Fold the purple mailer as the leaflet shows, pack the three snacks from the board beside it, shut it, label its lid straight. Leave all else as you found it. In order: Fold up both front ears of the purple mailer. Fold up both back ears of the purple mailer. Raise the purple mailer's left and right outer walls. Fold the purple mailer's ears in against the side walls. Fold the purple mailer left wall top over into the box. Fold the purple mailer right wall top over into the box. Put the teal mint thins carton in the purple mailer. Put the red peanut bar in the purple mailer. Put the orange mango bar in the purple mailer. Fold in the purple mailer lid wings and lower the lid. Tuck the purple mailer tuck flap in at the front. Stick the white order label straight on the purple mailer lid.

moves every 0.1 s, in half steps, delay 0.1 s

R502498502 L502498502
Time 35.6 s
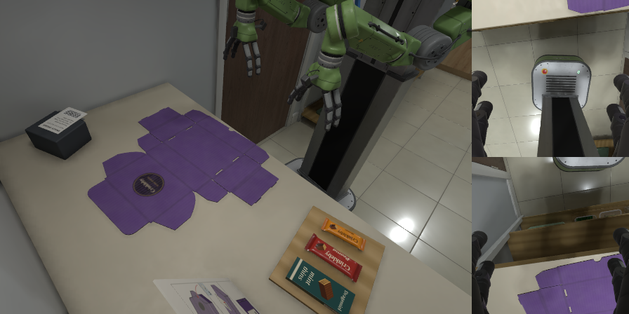C545 R513612482500600500559500419126t518426647i518574647m482574647r482426647e578576514 L565612414500600500441500581126t518574647i518426647m482426647r482574647e637568435

hold
L502500500
R502500500 L502500500
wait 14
R496498502500496504500 L498498496498502502500t500499500i500501500m500501500r500499500
R467496511507476517500t500506500i500494500m500494500r500506500e498502498 L482498471487510509500t500494500i500506500m500506500r500494500
R431494520515454531500t500512500i500489500m500489500r500511500 L463496443475520518500t500488500i500512500m500512500r500488500
R411492513517444541500t500511500i500489500m500489500r500511500 L450496430468526523500t500489500i500511500m500511500r500488500
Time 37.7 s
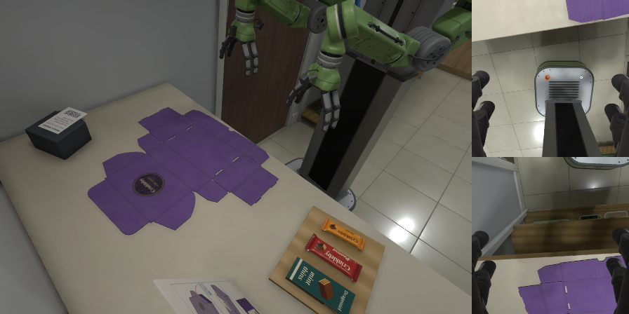C545 R508612483492600503567508427124t518430647i518570647m482570647r482430647e578577514 L562612410496600494445503584124t518570647i518430647m482430647r482570647e636569435

R402490502518442545500t500509499i500489499m500489499r500510499 L442494430468528525500t500491500i500511500m500511500r500489500
R401488486516440545500t500506500i500489500m500489500r500511500 L439494435468528525500t500494500i500511500m500511500r500489500
R402484476514440545500t500505500i500489500m500489500r500511500 L437492437466526525500t500495500i500511500m500511500r500489500
R407478463514442547500t500505500i500488500m500488500r500512500 L435490441466528527500t500495500i500511500m500511500r500489500
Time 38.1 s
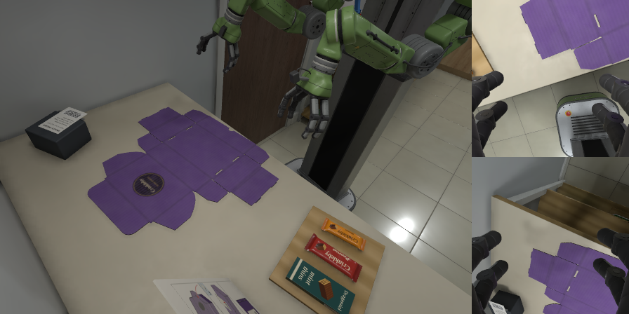C545 R487610483461592505585538462097t518442647i518555647m482555647r482444647e575582512 L549611395477594475461514591097t518558647i518445647m482445647r482555647e634574434

R412476455514444549500t500507500i500489498m500489498r500511498 L433488445466528527500t500493500i500511497m500511497r500489497
R419470446514444551500t500508500i500489493m500489493r500511493 L432486449464528527500t500492500i500511493m500511493r500489493
R425466444514444553500t500509500i500488487m500488487r500512487 L432484451462528527500t500492500i500512487m500512487r500488487
R430462448518450555500t500509497i500488486m500488486r500512486 L436480455462526527500t500491497i500512487m500512487r500488487
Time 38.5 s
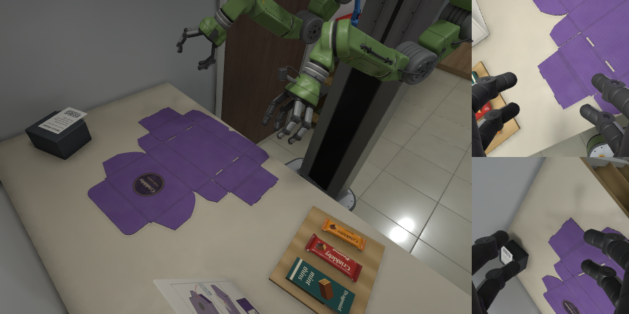C545 R467604473433574492574567502074t518451647i518540642m482540642r482460642e573586511 L533609383454580461475531592073t518549647i518460642m482460642r482540642e632579433

R434460457525456556500t500509494i500489491m500489491r500511491 L442474455460524525500t500491493i500511491m500511491r500489491
R441454465531462558500t500509490i500490496m500490496r500511496 L446468456458520525500t500491490i500511496m500511496r500490496
R449452466533466560500t500511487i500496499m500496499r500505499 L450464458458518525500t500490487
R459448463535468559500t500511490i500495499m500495499r500505499 L455460466456518526500t500489490
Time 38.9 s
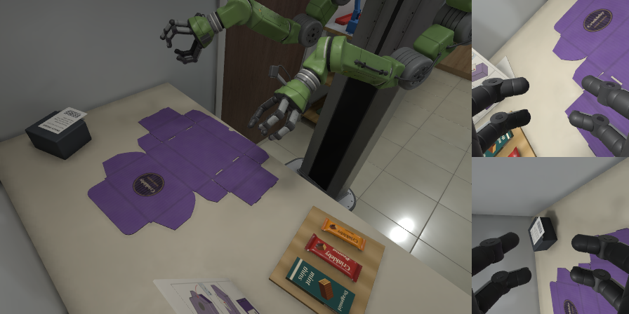C545 R452594463412543480533586539045t518465636i518526631m482526631r482474631e572589510 L519601372433554449483555581044t518535636i518475631m482475631r482525631e631583432

R469444460535470561500t500508495 L460456471456518526500t500491494
R480440457535472563500t500506498 L462452481456516526500t500493499
R490438457535474563500t500496501i500497499m500497499r500503499 L465448487456516524500t500495500r500499500
R500436454535476563500t500503498i500492497m500492497r500508497 L469444494456518524500t500503501i500504498m500504498r500495498
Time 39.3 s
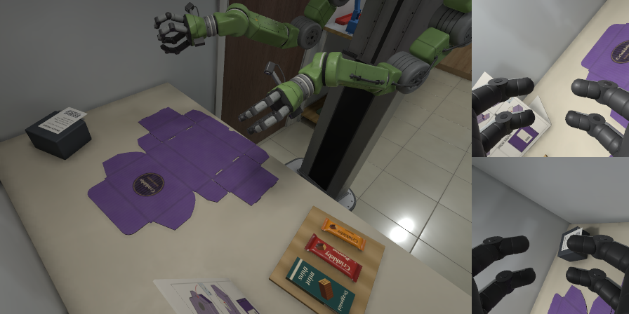C545 R446581453406509468486577563034t518473631i518523630m482523630r482477630e572591510 L510591367420524445480575563032t518525631i518477631m482477631r482524631e630586432

R510434453535478563500t500501499i500499500m500499500r500501500 L474442502458518525500t500498500i500500499m500500499r500499500
R522436454535482565500t500507498i500497499m500497499r500503499 L479438510458516525500i500499500m500499500
R530436455533484566500t500503501i500504502m500504502r500496502 L483436515458516525500
R536444455535488563500 L490438521456516524500r500501500
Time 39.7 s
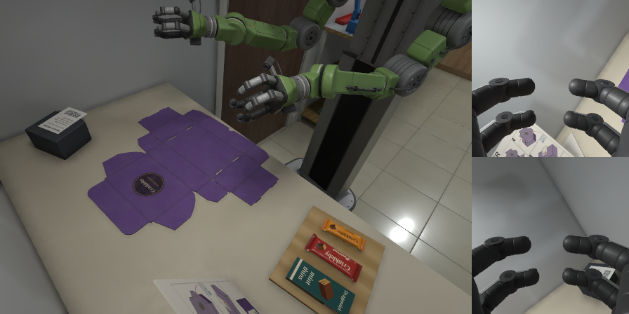C545 R450566443414478454449543574027t518477630i518519629m482519629r482480629e570590509 L504577369412494453472587541030t518523631i518477630m482477630r482522631e629588431

R541450457539492563500 L494442525456514522500e494494495
R542466450545492559500 L496446528453514518500e491506493
R539486443550490552500 L495450533453516514500e489508491
R537512439556490544500e487496493 L487476539456518500500
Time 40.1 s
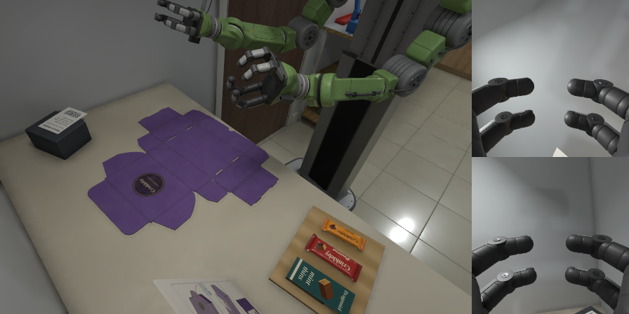C545 R458559432430462439436493577030t518477631i518522631m482522631r482478631e569589508 L503565375410469469463592514030t518523631i518477630m482477630r482523631e628588430

R529532441563492535500e490496495 L479506540461520485500e494492495
R512552455568498527500 L476534530468516471500
R496562470572504520500 L479548512473508462500
R485566489572512516500 L489556487476498456500
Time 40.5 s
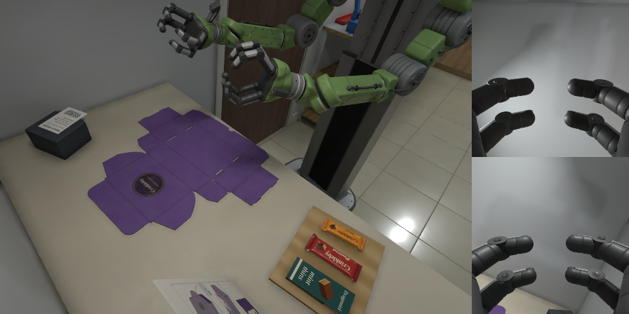C545 R461568422438479424440451563030t518477631i518522631m482522631r482477631e567588507 L498569381404477484477597496030t518523631i518477630m482477630r482523631e626586428

R478560504569516514500 L499556466480490455500
R475554516571516514500 L506552455482486455500
R478548524571512514500 L514550453482484453500
R494540523571502514500 L522542450480482453500
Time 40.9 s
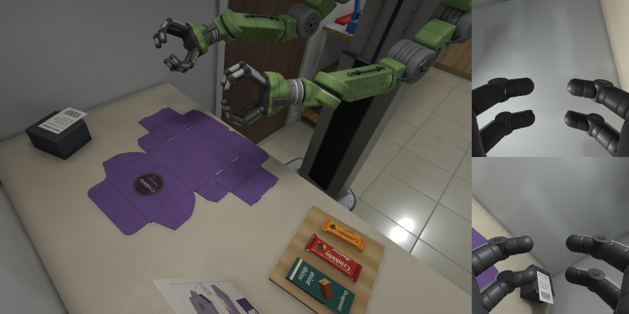C545 R456581423431510428452419534030t518477631i518522631m482522631r482477631e567579507 L497582374402506479510598481030t518523631i518477630m482477630r482523631e625575427

R511534515569490514500 L530536451480484455500
R527526508567478515500e498488498 L532526471480496457500e496440494
R535522505567470515500 L532520493482508455500e500472496
R539518511565466513500 L536518503484514453500e502492498
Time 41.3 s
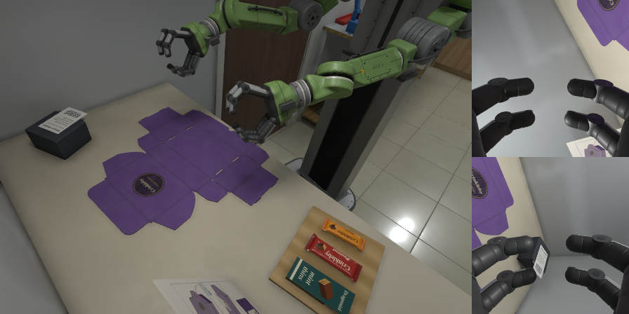C545 R459589426435537433462409487030t518477631i518523631m482523631r482477631e566573506 L503590366410532471540586469030t518523631i518477630m482477630r482523631e624561426

R541514517563464513500 L542514503486516453500e502498498
R544508523561462513500 L550510502486518453500e502500498
R546504524559458513500 L558506501484518455500e502502498
R546498524555452514500 L561498505484522457500e502504496
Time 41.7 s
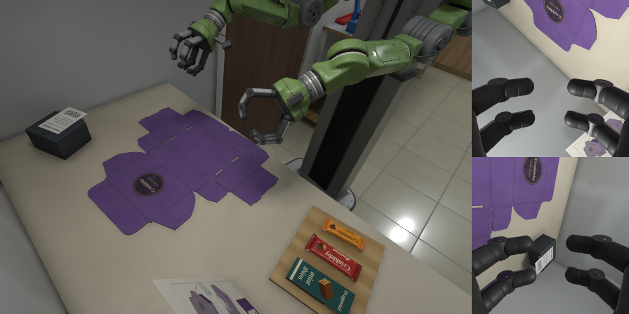C545 R468593430447561441481423439030t518477631i518523631m482523631r482477631e566570506 L513594366422557476561565455030t518523631i518477630m482477630r482523631e625560426

R548498524551448514500e496478496 L559492509485528459500e498506494
R546498526549446514500e494486496 L561492509487530459500e495504492
R545502530549446512500e492488495 L565494509487530459500e495502492
R541506537549444510500e491492493 L569500504487530459500e493508491
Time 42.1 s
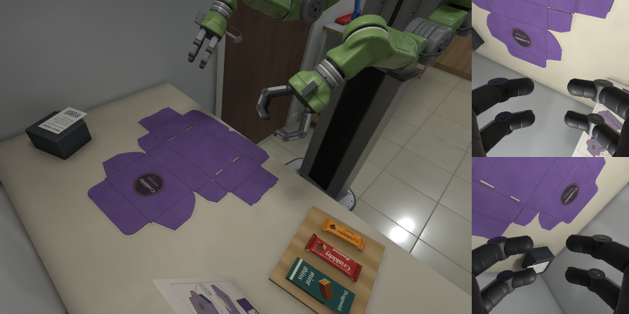C545 R478593435460577450516452414030t518477631i518523631m482523631r482477631e566566506 L526594368438576481567539437030t518523631i518477630m482477630r482523631e626561425

R539508541549444508500 L572504500489530459500
R536512545549444508500 L574510496489530459500
R530512544545446506500 L570510494491528461500
R518510529528464502500 L546508496494518474500
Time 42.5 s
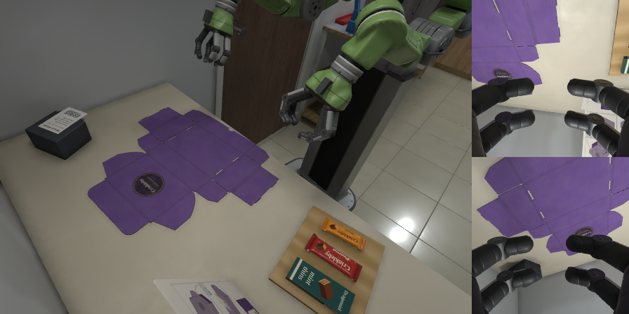C545 R486596445471590466552485416030t518477631i518523631m482523631r482477631e565565505 L542596367458590484560514421030t518523631i518477630m482477630r482523631e626560424

hold
hold
R502500500 L498500502502502500500
R502500502500500500500
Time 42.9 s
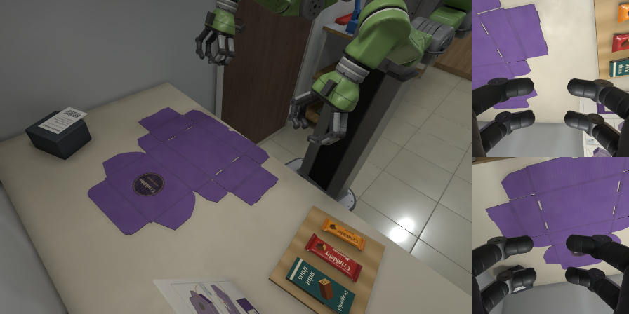C545 R487597447475592471561492421030t518477631i518523631m482523631r482477631e565564505 L546597366465592485556508418030t518523631i518477630m482477630r482523631e626560423

L502498502
hold
hold
R504498500 L502498504
R504498502
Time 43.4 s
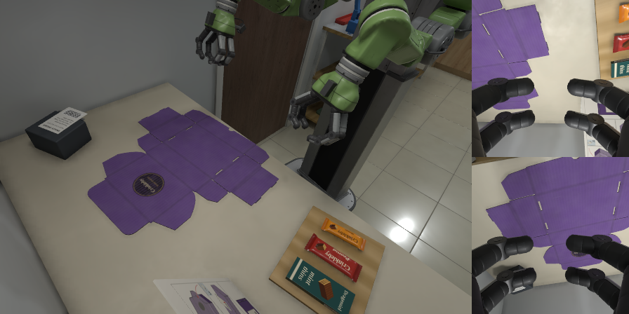C545 R487597447475592471561492421030t518477631i518523631m482523631r482477631e565564505 L546597366465592485556508418030t518523631i518477630m482477630r482523631e625559423

R504498502
hold
hold
hold
B501497502
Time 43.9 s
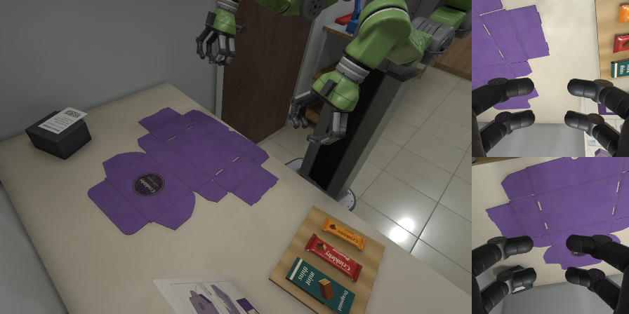C545 R487597447475592471561492421030t518477631i518523631m482523631r482477631e565564505 L546597367465592485556508418030t518523631i518477630m482477630r482523631e625559423

B504489507
B509476514
B514464521
B518454527
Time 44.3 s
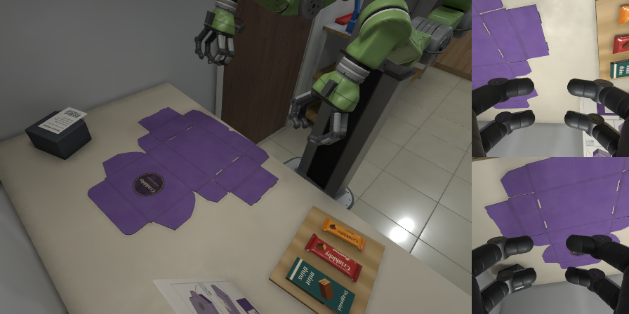C545 R486596446475592471563493423030t518477631i518523631m482523631r482477631e561564506 L546597367464592485557509419030t518523631i518477630m482477630r482523631e623559426

B521447531
B523443534
B523442535
B522444534
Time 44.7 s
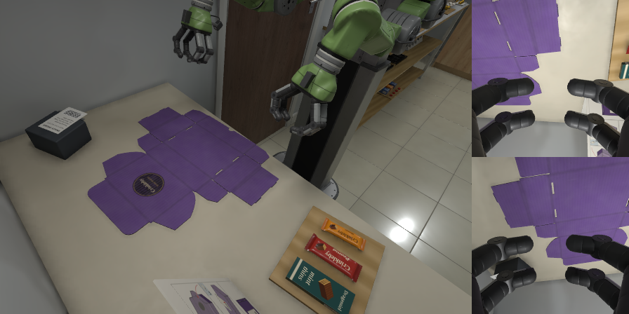C545 R468597447478592468569492428030t518477631i518523631m482523631r482477631e540564512 L535597373466592482564508424030t518523631i518477630m482477630r482523631e608559438

B520449531
L508498499 B518456527
R506496500 B513466521
B508477514
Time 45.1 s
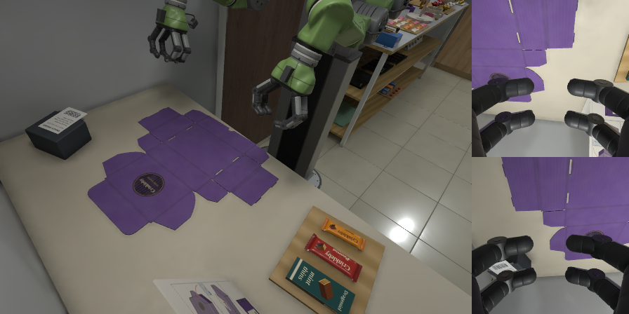C545 R453597445481592466576492435030t518477631i518523631m482523631r482477631e518564516 L526597377468592479571508430030t518523631i518477630m482477630r482523631e593560448

B504490506
hold
hold
hold
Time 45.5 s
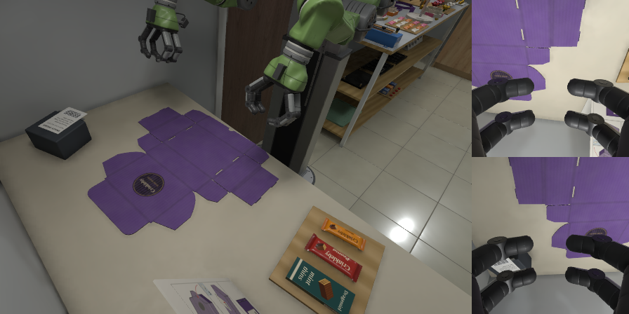C545 R448597444482592466577492437030t518477631i518523631m482523631r482477631e512564517 L524596378469592478573508432030t518523631i518477630m482477630r482523631e589560451

hold
hold
hold
hold
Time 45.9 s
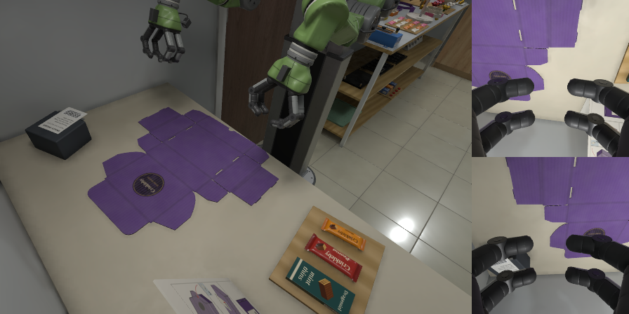C545 R449597443482592466577492437030t518477631i518523631m482523631r482477631e512564517 L525597378469592478573509432030t518523631i518477630m482477630r482523631e589560451

hold
hold
hold
R502502502 L502502502
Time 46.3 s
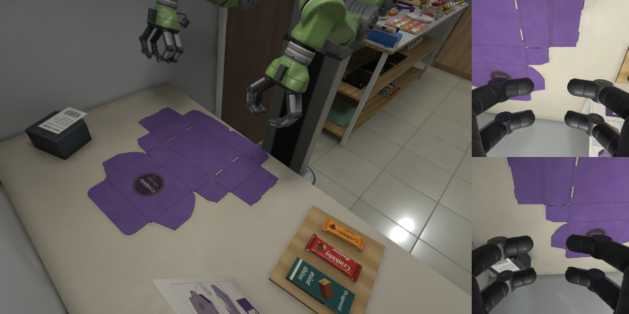C545 R449597444482592466577492437030t518477631i518523631m482523631r482477631e512564517 L524597378469592478573508432030t518523631i518477630m482477630r482523631e589560451

R500512502e498512498 L500512502e498512498
R500528502e498528498 L500526502e498528498
R500542502e500542500 L500542502e500542498
R500550502e500548500 L500550502e500548500
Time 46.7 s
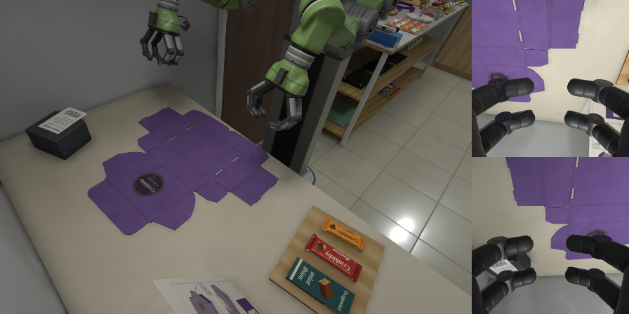C545 R449600444482592466577492437030t518477631i518523631m482523631r482477631e512566517 L524600378469592478573508432030t518523631i518477630m482477630r482523631e589562451

R502552502e500548500 L502554502e500550500
R502548502e500548500 L502548502e500548500
R502544502e500546498 L502544502e500546498
R502542502e498546498 L502542502e498544498
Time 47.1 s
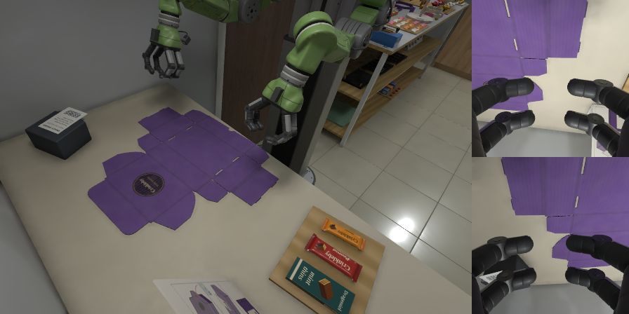C545 R449611444482592466577492437030t518477631i518523631m482523631r482477631e512577517 L524611378469592478573508432030t518523631i518477630m482477630r482523631e589573451

R502542502e498544498 L500542502e498544498
R500542500e498544498 L500542502e498544498
R500538500e498542498 L502538500e498542498
R502526502e498536498 L502528500e498536496
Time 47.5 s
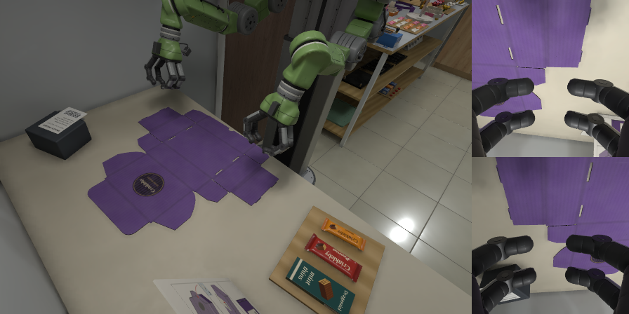C545 R449620444482592466577492437030t518477631i518523631m482523631r482477631e512586517 L524620378469592478573508432030t518523631i518477630m482477630r482523631e589582451

R502512502
hold
hold
hold
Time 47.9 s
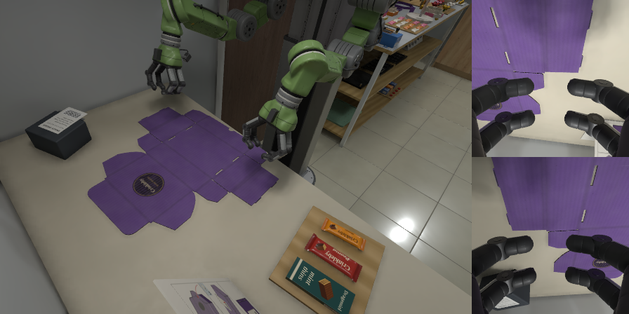C545 R449624443482592466577492437030t518477631i518523631m482523631r482477631e512591517 L524623378469592478573508432030t518523631i518477630m482477630r482523631e589587451

hold
R524526522509500489500e502514502 L513528533511500493500e500516504
R548554542518500478500 L525556562523500484500
R559568553524498474500 L532570578530500479500
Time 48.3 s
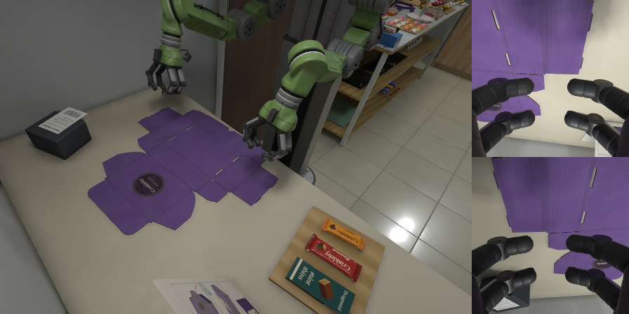C545 R451626445484593468577491437030t518477631i518523631m482523631r482477631e512592517 L525626380470593481573509432030t518523631i518477630m482477630r482523631e589588451

R559564553524498474500 L532566578531502481500
R559568553524498472500 L532570578531502481500
R552564550524500474500 L528564570529502482500
R533542533517500483500 L518542545519500486500
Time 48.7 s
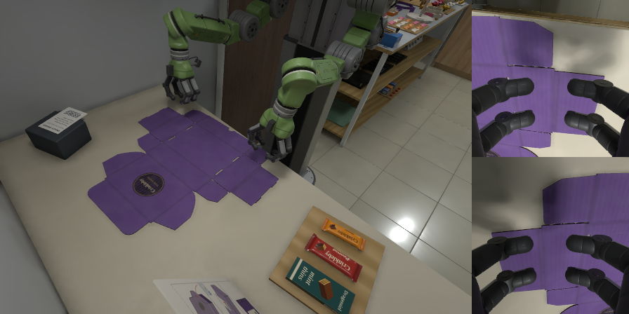C545 R463640456503599484576487436030t518477631i518523631m482523631r482477631e515592520 L532640397484599501574513434030t518523631i518477630m482477630r482523631e591590455

hold
R502500502 L502500504
hold
hold
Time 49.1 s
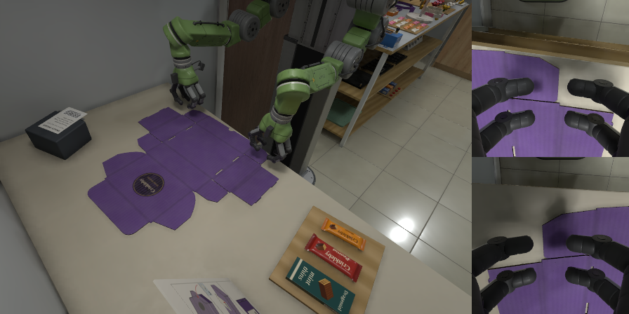C545 R468646460511599491575486435030t518477631i518523631m482523631r482477631e515592520 L534646403490599509575514435030t518523631i518477630m482477630r482523631e591590455

R502514500e500498498 L500516500e498520498
R504532498 L498532500
R504540496 L498540502
R504538496 L498538502
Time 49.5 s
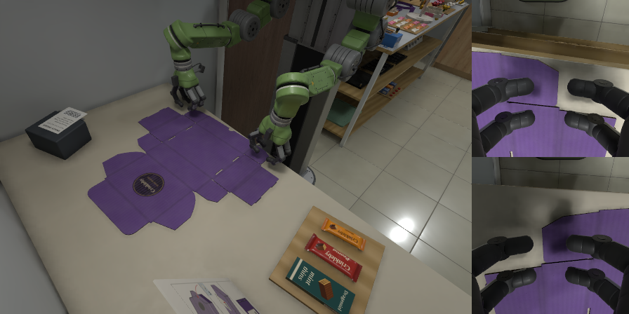C545 R468649460511599491575486435030t518477631i518523631m482523631r482477631e515593520 L534649403490599509575514435030t518523631i518477630m482477630r482523631e591593455

R504530498 L498530502
R506518500 L496518504
R508510497 L495510508
R513510493 L491510513
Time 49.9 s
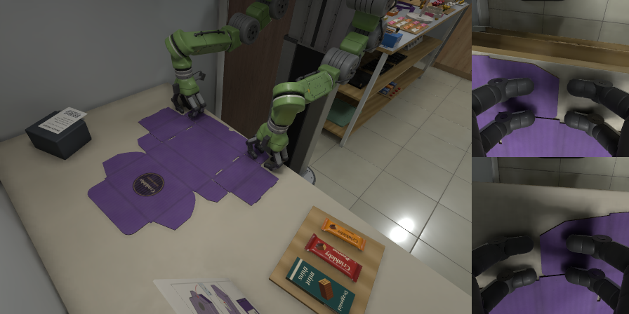C545 R468655459510599491575486435029t518477630i518523631m482523631r482478630e515595520 L534655403490599509575514435030t518522630i518477630m482477630r482522630e591595455

R515508489r500499501 L489508513t500501501r500501501
R515504489t500499501 L487504513
R513484491 L489484513
R515464491 L489464513t500499501
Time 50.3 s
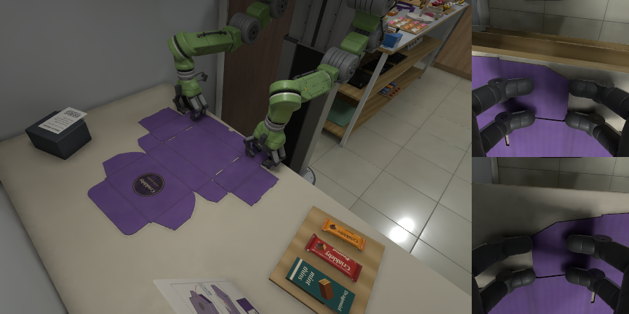C545 R470655458510599492575487435031t518476630i518523631m482523631r482476630e516595520 L532655404490599508575513435032t518525630i518477630m482477630r482524630e590595455

R521448484t500504499 L483448515t500496499
R526444480496500498500t500506498r500505499 L476444524502500504500t500494498r500495499
R534452475491500493500t500502499i500492497m500492497r500512495e502484498 L470452530507500509500t500501499i500503499m500503499r500493497e492524495
R540464471489500485500t500501499i500494498m500494498r500510496 L465464535513500515500t500499499i500506498m500506498r500491496e492536495
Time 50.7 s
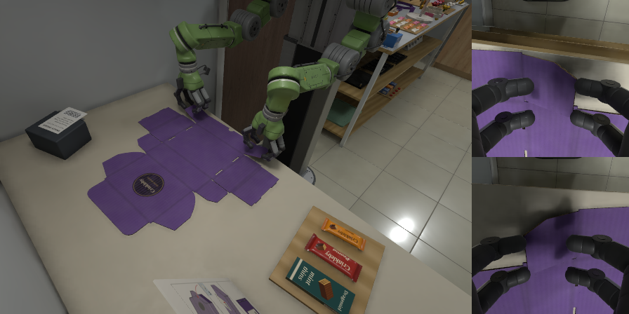C545 R474644455510599490575486435036t518471632i518522631m482522631r482471632e516590520 L528644407489599509575514435037t518530632i518477630m482477630r482529632e589593455

R543476464484500479500 L459478537518500519500e494522495
R545488462482500475500t500502499r500510498 L457488540520502520500t500498500r500488498e498512498
R540504469480500474500t500502500i500499499m500499499r500509499 L461504535522502524500t500498500i500502499m500502499r500490499e502518500
R534516473480500474500t500502501 L466516531524500526500t500499501i500502499m500502499r500493500
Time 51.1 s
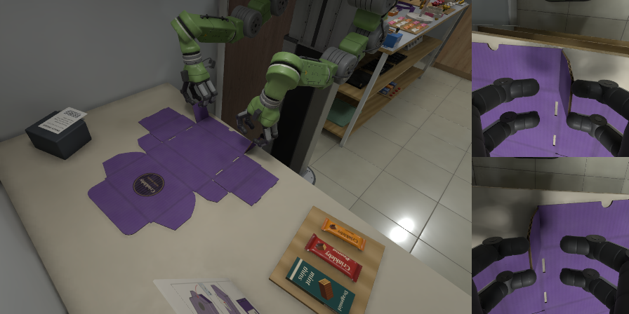C545 R481637449520596481572472437026t518475628i518517629m482517629r482479628e516589519 L521637413479596517572527437027t518525628i518482629m482482629r482522628e588595454

R530522475478500474500t500501502i500506502m500506502r500493505 L470520527524500526500t500497501i500494502m500494502r500507505
R530518475478500474500r500489506 L474518526522500526500r500510505
R530520479478500474500r500490504 L476520526522500526500r500510504
R529524482478500476500r500493503 L478526524522500526500i500498501m500498501
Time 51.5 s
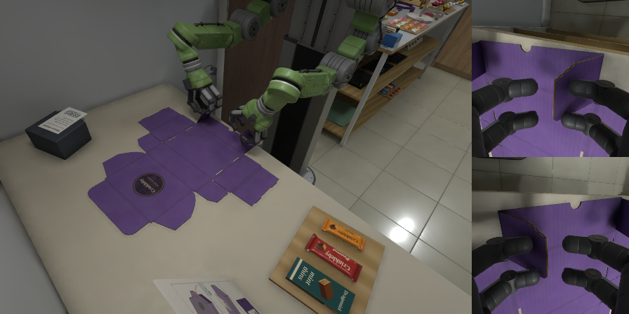C545 R488641442537587468565451443028t518477630i518520630m482520630r482479630e516592520 L514641419463587533565550443028t518523630i518479630m482479630r482521630e590599455

R527534482480500480500r500496501 L478534522518500521500r500504501
R523540482487500485500 L478540520511500515500r500502501
R515528489493500491500r500500499 L485528513507500507500
R506508498498500498500 L498508506502500502500r500500501
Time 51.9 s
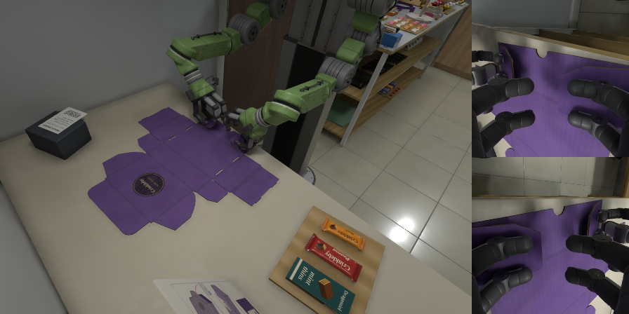C545 R493647438549575457557434450029t518477630i518522630m482522630r482474631e515596520 L508647424450575543556566450029t518522630i518477631m482477631r482526632e590604455

R497490508509500509500t500500501r500501500 L510490497493500491500t500501501r500499500
R483466517518500519500r500502500 L521466486484500479500r500499500
R472442522522500524500t500499501 L528444476478498476500t500501501r500498499
R468440527522500526500r500502500 L532440471476500474500r500498499
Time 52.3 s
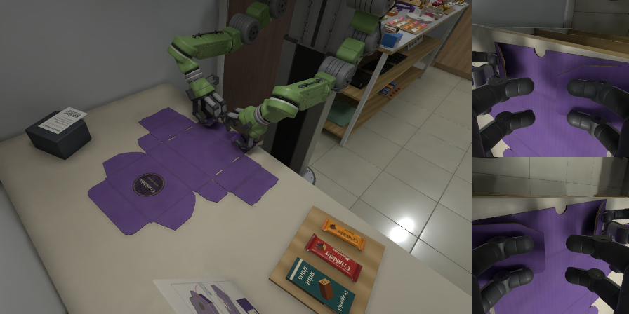C545 R491644439544581462561441447029t518477630i518522630m482522630r482474631e516595520 L510645423456581539561559447030t518523630i518477631m482477631r482525632e590602455

R454446524522500528500r500502500 L531444457476500472500
R437456515524500528500 L525454440478500472500
R419474495520500522500 L508476421482500475500
R410494475515500517500 L490494406484500481500
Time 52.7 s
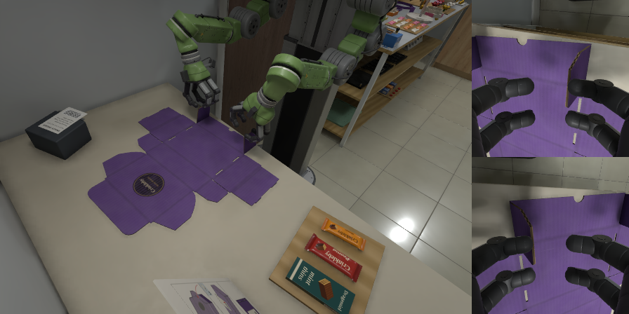C545 R481634444527593476570464439030t518477631i518522630m482522630r482477631e514588517 L517634413472593523570536439030t518523631i518477631m482477631r482524631e586594452

R405506464513500513500 L478504401487500485500
R406508459511500513500 L474508402489500489500
R410510459509500513500 L474510404489500491500
R412514459507500513500 L474514404489500491500
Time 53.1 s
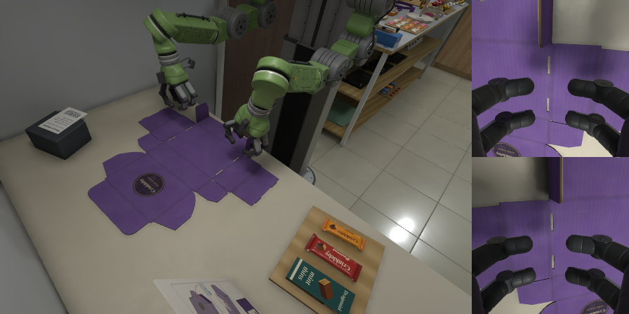C545 R461634438518597486573478436030t518477631i518522630m482522630r482477631e501585503 L513634393484597515573522436030t518523631i518477631m482477631r482524631e575590439

R416524457505500510500 L468524408489500493500
R420534452503500508500 L463534415
R426546448 L459546419496498498500
R436548449 L460546427
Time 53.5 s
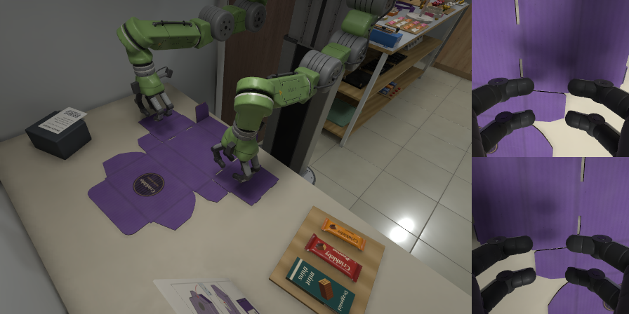C545 R441640427512599492575486435030t518477631i518522630m482522630r482477631e485581487 L505641371490599511574515435030t518523631i518477631m482477631r482524631e561585421

R461532467 L474530456496500502500
hold
hold
hold
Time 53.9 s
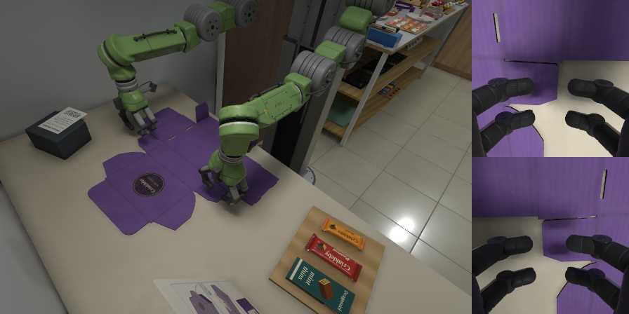C545 R433646421511599492575486435030t518477631i518522630m482522630r482477631e480579483 L500647363490599510575514435030t518523631i518477631m482477631r482524631e558583416

hold
hold
R498504498 L498504498
R500504500 L498504498
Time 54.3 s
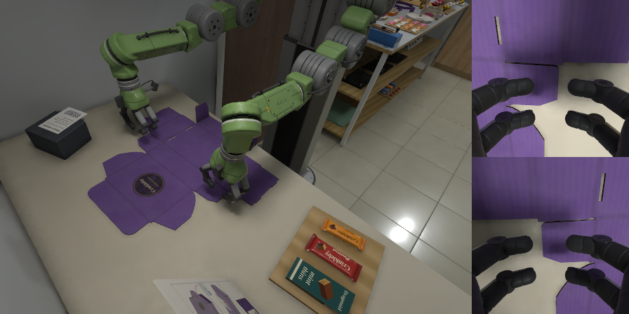C545 R434646421511599491575486435030t518477631i518522630m482522630r482477631e481580483 L501646363489599509575514435030t518523631i518477631m482477631r482524631e558583417

hold
Re496524496
hold
R502498502
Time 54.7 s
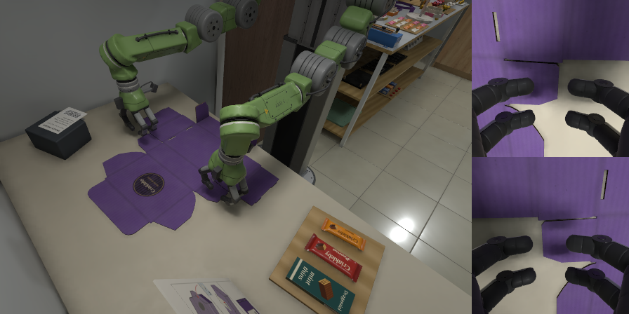C545 R434647421511599491575486435030t518477631i518522630m482522630r482477631e481581483 L500647363489599509575514435030t518523631i518477631m482477631r482524631e558583416

R502504500e496488494 L500504502e496488496
R502520500e496486494 L500520502e494494496
R504532500e496490494 L498532504e494504496
R506540502 L500540506
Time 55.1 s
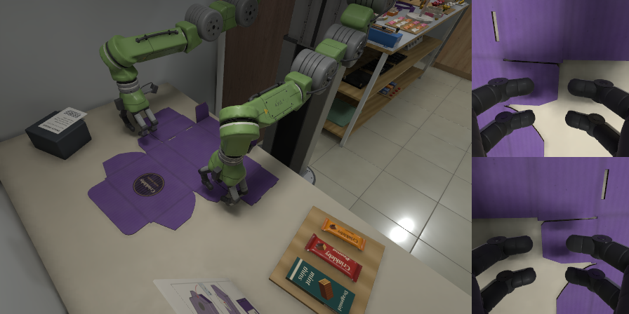C545 R434648421510599491575486435030t518477631i518522630m482522630r482477631e480579483 L500648363489599509575514435030t518523631i518477631m482477631r482524631e557582416

R506532500 L498532504
R506524500 L500524504
R508514499 L498514506
R512512495 L495512512
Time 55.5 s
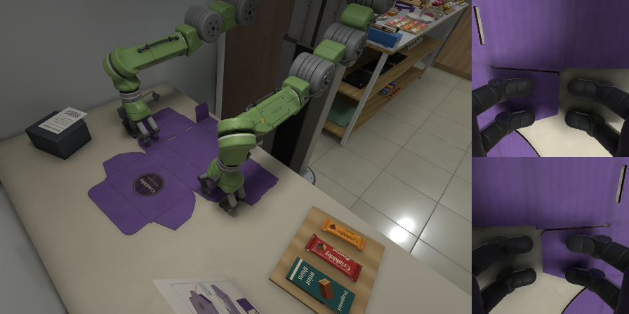C545 R434655420510599491575486435029t518477630i518522630m482522630r482478630e480580482 L499655363489599509575514435030t518523630i518477631m482477631r482523630e557584416

R515512491t500500501 L489512515
R517512491r500499501 L487512515
R517504491 L489502513
R517482493t500500502e508510499 L489480515
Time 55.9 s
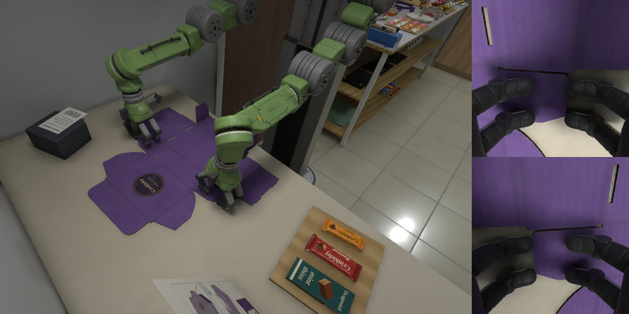C545 R436655419509599491575487435030t518477630i518522630m482522630r482477630e481580481 L498655365490599508575513435030t518523630i518477631m482477631r482523630e556584416

R519460490e510506499 L487460517t500498501
R523446484t500505499 L482446522r500496500
R532444479496500496500t500507498r500506498 L474444528502500504500t500493498r500494499
R540454473491500489500t500509497r500508498 L469454535509500509500t500491497r500492498
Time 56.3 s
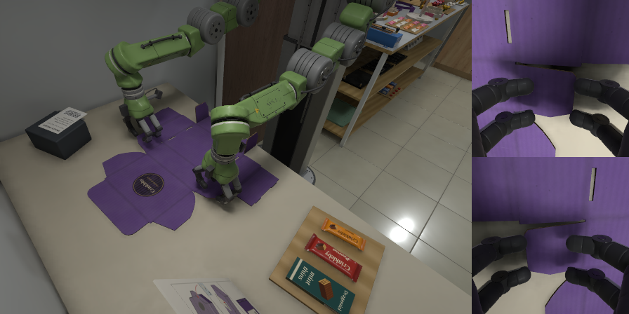C545 R438648417510599492575487435036t518470633i518522630m482522630r482471633e483580481 L496648366490599508575513435036t518529633i518477631m482477631r482529633e555581418

R545466466487500483500t500511496r500510497 L461466539515500517500t500489497r500490497e494494496
R549482464484500479500t500511497r500510498 L457484542520500520500t500489497r500491497
R547500464482500475500t500508499 L459498541522500520500r500494500
R540510471480500474500 L467510535522500522500r500499502
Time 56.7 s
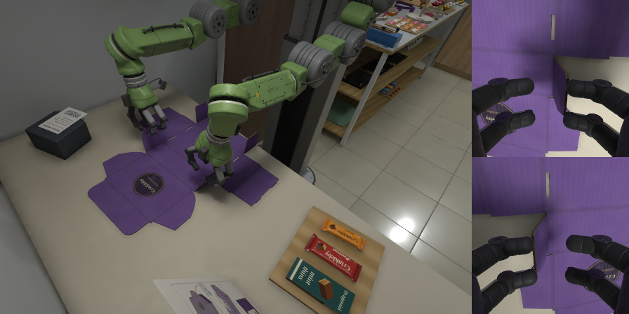C545 R445638411518597483573476437026t518480628i518522630m482522630r482481628e483576480 L489638373481597515573525436026t518519628i518477631m482477631r482519628e554579418

R532518477478500474500t500498503r500497504 L472518530524500524500t500502503r500503504
R530520479478500472500t500496503r500495503 L474522528524500526500t500504503r500506504
R530514477478500474500t500496502r500495501 L474514526522500528500t500505502r500505502
R531518481478500476500t500496501r500495501 L478520526522500526500t500504501r500505502
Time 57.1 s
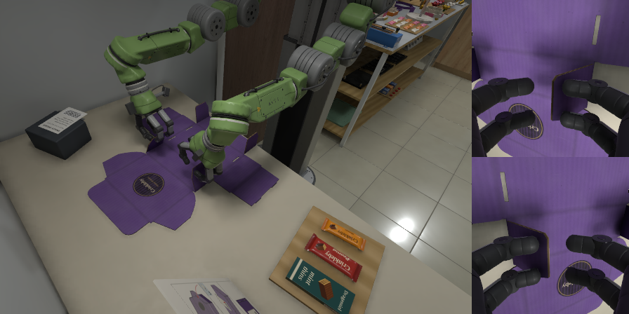C545 R453641404535589470567454442025t518482630i518522630m482522630r482481630e482579481 L481641379466589531567546442026t518519630i518477631m482477631r482519630e555581417

R529528484478502478500t500497500 L478526526520500524500r500504501
R527536482482502481500t500497500 L478536524516498519500r500503501
R523536484489500487500t500499500 L482536520511498513500t500501500r500502500
R513520493 L489520511r500501500
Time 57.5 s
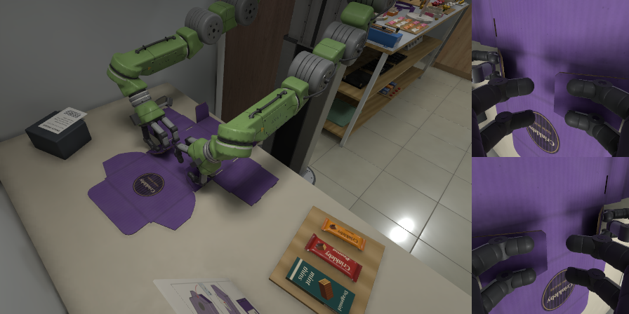C545 R459646399548577458558436449029t518478630i518522630m482522630r482477631e480582482 L475646385452577542558564450029t518522631i518477631m482477631r482523631e556584415

R506506504502500502500t500499501 L502506506498500498500
R493484513511500511500t500498502 L514484495489500487500r500500499
R480458524520500522500 L527458484480500478500t500502501
R472436530522500528500t500498501 L534436477476500474500t500502501r500499500
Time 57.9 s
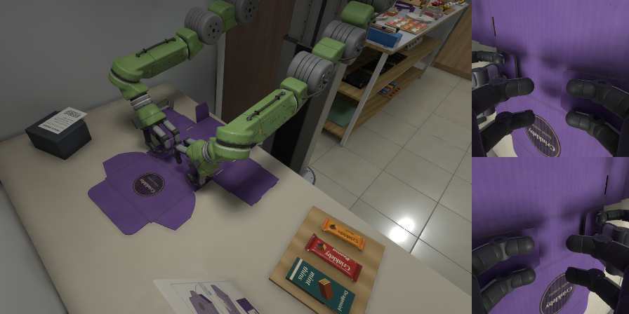C545 R459647399547579460559438448029t518478630i518522630m482522630r482477631e480581481 L475647385454579541559562448029t518522630i518477631m482477631r482524631e555584416

R473436544525500530500t500499500r500501500 L547436480476500472500t500501500
R473446560524500528500t500500499 L563446481475500470500t500499500
R470462575524500526500 L581462481478500472500t500499500
R465484589522500522500t500501500 L595484480480500478500
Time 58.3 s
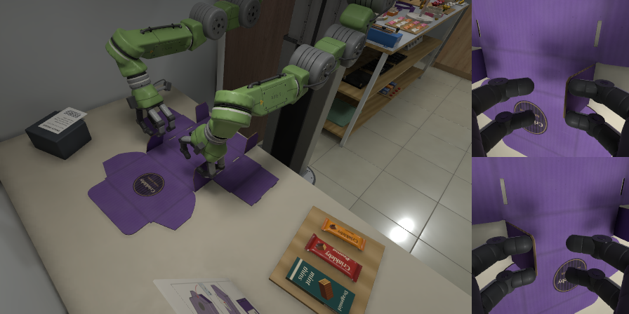C545 R452635408530592474569460440030t518476631i518522630m482522630r482477631e485578483 L485635379470592526569540440031t518524631i518477631m482477631r482523631e557580420

R464502599518500519500 L605502479484500481500
R466512605515500517500 L609512481486500481500
R466516603513500515500 L607516481489500485500
R468526601511500511500 L605526483491500487500
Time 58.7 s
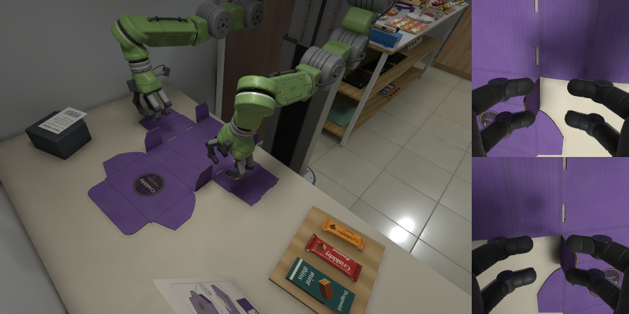C545 R444635430515598486574480436030t518477631i518522630m482522630r482477631e489582495 L508635374484598513574520436030t518523631i518477631m482477631r482523631e568585426

R470538599509500507500 L601538484493500491500
R471552593 L595552486
R478550574 L577550490
R489530541 L544528494
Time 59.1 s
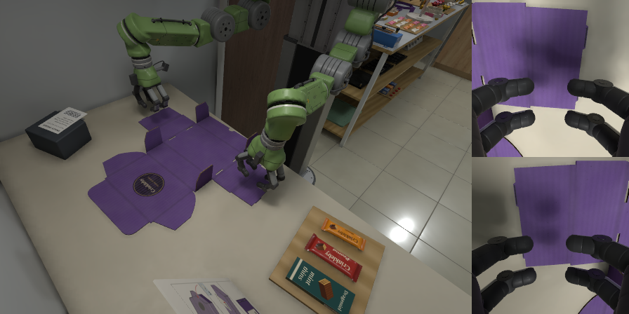C545 R437644450511599490575485435029t518477631i518522630m482522630r482477631e491589505 L528644371489599509575515435030t518523631i518477631m482477631r482523631e578593430

hold
L502500500
hold
R502498502
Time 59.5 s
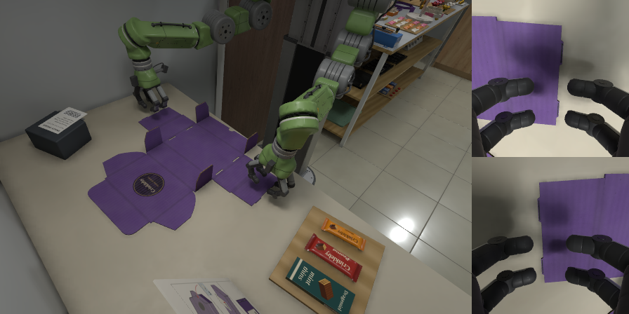C545 R436647453511599491575486435029t518477631i518522630m482522630r482477631e491590505 L532647370489599509575514435030t518523631i518477631m482477631r482523631e578593430

hold
R502496504 L502496504
R502494504 L502494504
hold
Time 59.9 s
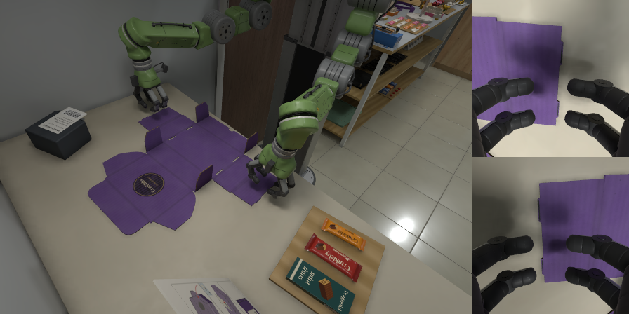C545 R436646453511599491575486435029t518477631i518522630m482522630r482477631e491590505 L532646370489599509575514435030t518523631i518477631m482477631r482523631e579593430

L502498502
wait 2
R502514500 L502514502
R504530500 L500530504
R506538500 L498540504
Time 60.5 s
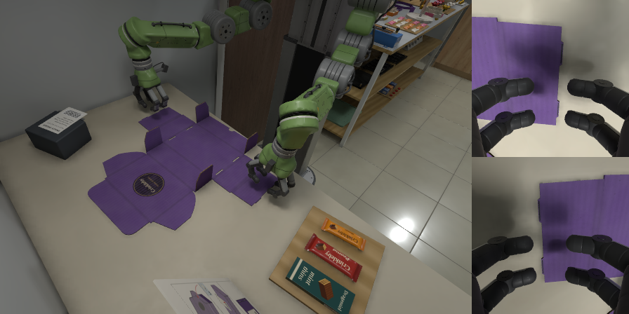C545 R436647453511599491575486435029t518477631i518522630m482522630r482477631e491590505 L532647370489599509575514435030t518523631i518477631m482477631r482523631e579593430

R504536500 L498536502
R504528498 L498528504
R506518498 L496518504
R510510495r500499500 L495510508
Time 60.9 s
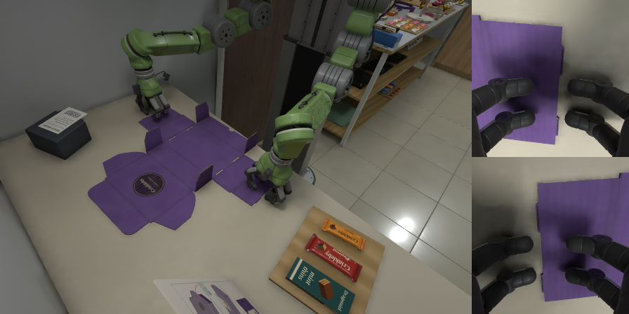C545 R437655453511599491575486435029t518477630i518522630m482522630r482478630e492593505 L531655370489599509575514435030t518523630i518477631m482477631r482523630e579597430

R513508493 L489508513
R515508489 L487508515t500501501
R515504489t500499501 L487504513
R515486491r500499501 L489486513r500501501
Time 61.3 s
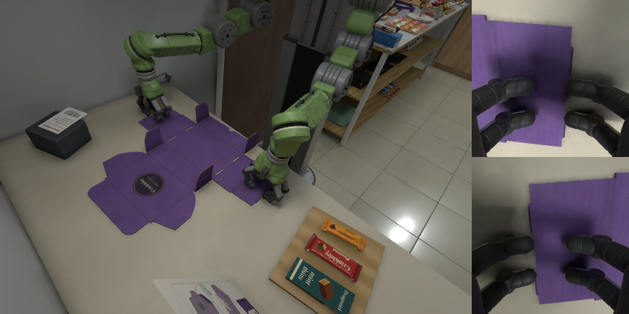C545 R439655451510599491575487435029t518478630i518522630m482522630r482477630e493594505 L530655372489599508575514435029t518522630i518477631m482477631r482522630e578597431

R515464491 L489464513
R519450486r500503500 L483450517
R527446482498500498500t500506498r500505499 L478448524t500494498r500495498e490486503
R534454475493500493500t500508497r500507498 L470454530507500507500t500492498r500493498
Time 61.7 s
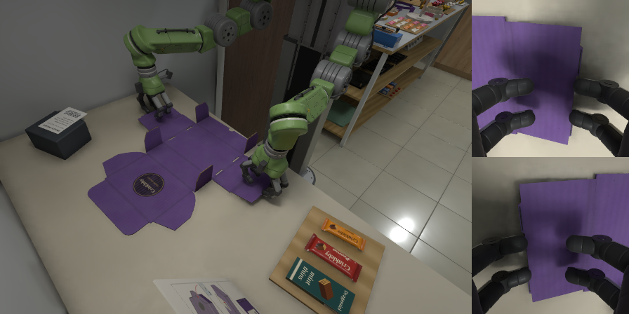C545 R440649450510599492575487435035t518471633i518522630m482522630r482472632e494591505 L528649373490599509575513435036t518529633i518477631m482477631r482528633e577594432

R540464469487500485500t500510497r500509498 L465462533513500515500t500490497r500491497
R545478464484500479500t500511497r500510497 L459476537518500519500t500489497r500490497
R545492464484500477500t500509498 L457492540520500520500t500490498r500492498
R538510471489500483500t500505500 L463510535r500496500
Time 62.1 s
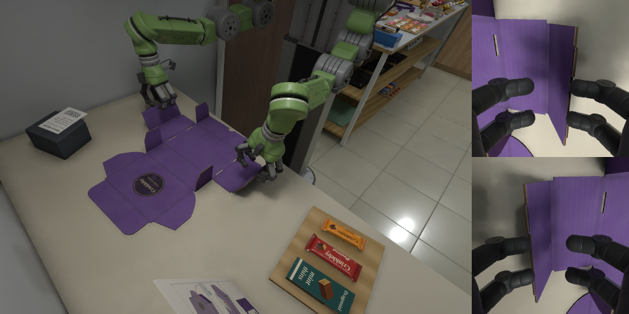C545 R448638443518597483573475436027t518480628i518522630m482522630r482480628e494586504 L520639380481597516573525436027t518520628i518477631m482477631r482520628e576590432

R530522477496500494500t500501501r500499503 L472522526t500499501r500501502
R523528484506500505500t500498503r500496504 L481528518496500494500t500503503r500504504
R513532493513500513500t500494505r500493506 L493530509489500485500t500505505r500506505
R494522504509500511500t500495504r500495502 L506522496489500489500t500504504r500505502
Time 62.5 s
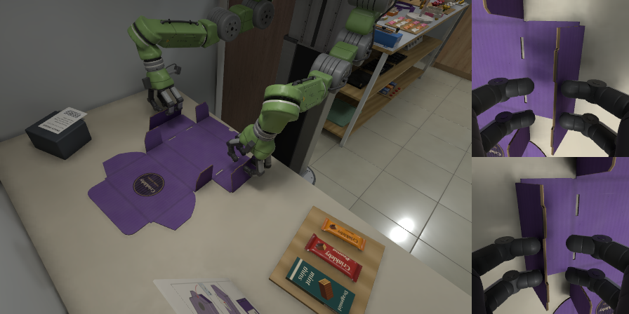C545 R453642439521596482572473437024t518483628i518522630m482522630r482482629e496587503 L516642384479596518573527437025t518518628i518477631m482477631r482518629e575592433

R484522519t500496503 L521522488t500504503
R478522526t500497501 L531522483
R478524524r500499499e489520507 L527524482500500502500t500502500e506504496
R483532515498500498500e492514501 L519532486502500504500e507514489
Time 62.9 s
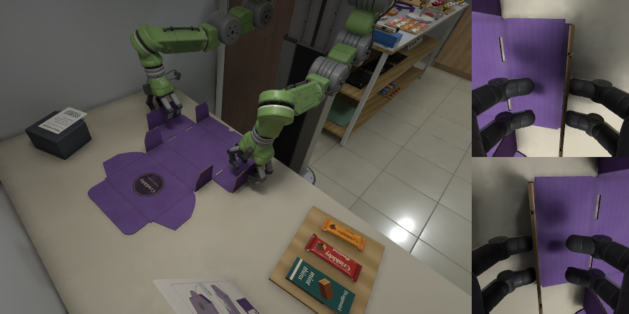C545 R449647442516598486574479436030t518477632i518522630m482522630r482477631e496591504 L519647381484598514574521436030t518523632i518477631m482477631r482523631e576594434

R491536509496500496500t500500499 L511536491504500504500t500500499
R496524506496500496500 L506522496502500504500
R500508504 L502508500
hold
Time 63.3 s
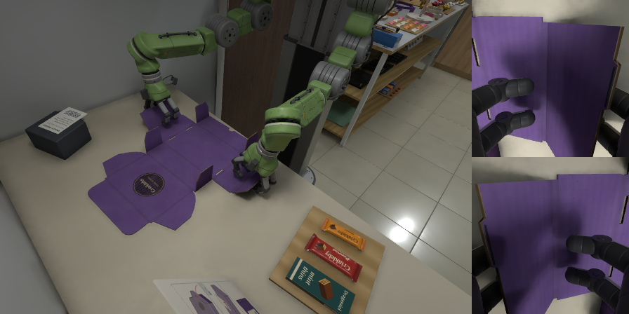C545 R447653444518597484573476436030t518477631i518522630m482522630r482477630e495592504 L521653379482597516573524436030t518523631i518477631m482477631r482523631e577597433

hold
Li500506503m500506503r500494503
Lt500500499i500498503
Li500491504m500509499r500491499
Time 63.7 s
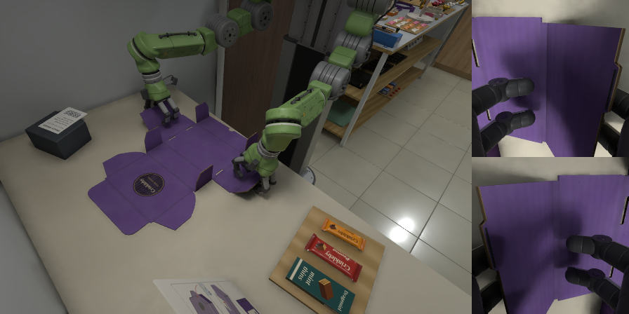C545 R447653444518597484573476436030t518477631i518522630m482522630r482477630e495593504 L521653379482597516573524436028t518523631i518479632m482479632r482521633e577597433

Li500488504m500511496r500489496
Li500491503m500511495r500489495
Li500494503m500509496r500490496
Li500495503m500509497r500490495
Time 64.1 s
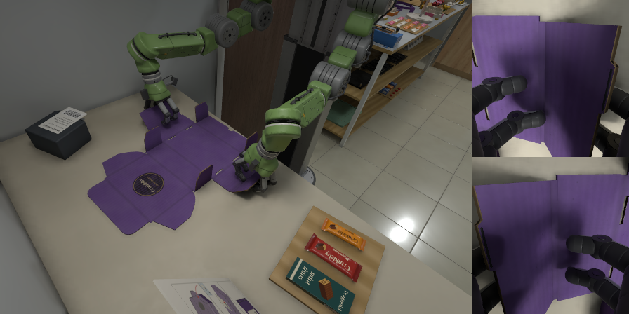C545 R447653444518597484573476436030t518477631i518522630m482522630r482477630e495593504 L521654379482597516573524436039t518523630i518469637m482490630r482511630e577597433

Li500495502m500509496r500490494
Li500495502r500490493
Li500495502r500490493
Li500496502m500508496
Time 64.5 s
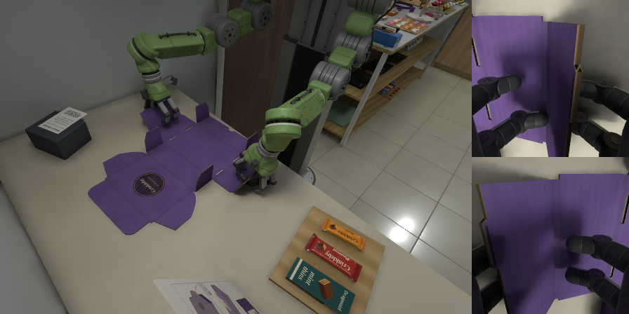C545 R447653444518597484573476436030t518477631i518522630m482522630r482477630e495593504 L521653379481597516573524436044t518523630i518463639m482491630r482507628e577597433

Li500496502
Li500496502
hold
hold
L502500502
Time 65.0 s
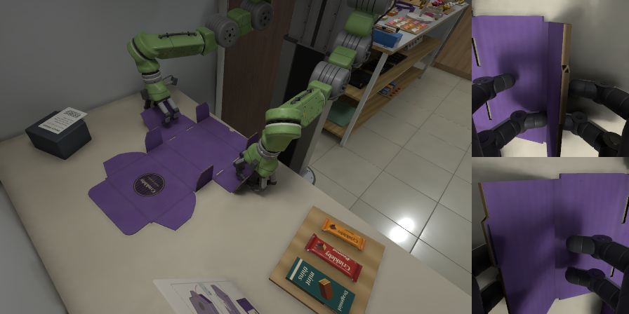C545 R447653444518597484573476436030t518477631i518522630m482522630r482477630e495593504 L521653379481597516573524436052t518523630i518456643m482491630r482506628e577597433

hold
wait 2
Ri500494503m500494503r500506503
Ri500506504m500492500r500507502
Ri500509504m500491499r500508500
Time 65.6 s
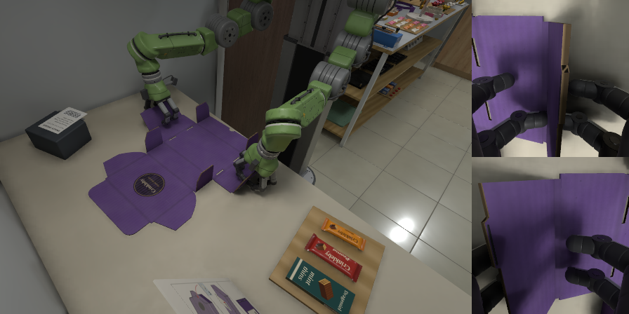C545 R447653444518597484573476436028t518477631i518521632m482520632r482479632e495593504 L521654379481597516573524436052t518523630i518456643m482491630r482506628e577597433

Ri500512504m500490497r500510497
Ri500508503m500491497r500510496
Ri500506503m500491497r500509497
Ri500505503m500491497r500509496
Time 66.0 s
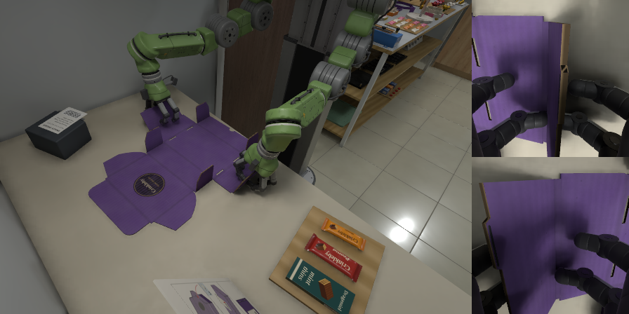C545 R447653444518597484573476436039t518477631i518532637m482510630r482488630e495593504 L521654379481597516573524436052t518523630i518456643m482491630r482506628e577597433

Ri500505503m500491497r500509496
Ri500505502m500491496r500509495
Ri500505502r500508496
Ri500505502
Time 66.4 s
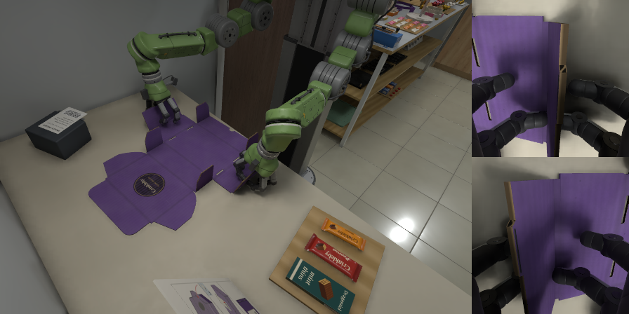C545 R448653444518597484573475436046t518477631i518538640m482509631r482492629e495593504 L521654379481597516573524436052t518523630i518456643m482491630r482506628e577597433

Ri500504502
R500498502502500502500i500504502 L502498500500500498500
R502494500507500507500 L500494502493500493500
R504490500511500513500 L498490504489500487500
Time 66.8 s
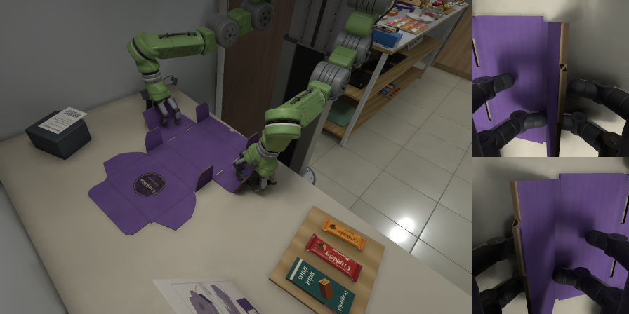C545 R447653444518597485573477436052t518477631i518544643m482509631r482492629e495592504 L521654379483597515573523436052t518523630i518456643m482491630r482506628e577597433

R506488498513500517500 L496488506485500483500
R506488498516500519500 L496488506485500483500
R506488498516500519500 L498488506485500483500
R506488498515500517500 L498488504484500481500i500496502
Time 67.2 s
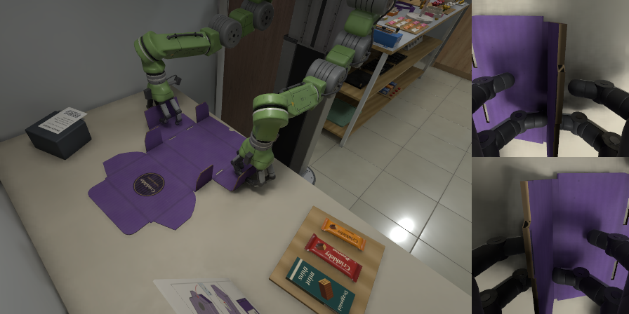C545 R448651443506600495575493435052t518477631i518545643m482508631r482492629e498592503 L521651380494600505575508434052t518523630i518456643m482491630r482506628e575596435

R508488497515500517500i500504502 L496488504484500481500
R508488495516500519500 L495488506485500483500i500497502
R508486495516500519500 L495490506485500483500i500497502
R508486495513500517500i500506501 L495488506485500483500i500496502
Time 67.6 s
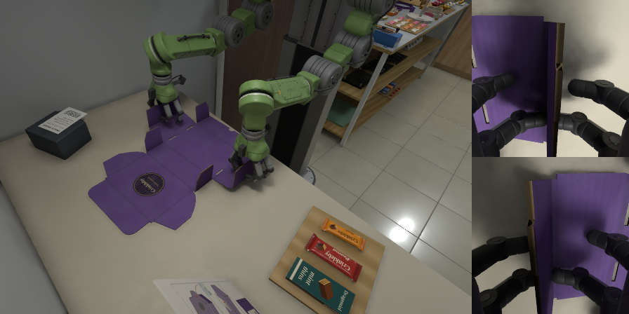C545 R448648443493600506575509435053t518477631i518545644m482507630r482492630e500591500 L520648380506600495575492434051t518523630i518456643m482491630r482506628e571595437

R511476491i500507501e509498487 L491478511i500495501
R517464487500500502500i500508500e503492490 L485466515496500498500
R523456482494500495500 L480458520505500508500i500494501e492484499
R527458482489500489500 L478458524509500511500i500495501
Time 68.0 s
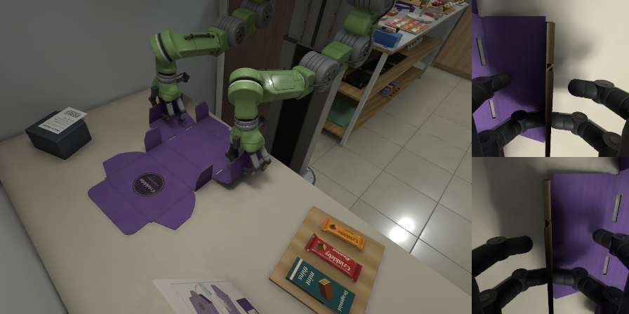C545 R451643441489599510574515435060t518477631i518553645m482507630r482492630e502590498 L518643382511599490574485435056t518523630i518452645m482492630r482506628e569593439

R530466479489500485500 L474466526511500513500i500495501
R532472475489500485500 L470472529511500513500i500495501
R536480471491498489500 L466480531509500511500i500495501
R538486469494498495500 L465486533507500507500i500495500
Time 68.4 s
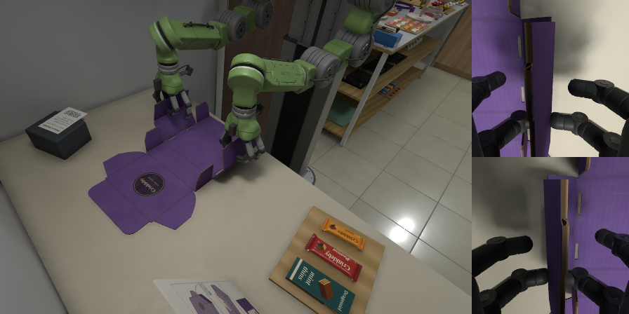C545 R457636436498600502575503434062t518477631i518554645m482507630r482491630e502586497 L512636388502600497576497435063t518523630i518445646m482491631r482507628e568589439

R540492469 L463490533
R538496469500500498500i500502502 L464494531
R524498480500500498500 L478496522
Ri500502502
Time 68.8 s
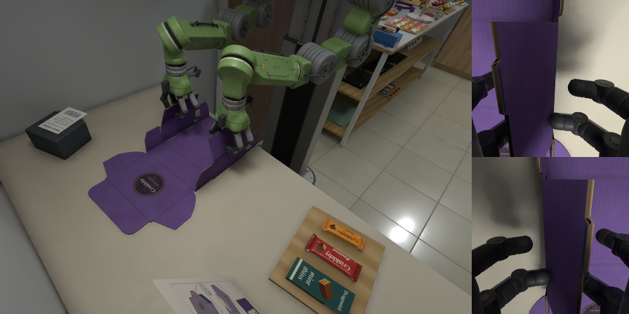C545 R465634429500600501575501434064t518477631i518556646m482508631r482491629e504583494 L504635394500600499576499435066t518523630i518441646m482490631r482507627e565587440

Ri500504501
Ri500504500
hold
R500498504i500501500m500494496r500506497 L504498500i500499500m500507496r500493496
R489500513498500498500i500499500m500498499r500502499 L513500491502500502500m500503499r500497499
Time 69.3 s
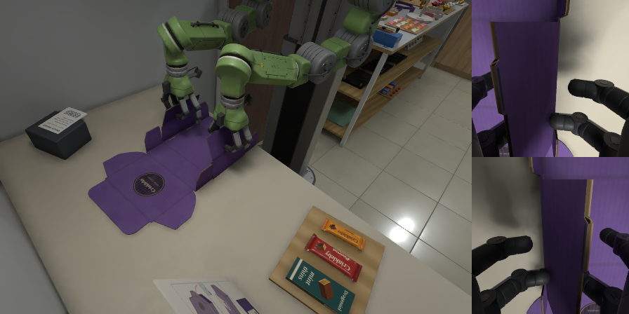C545 R465634429500600500575500434067t518477631i518560647m482508631r482491629e504584494 L504635395500600500576500435066t518523630i518441646m482490631r482507627e565587440

R478502522496500496500t500499500i500499500m500501500r500499500 L524502480504500506500t500501500m500499500r500501500
R472504526496500494500t500498500i500501500m500501500 L530504475504500506500t500502500i500499500
R472506526496500494500t500497500i500502500m500502500r500498500 L530506475504502506500t500503500i500498500m500498500r500502500
R476508524495500492500t500497500i500503500m500502499r500497500 L526506480504500506500t500503500i500497500m500497500r500503500
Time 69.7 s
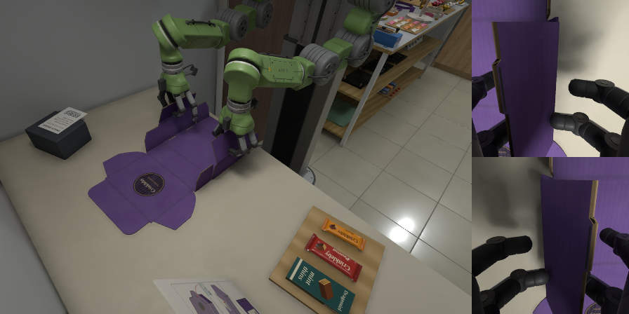C545 R461635432502600498575497434068t518476631i518560647m482509631r482490629e502584497 L508635391497600502576503435068t518524630i518440646m482489632r482508627e567588439

R480508520493500493500t500493500i500506500m500507499r500492500 L525508482507500507500t500506500i500494500m500493500r500508501
R481508518491500491500t500493502i500505500m500513500r500484501 L521508486509500509500t500507502i500496500m500487499r500518502
R483508517491500491500t500495501i500502500m500517500r500482501 L521510486509500511500i500499500m500484499r500521502
R483510517491500491500t500498501i500498500m500517502r500485502 L519510486509500511500i500503500m500485500r500517503
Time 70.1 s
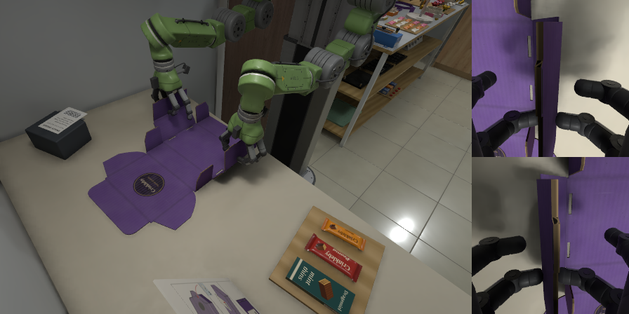C545 R455637437509599492575488435082t518468632i518566647m482518631r482479630e499586500 L513637387491599508575512435080t518532631i518435646m482480631r482520629e572589436

R485510517491500491500i500496500m500512501 L519510486507500509500i500504500m500490501r500509502
R491506511i500496500 L511504491504500506500i500505501
R498498504i500496500 L506496498i500505501
R498476504i500496500 L504476500i500505500
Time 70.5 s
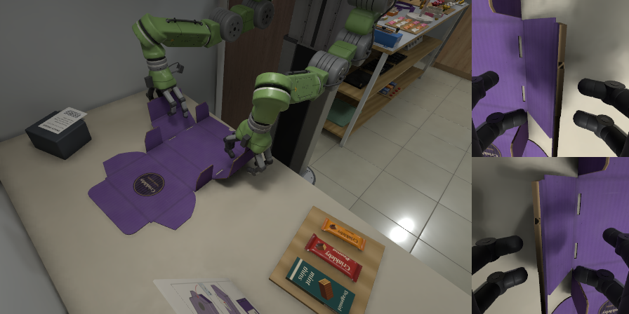C545 R453639439514598488574481436079t518467632i518562647m482532632r482468632e498586502 L516639384485598513574519435078t518533632i518439646m482468632r482532631e574590435

R496456506i500495500 L508456497498500498500t500500501i500505500
R495446508i500495500 L510446495i500504500
R495444508502500502500i500495500 L508444495i500504500
R495444506i500496500 L508444495500500498500i500505500
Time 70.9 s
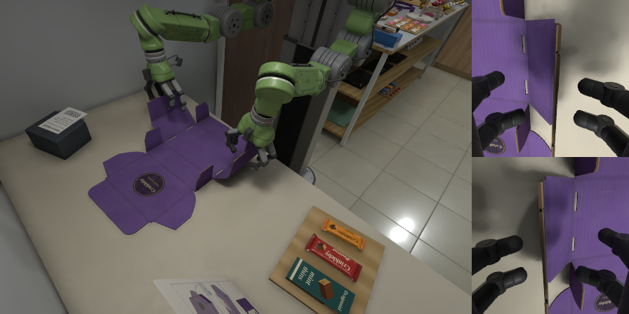C545 R452631440514598487574481435074t518467632i518557647m482533632r482467632e497583502 L517632383486598512574518435072t518533633i518445647m482467632r482532631e574586434

R496448504i500496500 L508448495i500505500
R498466504i500495500 L506468500i500505500
Ri500495500 Li500505500
Ri500495500 L502498502i500505500
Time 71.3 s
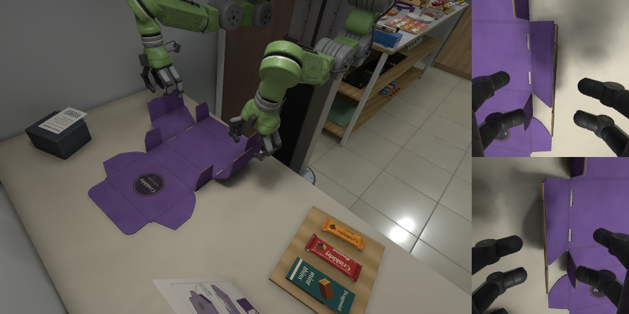C545 R451621441513598488574482435068t518467632i518551646m482533632r482467632e496576501 L518622382487598512574518435066t518533633i518451647m482467632r482532631e573580433

Ri500495500 Li500505500
Ri500495500 Li500505498
Ri500495498 Li500505496
Ri500495496 Li500504495
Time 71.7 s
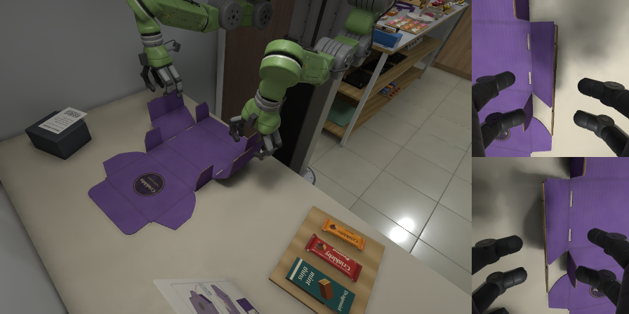C545 R451621441513598488574482435063t518467632i518546646m482533632r482467632e496576501 L518622382487598512574518435061t518533633i518456646m482467632r482532631e573580433

R500500502i500496495 Li500504494
Ri500496494 Li500503494
Ri500496494 Li500504494
Ri500496494 Li500504494
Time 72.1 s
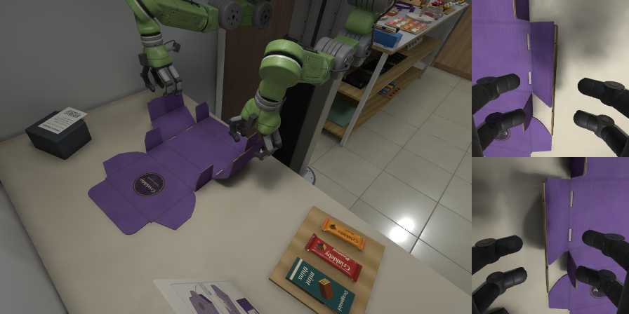C545 R451622441513598488574482435054t518467632i518537638m482533632r482467632e496576501 L518622382487598512574518435053t518533633i518465636m482467632r482532631e573580433

Ri500496494 Li500503495
R525498508500500504500t500503498i500496494m500495499r500505499e519514511 L485498515498500500500t500496497i500503495m500505498r500495499
R564496523499500512500t500504498i500496495 L457496542494500498500t500491497i500508497m500510498
R593498539499500516500i500496497 L437498561492500495500t500491498i500510498m500504499
R600500548499500516500t500502500i500496499m500495500r500505500 L429498568490500495500i500504500m500505500r500495500
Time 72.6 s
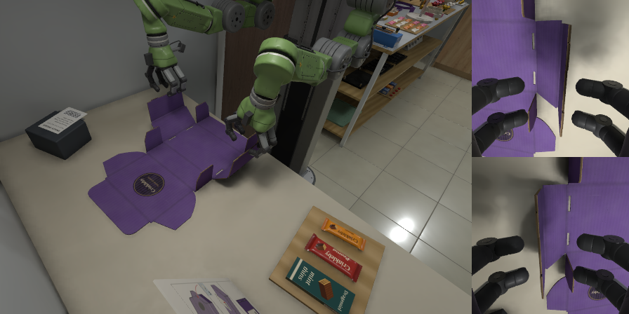C545 R456622442510599488575485435047t518469631i518532632m482530631r482471631e501579505 L513622386487599510574516435044t518529631i518469631m482472631r482529631e572580435

R595512555501500512500i500495500m500495500r500505500 L431514566491500493500i500504500m500503500r500495500
R587524557502500506500t500506500i500495500m500495500r500505500 L432532558491500491500t500498499i500503498m500504498r500496498
R581532560504500502500i500495500m500495500r500505500 L440554549493500489500t500501500i500502500m500502500r500498500
R577538562504500502500t500504500i500495500m500495500r500505500 L451568542493500491500t500501500i500504499m500504499r500496499
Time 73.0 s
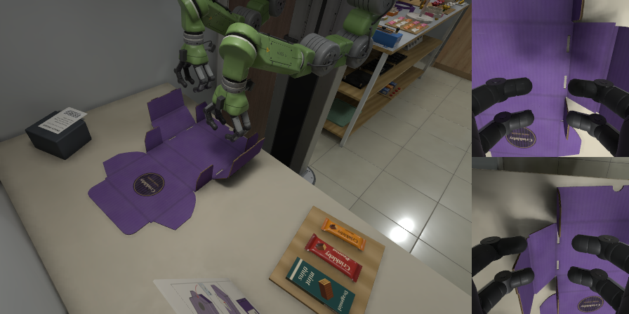C545 R476623453500599488576492435039t518472630i518527631m482524631r482476631e518589519 L499625399494600503575507434031t518523630i518476630m482476630r482524630e564581440

R571548556t500502500i500495500m500495500r500505500 L468580531495500492500t500497498i500509497m500509497r500490497
R558566543502500500500t500502500i500495500m500495500r500505500 L485588517t500499500i500501500m500501500r500499500
R538562525t500503500i500495500m500495500r500505500 L496572506i500497502m500497502r500503502
R517534511t500504500i500495500m500495500r500505500 L502536500i500495502r500505502
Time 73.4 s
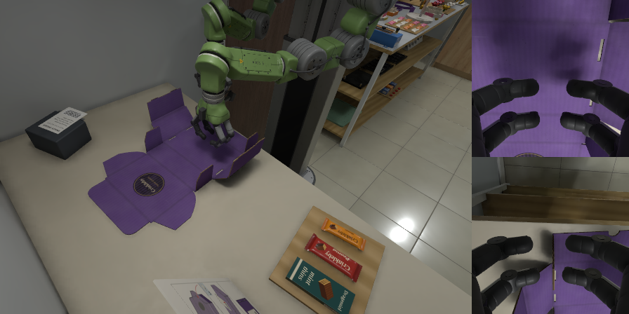C545 R491636465498599489576495435027t518478630i518520631m482518631r482482631e529597536 L491643406500600500575500434025t518522630i518481629m482482629r482519629e558589443

Rt500504500i500495500m500495500r500505500 L502508498m500497501
Rt500504500i500495500m500495500r500505500e495520492 Le498508498
Rt500504500i500495500m500495500r500505500
Rt500504500i500495500m500495500r500505500
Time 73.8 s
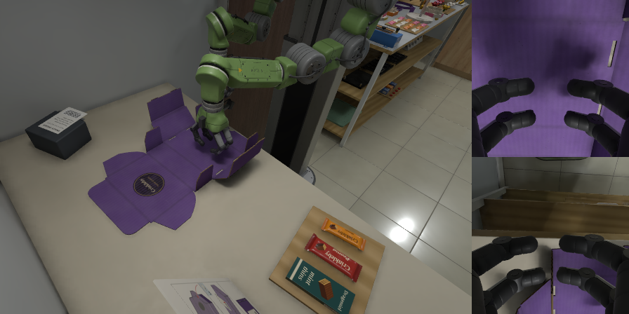C545 R492638465498599490576494435018t518482630i518515631m482513631r482487631e529599536 L491646405500600500575500434029t518523630i518477631m482478631r482522630e559590443

Rt500505500i500495500m500495500r500505500
Rt500505500i500495500m500494500r500505500
Rt500505500i500495500r500504500
Rt500505500i500495500
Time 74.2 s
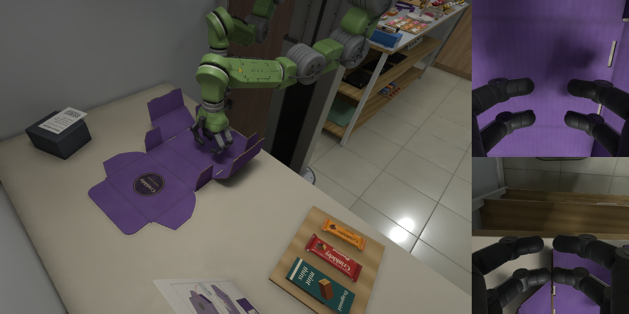C545 R492638465499599490576494435006t518488631i518510631m482507631r482493631e529600535 L491646406500600500575500434030t518523630i518477631m482477631r482523630e559590443

R502508498t500505500i500496500 L502512502
R502524496t500505500 L502530502
R500534496t500501499i500498498m500496497r500504497 L502542500
R500534496t500502498i500495497m500494496r500506496 L502542500
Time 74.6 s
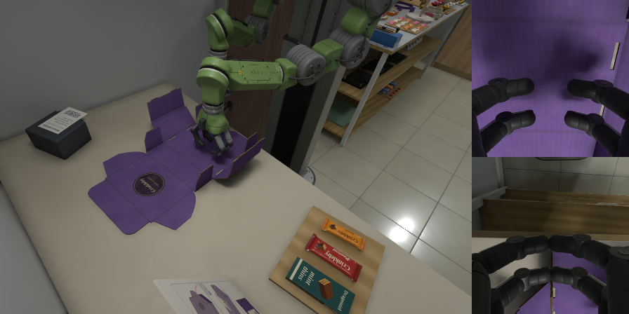C545 R492642465499599490576494435000t518493631i518506631m482506632r482493632e529602535 L491650406500600500575500434030t518523630i518477631m482477631r482523630e559592443

R500526494m500494497r500506497 L502536500
R500518494 L502526502
R498512494 L502522502
R498512494m500495497r500505497 L504530502t500501501m500499501r500501501
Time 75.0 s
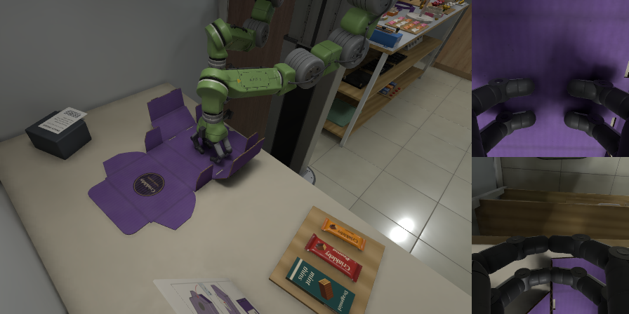C545 R491647463498599490576494435000t518493631i518505630m482506632r482494631e528604535 L491655405499600500575501434029t518523629i518478629m482478630r482522630e559594443

R496514494t500501499m500496497 L504536502i500499502
R493512493i500497498r500504497 L504544502t500501503m500498502r500501502
R487498483 L504546502i500499503
R480480474 Lt500500503i500499503m500499502
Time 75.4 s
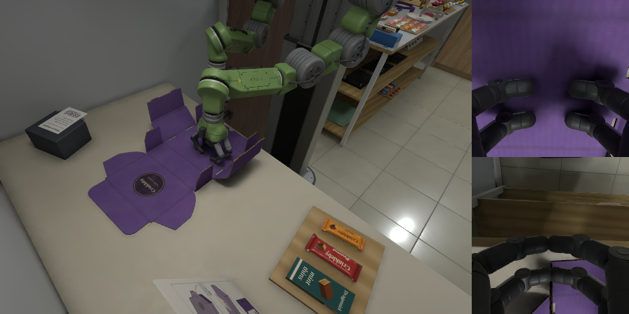C545 R491649463498599489576494435000t518492631i518505630m482506631r482494631e528605534 L491655405498600499575501434029t518523628i518478628m482478629r482523629e559594443

R471468466502500500500 Lt500498501i500503501m500503500r500497500
R469466464 Lt500496501i500506500m500506499r500494499
R467468461504500498500m500498498r500503498 Lr500493499
R467472459505500494500r500502498 Lr500495500
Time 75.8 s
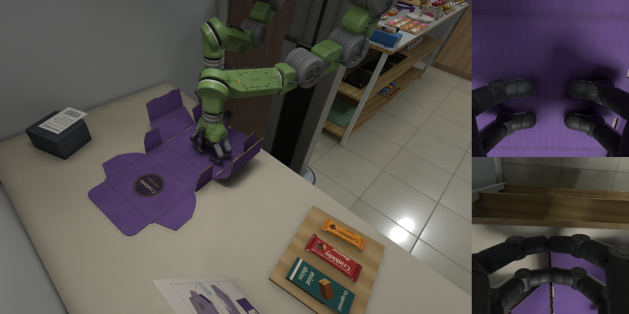C545 R487643458498600490576495435000t518492630i518505630m482505631r482494630e524602527 L491656405498600499575501434027t518522627i518479627m482480628r482521628e558594443

R464478457507500493500 Lr500498501
R462486455507500493500m500498499 Li500501502m500500502r500500502
R462496455505500494500r500502500 Lt500500503i500499503m500498502r500502502
R462506455504502496500t500501499m500499500r500501500 Lt500501504m500497503r500503503
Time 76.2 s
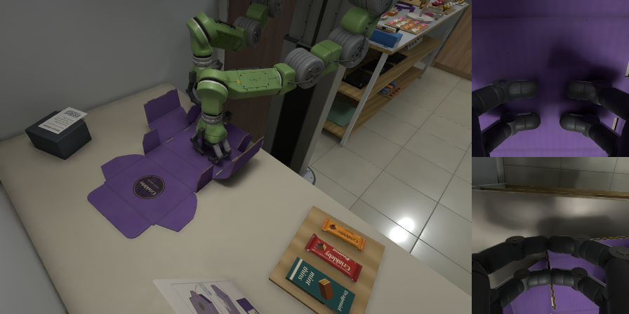C545 R479638449503600495576495435000t518492630i518505630m482506629r482494629e515596513 L490656405498600499575501434023t518520626i518482626m482483627r482517627e558594443

R462516457 Li500498504
R465524459502500500500 Li500497504m500496503r500504503
R474524472 Lt500502504
R489518487t500502500i500497499m500497500r500503500 Lm500495503
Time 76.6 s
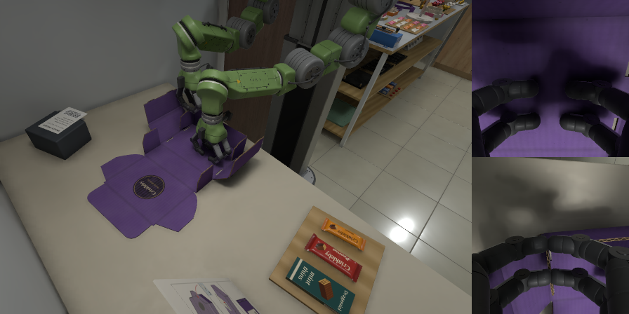C545 R473638442503600496575495434000t518492629i518505629m482506629r482494629e510595507 L490656405498600499575501434023t518520626i518482626m482483627r482518627e558594443

R496518496t500507497i500488494m500487492r500512492
Rt500512493i500481488m500480485r500520485 Li500496504
Rt500514492i500478485m500478483r500522483
R498516498i500479486m500478484r500522484
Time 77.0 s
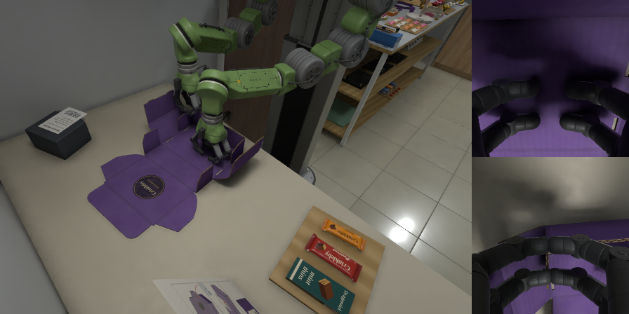C545 R472639441504600496575495434000t518494627i518504627m482505629r482495629e509595505 L491656405498600499575501434023t518520626i518482626m482483627r482517627e558594443

R487496487500498502500t500509495i500484490m500483488r500517488
R470468470498494506500t500497500i500499498m500499496r500501497
R454460448497494508500t500486502i500515502m500514501r500486501
R445474434495496508500t500484503i500519503m500518502r500482502 Lr500505504
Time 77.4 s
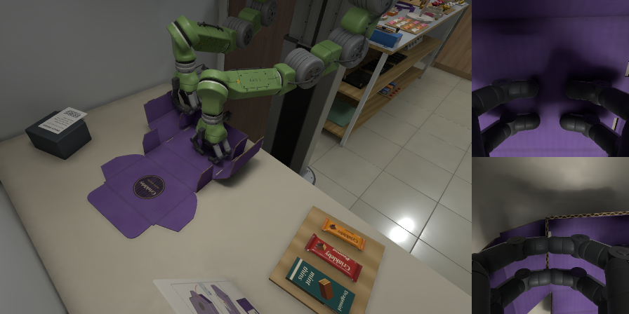C545 R469636438502600496577496436000t518493628i518504628m482505629r482495629e508593503 L491656405498600499575501434023t518520626i518481626m482483627r482517627e558594443

R442494426495498508500i500517503
R440504425495498508500t500495501m500508501
R442508424495500508500
R442510424495500508500i500501500
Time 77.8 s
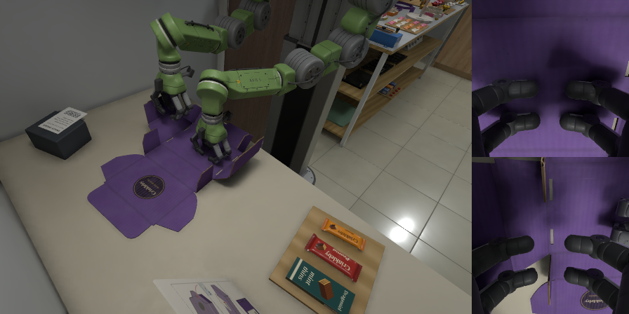C545 R457633424497600493578498438029t518478631i518522631m482522631r482478630e500589490 L491656405498600499575501434023t518520626i518481626m482483627r482517627e558594443

R451528436495500506500
R462552451495500506500
R476556472
R489544489
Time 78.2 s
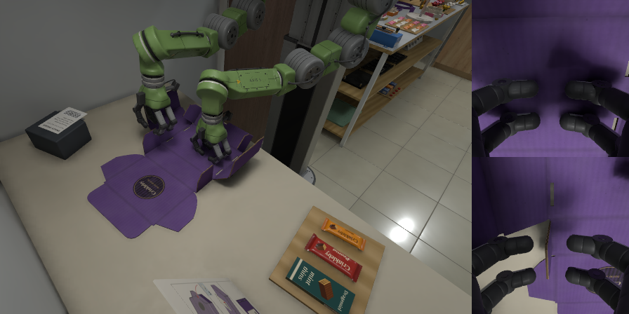C545 R446640410492599490578500438030t518477631i518523631m482523631r482477630e492586480 L491656405498600499575501434023t518520626i518481626m482483627r482517627e558594443

R498526496
hold
hold
hold
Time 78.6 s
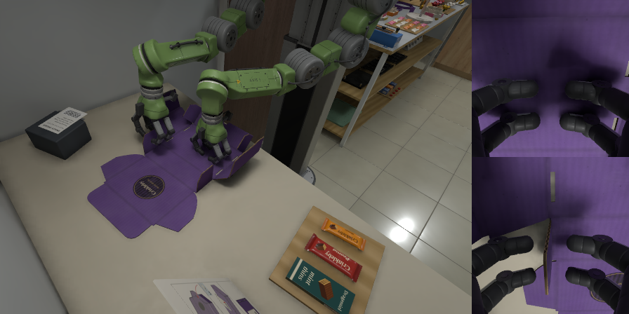C545 R446644409491599489578500438030t518477631i518523631m482523631r482477630e493588480 L491656405498600499575501434023t518520626i518481626m482483627r482517627e558594443

hold
R498504498
R496504496
R496504496
R496504496
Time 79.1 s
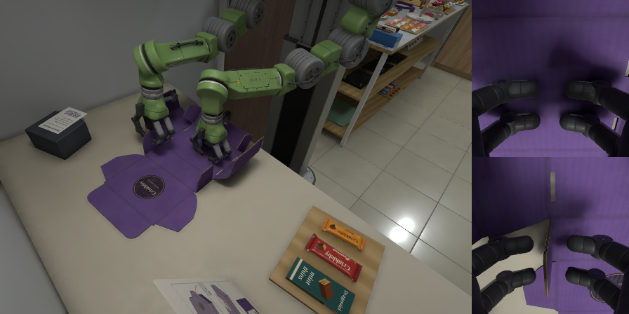C545 R445644409491599489578500438030t518477631i518523631m482523631r482477630e493588480 L491656405498600499575501434023t518520626i518481626m482483627r482517627e558594443

hold
hold
Rm500494503r500506503
hold
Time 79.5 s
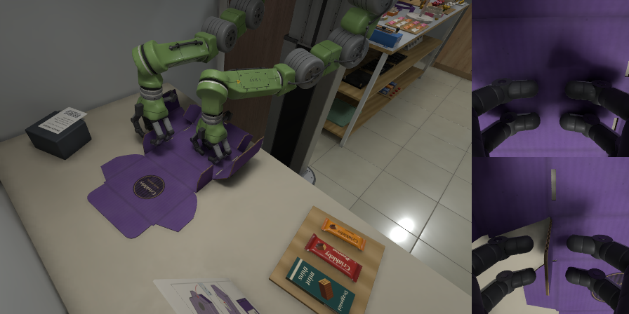C545 R445644409491599489578500438030t518477631i518523631m482522631r482478631e492588480 L491656405498600499575501434023t518520626i518481626m482483627r482517627e558594443

Rm500491499r500509499
Rm500490496r500510496
Rm500490496r500510496
Rm500491497r500509497
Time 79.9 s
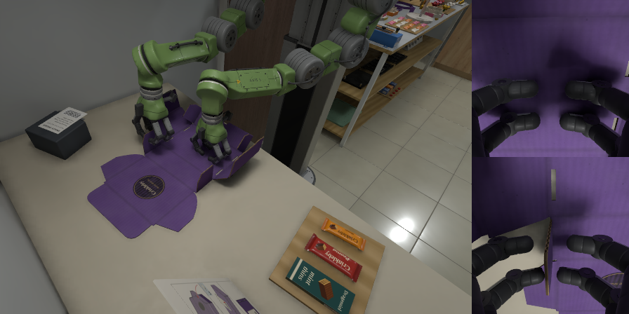C545 R445644409491599489578500438030t518477631i518523631m482512630r482488630e492588480 L491656405498600499575501434023t518520626i518481626m482483627r482517627e558594443

Rm500491497r500509497
Rm500491497r500509497
Rm500491496r500509496
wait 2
R509496509502500498500
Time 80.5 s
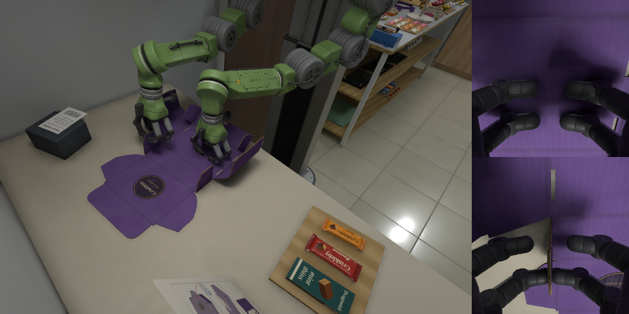C545 R445644409491599489578500438030t518477631i518523631m482507630r482493630e492588480 L491656405498600499575501434023t518520626i518481626m482483627r482517627e558594443

R518488521504500498500e511514513 Le506512504
R522488526506500498500
R525492530506500496500
R527498532506500496500
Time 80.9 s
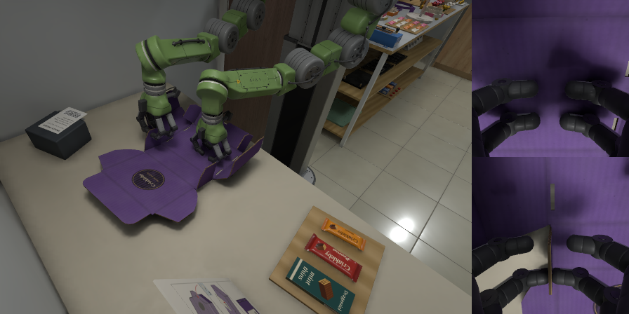C545 R449642413493599491578500438030t518477631i518523631m482507630r482493630e495590483 L491656405498600499575501434023t518520626i518481626m482483627r482517627e558593443

R527502532506500496500
R525508532508500495500
R525512532507500493500
R525518532507500493500
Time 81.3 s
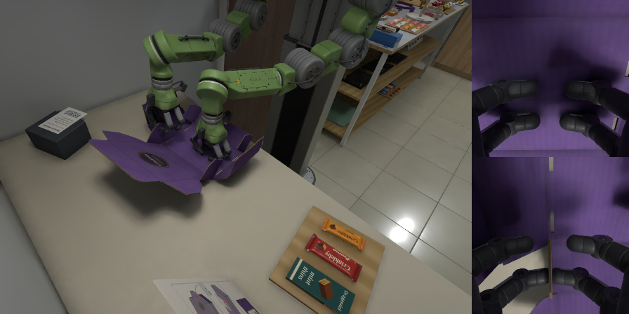C545 R453641419495600494578500438030t518477631i518523631m482507630r482493630e497591486 L491656405498600499575501434023t518520626i518481626m482483627r482517627e558593443

R523522530
R520524524506500496500
R518526521506500496500
R516528519506500496500
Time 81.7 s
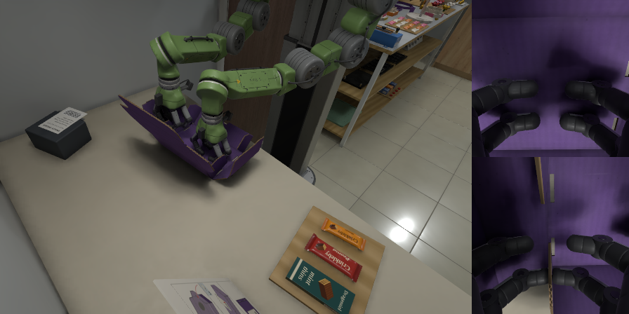C545 R458644425498600497578500437030t518477631i518523631m482507630r482493630e500594491 L491656405498600499575501434023t518520626i518481626m482483627r482517627e558593443

R513528515506500496500 L509534507502498496500
R509520509 L506496505502496496500e502502502
L506450505502494498500e504488502
Re500506498 L515410509498494502500
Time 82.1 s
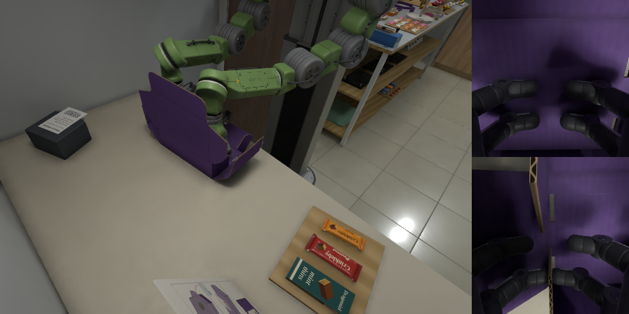C545 R461648428500600500578500437030t518477631i518523631m482507629r482492630e502596493 L491655405500600500576500435025t518521628i518480628m482481628r482519628e558593443

L529392516495496506500t500501501m500498501
L554404528495498508500
L571416530493498509500r500501500
R502504502 L590448521491498507500
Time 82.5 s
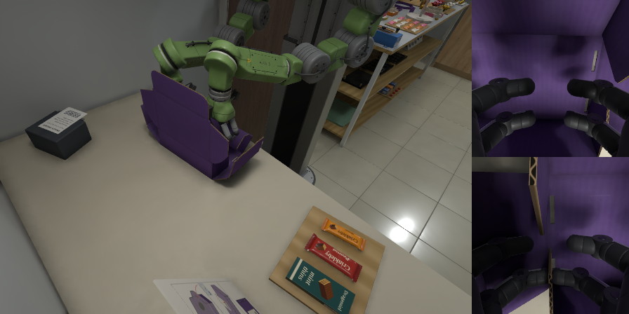C545 R461648428500600500578500438030t518477631i518523631m482507630r482493630e502596493 L496636408496600497578501437029t518523631i518478630m482477630r482522630e565590447

L599482506490500505500
L586528497494500502500
L562560495496500500500
L534562497
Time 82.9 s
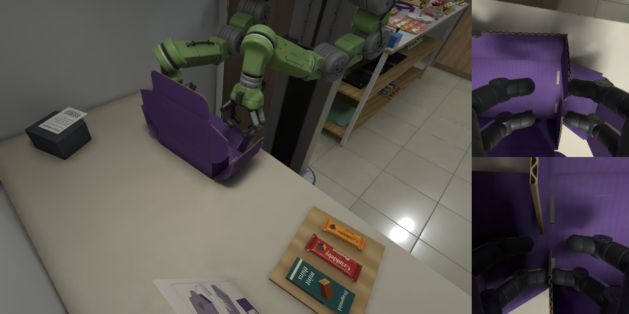C545 R461648428500600500578500437030t518477631i518523631m482507630r482493630e502596493 L514632410490599490578501437029t518523631i518478630m482477630r482523631e582593455

L512540501
L502518502
hold
hold
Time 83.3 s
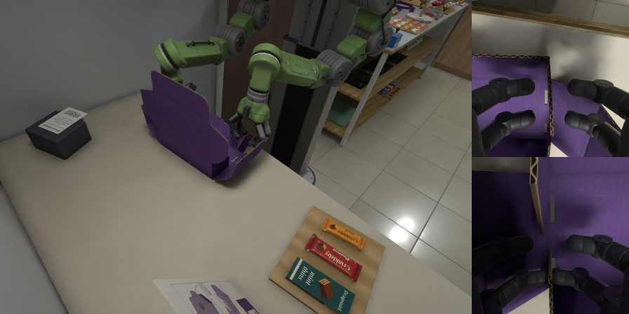C545 R461648428500600500578500437030t518477631i518523631m482507630r482493630e502596493 L519641409491599489578500437029t518523631i518478630m482477630r482523631e586598457

Lm500506503r500494503
hold
Lm500509499r500491499
Lm500510496r500490496
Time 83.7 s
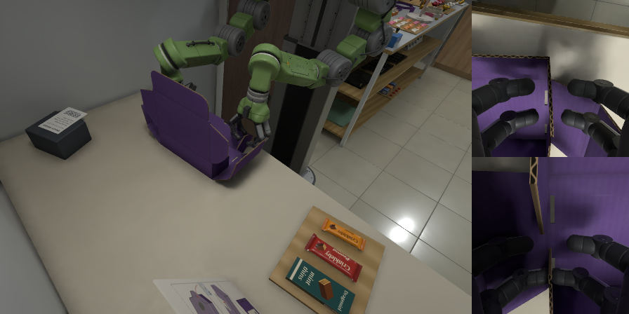C545 R461648428500600500578500437030t518477631i518523631m482507630r482493630e502596493 L519641409491599489578500437029t518523631i518478630m482482633r482518633e586598457

Lm500510496r500490496
Lm500509497r500491497
Lm500509497r500491497
Lm500509497r500491497
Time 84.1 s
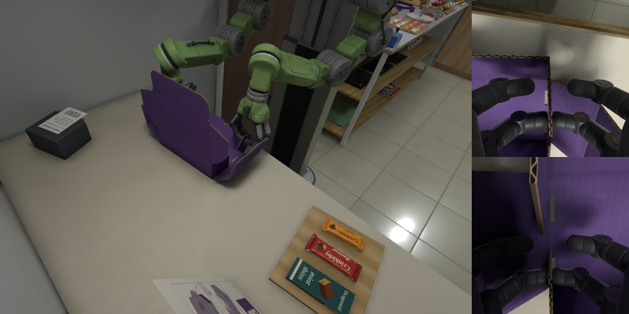C545 R461648428500600500578500437030t518477631i518523631m482507630r482493630e502596493 L519641409491599489578500437029t518523631i518478630m482493629r482508630e586598457

Lm500509496r500491496
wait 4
L500502500
hold
hold
hold
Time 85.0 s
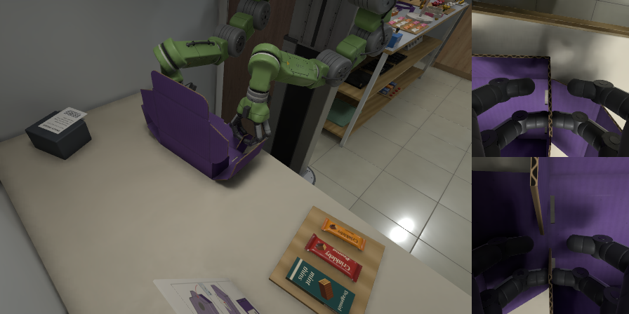C545 R461648428500600500578500437030t518477631i518523631m482507630r482493630e502596493 L518641409491599489578500437029t518523631i518478630m482493630r482507630e586598457

L491508491
L482514481
L480518476
R500506500 L480520476
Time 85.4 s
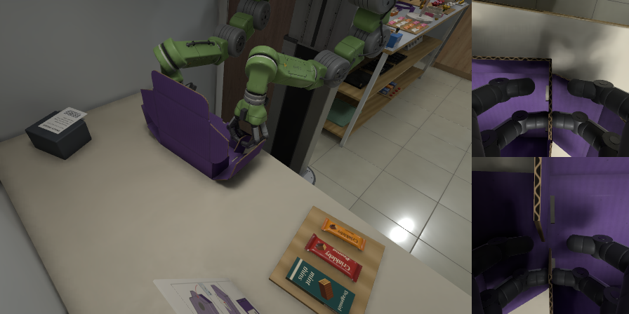C545 R461648428500600500578500437030t518477631i518523631m482507630r482493630e502596493 L516642407491599489578500437029t518523631i518478630m482493629r482507630e584598456

L482522475
L482524477
R500506500 L484526479
L485526483
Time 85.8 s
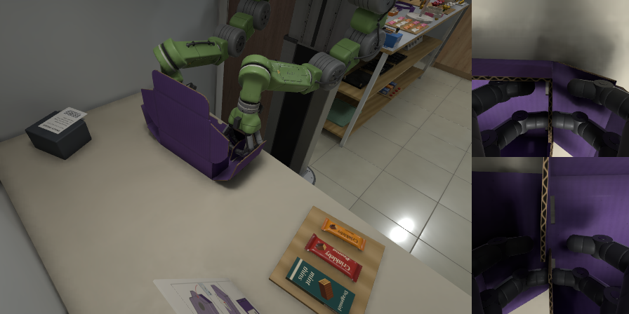C545 R461648428500600500578500437030t518477631i518523631m482507629r482493630e502596493 L512646402491599490578500438029t518523631i518478630m482493629r482507630e580599452

L491518489
L498510496
hold
hold
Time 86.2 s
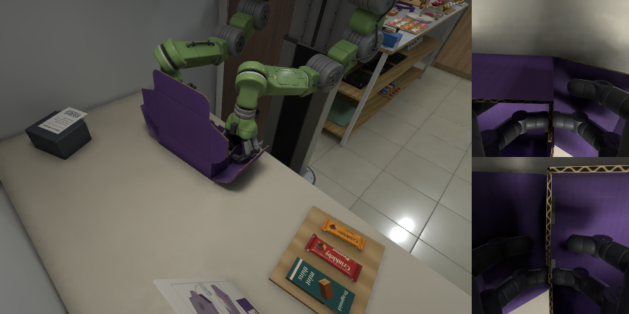C545 R460648428500600500578500437030t518478631i518523631m482507629r482493630e502597493 L510649400491599489578500437029t518523631i518478630m482493629r482507630e578600450

Rt500510506i500494503
Rt500508507i500493501
Rt500515499i500491499
Rt500520491i500490496
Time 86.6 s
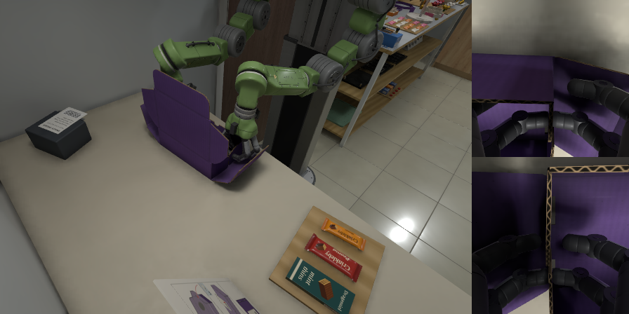C545 R460648428500600500578500437013t518487636i518517632m482507629r482493630e502597493 L510649400491599489578500437029t518523631i518478630m482493629r482507630e578600451

Rt500520491i500490497
Rt500517491i500491497
Rt500518488i500490497
Rt500518487i500489495
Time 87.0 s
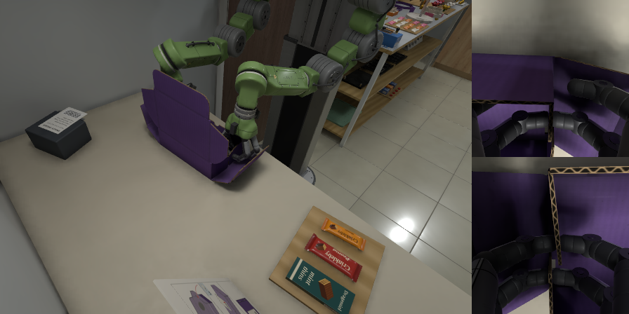C545 R460648428500600500578500438000t518501632i518515632m482507629r482493630e502596493 L510649400491599489578500437029t518523631i518478630m482493629r482507630e578600451

Rt500518487
hold
hold
hold
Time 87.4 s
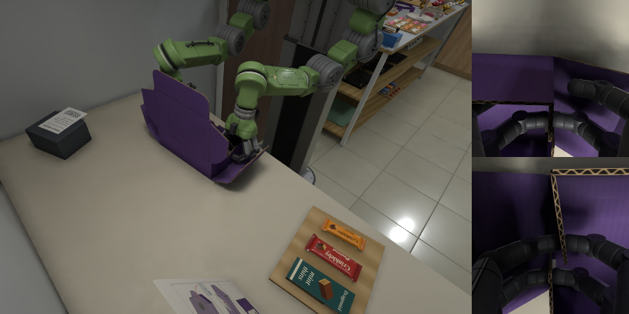C545 R460648428500600500578500438000t518505632i518519632m482507630r482493630e501596493 L510649400491599489578500437029t518523631i518478630m482493629r482507630e578600450

Lm500505498r500496498
R502506500 Lm500501500r500499500
Lt500501500i500499500m500499500r500501500
Lt500502500i500498500m500498500r500502500
Lt500503500i500497500m500498500r500502500
Lt500504500i500496500m500497500r500503500
Lt500508499i500490501m500487500r500513500
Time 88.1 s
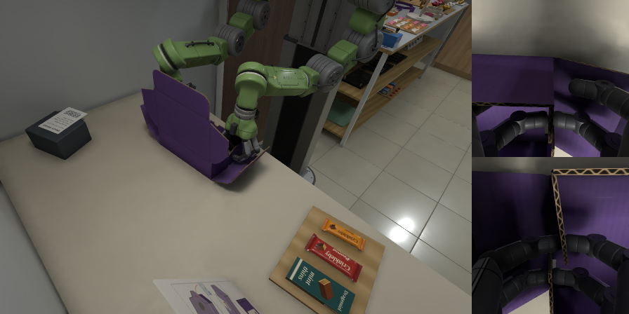C545 R460648428500600500578500438000t518505632i518519632m482507630r482493630e501596493 L510649400491599490578500438032t518524631i518476630m482491630r482509630e578600450

Lt500507500i500489501m500484500r500516500
Lt500505501i500490502m500487501
Lt500504501i500501500
Lt500498500i500505499
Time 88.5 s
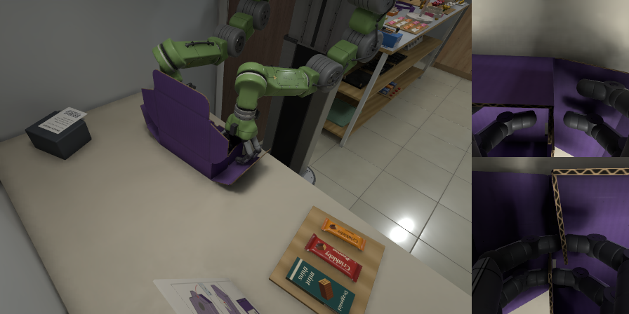C545 R460648428500600500578500438000t518505632i518519633m482507630r482493630e501596493 L510650400491599490578500438050t518532631i518466632m482477630r482523630e578600450

Lt500496500i500506499
Li500504499m500499500
Lt500497500i500504500
Lt500497499i500502499m500502499r500498500
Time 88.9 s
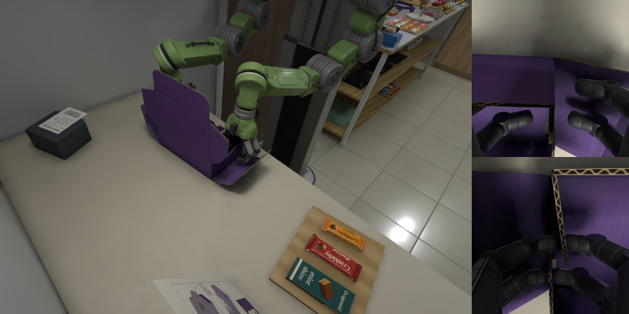C545 R460648428500600500578500438000t518505632i518519633m482507630r482493630e501596493 L510649400491599490578500438043t518529631i518471631m482475630r482526630e578600450

Lt500495498i500506498m500507498r500494498
Lt500493497i500510496m500510496r500490496
Lt500494498r500492497
Lt500497500i500504499m500502500r500498500
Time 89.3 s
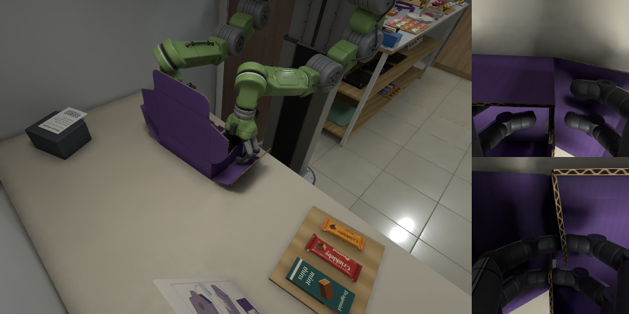C545 R460648428500600500578500438000t518505632i518519632m482507630r482493630e501596493 L510649400491599490578500438032t518524629i518476629m482480629r482521628e578600450

R504508500 Lt500501501i500500501m500497502r500503502
Li500498502m500495502r500505502
Lt500503501i500497502m500495502
R502510500 Li500497501m500496501r500504501
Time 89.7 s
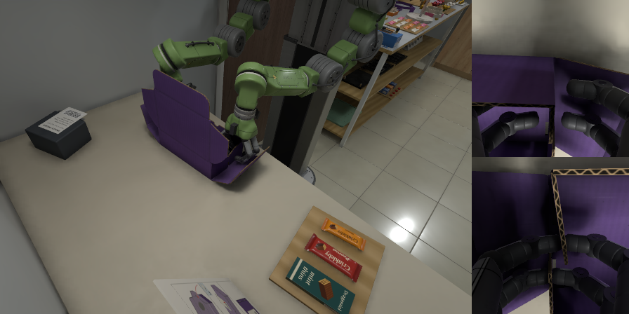C545 R460648428500600500578500438000t518505632i518519632m482507630r482493630e501596493 L510649400491599490578500438027t518522629i518480628m482481629r482520629e578600450

Lt500502501i500497501m500497501
L500476500
L502436500m500498501r500502501
L502404494t500501501i500498501m500498501r500502501
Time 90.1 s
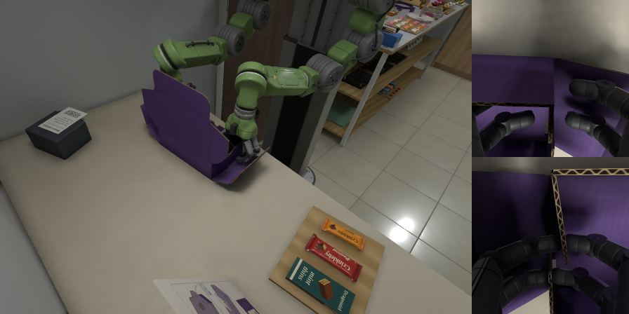C545 R460648428500600500578500438000t518505632i518519632m482507630r482493630e501596493 L510648400491599490578500438032t518524630i518477630m482477630r482524630e578599450

L503396486500500502500i500498501m500498501r500502501
L511408467504500506500t500501500m500498500
L526430444511502511500m500499500e499470462
L544458426513502515500
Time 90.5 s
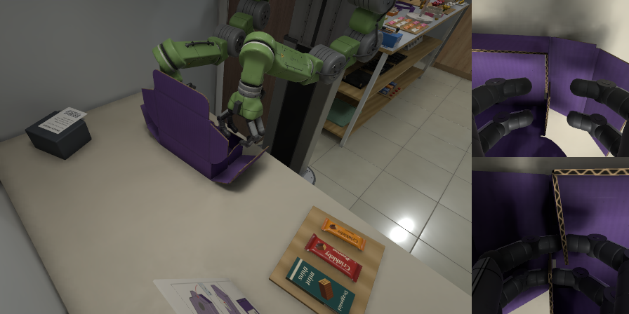C545 R460648428500600499578500438000t518505632i518519632m482507630r482493630e501597492 L512626395488599491578504437035t518526631i518475631m482474631r482525631e576589445

L560484421511500515500
L570504422509498511500
L572518426509498509500
R502510502 L561540439507500507500
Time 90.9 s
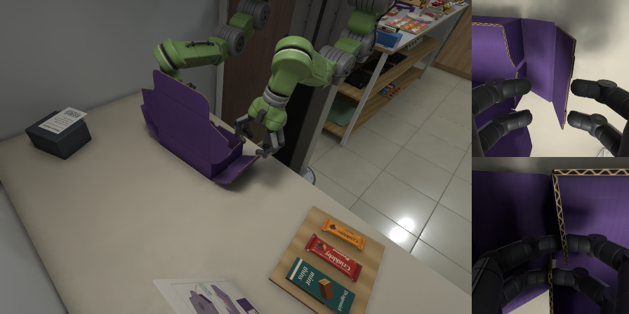C545 R460648428500600500578500438000t518505632i518519632m482507630r482493630e501597493 L522623381479598499577516438035t518526630i518474631m482474631r482526631e580588439

L543568458502500506500
L524568478
L509538493
hold
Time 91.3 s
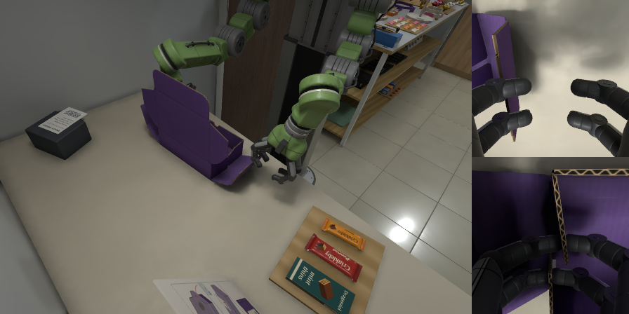C545 R460648428500600500578500438000t518505632i518519632m482507630r482493630e501597493 L532635371475597503576522439035t518526630i518475631m482474631r482526631e584593435

Li500499500
hold
hold
L490520505502500502500
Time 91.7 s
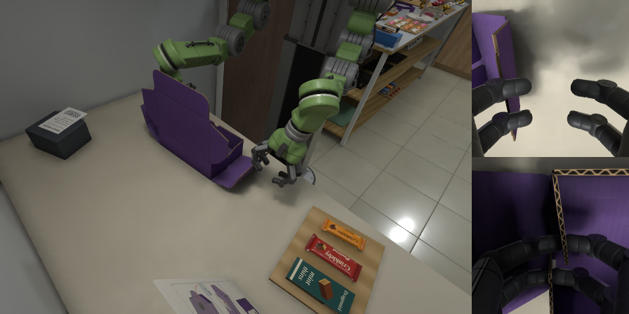C545 R460648428500600500578500438000t518505632i518519632m482507630r482493630e501597493 L532636371475597502576521439035t518526630i518475630m482474631r482526631e584594435

L483540507504502506500
L475536514507502509500
L471514518507500511500i500498501
L466492525509500513500
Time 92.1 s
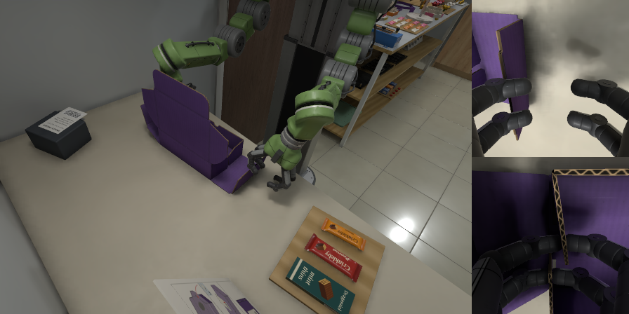C545 R460648428500600500578500438000t518505632i518519632m482507630r482493630e501597493 L529641372471596506575526439035t518526630i518475630m482474631r482526631e583596435

L464480531511500513500
L461476533511500515500
L459482533513500515500
L459488533513500515500
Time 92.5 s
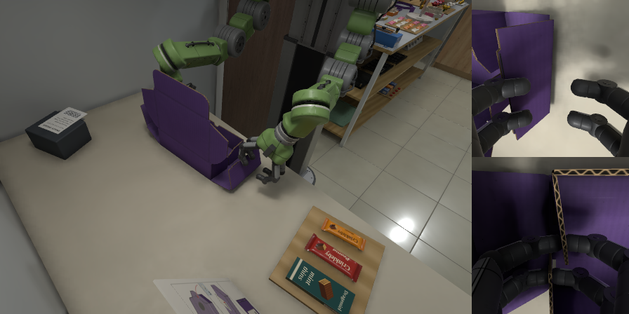C545 R460648428500600500578500438000t518505632i518519632m482507630r482493630e501597493 L520638379461591514571540442036t518526630i518474631m482474631r482526631e583595436

L459492533511500515500
L457498536509500515500
L457500538509500513500
L457504538509500511500
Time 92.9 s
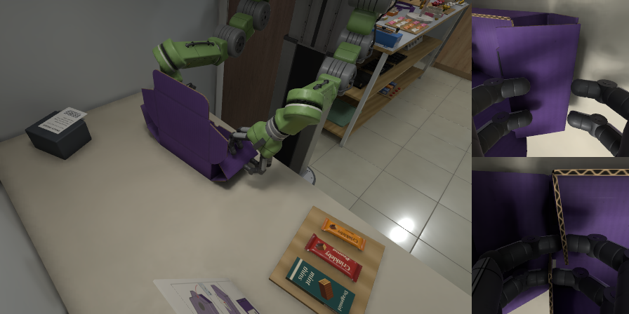C545 R460648428500600500578500438000t518505632i518519632m482507630r482493630e501597493 L512636386453586520567550445037t518526630i518473631m482474631r482526631e582595437

L457510536507500509500
L461524533502500502500t500503504
L470532527495500492500t500507508i500501500
L481520514487500485500t500503502
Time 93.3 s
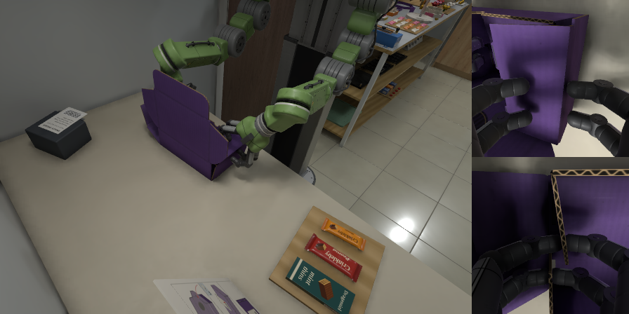C545 R460648428500600500578500438000t518505632i518519632m482507630r482493630e501597492 L504638393449582524564556448035t518524629i518473631m482474631r482526631e581596439

L493512507482500479500t500501500
L498512504480500478500t500499499
L498514502480500478500
L498516502480500476500i500502501
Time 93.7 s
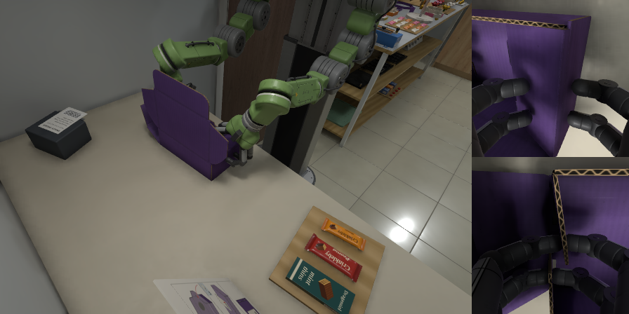C545 R460648428500600499578500438000t518505632i518519632m482507630r482493630e501597493 L502641394460590515571541442038t518527631i518473630m482474631r482526631e578597441

L500516502480500476500
L500516502480500476500
L500518502480498476500
L500518500480500476500
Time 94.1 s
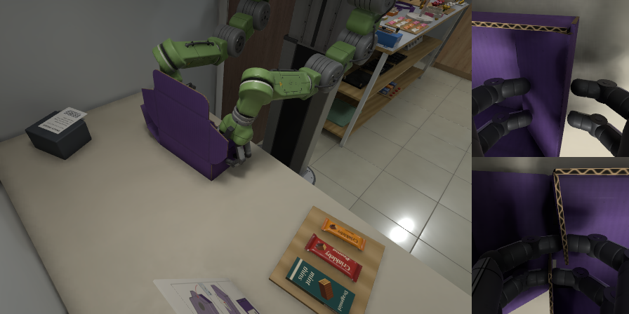C545 R460648428500600500578500438000t518505632i518519632m482507630r482493630e501597492 L502644394476597502576519438036t518526631i518474631m482474631r482526631e574596443

L500516500480500478500i500501500
L500510500487500487500
hold
hold
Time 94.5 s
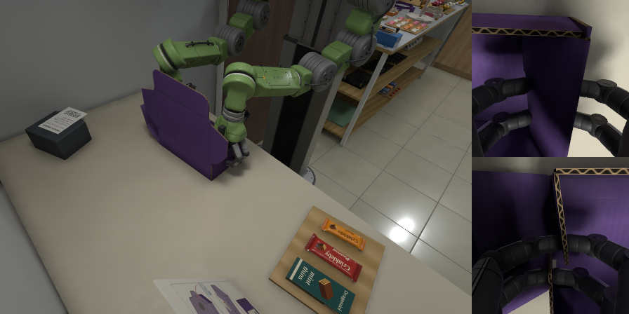C545 R460648428500600500578500438000t518505632i518519632m482507630r482493630e501597492 L502648394491599489577500437036t518526631i518474631m482474631r482526631e570596445

hold
L502502500t500495500m500505500r500495500
L504504498
L504506498m500505500r500495500
L504506498t500503500m500501500r500495500
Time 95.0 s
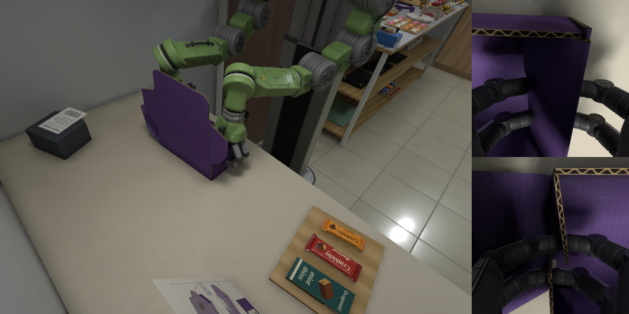C545 R460648428500600500578500438000t518505632i518519632m482507630r482493630e501597492 L502648394491599489577500437032t518522631i518474631m482477631r482522631e570597445

Re500502500 L504504498t500503500r500499500e500510498
L504504498t500496498i500510496m500510496r500491496
L504504498t500488494i500519490m500519490r500483490
L504506496t500484492i500524486m500525485r500478486
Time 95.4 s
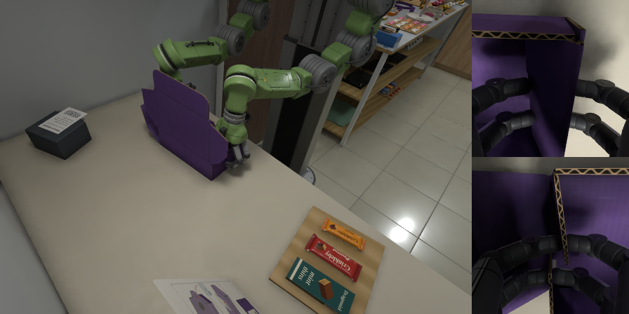C545 R460648428500600500578500438000t518505632i518519632m482507630r482493630e501596492 L503649394491599489577500437031t518523630i518476631m482478631r482519630e570598445

L506504496t500489494i500520489m500521487
L504502498t500492497i500515493m500517490r500482490
L504502500t500494498
L504504498m500516490r500484492
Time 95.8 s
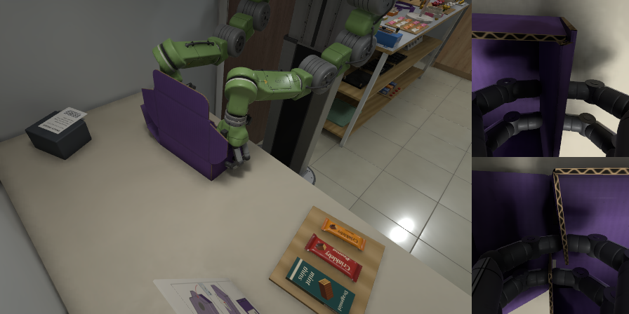C545 R460648428500600500578500438000t518505632i518519632m482507630r482493630e501596493 L504650393491599489578500437013t518514626i518485627m482485628r482514627e571598445

L504506498
L504508498r500485492
L504512498
L504518498m500516489r500486493
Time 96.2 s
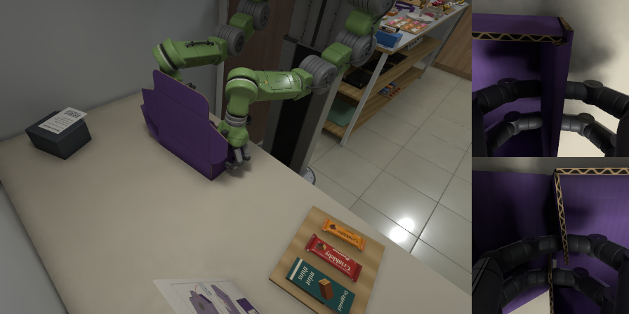C545 R460648428500600499578500438000t518505632i518519632m482507630r482493630e501596492 L504650392491599489578500437011t518513626i518486627m482486628r482512626e571599445

L504522500t500497499
L502526500r500487495
L502530500t500498500i500510495m500514491
L504530500t500497499i500510496m500513493r500487494
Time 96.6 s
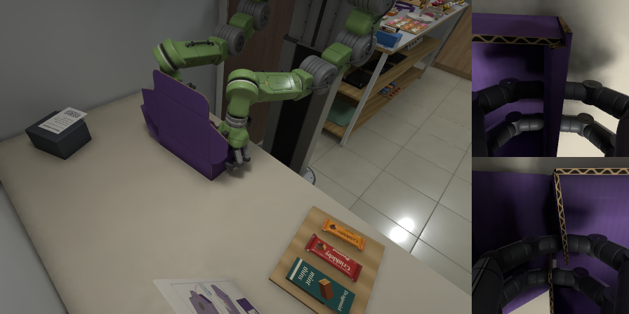C545 R460648428500600499578500438000t518505632i518519632m482507630r482493630e501596492 L504651392490599488578500437008t518512625i518488624m482488626r482512625e571599445

L504528500i500508497m500511495
Lm500510497
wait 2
L504518502t500499500i500504499m500506498r500493497
L504512502t500501500i500501500m500501499r500499500
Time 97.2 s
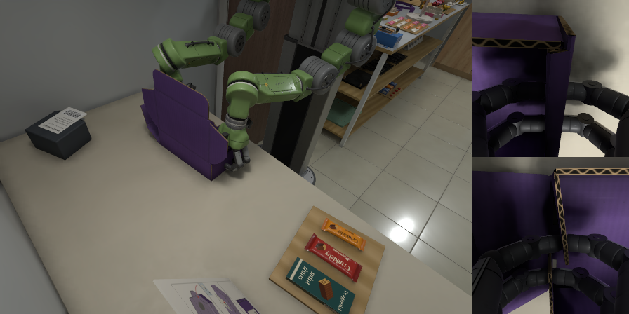C545 R460648428500600499578500438000t518505632i518519632m482507630r482493630e501596492 L504652392490599488578500437006t518512625i518490623m482489624r482512625e571600445

L504506502i500499500m500500499r500501500
L504500502t500502500m500499500
L502490500t500502500i500498500m500498500r500502500
L502486500498500500500t500503500i500498500m500498500r500503500
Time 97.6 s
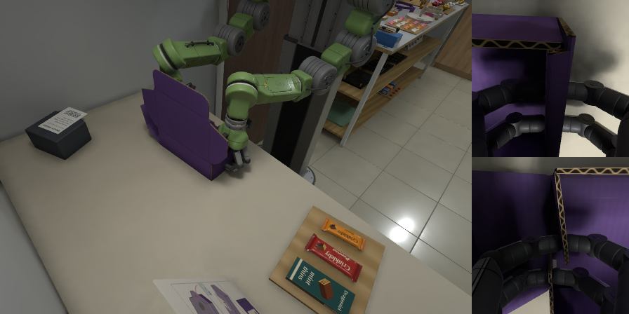C545 R460648428500600500578500438000t518505632i518519632m482507630r482493630e501596492 L504653392491599489577500437009t518513625i518488624m482488624r482513625e571600445

L502482500489500509500t500503501i500497500m500497500r500503501
L500482498477500518500t500502500i500498499
L500482498472500524500r500501500
L500482498472500524500m500500499
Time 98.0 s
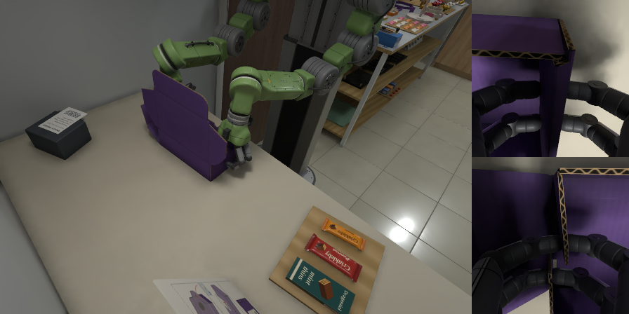C545 R460648428500600499578500438000t518506631i518519632m482507630r482493630e501596493 L504649391483596478578500437017t518517625i518483624m482484625r482516626e578603450

L500482498472500524500i500502499
L498482496470500523500m500501500
L500484496470500523500
L500484498470500525500i500503498m500501500
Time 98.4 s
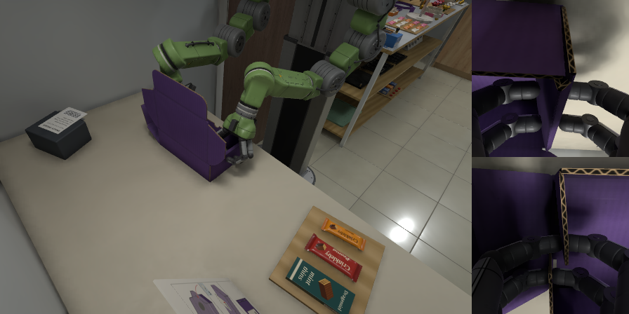C545 R460648428500600499578500438000t518506631i518519632m482507630r482493630e501596492 L503645390467585459578500437018t518517625i518483624m482485624r482516625e587609458

L500484498470500525500i500504498
L500484496470500525500
L498484496470500525500i500504499
L498486496472500522500
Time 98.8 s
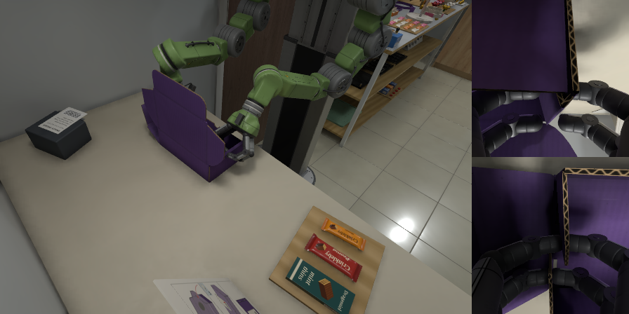C545 R460648428500600499578500437000t518506631i518519632m482507630r482493629e501596492 L502641389455570445578500437017t518517625i518484624m482485624r482516625e595612463

L500492498483502513500i500504499
hold
hold
hold
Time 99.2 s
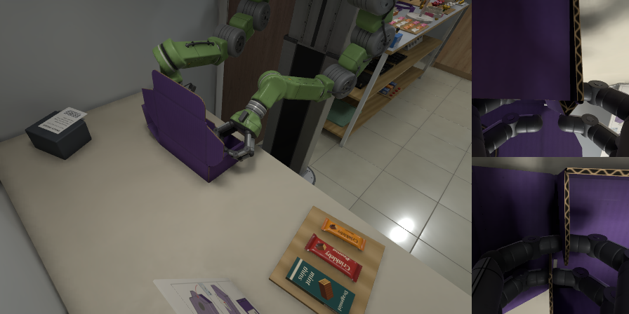C545 R460648428500600499578500437000t518506631i518519632m482507630r482493629e501596492 L502639389448557437577500436016t518517625i518485624m482485624r482516625e600614466

L502502500500500500500t500497506i500494507m500498507r500501506
Li500493507
Lt500497504m500500505r500499504
Lt500502501m500504502r500496501
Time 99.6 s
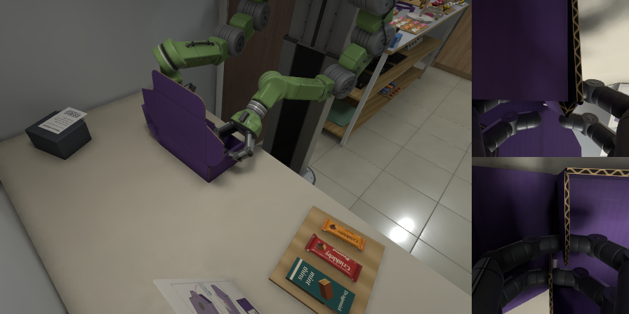C545 R460648428500600499578500437000t518506631i518519632m482507629r482493629e501596492 L502639389448557437577500436020t518515630i518479630m482483630r482517630e600614467

Lm500505500r500495500
Lm500505500r500495500
Lm500506500r500495500
Lm500505500r500495500
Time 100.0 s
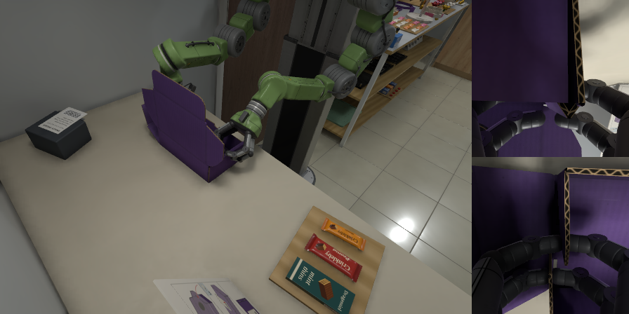C545 R460648428500600499578500437000t518506631i518519632m482507629r482493629e501596492 L502639389448557437577500436023t518517631i518478631m482488631r482512631e600614466

Lm500505500r500495500
Lm500505500r500495500
Lt500496498i500506498m500505497r500496497
Lt500490495i500515493m500512491r500488491
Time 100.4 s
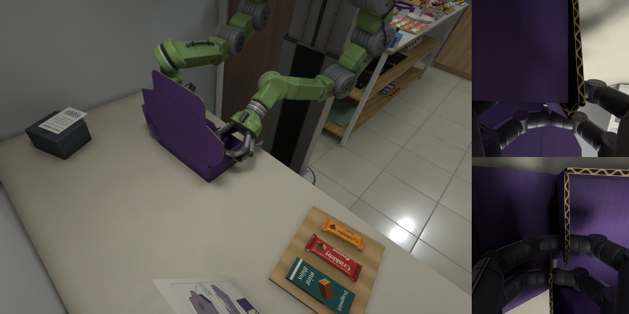C545 R460648428500600499578500437000t518506631i518519632m482507629r482493629e501596492 L502639389448557437577500436024t518517631i518478631m482493631r482507631e600614466

Lt500485491i500523487m500519484r500481484
Li500519489m500518486r500482486
Lt500492497i500508497m500515491r500485492
hold
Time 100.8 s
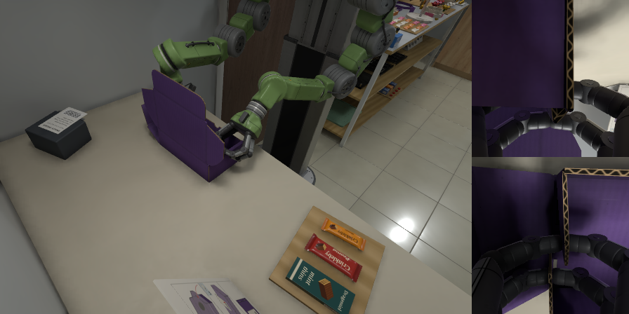C545 R460648428500600499578500437000t518506631i518519632m482507629r482493629e501596492 L502639388448557437577500436007t518510628i518487627m482495629r482505628e600614466

Lt500491496i500511496m500517489r500483490
Lt500490493i500513493m500519486r500481487
Lt500489492i500515491m500521484r500480485
Lt500488491i500516490m500522483r500479484
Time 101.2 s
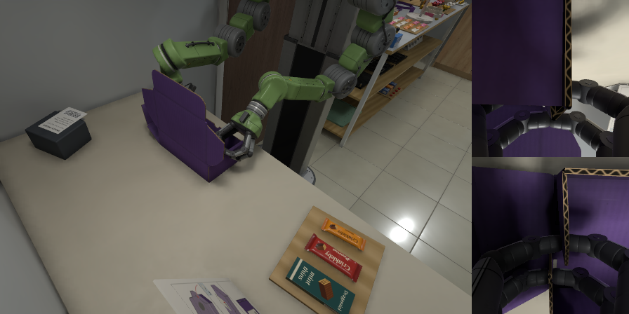C545 R460648428500600499578500437000t518506631i518519632m482507629r482493629e501596492 L502639388448558437577500436007t518510629i518487628m482495630r482505629e600614467

L498504502t500486491i500518490m500524483r500477483
L498510502
L498516502
L498524502
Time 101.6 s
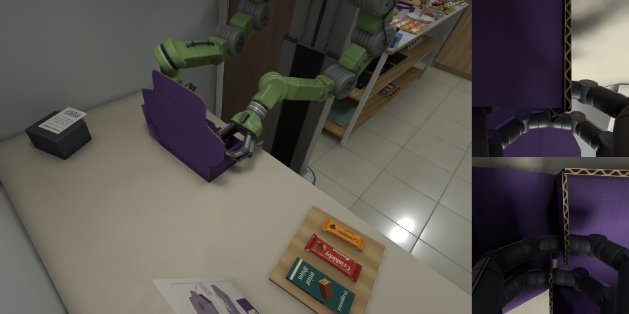C545 R460648428500600499578500437000t518506631i518519632m482507629r482493630e501596492 L502639388448557437577500436006t518510629i518488628m482495630r482505630e600614467

L498530502
L498536502t500487492i500518489m500524482
L498540502
hold
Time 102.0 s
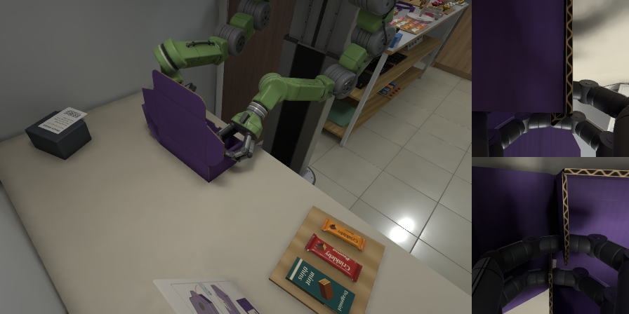C545 R461648428500600499578500437000t518506631i518519632m482507630r482492630e501596492 L502639388447556436577500436005t518510628i518489627m482495630r482505630e600615467

hold
hold
hold
L500544502t500487493i500514491m500522484r500478485
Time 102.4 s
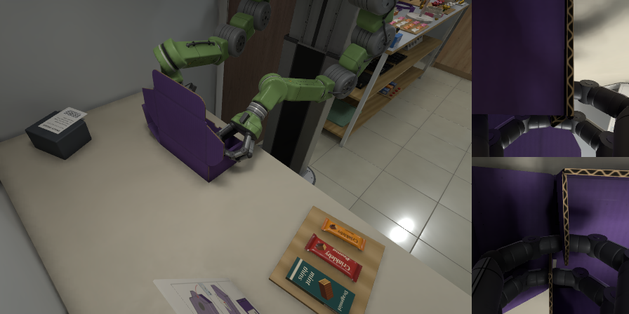C545 R461648428500600499578500437000t518506631i518519632m482507630r482492630e501596492 L502639388447556436577500436005t518510628i518489627m482495630r482505630e600615467

L500548502t500490495i500511494m500519488r500481488
L500552502t500491497i500508496m500517490r500484491
L500556502t500493497i500507497m500515491r500486492
L500558500t500493497i500505498m500514493r500487493
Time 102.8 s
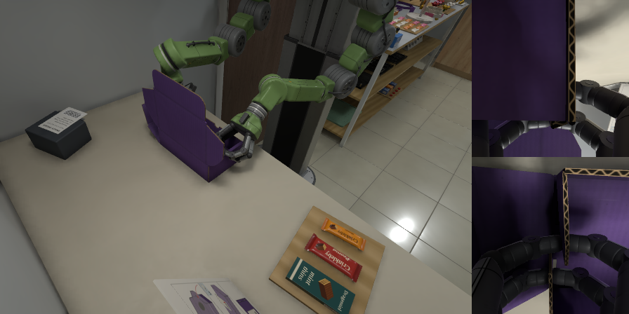C545 R461648428500600499578500437000t518506631i518519632m482507630r482492630e501596492 L502640389446555436577500436005t518511629i518490627m482495630r482505630e601615467

L502558500t500493497i500504498m500513494r500488494
L502560500t500493498i500503499m500512495r500489495
L502564502t500494498i500502499
R500512498 Li500502500m500511496r500490496
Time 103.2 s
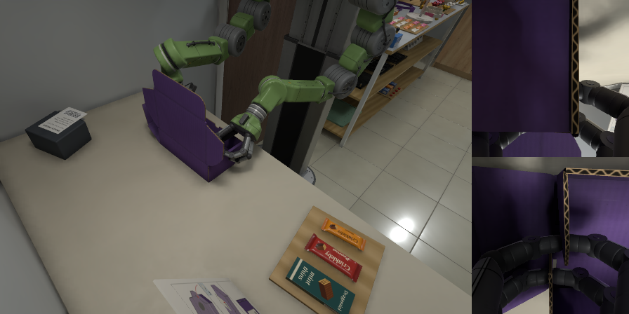C545 R461648428500600499578500437000t518506631i518519632m482507630r482492630e501596492 L501641388446554436577501436005t518512629i518490627m482494629r482505629e601615467

hold
L504564502i500501500
hold
Lr500491497
hold
Rt500510491i500488496m500493497r500507497
Rt500504497i500495499m500498499r500502499
Rt500499500i500500501m500501500r500499500
Rt500498500i500501500
Rt500498500i500502500m500502500r500498500
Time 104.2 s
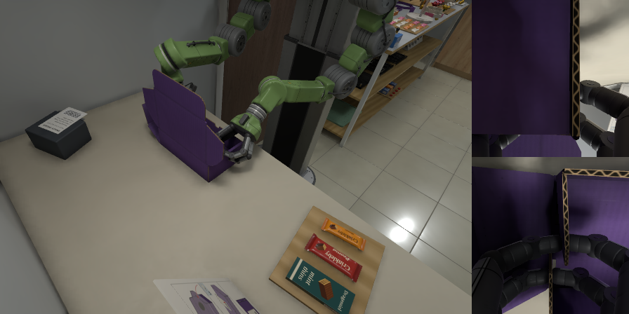C545 R461648428500600499578500437000t518505632i518520633m482508630r482492630e501596492 L501641388446554436577501436006t518512629i518490627m482494629r482505628e601615467

Rt500498500i500502499m500503500r500498500
Rt500491500i500505499m500506500r500494500
Rt500480500i500509499m500511501r500489501
Rt500479500i500513503m500515501r500485501
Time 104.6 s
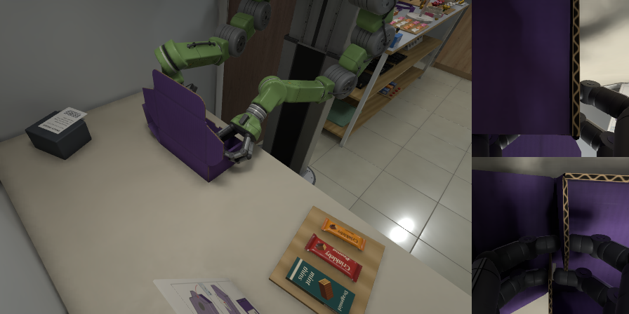C545 R461649429500600500578500437010t518498632i518524632m482512630r482488630e501597492 L501641388446554436577501436006t518512629i518490627m482494629r482505628e601615467

Rt500480499i500511504m500513500r500486500
Ri500505501m500507500r500488500
Ri500499498r500493500
Rt500497500i500497496r500499500
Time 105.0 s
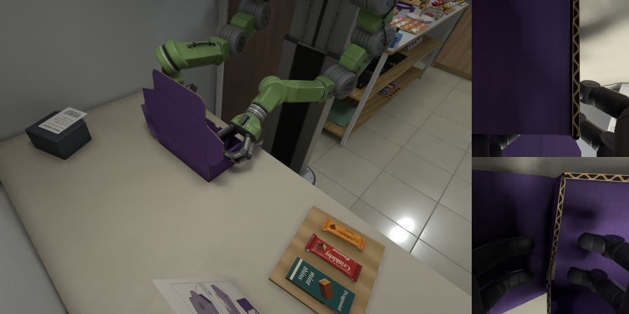C545 R461649429500600500578500437043t518476631i518535635m482525630r482473630e501597492 L501641388446554436577501436006t518512629i518490627m482494629r482505628e601615467

Rt500498500i500496497r500503500
Ri500496498
Ri500496499
R496498496500500500500t501499500i500495499
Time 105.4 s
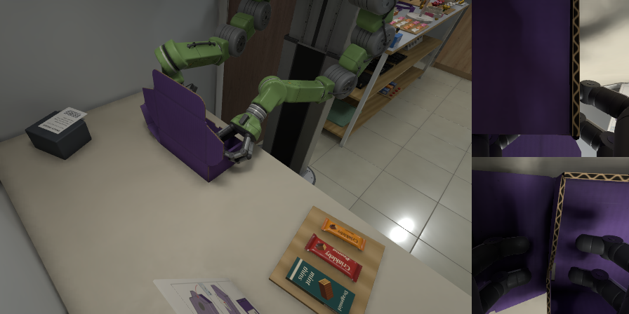C545 R461649429500600500578500437042t518473631i518531631m482526630r482473631e501597492 L501641388446554436577501436006t518512629i518490627m482494629r482505628e601615467

R498462494496500502500
R498424496492502505500t500501500i500498500
R495406506488502505500
R488410519486500503500
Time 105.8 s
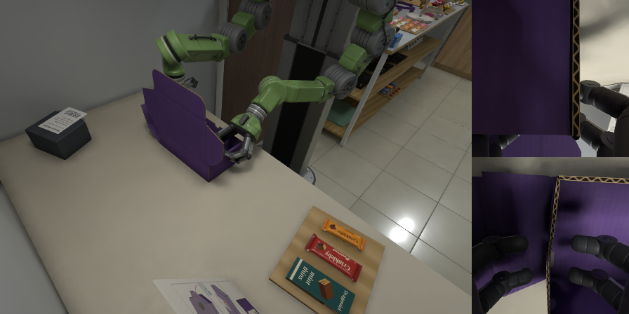C545 R461638429497600495578499437037t519473631i518526630m482526630r482474630e503593495 L501641388446554436577501436006t518512629i518490627m482494629r482505628e601615467

R465430537484500497500
R440454551481500491500
R420480555485500487500
R410500551491500489500
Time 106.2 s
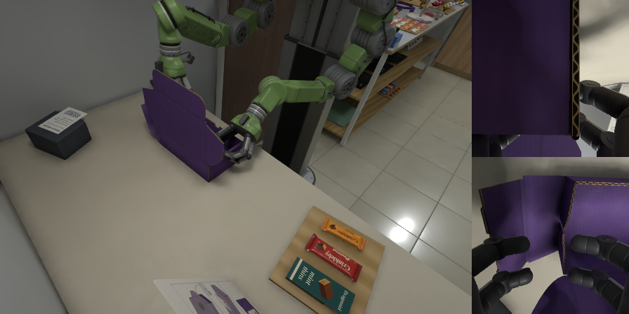C545 R454624438499598482578489438037t518474631i518526631m482526630r482474630e499590503 L501641388446554436577501436006t518512629i518490627m482494629r482505628e601615467

R408516550493500489500
R412526547493502491500
R429552538496502494500
R452574524
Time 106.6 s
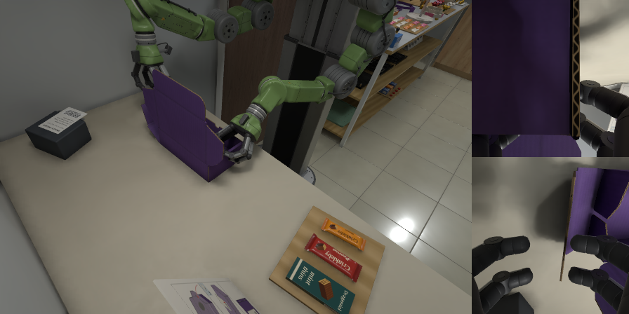C545 R438626448506597477576480438037t518474631i518526631m482526630r482474630e492590505 L501641388446554436577501436006t518512629i518490627m482494629r482505628e601615467

R475558510
hold
hold
R498504494
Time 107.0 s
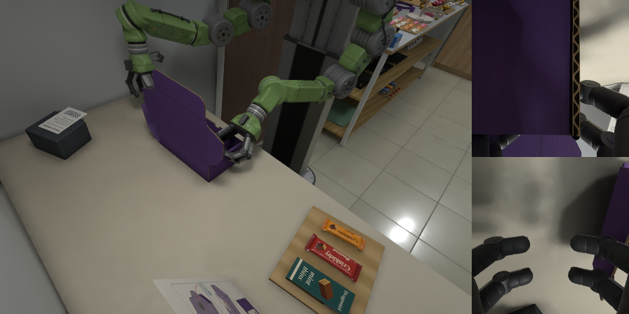C545 R432635452507597476576479438037t518474631i518526631m482526630r482474630e489594507 L501641388446554436577501436006t518512629i518490627m482494628r482505628e601615467

hold
hold
R496506494
R493508493500500498500
hold
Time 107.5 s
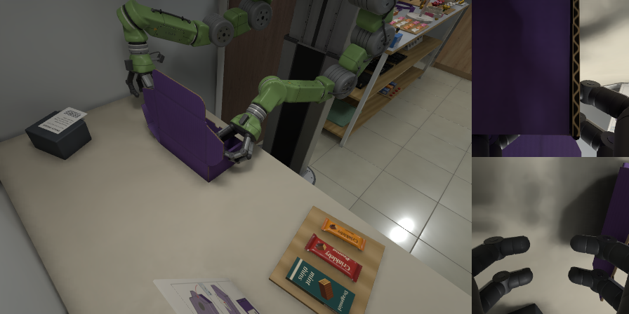C545 R432636452506597476576480438037t518474631i518526631m482526630r482474630e489594507 L501641388446554436577501436006t518512629i518490627m482494629r482505628e601615467

hold
hold
R517518489498506496500 L502560500
R538528479495510492500 L502556498505500494500
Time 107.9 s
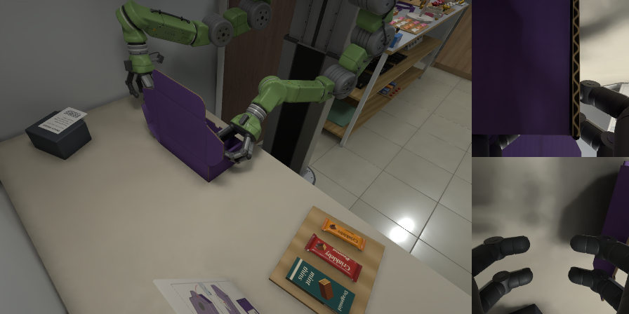C545 R432636451507597475575479438037t518474631i518526631m482526630r482474630e489594507 L501641388446554436577501436006t518512629i518490627m482494628r482505628e601615467

R548522470491510487500e525522508 L500552498505502494500e500504500
R543508462487506485500 L500546496
R541500459487502483500 L498542494505502494500
R540496455484500481500 L495538492
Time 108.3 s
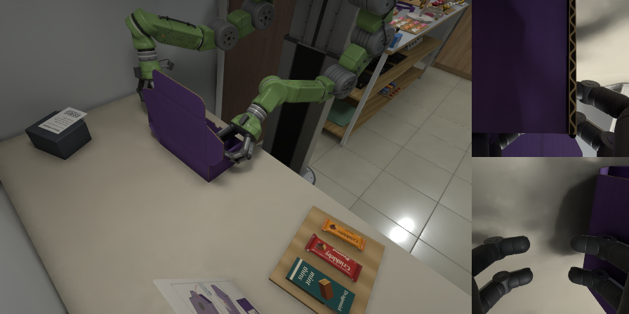C545 R442639445514594467569468436037t518474631i518526631m482526630r482474630e494598509 L501641388445555437576500435005t518511629i518490627m482494628r482505628e601615467

R540494455484500481500 L493534493506502496500
R540496455485500483500 L495530492t500495499
R542498454487500485500 L497526492504502496500
R544500454489498487500 L497522492
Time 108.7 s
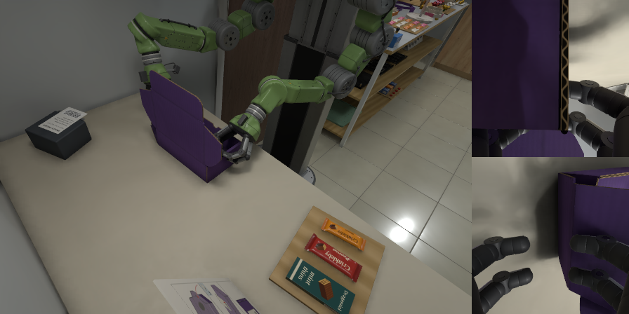C545 R453637435526586456564451440036t518474631i518526631m482526630r482474630e496598508 L500641388444556438574500433005t518510629i518489628m482495629r482505629e600615466

R547506456489498489500 L497520492504502498500
R543510458491500491500 L498516494504502498500
R535516465498500496500 L500516494
R528522474506500505500 Lm500510496
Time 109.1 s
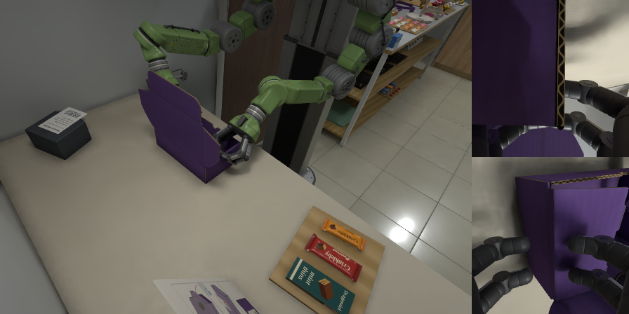C545 R461637427531582452561444444034t518474631i518524629m482526630r482474630e498599507 L500640387444556440573500432006t518510629i518488628m482495629r482505629e599615466

R517522485513500515500i500503503
R507518493518500521500
R506518496520502522500
R504518496522502524500 L502516500502500498500
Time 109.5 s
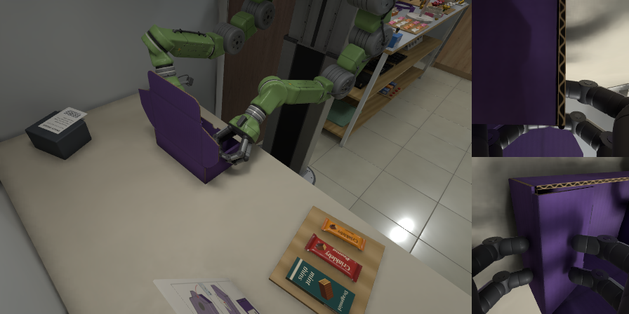C545 R463641425522589460566456439038t518473630i518527631m482526630r482474630e501600505 L499640387444556439573500432006t518510629i518488628m482495630r482505629e599615465

R504518498522500524500
R504518498522500524500t500502500
R502520498520500522500i500499500 Lr500490496
R500520498520500522500
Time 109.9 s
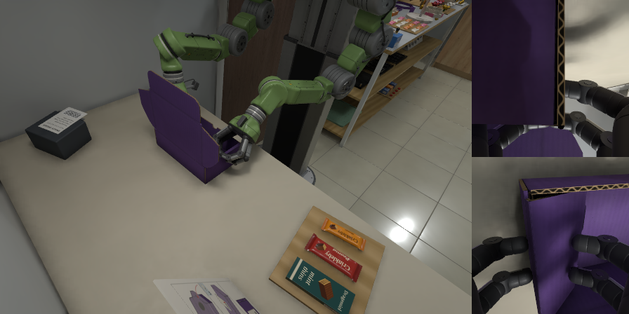C545 R464644425507597475572478434038t518473631i518527631m482526630r482474630e504599501 L500640386444556439573500432006t518510629i518488628m482495630r482505629e599615466

R500522498522500524500t500502500
R502520500520500522500i500498500
R502512500511500515500
Rr500501500
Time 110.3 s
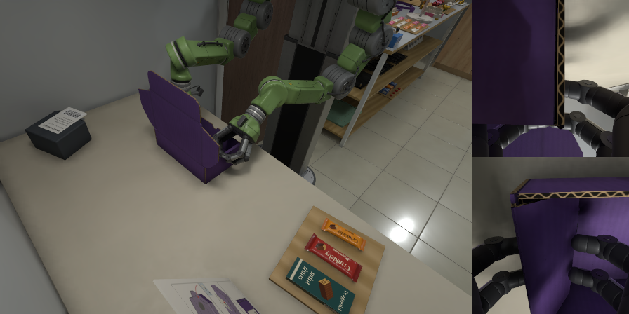C545 R463647425492599489574498432037t518474631i518527631m482526630r482473631e506600498 L500640386444556439573500432006t518510629i518488628m482495630r482505630e599615466

L500516500
Rt500501500
Rt501500500i500499499m500497500
R498504500t500499500m500495500r500500501
R496506502r500500501
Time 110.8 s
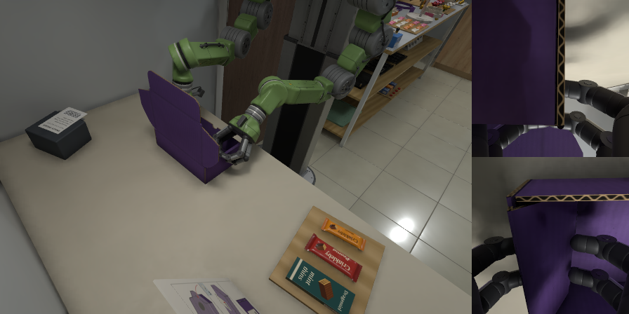C545 R463648425490599489574500432036t519474631i518526631m482525630r482473631e507600497 L499640387444556439573500432006t518510629i518488628m482495630r482505630e599615466

R496508502m500495500r500500499
R496506502t500501500m500499500r500502499
R496506502t500504498i500494498m500495498r500507497
R494506504502500500500r500506498
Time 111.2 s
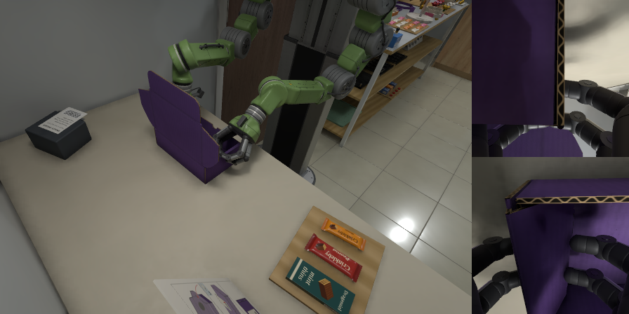C545 R463649425490599489574500432036t518473631i518526630m482521630r482474630e507600497 L500640386444556439573500432006t518510629i518488628m482495630r482505630e599615466

Rt500504499m500495498r500505499 Lm500511495
R496504502t500503500i500495499m500494498r500504499
R496506504r500505499 Li500504498
R494506504t500502499i500494498m500493497
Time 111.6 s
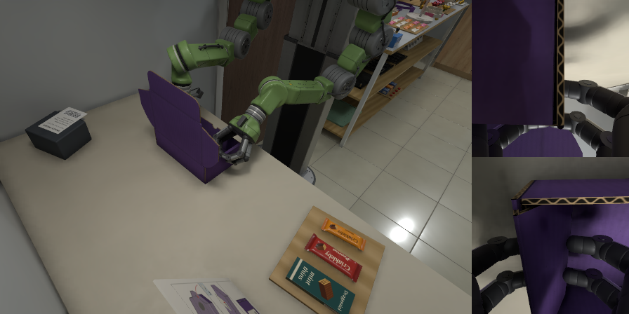C545 R462649426490599490574500432028t518478629i518522629m482520630r482478629e506600497 L500640386444556440573500432006t518509629i518488628m482495630r482505630e599615466

R494506504t500502499i500494498m500492497r500505499
R494508504t500503499i500493497r500505498
R495508506i500493497m500491496r500506498
R495508506i500492497m500491496
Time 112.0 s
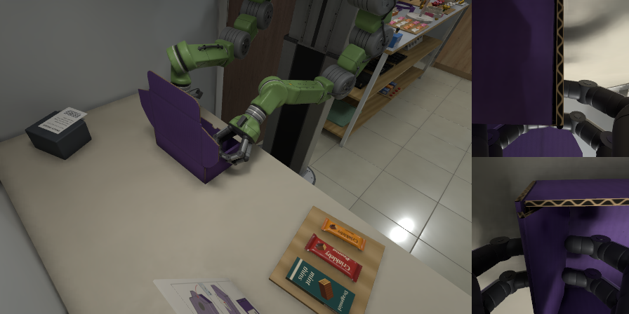C545 R462650426490599490574500432024t518481628i518520629m482518630r482481628e506601498 L499640386444556440573500432005t518509629i518488628m482495630r482505630e599615465

R495512506t500502500m500490495r500505499
R496516504t500502499i500492496m500490495r500505498
R496518504t500502499i500492496m500490495r500506498
R498520504t500502499
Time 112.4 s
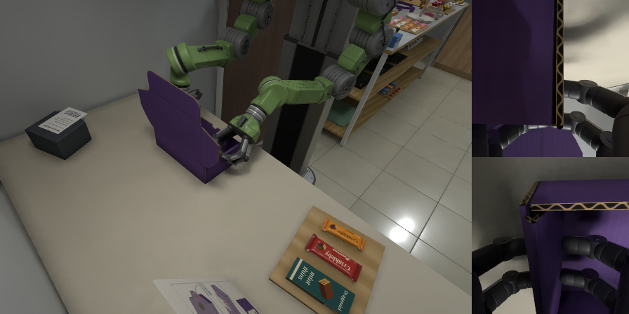C545 R461652426490599490573500432018t518483628i518517628m482515628r482484627e506601498 L499640386444556440573500432005t518509629i518488628m482495630r482505630e599615465

R498522504t500502499m500492497r500506498
R500524502t500502499i500496499r500507498
Rt500502499
Rt500502499m500493498r500508497
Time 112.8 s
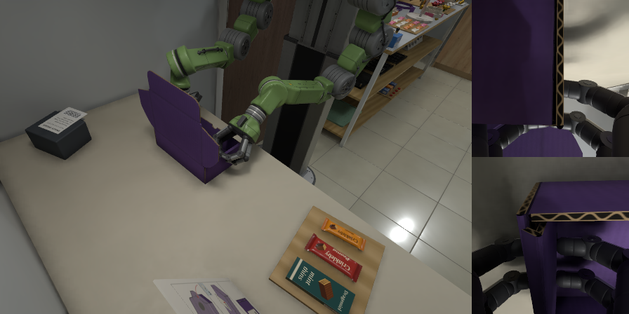C545 R461654427490599490573500432012t518485626i518512625m482511626r482485626e506602498 L499640386444556439573500432005t518509629i518488628m482495630r482505630e599615465

R500512502t500502499i500497500r500509497
Rt500503499i500496499m500493497r500509496
Rm500492497r500510496
Ri500496499
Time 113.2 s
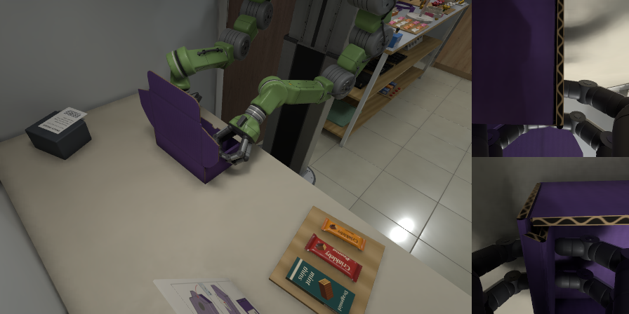C545 R461654427490599489573500432009t518486626i518511625m482511625r482486625e506602498 L499640387444556439573500432005t518509629i518488628m482495630r482505630e599615465

R502508502t500502501m500494498r500508497
R502504500t500501500i500499500m500498499r500503499
R502498500t500499500i500501500m500501500r500499500
R502492500t500498500i500502500m500502500r500498500
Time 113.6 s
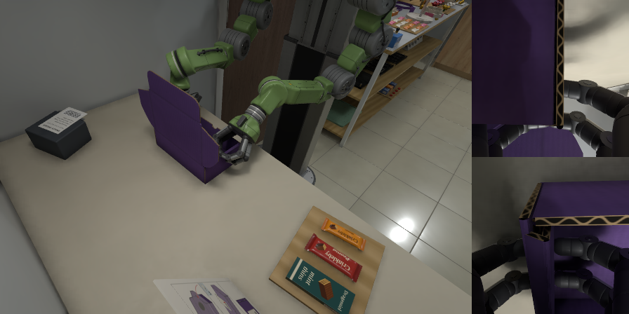C545 R461654427490599490573500432008t518486626i518510625m482510626r482486625e506602498 L499640387444556439573500432005t518509629i518488628m482495630r482505630e599615466

R502488500t500497500i500502500m500502500r500498500
R500486500t500497500i500502500m500502500r500498500
R500484500498500502500t500497499i500502499m500503499r500497500
R498484500489500509500i500502499m500502499
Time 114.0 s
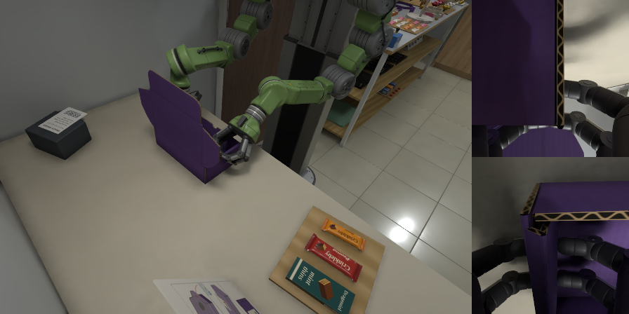C545 R461652427490599490574500432015t518483626i518514626m482513626r482483626e506601498 L499640386444556439573500432005t518509629i518488628m482495630r482505630e599615466

R498482498477500518500r500499500
R498482500474500524500r500502500
R498482498472500526500i500499498
R496484498472500526500i500498498 L502516500
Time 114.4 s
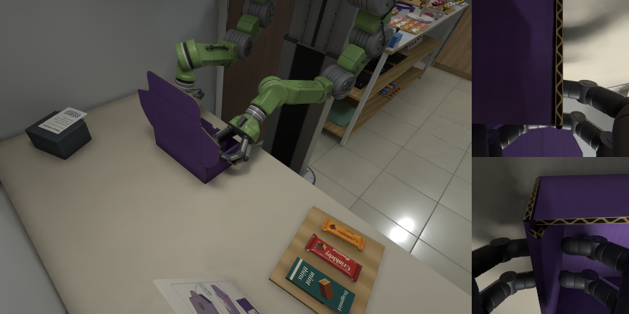C545 R461648426479595478573500432020t518481625i518517626m482515626r482482626e511606505 L499640386444556440573500432005t518509629i518488628m482495630r482505630e599615465

R496484498472500526500
R496484498472500524500i500497499
R496484498472500524500
R496484496472500526500i500497499
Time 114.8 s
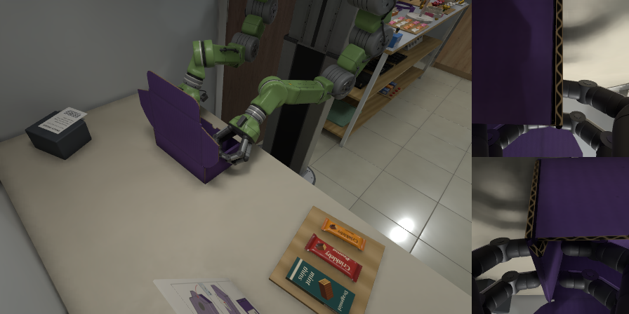C545 R459644425463583459573500432020t518481625i518517625m482515626r482484626e518612516 L499640386444556440573500432005t518509629i518488628m482495630r482505630e599615465

R496486496472500526500i500497499
R496486496472500526500i500497499
R498486498474500524500
R498492498483500515500i500497499
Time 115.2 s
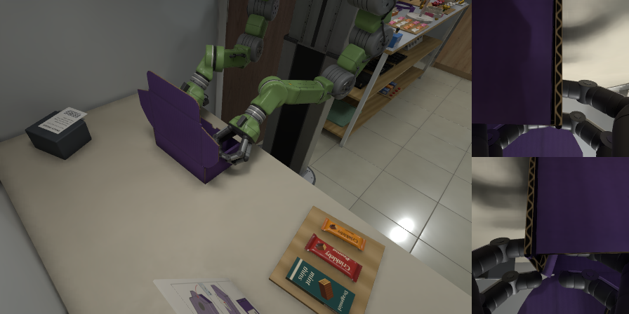C545 R458640424448565445573500432019t518481626i518516625m482515626r482484626e524616526 L499640386444556440573500432005t518509629i518488628m482495630r482505630e599615465

hold
Ri500496499
hold
R498502500t500502505i500504506m500502505r500498505
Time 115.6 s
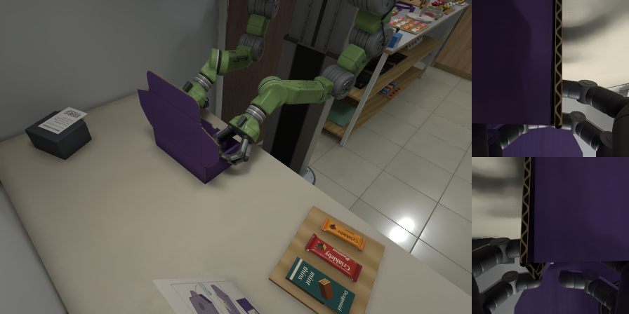C545 R458639424444557440573500432019t518481626i518516625m482515626r482484626e525617530 L499640386444556439573500432005t518509629i518488628m482495630r482505630e599615465

Rt500504505i500506506m500500505r500500505
Rt500504504
R500504500t500505501m500496501r500504501
Rt500499500i500501500m500495500r500505500
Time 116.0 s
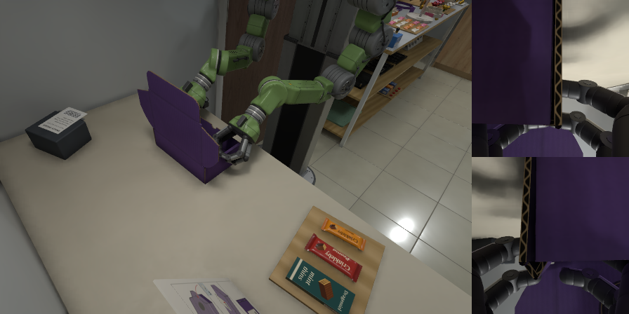C545 R458639424444557440573500432021t518484630i518521630m482516630r482483631e525617530 L499640386444556439573500432005t518509629i518488628m482495630r482505630e599615465

Rm500495500r500505500
Rm500495500r500505500
Rm500495500r500505500
Rm500495500r500501500
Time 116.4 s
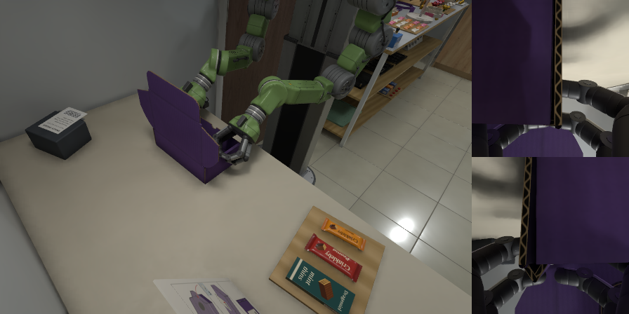C545 R458639424444558440573500432024t518483630i518523631m482510631r482488631e525617530 L499640386444556439573500432005t518509629i518488628m482495630r482505630e599615465

Rm500495500
Rt500504499i500494498m500496498r500505497
Rt500510495i500485493m500489491r500515491
Rt500514491i500477487m500483485r500522484
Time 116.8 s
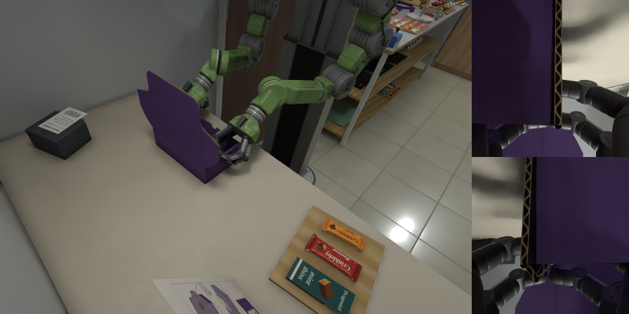C545 R458639424444558440573500432023t518484630i518523631m482505630r482489631e525617530 L499640386444556439573500432005t518509629i518488628m482495630r482505630e599615465

Rt500513492i500479488m500483486r500521485
Rt500513493i500485493m500480487r500522486
Rm500480486
Rt500514492i500485492r500522485
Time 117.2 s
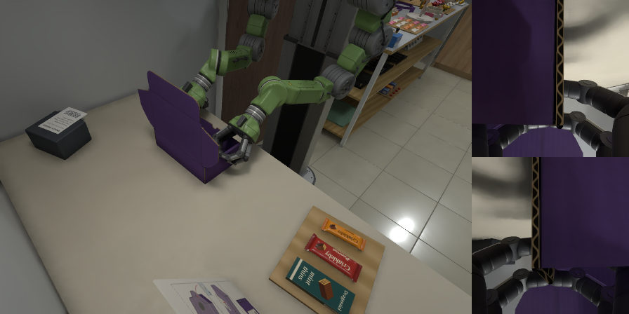C545 R458639424444558440573500432008t518489628i518513627m482504628r482493628e526617530 L499640386444556439573500432006t518509629i518488628m482495630r482505630e599615465

Rt500515491i500483491m500478484r500523484
hold
hold
R502502496
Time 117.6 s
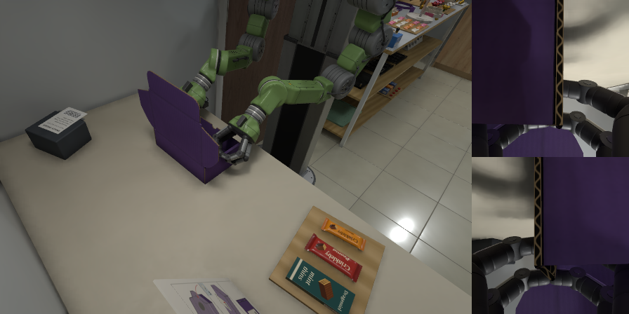C545 R458639424444558440573500432007t518490629i518513628m482504629r482494630e526617530 L499640386444556439573500432006t518509630i518488628m482495630r482505630e599615465

R502508496
R502516496
R502524496500500500500
R502530496 Lm500511495
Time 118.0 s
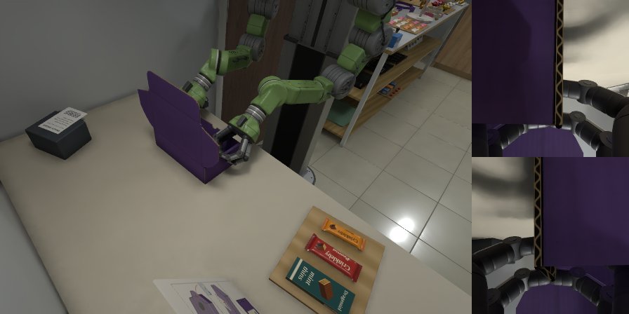C545 R458639424444557440573500432006t518490629i518512628m482504629r482494630e526617530 L499640387444556439573500432006t518509630i518488628m482495630r482505630e599615465

R502536496t500514491i500482489
R502542496 Li500505498
R500544496
Lt500496498
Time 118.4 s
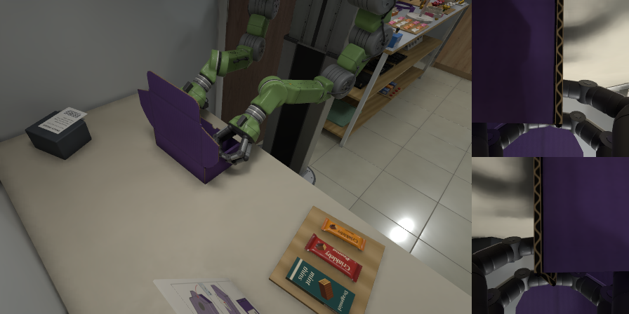C545 R458639424444556439574500432006t518490629i518511628m482504629r482494630e526617530 L499640387444556439573500432006t518510630i518488628m482495631r482505630e598615465

Lr500489495
hold
hold
Lm500512494
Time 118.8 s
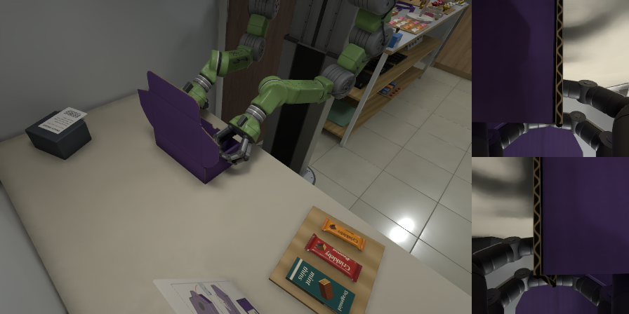C545 R458639424444556439574500432005t518489629i518510628m482504629r482494629e526617530 L500640387444556439573500432006t518510630i518488629m482495631r482505630e598615465

R502544498t500513492i500487491m500480486r500520486
R502548498t500510494i500490494m500483489r500517489
R502552498t500509496i500493496m500485492r500515492
R502556498t500508497i500495497m500487493r500513493
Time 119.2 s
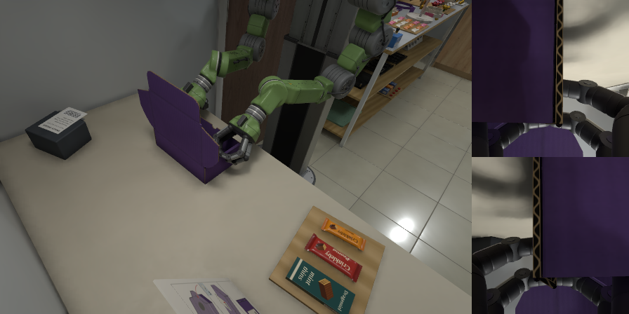C545 R458640424443555439574500432005t518489628i518510627m482505629r482494629e526617530 L500640387444556439573500432006t518510630i518488629m482495631r482505630e599615465

R502558498t500507498i500497499m500488495r500511495
R500558500m500488495r500510495
R500562500t500507497i500498499m500489496r500510496
R500566500i500499499r500509496
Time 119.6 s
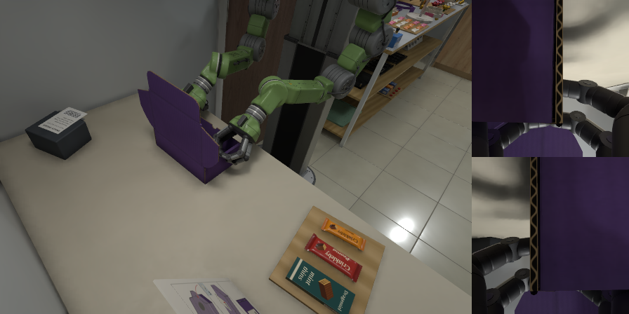C545 R458640424443554438574500432005t518488629i518510627m482506628r482495628e526618530 L500640387444556439573500432006t518510630i518488629m482495631r482505631e598615465

R502568500t500506498i500499500m500489497r500509497
Rm500490497
Rr500509497
Rm500490498 Lt500495497
Rr500508498
hold
Li500506497
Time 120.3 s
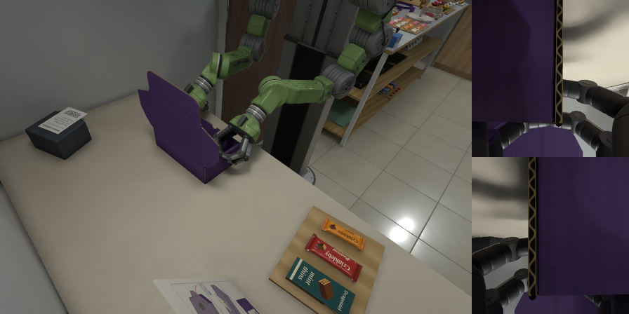C545 R458640424443554438574500432006t518488629i518510627m482505628r482494628e526618530 L500640387444556439573500432006t518509630i518488629m482495631r482505631e598615465

R500566502t500504499i500499500m500494499r500506499
R500558502t500501500i500499500m500498500r500502500
R500550502t500499500i500501500m500500501r500499500
R502542502t500498500i500502500m500501501
R502534502t500498500i500503500m500503501r500498501
R502526504t500498500i500503500m500504502r500498502
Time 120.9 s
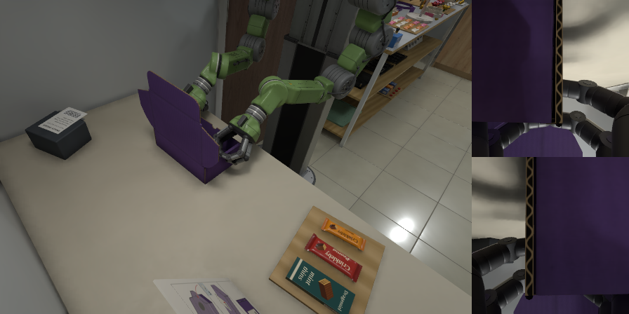C545 R458641423444555439574500432010t518485629i518511627m482505626r482493626e526617530 L500640387443556439573500432005t518509630i518488629m482495631r482505630e599615465

R500518504t500493502i500508501m500511503r500489503
R500510504t500490501i500509502m500515503r500483504
R500502504t500494501i500507502m500512502r500480505
R498492502t500499500i500504502m500507502r500480506
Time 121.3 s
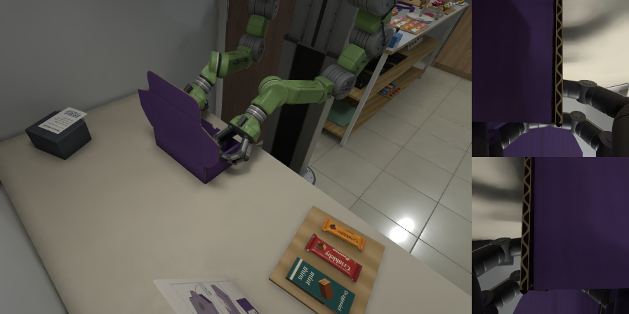C545 R458641424444557440574500432023t518479631i518517628m482514629r482489625e526617530 L500640387443556439573500432005t518509630i518488629m482495631r482505630e599615466

R498482498i500502502m500503501r500493503
Rr500502500
R500500498r500506499
hold
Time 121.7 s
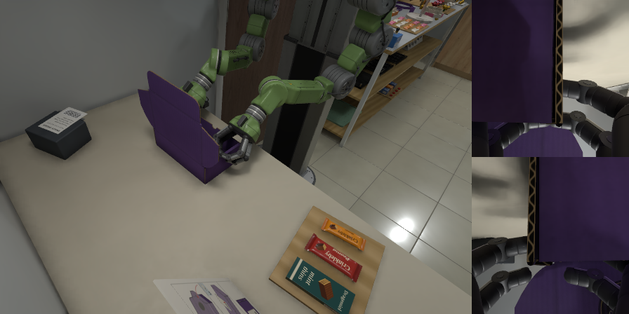C545 R458639424444557440573500432028t518478631i518521630m482521630r482473631e526617530 L500640387444556439573500432005t518509630i518488629m482495631r482505630e599615466

hold
Rr500501500
hold
R500500502
R502500502
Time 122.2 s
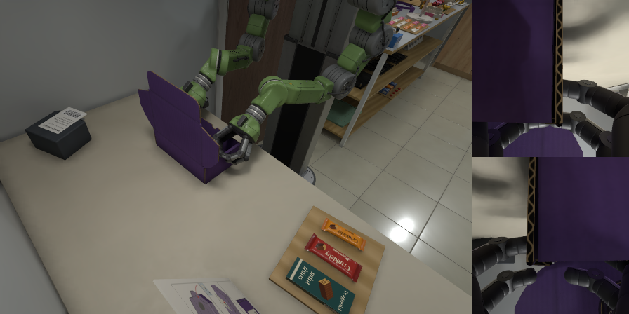C545 R458639424444557440573500432028t518478631i518521631m482522630r482478630e526617530 L500640387444556439573500432005t518509630i518488629m482495631r482505630e599615466

hold
hold
Rt500502500i500498500m500499500r500501500
Rt500505500i500495500m500495500r500505500
hold
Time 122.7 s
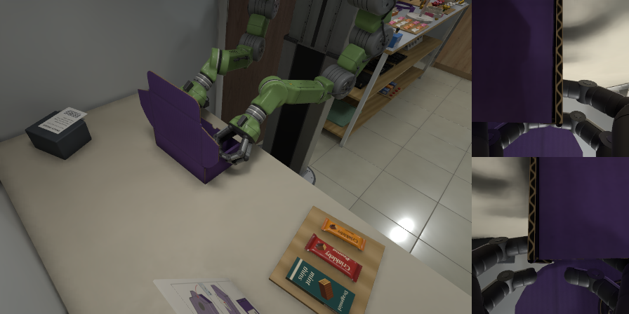C545 R458639424444557440573500432024t518480631i518520631m482520630r482479630e526617530 L500640387444556439573500432005t518509630i518488629m482495631r482505630e599615466

Rt500504500i500495500m500495500r500505500
Rt500503500i500495500m500495500r500505500
Ri500495500m500495500r500505500
Rt500503500i500495500m500495500r500505500
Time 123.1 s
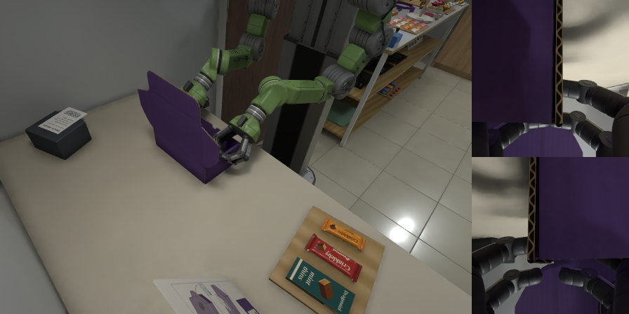C545 R458639424444557440573500432013t518484631i518514631m482514630r482485630e526617530 L500640387444556439573500432005t518509630i518488629m482495631r482505630e599615466

Rt500503500i500495500m500495500r500505500
Rt500504500i500495500m500495500r500505500
Rt500499500i500495500m500495500r500505500
Ri500500499m500495500r500505500
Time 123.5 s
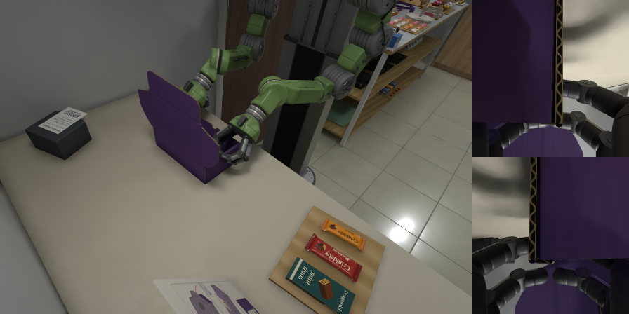C545 R458639425444557440573500432007t518487631i518510631m482509630r482490631e526617530 L500640387444556439573500432005t518509630i518488629m482495631r482505630e599615466

Ri500500499m500496500r500505500
Rt500507497i500492495m500494496r500506496
Rt500513493i500483489m500486489r500514489
Rt500517489i500477483m500479482r500521482
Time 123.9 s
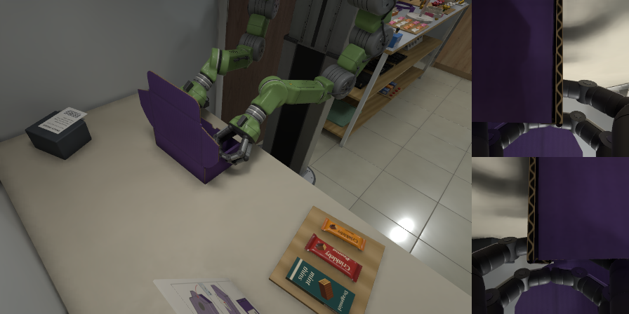C545 R458639424444557440573500432006t518487630i518508630m482506630r482494630e526617530 L500640387443556439573500432005t518509630i518488629m482495631r482505630e599615466

Rm500480484r500520484
Rt501516489i500476483m500479484r500521484
hold
Rm500480485r500520485
R500502500
hold
R500508500
R500516500
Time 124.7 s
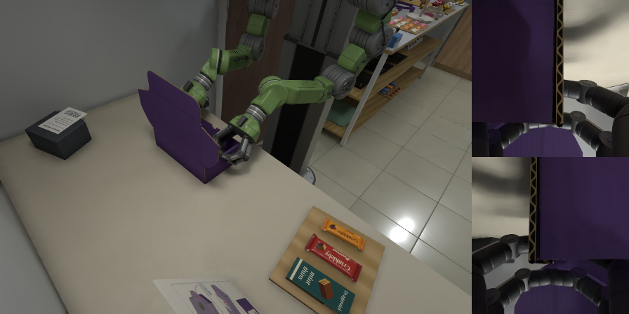C545 R458639424444557440574500432004t520488630i518508630m482505629r482495629e526617530 L500640387443556439573500432005t518509630i518488629m482495631r482505630e599615466

R500522500
R500530500
R498536500
R498542500
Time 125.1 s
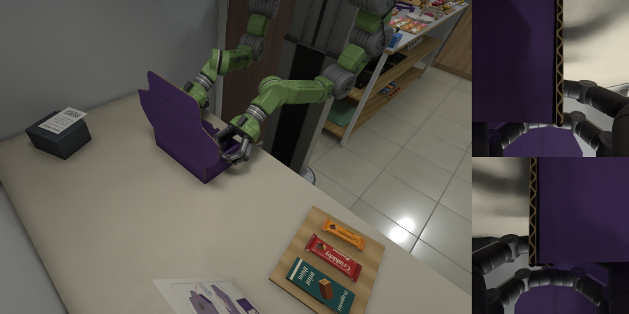C545 R458639424444556439574500432005t520487630i518508630m482505629r482495629e526617530 L500640387443556439573500432005t518509630i518488629m482495631r482505630e599615465

R498544502
hold
hold
R498538502t499515492i500478486m500482487r500518487
R500542502t499513493i500482489m500485490r500515490
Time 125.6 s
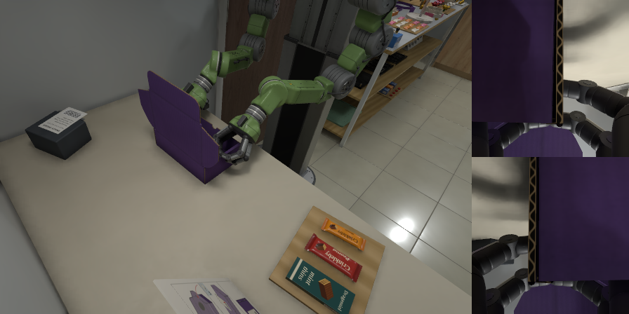C545 R458640424444556439574500432005t519487629i518508629m482505629r482495629e526617530 L500640387443556439573500432005t518509630i518488629m482495631r482505630e599615465

R498546502t499511495i500484491m500487492r500513492
R498550502t500510496i500486493m500489494r500511494
R498554502t500509497i500487494m500490495r500509495
R498558502i500488494m500491495
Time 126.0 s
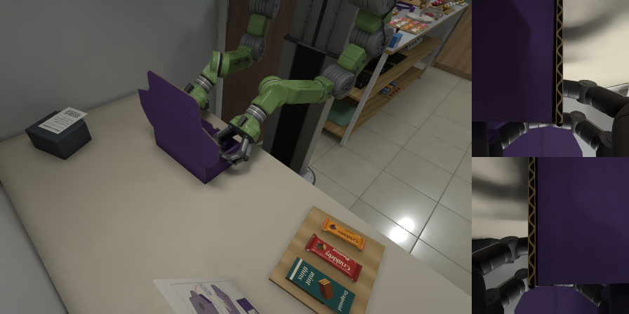C545 R458640424444555439574500432005t519487630i518508630m482505629r482495629e526617531 L500640387443556439573500432005t518509630i518488629m482495631r482505631e599615465

R498562502t500508497i500489495m500492496r500508496
R498564502i500490495r500507496
R498566504m500493497r500507497
Rt500507498i500490496
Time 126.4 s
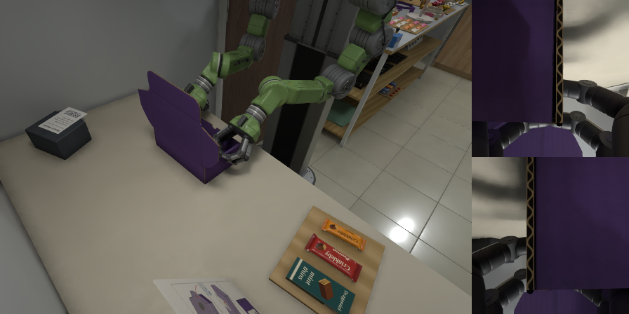C545 R458640424443555438574500432005t519487630i518507629m482505627r482494628e526617530 L500640387443556439573500432005t518509630i518488629m482495631r482505631e598615465

Ri500491496m500494498r500507498
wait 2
R500556504t500504499i500495498m500497499r500503499 L500516498t500498498i500503498m500506497r500494497
R500548504t500499500i500499500m500499500r500501500 L500514498t500499500i500501500m500501500r500499500
R500540504i500501500m500501500r500499500 L500512498t500501500i500499500m500499500r500501500
R500532504t500498500i500502500m500502501r500498501 L500510498t500502500i500499500m500498500r500501500
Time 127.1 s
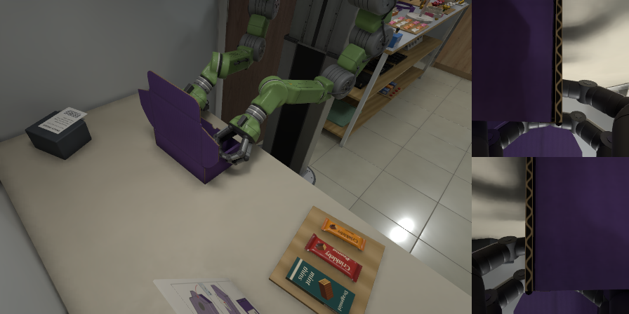C545 R458641424444556439573500432007t519485630i518508629m482505626r482494626e526617530 L500640387444556439573500432007t518510631i518487630m482494631r482507631e599615465

R500522506t500498500i500503500m500502501r500498501 L500508498t500503500i500498500r500501500
R500514506t500498500i500503500m500503502r500497502 L500506500t500503500i500497500m500497501r500502500
R500506506t500492501i500511501m500512502r500486503 L500504500t500508500i500491500m500486501r500511499
R502492506502500498500i500511502m500513503r500481505 L500494502t500510501i500488501m500479501r500514499
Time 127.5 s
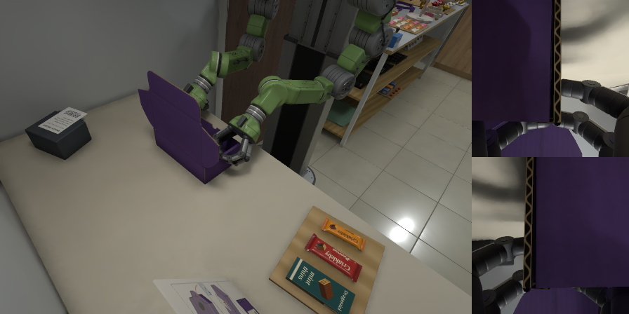C545 R458641424444557440573500432012t519483630i518511629m482508627r482493626e526617530 L500640386444557440573500432013t518513631i518484630m482494629r482509631e599615465

R503456508504500496500t500496500i500509501m500511502r500479505 L504460504506500496500i500492501m500478501
R505422512507498489500r500489503 L511424507511502493500t500503500i500497501m500488501r500506500
R512426523516498479500t500501500i500502500m500503501r500500501e483480469 L521428514523504486500i500502500m500499500
R519454533524496470500r500504500 L530454522532504479500m500504500e470470476
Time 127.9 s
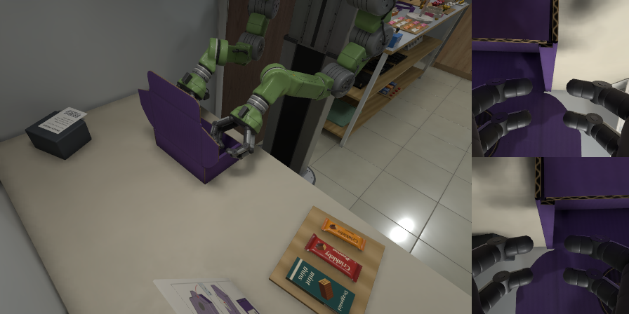C545 R459631426448563442574499433028t519477630i518521630m482521630r482474631e525615529 L501631387446563444573502431031t518522631i518475631m482473631r482522631e597612464

R521472532527494466500 L534472523536504475500m500505500
R519482535529494464500 L534482521538506475500
R519486535529496464500 L534486521540506475500
R519484537529496464500 L534486523540506473500
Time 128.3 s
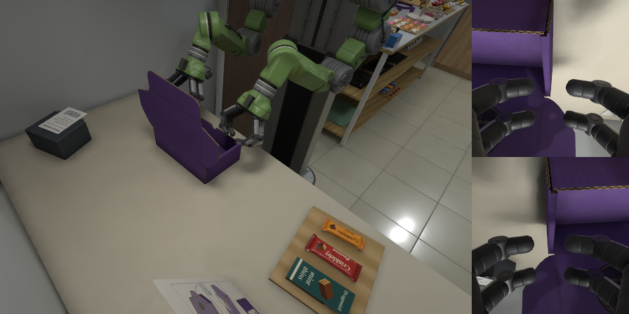C545 R464626433468583454575493435028t519478630i518521630m482522630r482477631e521609522 L508626392456583465571507430028t518522631i518477630m482478631r482522631e591606459

R519486537529494464500 L536486523538506473500
R519486535527494466500 L534486521536506475500
R512492523518496476500 L523490514523502484500
R505496510 L510496505509500493500
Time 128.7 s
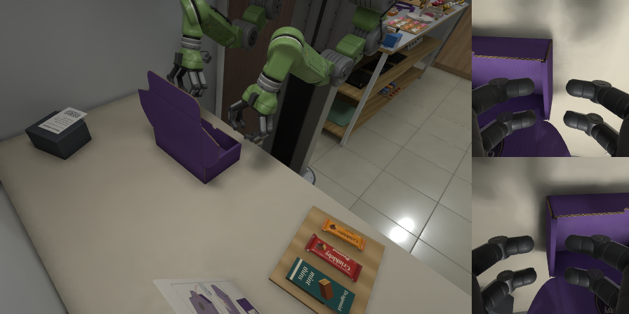C545 R468623440491595470575487435028t519478630i518521630m482522631r482478631e515599515 L515623397471595489570513430028t518522631i518477630m482478631r482522631e585596453

hold
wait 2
L500500502
R502500502
R502498504
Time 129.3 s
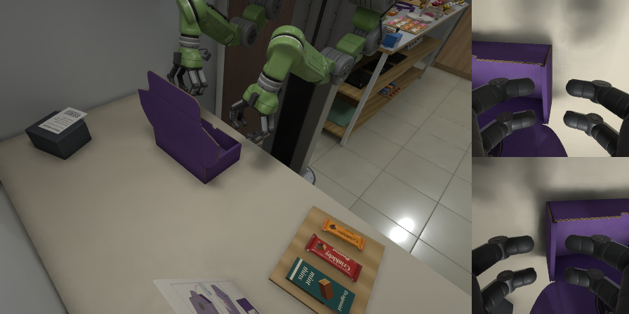C545 R468623441493596472575486435028t519478630i518521630m482522631r482478631e514597514 L515623397472596490570513430028t518522631i518477630m482478631r482522631e584594452

hold
hold
hold
L500498502t501504502i500497503m500497503r500504503
Lt501522509i500479511m500479511r500522511
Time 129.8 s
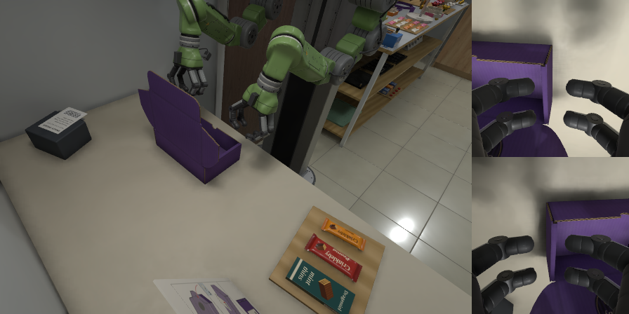C545 R468623441493596472575486435028t519478630i518521630m482522631r482478631e514597515 L515623398473596490570513430028t518522631i518477630m482478631r482522631e584594452

Lt500550508i500449511m500448511r500552511
L502500502t500565497i500431497m500431497r500569497
Lt500555487i500442486m500441486r500558486
Li500467485m500467485
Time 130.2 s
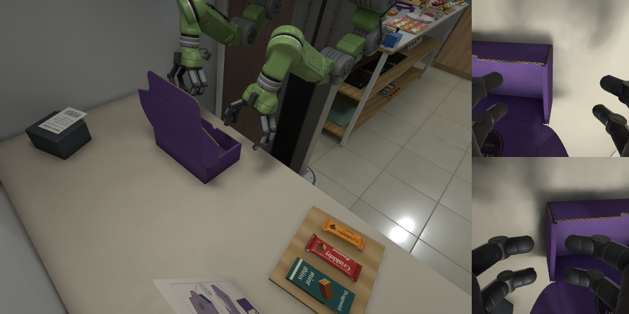C545 R468623441493596472575486435028t519478630i518521630m482522631r482478631e514597515 L515623398473596490570513430123t518570640i518431643m482431644r482570643e584594452

Lt500512493
hold
hold
B503503499
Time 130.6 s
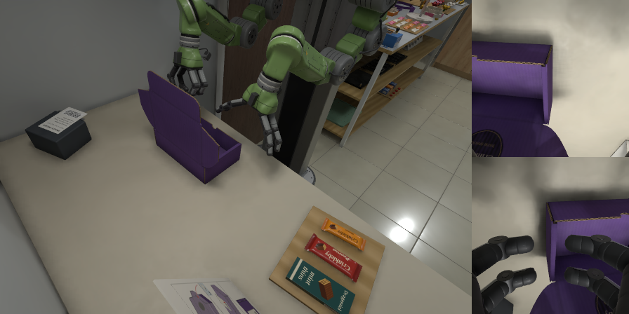C545 R468623441493596472575486435028t519478630i518521630m482522631r482478631e514597515 L515623398473596490570513430126t519601628i518399629m482398629r482601630e584594452

B509513497
B518527494
B526538492
B529541492
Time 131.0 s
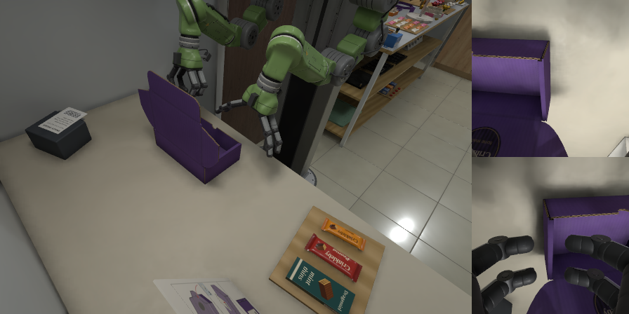C545 R469623438493595471575486435028t519478630i518521630m482522631r482478631e515597509 L515623394473596490570512429126t519601627i518399629m482398629r482601630e585594445

B526538493
B519529495
B510514497
hold
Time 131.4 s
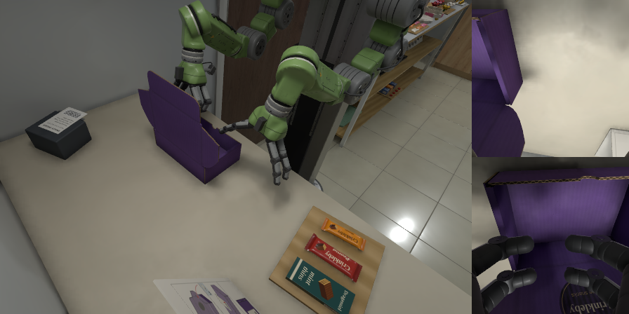C545 R473623418492596473573487433028t519478630i518521630m482522631r482478631e520597492 L518624373472596492568514428126t519601627i518399629m482398629r482601630e589594427

hold
hold
hold
hold
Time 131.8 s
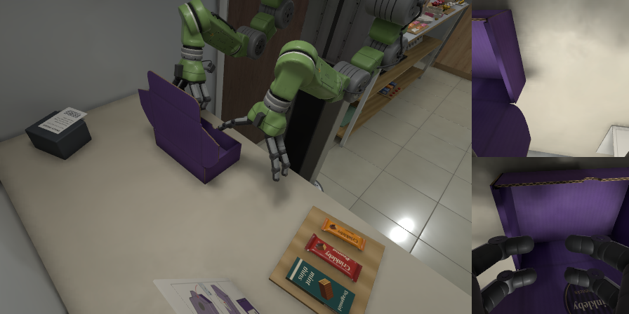C545 R472623421492596471573486433028t519478630i518521630m482522631r482478631e520597492 L517623376472596491568513428126t519601627i518399629m482398629r482601630e589594426

hold
hold
hold
hold
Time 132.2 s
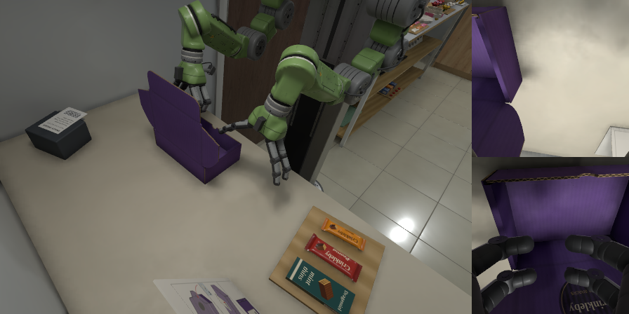C545 R472623418492596472573487433028t519478630i518522630m482522631r482478631e520597491 L518624373472596492568514428126t519601627i518399629m482398629r482601630e589594426

hold
R486498531 L540502471501490484500t500495503i500505503m500505503r500495503
R473496560 L577504438502480470500t500490508i500511507m500511507r500489507
R468496577500498500500 L585502413502480474500t500489509i500513508m500513508r500487508
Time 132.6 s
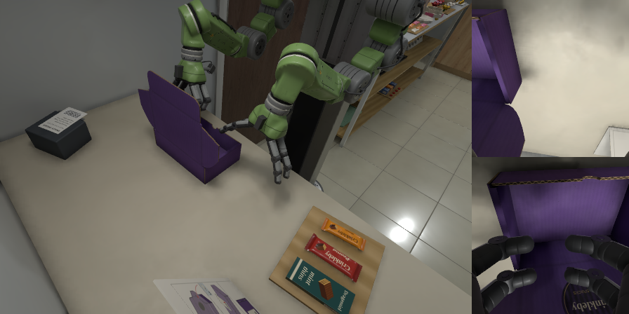C545 R471623422492596472573486433028t519478630i518522630m482522631r482478631e520597492 L521624372477597491570510430126t519600628i518400630m482399630r482600630e588593425

R468494577 L574504402501486486500t500489510i500512508m500512508r500489508
R466494577 L566504394500492494500t500494503i500509504m500509504r500491504
R466496577 L561504391t500499500i500502501m500502501r500498501
R466496577 L559506387498496498500t500496502i500503502m500503502r500495503
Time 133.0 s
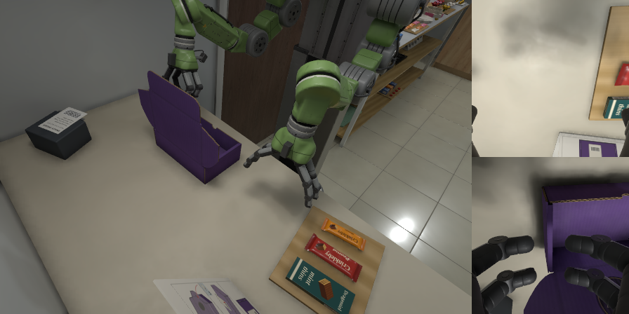C545 R463622440493596471574486434028t519478630i518522630m482522631r482478631e522597500 L538625349490599491578502438126t519586639i518416639m482415639r482584640e587589412

R466494577500498500500 L557506387t500487506i500516507m500516507r500482507
R468496577 L557504387498496500500t500501500i500499500m500499500r500501500
R468496577 L557504387498496500500t500501500i500501501m500501501r500500501
R466496577502498502500 L557504389498496500500t500505498i500492497m500492497r500510496
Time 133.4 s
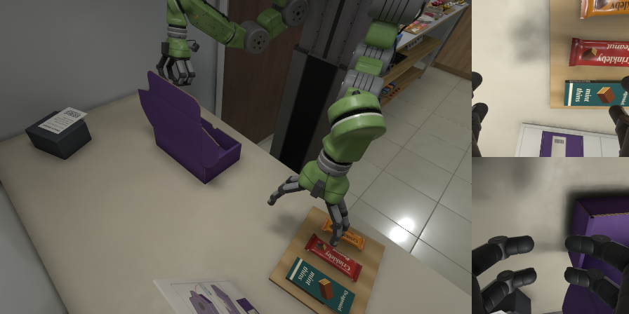C545 R457621454493595471574485435028t519478630i518522630m482522631r482478631e523596503 L548626328491599491580502440126t519580642i518423643m482423643r482575644e586587401

R470496571e494494504 L554502395496496500500t500501500e508484423
R482496546 L535500433
L514498477
hold
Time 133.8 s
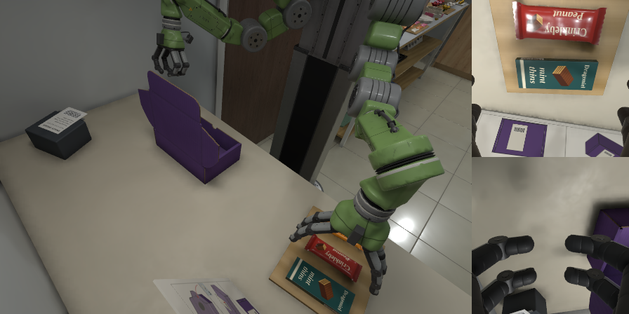C545 R451620467493595471575486436028t519478630i518522630m482522631r482478631e522595505 L558628308491599491581502441126t519585640i518416641m482415640r482584640e588583386

L500498504
L500502500500500500500
L495528490506500496500
L490556481511500489500
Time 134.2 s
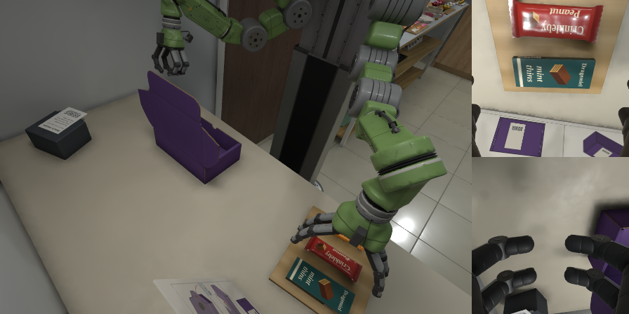C545 R451620467493596472575487435028t519478630i518522630m482522631r482478631e522594505 L559628308491599490581502441126t519585640i518415640m482415640r482585640e588583385

R500500500 L486572475513502487500
L486570475511502489500
L491556487505500494500
L496538498502500498500
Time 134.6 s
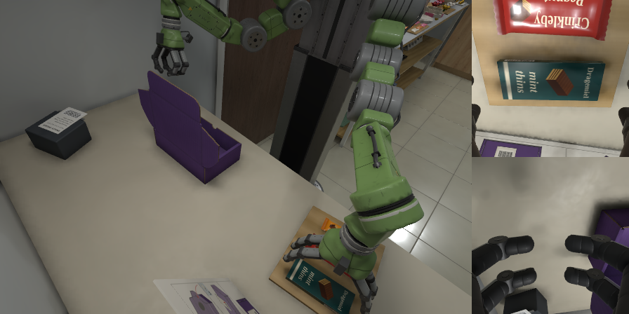C545 R451620467493596472575487435028t519478630i518522630m482522631r482478631e522594505 L556641303499600499581500441126t519585640i518415640m482415640r482585640e583579377

L500530504
L502526504
L502518504
L500506502
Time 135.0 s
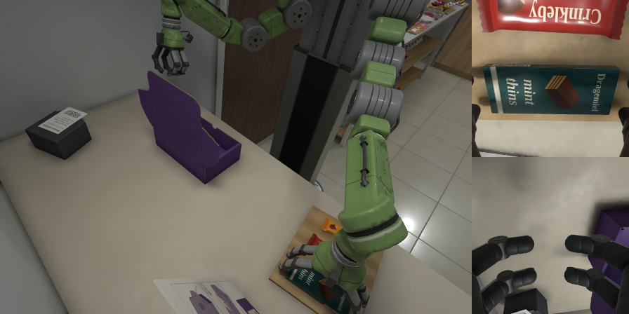C545 R451620467492596472575487435028t519478630i518522630m482522631r482478631e522594505 L556649303500600501581500441126t519585640i518415640m482415640r482585640e582580375

hold
hold
hold
hold
L502496502
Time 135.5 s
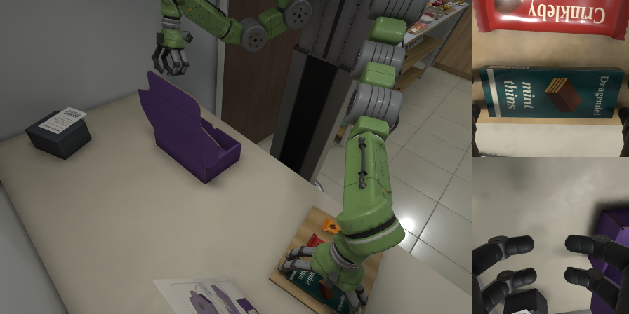C545 R451620467493596472575487435028t519478630i518522630m482522631r482478631e522594505 L556650303500600500581500441126t519585640i518415640m482415640r482585640e582581375

hold
L502496502
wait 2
Lt500495503i500504502m500504502r500497502
Lt500490506i500509505m500510505r500491505
Lt500487506i500513506m500513506r500487506
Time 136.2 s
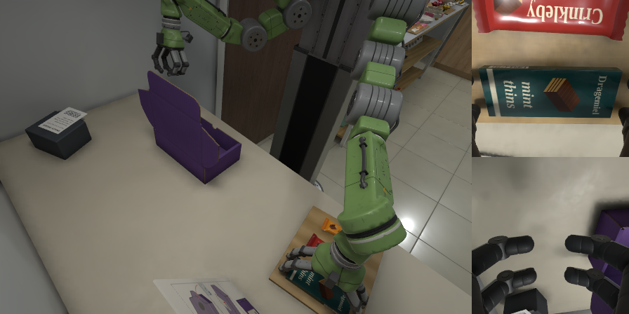C545 R451620467493596472575487435028t519478630i518522630m482522631r482478631e522594505 L556650303500600500581500441126t519584641i518416641m482415640r482585640e582581375

Lt500490504i500511505m500511505r500488505
Lt500499500i500499500m500497499r500499500
Lt500501499i500504502m500503501r500497501
Lt500499500i500509503m500507502r500495502
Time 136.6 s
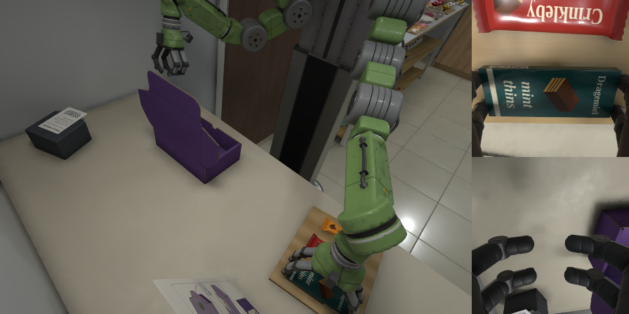C545 R451620467493596472575487435028t519478630i518522630m482522631r482478631e522594505 L556650303500600500581500441126t519575645i518422644m482423644r482576645e582581375

Lm500508503
L502496502t500493503i500511504m500509504r500490504
L502486502i500509504
L500470502498500500500m500507503
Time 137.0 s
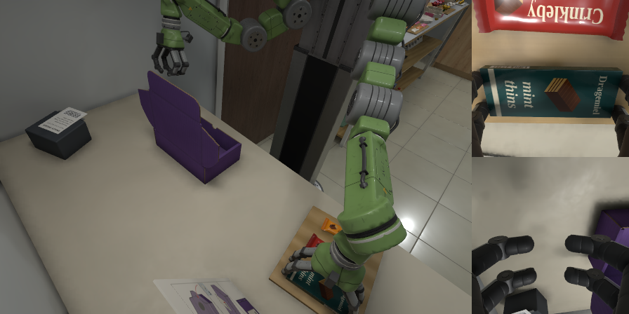C545 R451620467493596472575487435028t519478630i518522630m482522631r482478631e522594505 L556649303500600500581500441126t519576645i518424645m482424645r482577644e582581375

L500434504492500505500m500508503
L499400510487500511500i500510504
L491394535487500513500
L479410562489502511500
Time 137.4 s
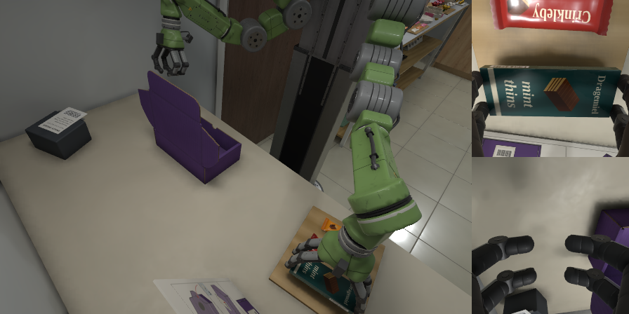C545 R451620467493596472575487435028t519478630i518522630m482522631r482478631e522594505 L556634303495600494581500441126t519575645i518424645m482424645r482576645e585581382

L467444587
L458472604498502502500
L455490612500504500500
L453496612502504500500
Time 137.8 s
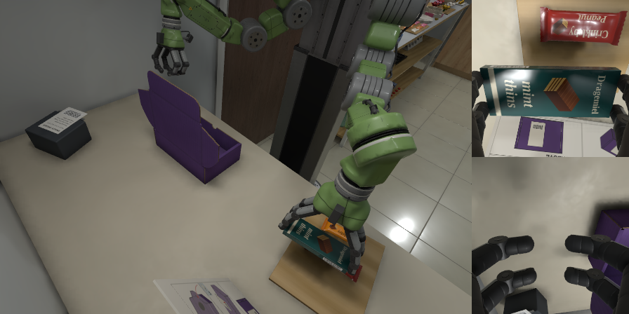C545 R451620467493596472575487435028t519478630i518522630m482522631r482478631e522594505 L550624319491599489580501440126t519575645i518424646m482424645r482576645e585584394

L455498612
L455498614502504500500
L455498614
L453498612502504500500
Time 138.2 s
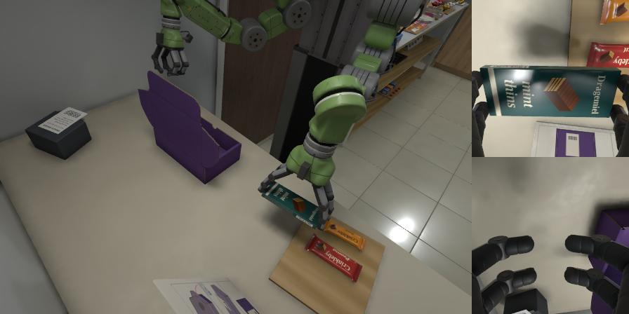C545 R451620467493596472575487435028t519478630i518522630m482522631r482478631e522594505 L540624342491599488579500438126t519575645i518424646m482424645r482576645e586587410

L447500609
L440500605502504500500
L432502598
L423504591502504500500
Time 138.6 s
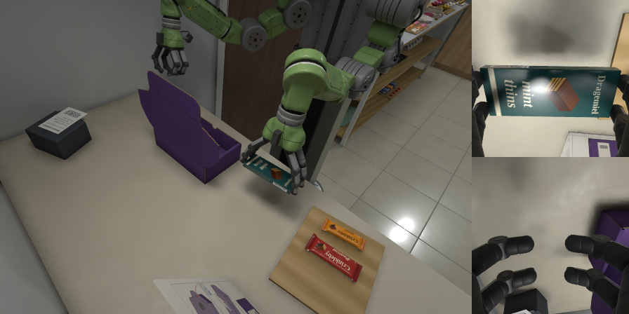C545 R451620467493596472575487435028t519478630i518522630m482522631r482478631e522594505 L529623365491599488577500436126t519575645i518424646m482424645r482576645e587588422

L414504583
L410504580502504502500i500509503
L410504578
L410504578502504502500
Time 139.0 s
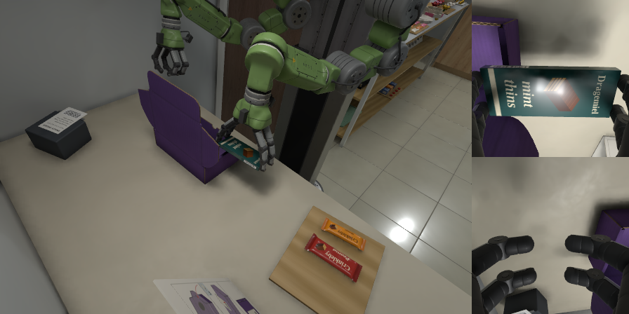C545 R451620467493596472575487435028t519478630i518522630m482522631r482478631e522594505 L509625384491599489576500434126t519575645i518424645m482424645r482576645e578586427

L410502578
L410502576500504500500
L410502576
L415502571500504502500
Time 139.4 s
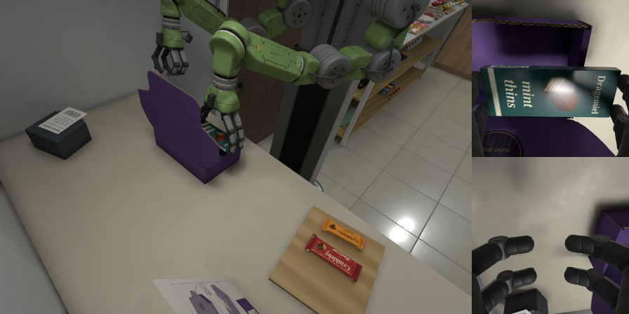C545 R451620467493596472575487435028t519478630i518522630m482522631r482478631e522594505 L493625398492599489574499433126t519575645i518424645m482424645r482576645e569583429

L448502546
hold
L502498500
hold
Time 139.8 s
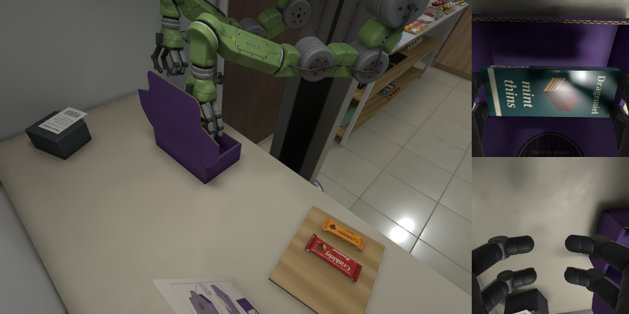C545 R450621468493596472575487435028t519478630i518522630m482522631r482478631e522594505 L480626408491599489573499432126t519575645i518424645m482424645r482576645e560580431

L504504498502500500500t500493503i500508503m500507503
L500538498511500491500
L498568498521500482500
L500574498517500485500
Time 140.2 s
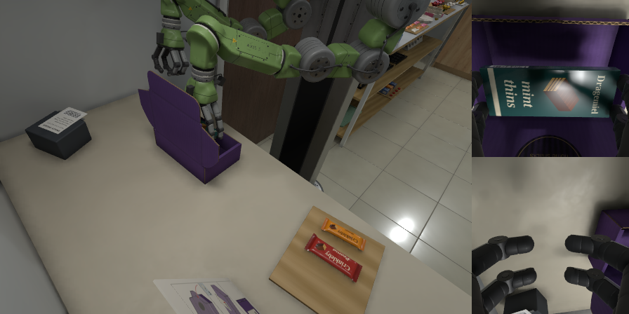C545 R451620468493596472575487435028t519478630i518522630m482522631r482478631e522594505 L481631408495600495573500432126t519575646i518423645m482423645r482575645e556580429

L502560500
L506554500
L506548502
L504536502
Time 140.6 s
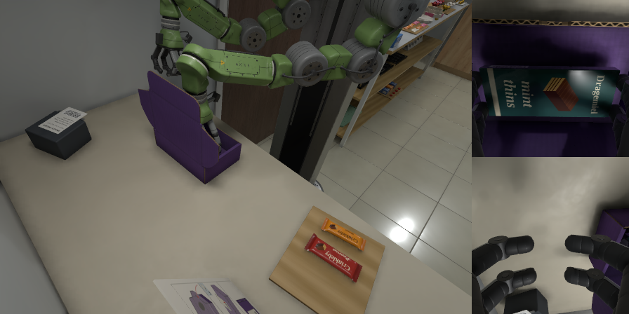C545 R450621467493596472575487435028t519478630i518522630m482522631r482478631e522594505 L480643408501600500573500432126t519575646i518423645m482423645r482575645e555583428

L502522500
L502516498
L502514500
L502508502
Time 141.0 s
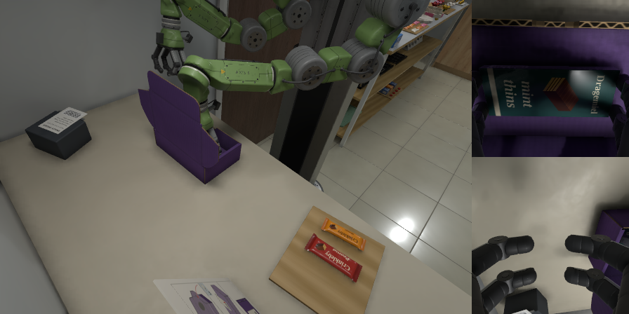C545 R450620467493596472575487435028t519478630i518522630m482522631r482478631e522594505 L481650408500600500573500432126t519575646i518423645m482423645r482575645e555586428

hold
L504500500
hold
hold
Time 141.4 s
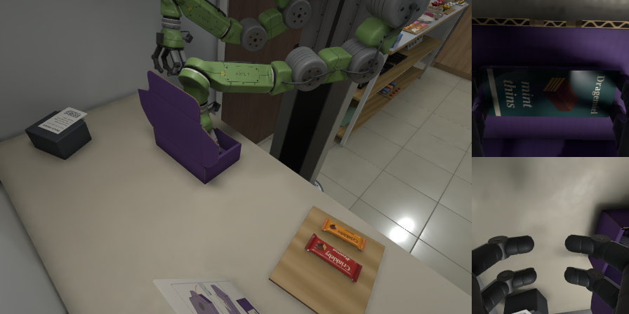C545 R451620467493596472575487435028t519478630i518522630m482522631r482478631e522594505 L481651408500600500573500432126t519575646i518423645m482423645r482575645e555586428

hold
R504498498
R504496498
hold
hold
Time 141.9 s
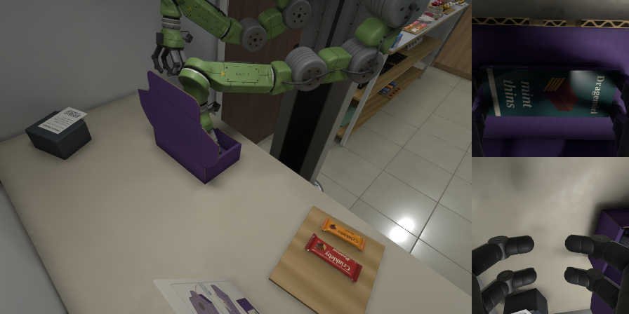C545 R451620467493596472575487435028t519478630i518522630m482522631r482478631e522594505 L481651408500600500573500432126t519575646i518423645m482423645r482575645e555586428

hold
Lt500497501i500505502m500504502r500496502
Lt500499500i500500501m500500501r500500501
Lt500501499i500499499m500499499r500501500
Lt500502499i500499499m500499499r500501500
Lt500502499i500499499m500498499r500502499
Lt500503498i500498498m500497498r500503498
R504498500 Lt500507496i500494496m500494496r500508495
Lm500496497r500506496
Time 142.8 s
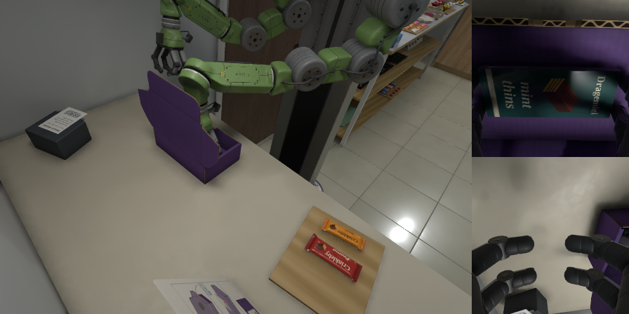C545 R451620467493596472575487435028t519478630i518522630m482522631r482478631e522594505 L481651408500600500573500432126t519578644i518420643m482419643r482579644e555586428

Lt500504498i500498499m500498499
hold
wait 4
L502492502
L502482502
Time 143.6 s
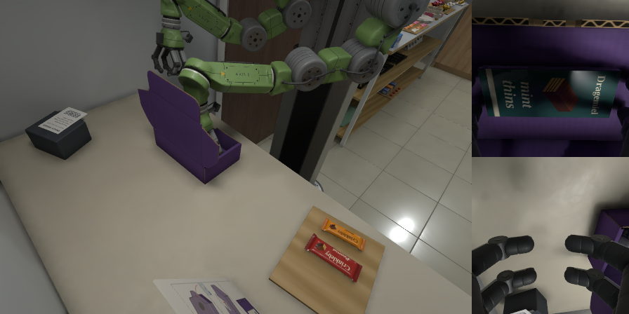C545 R451620467493596472575487435028t519478630i518522630m482522631r482478631e522594505 L481651408500600500573500432126t519584641i518417641m482416641r482584641e555586428

L504452500496500504500
L504412500491500509500
L517392491487498511500
L540398475487498511500
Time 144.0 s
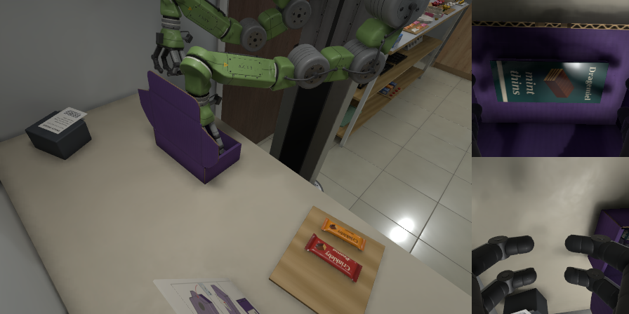C545 R451620467493596472575487435028t519478630i518522630m482522631r482478631e522594505 L481641408497600497573500432126t519584641i518417641m482416641r482584641e558584429

L565424455491498509500
L583456435496498504500
L592482424498496500500
L596494420500496498500
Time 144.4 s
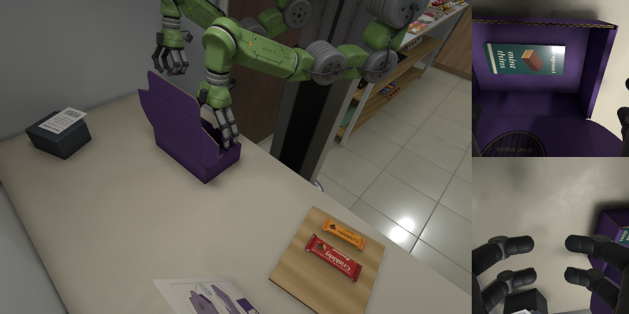C545 R451620467493596471575486435028t519478630i518522630m482522631r482478631e522594505 L492625399490599490574501433126t519584641i518417641m482416641r482584641e569582429

L598498422500496498500
L600498424500496498500
L600498424500496500500
L598498422500496500500
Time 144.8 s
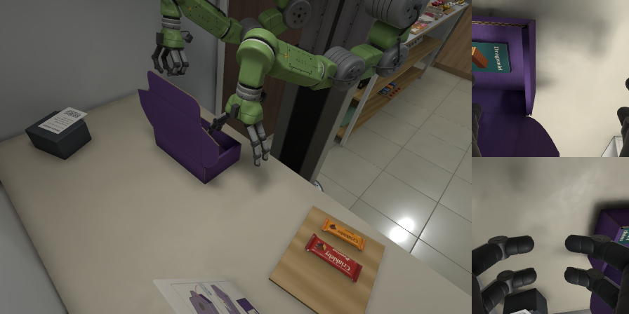C545 R451620467493596472575487435028t519478630i518522630m482522631r482478631e522594504 L511624383490599490576501435126t519584641i518417641m482416641r482584641e582584427

L596500420500496498500
L594502418500496498500
L590504416
L589506414498496498500
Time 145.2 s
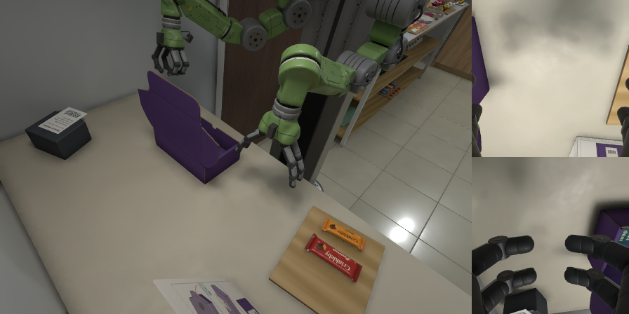C545 R451620467493596472575487435028t519478630i518522630m482522631r482478631e522594505 L531624366490599490577502437126t519584641i518417641m482416641r482584641e589585424

L589506414498496498500
L589508414500496500500
L587506415500496500500
L587506413498496500500
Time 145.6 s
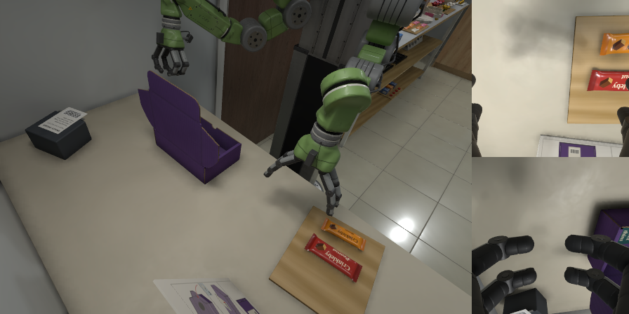C545 R451620467493596472575487435028t519478630i518522630m482522631r482478631e522594505 L550625348490599491579502439126t519584641i518417641m482416641r482584641e592586417

L587506413498496498500
L587508415498496498500
L567504434498496500500
L533502467
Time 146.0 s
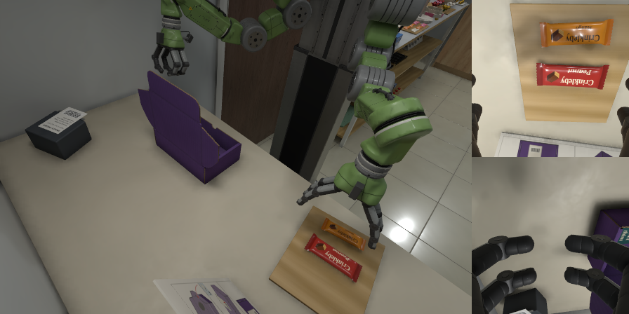C545 R451620467493596472575487435028t519478630i518522630m482522631r482478631e522594505 L570627327490599491581502441126t519584641i518417641m482416641r482584641e596585404

hold
L500496502
hold
L496514496502500496500t500494503i500506503m500506503r500495503
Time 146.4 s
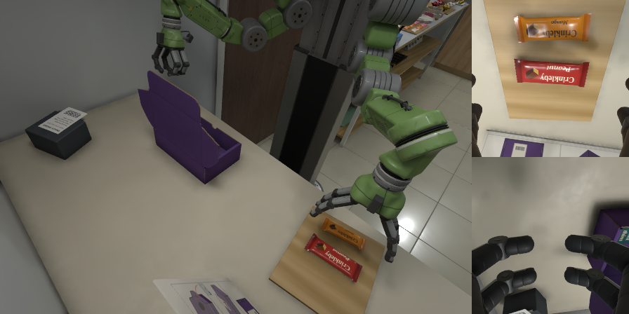C545 R451620467493596472575487435028t519478630i518522630m482522631r482478631e522594505 L572627325490599490581502441126t519584641i518417641m482416641r482584641e596585403

L489544487507504491500
L484564479513506487500t500495503i500505503r500495503
L484568475513506487500t500499500i500503501m500505502r500496501
L486560481509504489500t500492503i500514505m500516506r500485505
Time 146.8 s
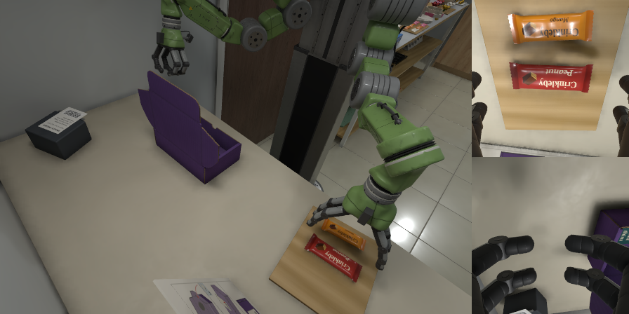C545 R451620467492596472575487435028t519478630i518522630m482522631r482478631e522594505 L570635322495600495580501440126t519578644i518422644m482421644r482579643e594586398

L493546493504502496500t500501499i500499500m500499500r500501500
L498534502t500501500i500497499m500496499r500503500
L502530504i500494498
L502524504
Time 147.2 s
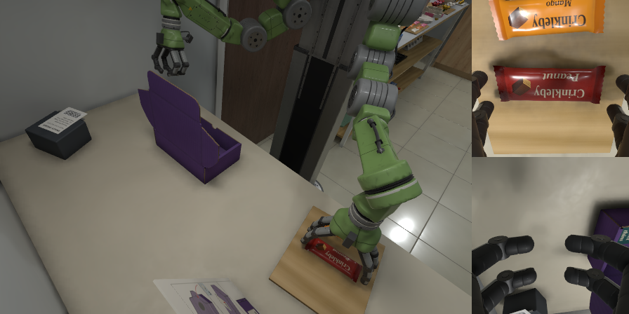C545 R451620467493596472575487435028t519478630i518522630m482522631r482478631e522594505 L568646320500600500579500438126t519577644i518425646m482425646r482576645e591587393

hold
hold
hold
hold
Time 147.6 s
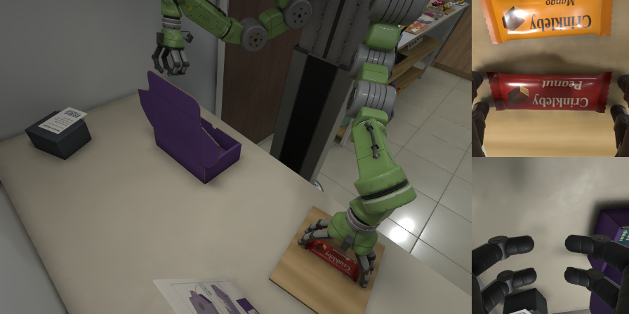C545 R451620467493596472575487435028t519478630i518522630m482522631r482478631e522594505 L568649320500600500579500438126t519577645i518423645m482423645r482578645e591589394

hold
hold
R500500504
hold
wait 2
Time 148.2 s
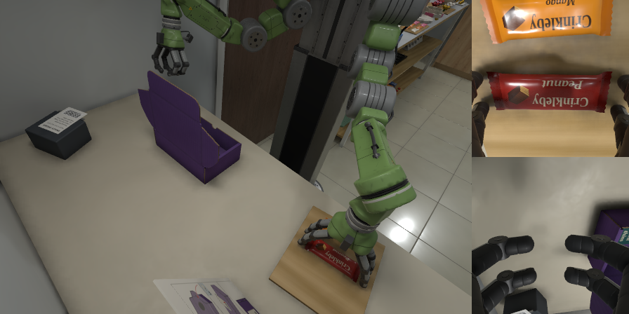C545 R451620467493596472575487435028t519478630i518522630m482522631r482478631e522594505 L568649320500600500579500438126t519577645i518423645m482423645r482578645e591589394

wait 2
Lt500491502i500503502m500506502r500494502
Lt500486502i500509502m500511502r500489502
Lt500486501i500512501m500513501r500487501
Lt500495500i500511500m500503500r500489500
Lt500499502i500506503m500506503r500497502
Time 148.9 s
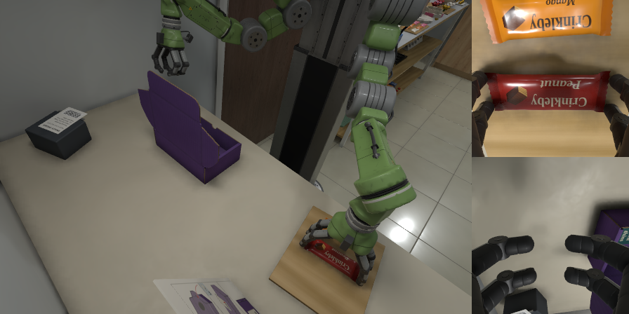C545 R451620467493596472575487435028t519478630i518522630m482522631r482478631e522594505 L568649320500600500579500438126t519569646i518427646m482428646r482570646e591589394

Lt500495503i500511505m500512505r500492504
hold
Lt500494502i500509503m500509503
L500498502i500507503
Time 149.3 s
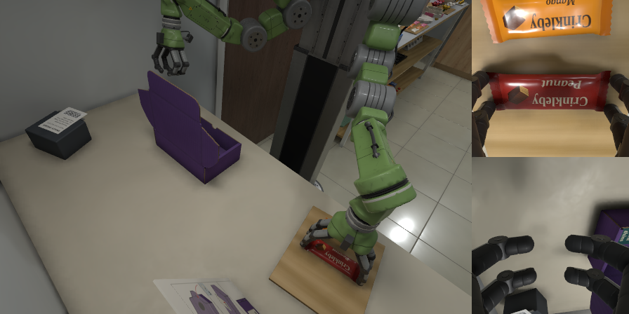C545 R451620467493596472575487435028t519478630i518522630m482522631r482478631e522594505 L568649320500600499579500438125t519570646i518429647m482430647r482570646e591589394

L502488502
L502466502498500502500
L500426504493500507500t500495501i500509502m500509502r500491502
L493396513487500513500
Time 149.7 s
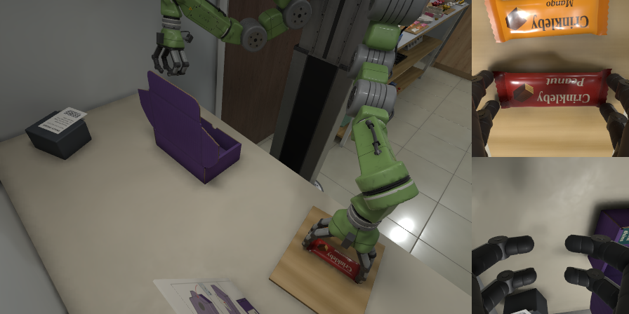C545 R451620467493596472575487435028t519478630i518522630m482522631r482478631e522594505 L568644320499600498579500438114t519565648i518435649m482436649r482563649e592587395

L477398536487500513500t500498500i500504500m500503500r500497500
L455420562491502511500t500502498i500495497m500495497r500505497
L434454582t500500498i500496497m500497497r500503497
Re498498500 L425480590498502502500t500498499i500498498m500498498r500501498e486512555
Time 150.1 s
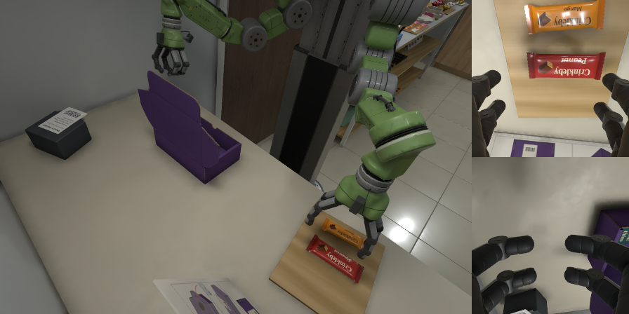C545 R451620467492596472575487435028t519478630i518522630m482522631r482478631e522594505 L563627326491599490578500438108t519563648i518439649m482439649r482560649e593584403

L445494567500502500500i500502499m500502499e489516539
L476498530t500497500i500502500m500502500r500497500e495506514
Lt500494501i500507502m500508502r500492502e498498500
Lt500501500i500501500m500501500r500498500
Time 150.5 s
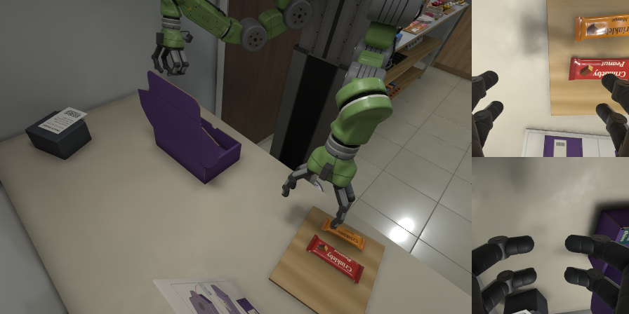C545 R451620467493596472575487435028t519478630i518522630m482522631r482478631e522594505 L552624339491599489578500437107t519561647i518438647m482439647r482561647e591586412

L506500498500500500500t500506500i500496500m500495500r500506500
L527502482t500512499i500489499m500488499r500513499
L549506466500498500500t500511500i500485498m500484498r500517498
L561510455t500512498i500488497m500487497r500513497
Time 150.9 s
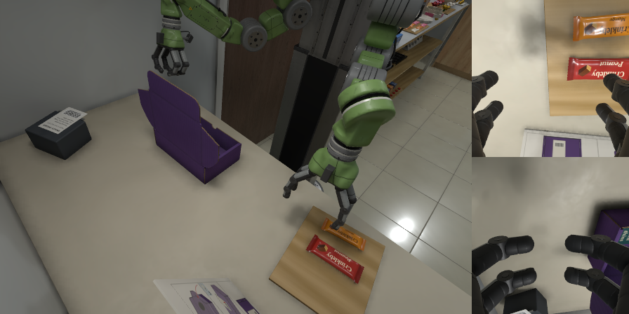C545 R451620467493596472575487435028t519478630i518522630m482522631r482478631e522594505 L556625337491599489578500437119t519567647i518432647m482433647r482567647e592586410

L562512453t500509498r500508498
Re500498500 L564510453500498500500e515510467
L559508457t500502499
L536506473t500499500i500499500
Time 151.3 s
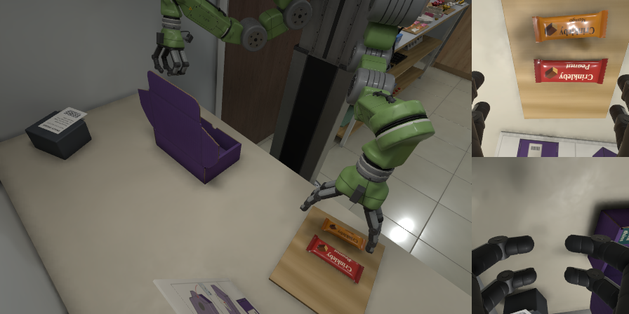C545 R451620467493596472575487435028t519478630i518522630m482522631r482478631e522594505 L567627328491599490578501438126t519578645i518423645m482423645r482577645e595587405

L513500491500500500500t500499500
L502498502
hold
hold
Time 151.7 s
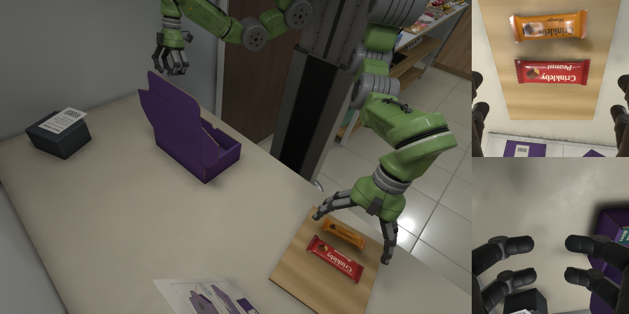C545 R451620467493596472575487435028t519478630i518522630m482522631r482478631e522594505 L572628324491599490579501438126t519577645i518422645m482423644r482578645e596587402

hold
L500500502
hold
hold
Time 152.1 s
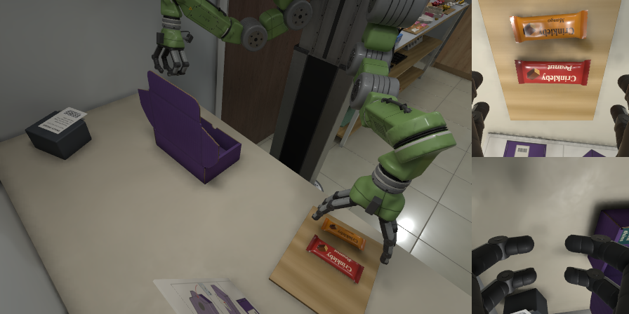C545 R451620467493596472575487435028t519478630i518522630m482522631r482478631e522594505 L572628324491599490579501438126t519577645i518422645m482423644r482578645e596587402

hold
L495528490506500496500
L488556481511498491500
L486570475513498487500
L488566477511498487500
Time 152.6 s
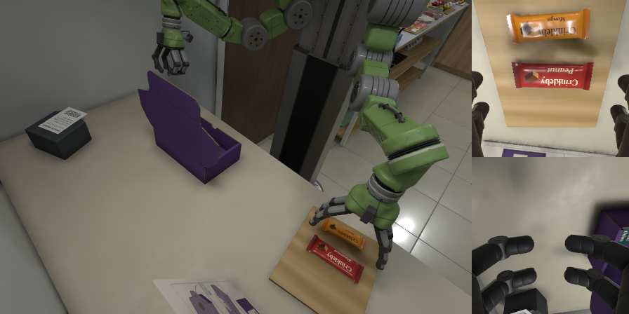C545 R451620467492596472575487435028t519478630i518522630m482522631r482478631e522594505 L571634322494600494579501439126t519577645i518422645m482423644r482578645e594588398

L493554487507498491500
L498540498
L500532504
L502528504
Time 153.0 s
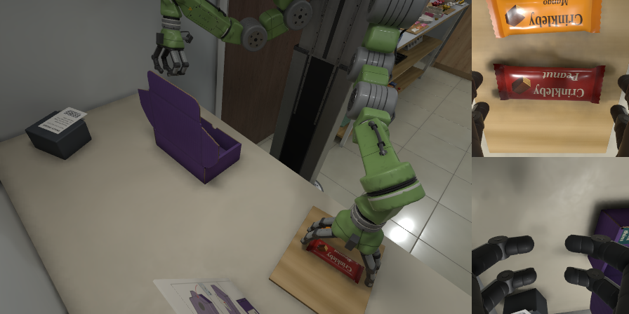C545 R451620467493596472575487435028t519478630i518522630m482522631r482478631e522594505 L569646319500600501580500440126t519577645i518422645m482423644r482578645e591589392

L502518502
hold
hold
hold
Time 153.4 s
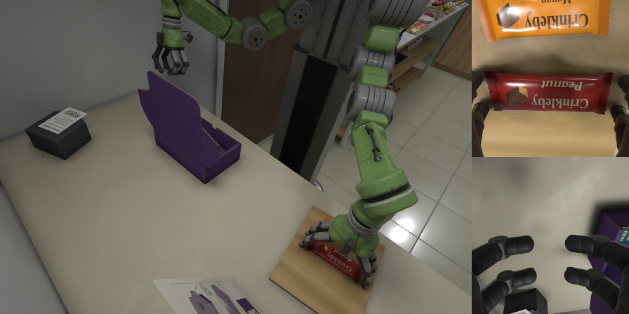C545 R451620467493596472575487435028t519478630i518522630m482522631r482478631e522594505 L569650319500600500580500440126t519577645i518422645m482423644r482578645e591591393

Lt500496502i500503502m500501501r500497502
Lt500490502i500508502m500506502r500491502
L500498502t500488502i500512502m500511502r500487502
Li500511501r500489501
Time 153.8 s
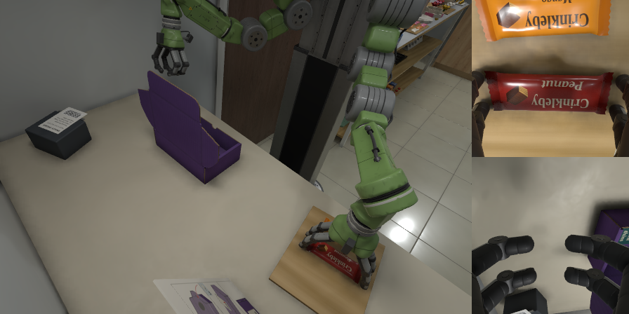C545 R451620467493596472575487435028t519478630i518522630m482522631r482478631e522594505 L569650319500600500580500440126t519571646i518427646m482426646r482572646e591591393

Lt500501501i500506502m500506502r500496501
Lt500498503i500511504m500511504r500491503
Lt500496503i500513504m500513504r500488504
Li500511503m500511503
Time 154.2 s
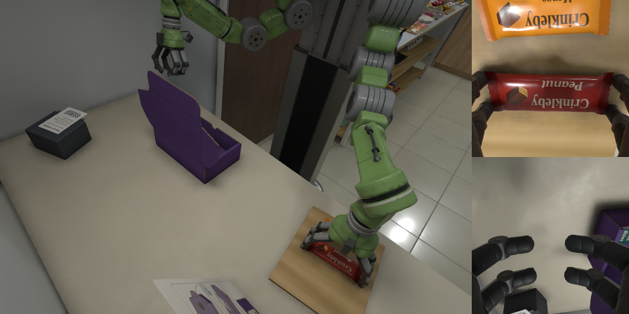C545 R451620467493596472575487435028t519478630i518522630m482522631r482478631e522594505 L569650319500600500580500440126t519572647i518429646m482429646r482571646e591591393

L502498502
L502488502
L500470502498500502500
L500430502493500507500
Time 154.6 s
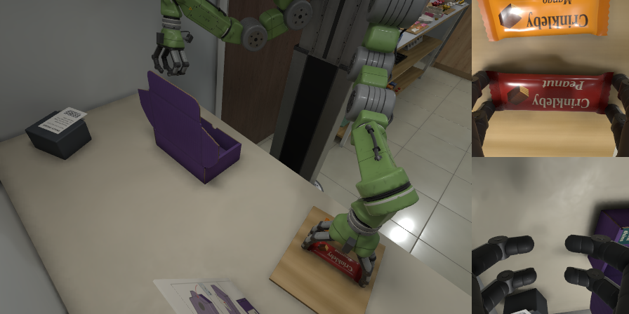C545 R451620467493596472575487435028t519478630i518522630m482522631r482478631e522594505 L569648319500600500580500440126t519572647i518430646m482430646r482571646e591591393

L497398508487500511500
L480396532487500513500
L459414558489502511500
L438446579
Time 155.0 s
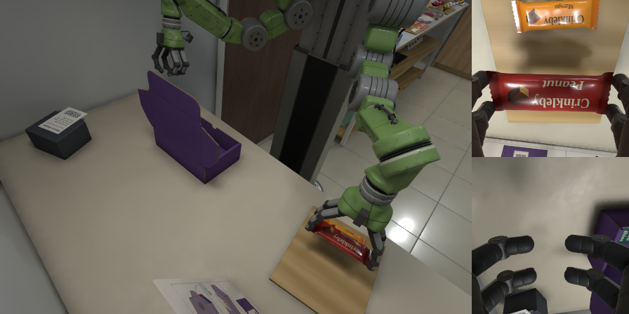C545 R451620467493596472575487435028t519478630i518522630m482522631r482478631e522594505 L566630323492599492580501440126t519572647i518430646m482430646r482571646e593587398

L425476592498504502500
L420492597
L420496597
L422496597502504500500
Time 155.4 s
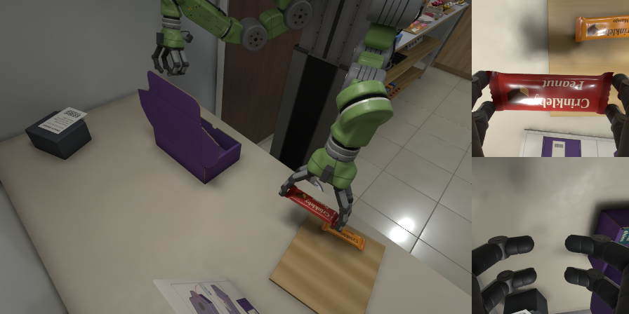C545 R451620467493596472575487435028t519478630i518522630m482522631r482478631e522594505 L549625344491599489579500438126t519572647i518430646m482430646r482571646e591586414

L422498597
L420498597
L417500595502504502500
L415500591m500509502r500486503
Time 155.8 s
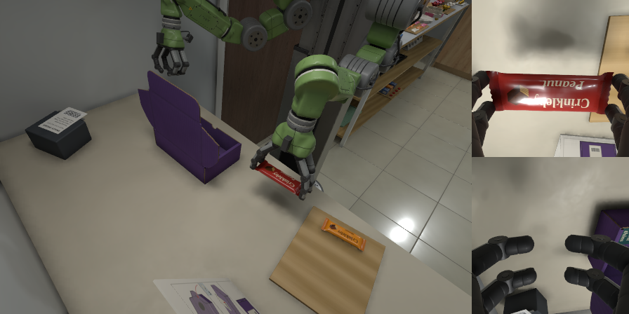C545 R451620467493596472575487435028t519478630i518522630m482522631r482478631e522594505 L534624361491599489577500437126t519572647i518430646m482430646r482571646e589586421

L411500588500504500500
L408502584
L406504582
L406504580502504502500
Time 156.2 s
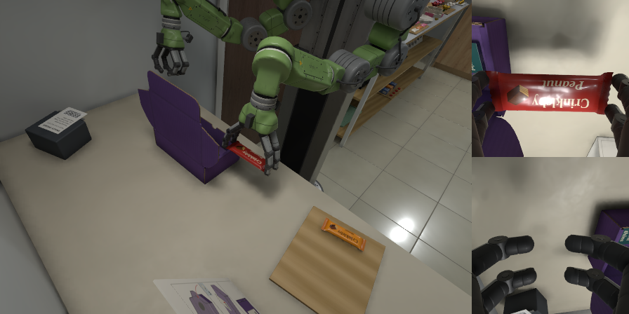C545 R451620467493596472575487435028t519478630i518522630m482522631r482478631e522594505 L515625379491599489576499435126t519572647i518430646m482429646r482571646e584585426

L406504578
L406502578500504502500
L406502580
L406504580500504502500
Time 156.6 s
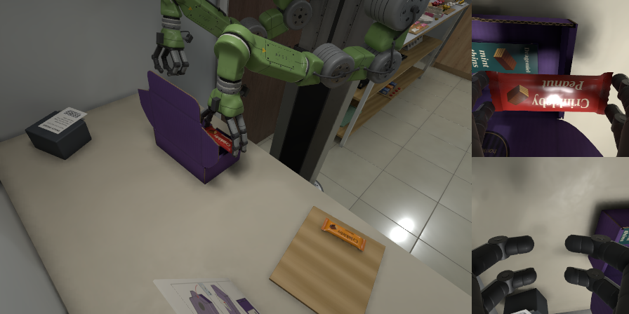C545 R451620467493596472575487435028t519478630i518522630m482522631r482478631e522594505 L495626395491599489575499433126t519572647i518430646m482429646r482571646e573583428

L412504573
L446500547
L481498518
hold
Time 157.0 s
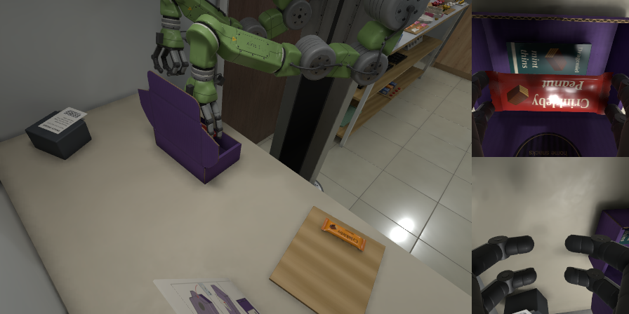C545 R450620467493596472575487435028t519478630i518522630m482522631r482478631e522594505 L480627408491599489574499432126t519572647i518430646m482429646r482571646e560579431

Lt500496501m500510503r500485504e490538495
L504498498
hold
hold
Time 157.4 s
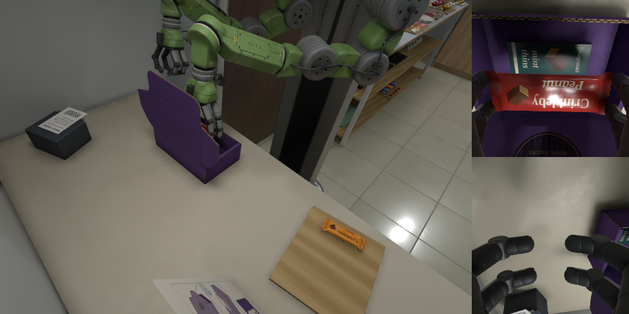C545 R451620467493596472575487435028t519478630i518522630m482522631r482478631e522594505 L480627408491599490574500432126t519572647i518430646m482429646r482571646e560579431

L502498498
L504498498
hold
hold
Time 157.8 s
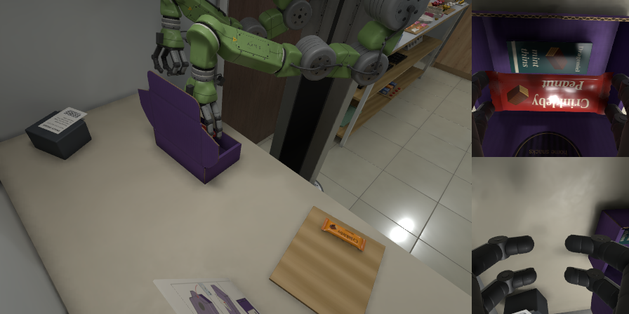C545 R451620467493596472575487435028t519478630i518522630m482522631r482478631e522594505 L480627407491599490574500432126t519572647i518430646m482429646r482571646e560579431

hold
L500522498511500489500
L500544498520500480500
L502554498517500485500
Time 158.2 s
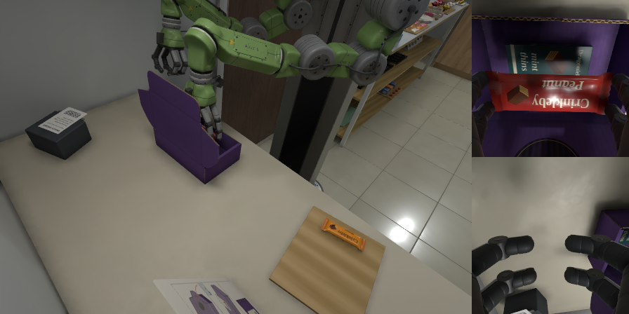C545 R451620468492596472575487435028t519478630i518522630m482522631r482478631e522594505 L480630407496600495574500432126t519572647i518430646m482429646r482571646e559579430

L502552498
L504552500
L504548502
L504536502
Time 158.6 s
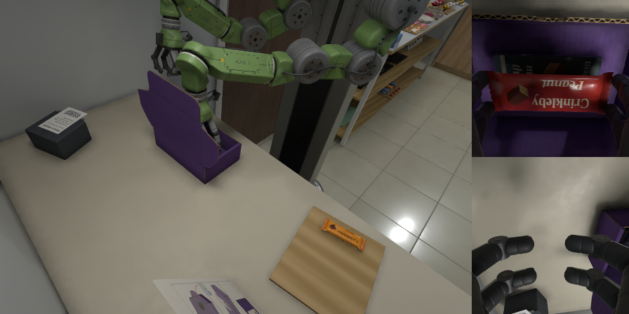C545 R451620467493596472575487435028t519478630i518522630m482522631r482478631e522594505 L480641407501600500574499432126t519572647i518430646m482429646r482571646e555580427

L502524502
L502516500
L502512500
L502506500
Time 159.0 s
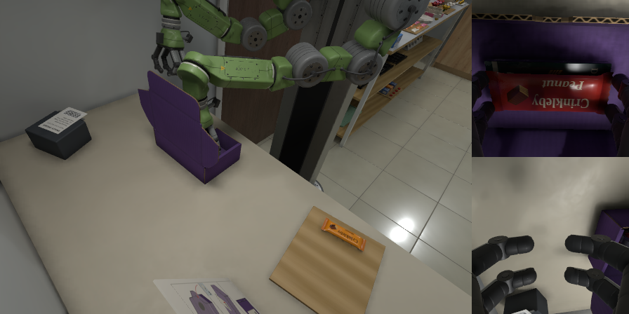C545 R451620467493596472575487435028t519478630i518522630m482522631r482478631e522594505 L480647407500600500574500432126t519572647i518430646m482429646r482571646e555584427

hold
hold
hold
L504500500
hold
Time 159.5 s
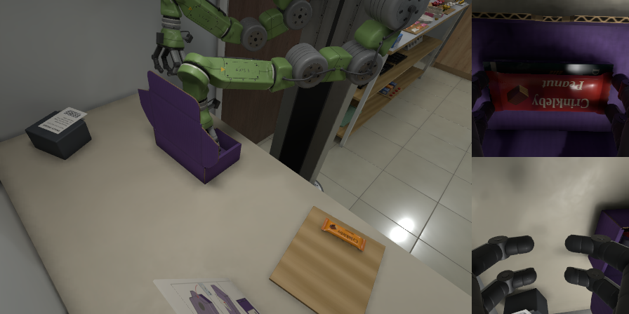C545 R451620467493596472575487435028t519478630i518522630m482522631r482478631e522594505 L480647407500600500574500432126t519572647i518430646m482429646r482571646e555584427

R504498498
hold
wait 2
Lt500498500i500505501m500505501r500493502
Lt500499500i500500501m500500501r500500501
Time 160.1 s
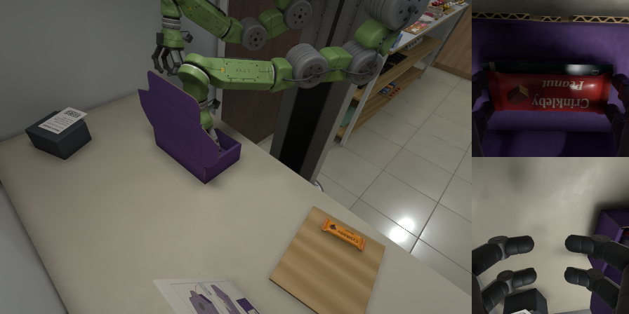C545 R451620467493596472575487435028t519478630i518522630m482522631r482478631e522594505 L481648407500600500574500432126t519572647i518430646m482429646r482571646e555584427

Lt500501500i500499500m500499500r500501500
Lt500502500i500499500m500499500r500501500
Lt500503500i500498500m500498500r500502500
Lt500503499i500497500m500497500r500503500
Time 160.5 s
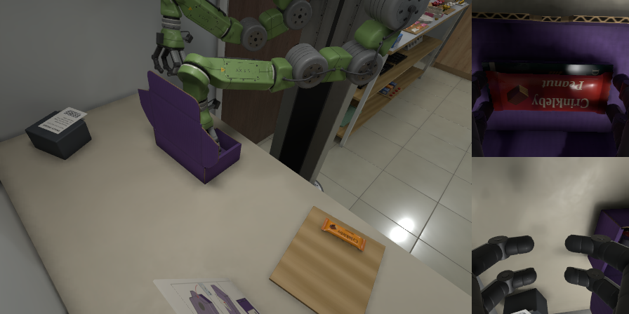C545 R451620467493596472575487435028t519478630i518522630m482522631r482478631e522594505 L480648407500600500574500432126t519574647i518428646m482427646r482573646e555584427

Lt500501499i500496499m500496499r500504499
Li500498499r500502499
Lm500499500
hold
Lt500501500
hold
L502492500m500501500
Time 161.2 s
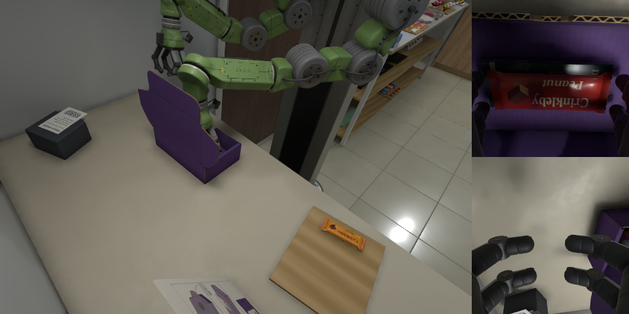C545 R451620467493596472575487435028t519478630i518522630m482522631r482478631e522594505 L480648407500600500574500432126t519576646i518424645m482423645r482576645e555584427

L502480500
L504450500496500504500
L508410499489500511500
L529396486485498515500
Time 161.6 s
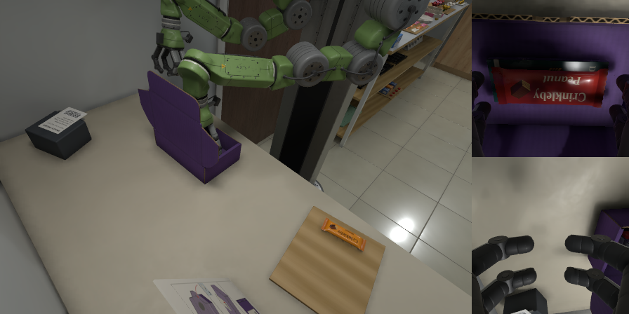C545 R451620467493596472575487435028t519478630i518522630m482522631r482478631e522594505 L480643407499600499573500432126t519576646i518424645m482424645r482577645e556582428

L563414461487496511500
L591448438493496507500
L604476425498496502500
L608494421500494500500
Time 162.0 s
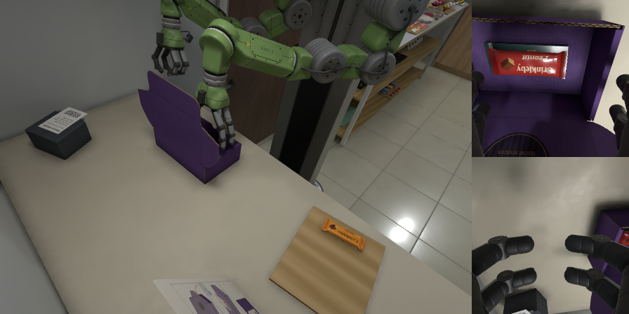C545 R451620467493596471575486435028t519478630i518522630m482522631r482478631e522594505 L491626400490599490575501434126t519576646i518424645m482424645r482577645e569581429

L608498423500494498500
L610498425500494498500
L610498425500494498500
L612500425500494498500
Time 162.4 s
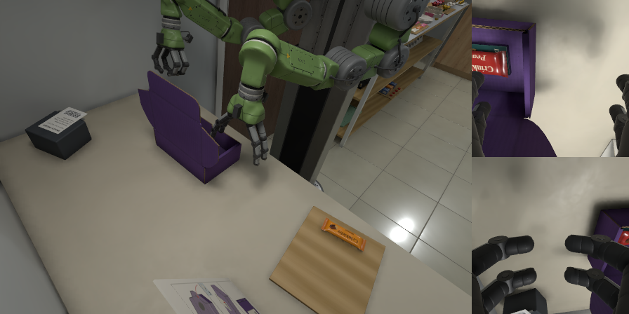C545 R451620467493596472575487435028t519478630i518522630m482522631r482478631e522594505 L513624384490599490577502436126t519576646i518424645m482424645r482577645e583585427

L612502427500494498500
L613504429500494500500
L613506431500494500500
L615508432500494498500
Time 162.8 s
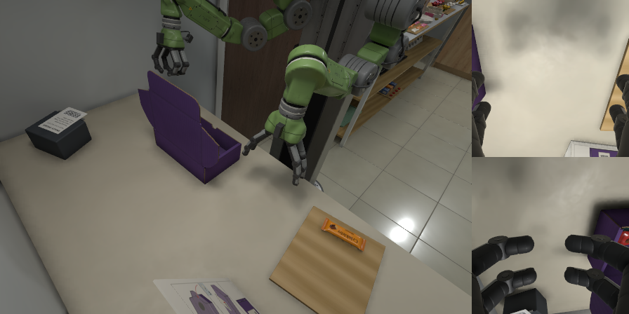C545 R451620467493596472575487435028t519478630i518522630m482522631r482478631e522594505 L536624368490599490580502440126t519576646i518424645m482424645r482577645e592588427

L615508434500494498500
L615508434500494498500
L615508434500494498500
L615510434500494498500
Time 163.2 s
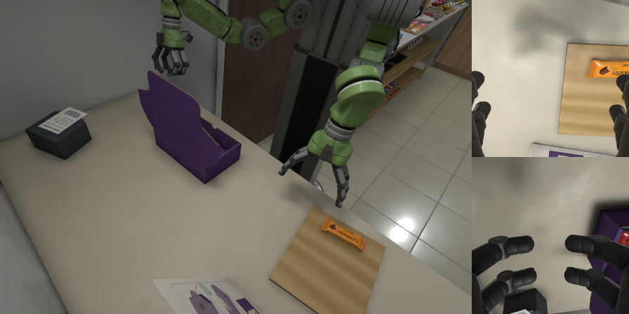C545 R451620467493596472575487435028t519478630i518522630m482522631r482478631e522594505 L559626354490599490582503443126t519576646i518424645m482424645r482577645e598590425

L615508434500494500500
L590506449
L548502474
L514502495498498498500
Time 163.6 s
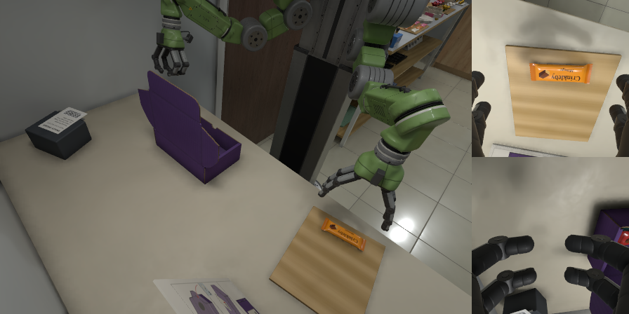C545 R451620467493596472575487435028t519478630i518522630m482522631r482478631e522594505 L581628341489599491584504446126t519576646i518424645m482424645r482577645e601590418

hold
L498498502
L496514496504500496500t500493501i500504501m500503501r500496501
L493542485509498491500i500509501r500491501
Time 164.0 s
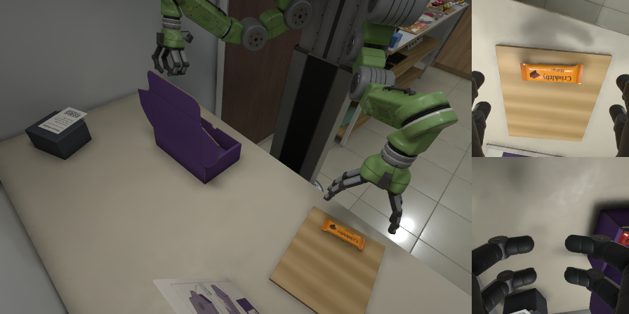C545 R451620467493596472575487435028t519478630i518522630m482522631r482478631e522594505 L582628340490599490584503446126t519576646i518424645m482424645r482577645e602590418

L488564475513498489500i500508501m500505501r500492501
Re500498500 L486570473513498487500i500503501m500504501r500497501e482520453
L488560481509498489500t500493502i500510503m500513503r500489503
L495544492t499500500i500501500m500502500r500499500
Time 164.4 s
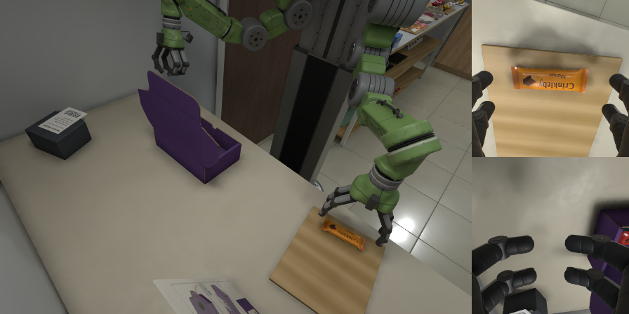C545 R451620467493596472575487435028t519478630i518522630m482522631r482478631e522594505 L580639336498600498585501447121t519569647i518432646m482429647r482568646e599593410

L500534500t500498501i500506501m500505501r500494501
L502530504t500492501i500514502m500513502r500486502
L500524504t500499500i500501500m500501500r500499500
L500512502t500503498i500493498m500495498r500507498
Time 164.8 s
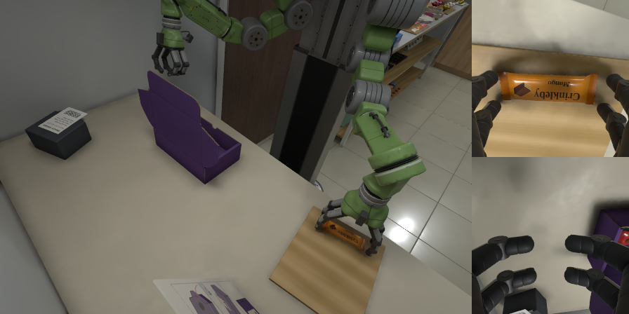C545 R451620467493596472575487435028t519478630i518522630m482522631r482478631e522594505 L580648335500600500585500448109t518565648i518439648m482438648r482560648e598596409

Lt500505498i500491498m500491497r500508498
Lm500493498
Li500498500m500495499r500502500
L500500502
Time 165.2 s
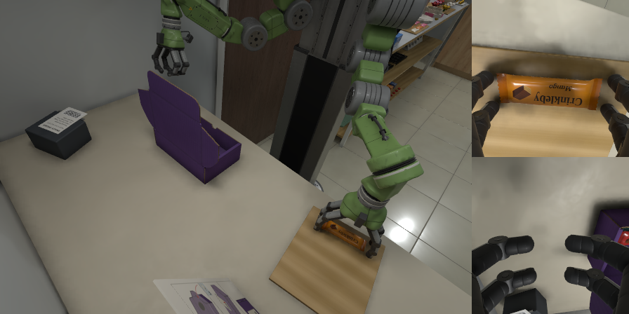C545 R451620467493596472575487435028t519478630i518522630m482522631r482478631e522594505 L580650334500600500585500448120t518568646i518432647m482432646r482568646e598597409

Li500501500m500501500
R500498504
R500500504
R500500504 Lr500499500
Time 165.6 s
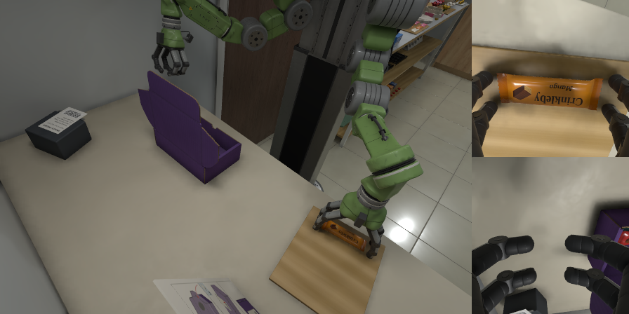C545 R451620467493596472575487435028t519478630i518522630m482522631r482478631e522594505 L580650335500600500585500448120t518568646i518432646m482432646r482568647e598597409

hold
Li500501500
Lt500497500i500504500m500504500r500497500
Lt500491500i500509500m500510500r500491500
Lt500488500i500513500m500513500r500487500
Lt500490500i500513500m500513500r500487500
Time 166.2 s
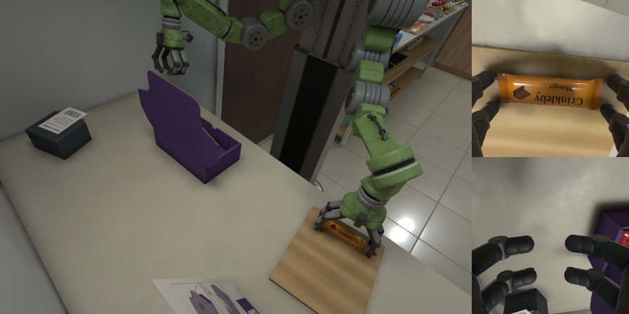C545 R451620467493596472575487435028t519478630i518522630m482522631r482478631e522594505 L579650335500600500585500448109t518562646i518437646m482438646r482563646e598597409

Lt500501501i500503501m500503501r500499501
Lt500499502i500510503m500505502r500496502
Lt500497502i500513503m500505502r500494502
Lt500493501i500514502m500507501r500490501
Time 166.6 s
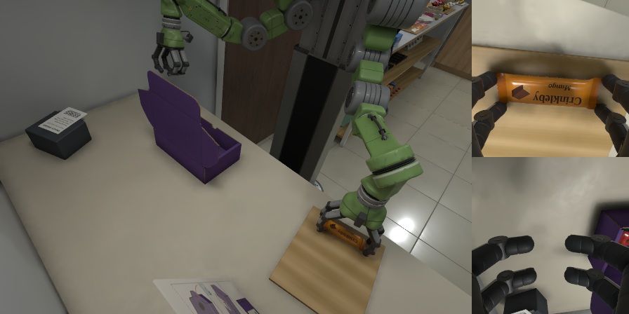C545 R451620467493596472575487435028t519478630i518522630m482522631r482478631e522594505 L579649335500600500585500448108t518562647i518438646m482443646r482560647e598597409

L502500502i500513501
L502490502
L502474500500500500500
L500434502493500507500m500502501
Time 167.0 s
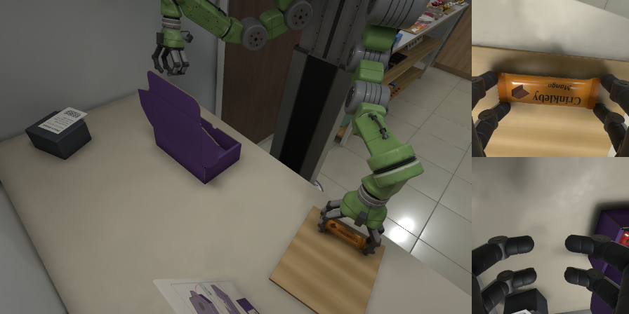C545 R451620467493596472575487435028t519478630i518522630m482522631r482478631e522594505 L580648335500600500585500448106t518560647i518438646m482447647r482558647e598597409

L497400508487500511500m500500501
L474396524487502513500
L449414542489504511500
L424448558
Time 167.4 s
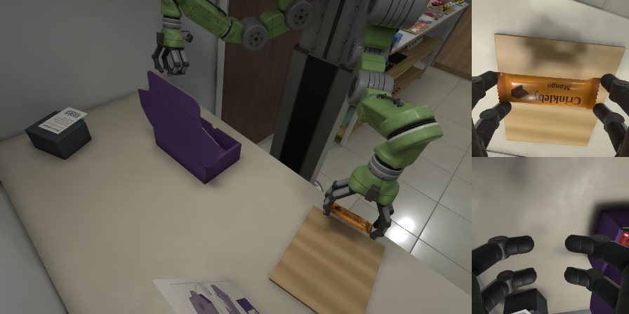C545 R451620467492596472575487435028t519478630i518522630m482522631r482478631e522594505 L576630337492599492585502447106t518560647i518438646m482447648r482558647e599591413

L409476568498504502500
L401492570500506500500
L402496572500508500500
L404498574
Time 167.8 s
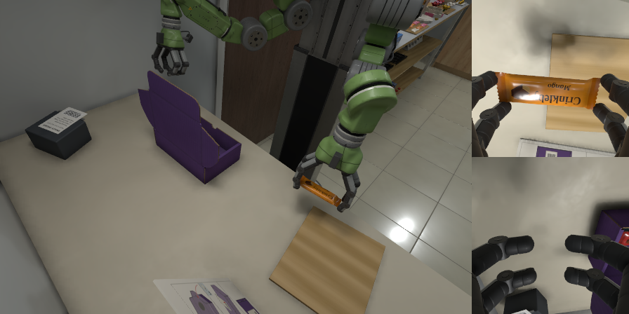C545 R451620467493596472575487435028t519478630i518522630m482522631r482478631e522594505 L557625351491599489583501444106t518560647i518438646m482447648r482558647e596589421

L404496574500506502500
L404498572502506502500
L404498572502506500500
L402500572500506500500
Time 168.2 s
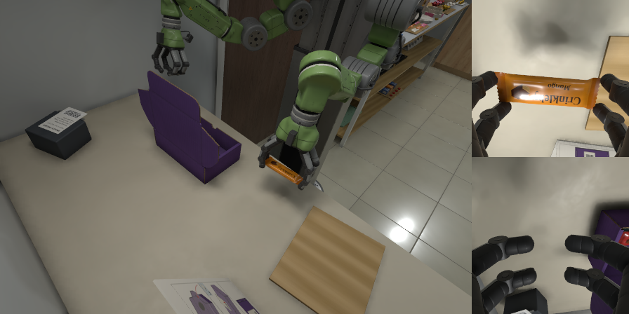C545 R451620467493596472575487435028t519478630i518522630m482522631r482478631e522594505 L537624366491599489581501441106t518560647i518438646m482447648r482558647e592589425

L402502572500506502500
L404502574500506502500
L406502572500506502500
L404504572500506500500
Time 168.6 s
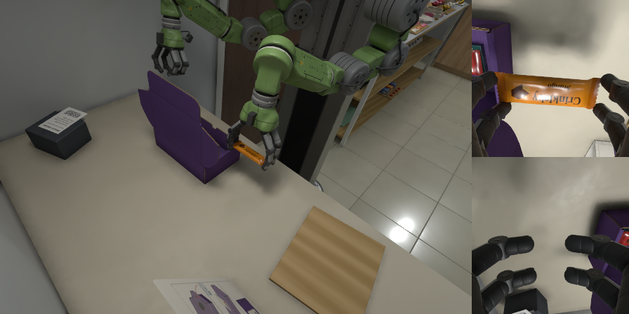C545 R451620467493596472575487435028t519478630i518522630m482522631r482478631e522594505 L516625381491599489578500438106t518560647i518438646m482447648r482558647e585587427

L404504572500506500500i500515502m500501499
L404504572500506502500
L406504572500506502500
L405502570500506502500
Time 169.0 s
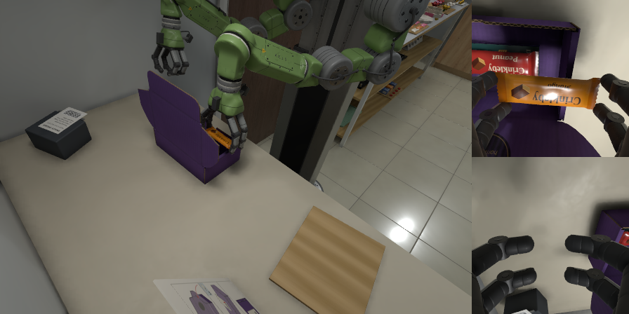C545 R451620467493596472575487435028t519478630i518522630m482522631r482478631e522594505 L493626398492599489575499434106t518560647i518438646m482448647r482558647e569584429

L411502565500506502500
L445500543
L481500516
hold
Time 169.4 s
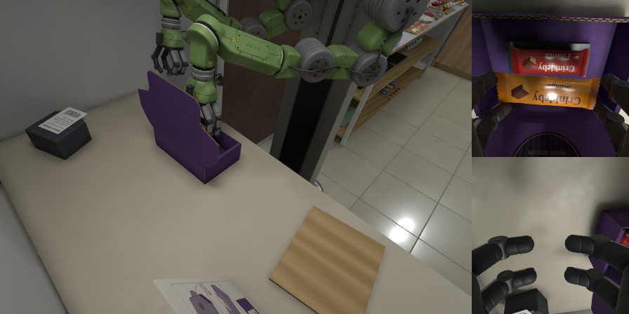C545 R450620468493596472575487435028t519478630i518522630m482522631r482478631e522594505 L480627408492599489574499432106t518560647i518438646m482448647r482558647e560581431

L506498498
hold
hold
L500510498511502491500
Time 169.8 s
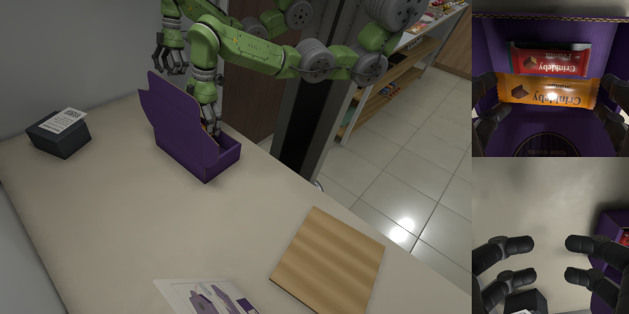C545 R451620467493596472575487435028t519478630i518522630m482522631r482478631e522594505 L481627407491599489574500432106t518560647i518438646m482448647r482558647e560581431

L500522498523500482500
L500534496517500485500
L502546498
L504552502
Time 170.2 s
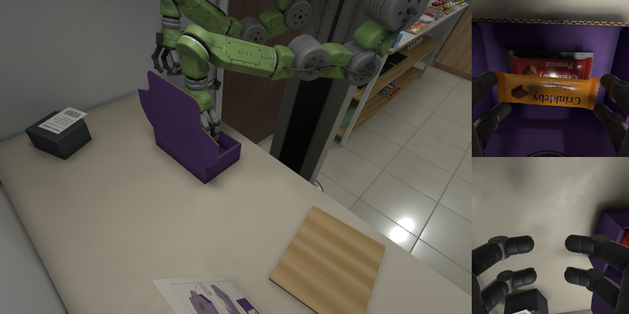C545 R450620467493596472575487435028t519478630i518522630m482522631r482478631e522594505 L480633407500600500573500432106t518560647i518438646m482448647r482558647e555578427

L506548502
L504536502
L502524500
L502516500
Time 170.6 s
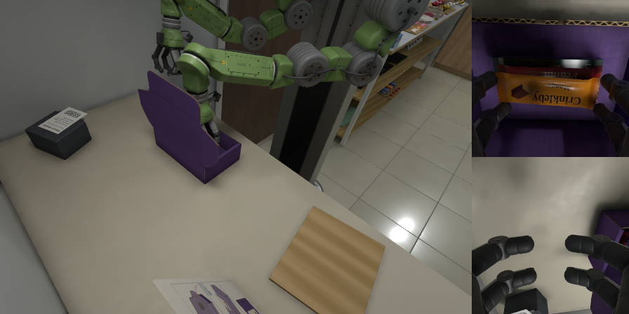C545 R451620468493596472575487435028t519478630i518522630m482522631r482478631e522594505 L481642407500600500573500432106t518560647i518438646m482448647r482558647e555583427

L502514500
hold
hold
hold
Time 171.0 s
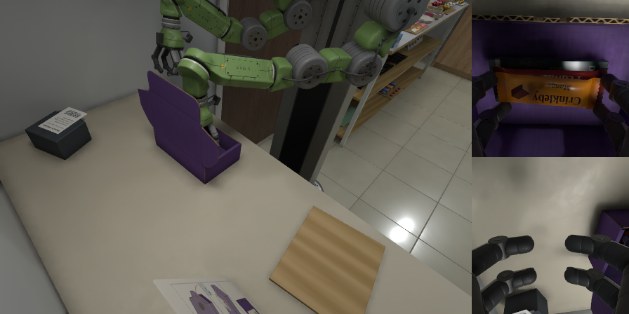C545 R451620468493596472575487435028t519478630i518522630m482522631r482478631e522594505 L480644407500600500573500432106t518560647i518438646m482448647r482558647e555584427

hold
L502500500
hold
R504498498
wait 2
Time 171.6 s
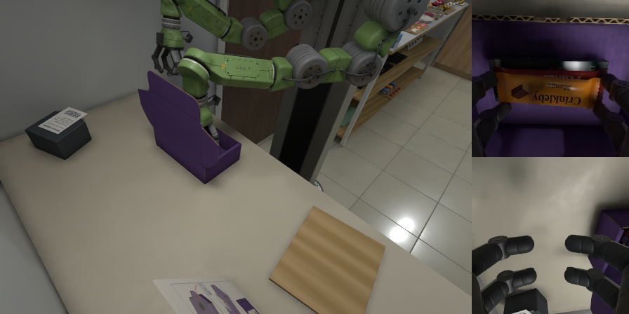C545 R451620467493596472575487435028t519478630i518522630m482522631r482478631e522594505 L480644407500600499573500432106t518560647i518438646m482448647r482558647e555584427

hold
Lt500497500i500508501r500496500
Lt500501500i500500501r500500501
Li500499500m500499500r500501500
Lt500502500i500499500m500498500r500502500
Lt500502500i500498500m500497500r500502500
Lt500503500i500497500m500496500r500503500
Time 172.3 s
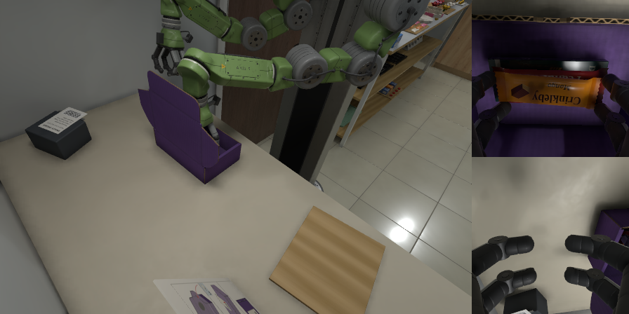C545 R451620467493596472575487435028t519478630i518522630m482522631r482478631e522594505 L480644407500600500573500432110t518562647i518436646m482447647r482560647e555584427

Lt500505500i500495500m500488500r500506500
Lt500503500i500498501
Li500500501
Li500502500m500497499
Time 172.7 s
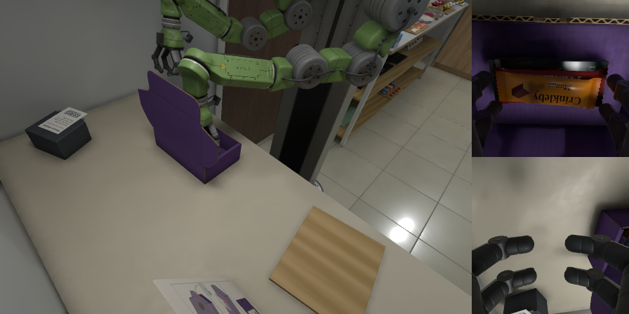C545 R451620467493596472575487435028t519478630i518522630m482522631r482478631e522594505 L480644407500600500573500432119t518567647i518432646m482436647r482565647e555585427

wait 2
L504492500
L504480500
R505496486502500500500 L504454500496500504500
R507490461504500498500e479500486 L508420501489500511500
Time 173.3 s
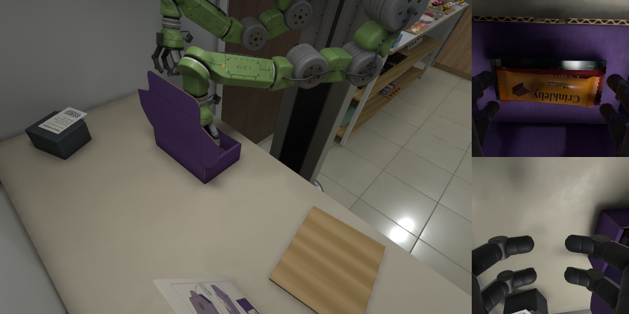C545 R451620467493596472575487435028t519478630i518522630m482522631r482478631e522594505 L481643407500600500573500432117t518567647i518434646m482434646r482566647e555584427

R509486443506500496500e468500477 L530410494486500519500
R509486437505500494500e466498473 L562428479488500521500
R511486437505500494500e468490471 L592456466493502519500
R511486437506500496500 L605476461497502518500
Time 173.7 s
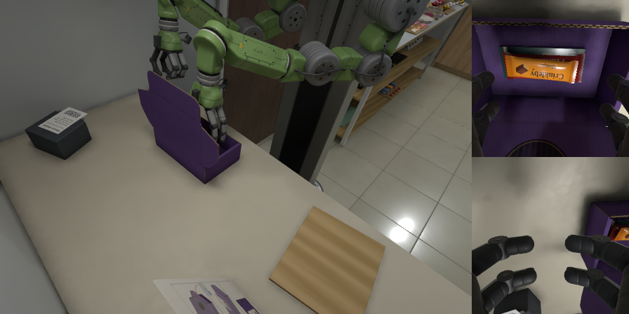C545 R452618455497597476575486435028t519478630i518522630m482522631r482478631e515592499 L488626404486599491573504432117t518567647i518434646m482434646r482566647e572585431

R511486437506500496500 L611488461499502516500
R509486437506500496500 L611492461499502516500
R506488451504500496500 L588494471501502512500
L545498486
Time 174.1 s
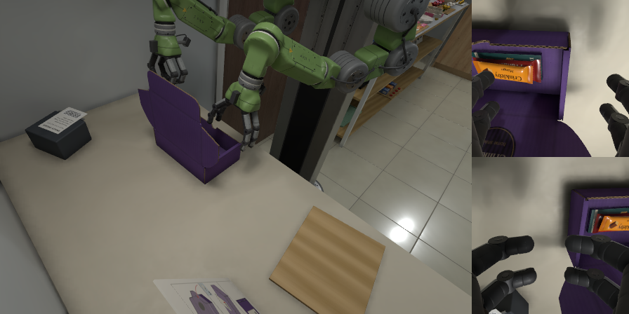C545 R454616442500598481574487434028t519478630i518522630m482522631r482478631e511587492 L510623396473596490571513430117t518567647i518434646m482434646r482566647e593591434

R502498496 Le491544493
Le483542491
hold
hold
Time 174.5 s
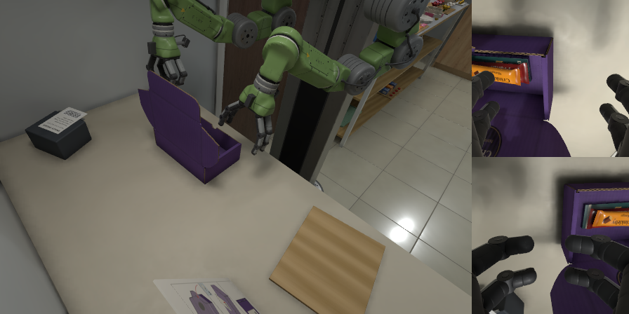C545 R454615441501598481574486434028t519478630i518522630m482522631r482478631e510587492 L513623395472596491570514430117t518567647i518434646m482434646r482566647e594591434

L504500500
L506500502
L504500502
hold
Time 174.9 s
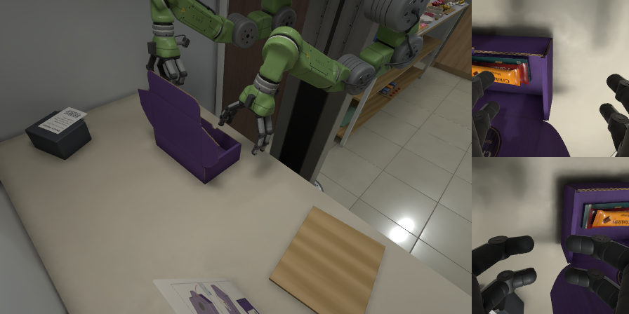C545 R454615441501598480574486434028t519478630i518522630m482522631r482478631e510587492 L513623395472596491570514430117t518567647i518434646m482434646r482566647e594591435

hold
Lm500499500r500501500
Lt500502500i500498500m500497500r500503500
Lt500505500i500495500m500495500r500505500
Lt500506500i500493500m500494500r500506500
Lt500505500m500495500r500505500
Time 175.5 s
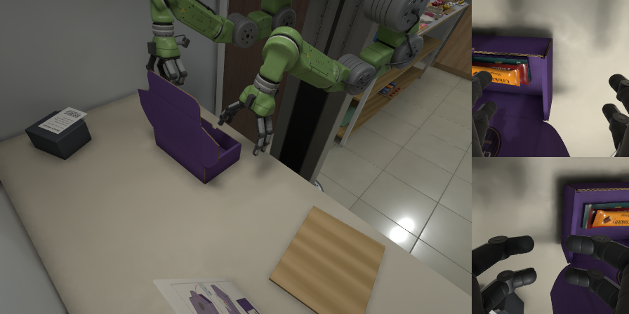C545 R454615441501598480574486434028t519478630i518522630m482522631r482478631e510587492 L513623395473596491570514430124t518570647i518430646m482430646r482570647e594591435

hold
hold
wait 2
B498496499
B493485497
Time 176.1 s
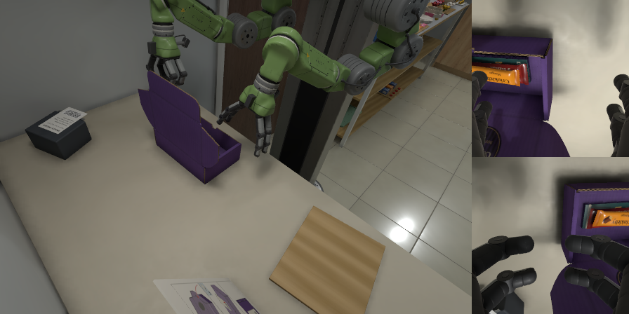C545 R454615441501598480574486434028t519478630i518522630m482522631r482478631e510587492 L513623395473596491570514430126t518574647i518426646m482426646r482574647e594591435

B485471494
B479460491
B477456490
B480460491
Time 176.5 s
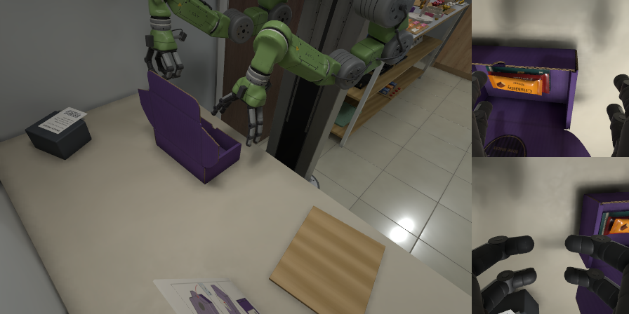C545 R448615456500598481573487433028t519478630i518522630m482522631r482478631e507587504 L507623410472596492569514429126t518574647i518426646m482426646r482574647e589591445

B486472494
B494488498
hold
hold
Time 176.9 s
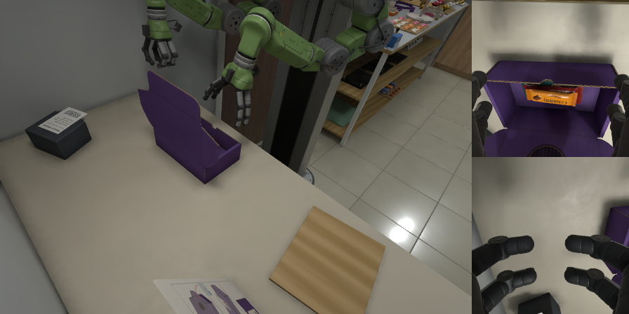C545 R443615471501598480572485432028t519478630i518522630m482522631r482478631e502587519 L501623423472596491568513428126t518574647i518426646m482426646r482574647e583592458

hold
hold
hold
hold
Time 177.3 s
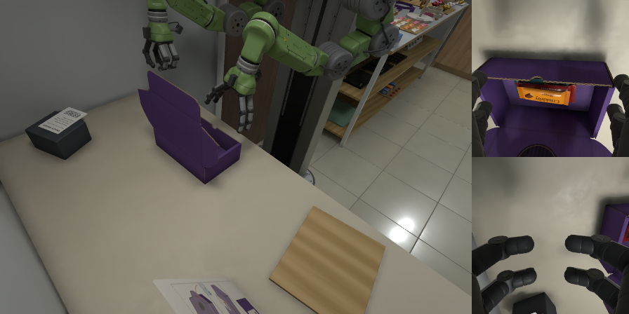C545 R444615468500598481572486432028t519478630i518522630m482522631r482478631e502587518 L502623420472596492568514428126t518574647i518426646m482426646r482574647e584591457

hold
hold
hold
hold
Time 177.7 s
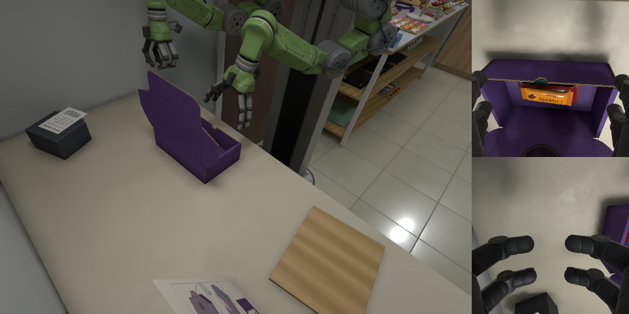C545 R444615469500598480572486432028t519478630i518522630m482522631r482478631e502587518 L502623421472596492568514428126t518574647i518426646m482426646r482574647e584591458

R510486479498486506500t500494500i500506500m500506500r500495500 L508482477496510500500t500494500i500507500m500506500r500494500
R517474457495474512500r500494500 L516466453490520499500t500489500i500512500m500512500r500489500
R522468444493468517500r500495500 L519458438488526499500t500489500i500512500m500512500r500489500
R521470442495468516500 L519460436490526499500t500491500i500512500m500511500r500490500
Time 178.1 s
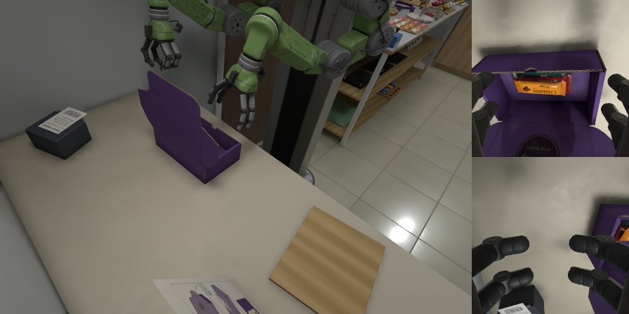C545 R446611461496597478582490444039t519472630i518527631m482527631r482473631e502588515 L504618413472595490559509420110t518564647i518438647m482437647r482564647e582590455

R521470442495466514500i500501500m500501500 L519460436490526499500t500494500i500512500m500512500r500490500
R521468442495466514500 L519460438488526499500t500495499i500512500m500512500r500490499
R520468444493466515500 L519458438488526499500t500495500i500512500m500512500r500490500
R516470449495468512500e494490474 L519458440488526499500t500493499i500512494m500512496r500489499
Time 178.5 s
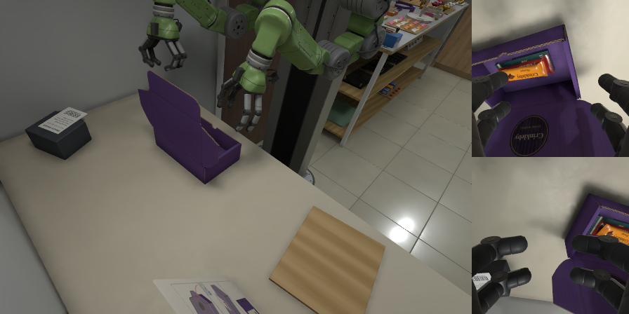C545 R450606450492596474593498463040t519472630i518528631m482528631r482472631e502588511 L507611401470595489544503410091t518557647i518450647m482449647r482553647e579589451

R510474451497466510500e492480475 L515460441488528499500t500492500i500512490m500512492r500488495
R506478451499464510500e490478473 L509464441490530497500t500491500i500513485m500513486r500488491
R502482456501464508500 L501470444492534495500t500491497i500511489m500511487r500487485
R499484458502466506500 L494472450494536495500t500491494i500504494m500508492r500489489
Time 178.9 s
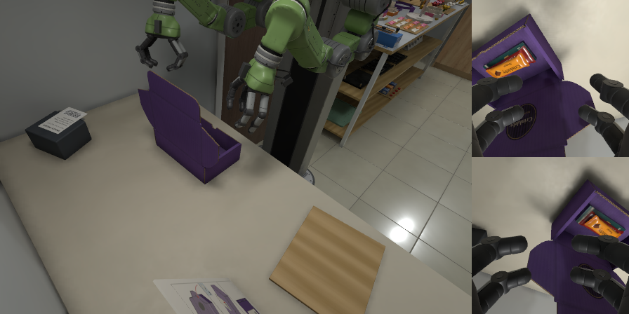C545 R451601439492595471599505488040t519472630i518528631m482528631r482472631e500584505 L509603388469595489524496403064t518547646i518467634m482466636r482538640e575584444

R493486462504466504500e477470468 L489478459495536492500t500491490i500503498m500503497r500497493e461492445
R491486465506464502500e477462470 L485480465497536492500t500489488m500502500r500497498e473506464
R487490469506464502500 L479484470499536492500t500489492m500501500r500498499
R486490471506466502500 L478488474501536490500t500493501i500508498m500508497r500490497
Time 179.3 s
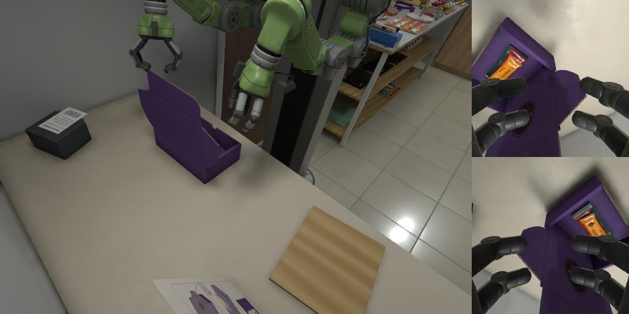C545 R450598430498596473599506514040t519472630i518528631m482528631r482472631e496578499 L506599379472596494497493400046t518533634i518471631m482471631r482530631e568580433

R484494473508466499500 L474492476501536490500t500505504i500501500m500501500r500498500
R484492473510466499500 L472492478499536490500t500502498
R484492473510466499500 L472492480499536490500t500498494i500497501
R484492473510466501500 L474492482501536490500
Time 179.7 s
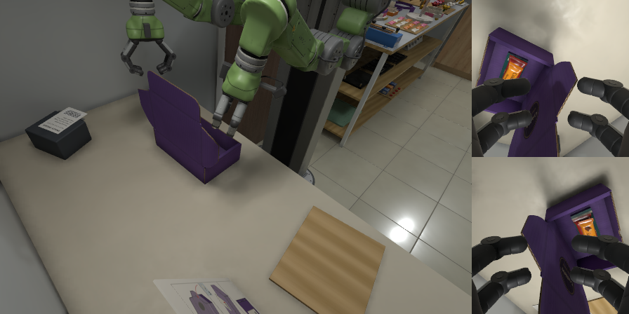C545 R446597423505598482591503542040t519472630i518528631m482528631r482472631e488569489 L500597373481598503467496406042t518531633i518473630m482473631r482527631e559570423

R484492473508466501500 L472492482501536490500t500499499i500504499m500504499r500496499
R486494475508468499500 L474492482501534492500t500499500i500499500m500499500r500501500
R491496487506480500500 L485494491500522496500t500499500
R498496496e498472496 Le498468498
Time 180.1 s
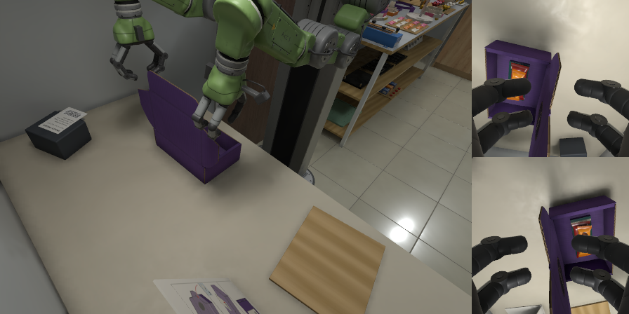C545 R442596419509599489580499560040t519472630i518528631m482528631r482472631e484563482 L495596370488599508447500415039t518529631i518474630m482474630r482526630e553564418

L502498504
R504494506498500502500
hold
R500500502
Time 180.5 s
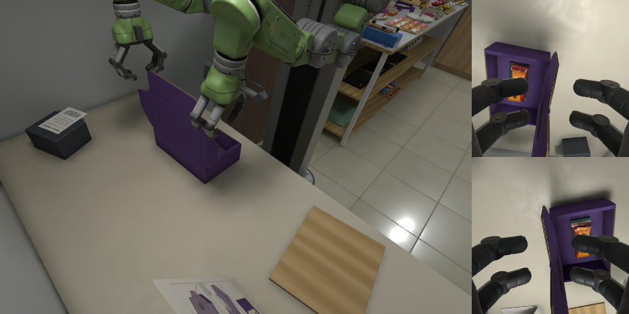C545 R443596419508599489580500561040t519472630i518528631m482528631r482472631e484559482 L495596370488599507446500416041t518528631i518472630m482472631r482528631e552564417

hold
Le502470504
R500498504 L502498504
R500498506 L502498506
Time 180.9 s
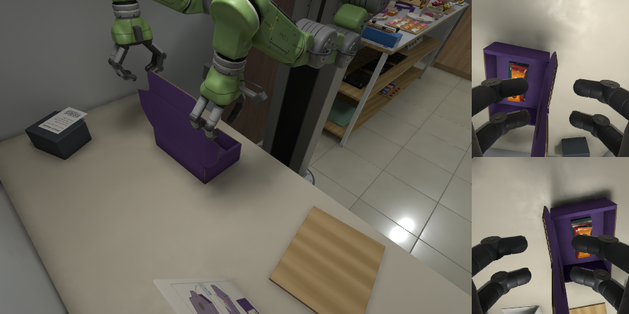C545 R442596418508599489580500560040t519472630i518528631m482528631r482472631e484560482 L495596370488599507446500416041t518528631i518472630m482472631r482528631e552564417

Le502470504
Le500470504
L500498502
hold
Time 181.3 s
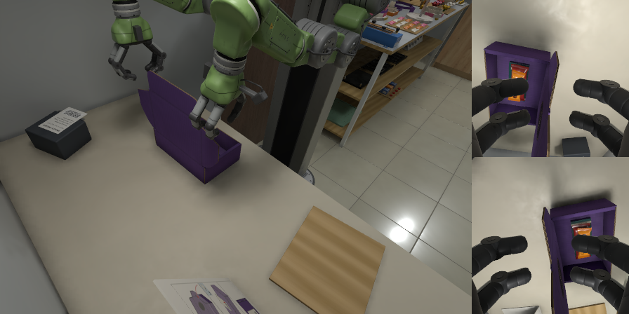C545 R442596419508599489580500560040t519472630i518528631m482528631r482472631e483560482 L495596370488599507446500416041t518528631i518472630m482472631r482528631e552564417

R504510502500498500500 L500510502500502498500
R504530500500494500500e500514498 L498530504500506498500
R504546498500492498500e500510498 L495544506500508500500e496526498
R502548496500490498500e498502500 L492548505500510500500e496524500
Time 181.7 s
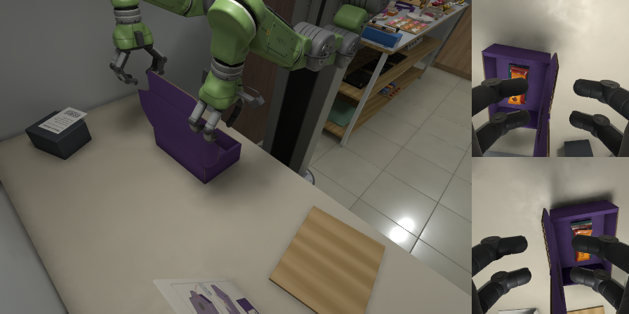C545 R442601418509599490578500563040t519472630i518528631m482528631r482472631e484561482 L494601370489599508444500417041t518528631i518472630m482472631r482528631e551566417

R502546496500490500500e498500498 L492548505500510500500e496522500
R504550498500490502500e500506498 L495550506500510500500e496526500
R506538498 L494538504500508500500e496518500
R504518500498498500500 L498518504
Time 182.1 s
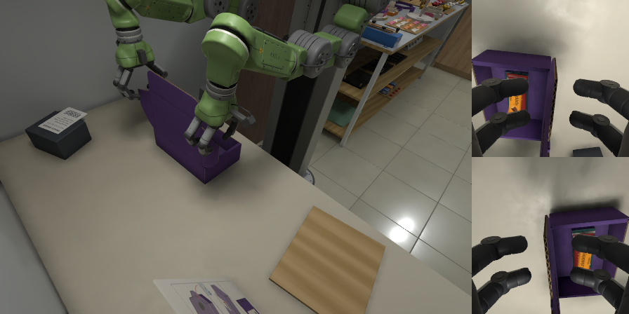C545 R442611417510599491573499568040t519472630i518528631m482528631r482472631e484562482 L492611371490599509438501422041t518528631i518472630m482472631r482528631e551571418

hold
R500496504500500500500
hold
Re493546491
hold
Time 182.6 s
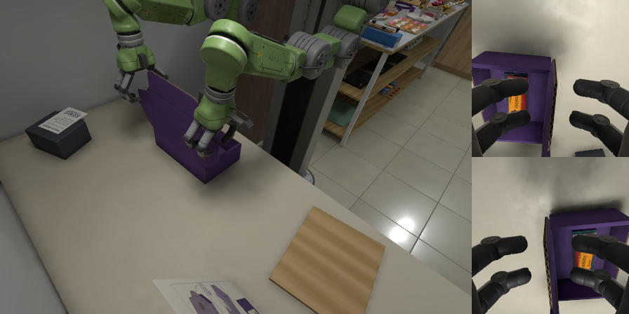C545 R443612417510599491573499568040t519472630i518528631m482528631r482472631e485563482 L492612371490599509437501422041t518528631i518472630m482472631r482528631e551572418

Rt500504500i500497500m500497500r500503500 Lt500496500i500503500m500503500r500497500
R502498502500502500500t500506500i500495500m500495500r500505500 L502498502500496500500t500494500i500505500m500505500r500495500
R502498504500504500500i500495500m500495500r500505500 L502498504500494500500m500505500r500495500
R504498504500506500500i500495500m500495500r500505500e498512498 L504498504500494500500i500505500m500505500r500495500e498498498
R504500504500506500500t500501500i500495500m500495500r500505500e498516498 L504498504500494500500t500498500i500505500m500505500r500495500
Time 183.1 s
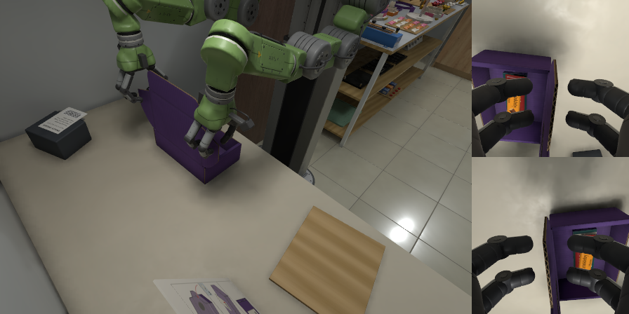C545 R443612417510599490574499567030t519477630i518523631m482523631r482476631e485563482 L492612371490599509439501421031t518523631i518476630m482477631r482523631e551572418

R504500504500506500500t500502500i500495500m500495500r500505500 L502498504500494500500i500505500m500505500r500495500
R502498504500508500500t500502500i500495500m500495500r500505500 L502496504500494502500t500497500i500505500m500505500r500495500
R502498504500508500500t500503500i500495500m500495500r500505500 L502498504500494500500t500497500i500505500m500505500r500495500
R502498504500506500500t500504500i500495500m500495500r500505500 L502498504500494500500t500496500i500505500m500505500r500495500
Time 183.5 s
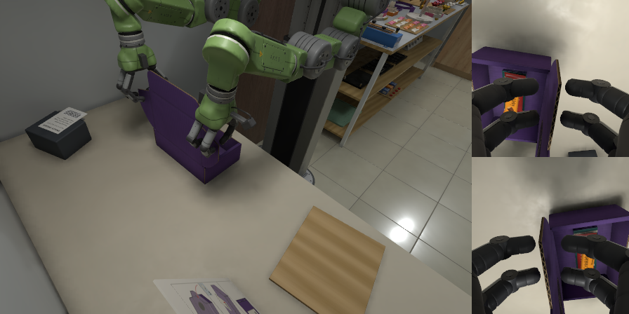C545 R443612417509599490578499562021t519480630i518517631m482517631r482483631e485565483 L492612371489599509443501418021t518520631i518483630m482483631r482517631e552572419

R504498504500506500500t500504500i500495500m500495500r500505500 L502498504500494500500t500496500i500505500m500505500r500495500
R504498504500506500500t500504500i500495500m500495500r500505500 L502500504500494500500t500496500i500505500m500505500r500495500
R502498504500506500500t500504500i500495500m500495500r500505500 L502500504500494500500t500496500i500505500m500505500r500495500
R504500504498508500500t500504500i500495500m500495500r500505500 L502498506498492500500t500496499i500505500m500505500r500495500
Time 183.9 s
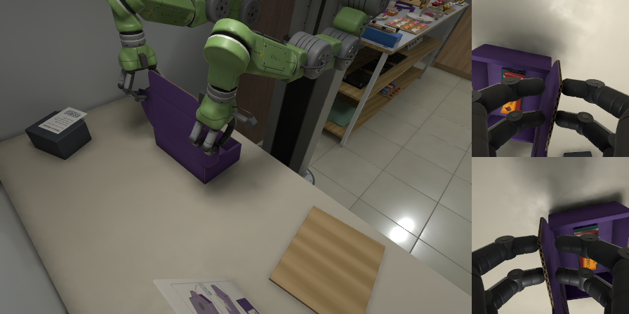C545 R443612417509599490581499559012t519484631i518511631m482512631r482488631e485565483 L492612371489599508447501415012t518516631i518488630m482488631r482512631e552572419

R508500505496518502500t500505500i500495500m500495500r500505500 L505498510498480502500t500495499i500505500m500505500r500495500
R513500509496530502500t500499500i500495500m500500499r500505500 L507498513498470504500t500501500i500505500m500500499r500495500
R515500511496536502500t500501498i500498498m500497498r500503498 L509498517496464506500t500500499i500501500m500501499r500499500
R517500511494536502500t500505496i500493495m500491494r500508494 L509500517496464506500t500496497i500504497m500507496r500495496
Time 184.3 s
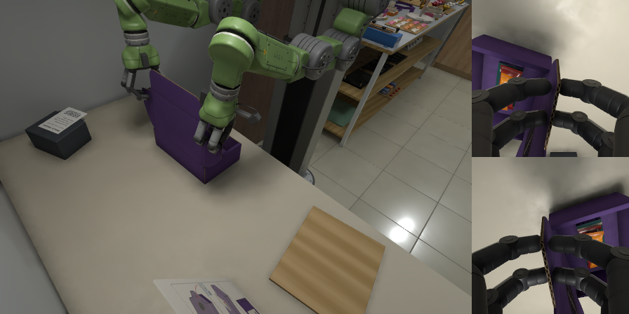C545 R445612418506599486589501546004t519486631i518506631m482510631r482493631e488567486 L493612373486599505461499408005t518514631i518494630m482490631r482507631e554574421

R517500509494536502500t500511494i500489492m500485491r500511491 L507500517496464504500t500490495i500509493m500514492r500490493
R515500509494538502500i500489492m500484490r500513491 L507500515496464504500t500488494i500512491m500517490r500487491
R515500507494538502500i500490493 L507500515496462504500t500491495i500510494
R517500509496536502500 L507500515498462504500i500510493m500516490
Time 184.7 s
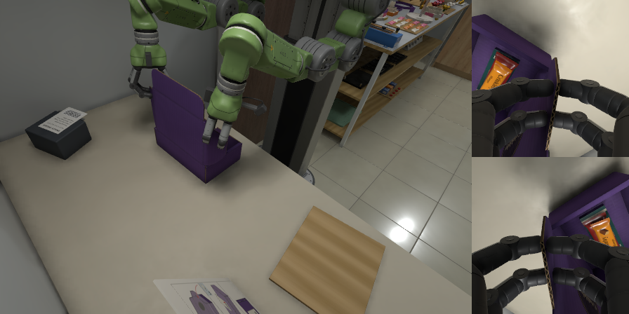C545 R447613420499598481598504520000t519488630i518504628m482508630r482493630e493571490 L495613376481598498486495401000t518511630i518496628m482491631r482507630e558578427

R515500507496536502500 L505500516498464506500
R514500505494536502500 L503500516498464506500r500486491
R514500503494536500500 L501500516500462506500
R514500503494536498500 L499500514500464506500
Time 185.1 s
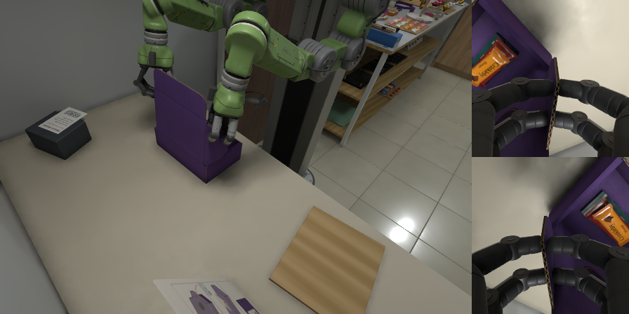C545 R450613421492597479599506491000t519488630i518504628m482508630r482492630e498574495 L495613379479597491517494402000t518511630i518496628m482492631r482507630e562581433

R514500501494538498500 L499500514500464506500
R514502501494538498500 L499502516500464504500
R514502501494536500500 L499502516500464506500
R514502501494536500500 L499502516500464506500
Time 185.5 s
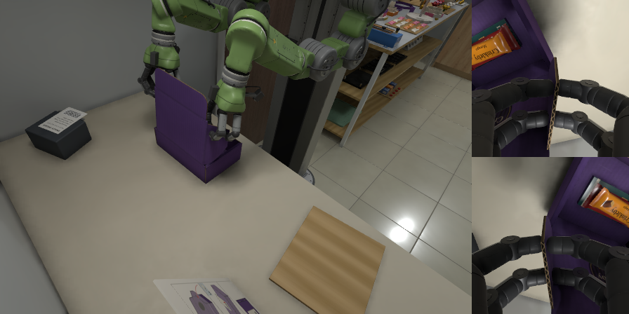C545 R452613421488597478594505467000t519488630i518504628m482507630r482492630e501575496 L495613381479597486539495408000t518511630i518496628m482492631r482507630e563582435

R516502503492536501500 L499502516499464508500
R516502503488534501500 L499504516497464510500
R516504503486534501500 L501504516497466512500
R516504503486534501500 L501506518497466512500
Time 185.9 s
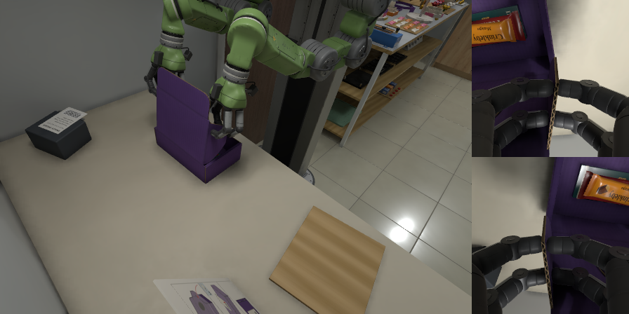C545 R455614421481595476583502444000t519489629i518504628m482507630r482492630e505576499 L495614383477595479562498422000t518511630i518496628m482492631r482507630e565584440

R516506503488534503500 L501506516497466512500
R516506503486534503500 L499506516497466512500
R516508503484534503500e513508511 L501508518495468516500e516528523
R516510505480530506500 L504510520493470519500
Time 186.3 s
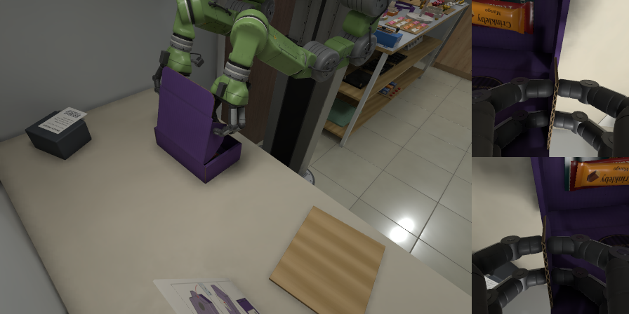C545 R458615421473592472566497425000t519489629i518504628m482507630r482492630e509579503 L495615386474592471580503440000t518511630i518495628m482493631r482507630e569588444

R519512507479528508500 L506514520492472521500
R521516510477524510500t500507497i500489493r500515490 L506516520490474521500t500494496i500511493r500485489
R519524514475516514500 L510522521484482523500
R520530518473508518500 L516530521480492524500
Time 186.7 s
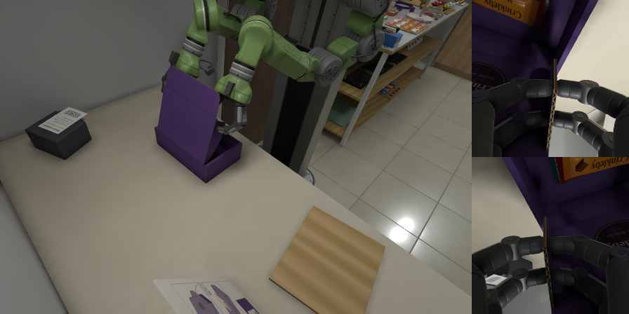C545 R461617423459583462552487416000t519489629i518504628m482507630r482492631e517587514 L496617390465583457588513454000t518510629i518495628m482493631r482508631e578597453

R520534520474502522500 L518534521476496524500
R518536519476500524500 L518536519476498522500
R514536519482494526500 L515536513473506516500
R507534517488488527500 L515534509473512508500
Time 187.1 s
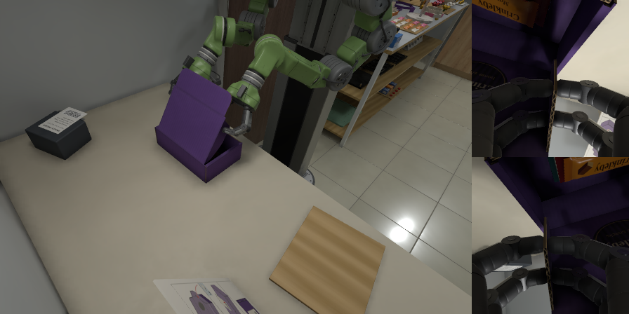C545 R464621426448569449556483419000t519489629i518504628m482506630r482492631e523594526 L499621393453568444585518450000t518510629i518495628m482493631r482508631e590604461

R505534516490486529500 L515532507470514504500t500494498
R503530514492484529500t500506497i500488491m500487491 L514528505472514504500
R503520510496490520500 L510520503482510503500
L504510500492504501500
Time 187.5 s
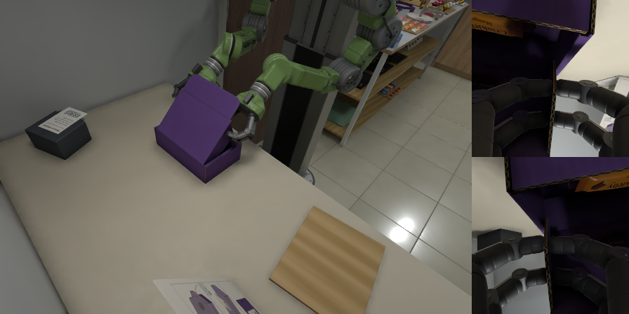C545 R465626429442554439567489426000t519490630i518505629m482507630r482492630e527600538 L502626394444554437578511439000t518510630i518495629m482493630r482508630e603609467

hold
hold
L500502500500500498500t500496498i500509494m500510494r500488493
L502500500500502496500t500499499i500503498m500504498r500496498
L502500498500502496500t500501500i500499500m500499500r500501500
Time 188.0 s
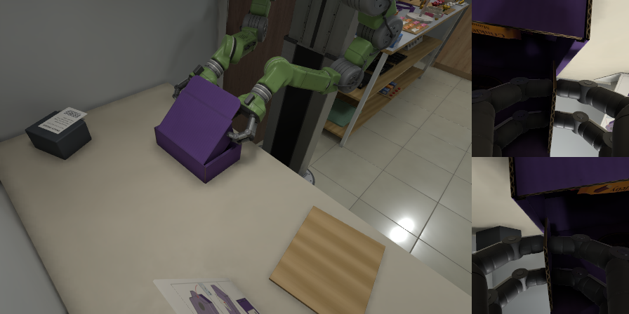C545 R465627429441553439567491427000t519490630i518505629m482507630r482492630e528600539 L502627395443553437578509438000t518510630i518495629m482493630r482508630e605610468

L502498498498502496500t500501500
L500498500498504496500t500502500i500498500m500498500r500502500
L500498500t500502500i500497500m500498500r500503500
L502498500500502496500t500505500i500492501m500493500r500507500
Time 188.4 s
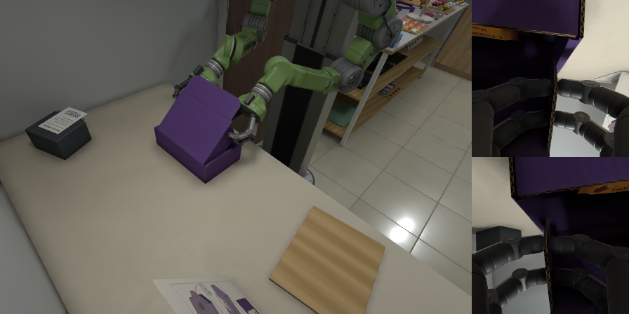C545 R465627429441553439567491426000t519490630i518505629m482507630r482492630e528600539 L503627394443554437577506436002t518512630i518494629m482491630r482509630e605609468

Rt499505497i500487490m500488492 L504496502500502496500t500511500i500486501m500488500r500512500
L513484513498504496500t500516500i500482501m500484500r500515500
L524474526498504496500t500511500i500485501m500487500r500513500
L531468532500504496500t500505500r500508500
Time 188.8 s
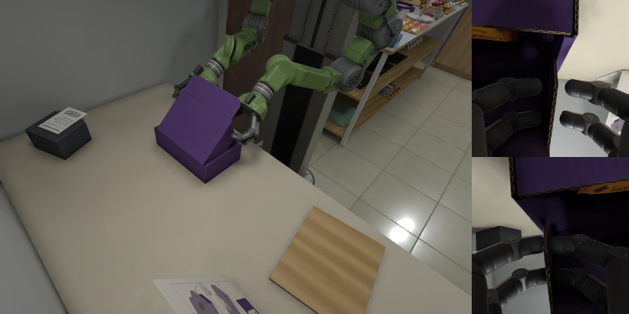C545 R465627429441553439567491426000t518490630i518504629m482507630r482492630e528600539 L504625395443554438575504434026t518524631i518481630m482481630r482520630e605609469

L533464533502502496500m500496500e527492510
L537452539504502494500
L544440549505502492500
L548434552507502489500
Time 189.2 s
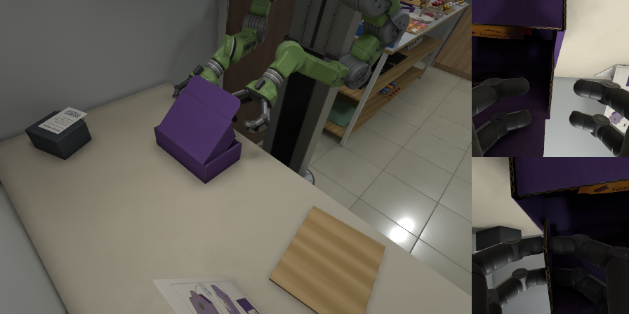C545 R465627429441552439567491427000t518490630i518504629m482507630r482492630e528601539 L511617402444557440574502433040t518529631i518472630m482473630r482528630e612606471

L546438548507502491500
L529460530505500494500
L511486511
hold
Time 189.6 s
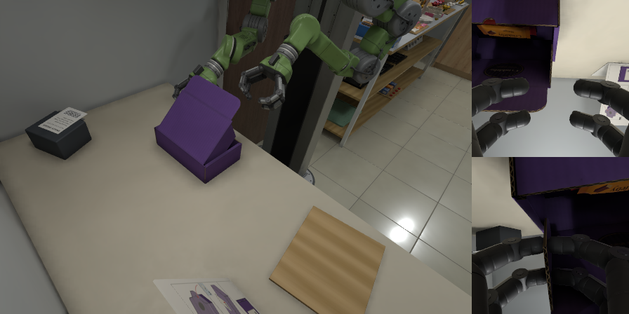C545 R465627429441552439567491427000t518490630i518504629m482507630r482492630e528601539 L520606412447562443573500432040t518529631i518472630m482472630r482528630e617601472

hold
Ri500487489m500488493r500515490
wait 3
L498500500
hold
Le473556490
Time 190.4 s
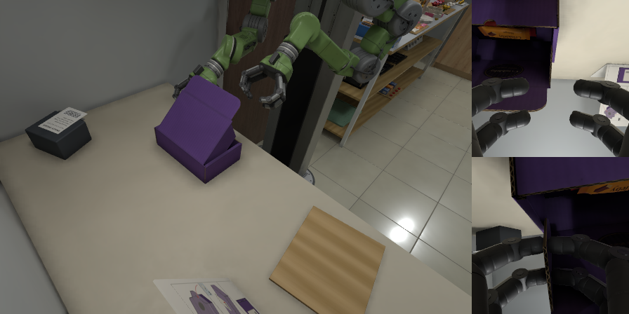C545 R465627429441552439567491427000t518490630i518504628m482507630r482492630e528601539 L520606412447563443573500432040t518529631i518472630m482472630r482528630e617601472

hold
Lt500501502i500498502m500498502r500502502
Lt500509509i500488510m500488510r500511510
Lt500526516i500472516m500472516r500528516
Rt501505498i500486488 Lt501535514i500466514m500466514r500534514
Lt501530507i500471507m500471507r500529507
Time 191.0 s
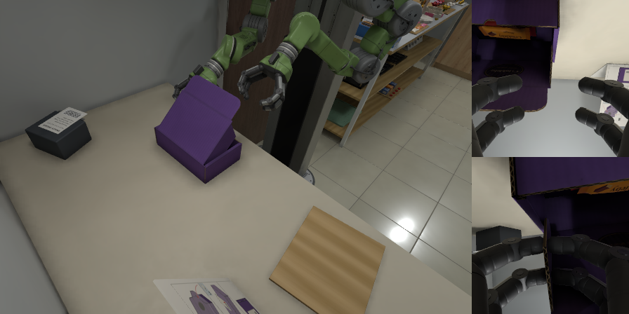C545 R465627429441552439567491427000t518490630i518504628m482507630r482492630e528601539 L520606412447563443573500432065t518540641i518459641m482459641r482541641e617601472

Lt500519500i500481501m500481501r500518501
Lt500510499i500490499m500490499r500510499
Lt500505499
hold
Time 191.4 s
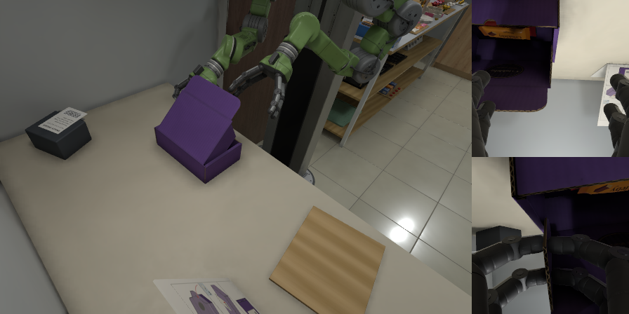C545 R465627429441552439567491427000t519489630i518504628m482507630r482492630e528601539 L520606412447563443573500432126t518572647i518427647m482427647r482572647e617601472

L498496502496504496500t500492500i500505500m500505500r500494500
Re500498500 L495492506491512489500t500488500i500511500m500511500r500488500e487512491
Re500496500 L489488511487518483500t500489499i500511499m500511499r500489499e479520488
Rm499489494 L489488513486520481500t500492499i500510499m500510499r500490499
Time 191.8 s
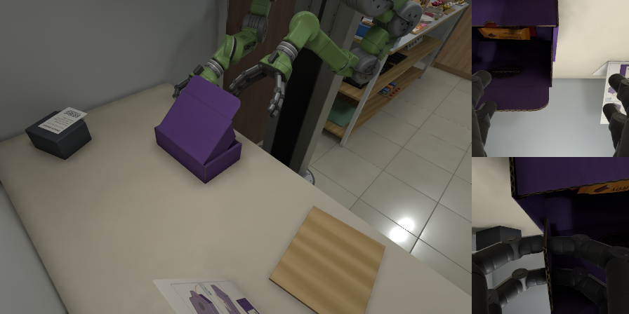C545 R465627429441552439567491427000t519489630i518504628m482507630r482492630e528601539 L519605412447563443571496429118t518566647i518432647m482432647r482567647e616601471

L487486513486520481500t500494499i500510499m500510499r500489499
L489488513486520481500t500495500i500512500m500512500r500488500
L489488513485520483500t500495500i500512500m500512500r500487500
L489488513485520483500t500494500i500513500m500513500r500487500
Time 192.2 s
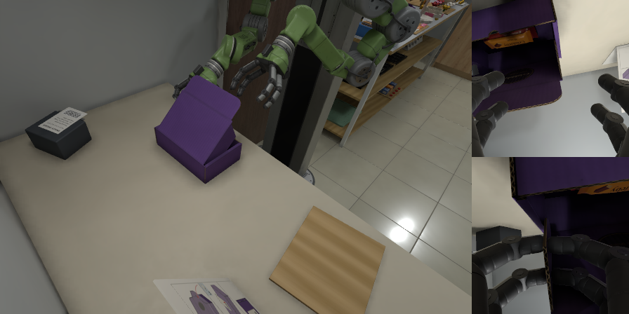C545 R465627429441553439567491426000t519489630i518504628m482507630r482492630e528600540 L517602415448565444558479421095t518557646i518446646m482446646r482553646e612602468

L489488513486520481500t500492500i500512500m500512500r500487500
L489488513486520481500t500492500i500512500m500512500r500488500
Ri500486487 L487488513486520481500t500491500i500512500m500512500r500488500
L487488513485520483500t500491500i500512500m500512500r500488500
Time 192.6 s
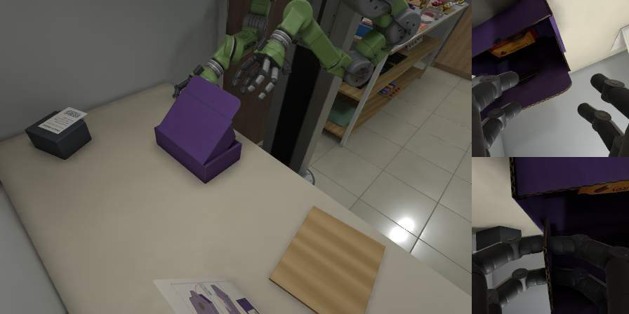C545 R465627429441552439567491426000t519489630i518504628m482507630r482492630e528600539 L514600418448565445542463417071t518548647i518461647m482461646r482538646e609602467

L487490511485520483500t500491500i500512500m500512500r500488500
L487492511485520483500t500488500i500510500m500510500r500495500
L485492511487520483500t500488500i500505500m500505500r500496500
L485492511485520483500t500488500i500503500m500503500r500497500
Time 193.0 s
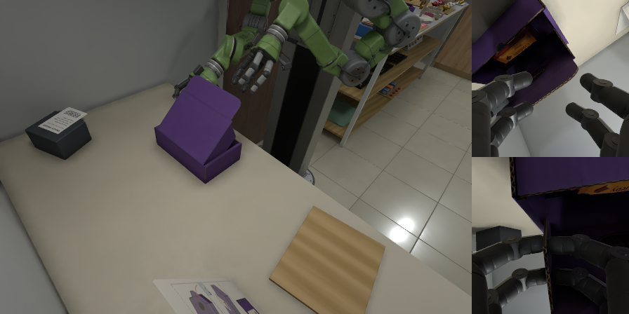C545 R465627429441552439567491427000t519489630i518504628m482507630r482492630e528600540 L512598420448566445524450417046t518536647i518475647m482475647r482525646e606601465

L483494511485520483500t500498499i500504499m500504499r500496499
L483496509485520483500t500491497i500517495m500517495r500483495
L481496510485520483500t500496500i500501500m500501500r500499500
L481498510483520483500t500497501
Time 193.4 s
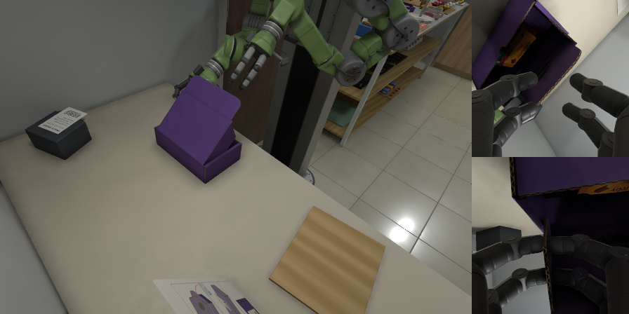C545 R465627429441552439567491427000t519489630i518504628m482507630r482492630e528600540 L508597423449566445503438422022t518524645i518485644m482485644r482515644e601601464

L479498510483520483500t500501501i500496501m500496501r500503501
L481498510483520485500t500499501i500496501m500496501r500504501
Ri500485486m500489495 L481498510483520485500r500502501
L481498510485520483500
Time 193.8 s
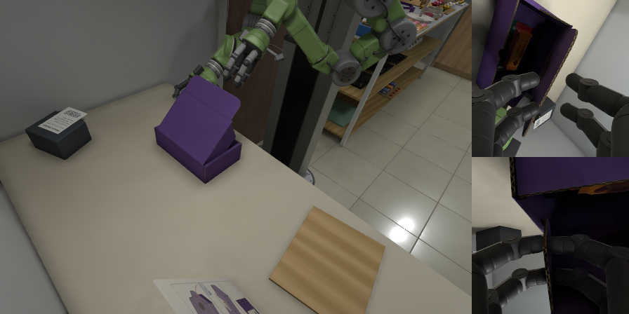C545 R465627429441552439567491427000t519489630i518504628m482507630r482492630e528600540 L504596424449565444486430430026t518523646i518481646m482481646r482520646e598601464

L481498510485520483500
L479498510483520485500
L479498510483520485500
L481498508485520485500
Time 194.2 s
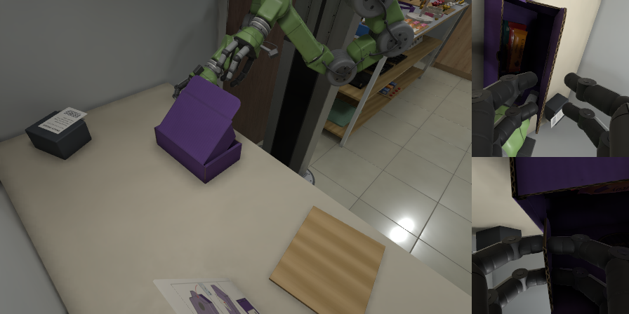C545 R465627429441552439567491427000t519489630i518504628m482507630r482492630e528600540 L499596427448564444466424444027t518522647i518478646m482478646r482522647e593601464

L487498507487516487500
L492500505
hold
hold
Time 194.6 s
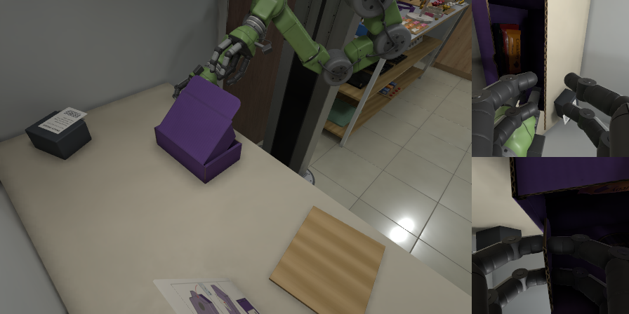C545 R465627429441552439567491427000t519489630i518504628m482507630r482492630e528600540 L496596428448564444456423454027t518522647i518478646m482478646r482522647e592600464

hold
hold
Re500486500 L493518491498500502500e516496499
Re500484500 L486538481e516506499
L480544474498502502500
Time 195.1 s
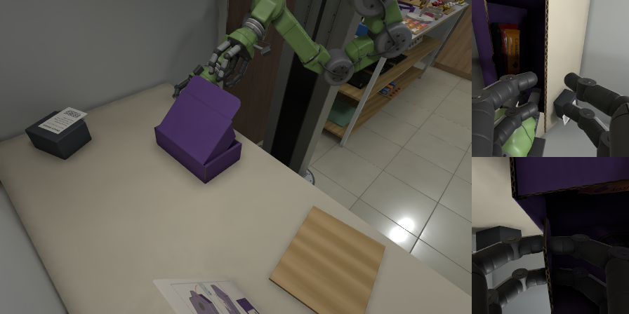C545 R465627429441553439567491427000t519489630i518504628m482507630r482492630e528599540 L495598427447563443457423454027t518522647i518478646m482478646r482522647e592600464

L476538472
L482520481
hold
hold
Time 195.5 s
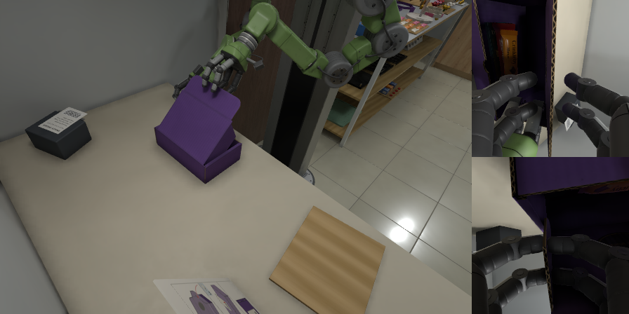C545 R465627429441552439567491427000t519489630i518504628m482507630r482492630e528598540 L491605422446563444457422455027t518522647i518478646m482478646r482522647e592602463

hold
hold
R500502502502498500500t500504498i500488489m500492496r500512492 L502502502
R500502502504496502500t500501499i500496497m500497499r500504498 L502504504
R500500504504496502500t500499500i500501500m500501500r500499500 L502504504498500502500
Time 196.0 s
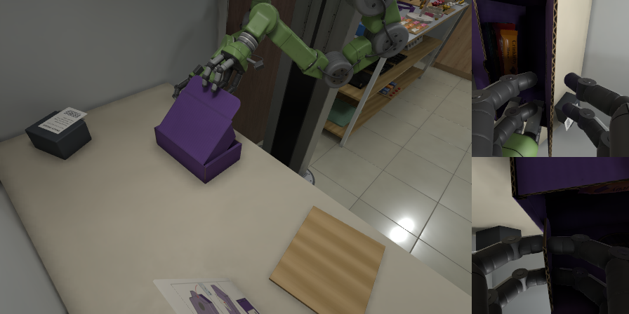C545 R465627429441553439568491427000t519489630i518504628m482507630r482492630e528598540 L491605422446563444457422455027t518522647i518478646m482478646r482522647e592602463

R500500504504496502500t500499500 L502504504
R502498502504496502500t500498500i500502500m500502500r500498500 L504504504
R502498502504498502500t500498500i500503500m500502500r500497500 L504504504
R502496504504498504500t500495500i500508501m500507500r500493500 L504504504
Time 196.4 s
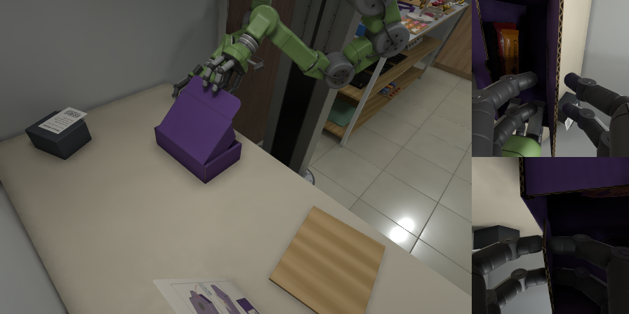C545 R465627429442554439570494429002t519487631i518505628m482509630r482491630e528598540 L492606423446562443458421455027t518522647i518478646m482478646r482522647e594603463

R502494506504496504500t500489501i500515501m500513500r500488500 L504504504498500500500
R510482519504496502500t500486500i500519501m500517500r500484500
R517472533504498502500t500484503i500520503m500518502r500482502 Lt500500499
R521468540504498502500t500486508i500519510m500519509r500482509
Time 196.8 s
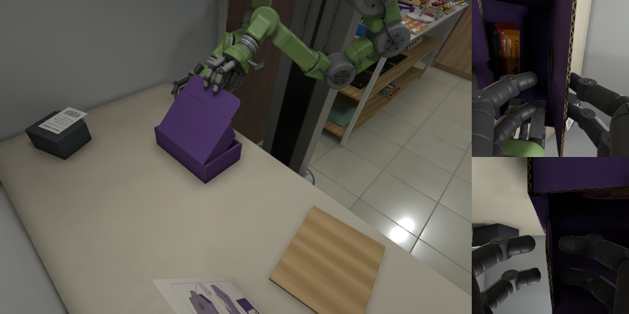C545 R466625431442555439572498430026t519476631i518519629m482520630r482479630e529597542 L492606423446561443458421456028t518522647i518478646m482478646r482522647e595603464

R516468543504498502500t500483515i500516515m500515514r500485514
R490478549504506500500t500484512i500517513m500517513r500484513
R462488553502516500500t500483506i500519507m500518507r500482507 Lt500499500
R448492554502522500500t500484502i500519503m500519503r500481503
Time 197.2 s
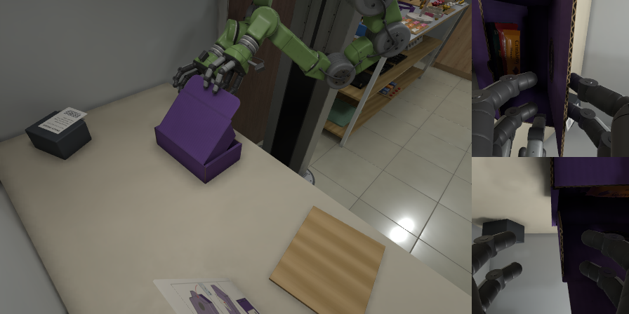C545 R468619440442556441571500430071t519455645i518542644m482542644r482458644e531595549 L492606423446561443458421456029t518523646i518478646m482478646r482523647e595603464

R446496549506522498500t500486501i500515501m500515501r500485501 L502502502500500502500
R449500518517510487500t499492500r500491500 L507514507495500506500r500498499
R455504488528496474500 L513526511489500511500t500498500
R457504469533488467500 L515530513487500511500
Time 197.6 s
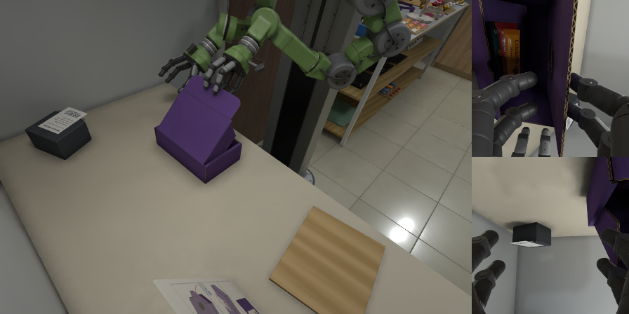C545 R457619449438562452562502422108t519437647i518561647m482562647r482438647e532595546 L493607424444559442459420457028t518523647i518478646m482478646r482523647e597604464

R457502463533486465500 L515532513487500513500
R447496460529484462500 L513536515487500513500
R438492457523484458500 L511536515487500511500
R432488451517486459500 L511534511489500509500r500499500
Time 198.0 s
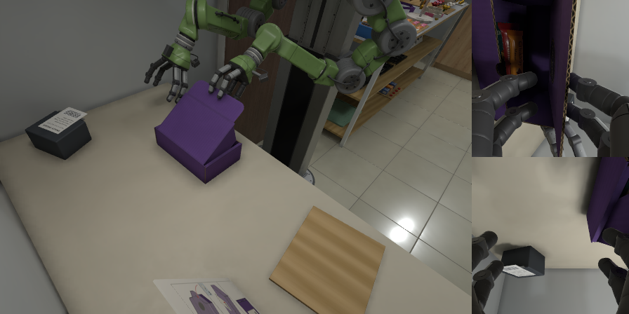C545 R447621442461584463570502429109t518437647i518562647m482563647r482437647e518590523 L495614426440548437467412465028t518522647i518478646m482478646r482522646e606607463

R432486447513490461500 L509534511491500509500
R435492445511494467500 L509532509491500509500
R443500442514496471500 L509530509493500509500
R453508440514496475500 L509530509493500507500
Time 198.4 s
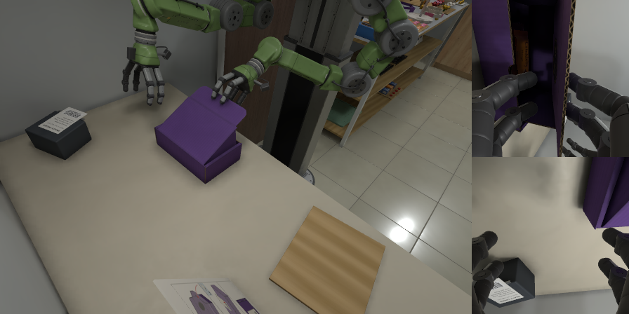C545 R434619432489595471574488434110t518437647i518562647m482563647r482437647e494577503 L497620428437539433473408471028t518522647i518478646m482478646r482522646e612609462

R467516436512496479500 L507530507495500506500
R481526433511494483500 L506530505494500504500r500499500
R504534429507490489500 L506532505494500504500
R532542429500486494500 L506536505494502504500
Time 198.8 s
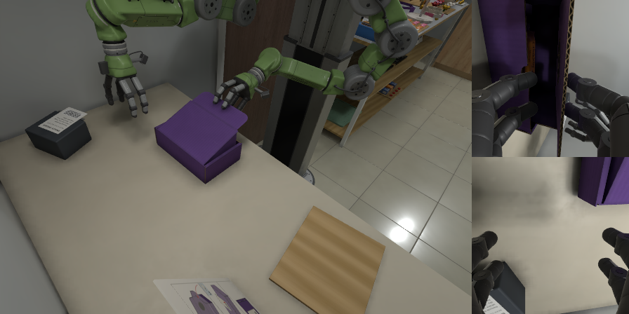C545 R426623419508598481574482436110t518437647i518562647m482563647r482437647e477563485 L498626430435533431477406476028t518522647i518478646m482478646r482522646e615611460

R553552432496482498500 L506538505495502506500
R561552435492480501500 L506536505495500506500
R548540452492486501500 L504526506
R524520478496494500500 L502512504t500499499
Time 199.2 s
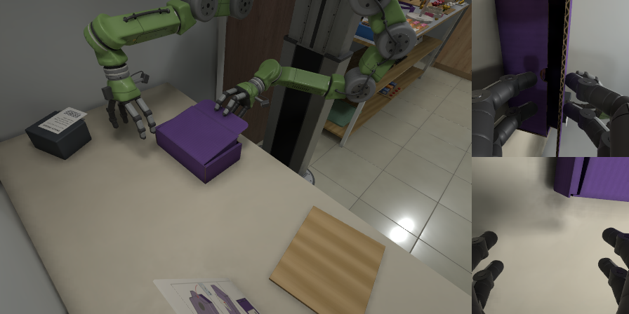C545 R435632405513597482581479446110t518437647i518562647m482563647r482437647e476563475 L499634431434528430481404480028t518522647i518478646m482478646r482522646e616613459

Lr500498500
hold
Lt500500499r500499500
R504502502 L502486500t500501500i500505500m500505500
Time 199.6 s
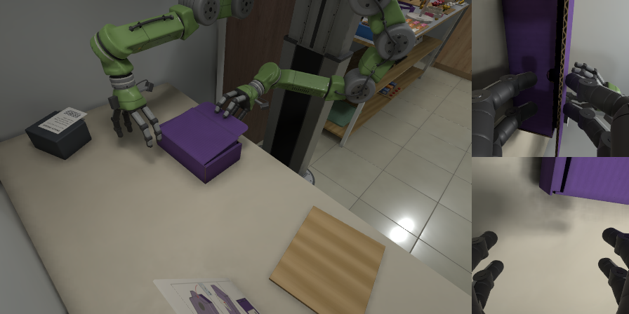C545 R438635402514597480583478448110t518437647i518562647m482563647r482437647e477564474 L499635431434527430481404480028t518522646i518478646m482478646r482522647e616613459

R508506501498498500500 L500466498r500500499
R510508501e504520506 L498452498t500502501i500505500
R510510501e504524504 L498448498i500505500m500505500r500501500
R512510501498498498500e504526500 L496448496504500496500i500505500m500505500
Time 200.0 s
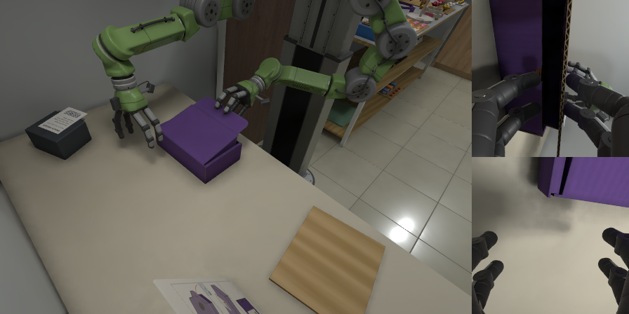C545 R439636402514597480583477449110t518437647i518562647m482563647r482437647e478568474 L499629430434528430481404480024t518524646i518483647m482483646r482522646e616612460

R512510501e504524500 L493448493507500493500i500505500m500505500
R510510501e504518502 L489448489509500491500i500505500m500505500e491492507
R510510501498498500500e504518502 L487450487509500491500i500505500m500505500e471494512
R512510501e504518502 L485450485507500493500i500505500m500505500e467494511
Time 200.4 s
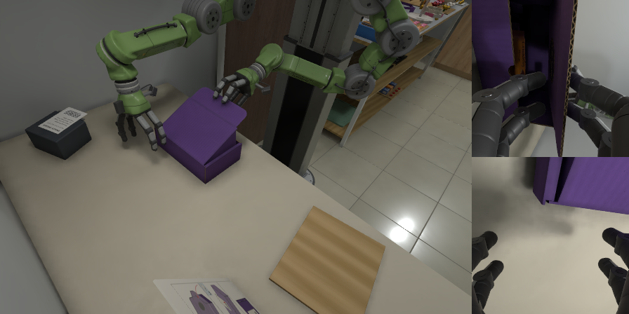C545 R441639401515597479583476450110t518437647i518562647m482563647r482437647e479571475 L498619429435534432477406476020t518524647i518488647m482488647r482523647e614610461

R512510499498498498500 L485454483505500494500i500505500m500505500e467492509
R512508499 L485456483i500505500m500505500
R512508501498498500500 L482456481502498498500t500488497i500514493m500514493r500484495
R512510501498498500500 L480458480t500497500i500502500m500502500r500497500
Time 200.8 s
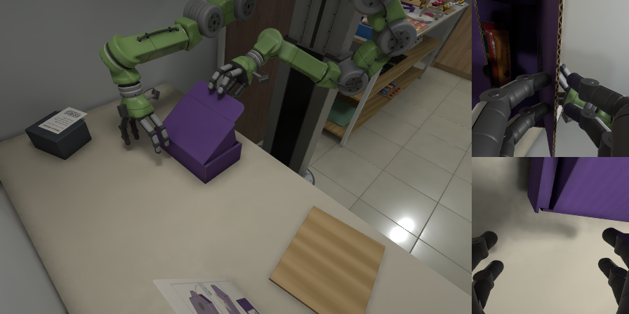C545 R443641401516596478584475452110t518437647i518562647m482563647r482437647e480574475 L494610425437539434473408472015t518524647i518494647m482494647r482523647e608608463

R510508499 L480460480t500496500i500499501m500499501r500497501
R508506501 L487472487496500504500t500498501i500495502m500495502r500504501
R506502504500498500500 L498494498491500509500i500497501m500497501
L506510505485500513500t500496500r500502500
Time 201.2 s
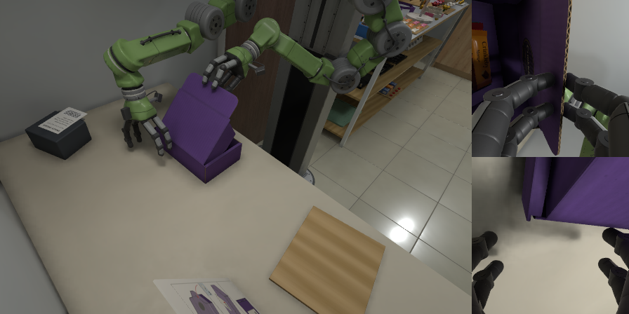C545 R445643401516596478584475453110t518437647i518562647m482563647r482437647e482576476 L490602421437538433474407472005t518517646i518496646m482496646r482519646e602608464

L509512507483500515500t500499500i500501500m500501500r500499500
L507512507483500517500t500489495i500516492m500515492r500483494
L504512506483500515500t500480490i500528482m500528482r500470486
L504512504483500515500t500474486i500533476m500533476r500466481
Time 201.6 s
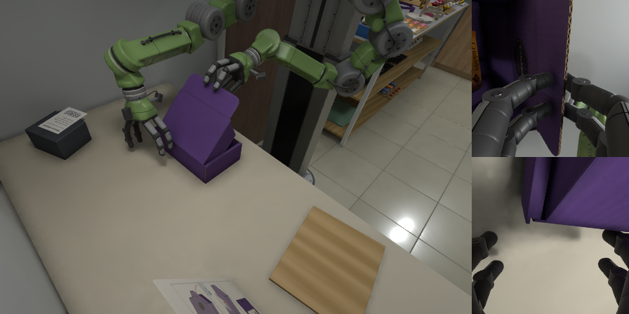C545 R445643401516596478585475453110t518437647i518562647m482563647r482437647e481576476 L491605422433523429484403483001t518514646i518498645m482498645r482515645e608611463

L502508504483500515500t500476487r500469483
L502510502483500515500r500470483
L500514502483500517500
L500518500483500517500m500531478
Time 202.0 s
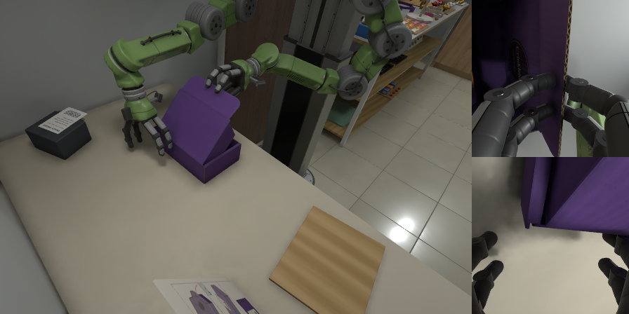C545 R445643401516596478585475453110t518437647i518562647m482563647r482437647e481576476 L491606422432510427493401493000t518513645i518498645m482498645r482513644e610613463

Ri500501499 L498522498481500518500
R502498502i500503499 L498524496483500515500
L496524494487500511500
Ri500505499 L493524493491500509500
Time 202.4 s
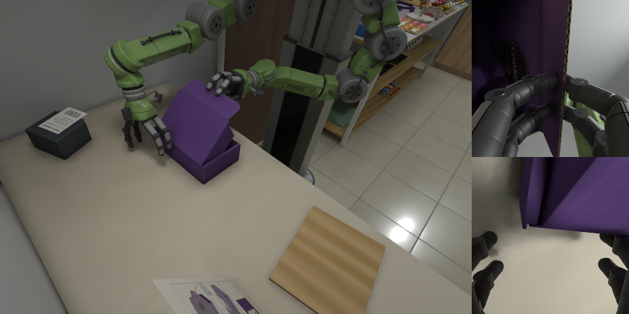C545 R445643401516596478584475453107t518437647i518560647m482563647r482437647e481576476 L491610422432493427505400505000t518513645i518499645m482499644r482513644e611616463

Ri500506499 L491526491493500507500
Ri500507498 L489528489
Ri500507498 L489526489
L491518491t500479489r500473485
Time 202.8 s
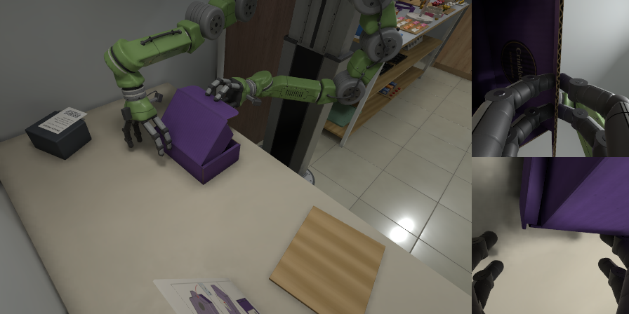C545 R444643401516596478584475452107t518437647i518560648m482563647r482437647e481576476 L490614421432485428510401511000t518512644i518499645m482499644r482512643e609618463

Ri500508498 L496510494502500500500
Li500532476m500531477r500474487
hold
Ri500508497 Lt500481491i500531477m500530478r500475488
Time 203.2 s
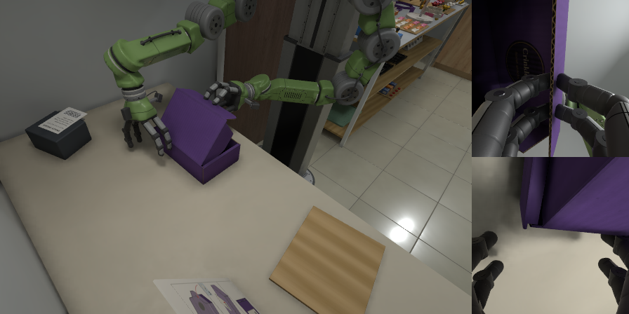C545 R444643401516596478584475452108t518437647i518561647m482563647r482437647e481576476 L489616420432485428510401511000t518511644i518499645m482499645r482511643e609618463

L500506498t500491496i500516491m500516491r500487495
Ri500509497 L500510500t500501500i500501500m500501500r500499500
R504498502 L500512500i500499500m500499500r500501500
L500510500504500498500t500501500i500499499m500499499r500501500
L502510500t500501500i500499499m500499499r500501500
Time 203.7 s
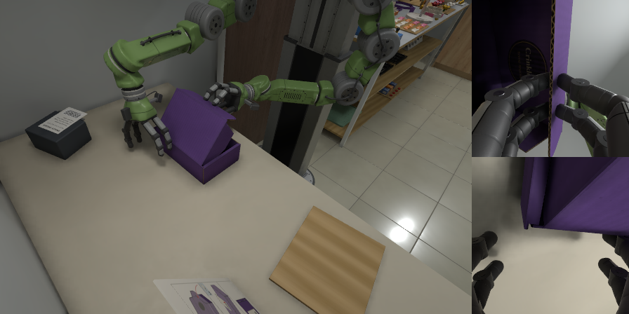C545 R444643401516596478584475453110t518437647i518563646m482563647r482437647e481576476 L489617420432485428510401511001t519514644i518497646m482497646r482513643e609618463

L502510500502500498500
L500512498502500496500
L498514494506500496500t500498499r500498499
L495516492507500493500
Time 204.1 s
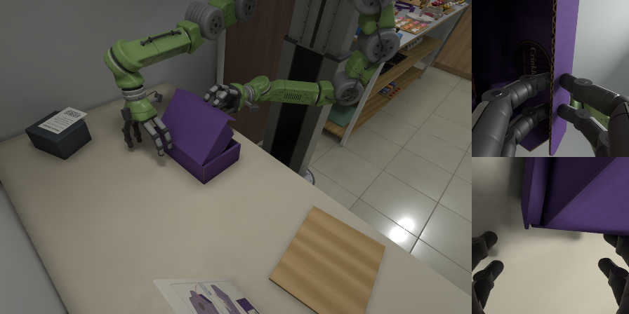C545 R444643401516596478584475453111t518437647i518563646m482563647r482437647e481576476 L489619420432487428509401510003t519516645i518496645m482496645r482516643e609618463

L493516493507500493500t500497499r500497499
L493514491507500493500t500497499
L491514489509498491500r500496499
L491514487511498489500t500497499r500495500
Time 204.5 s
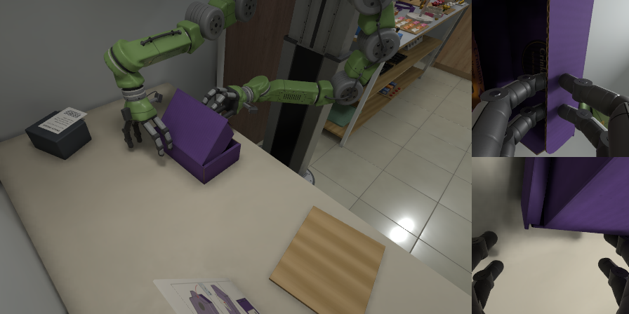C545 R444643401516596478584475453111t518437647i518564646m482563647r482437647e481576476 L488621418431492428506400505005t519515644i518494646m482494646r482516643e608618463

L489516487513500487500i500504498m500505498r500495500
L491516489511500489500t500496500i500506497m500507497r500494500
Ri500506499 Lt500503502i500507497m500507497r500503503
L496512494t500500501i500512495m500512495r500499502
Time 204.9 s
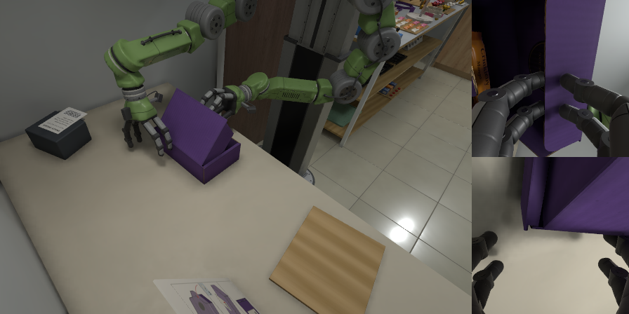C545 R444643401516596478584475452110t518437647i518563646m482563647r482437647e481576475 L486622417431500427500400500012t519517644i518489648m482489649r482518643e606617464

Lt500495498i500515493m500515493r500493499
Lt500495499i500509496m500509496r500492498
Lt500498500i500504499m500504499r500494499
Ri500503499 Lt500500502i500481504m500481504r500496502
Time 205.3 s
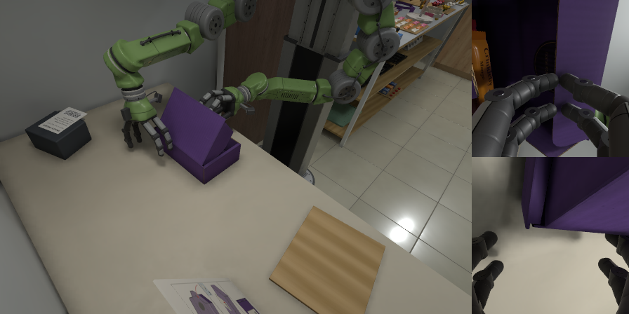C545 R444643401516596478584475453113t518437647i518565647m482563647r482437647e481576476 L485624416431502427499400498000t519516645i518501643m482501643r482519645e606617464

Li500482503m500476504
Ri500502499 L506498502504500496500t500506501i500480502m500476502r500504502
L511496509507500491500t500512500i500483500m500483500r500511501
L515492515511498489500t500514500i500484500m500487500r500518500
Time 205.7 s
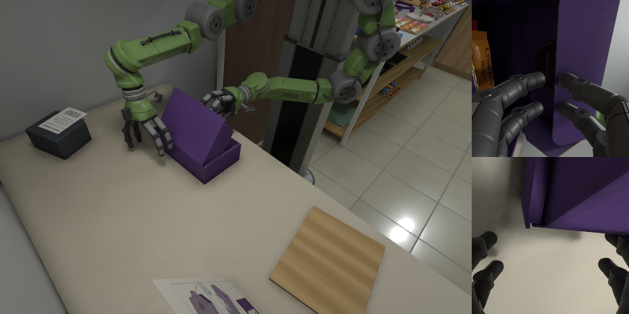C545 R444643401516596478584475453112t518437647i518565647m482563647r482437647e481576476 L486624416431504428498400497017t519517646i518485646m482481647r482517647e606617464

Ri500501499 L517492517511498489500t500510500r500517499
L517490517511500489500r500512499
Ri500501499 L515490515511500489500r500505499
L513490513511500489500r500497500
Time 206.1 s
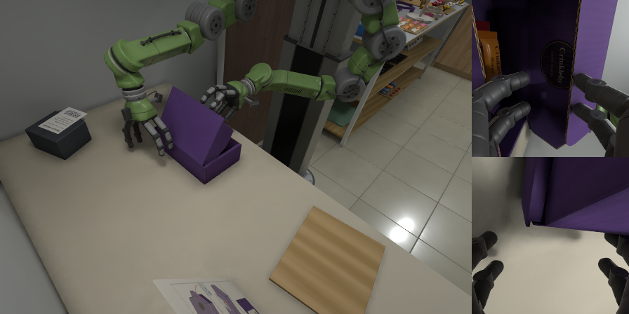C545 R445643401516596478585475453112t518437647i518564646m482563647r482437647e481576476 L490622420432515428489401489047t519532647i518469646m482469647r482537647e609614463

L511490513511500489500r500495500
Ri500501500 L511488511511500491500r500495500
L511486511511500491500t500498500
L511486511511500491500
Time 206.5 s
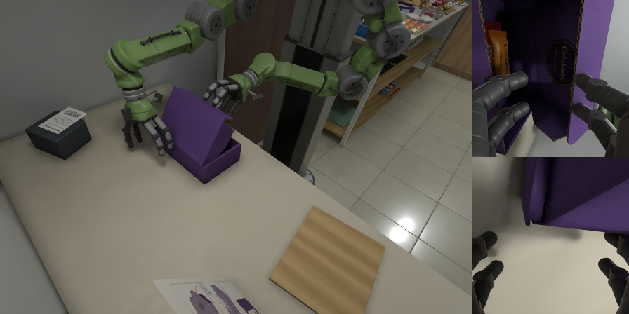C545 R445643401516596478585475453112t518437647i518564646m482563647r482437647e481576476 L492620422434526430483403481048t519533647i518469646m482469647r482533646e610612463

Ri500499500 L509486513511500489500
L509478511517500485500
L509464511524500476500
L509454509530500471500
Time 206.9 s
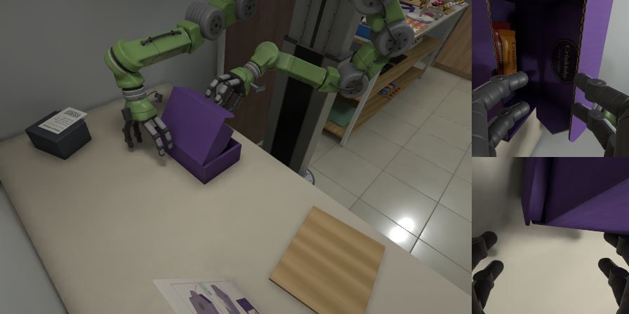C545 R445643401516596478585475453111t518437647i518563646m482563647r482437647e481576476 L494617424437540433473408471047t519531647i518469646m482469647r482532646e607609463

L507452511534500469500
L505454508534500469500
Ri500500501 L500452504534500469500
L494452496533500467500t500501500
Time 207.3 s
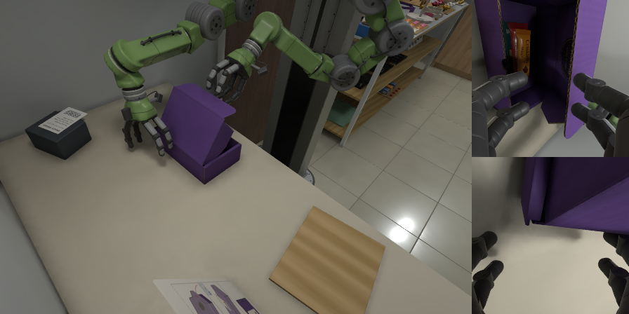C545 R445643401516596478585475453111t518437647i518563646m482563647r482437647e481576476 L495608426448566446454425452046t519531647i518469646m482469647r482532646e593601463

L489450489533500467500
L482454481534500469500e387442471
L476458474534500469500
L465466463532500469500
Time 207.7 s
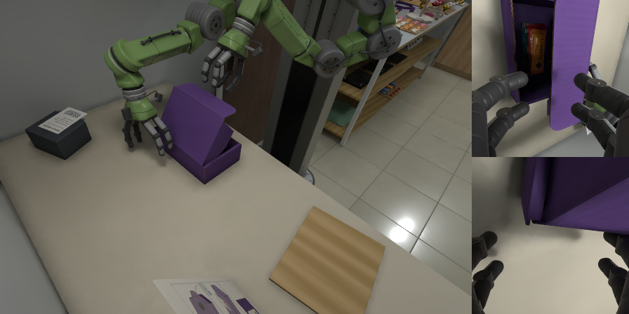C545 R445643401516596478585475453111t518437647i518563647m482563647r482437647e481576476 L493600424464585462442448438047t519532647i518469646m482469647r482532646e577592460

Re498500498 L462476457532500469500e405414445
L473488470522500478500
L489494487
L502498502502502500500
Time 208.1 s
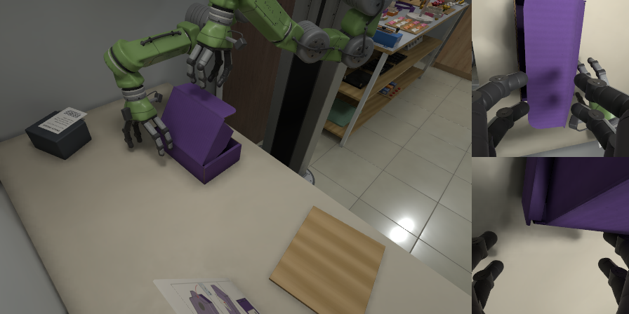C545 R444643401516596478585475453111t518437647i518563647m482563647r482437647e482577476 L486595417483597481434475429047t519532647i518469646m482469647r482532646e559575451

hold
hold
hold
Ri500500499
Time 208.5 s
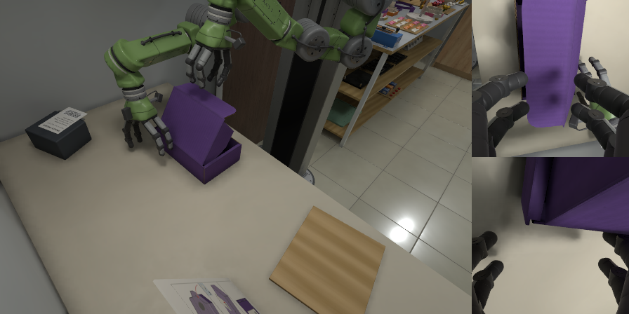C545 R445643401516596478585475453110t518437647i518563647m482563647r482437647e482577476 L486595417483597482433475430047t519532647i518469646m482469647r482532646e559575450

L498504498502500498500
L493512491509500491500
L489522485515500485500
R502498502500502500500 L486524481517502485500
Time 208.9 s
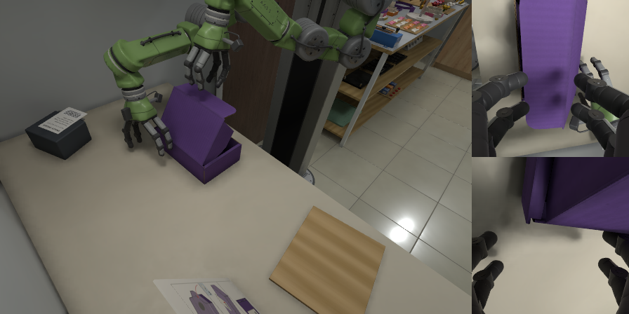C545 R445643401516596478585475453110t518437647i518563646m482563647r482437647e482577476 L485597416487598486432481429047t519532647i518469646m482469647r482532646e555571448

L487526483515502487500
R504498504 L491528489509500491500
L498532494504500496500
L502532500
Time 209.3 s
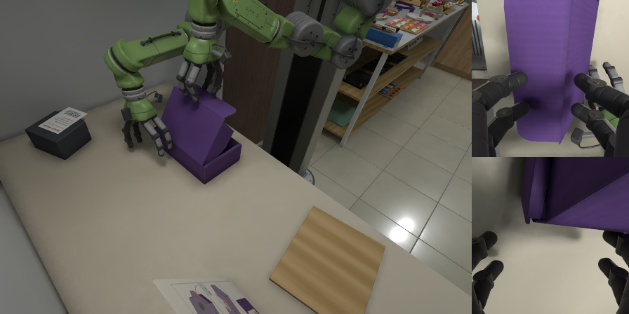C545 R445643401516596478584475453110t518437647i518563646m482563647r482437647e482577476 L482602413496600495431494428047t519532647i518469646m482469647r482532646e551569444

L506532505
L509532509496500504500
L511532509493500509500
L511532511491500509500
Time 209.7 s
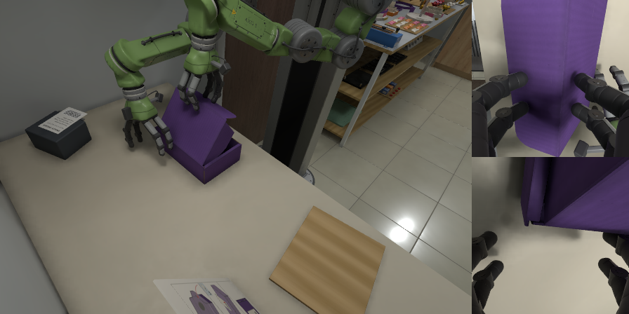C545 R445643401516596477584475453110t518437647i518563646m482563647r482437647e482577476 L483609413496600495431493428047t519532647i518469646m482468647r482532646e552575445

Ri500501501 L513532513491500509500
L511534513487500513500e536548521
Re498492498 L511534511483500517500e540554525
L509532507481500518500m500502499
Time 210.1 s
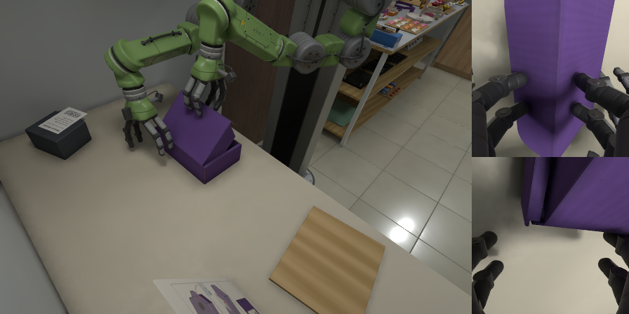C545 R445643401516596478584475453111t518437647i518564647m482563647r482437647e482577476 L485616415488599488432483429048t519532647i518468646m482468647r482532646e559585449

L504532504485500513500
L500534498491500509500
Ri500500499 L496534496495500506500m500502500
L500532498491500509500i500501501
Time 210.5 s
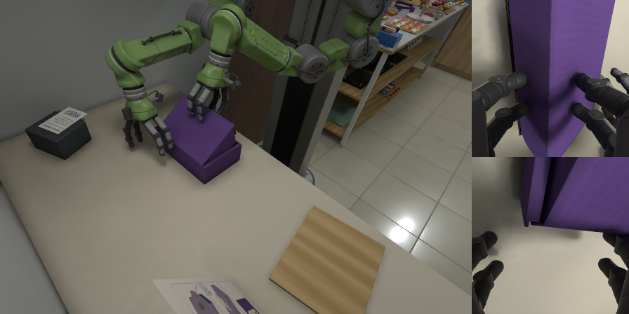C545 R445643401516596478584475452111t518437647i518563647m482563647r482437647e482576476 L486623416478595478434469432048t519532647i518468646m482468646r482532646e566595453

Ri500500499 L504528504485500513500i500502501
L509528507481500518500
L509522509483500517500m500503500
L504512506489500511500t500499500
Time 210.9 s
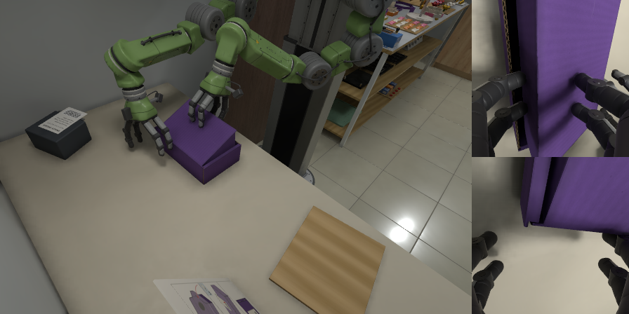C545 R445643401516596478584475452109t518437647i518562647m482563647r482437647e482576476 L486629416471591470437458435049t519532647i518467647m482467646r482532646e572602456

Ri500502500 L502504502
L500502500i500503499m500503500
hold
R500496502500500500500 L500500500502500498500
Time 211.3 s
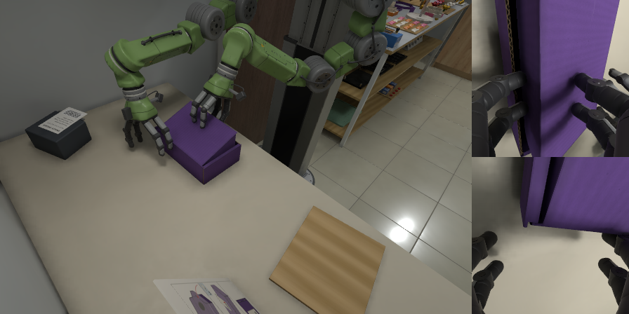C545 R445643401516596478584475452110t518437647i518562647m482563647r482437647e482576476 L486630416466588465439452437048t519532647i518468647m482468646r482532646e576605458

R493492507500502500500 L500498500509500491500
R485486509502504502500i500502499 L500494500517498485500
R483484511502504504500 L500492500520498480500r500499500
R483484509504504504500i500500499 L500494500520500480500m500503500
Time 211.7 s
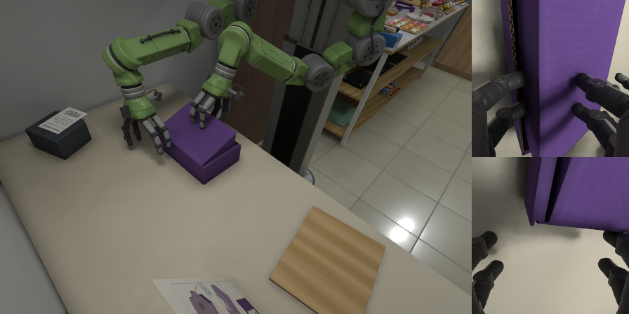C545 R443641402515596478583476450111t518437647i518564646m482563647r482437647e481575476 L486630417473592472436461433049t519533647i518468647m482468647r482533646e570600455

R483486511504504502500i500499501 L500494500520500480500t500497499r500497500
R483484511504504502500i500499501 L500496500520500480500
R483484511504504502500 L500496500520500480500m500503500
R485486509502504502500 L502500502519500482500r500496501
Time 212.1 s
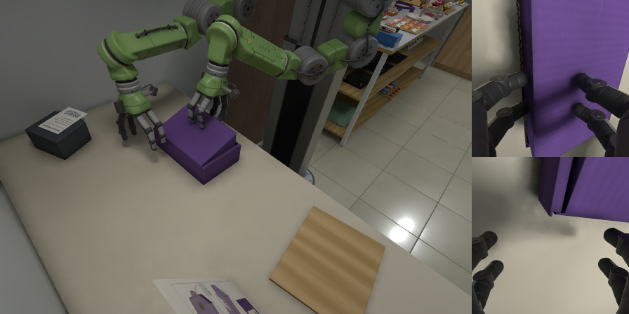C545 R439639404513597480582478448111t518437647i518563647m482563647r482437647e479573476 L486629417485598484432478430047t519532646i518469647m482469647r482533646e564594452

R493492509 L504508506513500487500r500496500
L507520507509500491500t500500501i500499500r500495500
L506524505m500500499
L506528505t500501500m500499499r500494499
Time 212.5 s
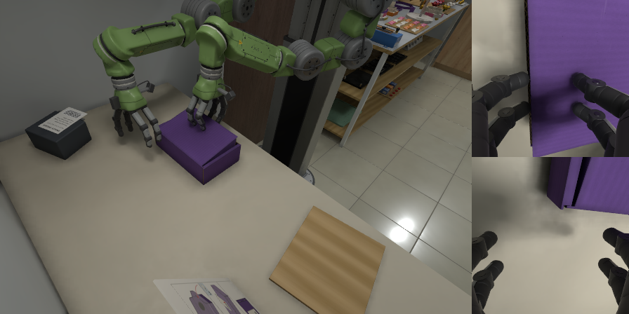C545 R437637405512597481581479446110t518437647i518563647m482563647r482437647e479572476 L487630417494600494431492428044t519530646i518470646m482470647r482534647e559589449

L506528504t500501500m500498500
R502498502 L504526504r500494499
hold
L504510504
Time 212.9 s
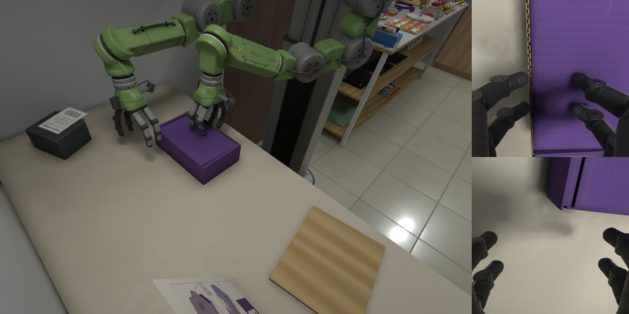C545 R437637405512597481582479446110t518437647i518563647m482563647r482437647e478572476 L487635418494600494431492428046t519531647i518469646m482469647r482531646e560592449

Lr500496501
hold
Lr500496501
hold
R497490508502502502500t500504500i500497500m500497500r500504500 L504500502
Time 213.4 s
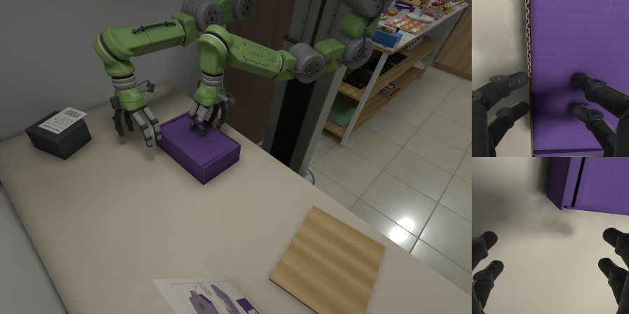C545 R437637405512597481582479446110t518437647i518563647m482563647r482437647e478572476 L487635418494600494431492428047t519532647i518469646m482469647r482531646e561592450

R482464528504508502500t500509500i500491500m500491500r500509500 L510466499498498500500
R474440548504514502500t500511500i500489500m500489500r500512500 L517436489498494504500r500497500
R477430564500516504500t500509500i500489500m500489500r500512500 L531434463503484510500r500502500
R494440573498514506500t500506500i500489500m500489500r500512499 L543456438507476509500r500503500
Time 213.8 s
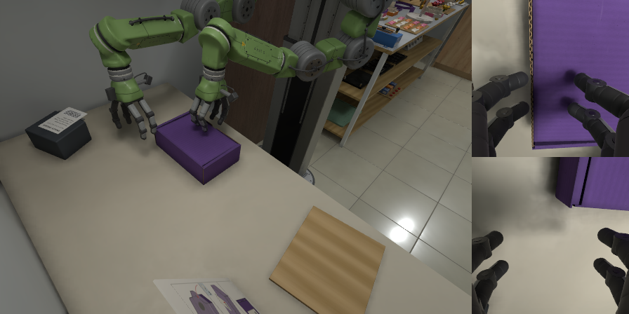C545 R433631410510598483579481441095t518445647i518556647m482555647r482445647e478570479 L489628417493600493433490427047t519532647i518469646m482469647r482528647e562589450

R516458577493510509500t500504500i500489496m500489496r500512494 L548476426509472509500r500503500
R536474577489506511500t500505500i500489492m500489492r500512489e559556580 L546484422511472509500
R549484582485504513500t500507498i500488486m500488486r500513486e571564589 L546488420511470511500
R555486584483502515500t500508494i500488487m500489487r500511489e578558592 L548486418509470511500
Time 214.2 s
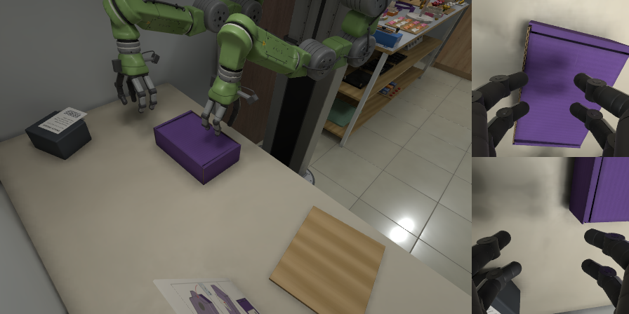C545 R435621425502597477575483436073t518452647i518541643m482541643r482461641e487577494 L498622402486599498448491415047t519532647i518469646m482469647r482531647e566586444

R557486586483502515500t500509491i500489492m500489492r500510494 L550486418509468511500
R553486580485504513500t500509488i500490497m500490497r500508498 L546486424509470509500
R534490551491502507500t500511489i500497499m500497499 L530490451506482505500
Rt500509493i500496499m500496499
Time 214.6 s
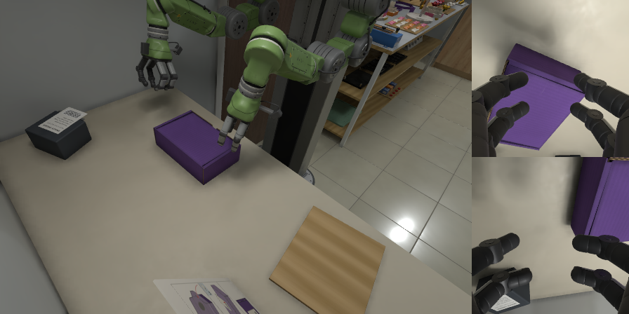C545 R446618442490593465575484436047t518464637i518527631m482527631r482474631e504588513 L507619385479598502469495405047t519532647i518469646m482469647r482531647e570584437

Rt500508497i500498500
Rt500497502i500497499m500497499r500502499 L498500500498500500500
Rt500504498i500489496m500489496r500510496 L500498502
Rt500502499i500499500m500500501r500501500
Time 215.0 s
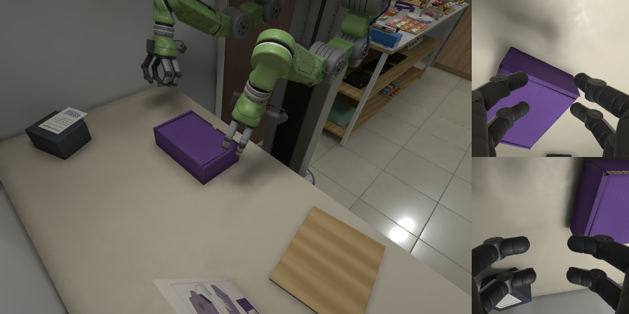C545 R447618444490592463575483436034t518473631i518523630m482524630r482477630e506589515 L508619383478597502472496404047t519532647i518469646m482469647r482531647e570584435

Rt500507498i500495499m500495499r500504499
Rt500502501i500505502m500505502r500495502
Re494522495 L502500502
R502498502m500504501 L502500502
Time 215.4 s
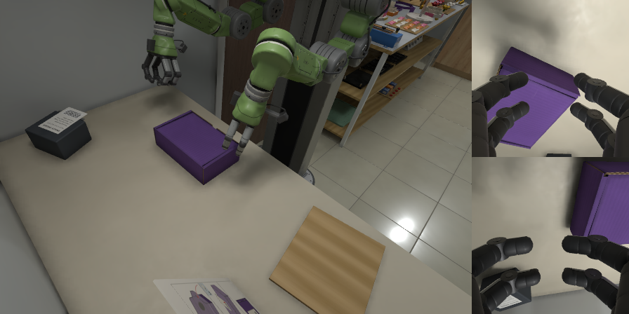C545 R447618444490592463575483436026t518477630i518519629m482519629r482481629e506589516 L508619383478597502472495404047t519532647i518469646m482469647r482531647e571584436

R502498502
hold
hold
hold
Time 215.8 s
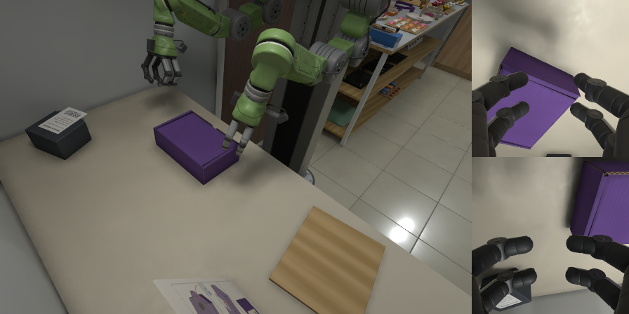C545 R447618444490592463575483436030t518477631i518523630m482523630r482478630e506590515 L508619383478597502472496404047t519532647i518469646m482469647r482531647e571584436

R473502494492524495500t500503499i500499500m500499500r500501500
R445506488481546489500t500505499i500496499m500496499r500504499
R431508486477556486500t500502500i500499500m500499500r500501500
R431508486475556486500t500503499i500496499m500496499r500503499 L500498502
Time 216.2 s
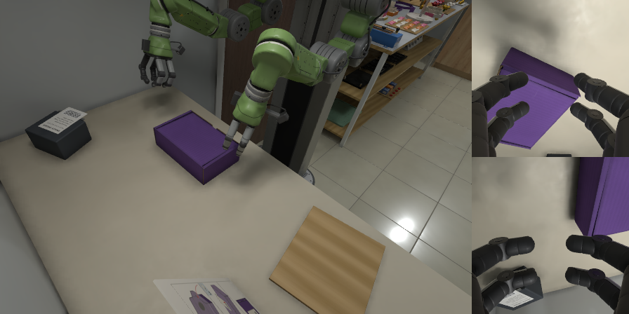C545 R440619442486590459560474424025t518480630i518521630m482521630r482480630e503591514 L508619383478597502472496404047t519532647i518469646m482469647r482531647e571584436

R431506486475558486500t500498501i500501501m500500501r500499501
R433506487475558486500t500500499i500497499m500497499r500503499
R433506485475558486500t500499501i500501501m500501501r500499501
R433506485475558486500
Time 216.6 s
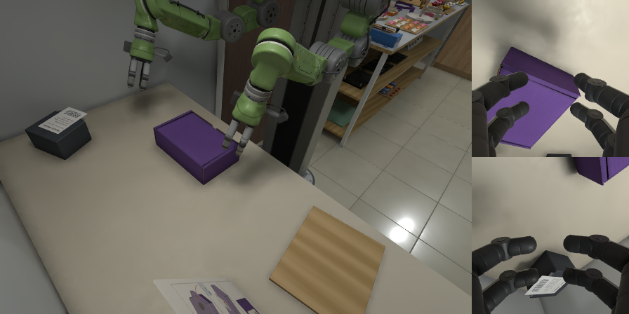C545 R427620439479585452526457413024t518480630i518520630m482520630r482480630e499592513 L508619383478597502472495404047t519532647i518469646m482469647r482531647e571584436

R432506483477558486500
R432506483477558488500
R432506483475558488500
R433506485475558488500
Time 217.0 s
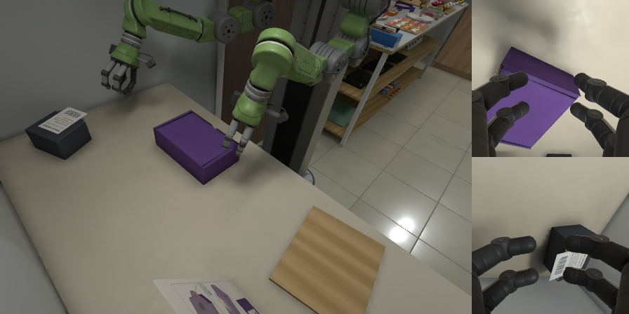C545 R412622436467580449486443419025t518480631i518520631m482520631r482480631e494591511 L508619383478597502472495404047t519532647i518469646m482469647r482531647e571584436

R433506485475558486500
R437504485477554488500
R459502489485534493500
hold
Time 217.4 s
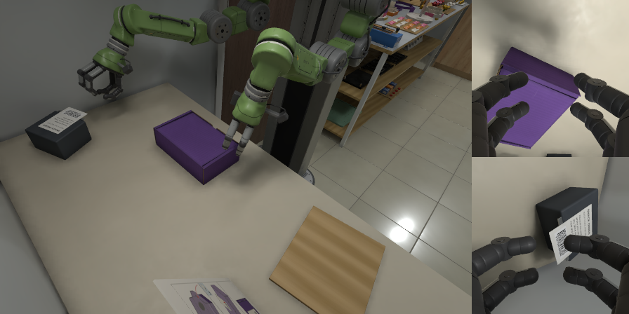C545 R396623432454575452449434445025t518480631i518520631m482520631r482480631e487589506 L508619383478597502472495404047t519532647i518469646m482469647r482531647e571584436

hold
hold
hold
R496514500491494507500
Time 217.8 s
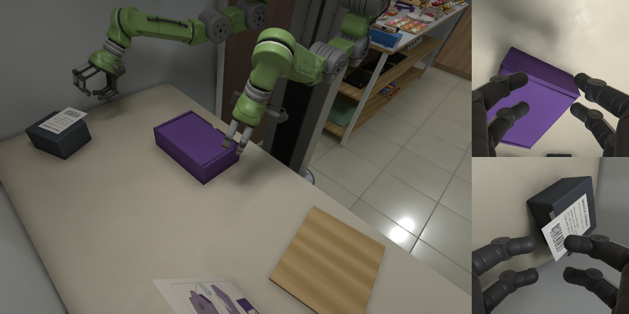C545 R395623432453574453447433447025t518480631i518520631m482520631r482480631e487590506 L508619383478597502472495404047t519532647i518469646m482469647r482531647e571584436

R492530501481488516500
R490538503478486520500
R490534503476486520500
R490536503476484520500
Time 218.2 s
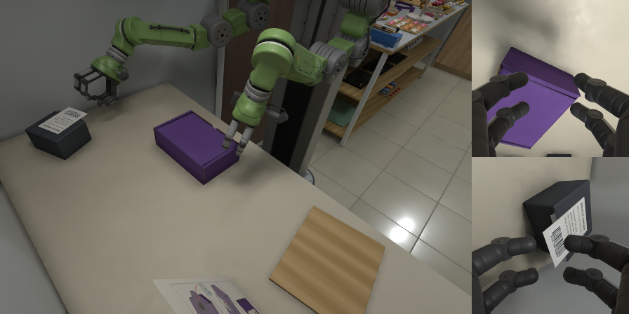C545 R394628431450565442457424451025t518480631i518520631m482520631r482480631e489596510 L508619383478597502472496404047t519532647i518469646m482469647r482531647e571584436

R488536499477484518500
R481532489479488518500
R474528482481494516500
R476518482
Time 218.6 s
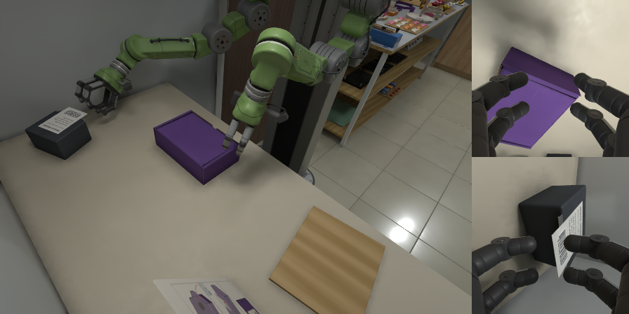C545 R390635430450548428472412461025t518480631i518521631m482520631r482480631e489603513 L508619383478597502472495404047t519532647i518469646m482469647r482531647e571584436

R483504483
R487496483
R489496483
R489496483
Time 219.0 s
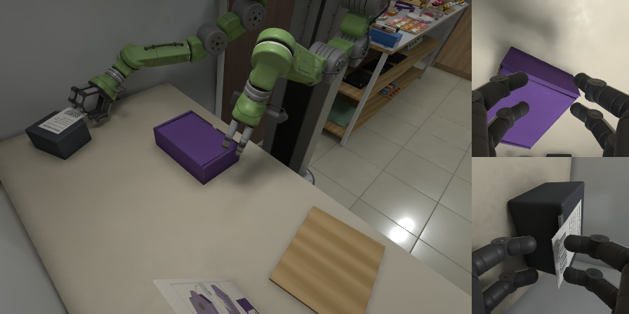C545 R386638426449543425476409465025t518480631i518520631m482520631r482480631e485603511 L508619383478597502472495404047t519532647i518469646m482469647r482531647e571584436

R487498485
R491498493
hold
hold
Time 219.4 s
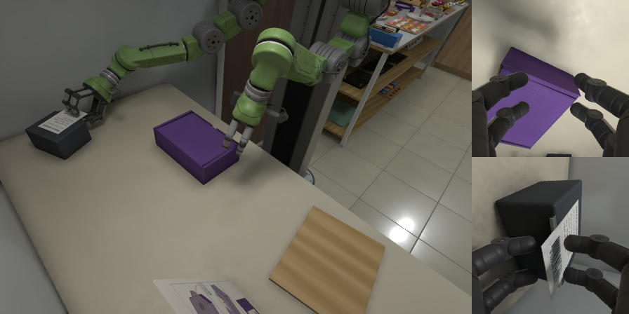C545 R383637423449543425476410465025t518480631i518520631m482520631r482480631e482601508 L508619383478597502472496404047t519532647i518469646m482469647r482531647e571584436

hold
Rt500505500i500495500m500495500r500505500
hold
Rt500505500i500495500m500495500r500505500
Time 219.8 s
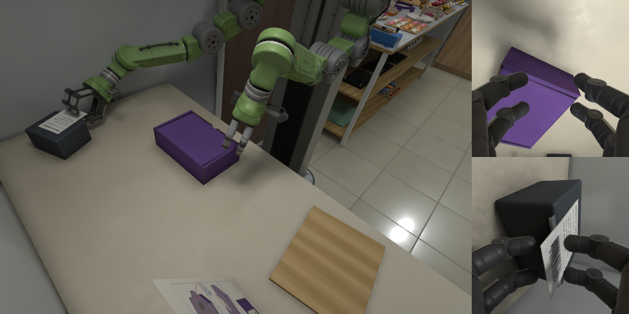C545 R383637423449543425476410465023t518481631i518520631m482520631r482480631e482601508 L508619383478597502472495404047t519532647i518469646m482469647r482531647e571584436

Rt500503500i500495500m500495500r500505500
Rt500503500i500495500m500495500r500505500
Rt500503500i500495500m500495500r500505500
Rt500503500i500495500m500495500r500505500
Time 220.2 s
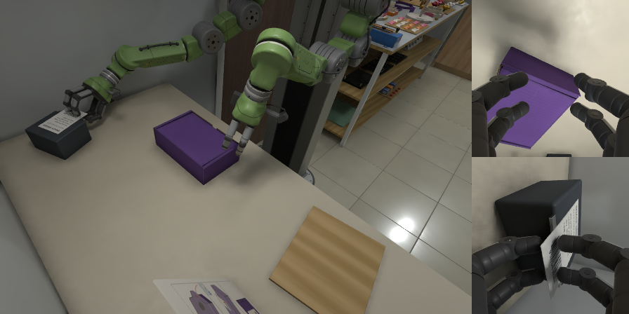C545 R383637423449543425476410465011t518486631i518513631m482513631r482487631e482601508 L508619383478597502472496404047t519532647i518469646m482469647r482531647e571584436

Rt500504500i500495500m500495500r500505500
Rt500504500i500500499m500497500r500505500
Rt500504500m500500499r500505500
R502502500t500505499i500501499r500500499
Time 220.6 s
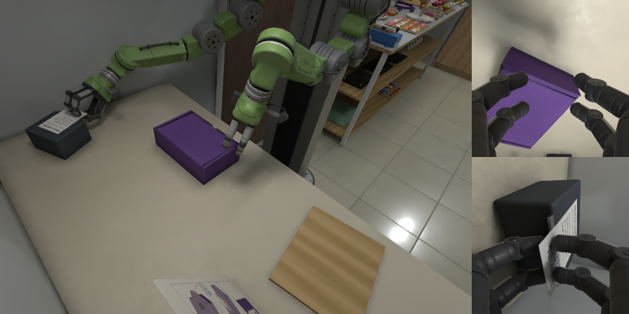C545 R383637423449542425476409465003t518491631i518510631m482509632r482492631e482601508 L508619383478597502472495404047t519532647i518469646m482469647r482531647e571584436

Rt500500499i500498499m500496498r500502498
R502496502t500502497i500493497m500491496r500506496
R505492508t500504496i500489495m500488494r500510494
R507490513t500506495m500488493r500510494
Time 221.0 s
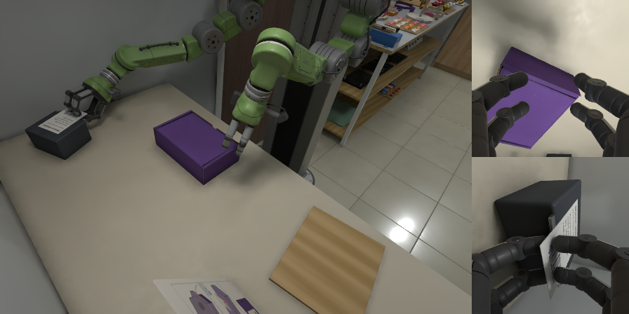C545 R383637423449542425476409465000t518493631i518509630m482510631r482494630e482601508 L508619383478597502472496404047t519532647i518469646m482469647r482531647e571584436

R509492517
R510476519m500488493r500508495
R509448517t501504496
R505424510498500500500t501503499
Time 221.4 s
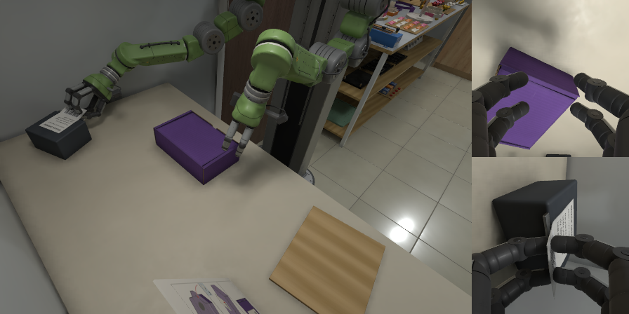C545 R384634425449543425476410465000t518495628i518507630m482508631r482496629e483601510 L508619383478597502472496404047t519532647i518469646m482469647r482531647e571584436

R502418502t500503499m500490494
R526438498500502500500 L494502498500502498500
R568466496500506502500 L482500499500508498500
R600488498498510502500 L474498502500514498500
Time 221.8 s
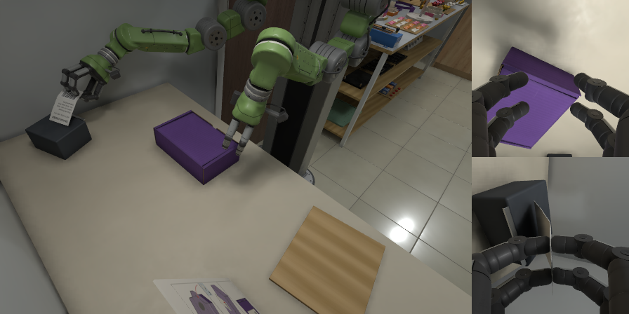C545 R386620426448542426476409465000t518495629i518507629m482507630r482495629e486599511 L508619383478598502471496404047t519532647i518469646m482469647r482531647e570584436

R612492499498512502500 L472496502500516498500
R612492499498514502500e587528531 L472496502498514496500e483492489
R612494499498514502500e547516516 L470498502498514496500e471496484
R612496497498512500500 L468498503500514498500
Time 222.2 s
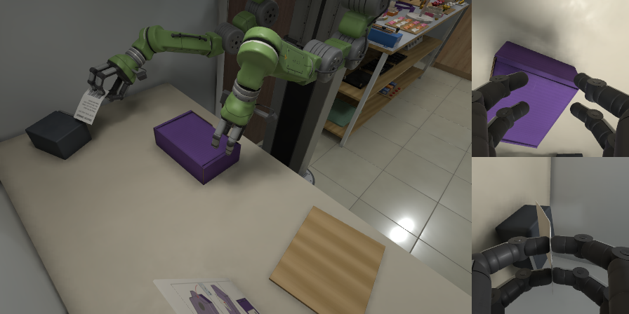C545 R407618426442541430474409468000t518495629i518507629m482507630r482495629e504604516 L502619383481598504461496408047t519532647i518469646m482469647r482531647e565582433

R612496497496512502500 L468498501500514498500
R612496497498512502500 L470498500498514498500
R612494497498512502500 L470498502498514496500
R612494497498512502500 L470498502500514496500
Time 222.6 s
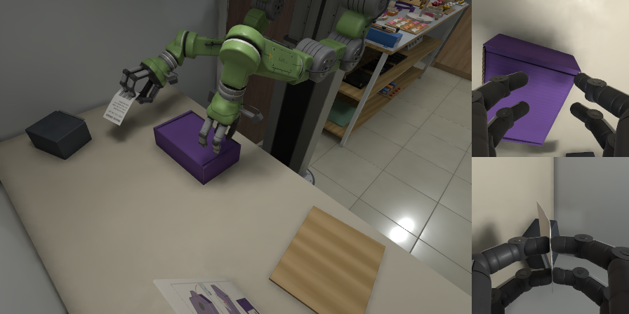C545 R430617425435540436472408471000t518495629i518507629m482507630r482495629e519607525 L495619383484599506452497412047t519532647i518469646m482469647r482531647e559580430

R612496499498512502500 L470498502500516498500
R610496497498512500500 L470498500498514498500
R610496497498512500500 L470498502498514498500
R610498491498512502500 L468498503498514498500
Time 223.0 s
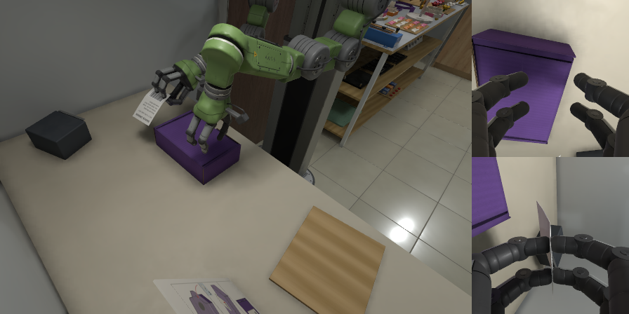C545 R456615425428539442470408476000t518495629i518507629m482507630r482495629e525608533 L488619383488599507442498419047t519532647i518469646m482469647r482531647e552577427

R607502481498510502500 L470498502498514498500
R599510464498508502500 L470498500500514496500
R590518443498504502500 L470498502500514496500
R566518445t500502499i500492495m500490493 L476498502500512498500
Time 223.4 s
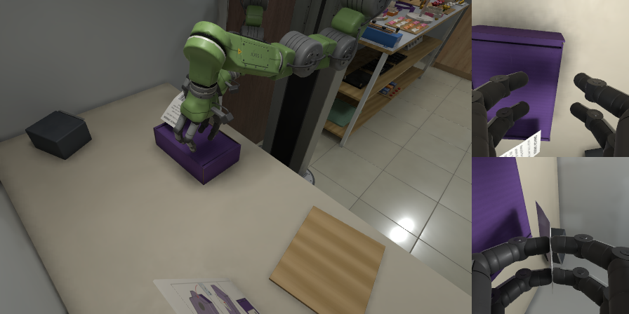C545 R474616421424537446470407479000t518495629i518507629m482507630r482495629e525609530 L482619384491599508434499425047t519532647i518469646m482469647r482531647e547575425

R534510471
hold
L502496504
hold
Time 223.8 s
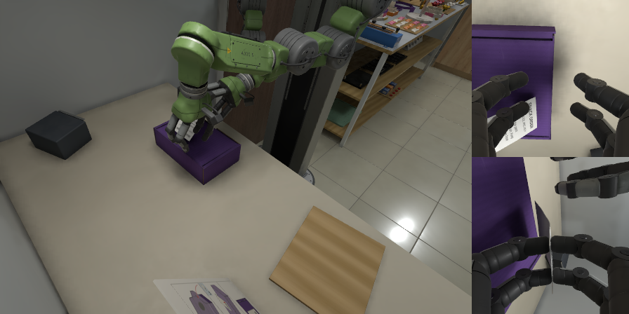C545 R483619413423536447470407479000t518494629i518507629m482507630r482495629e526609523 L479619384492599508430500428047t519532647i518469646m482469647r482531647e544573424

hold
hold
R498500498 L500500500
hold
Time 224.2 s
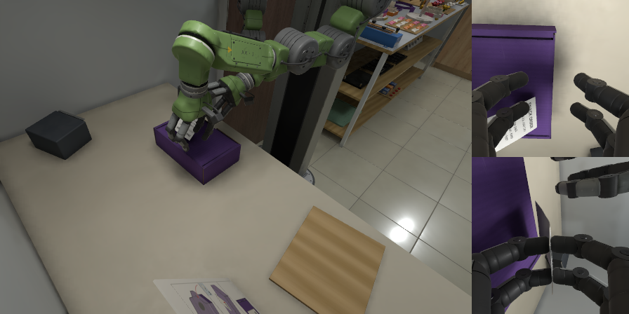C545 R483619414424536447470407479000t518494629i518507629m482507630r482495629e526609523 L479619384492599508430500428047t519532647i518469646m482469647r482531647e544573424

hold
hold
R500508502e500490502 L489504513498500498500
R496518502 L476512522498500494500
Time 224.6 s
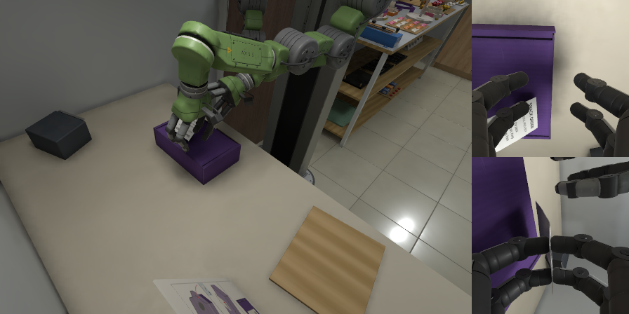C545 R482619413424536447470407479000t518494629i518507629m482507630r482495629e526609523 L478619384492599508430500428047t519532647i518469646m482469647r482531647e544573424

R494522500 L468514529499500492500
R494524500 L468516529499500492500
R496520500 L468514529497500492500
R496520502502500498500t500502500i500492494m500489492r500507496 L470514529497500492500
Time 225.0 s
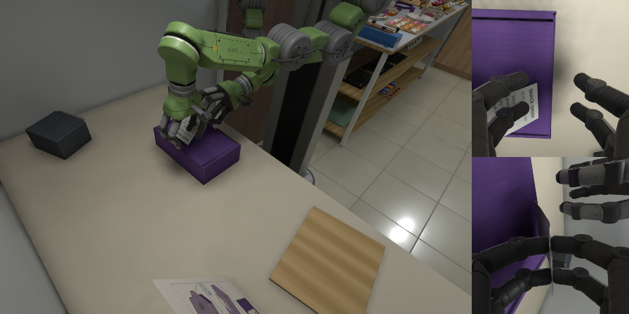C545 R481623413424536447470407479000t518494629i518507629m482507630r482495629e526609523 L473622388497600507430503428047t519532647i518469646m482469647r482531647e538571426

R496520502 L470512529499500492500
R498518502 L472512528500502494500
R498512502 L483508517
hold
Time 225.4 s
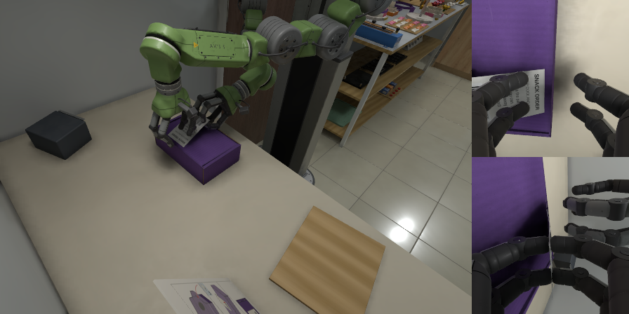C545 R480627413424537447469407479000t518494629i518507629m482507630r482495629e526609523 L466625394503600506430507429047t519532647i518469646m482469647r482531647e532568428

hold
R502504500
hold
hold
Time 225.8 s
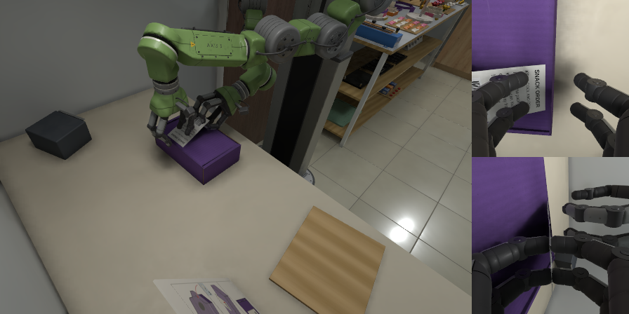C545 R480628413424538447469407479000t518494630i518507629m482507630r482495629e526609523 L465625395503600506430506429047t519532647i518469646m482469647r482531647e531568428

L496506506498500498500
L491512513
L487516515
L487516513498500498500
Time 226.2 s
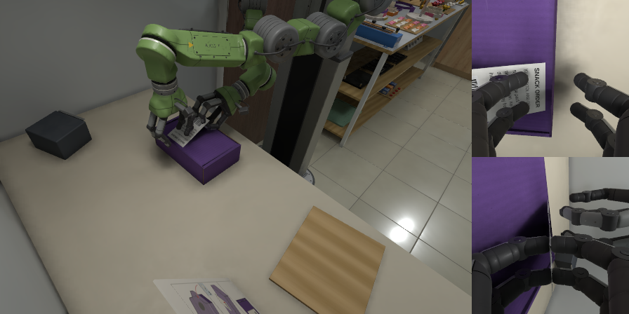C545 R480628413424538447469408478000t518494630i518507629m482507630r482495629e526609523 L464627396504600505430507429047t519532647i518469646m482469647r482531647e530568429

L493518509
L498518504
L502520502
L502520502
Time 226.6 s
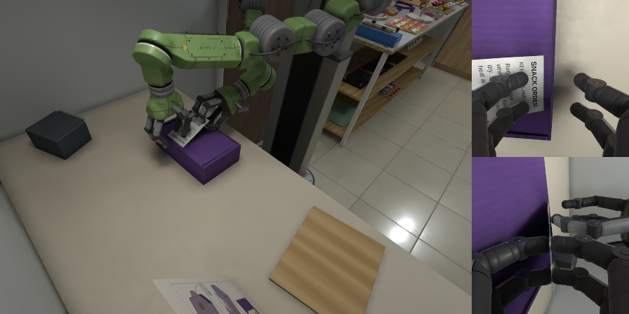C545 R480628413424538447468408479000t518494630i518507629m482507630r482495629e526609523 L462631398505600504430507429047t519532647i518469646m482469647r482531647e528569430

L502522500
L502520500
hold
hold
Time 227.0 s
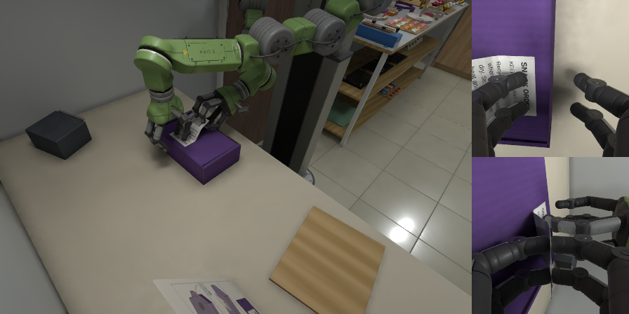C545 R480628413425538447468408478000t518494630i518506629m482507630r482495630e526609523 L462634398505600505430507429048t519532647i518468646m482467646r482531647e528569429

Li500501501
Lm500502501
Rt500502498i500494496m500493495r500506496
Rt500501500i500498499m500497499r500502499 Li500502501
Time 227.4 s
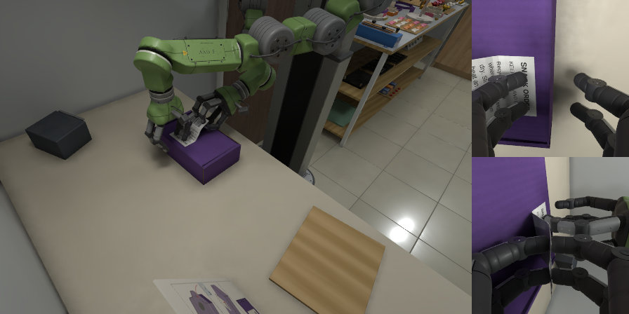C545 R480628413425539447468408478000t518494631i518506629m482507630r482494630e526609523 L462634398505600505430507429048t519532647i518467646m482467646r482531647e528569429

Rt500499500i500501500m500501500r500499500 Lm500503501
Rt500498500
Rt500497500i500502500m500502500r500498500 Li500502501
Rt500496500i500502500m500503500r500497500
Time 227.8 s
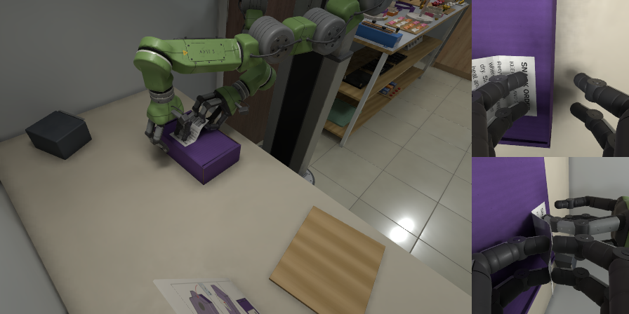C545 R480628413424538447469408479000t518493631i518508629m482508630r482493631e526609523 L462634398505600505430507429048t519532647i518468647m482468647r482531647e528569429

Rt500492501i500506500m500506500r500492500 Lm500503500
Rt500487500i500509501m500509500r500487500
Rt500486500r500487500
Rt500487500r500490500 Li500502500m500503500
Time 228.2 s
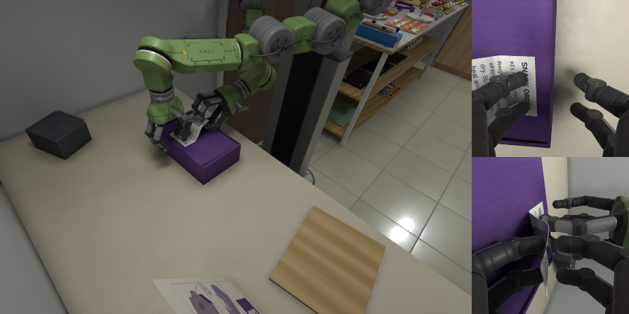C545 R480627413424538447469407479012t518487630i518514630m482515630r482484630e526609523 L462634398505600505430507429048t519532647i518468647m482468647r482531647e528569429

Rt500489501
Rt501491500i500501500 L502516500
Rr500498500
Rt500494500r500499500 Lm500504501
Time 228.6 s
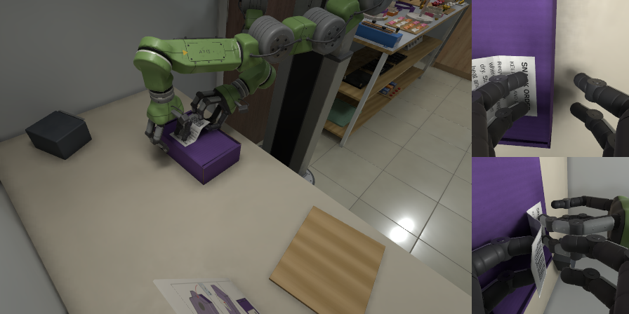C545 R480626413424538447468408479022t519480630i518518630m482518630r482478630e526609523 L462634398505600505430507429048t519532647i518468646m482468646r482531647e528569429

R504514504498500502500t500497501i500499500m500499500r500498500
R502510504488500495500t500503499i500496498m500496498r500503499 Li500503501
R500506506477500486500t500507498i500492496m500492496r500507497
R498502506470500480500t500509497i500491496m500491496r500507497
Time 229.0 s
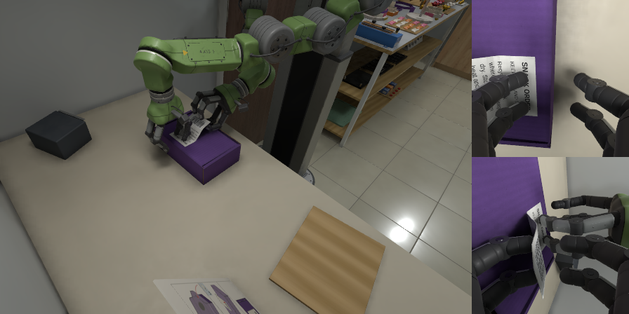C545 R480626413427538444463408486017t519481630i518514629m482514629r482484628e525609525 L462634398505600505430507429047t519532647i518468647m482468647r482531647e527569429

R498498506468500482500t500506497i500495498m500495498r500502499 Lm500504500
R505498510479500488500t500505498i500498500m500498500r500500501
R511500513i500500502m500500502r500498502
R515500515t499504498m500501502r500497502 L504516500
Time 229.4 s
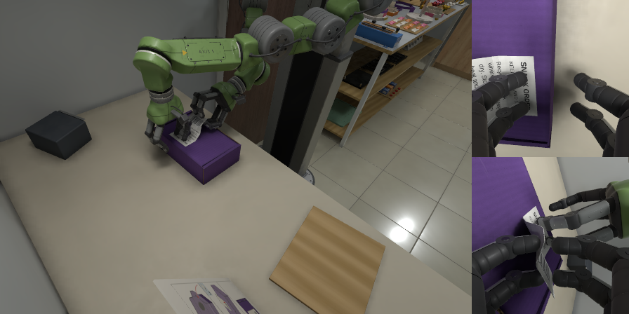C545 R480626415431538439454411498009t519484632i518509627m482509627r482486629e525610530 L462634398506600505430508429048t519532647i518467647m482468647r482531647e527569429

R517498517500500500500t499505497i500500502r500498502 Li500504500
R518498519500500498500t500505497m500500501r500500501
R520498520500498498500r500501499 Lm500506500
R520498522t500504496i500501500m500501501r500501498 Li500507500
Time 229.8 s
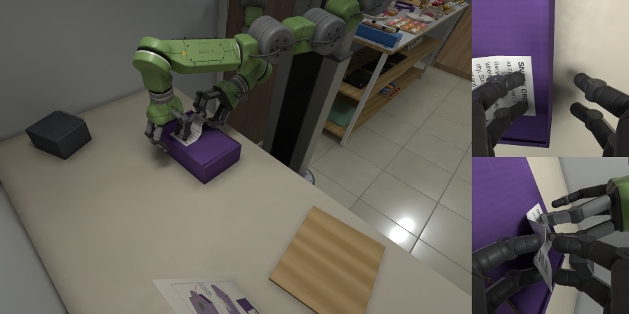C545 R482627417431538439453412498010t519483634i518510629m482510629r482485632e525610532 L462634398506600506430508429051t519532647i518465647m482466647r482531647e527569429

R516496527502498498500i500501501m500501501r500500498 Li500509500
R496492548514498495500t500504497 Li500510499m500509499
R469488569525496492500 Lm500508499
R450482570531494489500 Lm500504500
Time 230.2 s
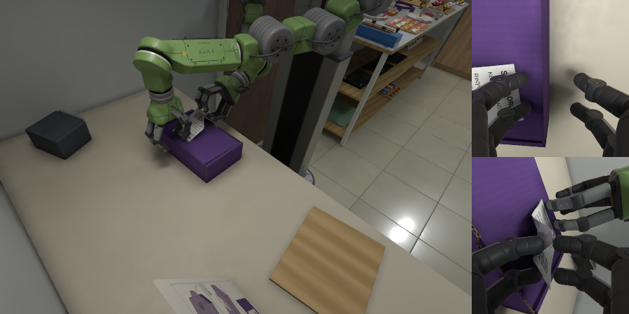C545 R482626425433544440451413492007t519487630i518510630m482511630r482484631e525609537 L462634398506600505430508429046t519532647i518470646m482471646r482531647e527569429

R439480561533496487500 Li500504500m500502500
R434478550533498487500i500501500 Li500503500
R431476544533498487500 Lm500501501
R431474542533498487500 Li500502501m500500501
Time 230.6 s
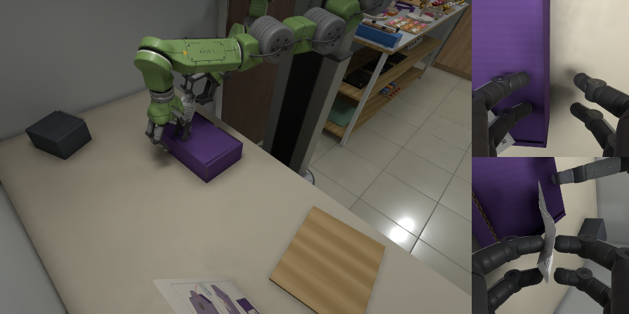C545 R470622438440562450444423471007t519488631i518511630m482511630r482484630e527604541 L462634398505600505430507429045t519532647i518470646m482471646r482531647e528569429

R435474539531498487500 Lm500500501
R458484523519498492500 Li500502501m500499501
R485494507
Lm500499501
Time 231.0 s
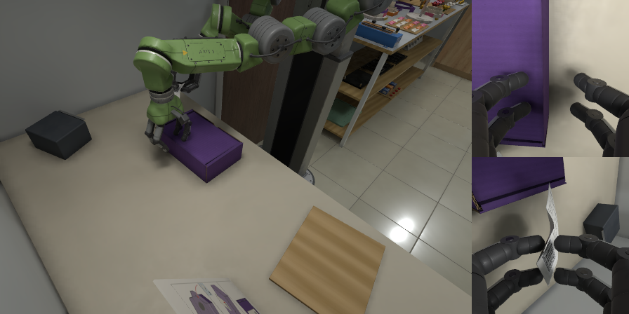C545 R459619445446574461439433457008t519488631i518511630m482511630r482485630e526599533 L462634398505600505430507429047t519532647i518469646m482470646r482531647e528569429

R502500500500502500500 Li500502500
R502500500
Lm500498501
hold
Li500501501
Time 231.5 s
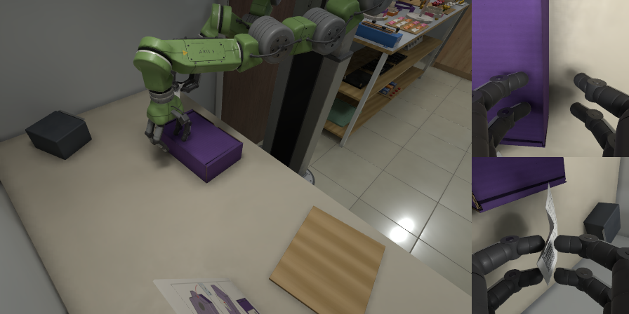C545 R459618445445574462439433458008t519488631i518511630m482511630r482485630e525599533 L462634398505600505430507429047t519532647i518469646m482470646r482531647e528569429

Lm500497502
hold
R502500498
hold
Lm500496501
hold
R502498500t500501499i500497499m500498499r500503499 L504502502t500505500i500496501m500490501r500505500
R504496498t500502498i500496498m500497498r500504498 L504478502t500511500i500489501m500483501r500511500
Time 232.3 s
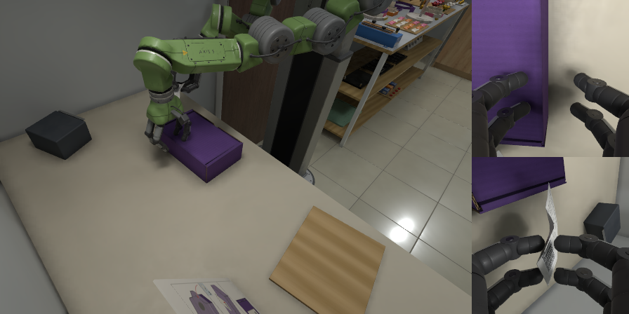C545 R459619445445574462439433458008t519488631i518511630m482511630r482485630e525599533 L462634398505600505430507429047t519532647i518469647m482470647r482531647e528569429

R506494496t500503498i500495498m500496498r500504498 L506458500t500515500i500480500m500476499r500516500
R512492495r500503499 L508450497t500517500i500480499r500518500
R517492491498500504500m500498500 L512464495500500502500t500517500i500482499m500486499r500518500
R521496482493500509500t500501500i500498500m500498500r500502500 L511478489500498504500t500517500i500483499m500487500r500518499
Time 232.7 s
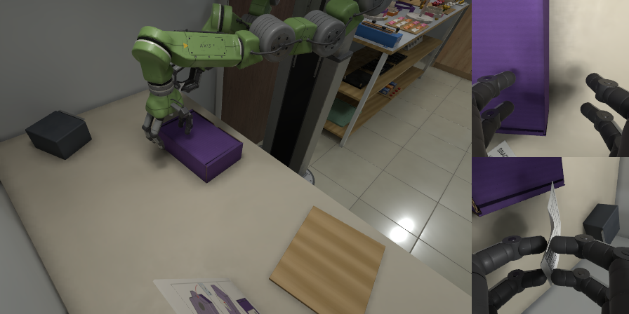C545 R460617443445574462439433458000t519490629i518507628m482507628r482489628e525599533 L463627397505600504430506429085t519550647i518449647m482446647r482549647e529567429

R522500476489498513500t500502500 L511486483498498506500t500517499i500483499m500485500r500518499
R522500474489498515500i500498499m500498500r500502500 L511490483t500513500i500486500m500488500r500515500
R522500474489498517500t500502499i500497498m500498499r500502499 L511490483498500504500i500492500m500493500r500509500
R522500474489500515500t500503499i500496498m500497499r500503499 L511492483498500506500t500504500
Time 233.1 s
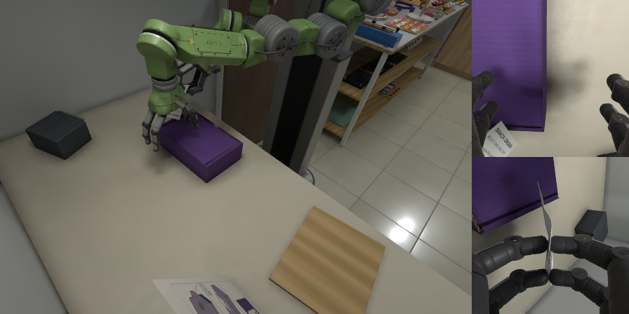C545 R463617439440567457445426461000t519491629i518506629m482506628r482490628e526600534 L464624394502600504431504428122t519569647i518431647m482431647r482569647e531567429

R524498474489500515500 L511492483498500506500t500501500
R526498474489498515500t500504499i500495498m500496498r500504498 L511490485498498506500
R528502472489498515500i500494498m500495498r500505498 L511490485498498506500
R528502470487498515500i500494497 L511490483
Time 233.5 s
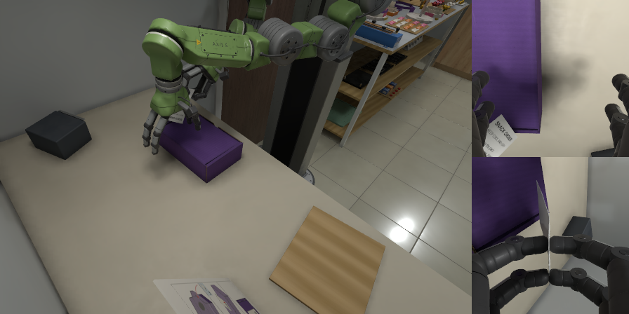C545 R468617433433557452454418467000t519492629i518506629m482505628r482491628e526603535 L466622390497600503431500428126t519572647i518428647m482428647r482572647e534569427

R531502467489500515500 L511490483498500504500
R535504465491500515500 L511492483498500506500
R539504463491498513500t500504498i500494496m500495497 L511492483498500506500
R539506465491498511500r500505497 L511490483498500504500
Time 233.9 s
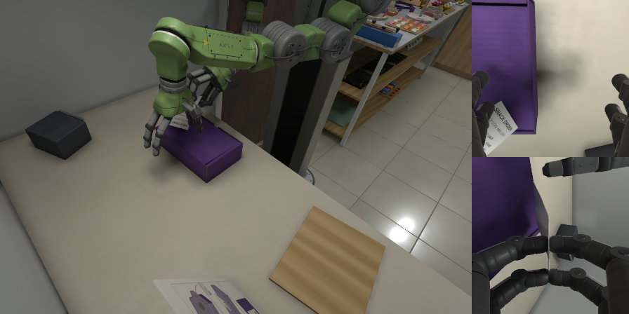C545 R474617426428546448463411473000t519493629i518505629m482504628r482491629e525606533 L467621387494600502431497427126t519572647i518428647m482428647r482572647e536570426

R539506465493500509500 L511490485498498504500
R539508465495500508500i500493496 L511492485498498506500
R530506473495500506500r500506497 L509494489
R515502489m500494497 L506494496
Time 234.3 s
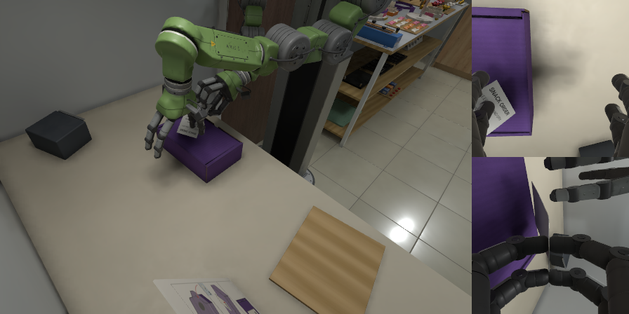C545 R482619417425537446470407478000t519493629i518505629m482504628r482492628e526608527 L469619382489599501432493427126t519572647i518428647m482428647r482572647e539572425

hold
Rt500505497
Rm500494496
hold
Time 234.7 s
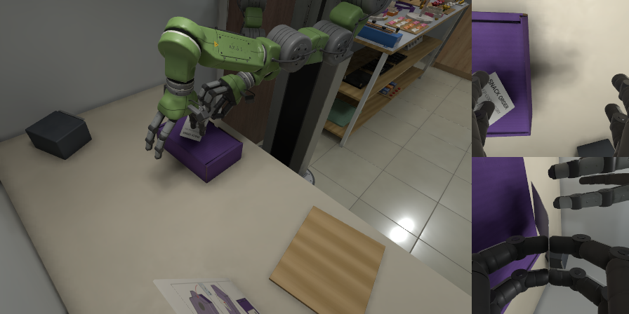C545 R483619416424536445471407479000t519493629i518505629m482504628r482492629e526608526 L470619382489599501432493427126t519572647i518428647m482428647r482572647e539571425

hold
hold
hold
R498498504504506504500 L495504506500500498500
R494498504509514507500 L487510511502500496500
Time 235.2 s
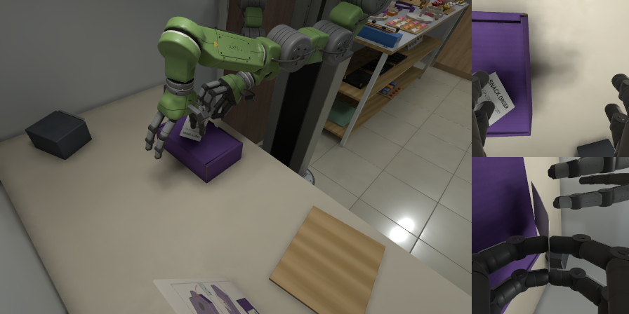C545 R483619416424536446471407479000t519493629i518505629m482504628r482492629e526608526 L470619382489599501432493427126t519572647i518428647m482428647r482572647e539571425

R494498502511518509500 L483512513504502494500
R494500500511518509500 L483512511503502492500
R492508499509518507500 L483512513501500492500
R490518499507516507500 L485510515502500494500
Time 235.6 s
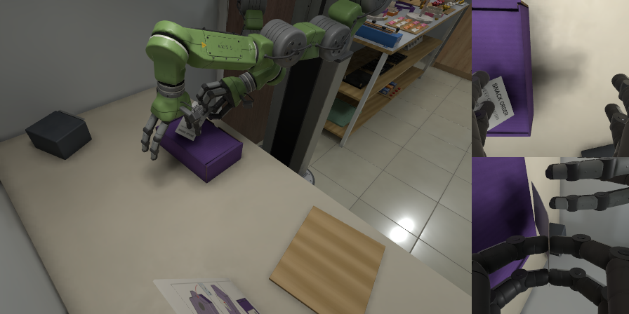C545 R481619417416534458474407475000t519493629i518505629m482504628r482492629e527608520 L466622384495600503431499427126t519572647i518428647m482428647r482572647e535568424

R492530497504510506500 L485510513502502494500
R494534495 L485510513504502494500
R496524496
R500508500
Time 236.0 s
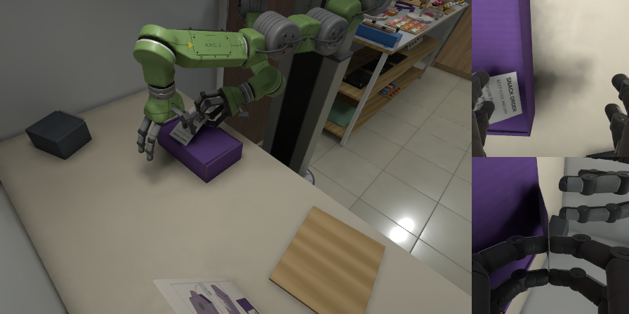C545 R479625416412533465475407474000t519493629i518505629m482504628r482492629e527608515 L463624387500600505431504428126t519572647i518428647m482428647r482572647e530564424

hold
hold
hold
hold
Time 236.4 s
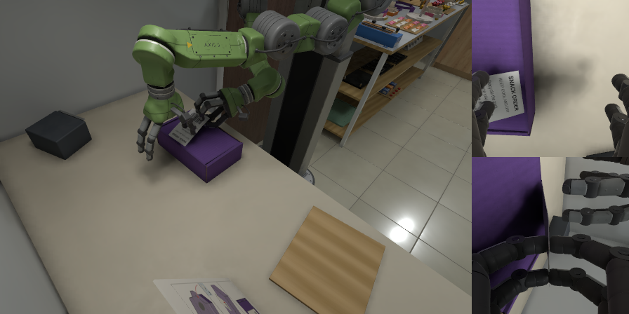C545 R479625416412533464475407474000t519493629i518505629m482504628r482492629e527609515 L463624387500600505431503428126t519572647i518428647m482428647r482572647e529563424

L502498504
hold
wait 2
R504498502500502500500 L496502506498500500500
R506498500 L489508513498500498500
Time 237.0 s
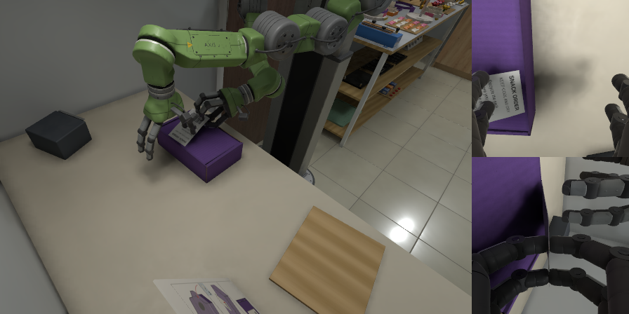C545 R479625416412533464475407474000t519493629i518505629m482504628r482492629e527609515 L463624387500600505431503428126t519572647i518428647m482428647r482572647e529564424

R508500497500504500500 L485512515498500498500
R506500498 L487512515498500498500
R506500498500504500500 L487510515498500498500
R506498500500504500500 L487510515498500498500
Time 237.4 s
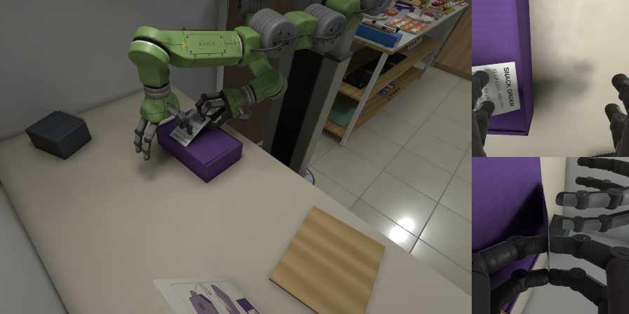C545 R480625415412533466475407475000t519493629i518505629m482504628r482492629e528608513 L460627390501600504431503428126t519572647i518428647m482428647r482572647e527563425

R506498500 L495516508498500498500
L500520504
R502500502 L502522502
L502522502
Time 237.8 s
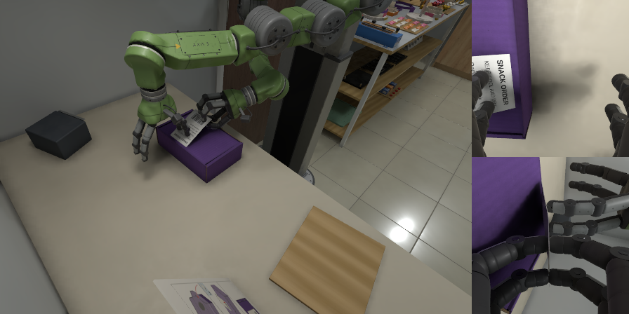C545 R481625415411533468474407475000t519493629i518505629m482504628r482492629e528608511 L458630391503600503431504428126t519572647i518428647m482428647r482572647e525562426

L502522502
L502520504
L504514504
hold
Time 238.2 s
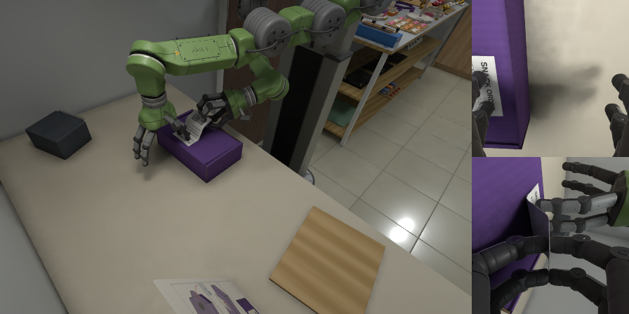C545 R481626415411533468474407475000t519493629i518505629m482504628r482492629e528608512 L458634391502600503431504428126t519572647i518425646m482427646r482572647e524563426

Li500504502
hold
Rt500504497i500495497m500495497r500505497 L502506502i500505502m500503501
R502494502t500501499i500498499m500498499r500502499 Li500506502
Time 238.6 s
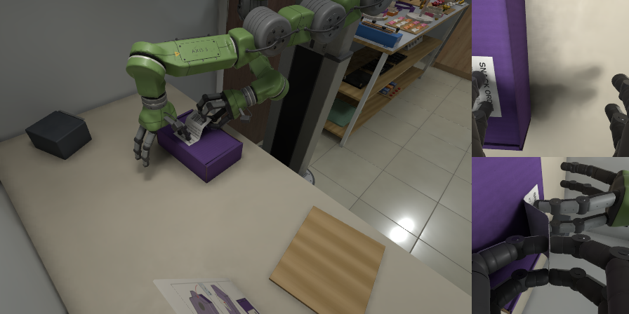C545 R481626415411533468474407475000t519493629i518505629m482504628r482492629e528608511 L458635391503600503431504428126t519572647i518425646m482426646r482572647e524562425

R502492500t500499500i500501500m500501500r500499500
R500492500t500499500 Li500507502m500504501
R500492502t500499500i500502500m500502500r500498500 L502508500
R500492502t500499499i500503499m500503499r500497499 Li500507502
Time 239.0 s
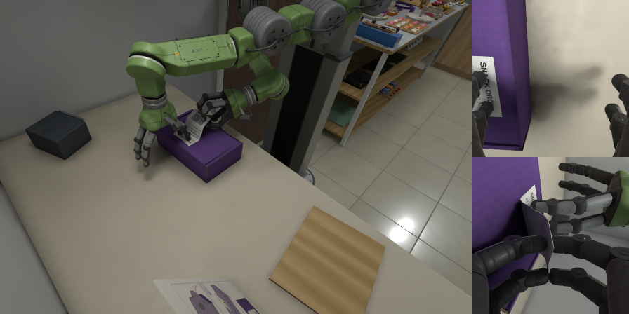C545 R481625414411533468474407475000t519490630i518506630m482505629r482491629e528608511 L458635391503600503431505428126t519572647i518426646m482427646r482572647e524562425

R500490500t500496500i500508500m500508501r500494500
R500492500t500489500i500515500m500513501r500488500 Li500508503
R500492502t499482499i500517501m500517501r500484501 Lm500504502
R500494502t499483499i500515501m500516501r500486501 L500508500
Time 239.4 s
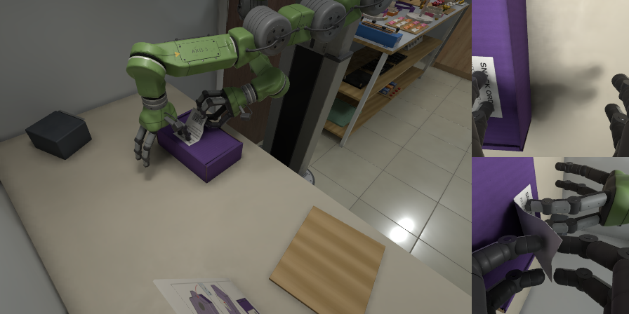C545 R481623414411533468474407475014t519484631i518514629m482513629r482484629e528608511 L458635391503600504431505428126t519572647i518427646m482427646r482572647e524562425

R500494500t500492500r500492501
R500494498t500500501 Li500508503
R500492498t500502500
R500492500
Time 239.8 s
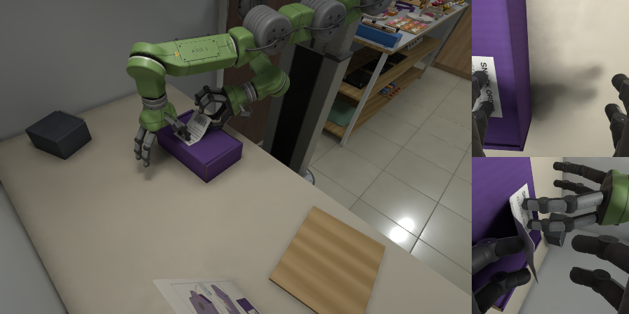C545 R481622414411533468474407475043t518469631i518528630m482528630r482471631e528607511 L458635391503600504431505428126t519572647i518427646m482427646r482572647e523561425

R500494500 L500510500m500505502
R500496502 Li500509503
hold
hold
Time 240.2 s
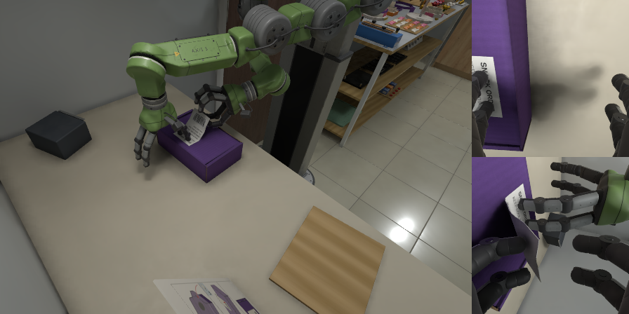C545 R481621414411533468474407475042t518471630i518528630m482528630r482471631e528607511 L458635391503600504431505428126t519572647i518427646m482427646r482572647e523561425

R500500500
hold
hold
R504500504 Li500509503
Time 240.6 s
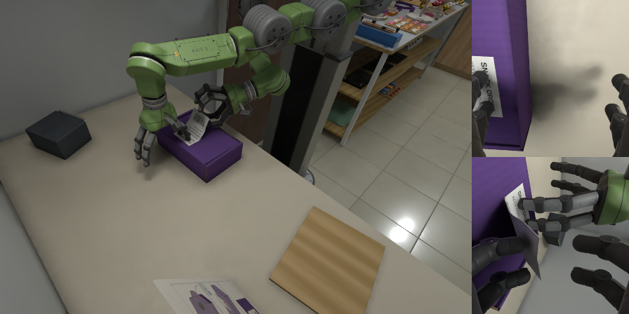C545 R481621414411533468474407475042t518471630i518528630m482528630r482471631e528607511 L458635391503600504431505428126t519572647i518427646m482428647r482572647e523561425

R509502507
R511502509 Li500510503
R509502509 Lm500505502
R509502509
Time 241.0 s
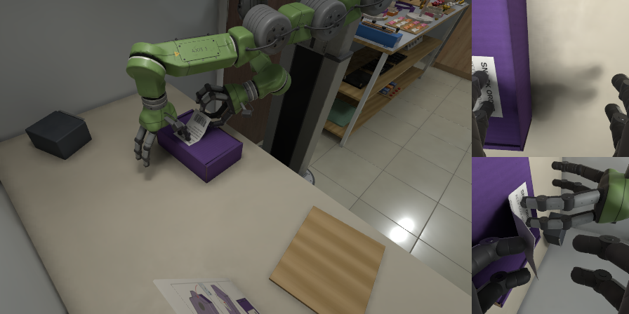C545 R482621415411533468474407475042t518471630i518528630m482528630r482471631e528607512 L458635391503600504431505428126t519572647i518427646m482428647r482572647e523561425

R509502509
R506500505
hold
hold
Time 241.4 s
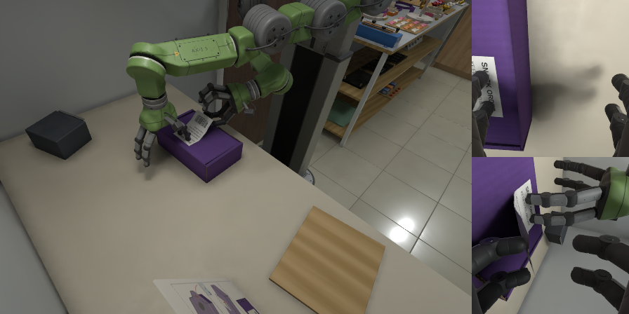C545 R484621417411533468474407475042t518471630i518528630m482528630r482471631e528608513 L458635392503600504431505428126t519572647i518428647m482428647r482572647e523561425

hold
R509504509
R515506517 Lm500505501
R520506520
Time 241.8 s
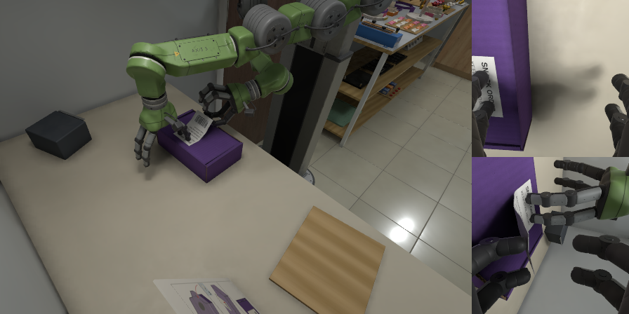C545 R484622418411533468474407475042t518471630i518528630m482528630r482471631e528608514 L458635392503600504431505428126t519572647i518428647m482428647r482572647e523561425

R520506520
R520506520
R518506523502500498500
R500502546503498492500
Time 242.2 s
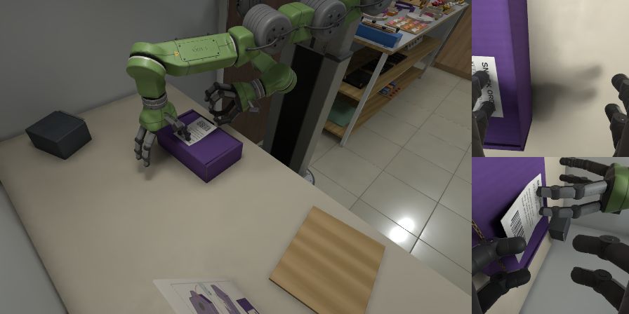C545 R488623422411533468474407475042t518471630i518528630m482528630r482471631e529609517 L458635392503600504431505428126t519572647i518428647m482429646r482572647e523561425

R478498570505494486500 Lm500504502
R460496575504488480500
R451494564500482474500e486482597
R446492555500480470500e499476588
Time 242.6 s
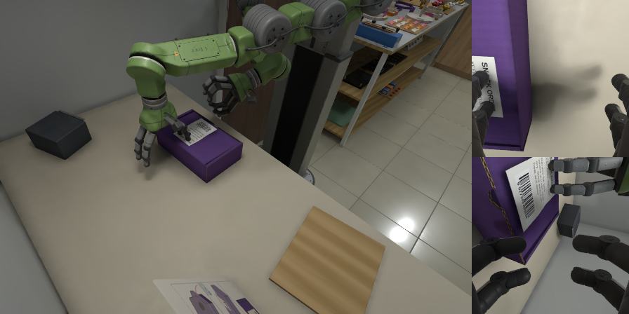C545 R485624434417542464467410471042t518471630i518528630m482528630r482471631e526608531 L458635392504600504431505428126t519572647i518428647m482428647r482572647e523561425

R442490549500482470500e512482569 L500510498e504524506
R433486542506488471500e523492530 Le504528506
R423482536512492471500e521494488
R414476529516496473500e508484455 Le504516504
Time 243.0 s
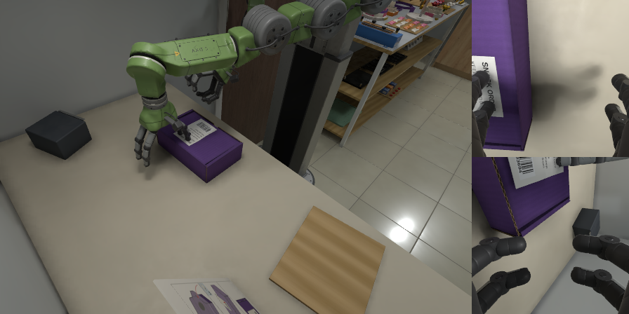C545 R473622444433559455452420465042t518471630i518528630m482528630r482471631e528605546 L458635392503600504431505428126t519572647i518429647m482429647r482572647e523562425

R418478525516498475500
R449484514511500485500 Lm500503501
R482494505 Li500508503
hold
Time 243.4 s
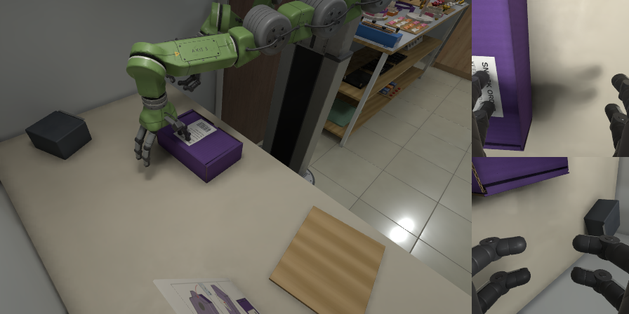C545 R458618450446574460440432457042t518471630i518528630m482528630r482471631e527601536 L458635392503600504431505428126t519572647i518428647m482428647r482572647e523561425

Li500508503
hold
hold
Li500508502m500503501
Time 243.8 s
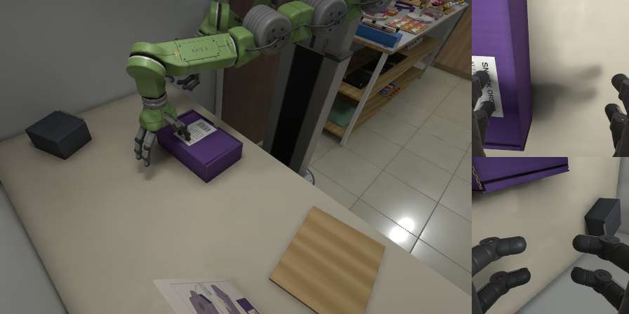C545 R457618450445574461440433457042t518471630i518528630m482528630r482471631e527601536 L458635392504600504431505428126t519572647i518428647m482428647r482572647e523561425

R502500498
hold
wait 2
L502490500495500506500
L506474502491500509500
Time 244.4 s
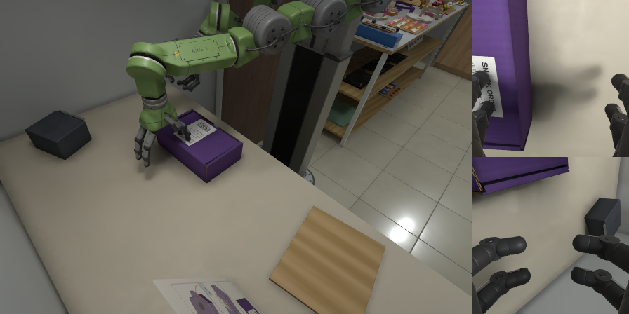C545 R457618450445574461440433457042t518471630i518528630m482528630r482471631e527601536 L458635392503600504431505428126t519572647i518428646m482428647r482572647e523561425

L517474515489500509500i500504502m500501501
L526486526491500507500i500496499m500498500
R504498502500500500500 L522510522i500493498m500498499
R504498502 L511522509498500502500m500498499
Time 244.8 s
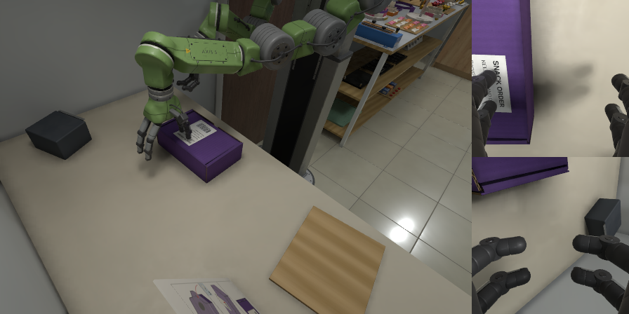C545 R457619449445574461440433457042t518471630i518528630m482528630r482471631e527601536 L460631394498600498431497428122t519572647i518434649m482430648r482572647e530575430

L504520502
L502508500
L504494502i500499500
L508480505
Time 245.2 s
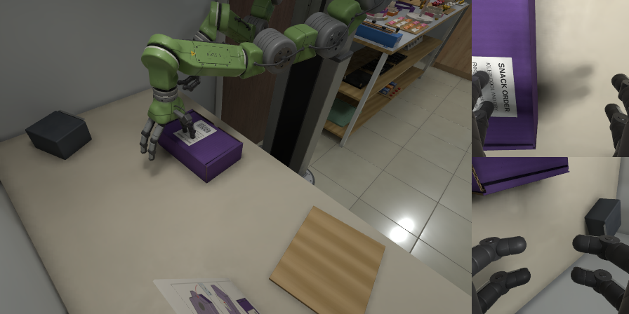C545 R458618449446574461440433457042t518471630i518528630m482528630r482471631e527601536 L461633395498600497431496428126t519572647i518428647m482428646r482572647e531577431

L515480515
L522492522
L517514517
L508524505
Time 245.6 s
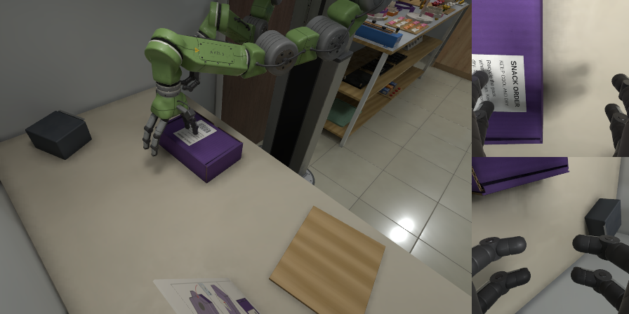C545 R458618450446574461440433457042t518471630i518528630m482528630r482471631e527601536 L464631398497600497431496428126t519572647i518427647m482428647r482572647e535580434

L502520500
L500506500i500501500
L504492502m500502501
L506478505
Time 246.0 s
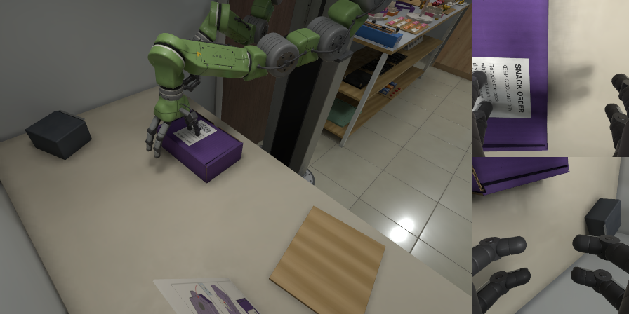C545 R458618449446574461440433457042t518471630i518528630m482528630r482471631e527601536 L464634398498600497431497428126t519572647i518426646m482426646r482572647e535580433

L513478513
L520492520
L517514517
L509524507
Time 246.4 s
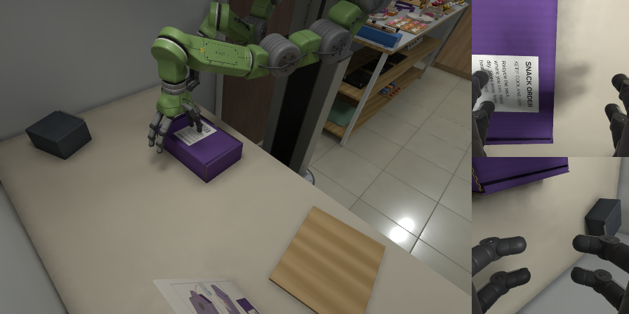C545 R457618449446574461440433457042t518471630i518528630m482528630r482471631e527601536 L467631401497600497431496428126t519572647i518428646m482428647r482572647e538583436

L502520502
L500506500
L504492502m500501500
L506478505
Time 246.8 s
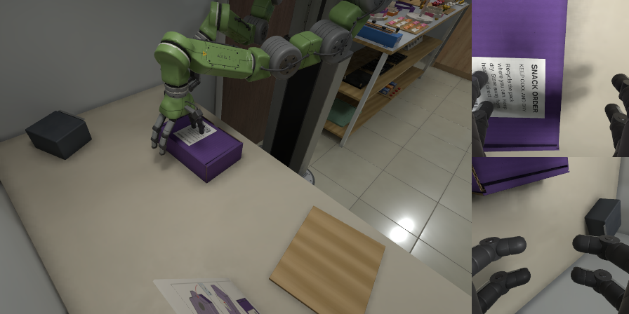C545 R458619449446574461440433457042t518471630i518528630m482528630r482471631e527601536 L467634401498600498431497428126t519572647i518427646m482427647r482572647e538583436

L513478515
L522492522
L519512516
L508524505
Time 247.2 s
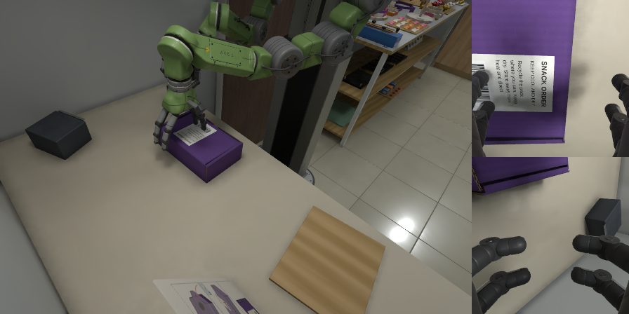C545 R457619449446574461440433457042t518471630i518528630m482528630r482471631e527601536 L470631403497600497431496428126t519572647i518428646m482428647r482572647e540584438

L502520500
L500506500
L502490502
L506476505
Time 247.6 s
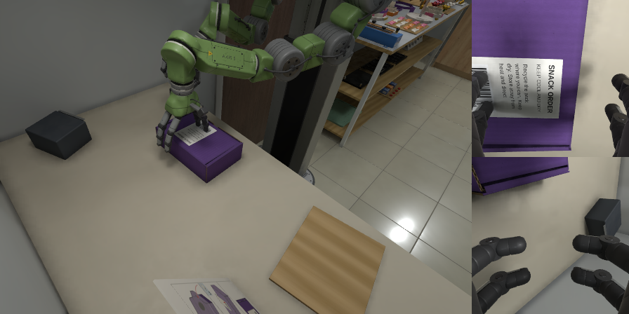C545 R458618449446574461440433457042t518471630i518528630m482528630r482471631e527601536 L470634404498600497431496428126t519572647i518427646m482427646r482572647e541586438

L515478515
L522494522
L517512517
L509524507
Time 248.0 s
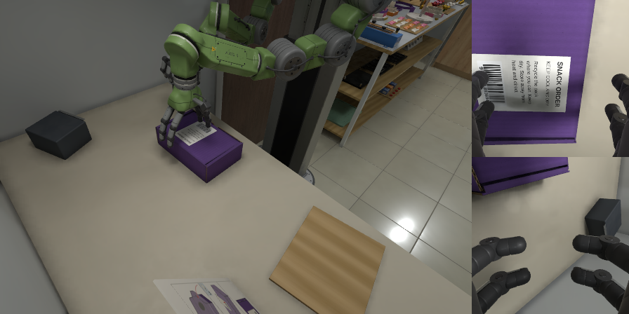C545 R457619449446574461440433457042t518471630i518528630m482528630r482471631e527601536 L473631407497600497431496428126t519572647i518428646m482428646r482572647e543586440

L502520502
L500506500
L502488502
L508468501
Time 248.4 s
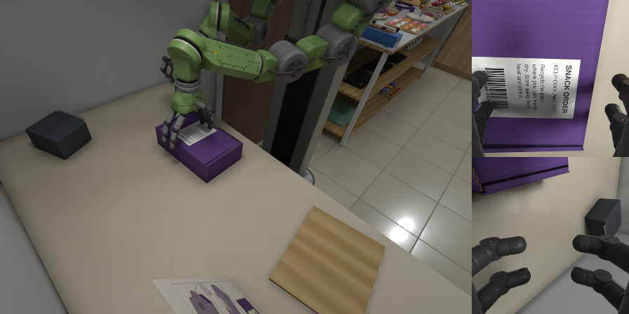C545 R458618449446574461440433457042t518471630i518528630m482528630r482471631e527601536 L474634407498600497431496428126t519572647i518427646m482427646r482572647e544588440

L521438490497496508500
L540422477497490512500
L567434458499478514500
L588458447503468514500
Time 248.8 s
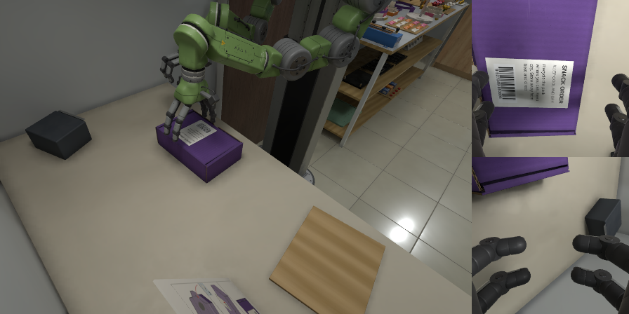C545 R457619449446574461440433457042t518471630i518528630m482528630r482471631e527601536 L477623405493600496434492426126t519572647i518428646m482428646r482572647e548585440

L599476440505464512500
L599480440507462511500
L599482440507462511500
L600482442507462511500
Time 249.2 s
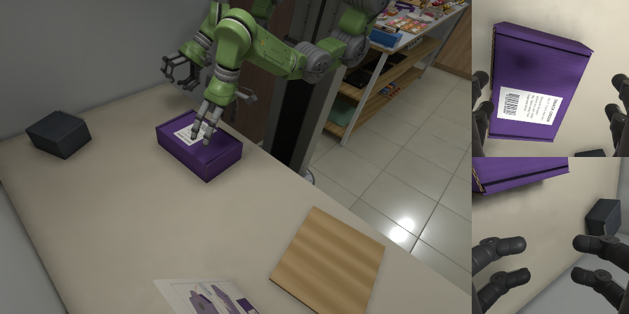C545 R458618449446574461440433457042t518471630i518528630m482528630r482471631e527601536 L498616392483598496458489410126t519572647i518428646m482428646r482572647e566587438

L600482442507462511500
L592482446505464512500
L558488467502478506500
L521494488
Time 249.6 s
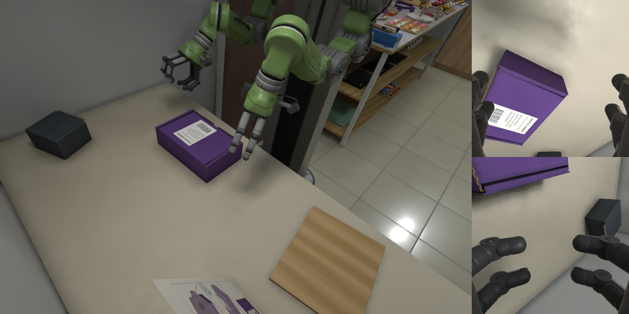C545 R458618449446574461440433457042t518471630i518528630m482528630r482471631e527601536 L518613380475597494484490402126t519572647i518428646m482428646r482572647e576587437

L502500500
hold
L500498502500500500500
hold
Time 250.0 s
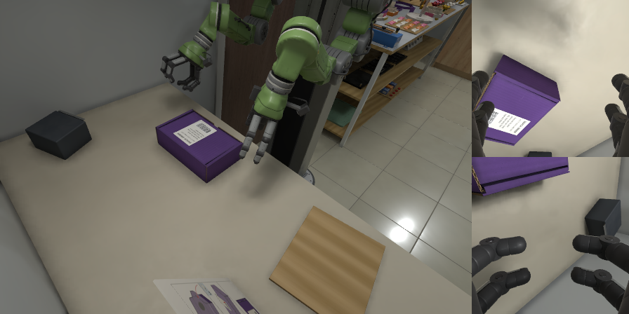C545 R457619449446574461440433457042t518471630i518528630m482528630r482471631e527601536 L518613379476597494485491402126t519572647i518428646m482428646r482572647e576586437

R502498504 L502498502
R502496504
hold
hold
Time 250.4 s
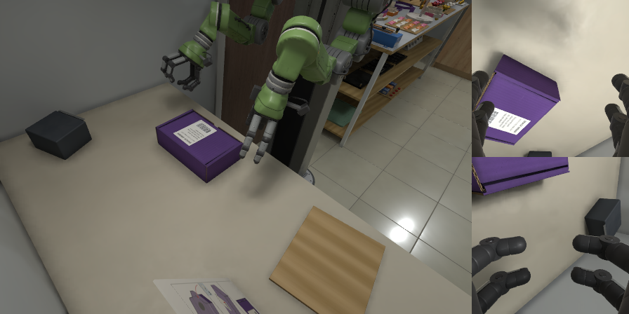C545 R458618450445574461440433457042t518471630i518528630m482528630r482471631e527601536 L519612379476597495485491402126t519572647i518428646m482428646r482572647e576586437

hold
R500500502
hold
hold
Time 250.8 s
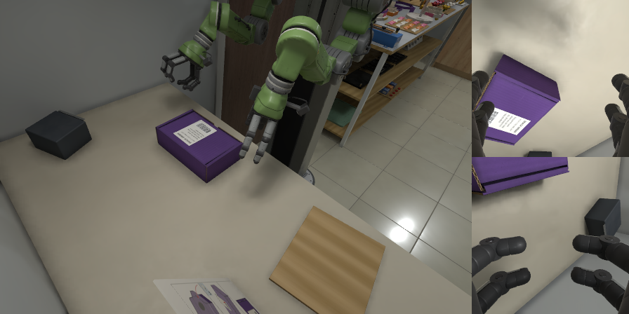C545 R458618450445574461440433457042t518471630i518528630m482528630r482471631e527601536 L518612379476597495485491402126t519572647i518428646m482428646r482572647e576586437

hold
hold
hold
hold
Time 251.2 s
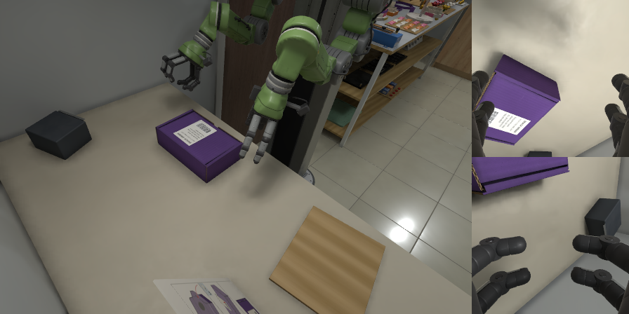C545 R458618450445574461440433457042t518471630i518528630m482528630r482471631e527601536 L518612379476597495485491402126t519572647i518428646m482428646r482572647e576586437

done
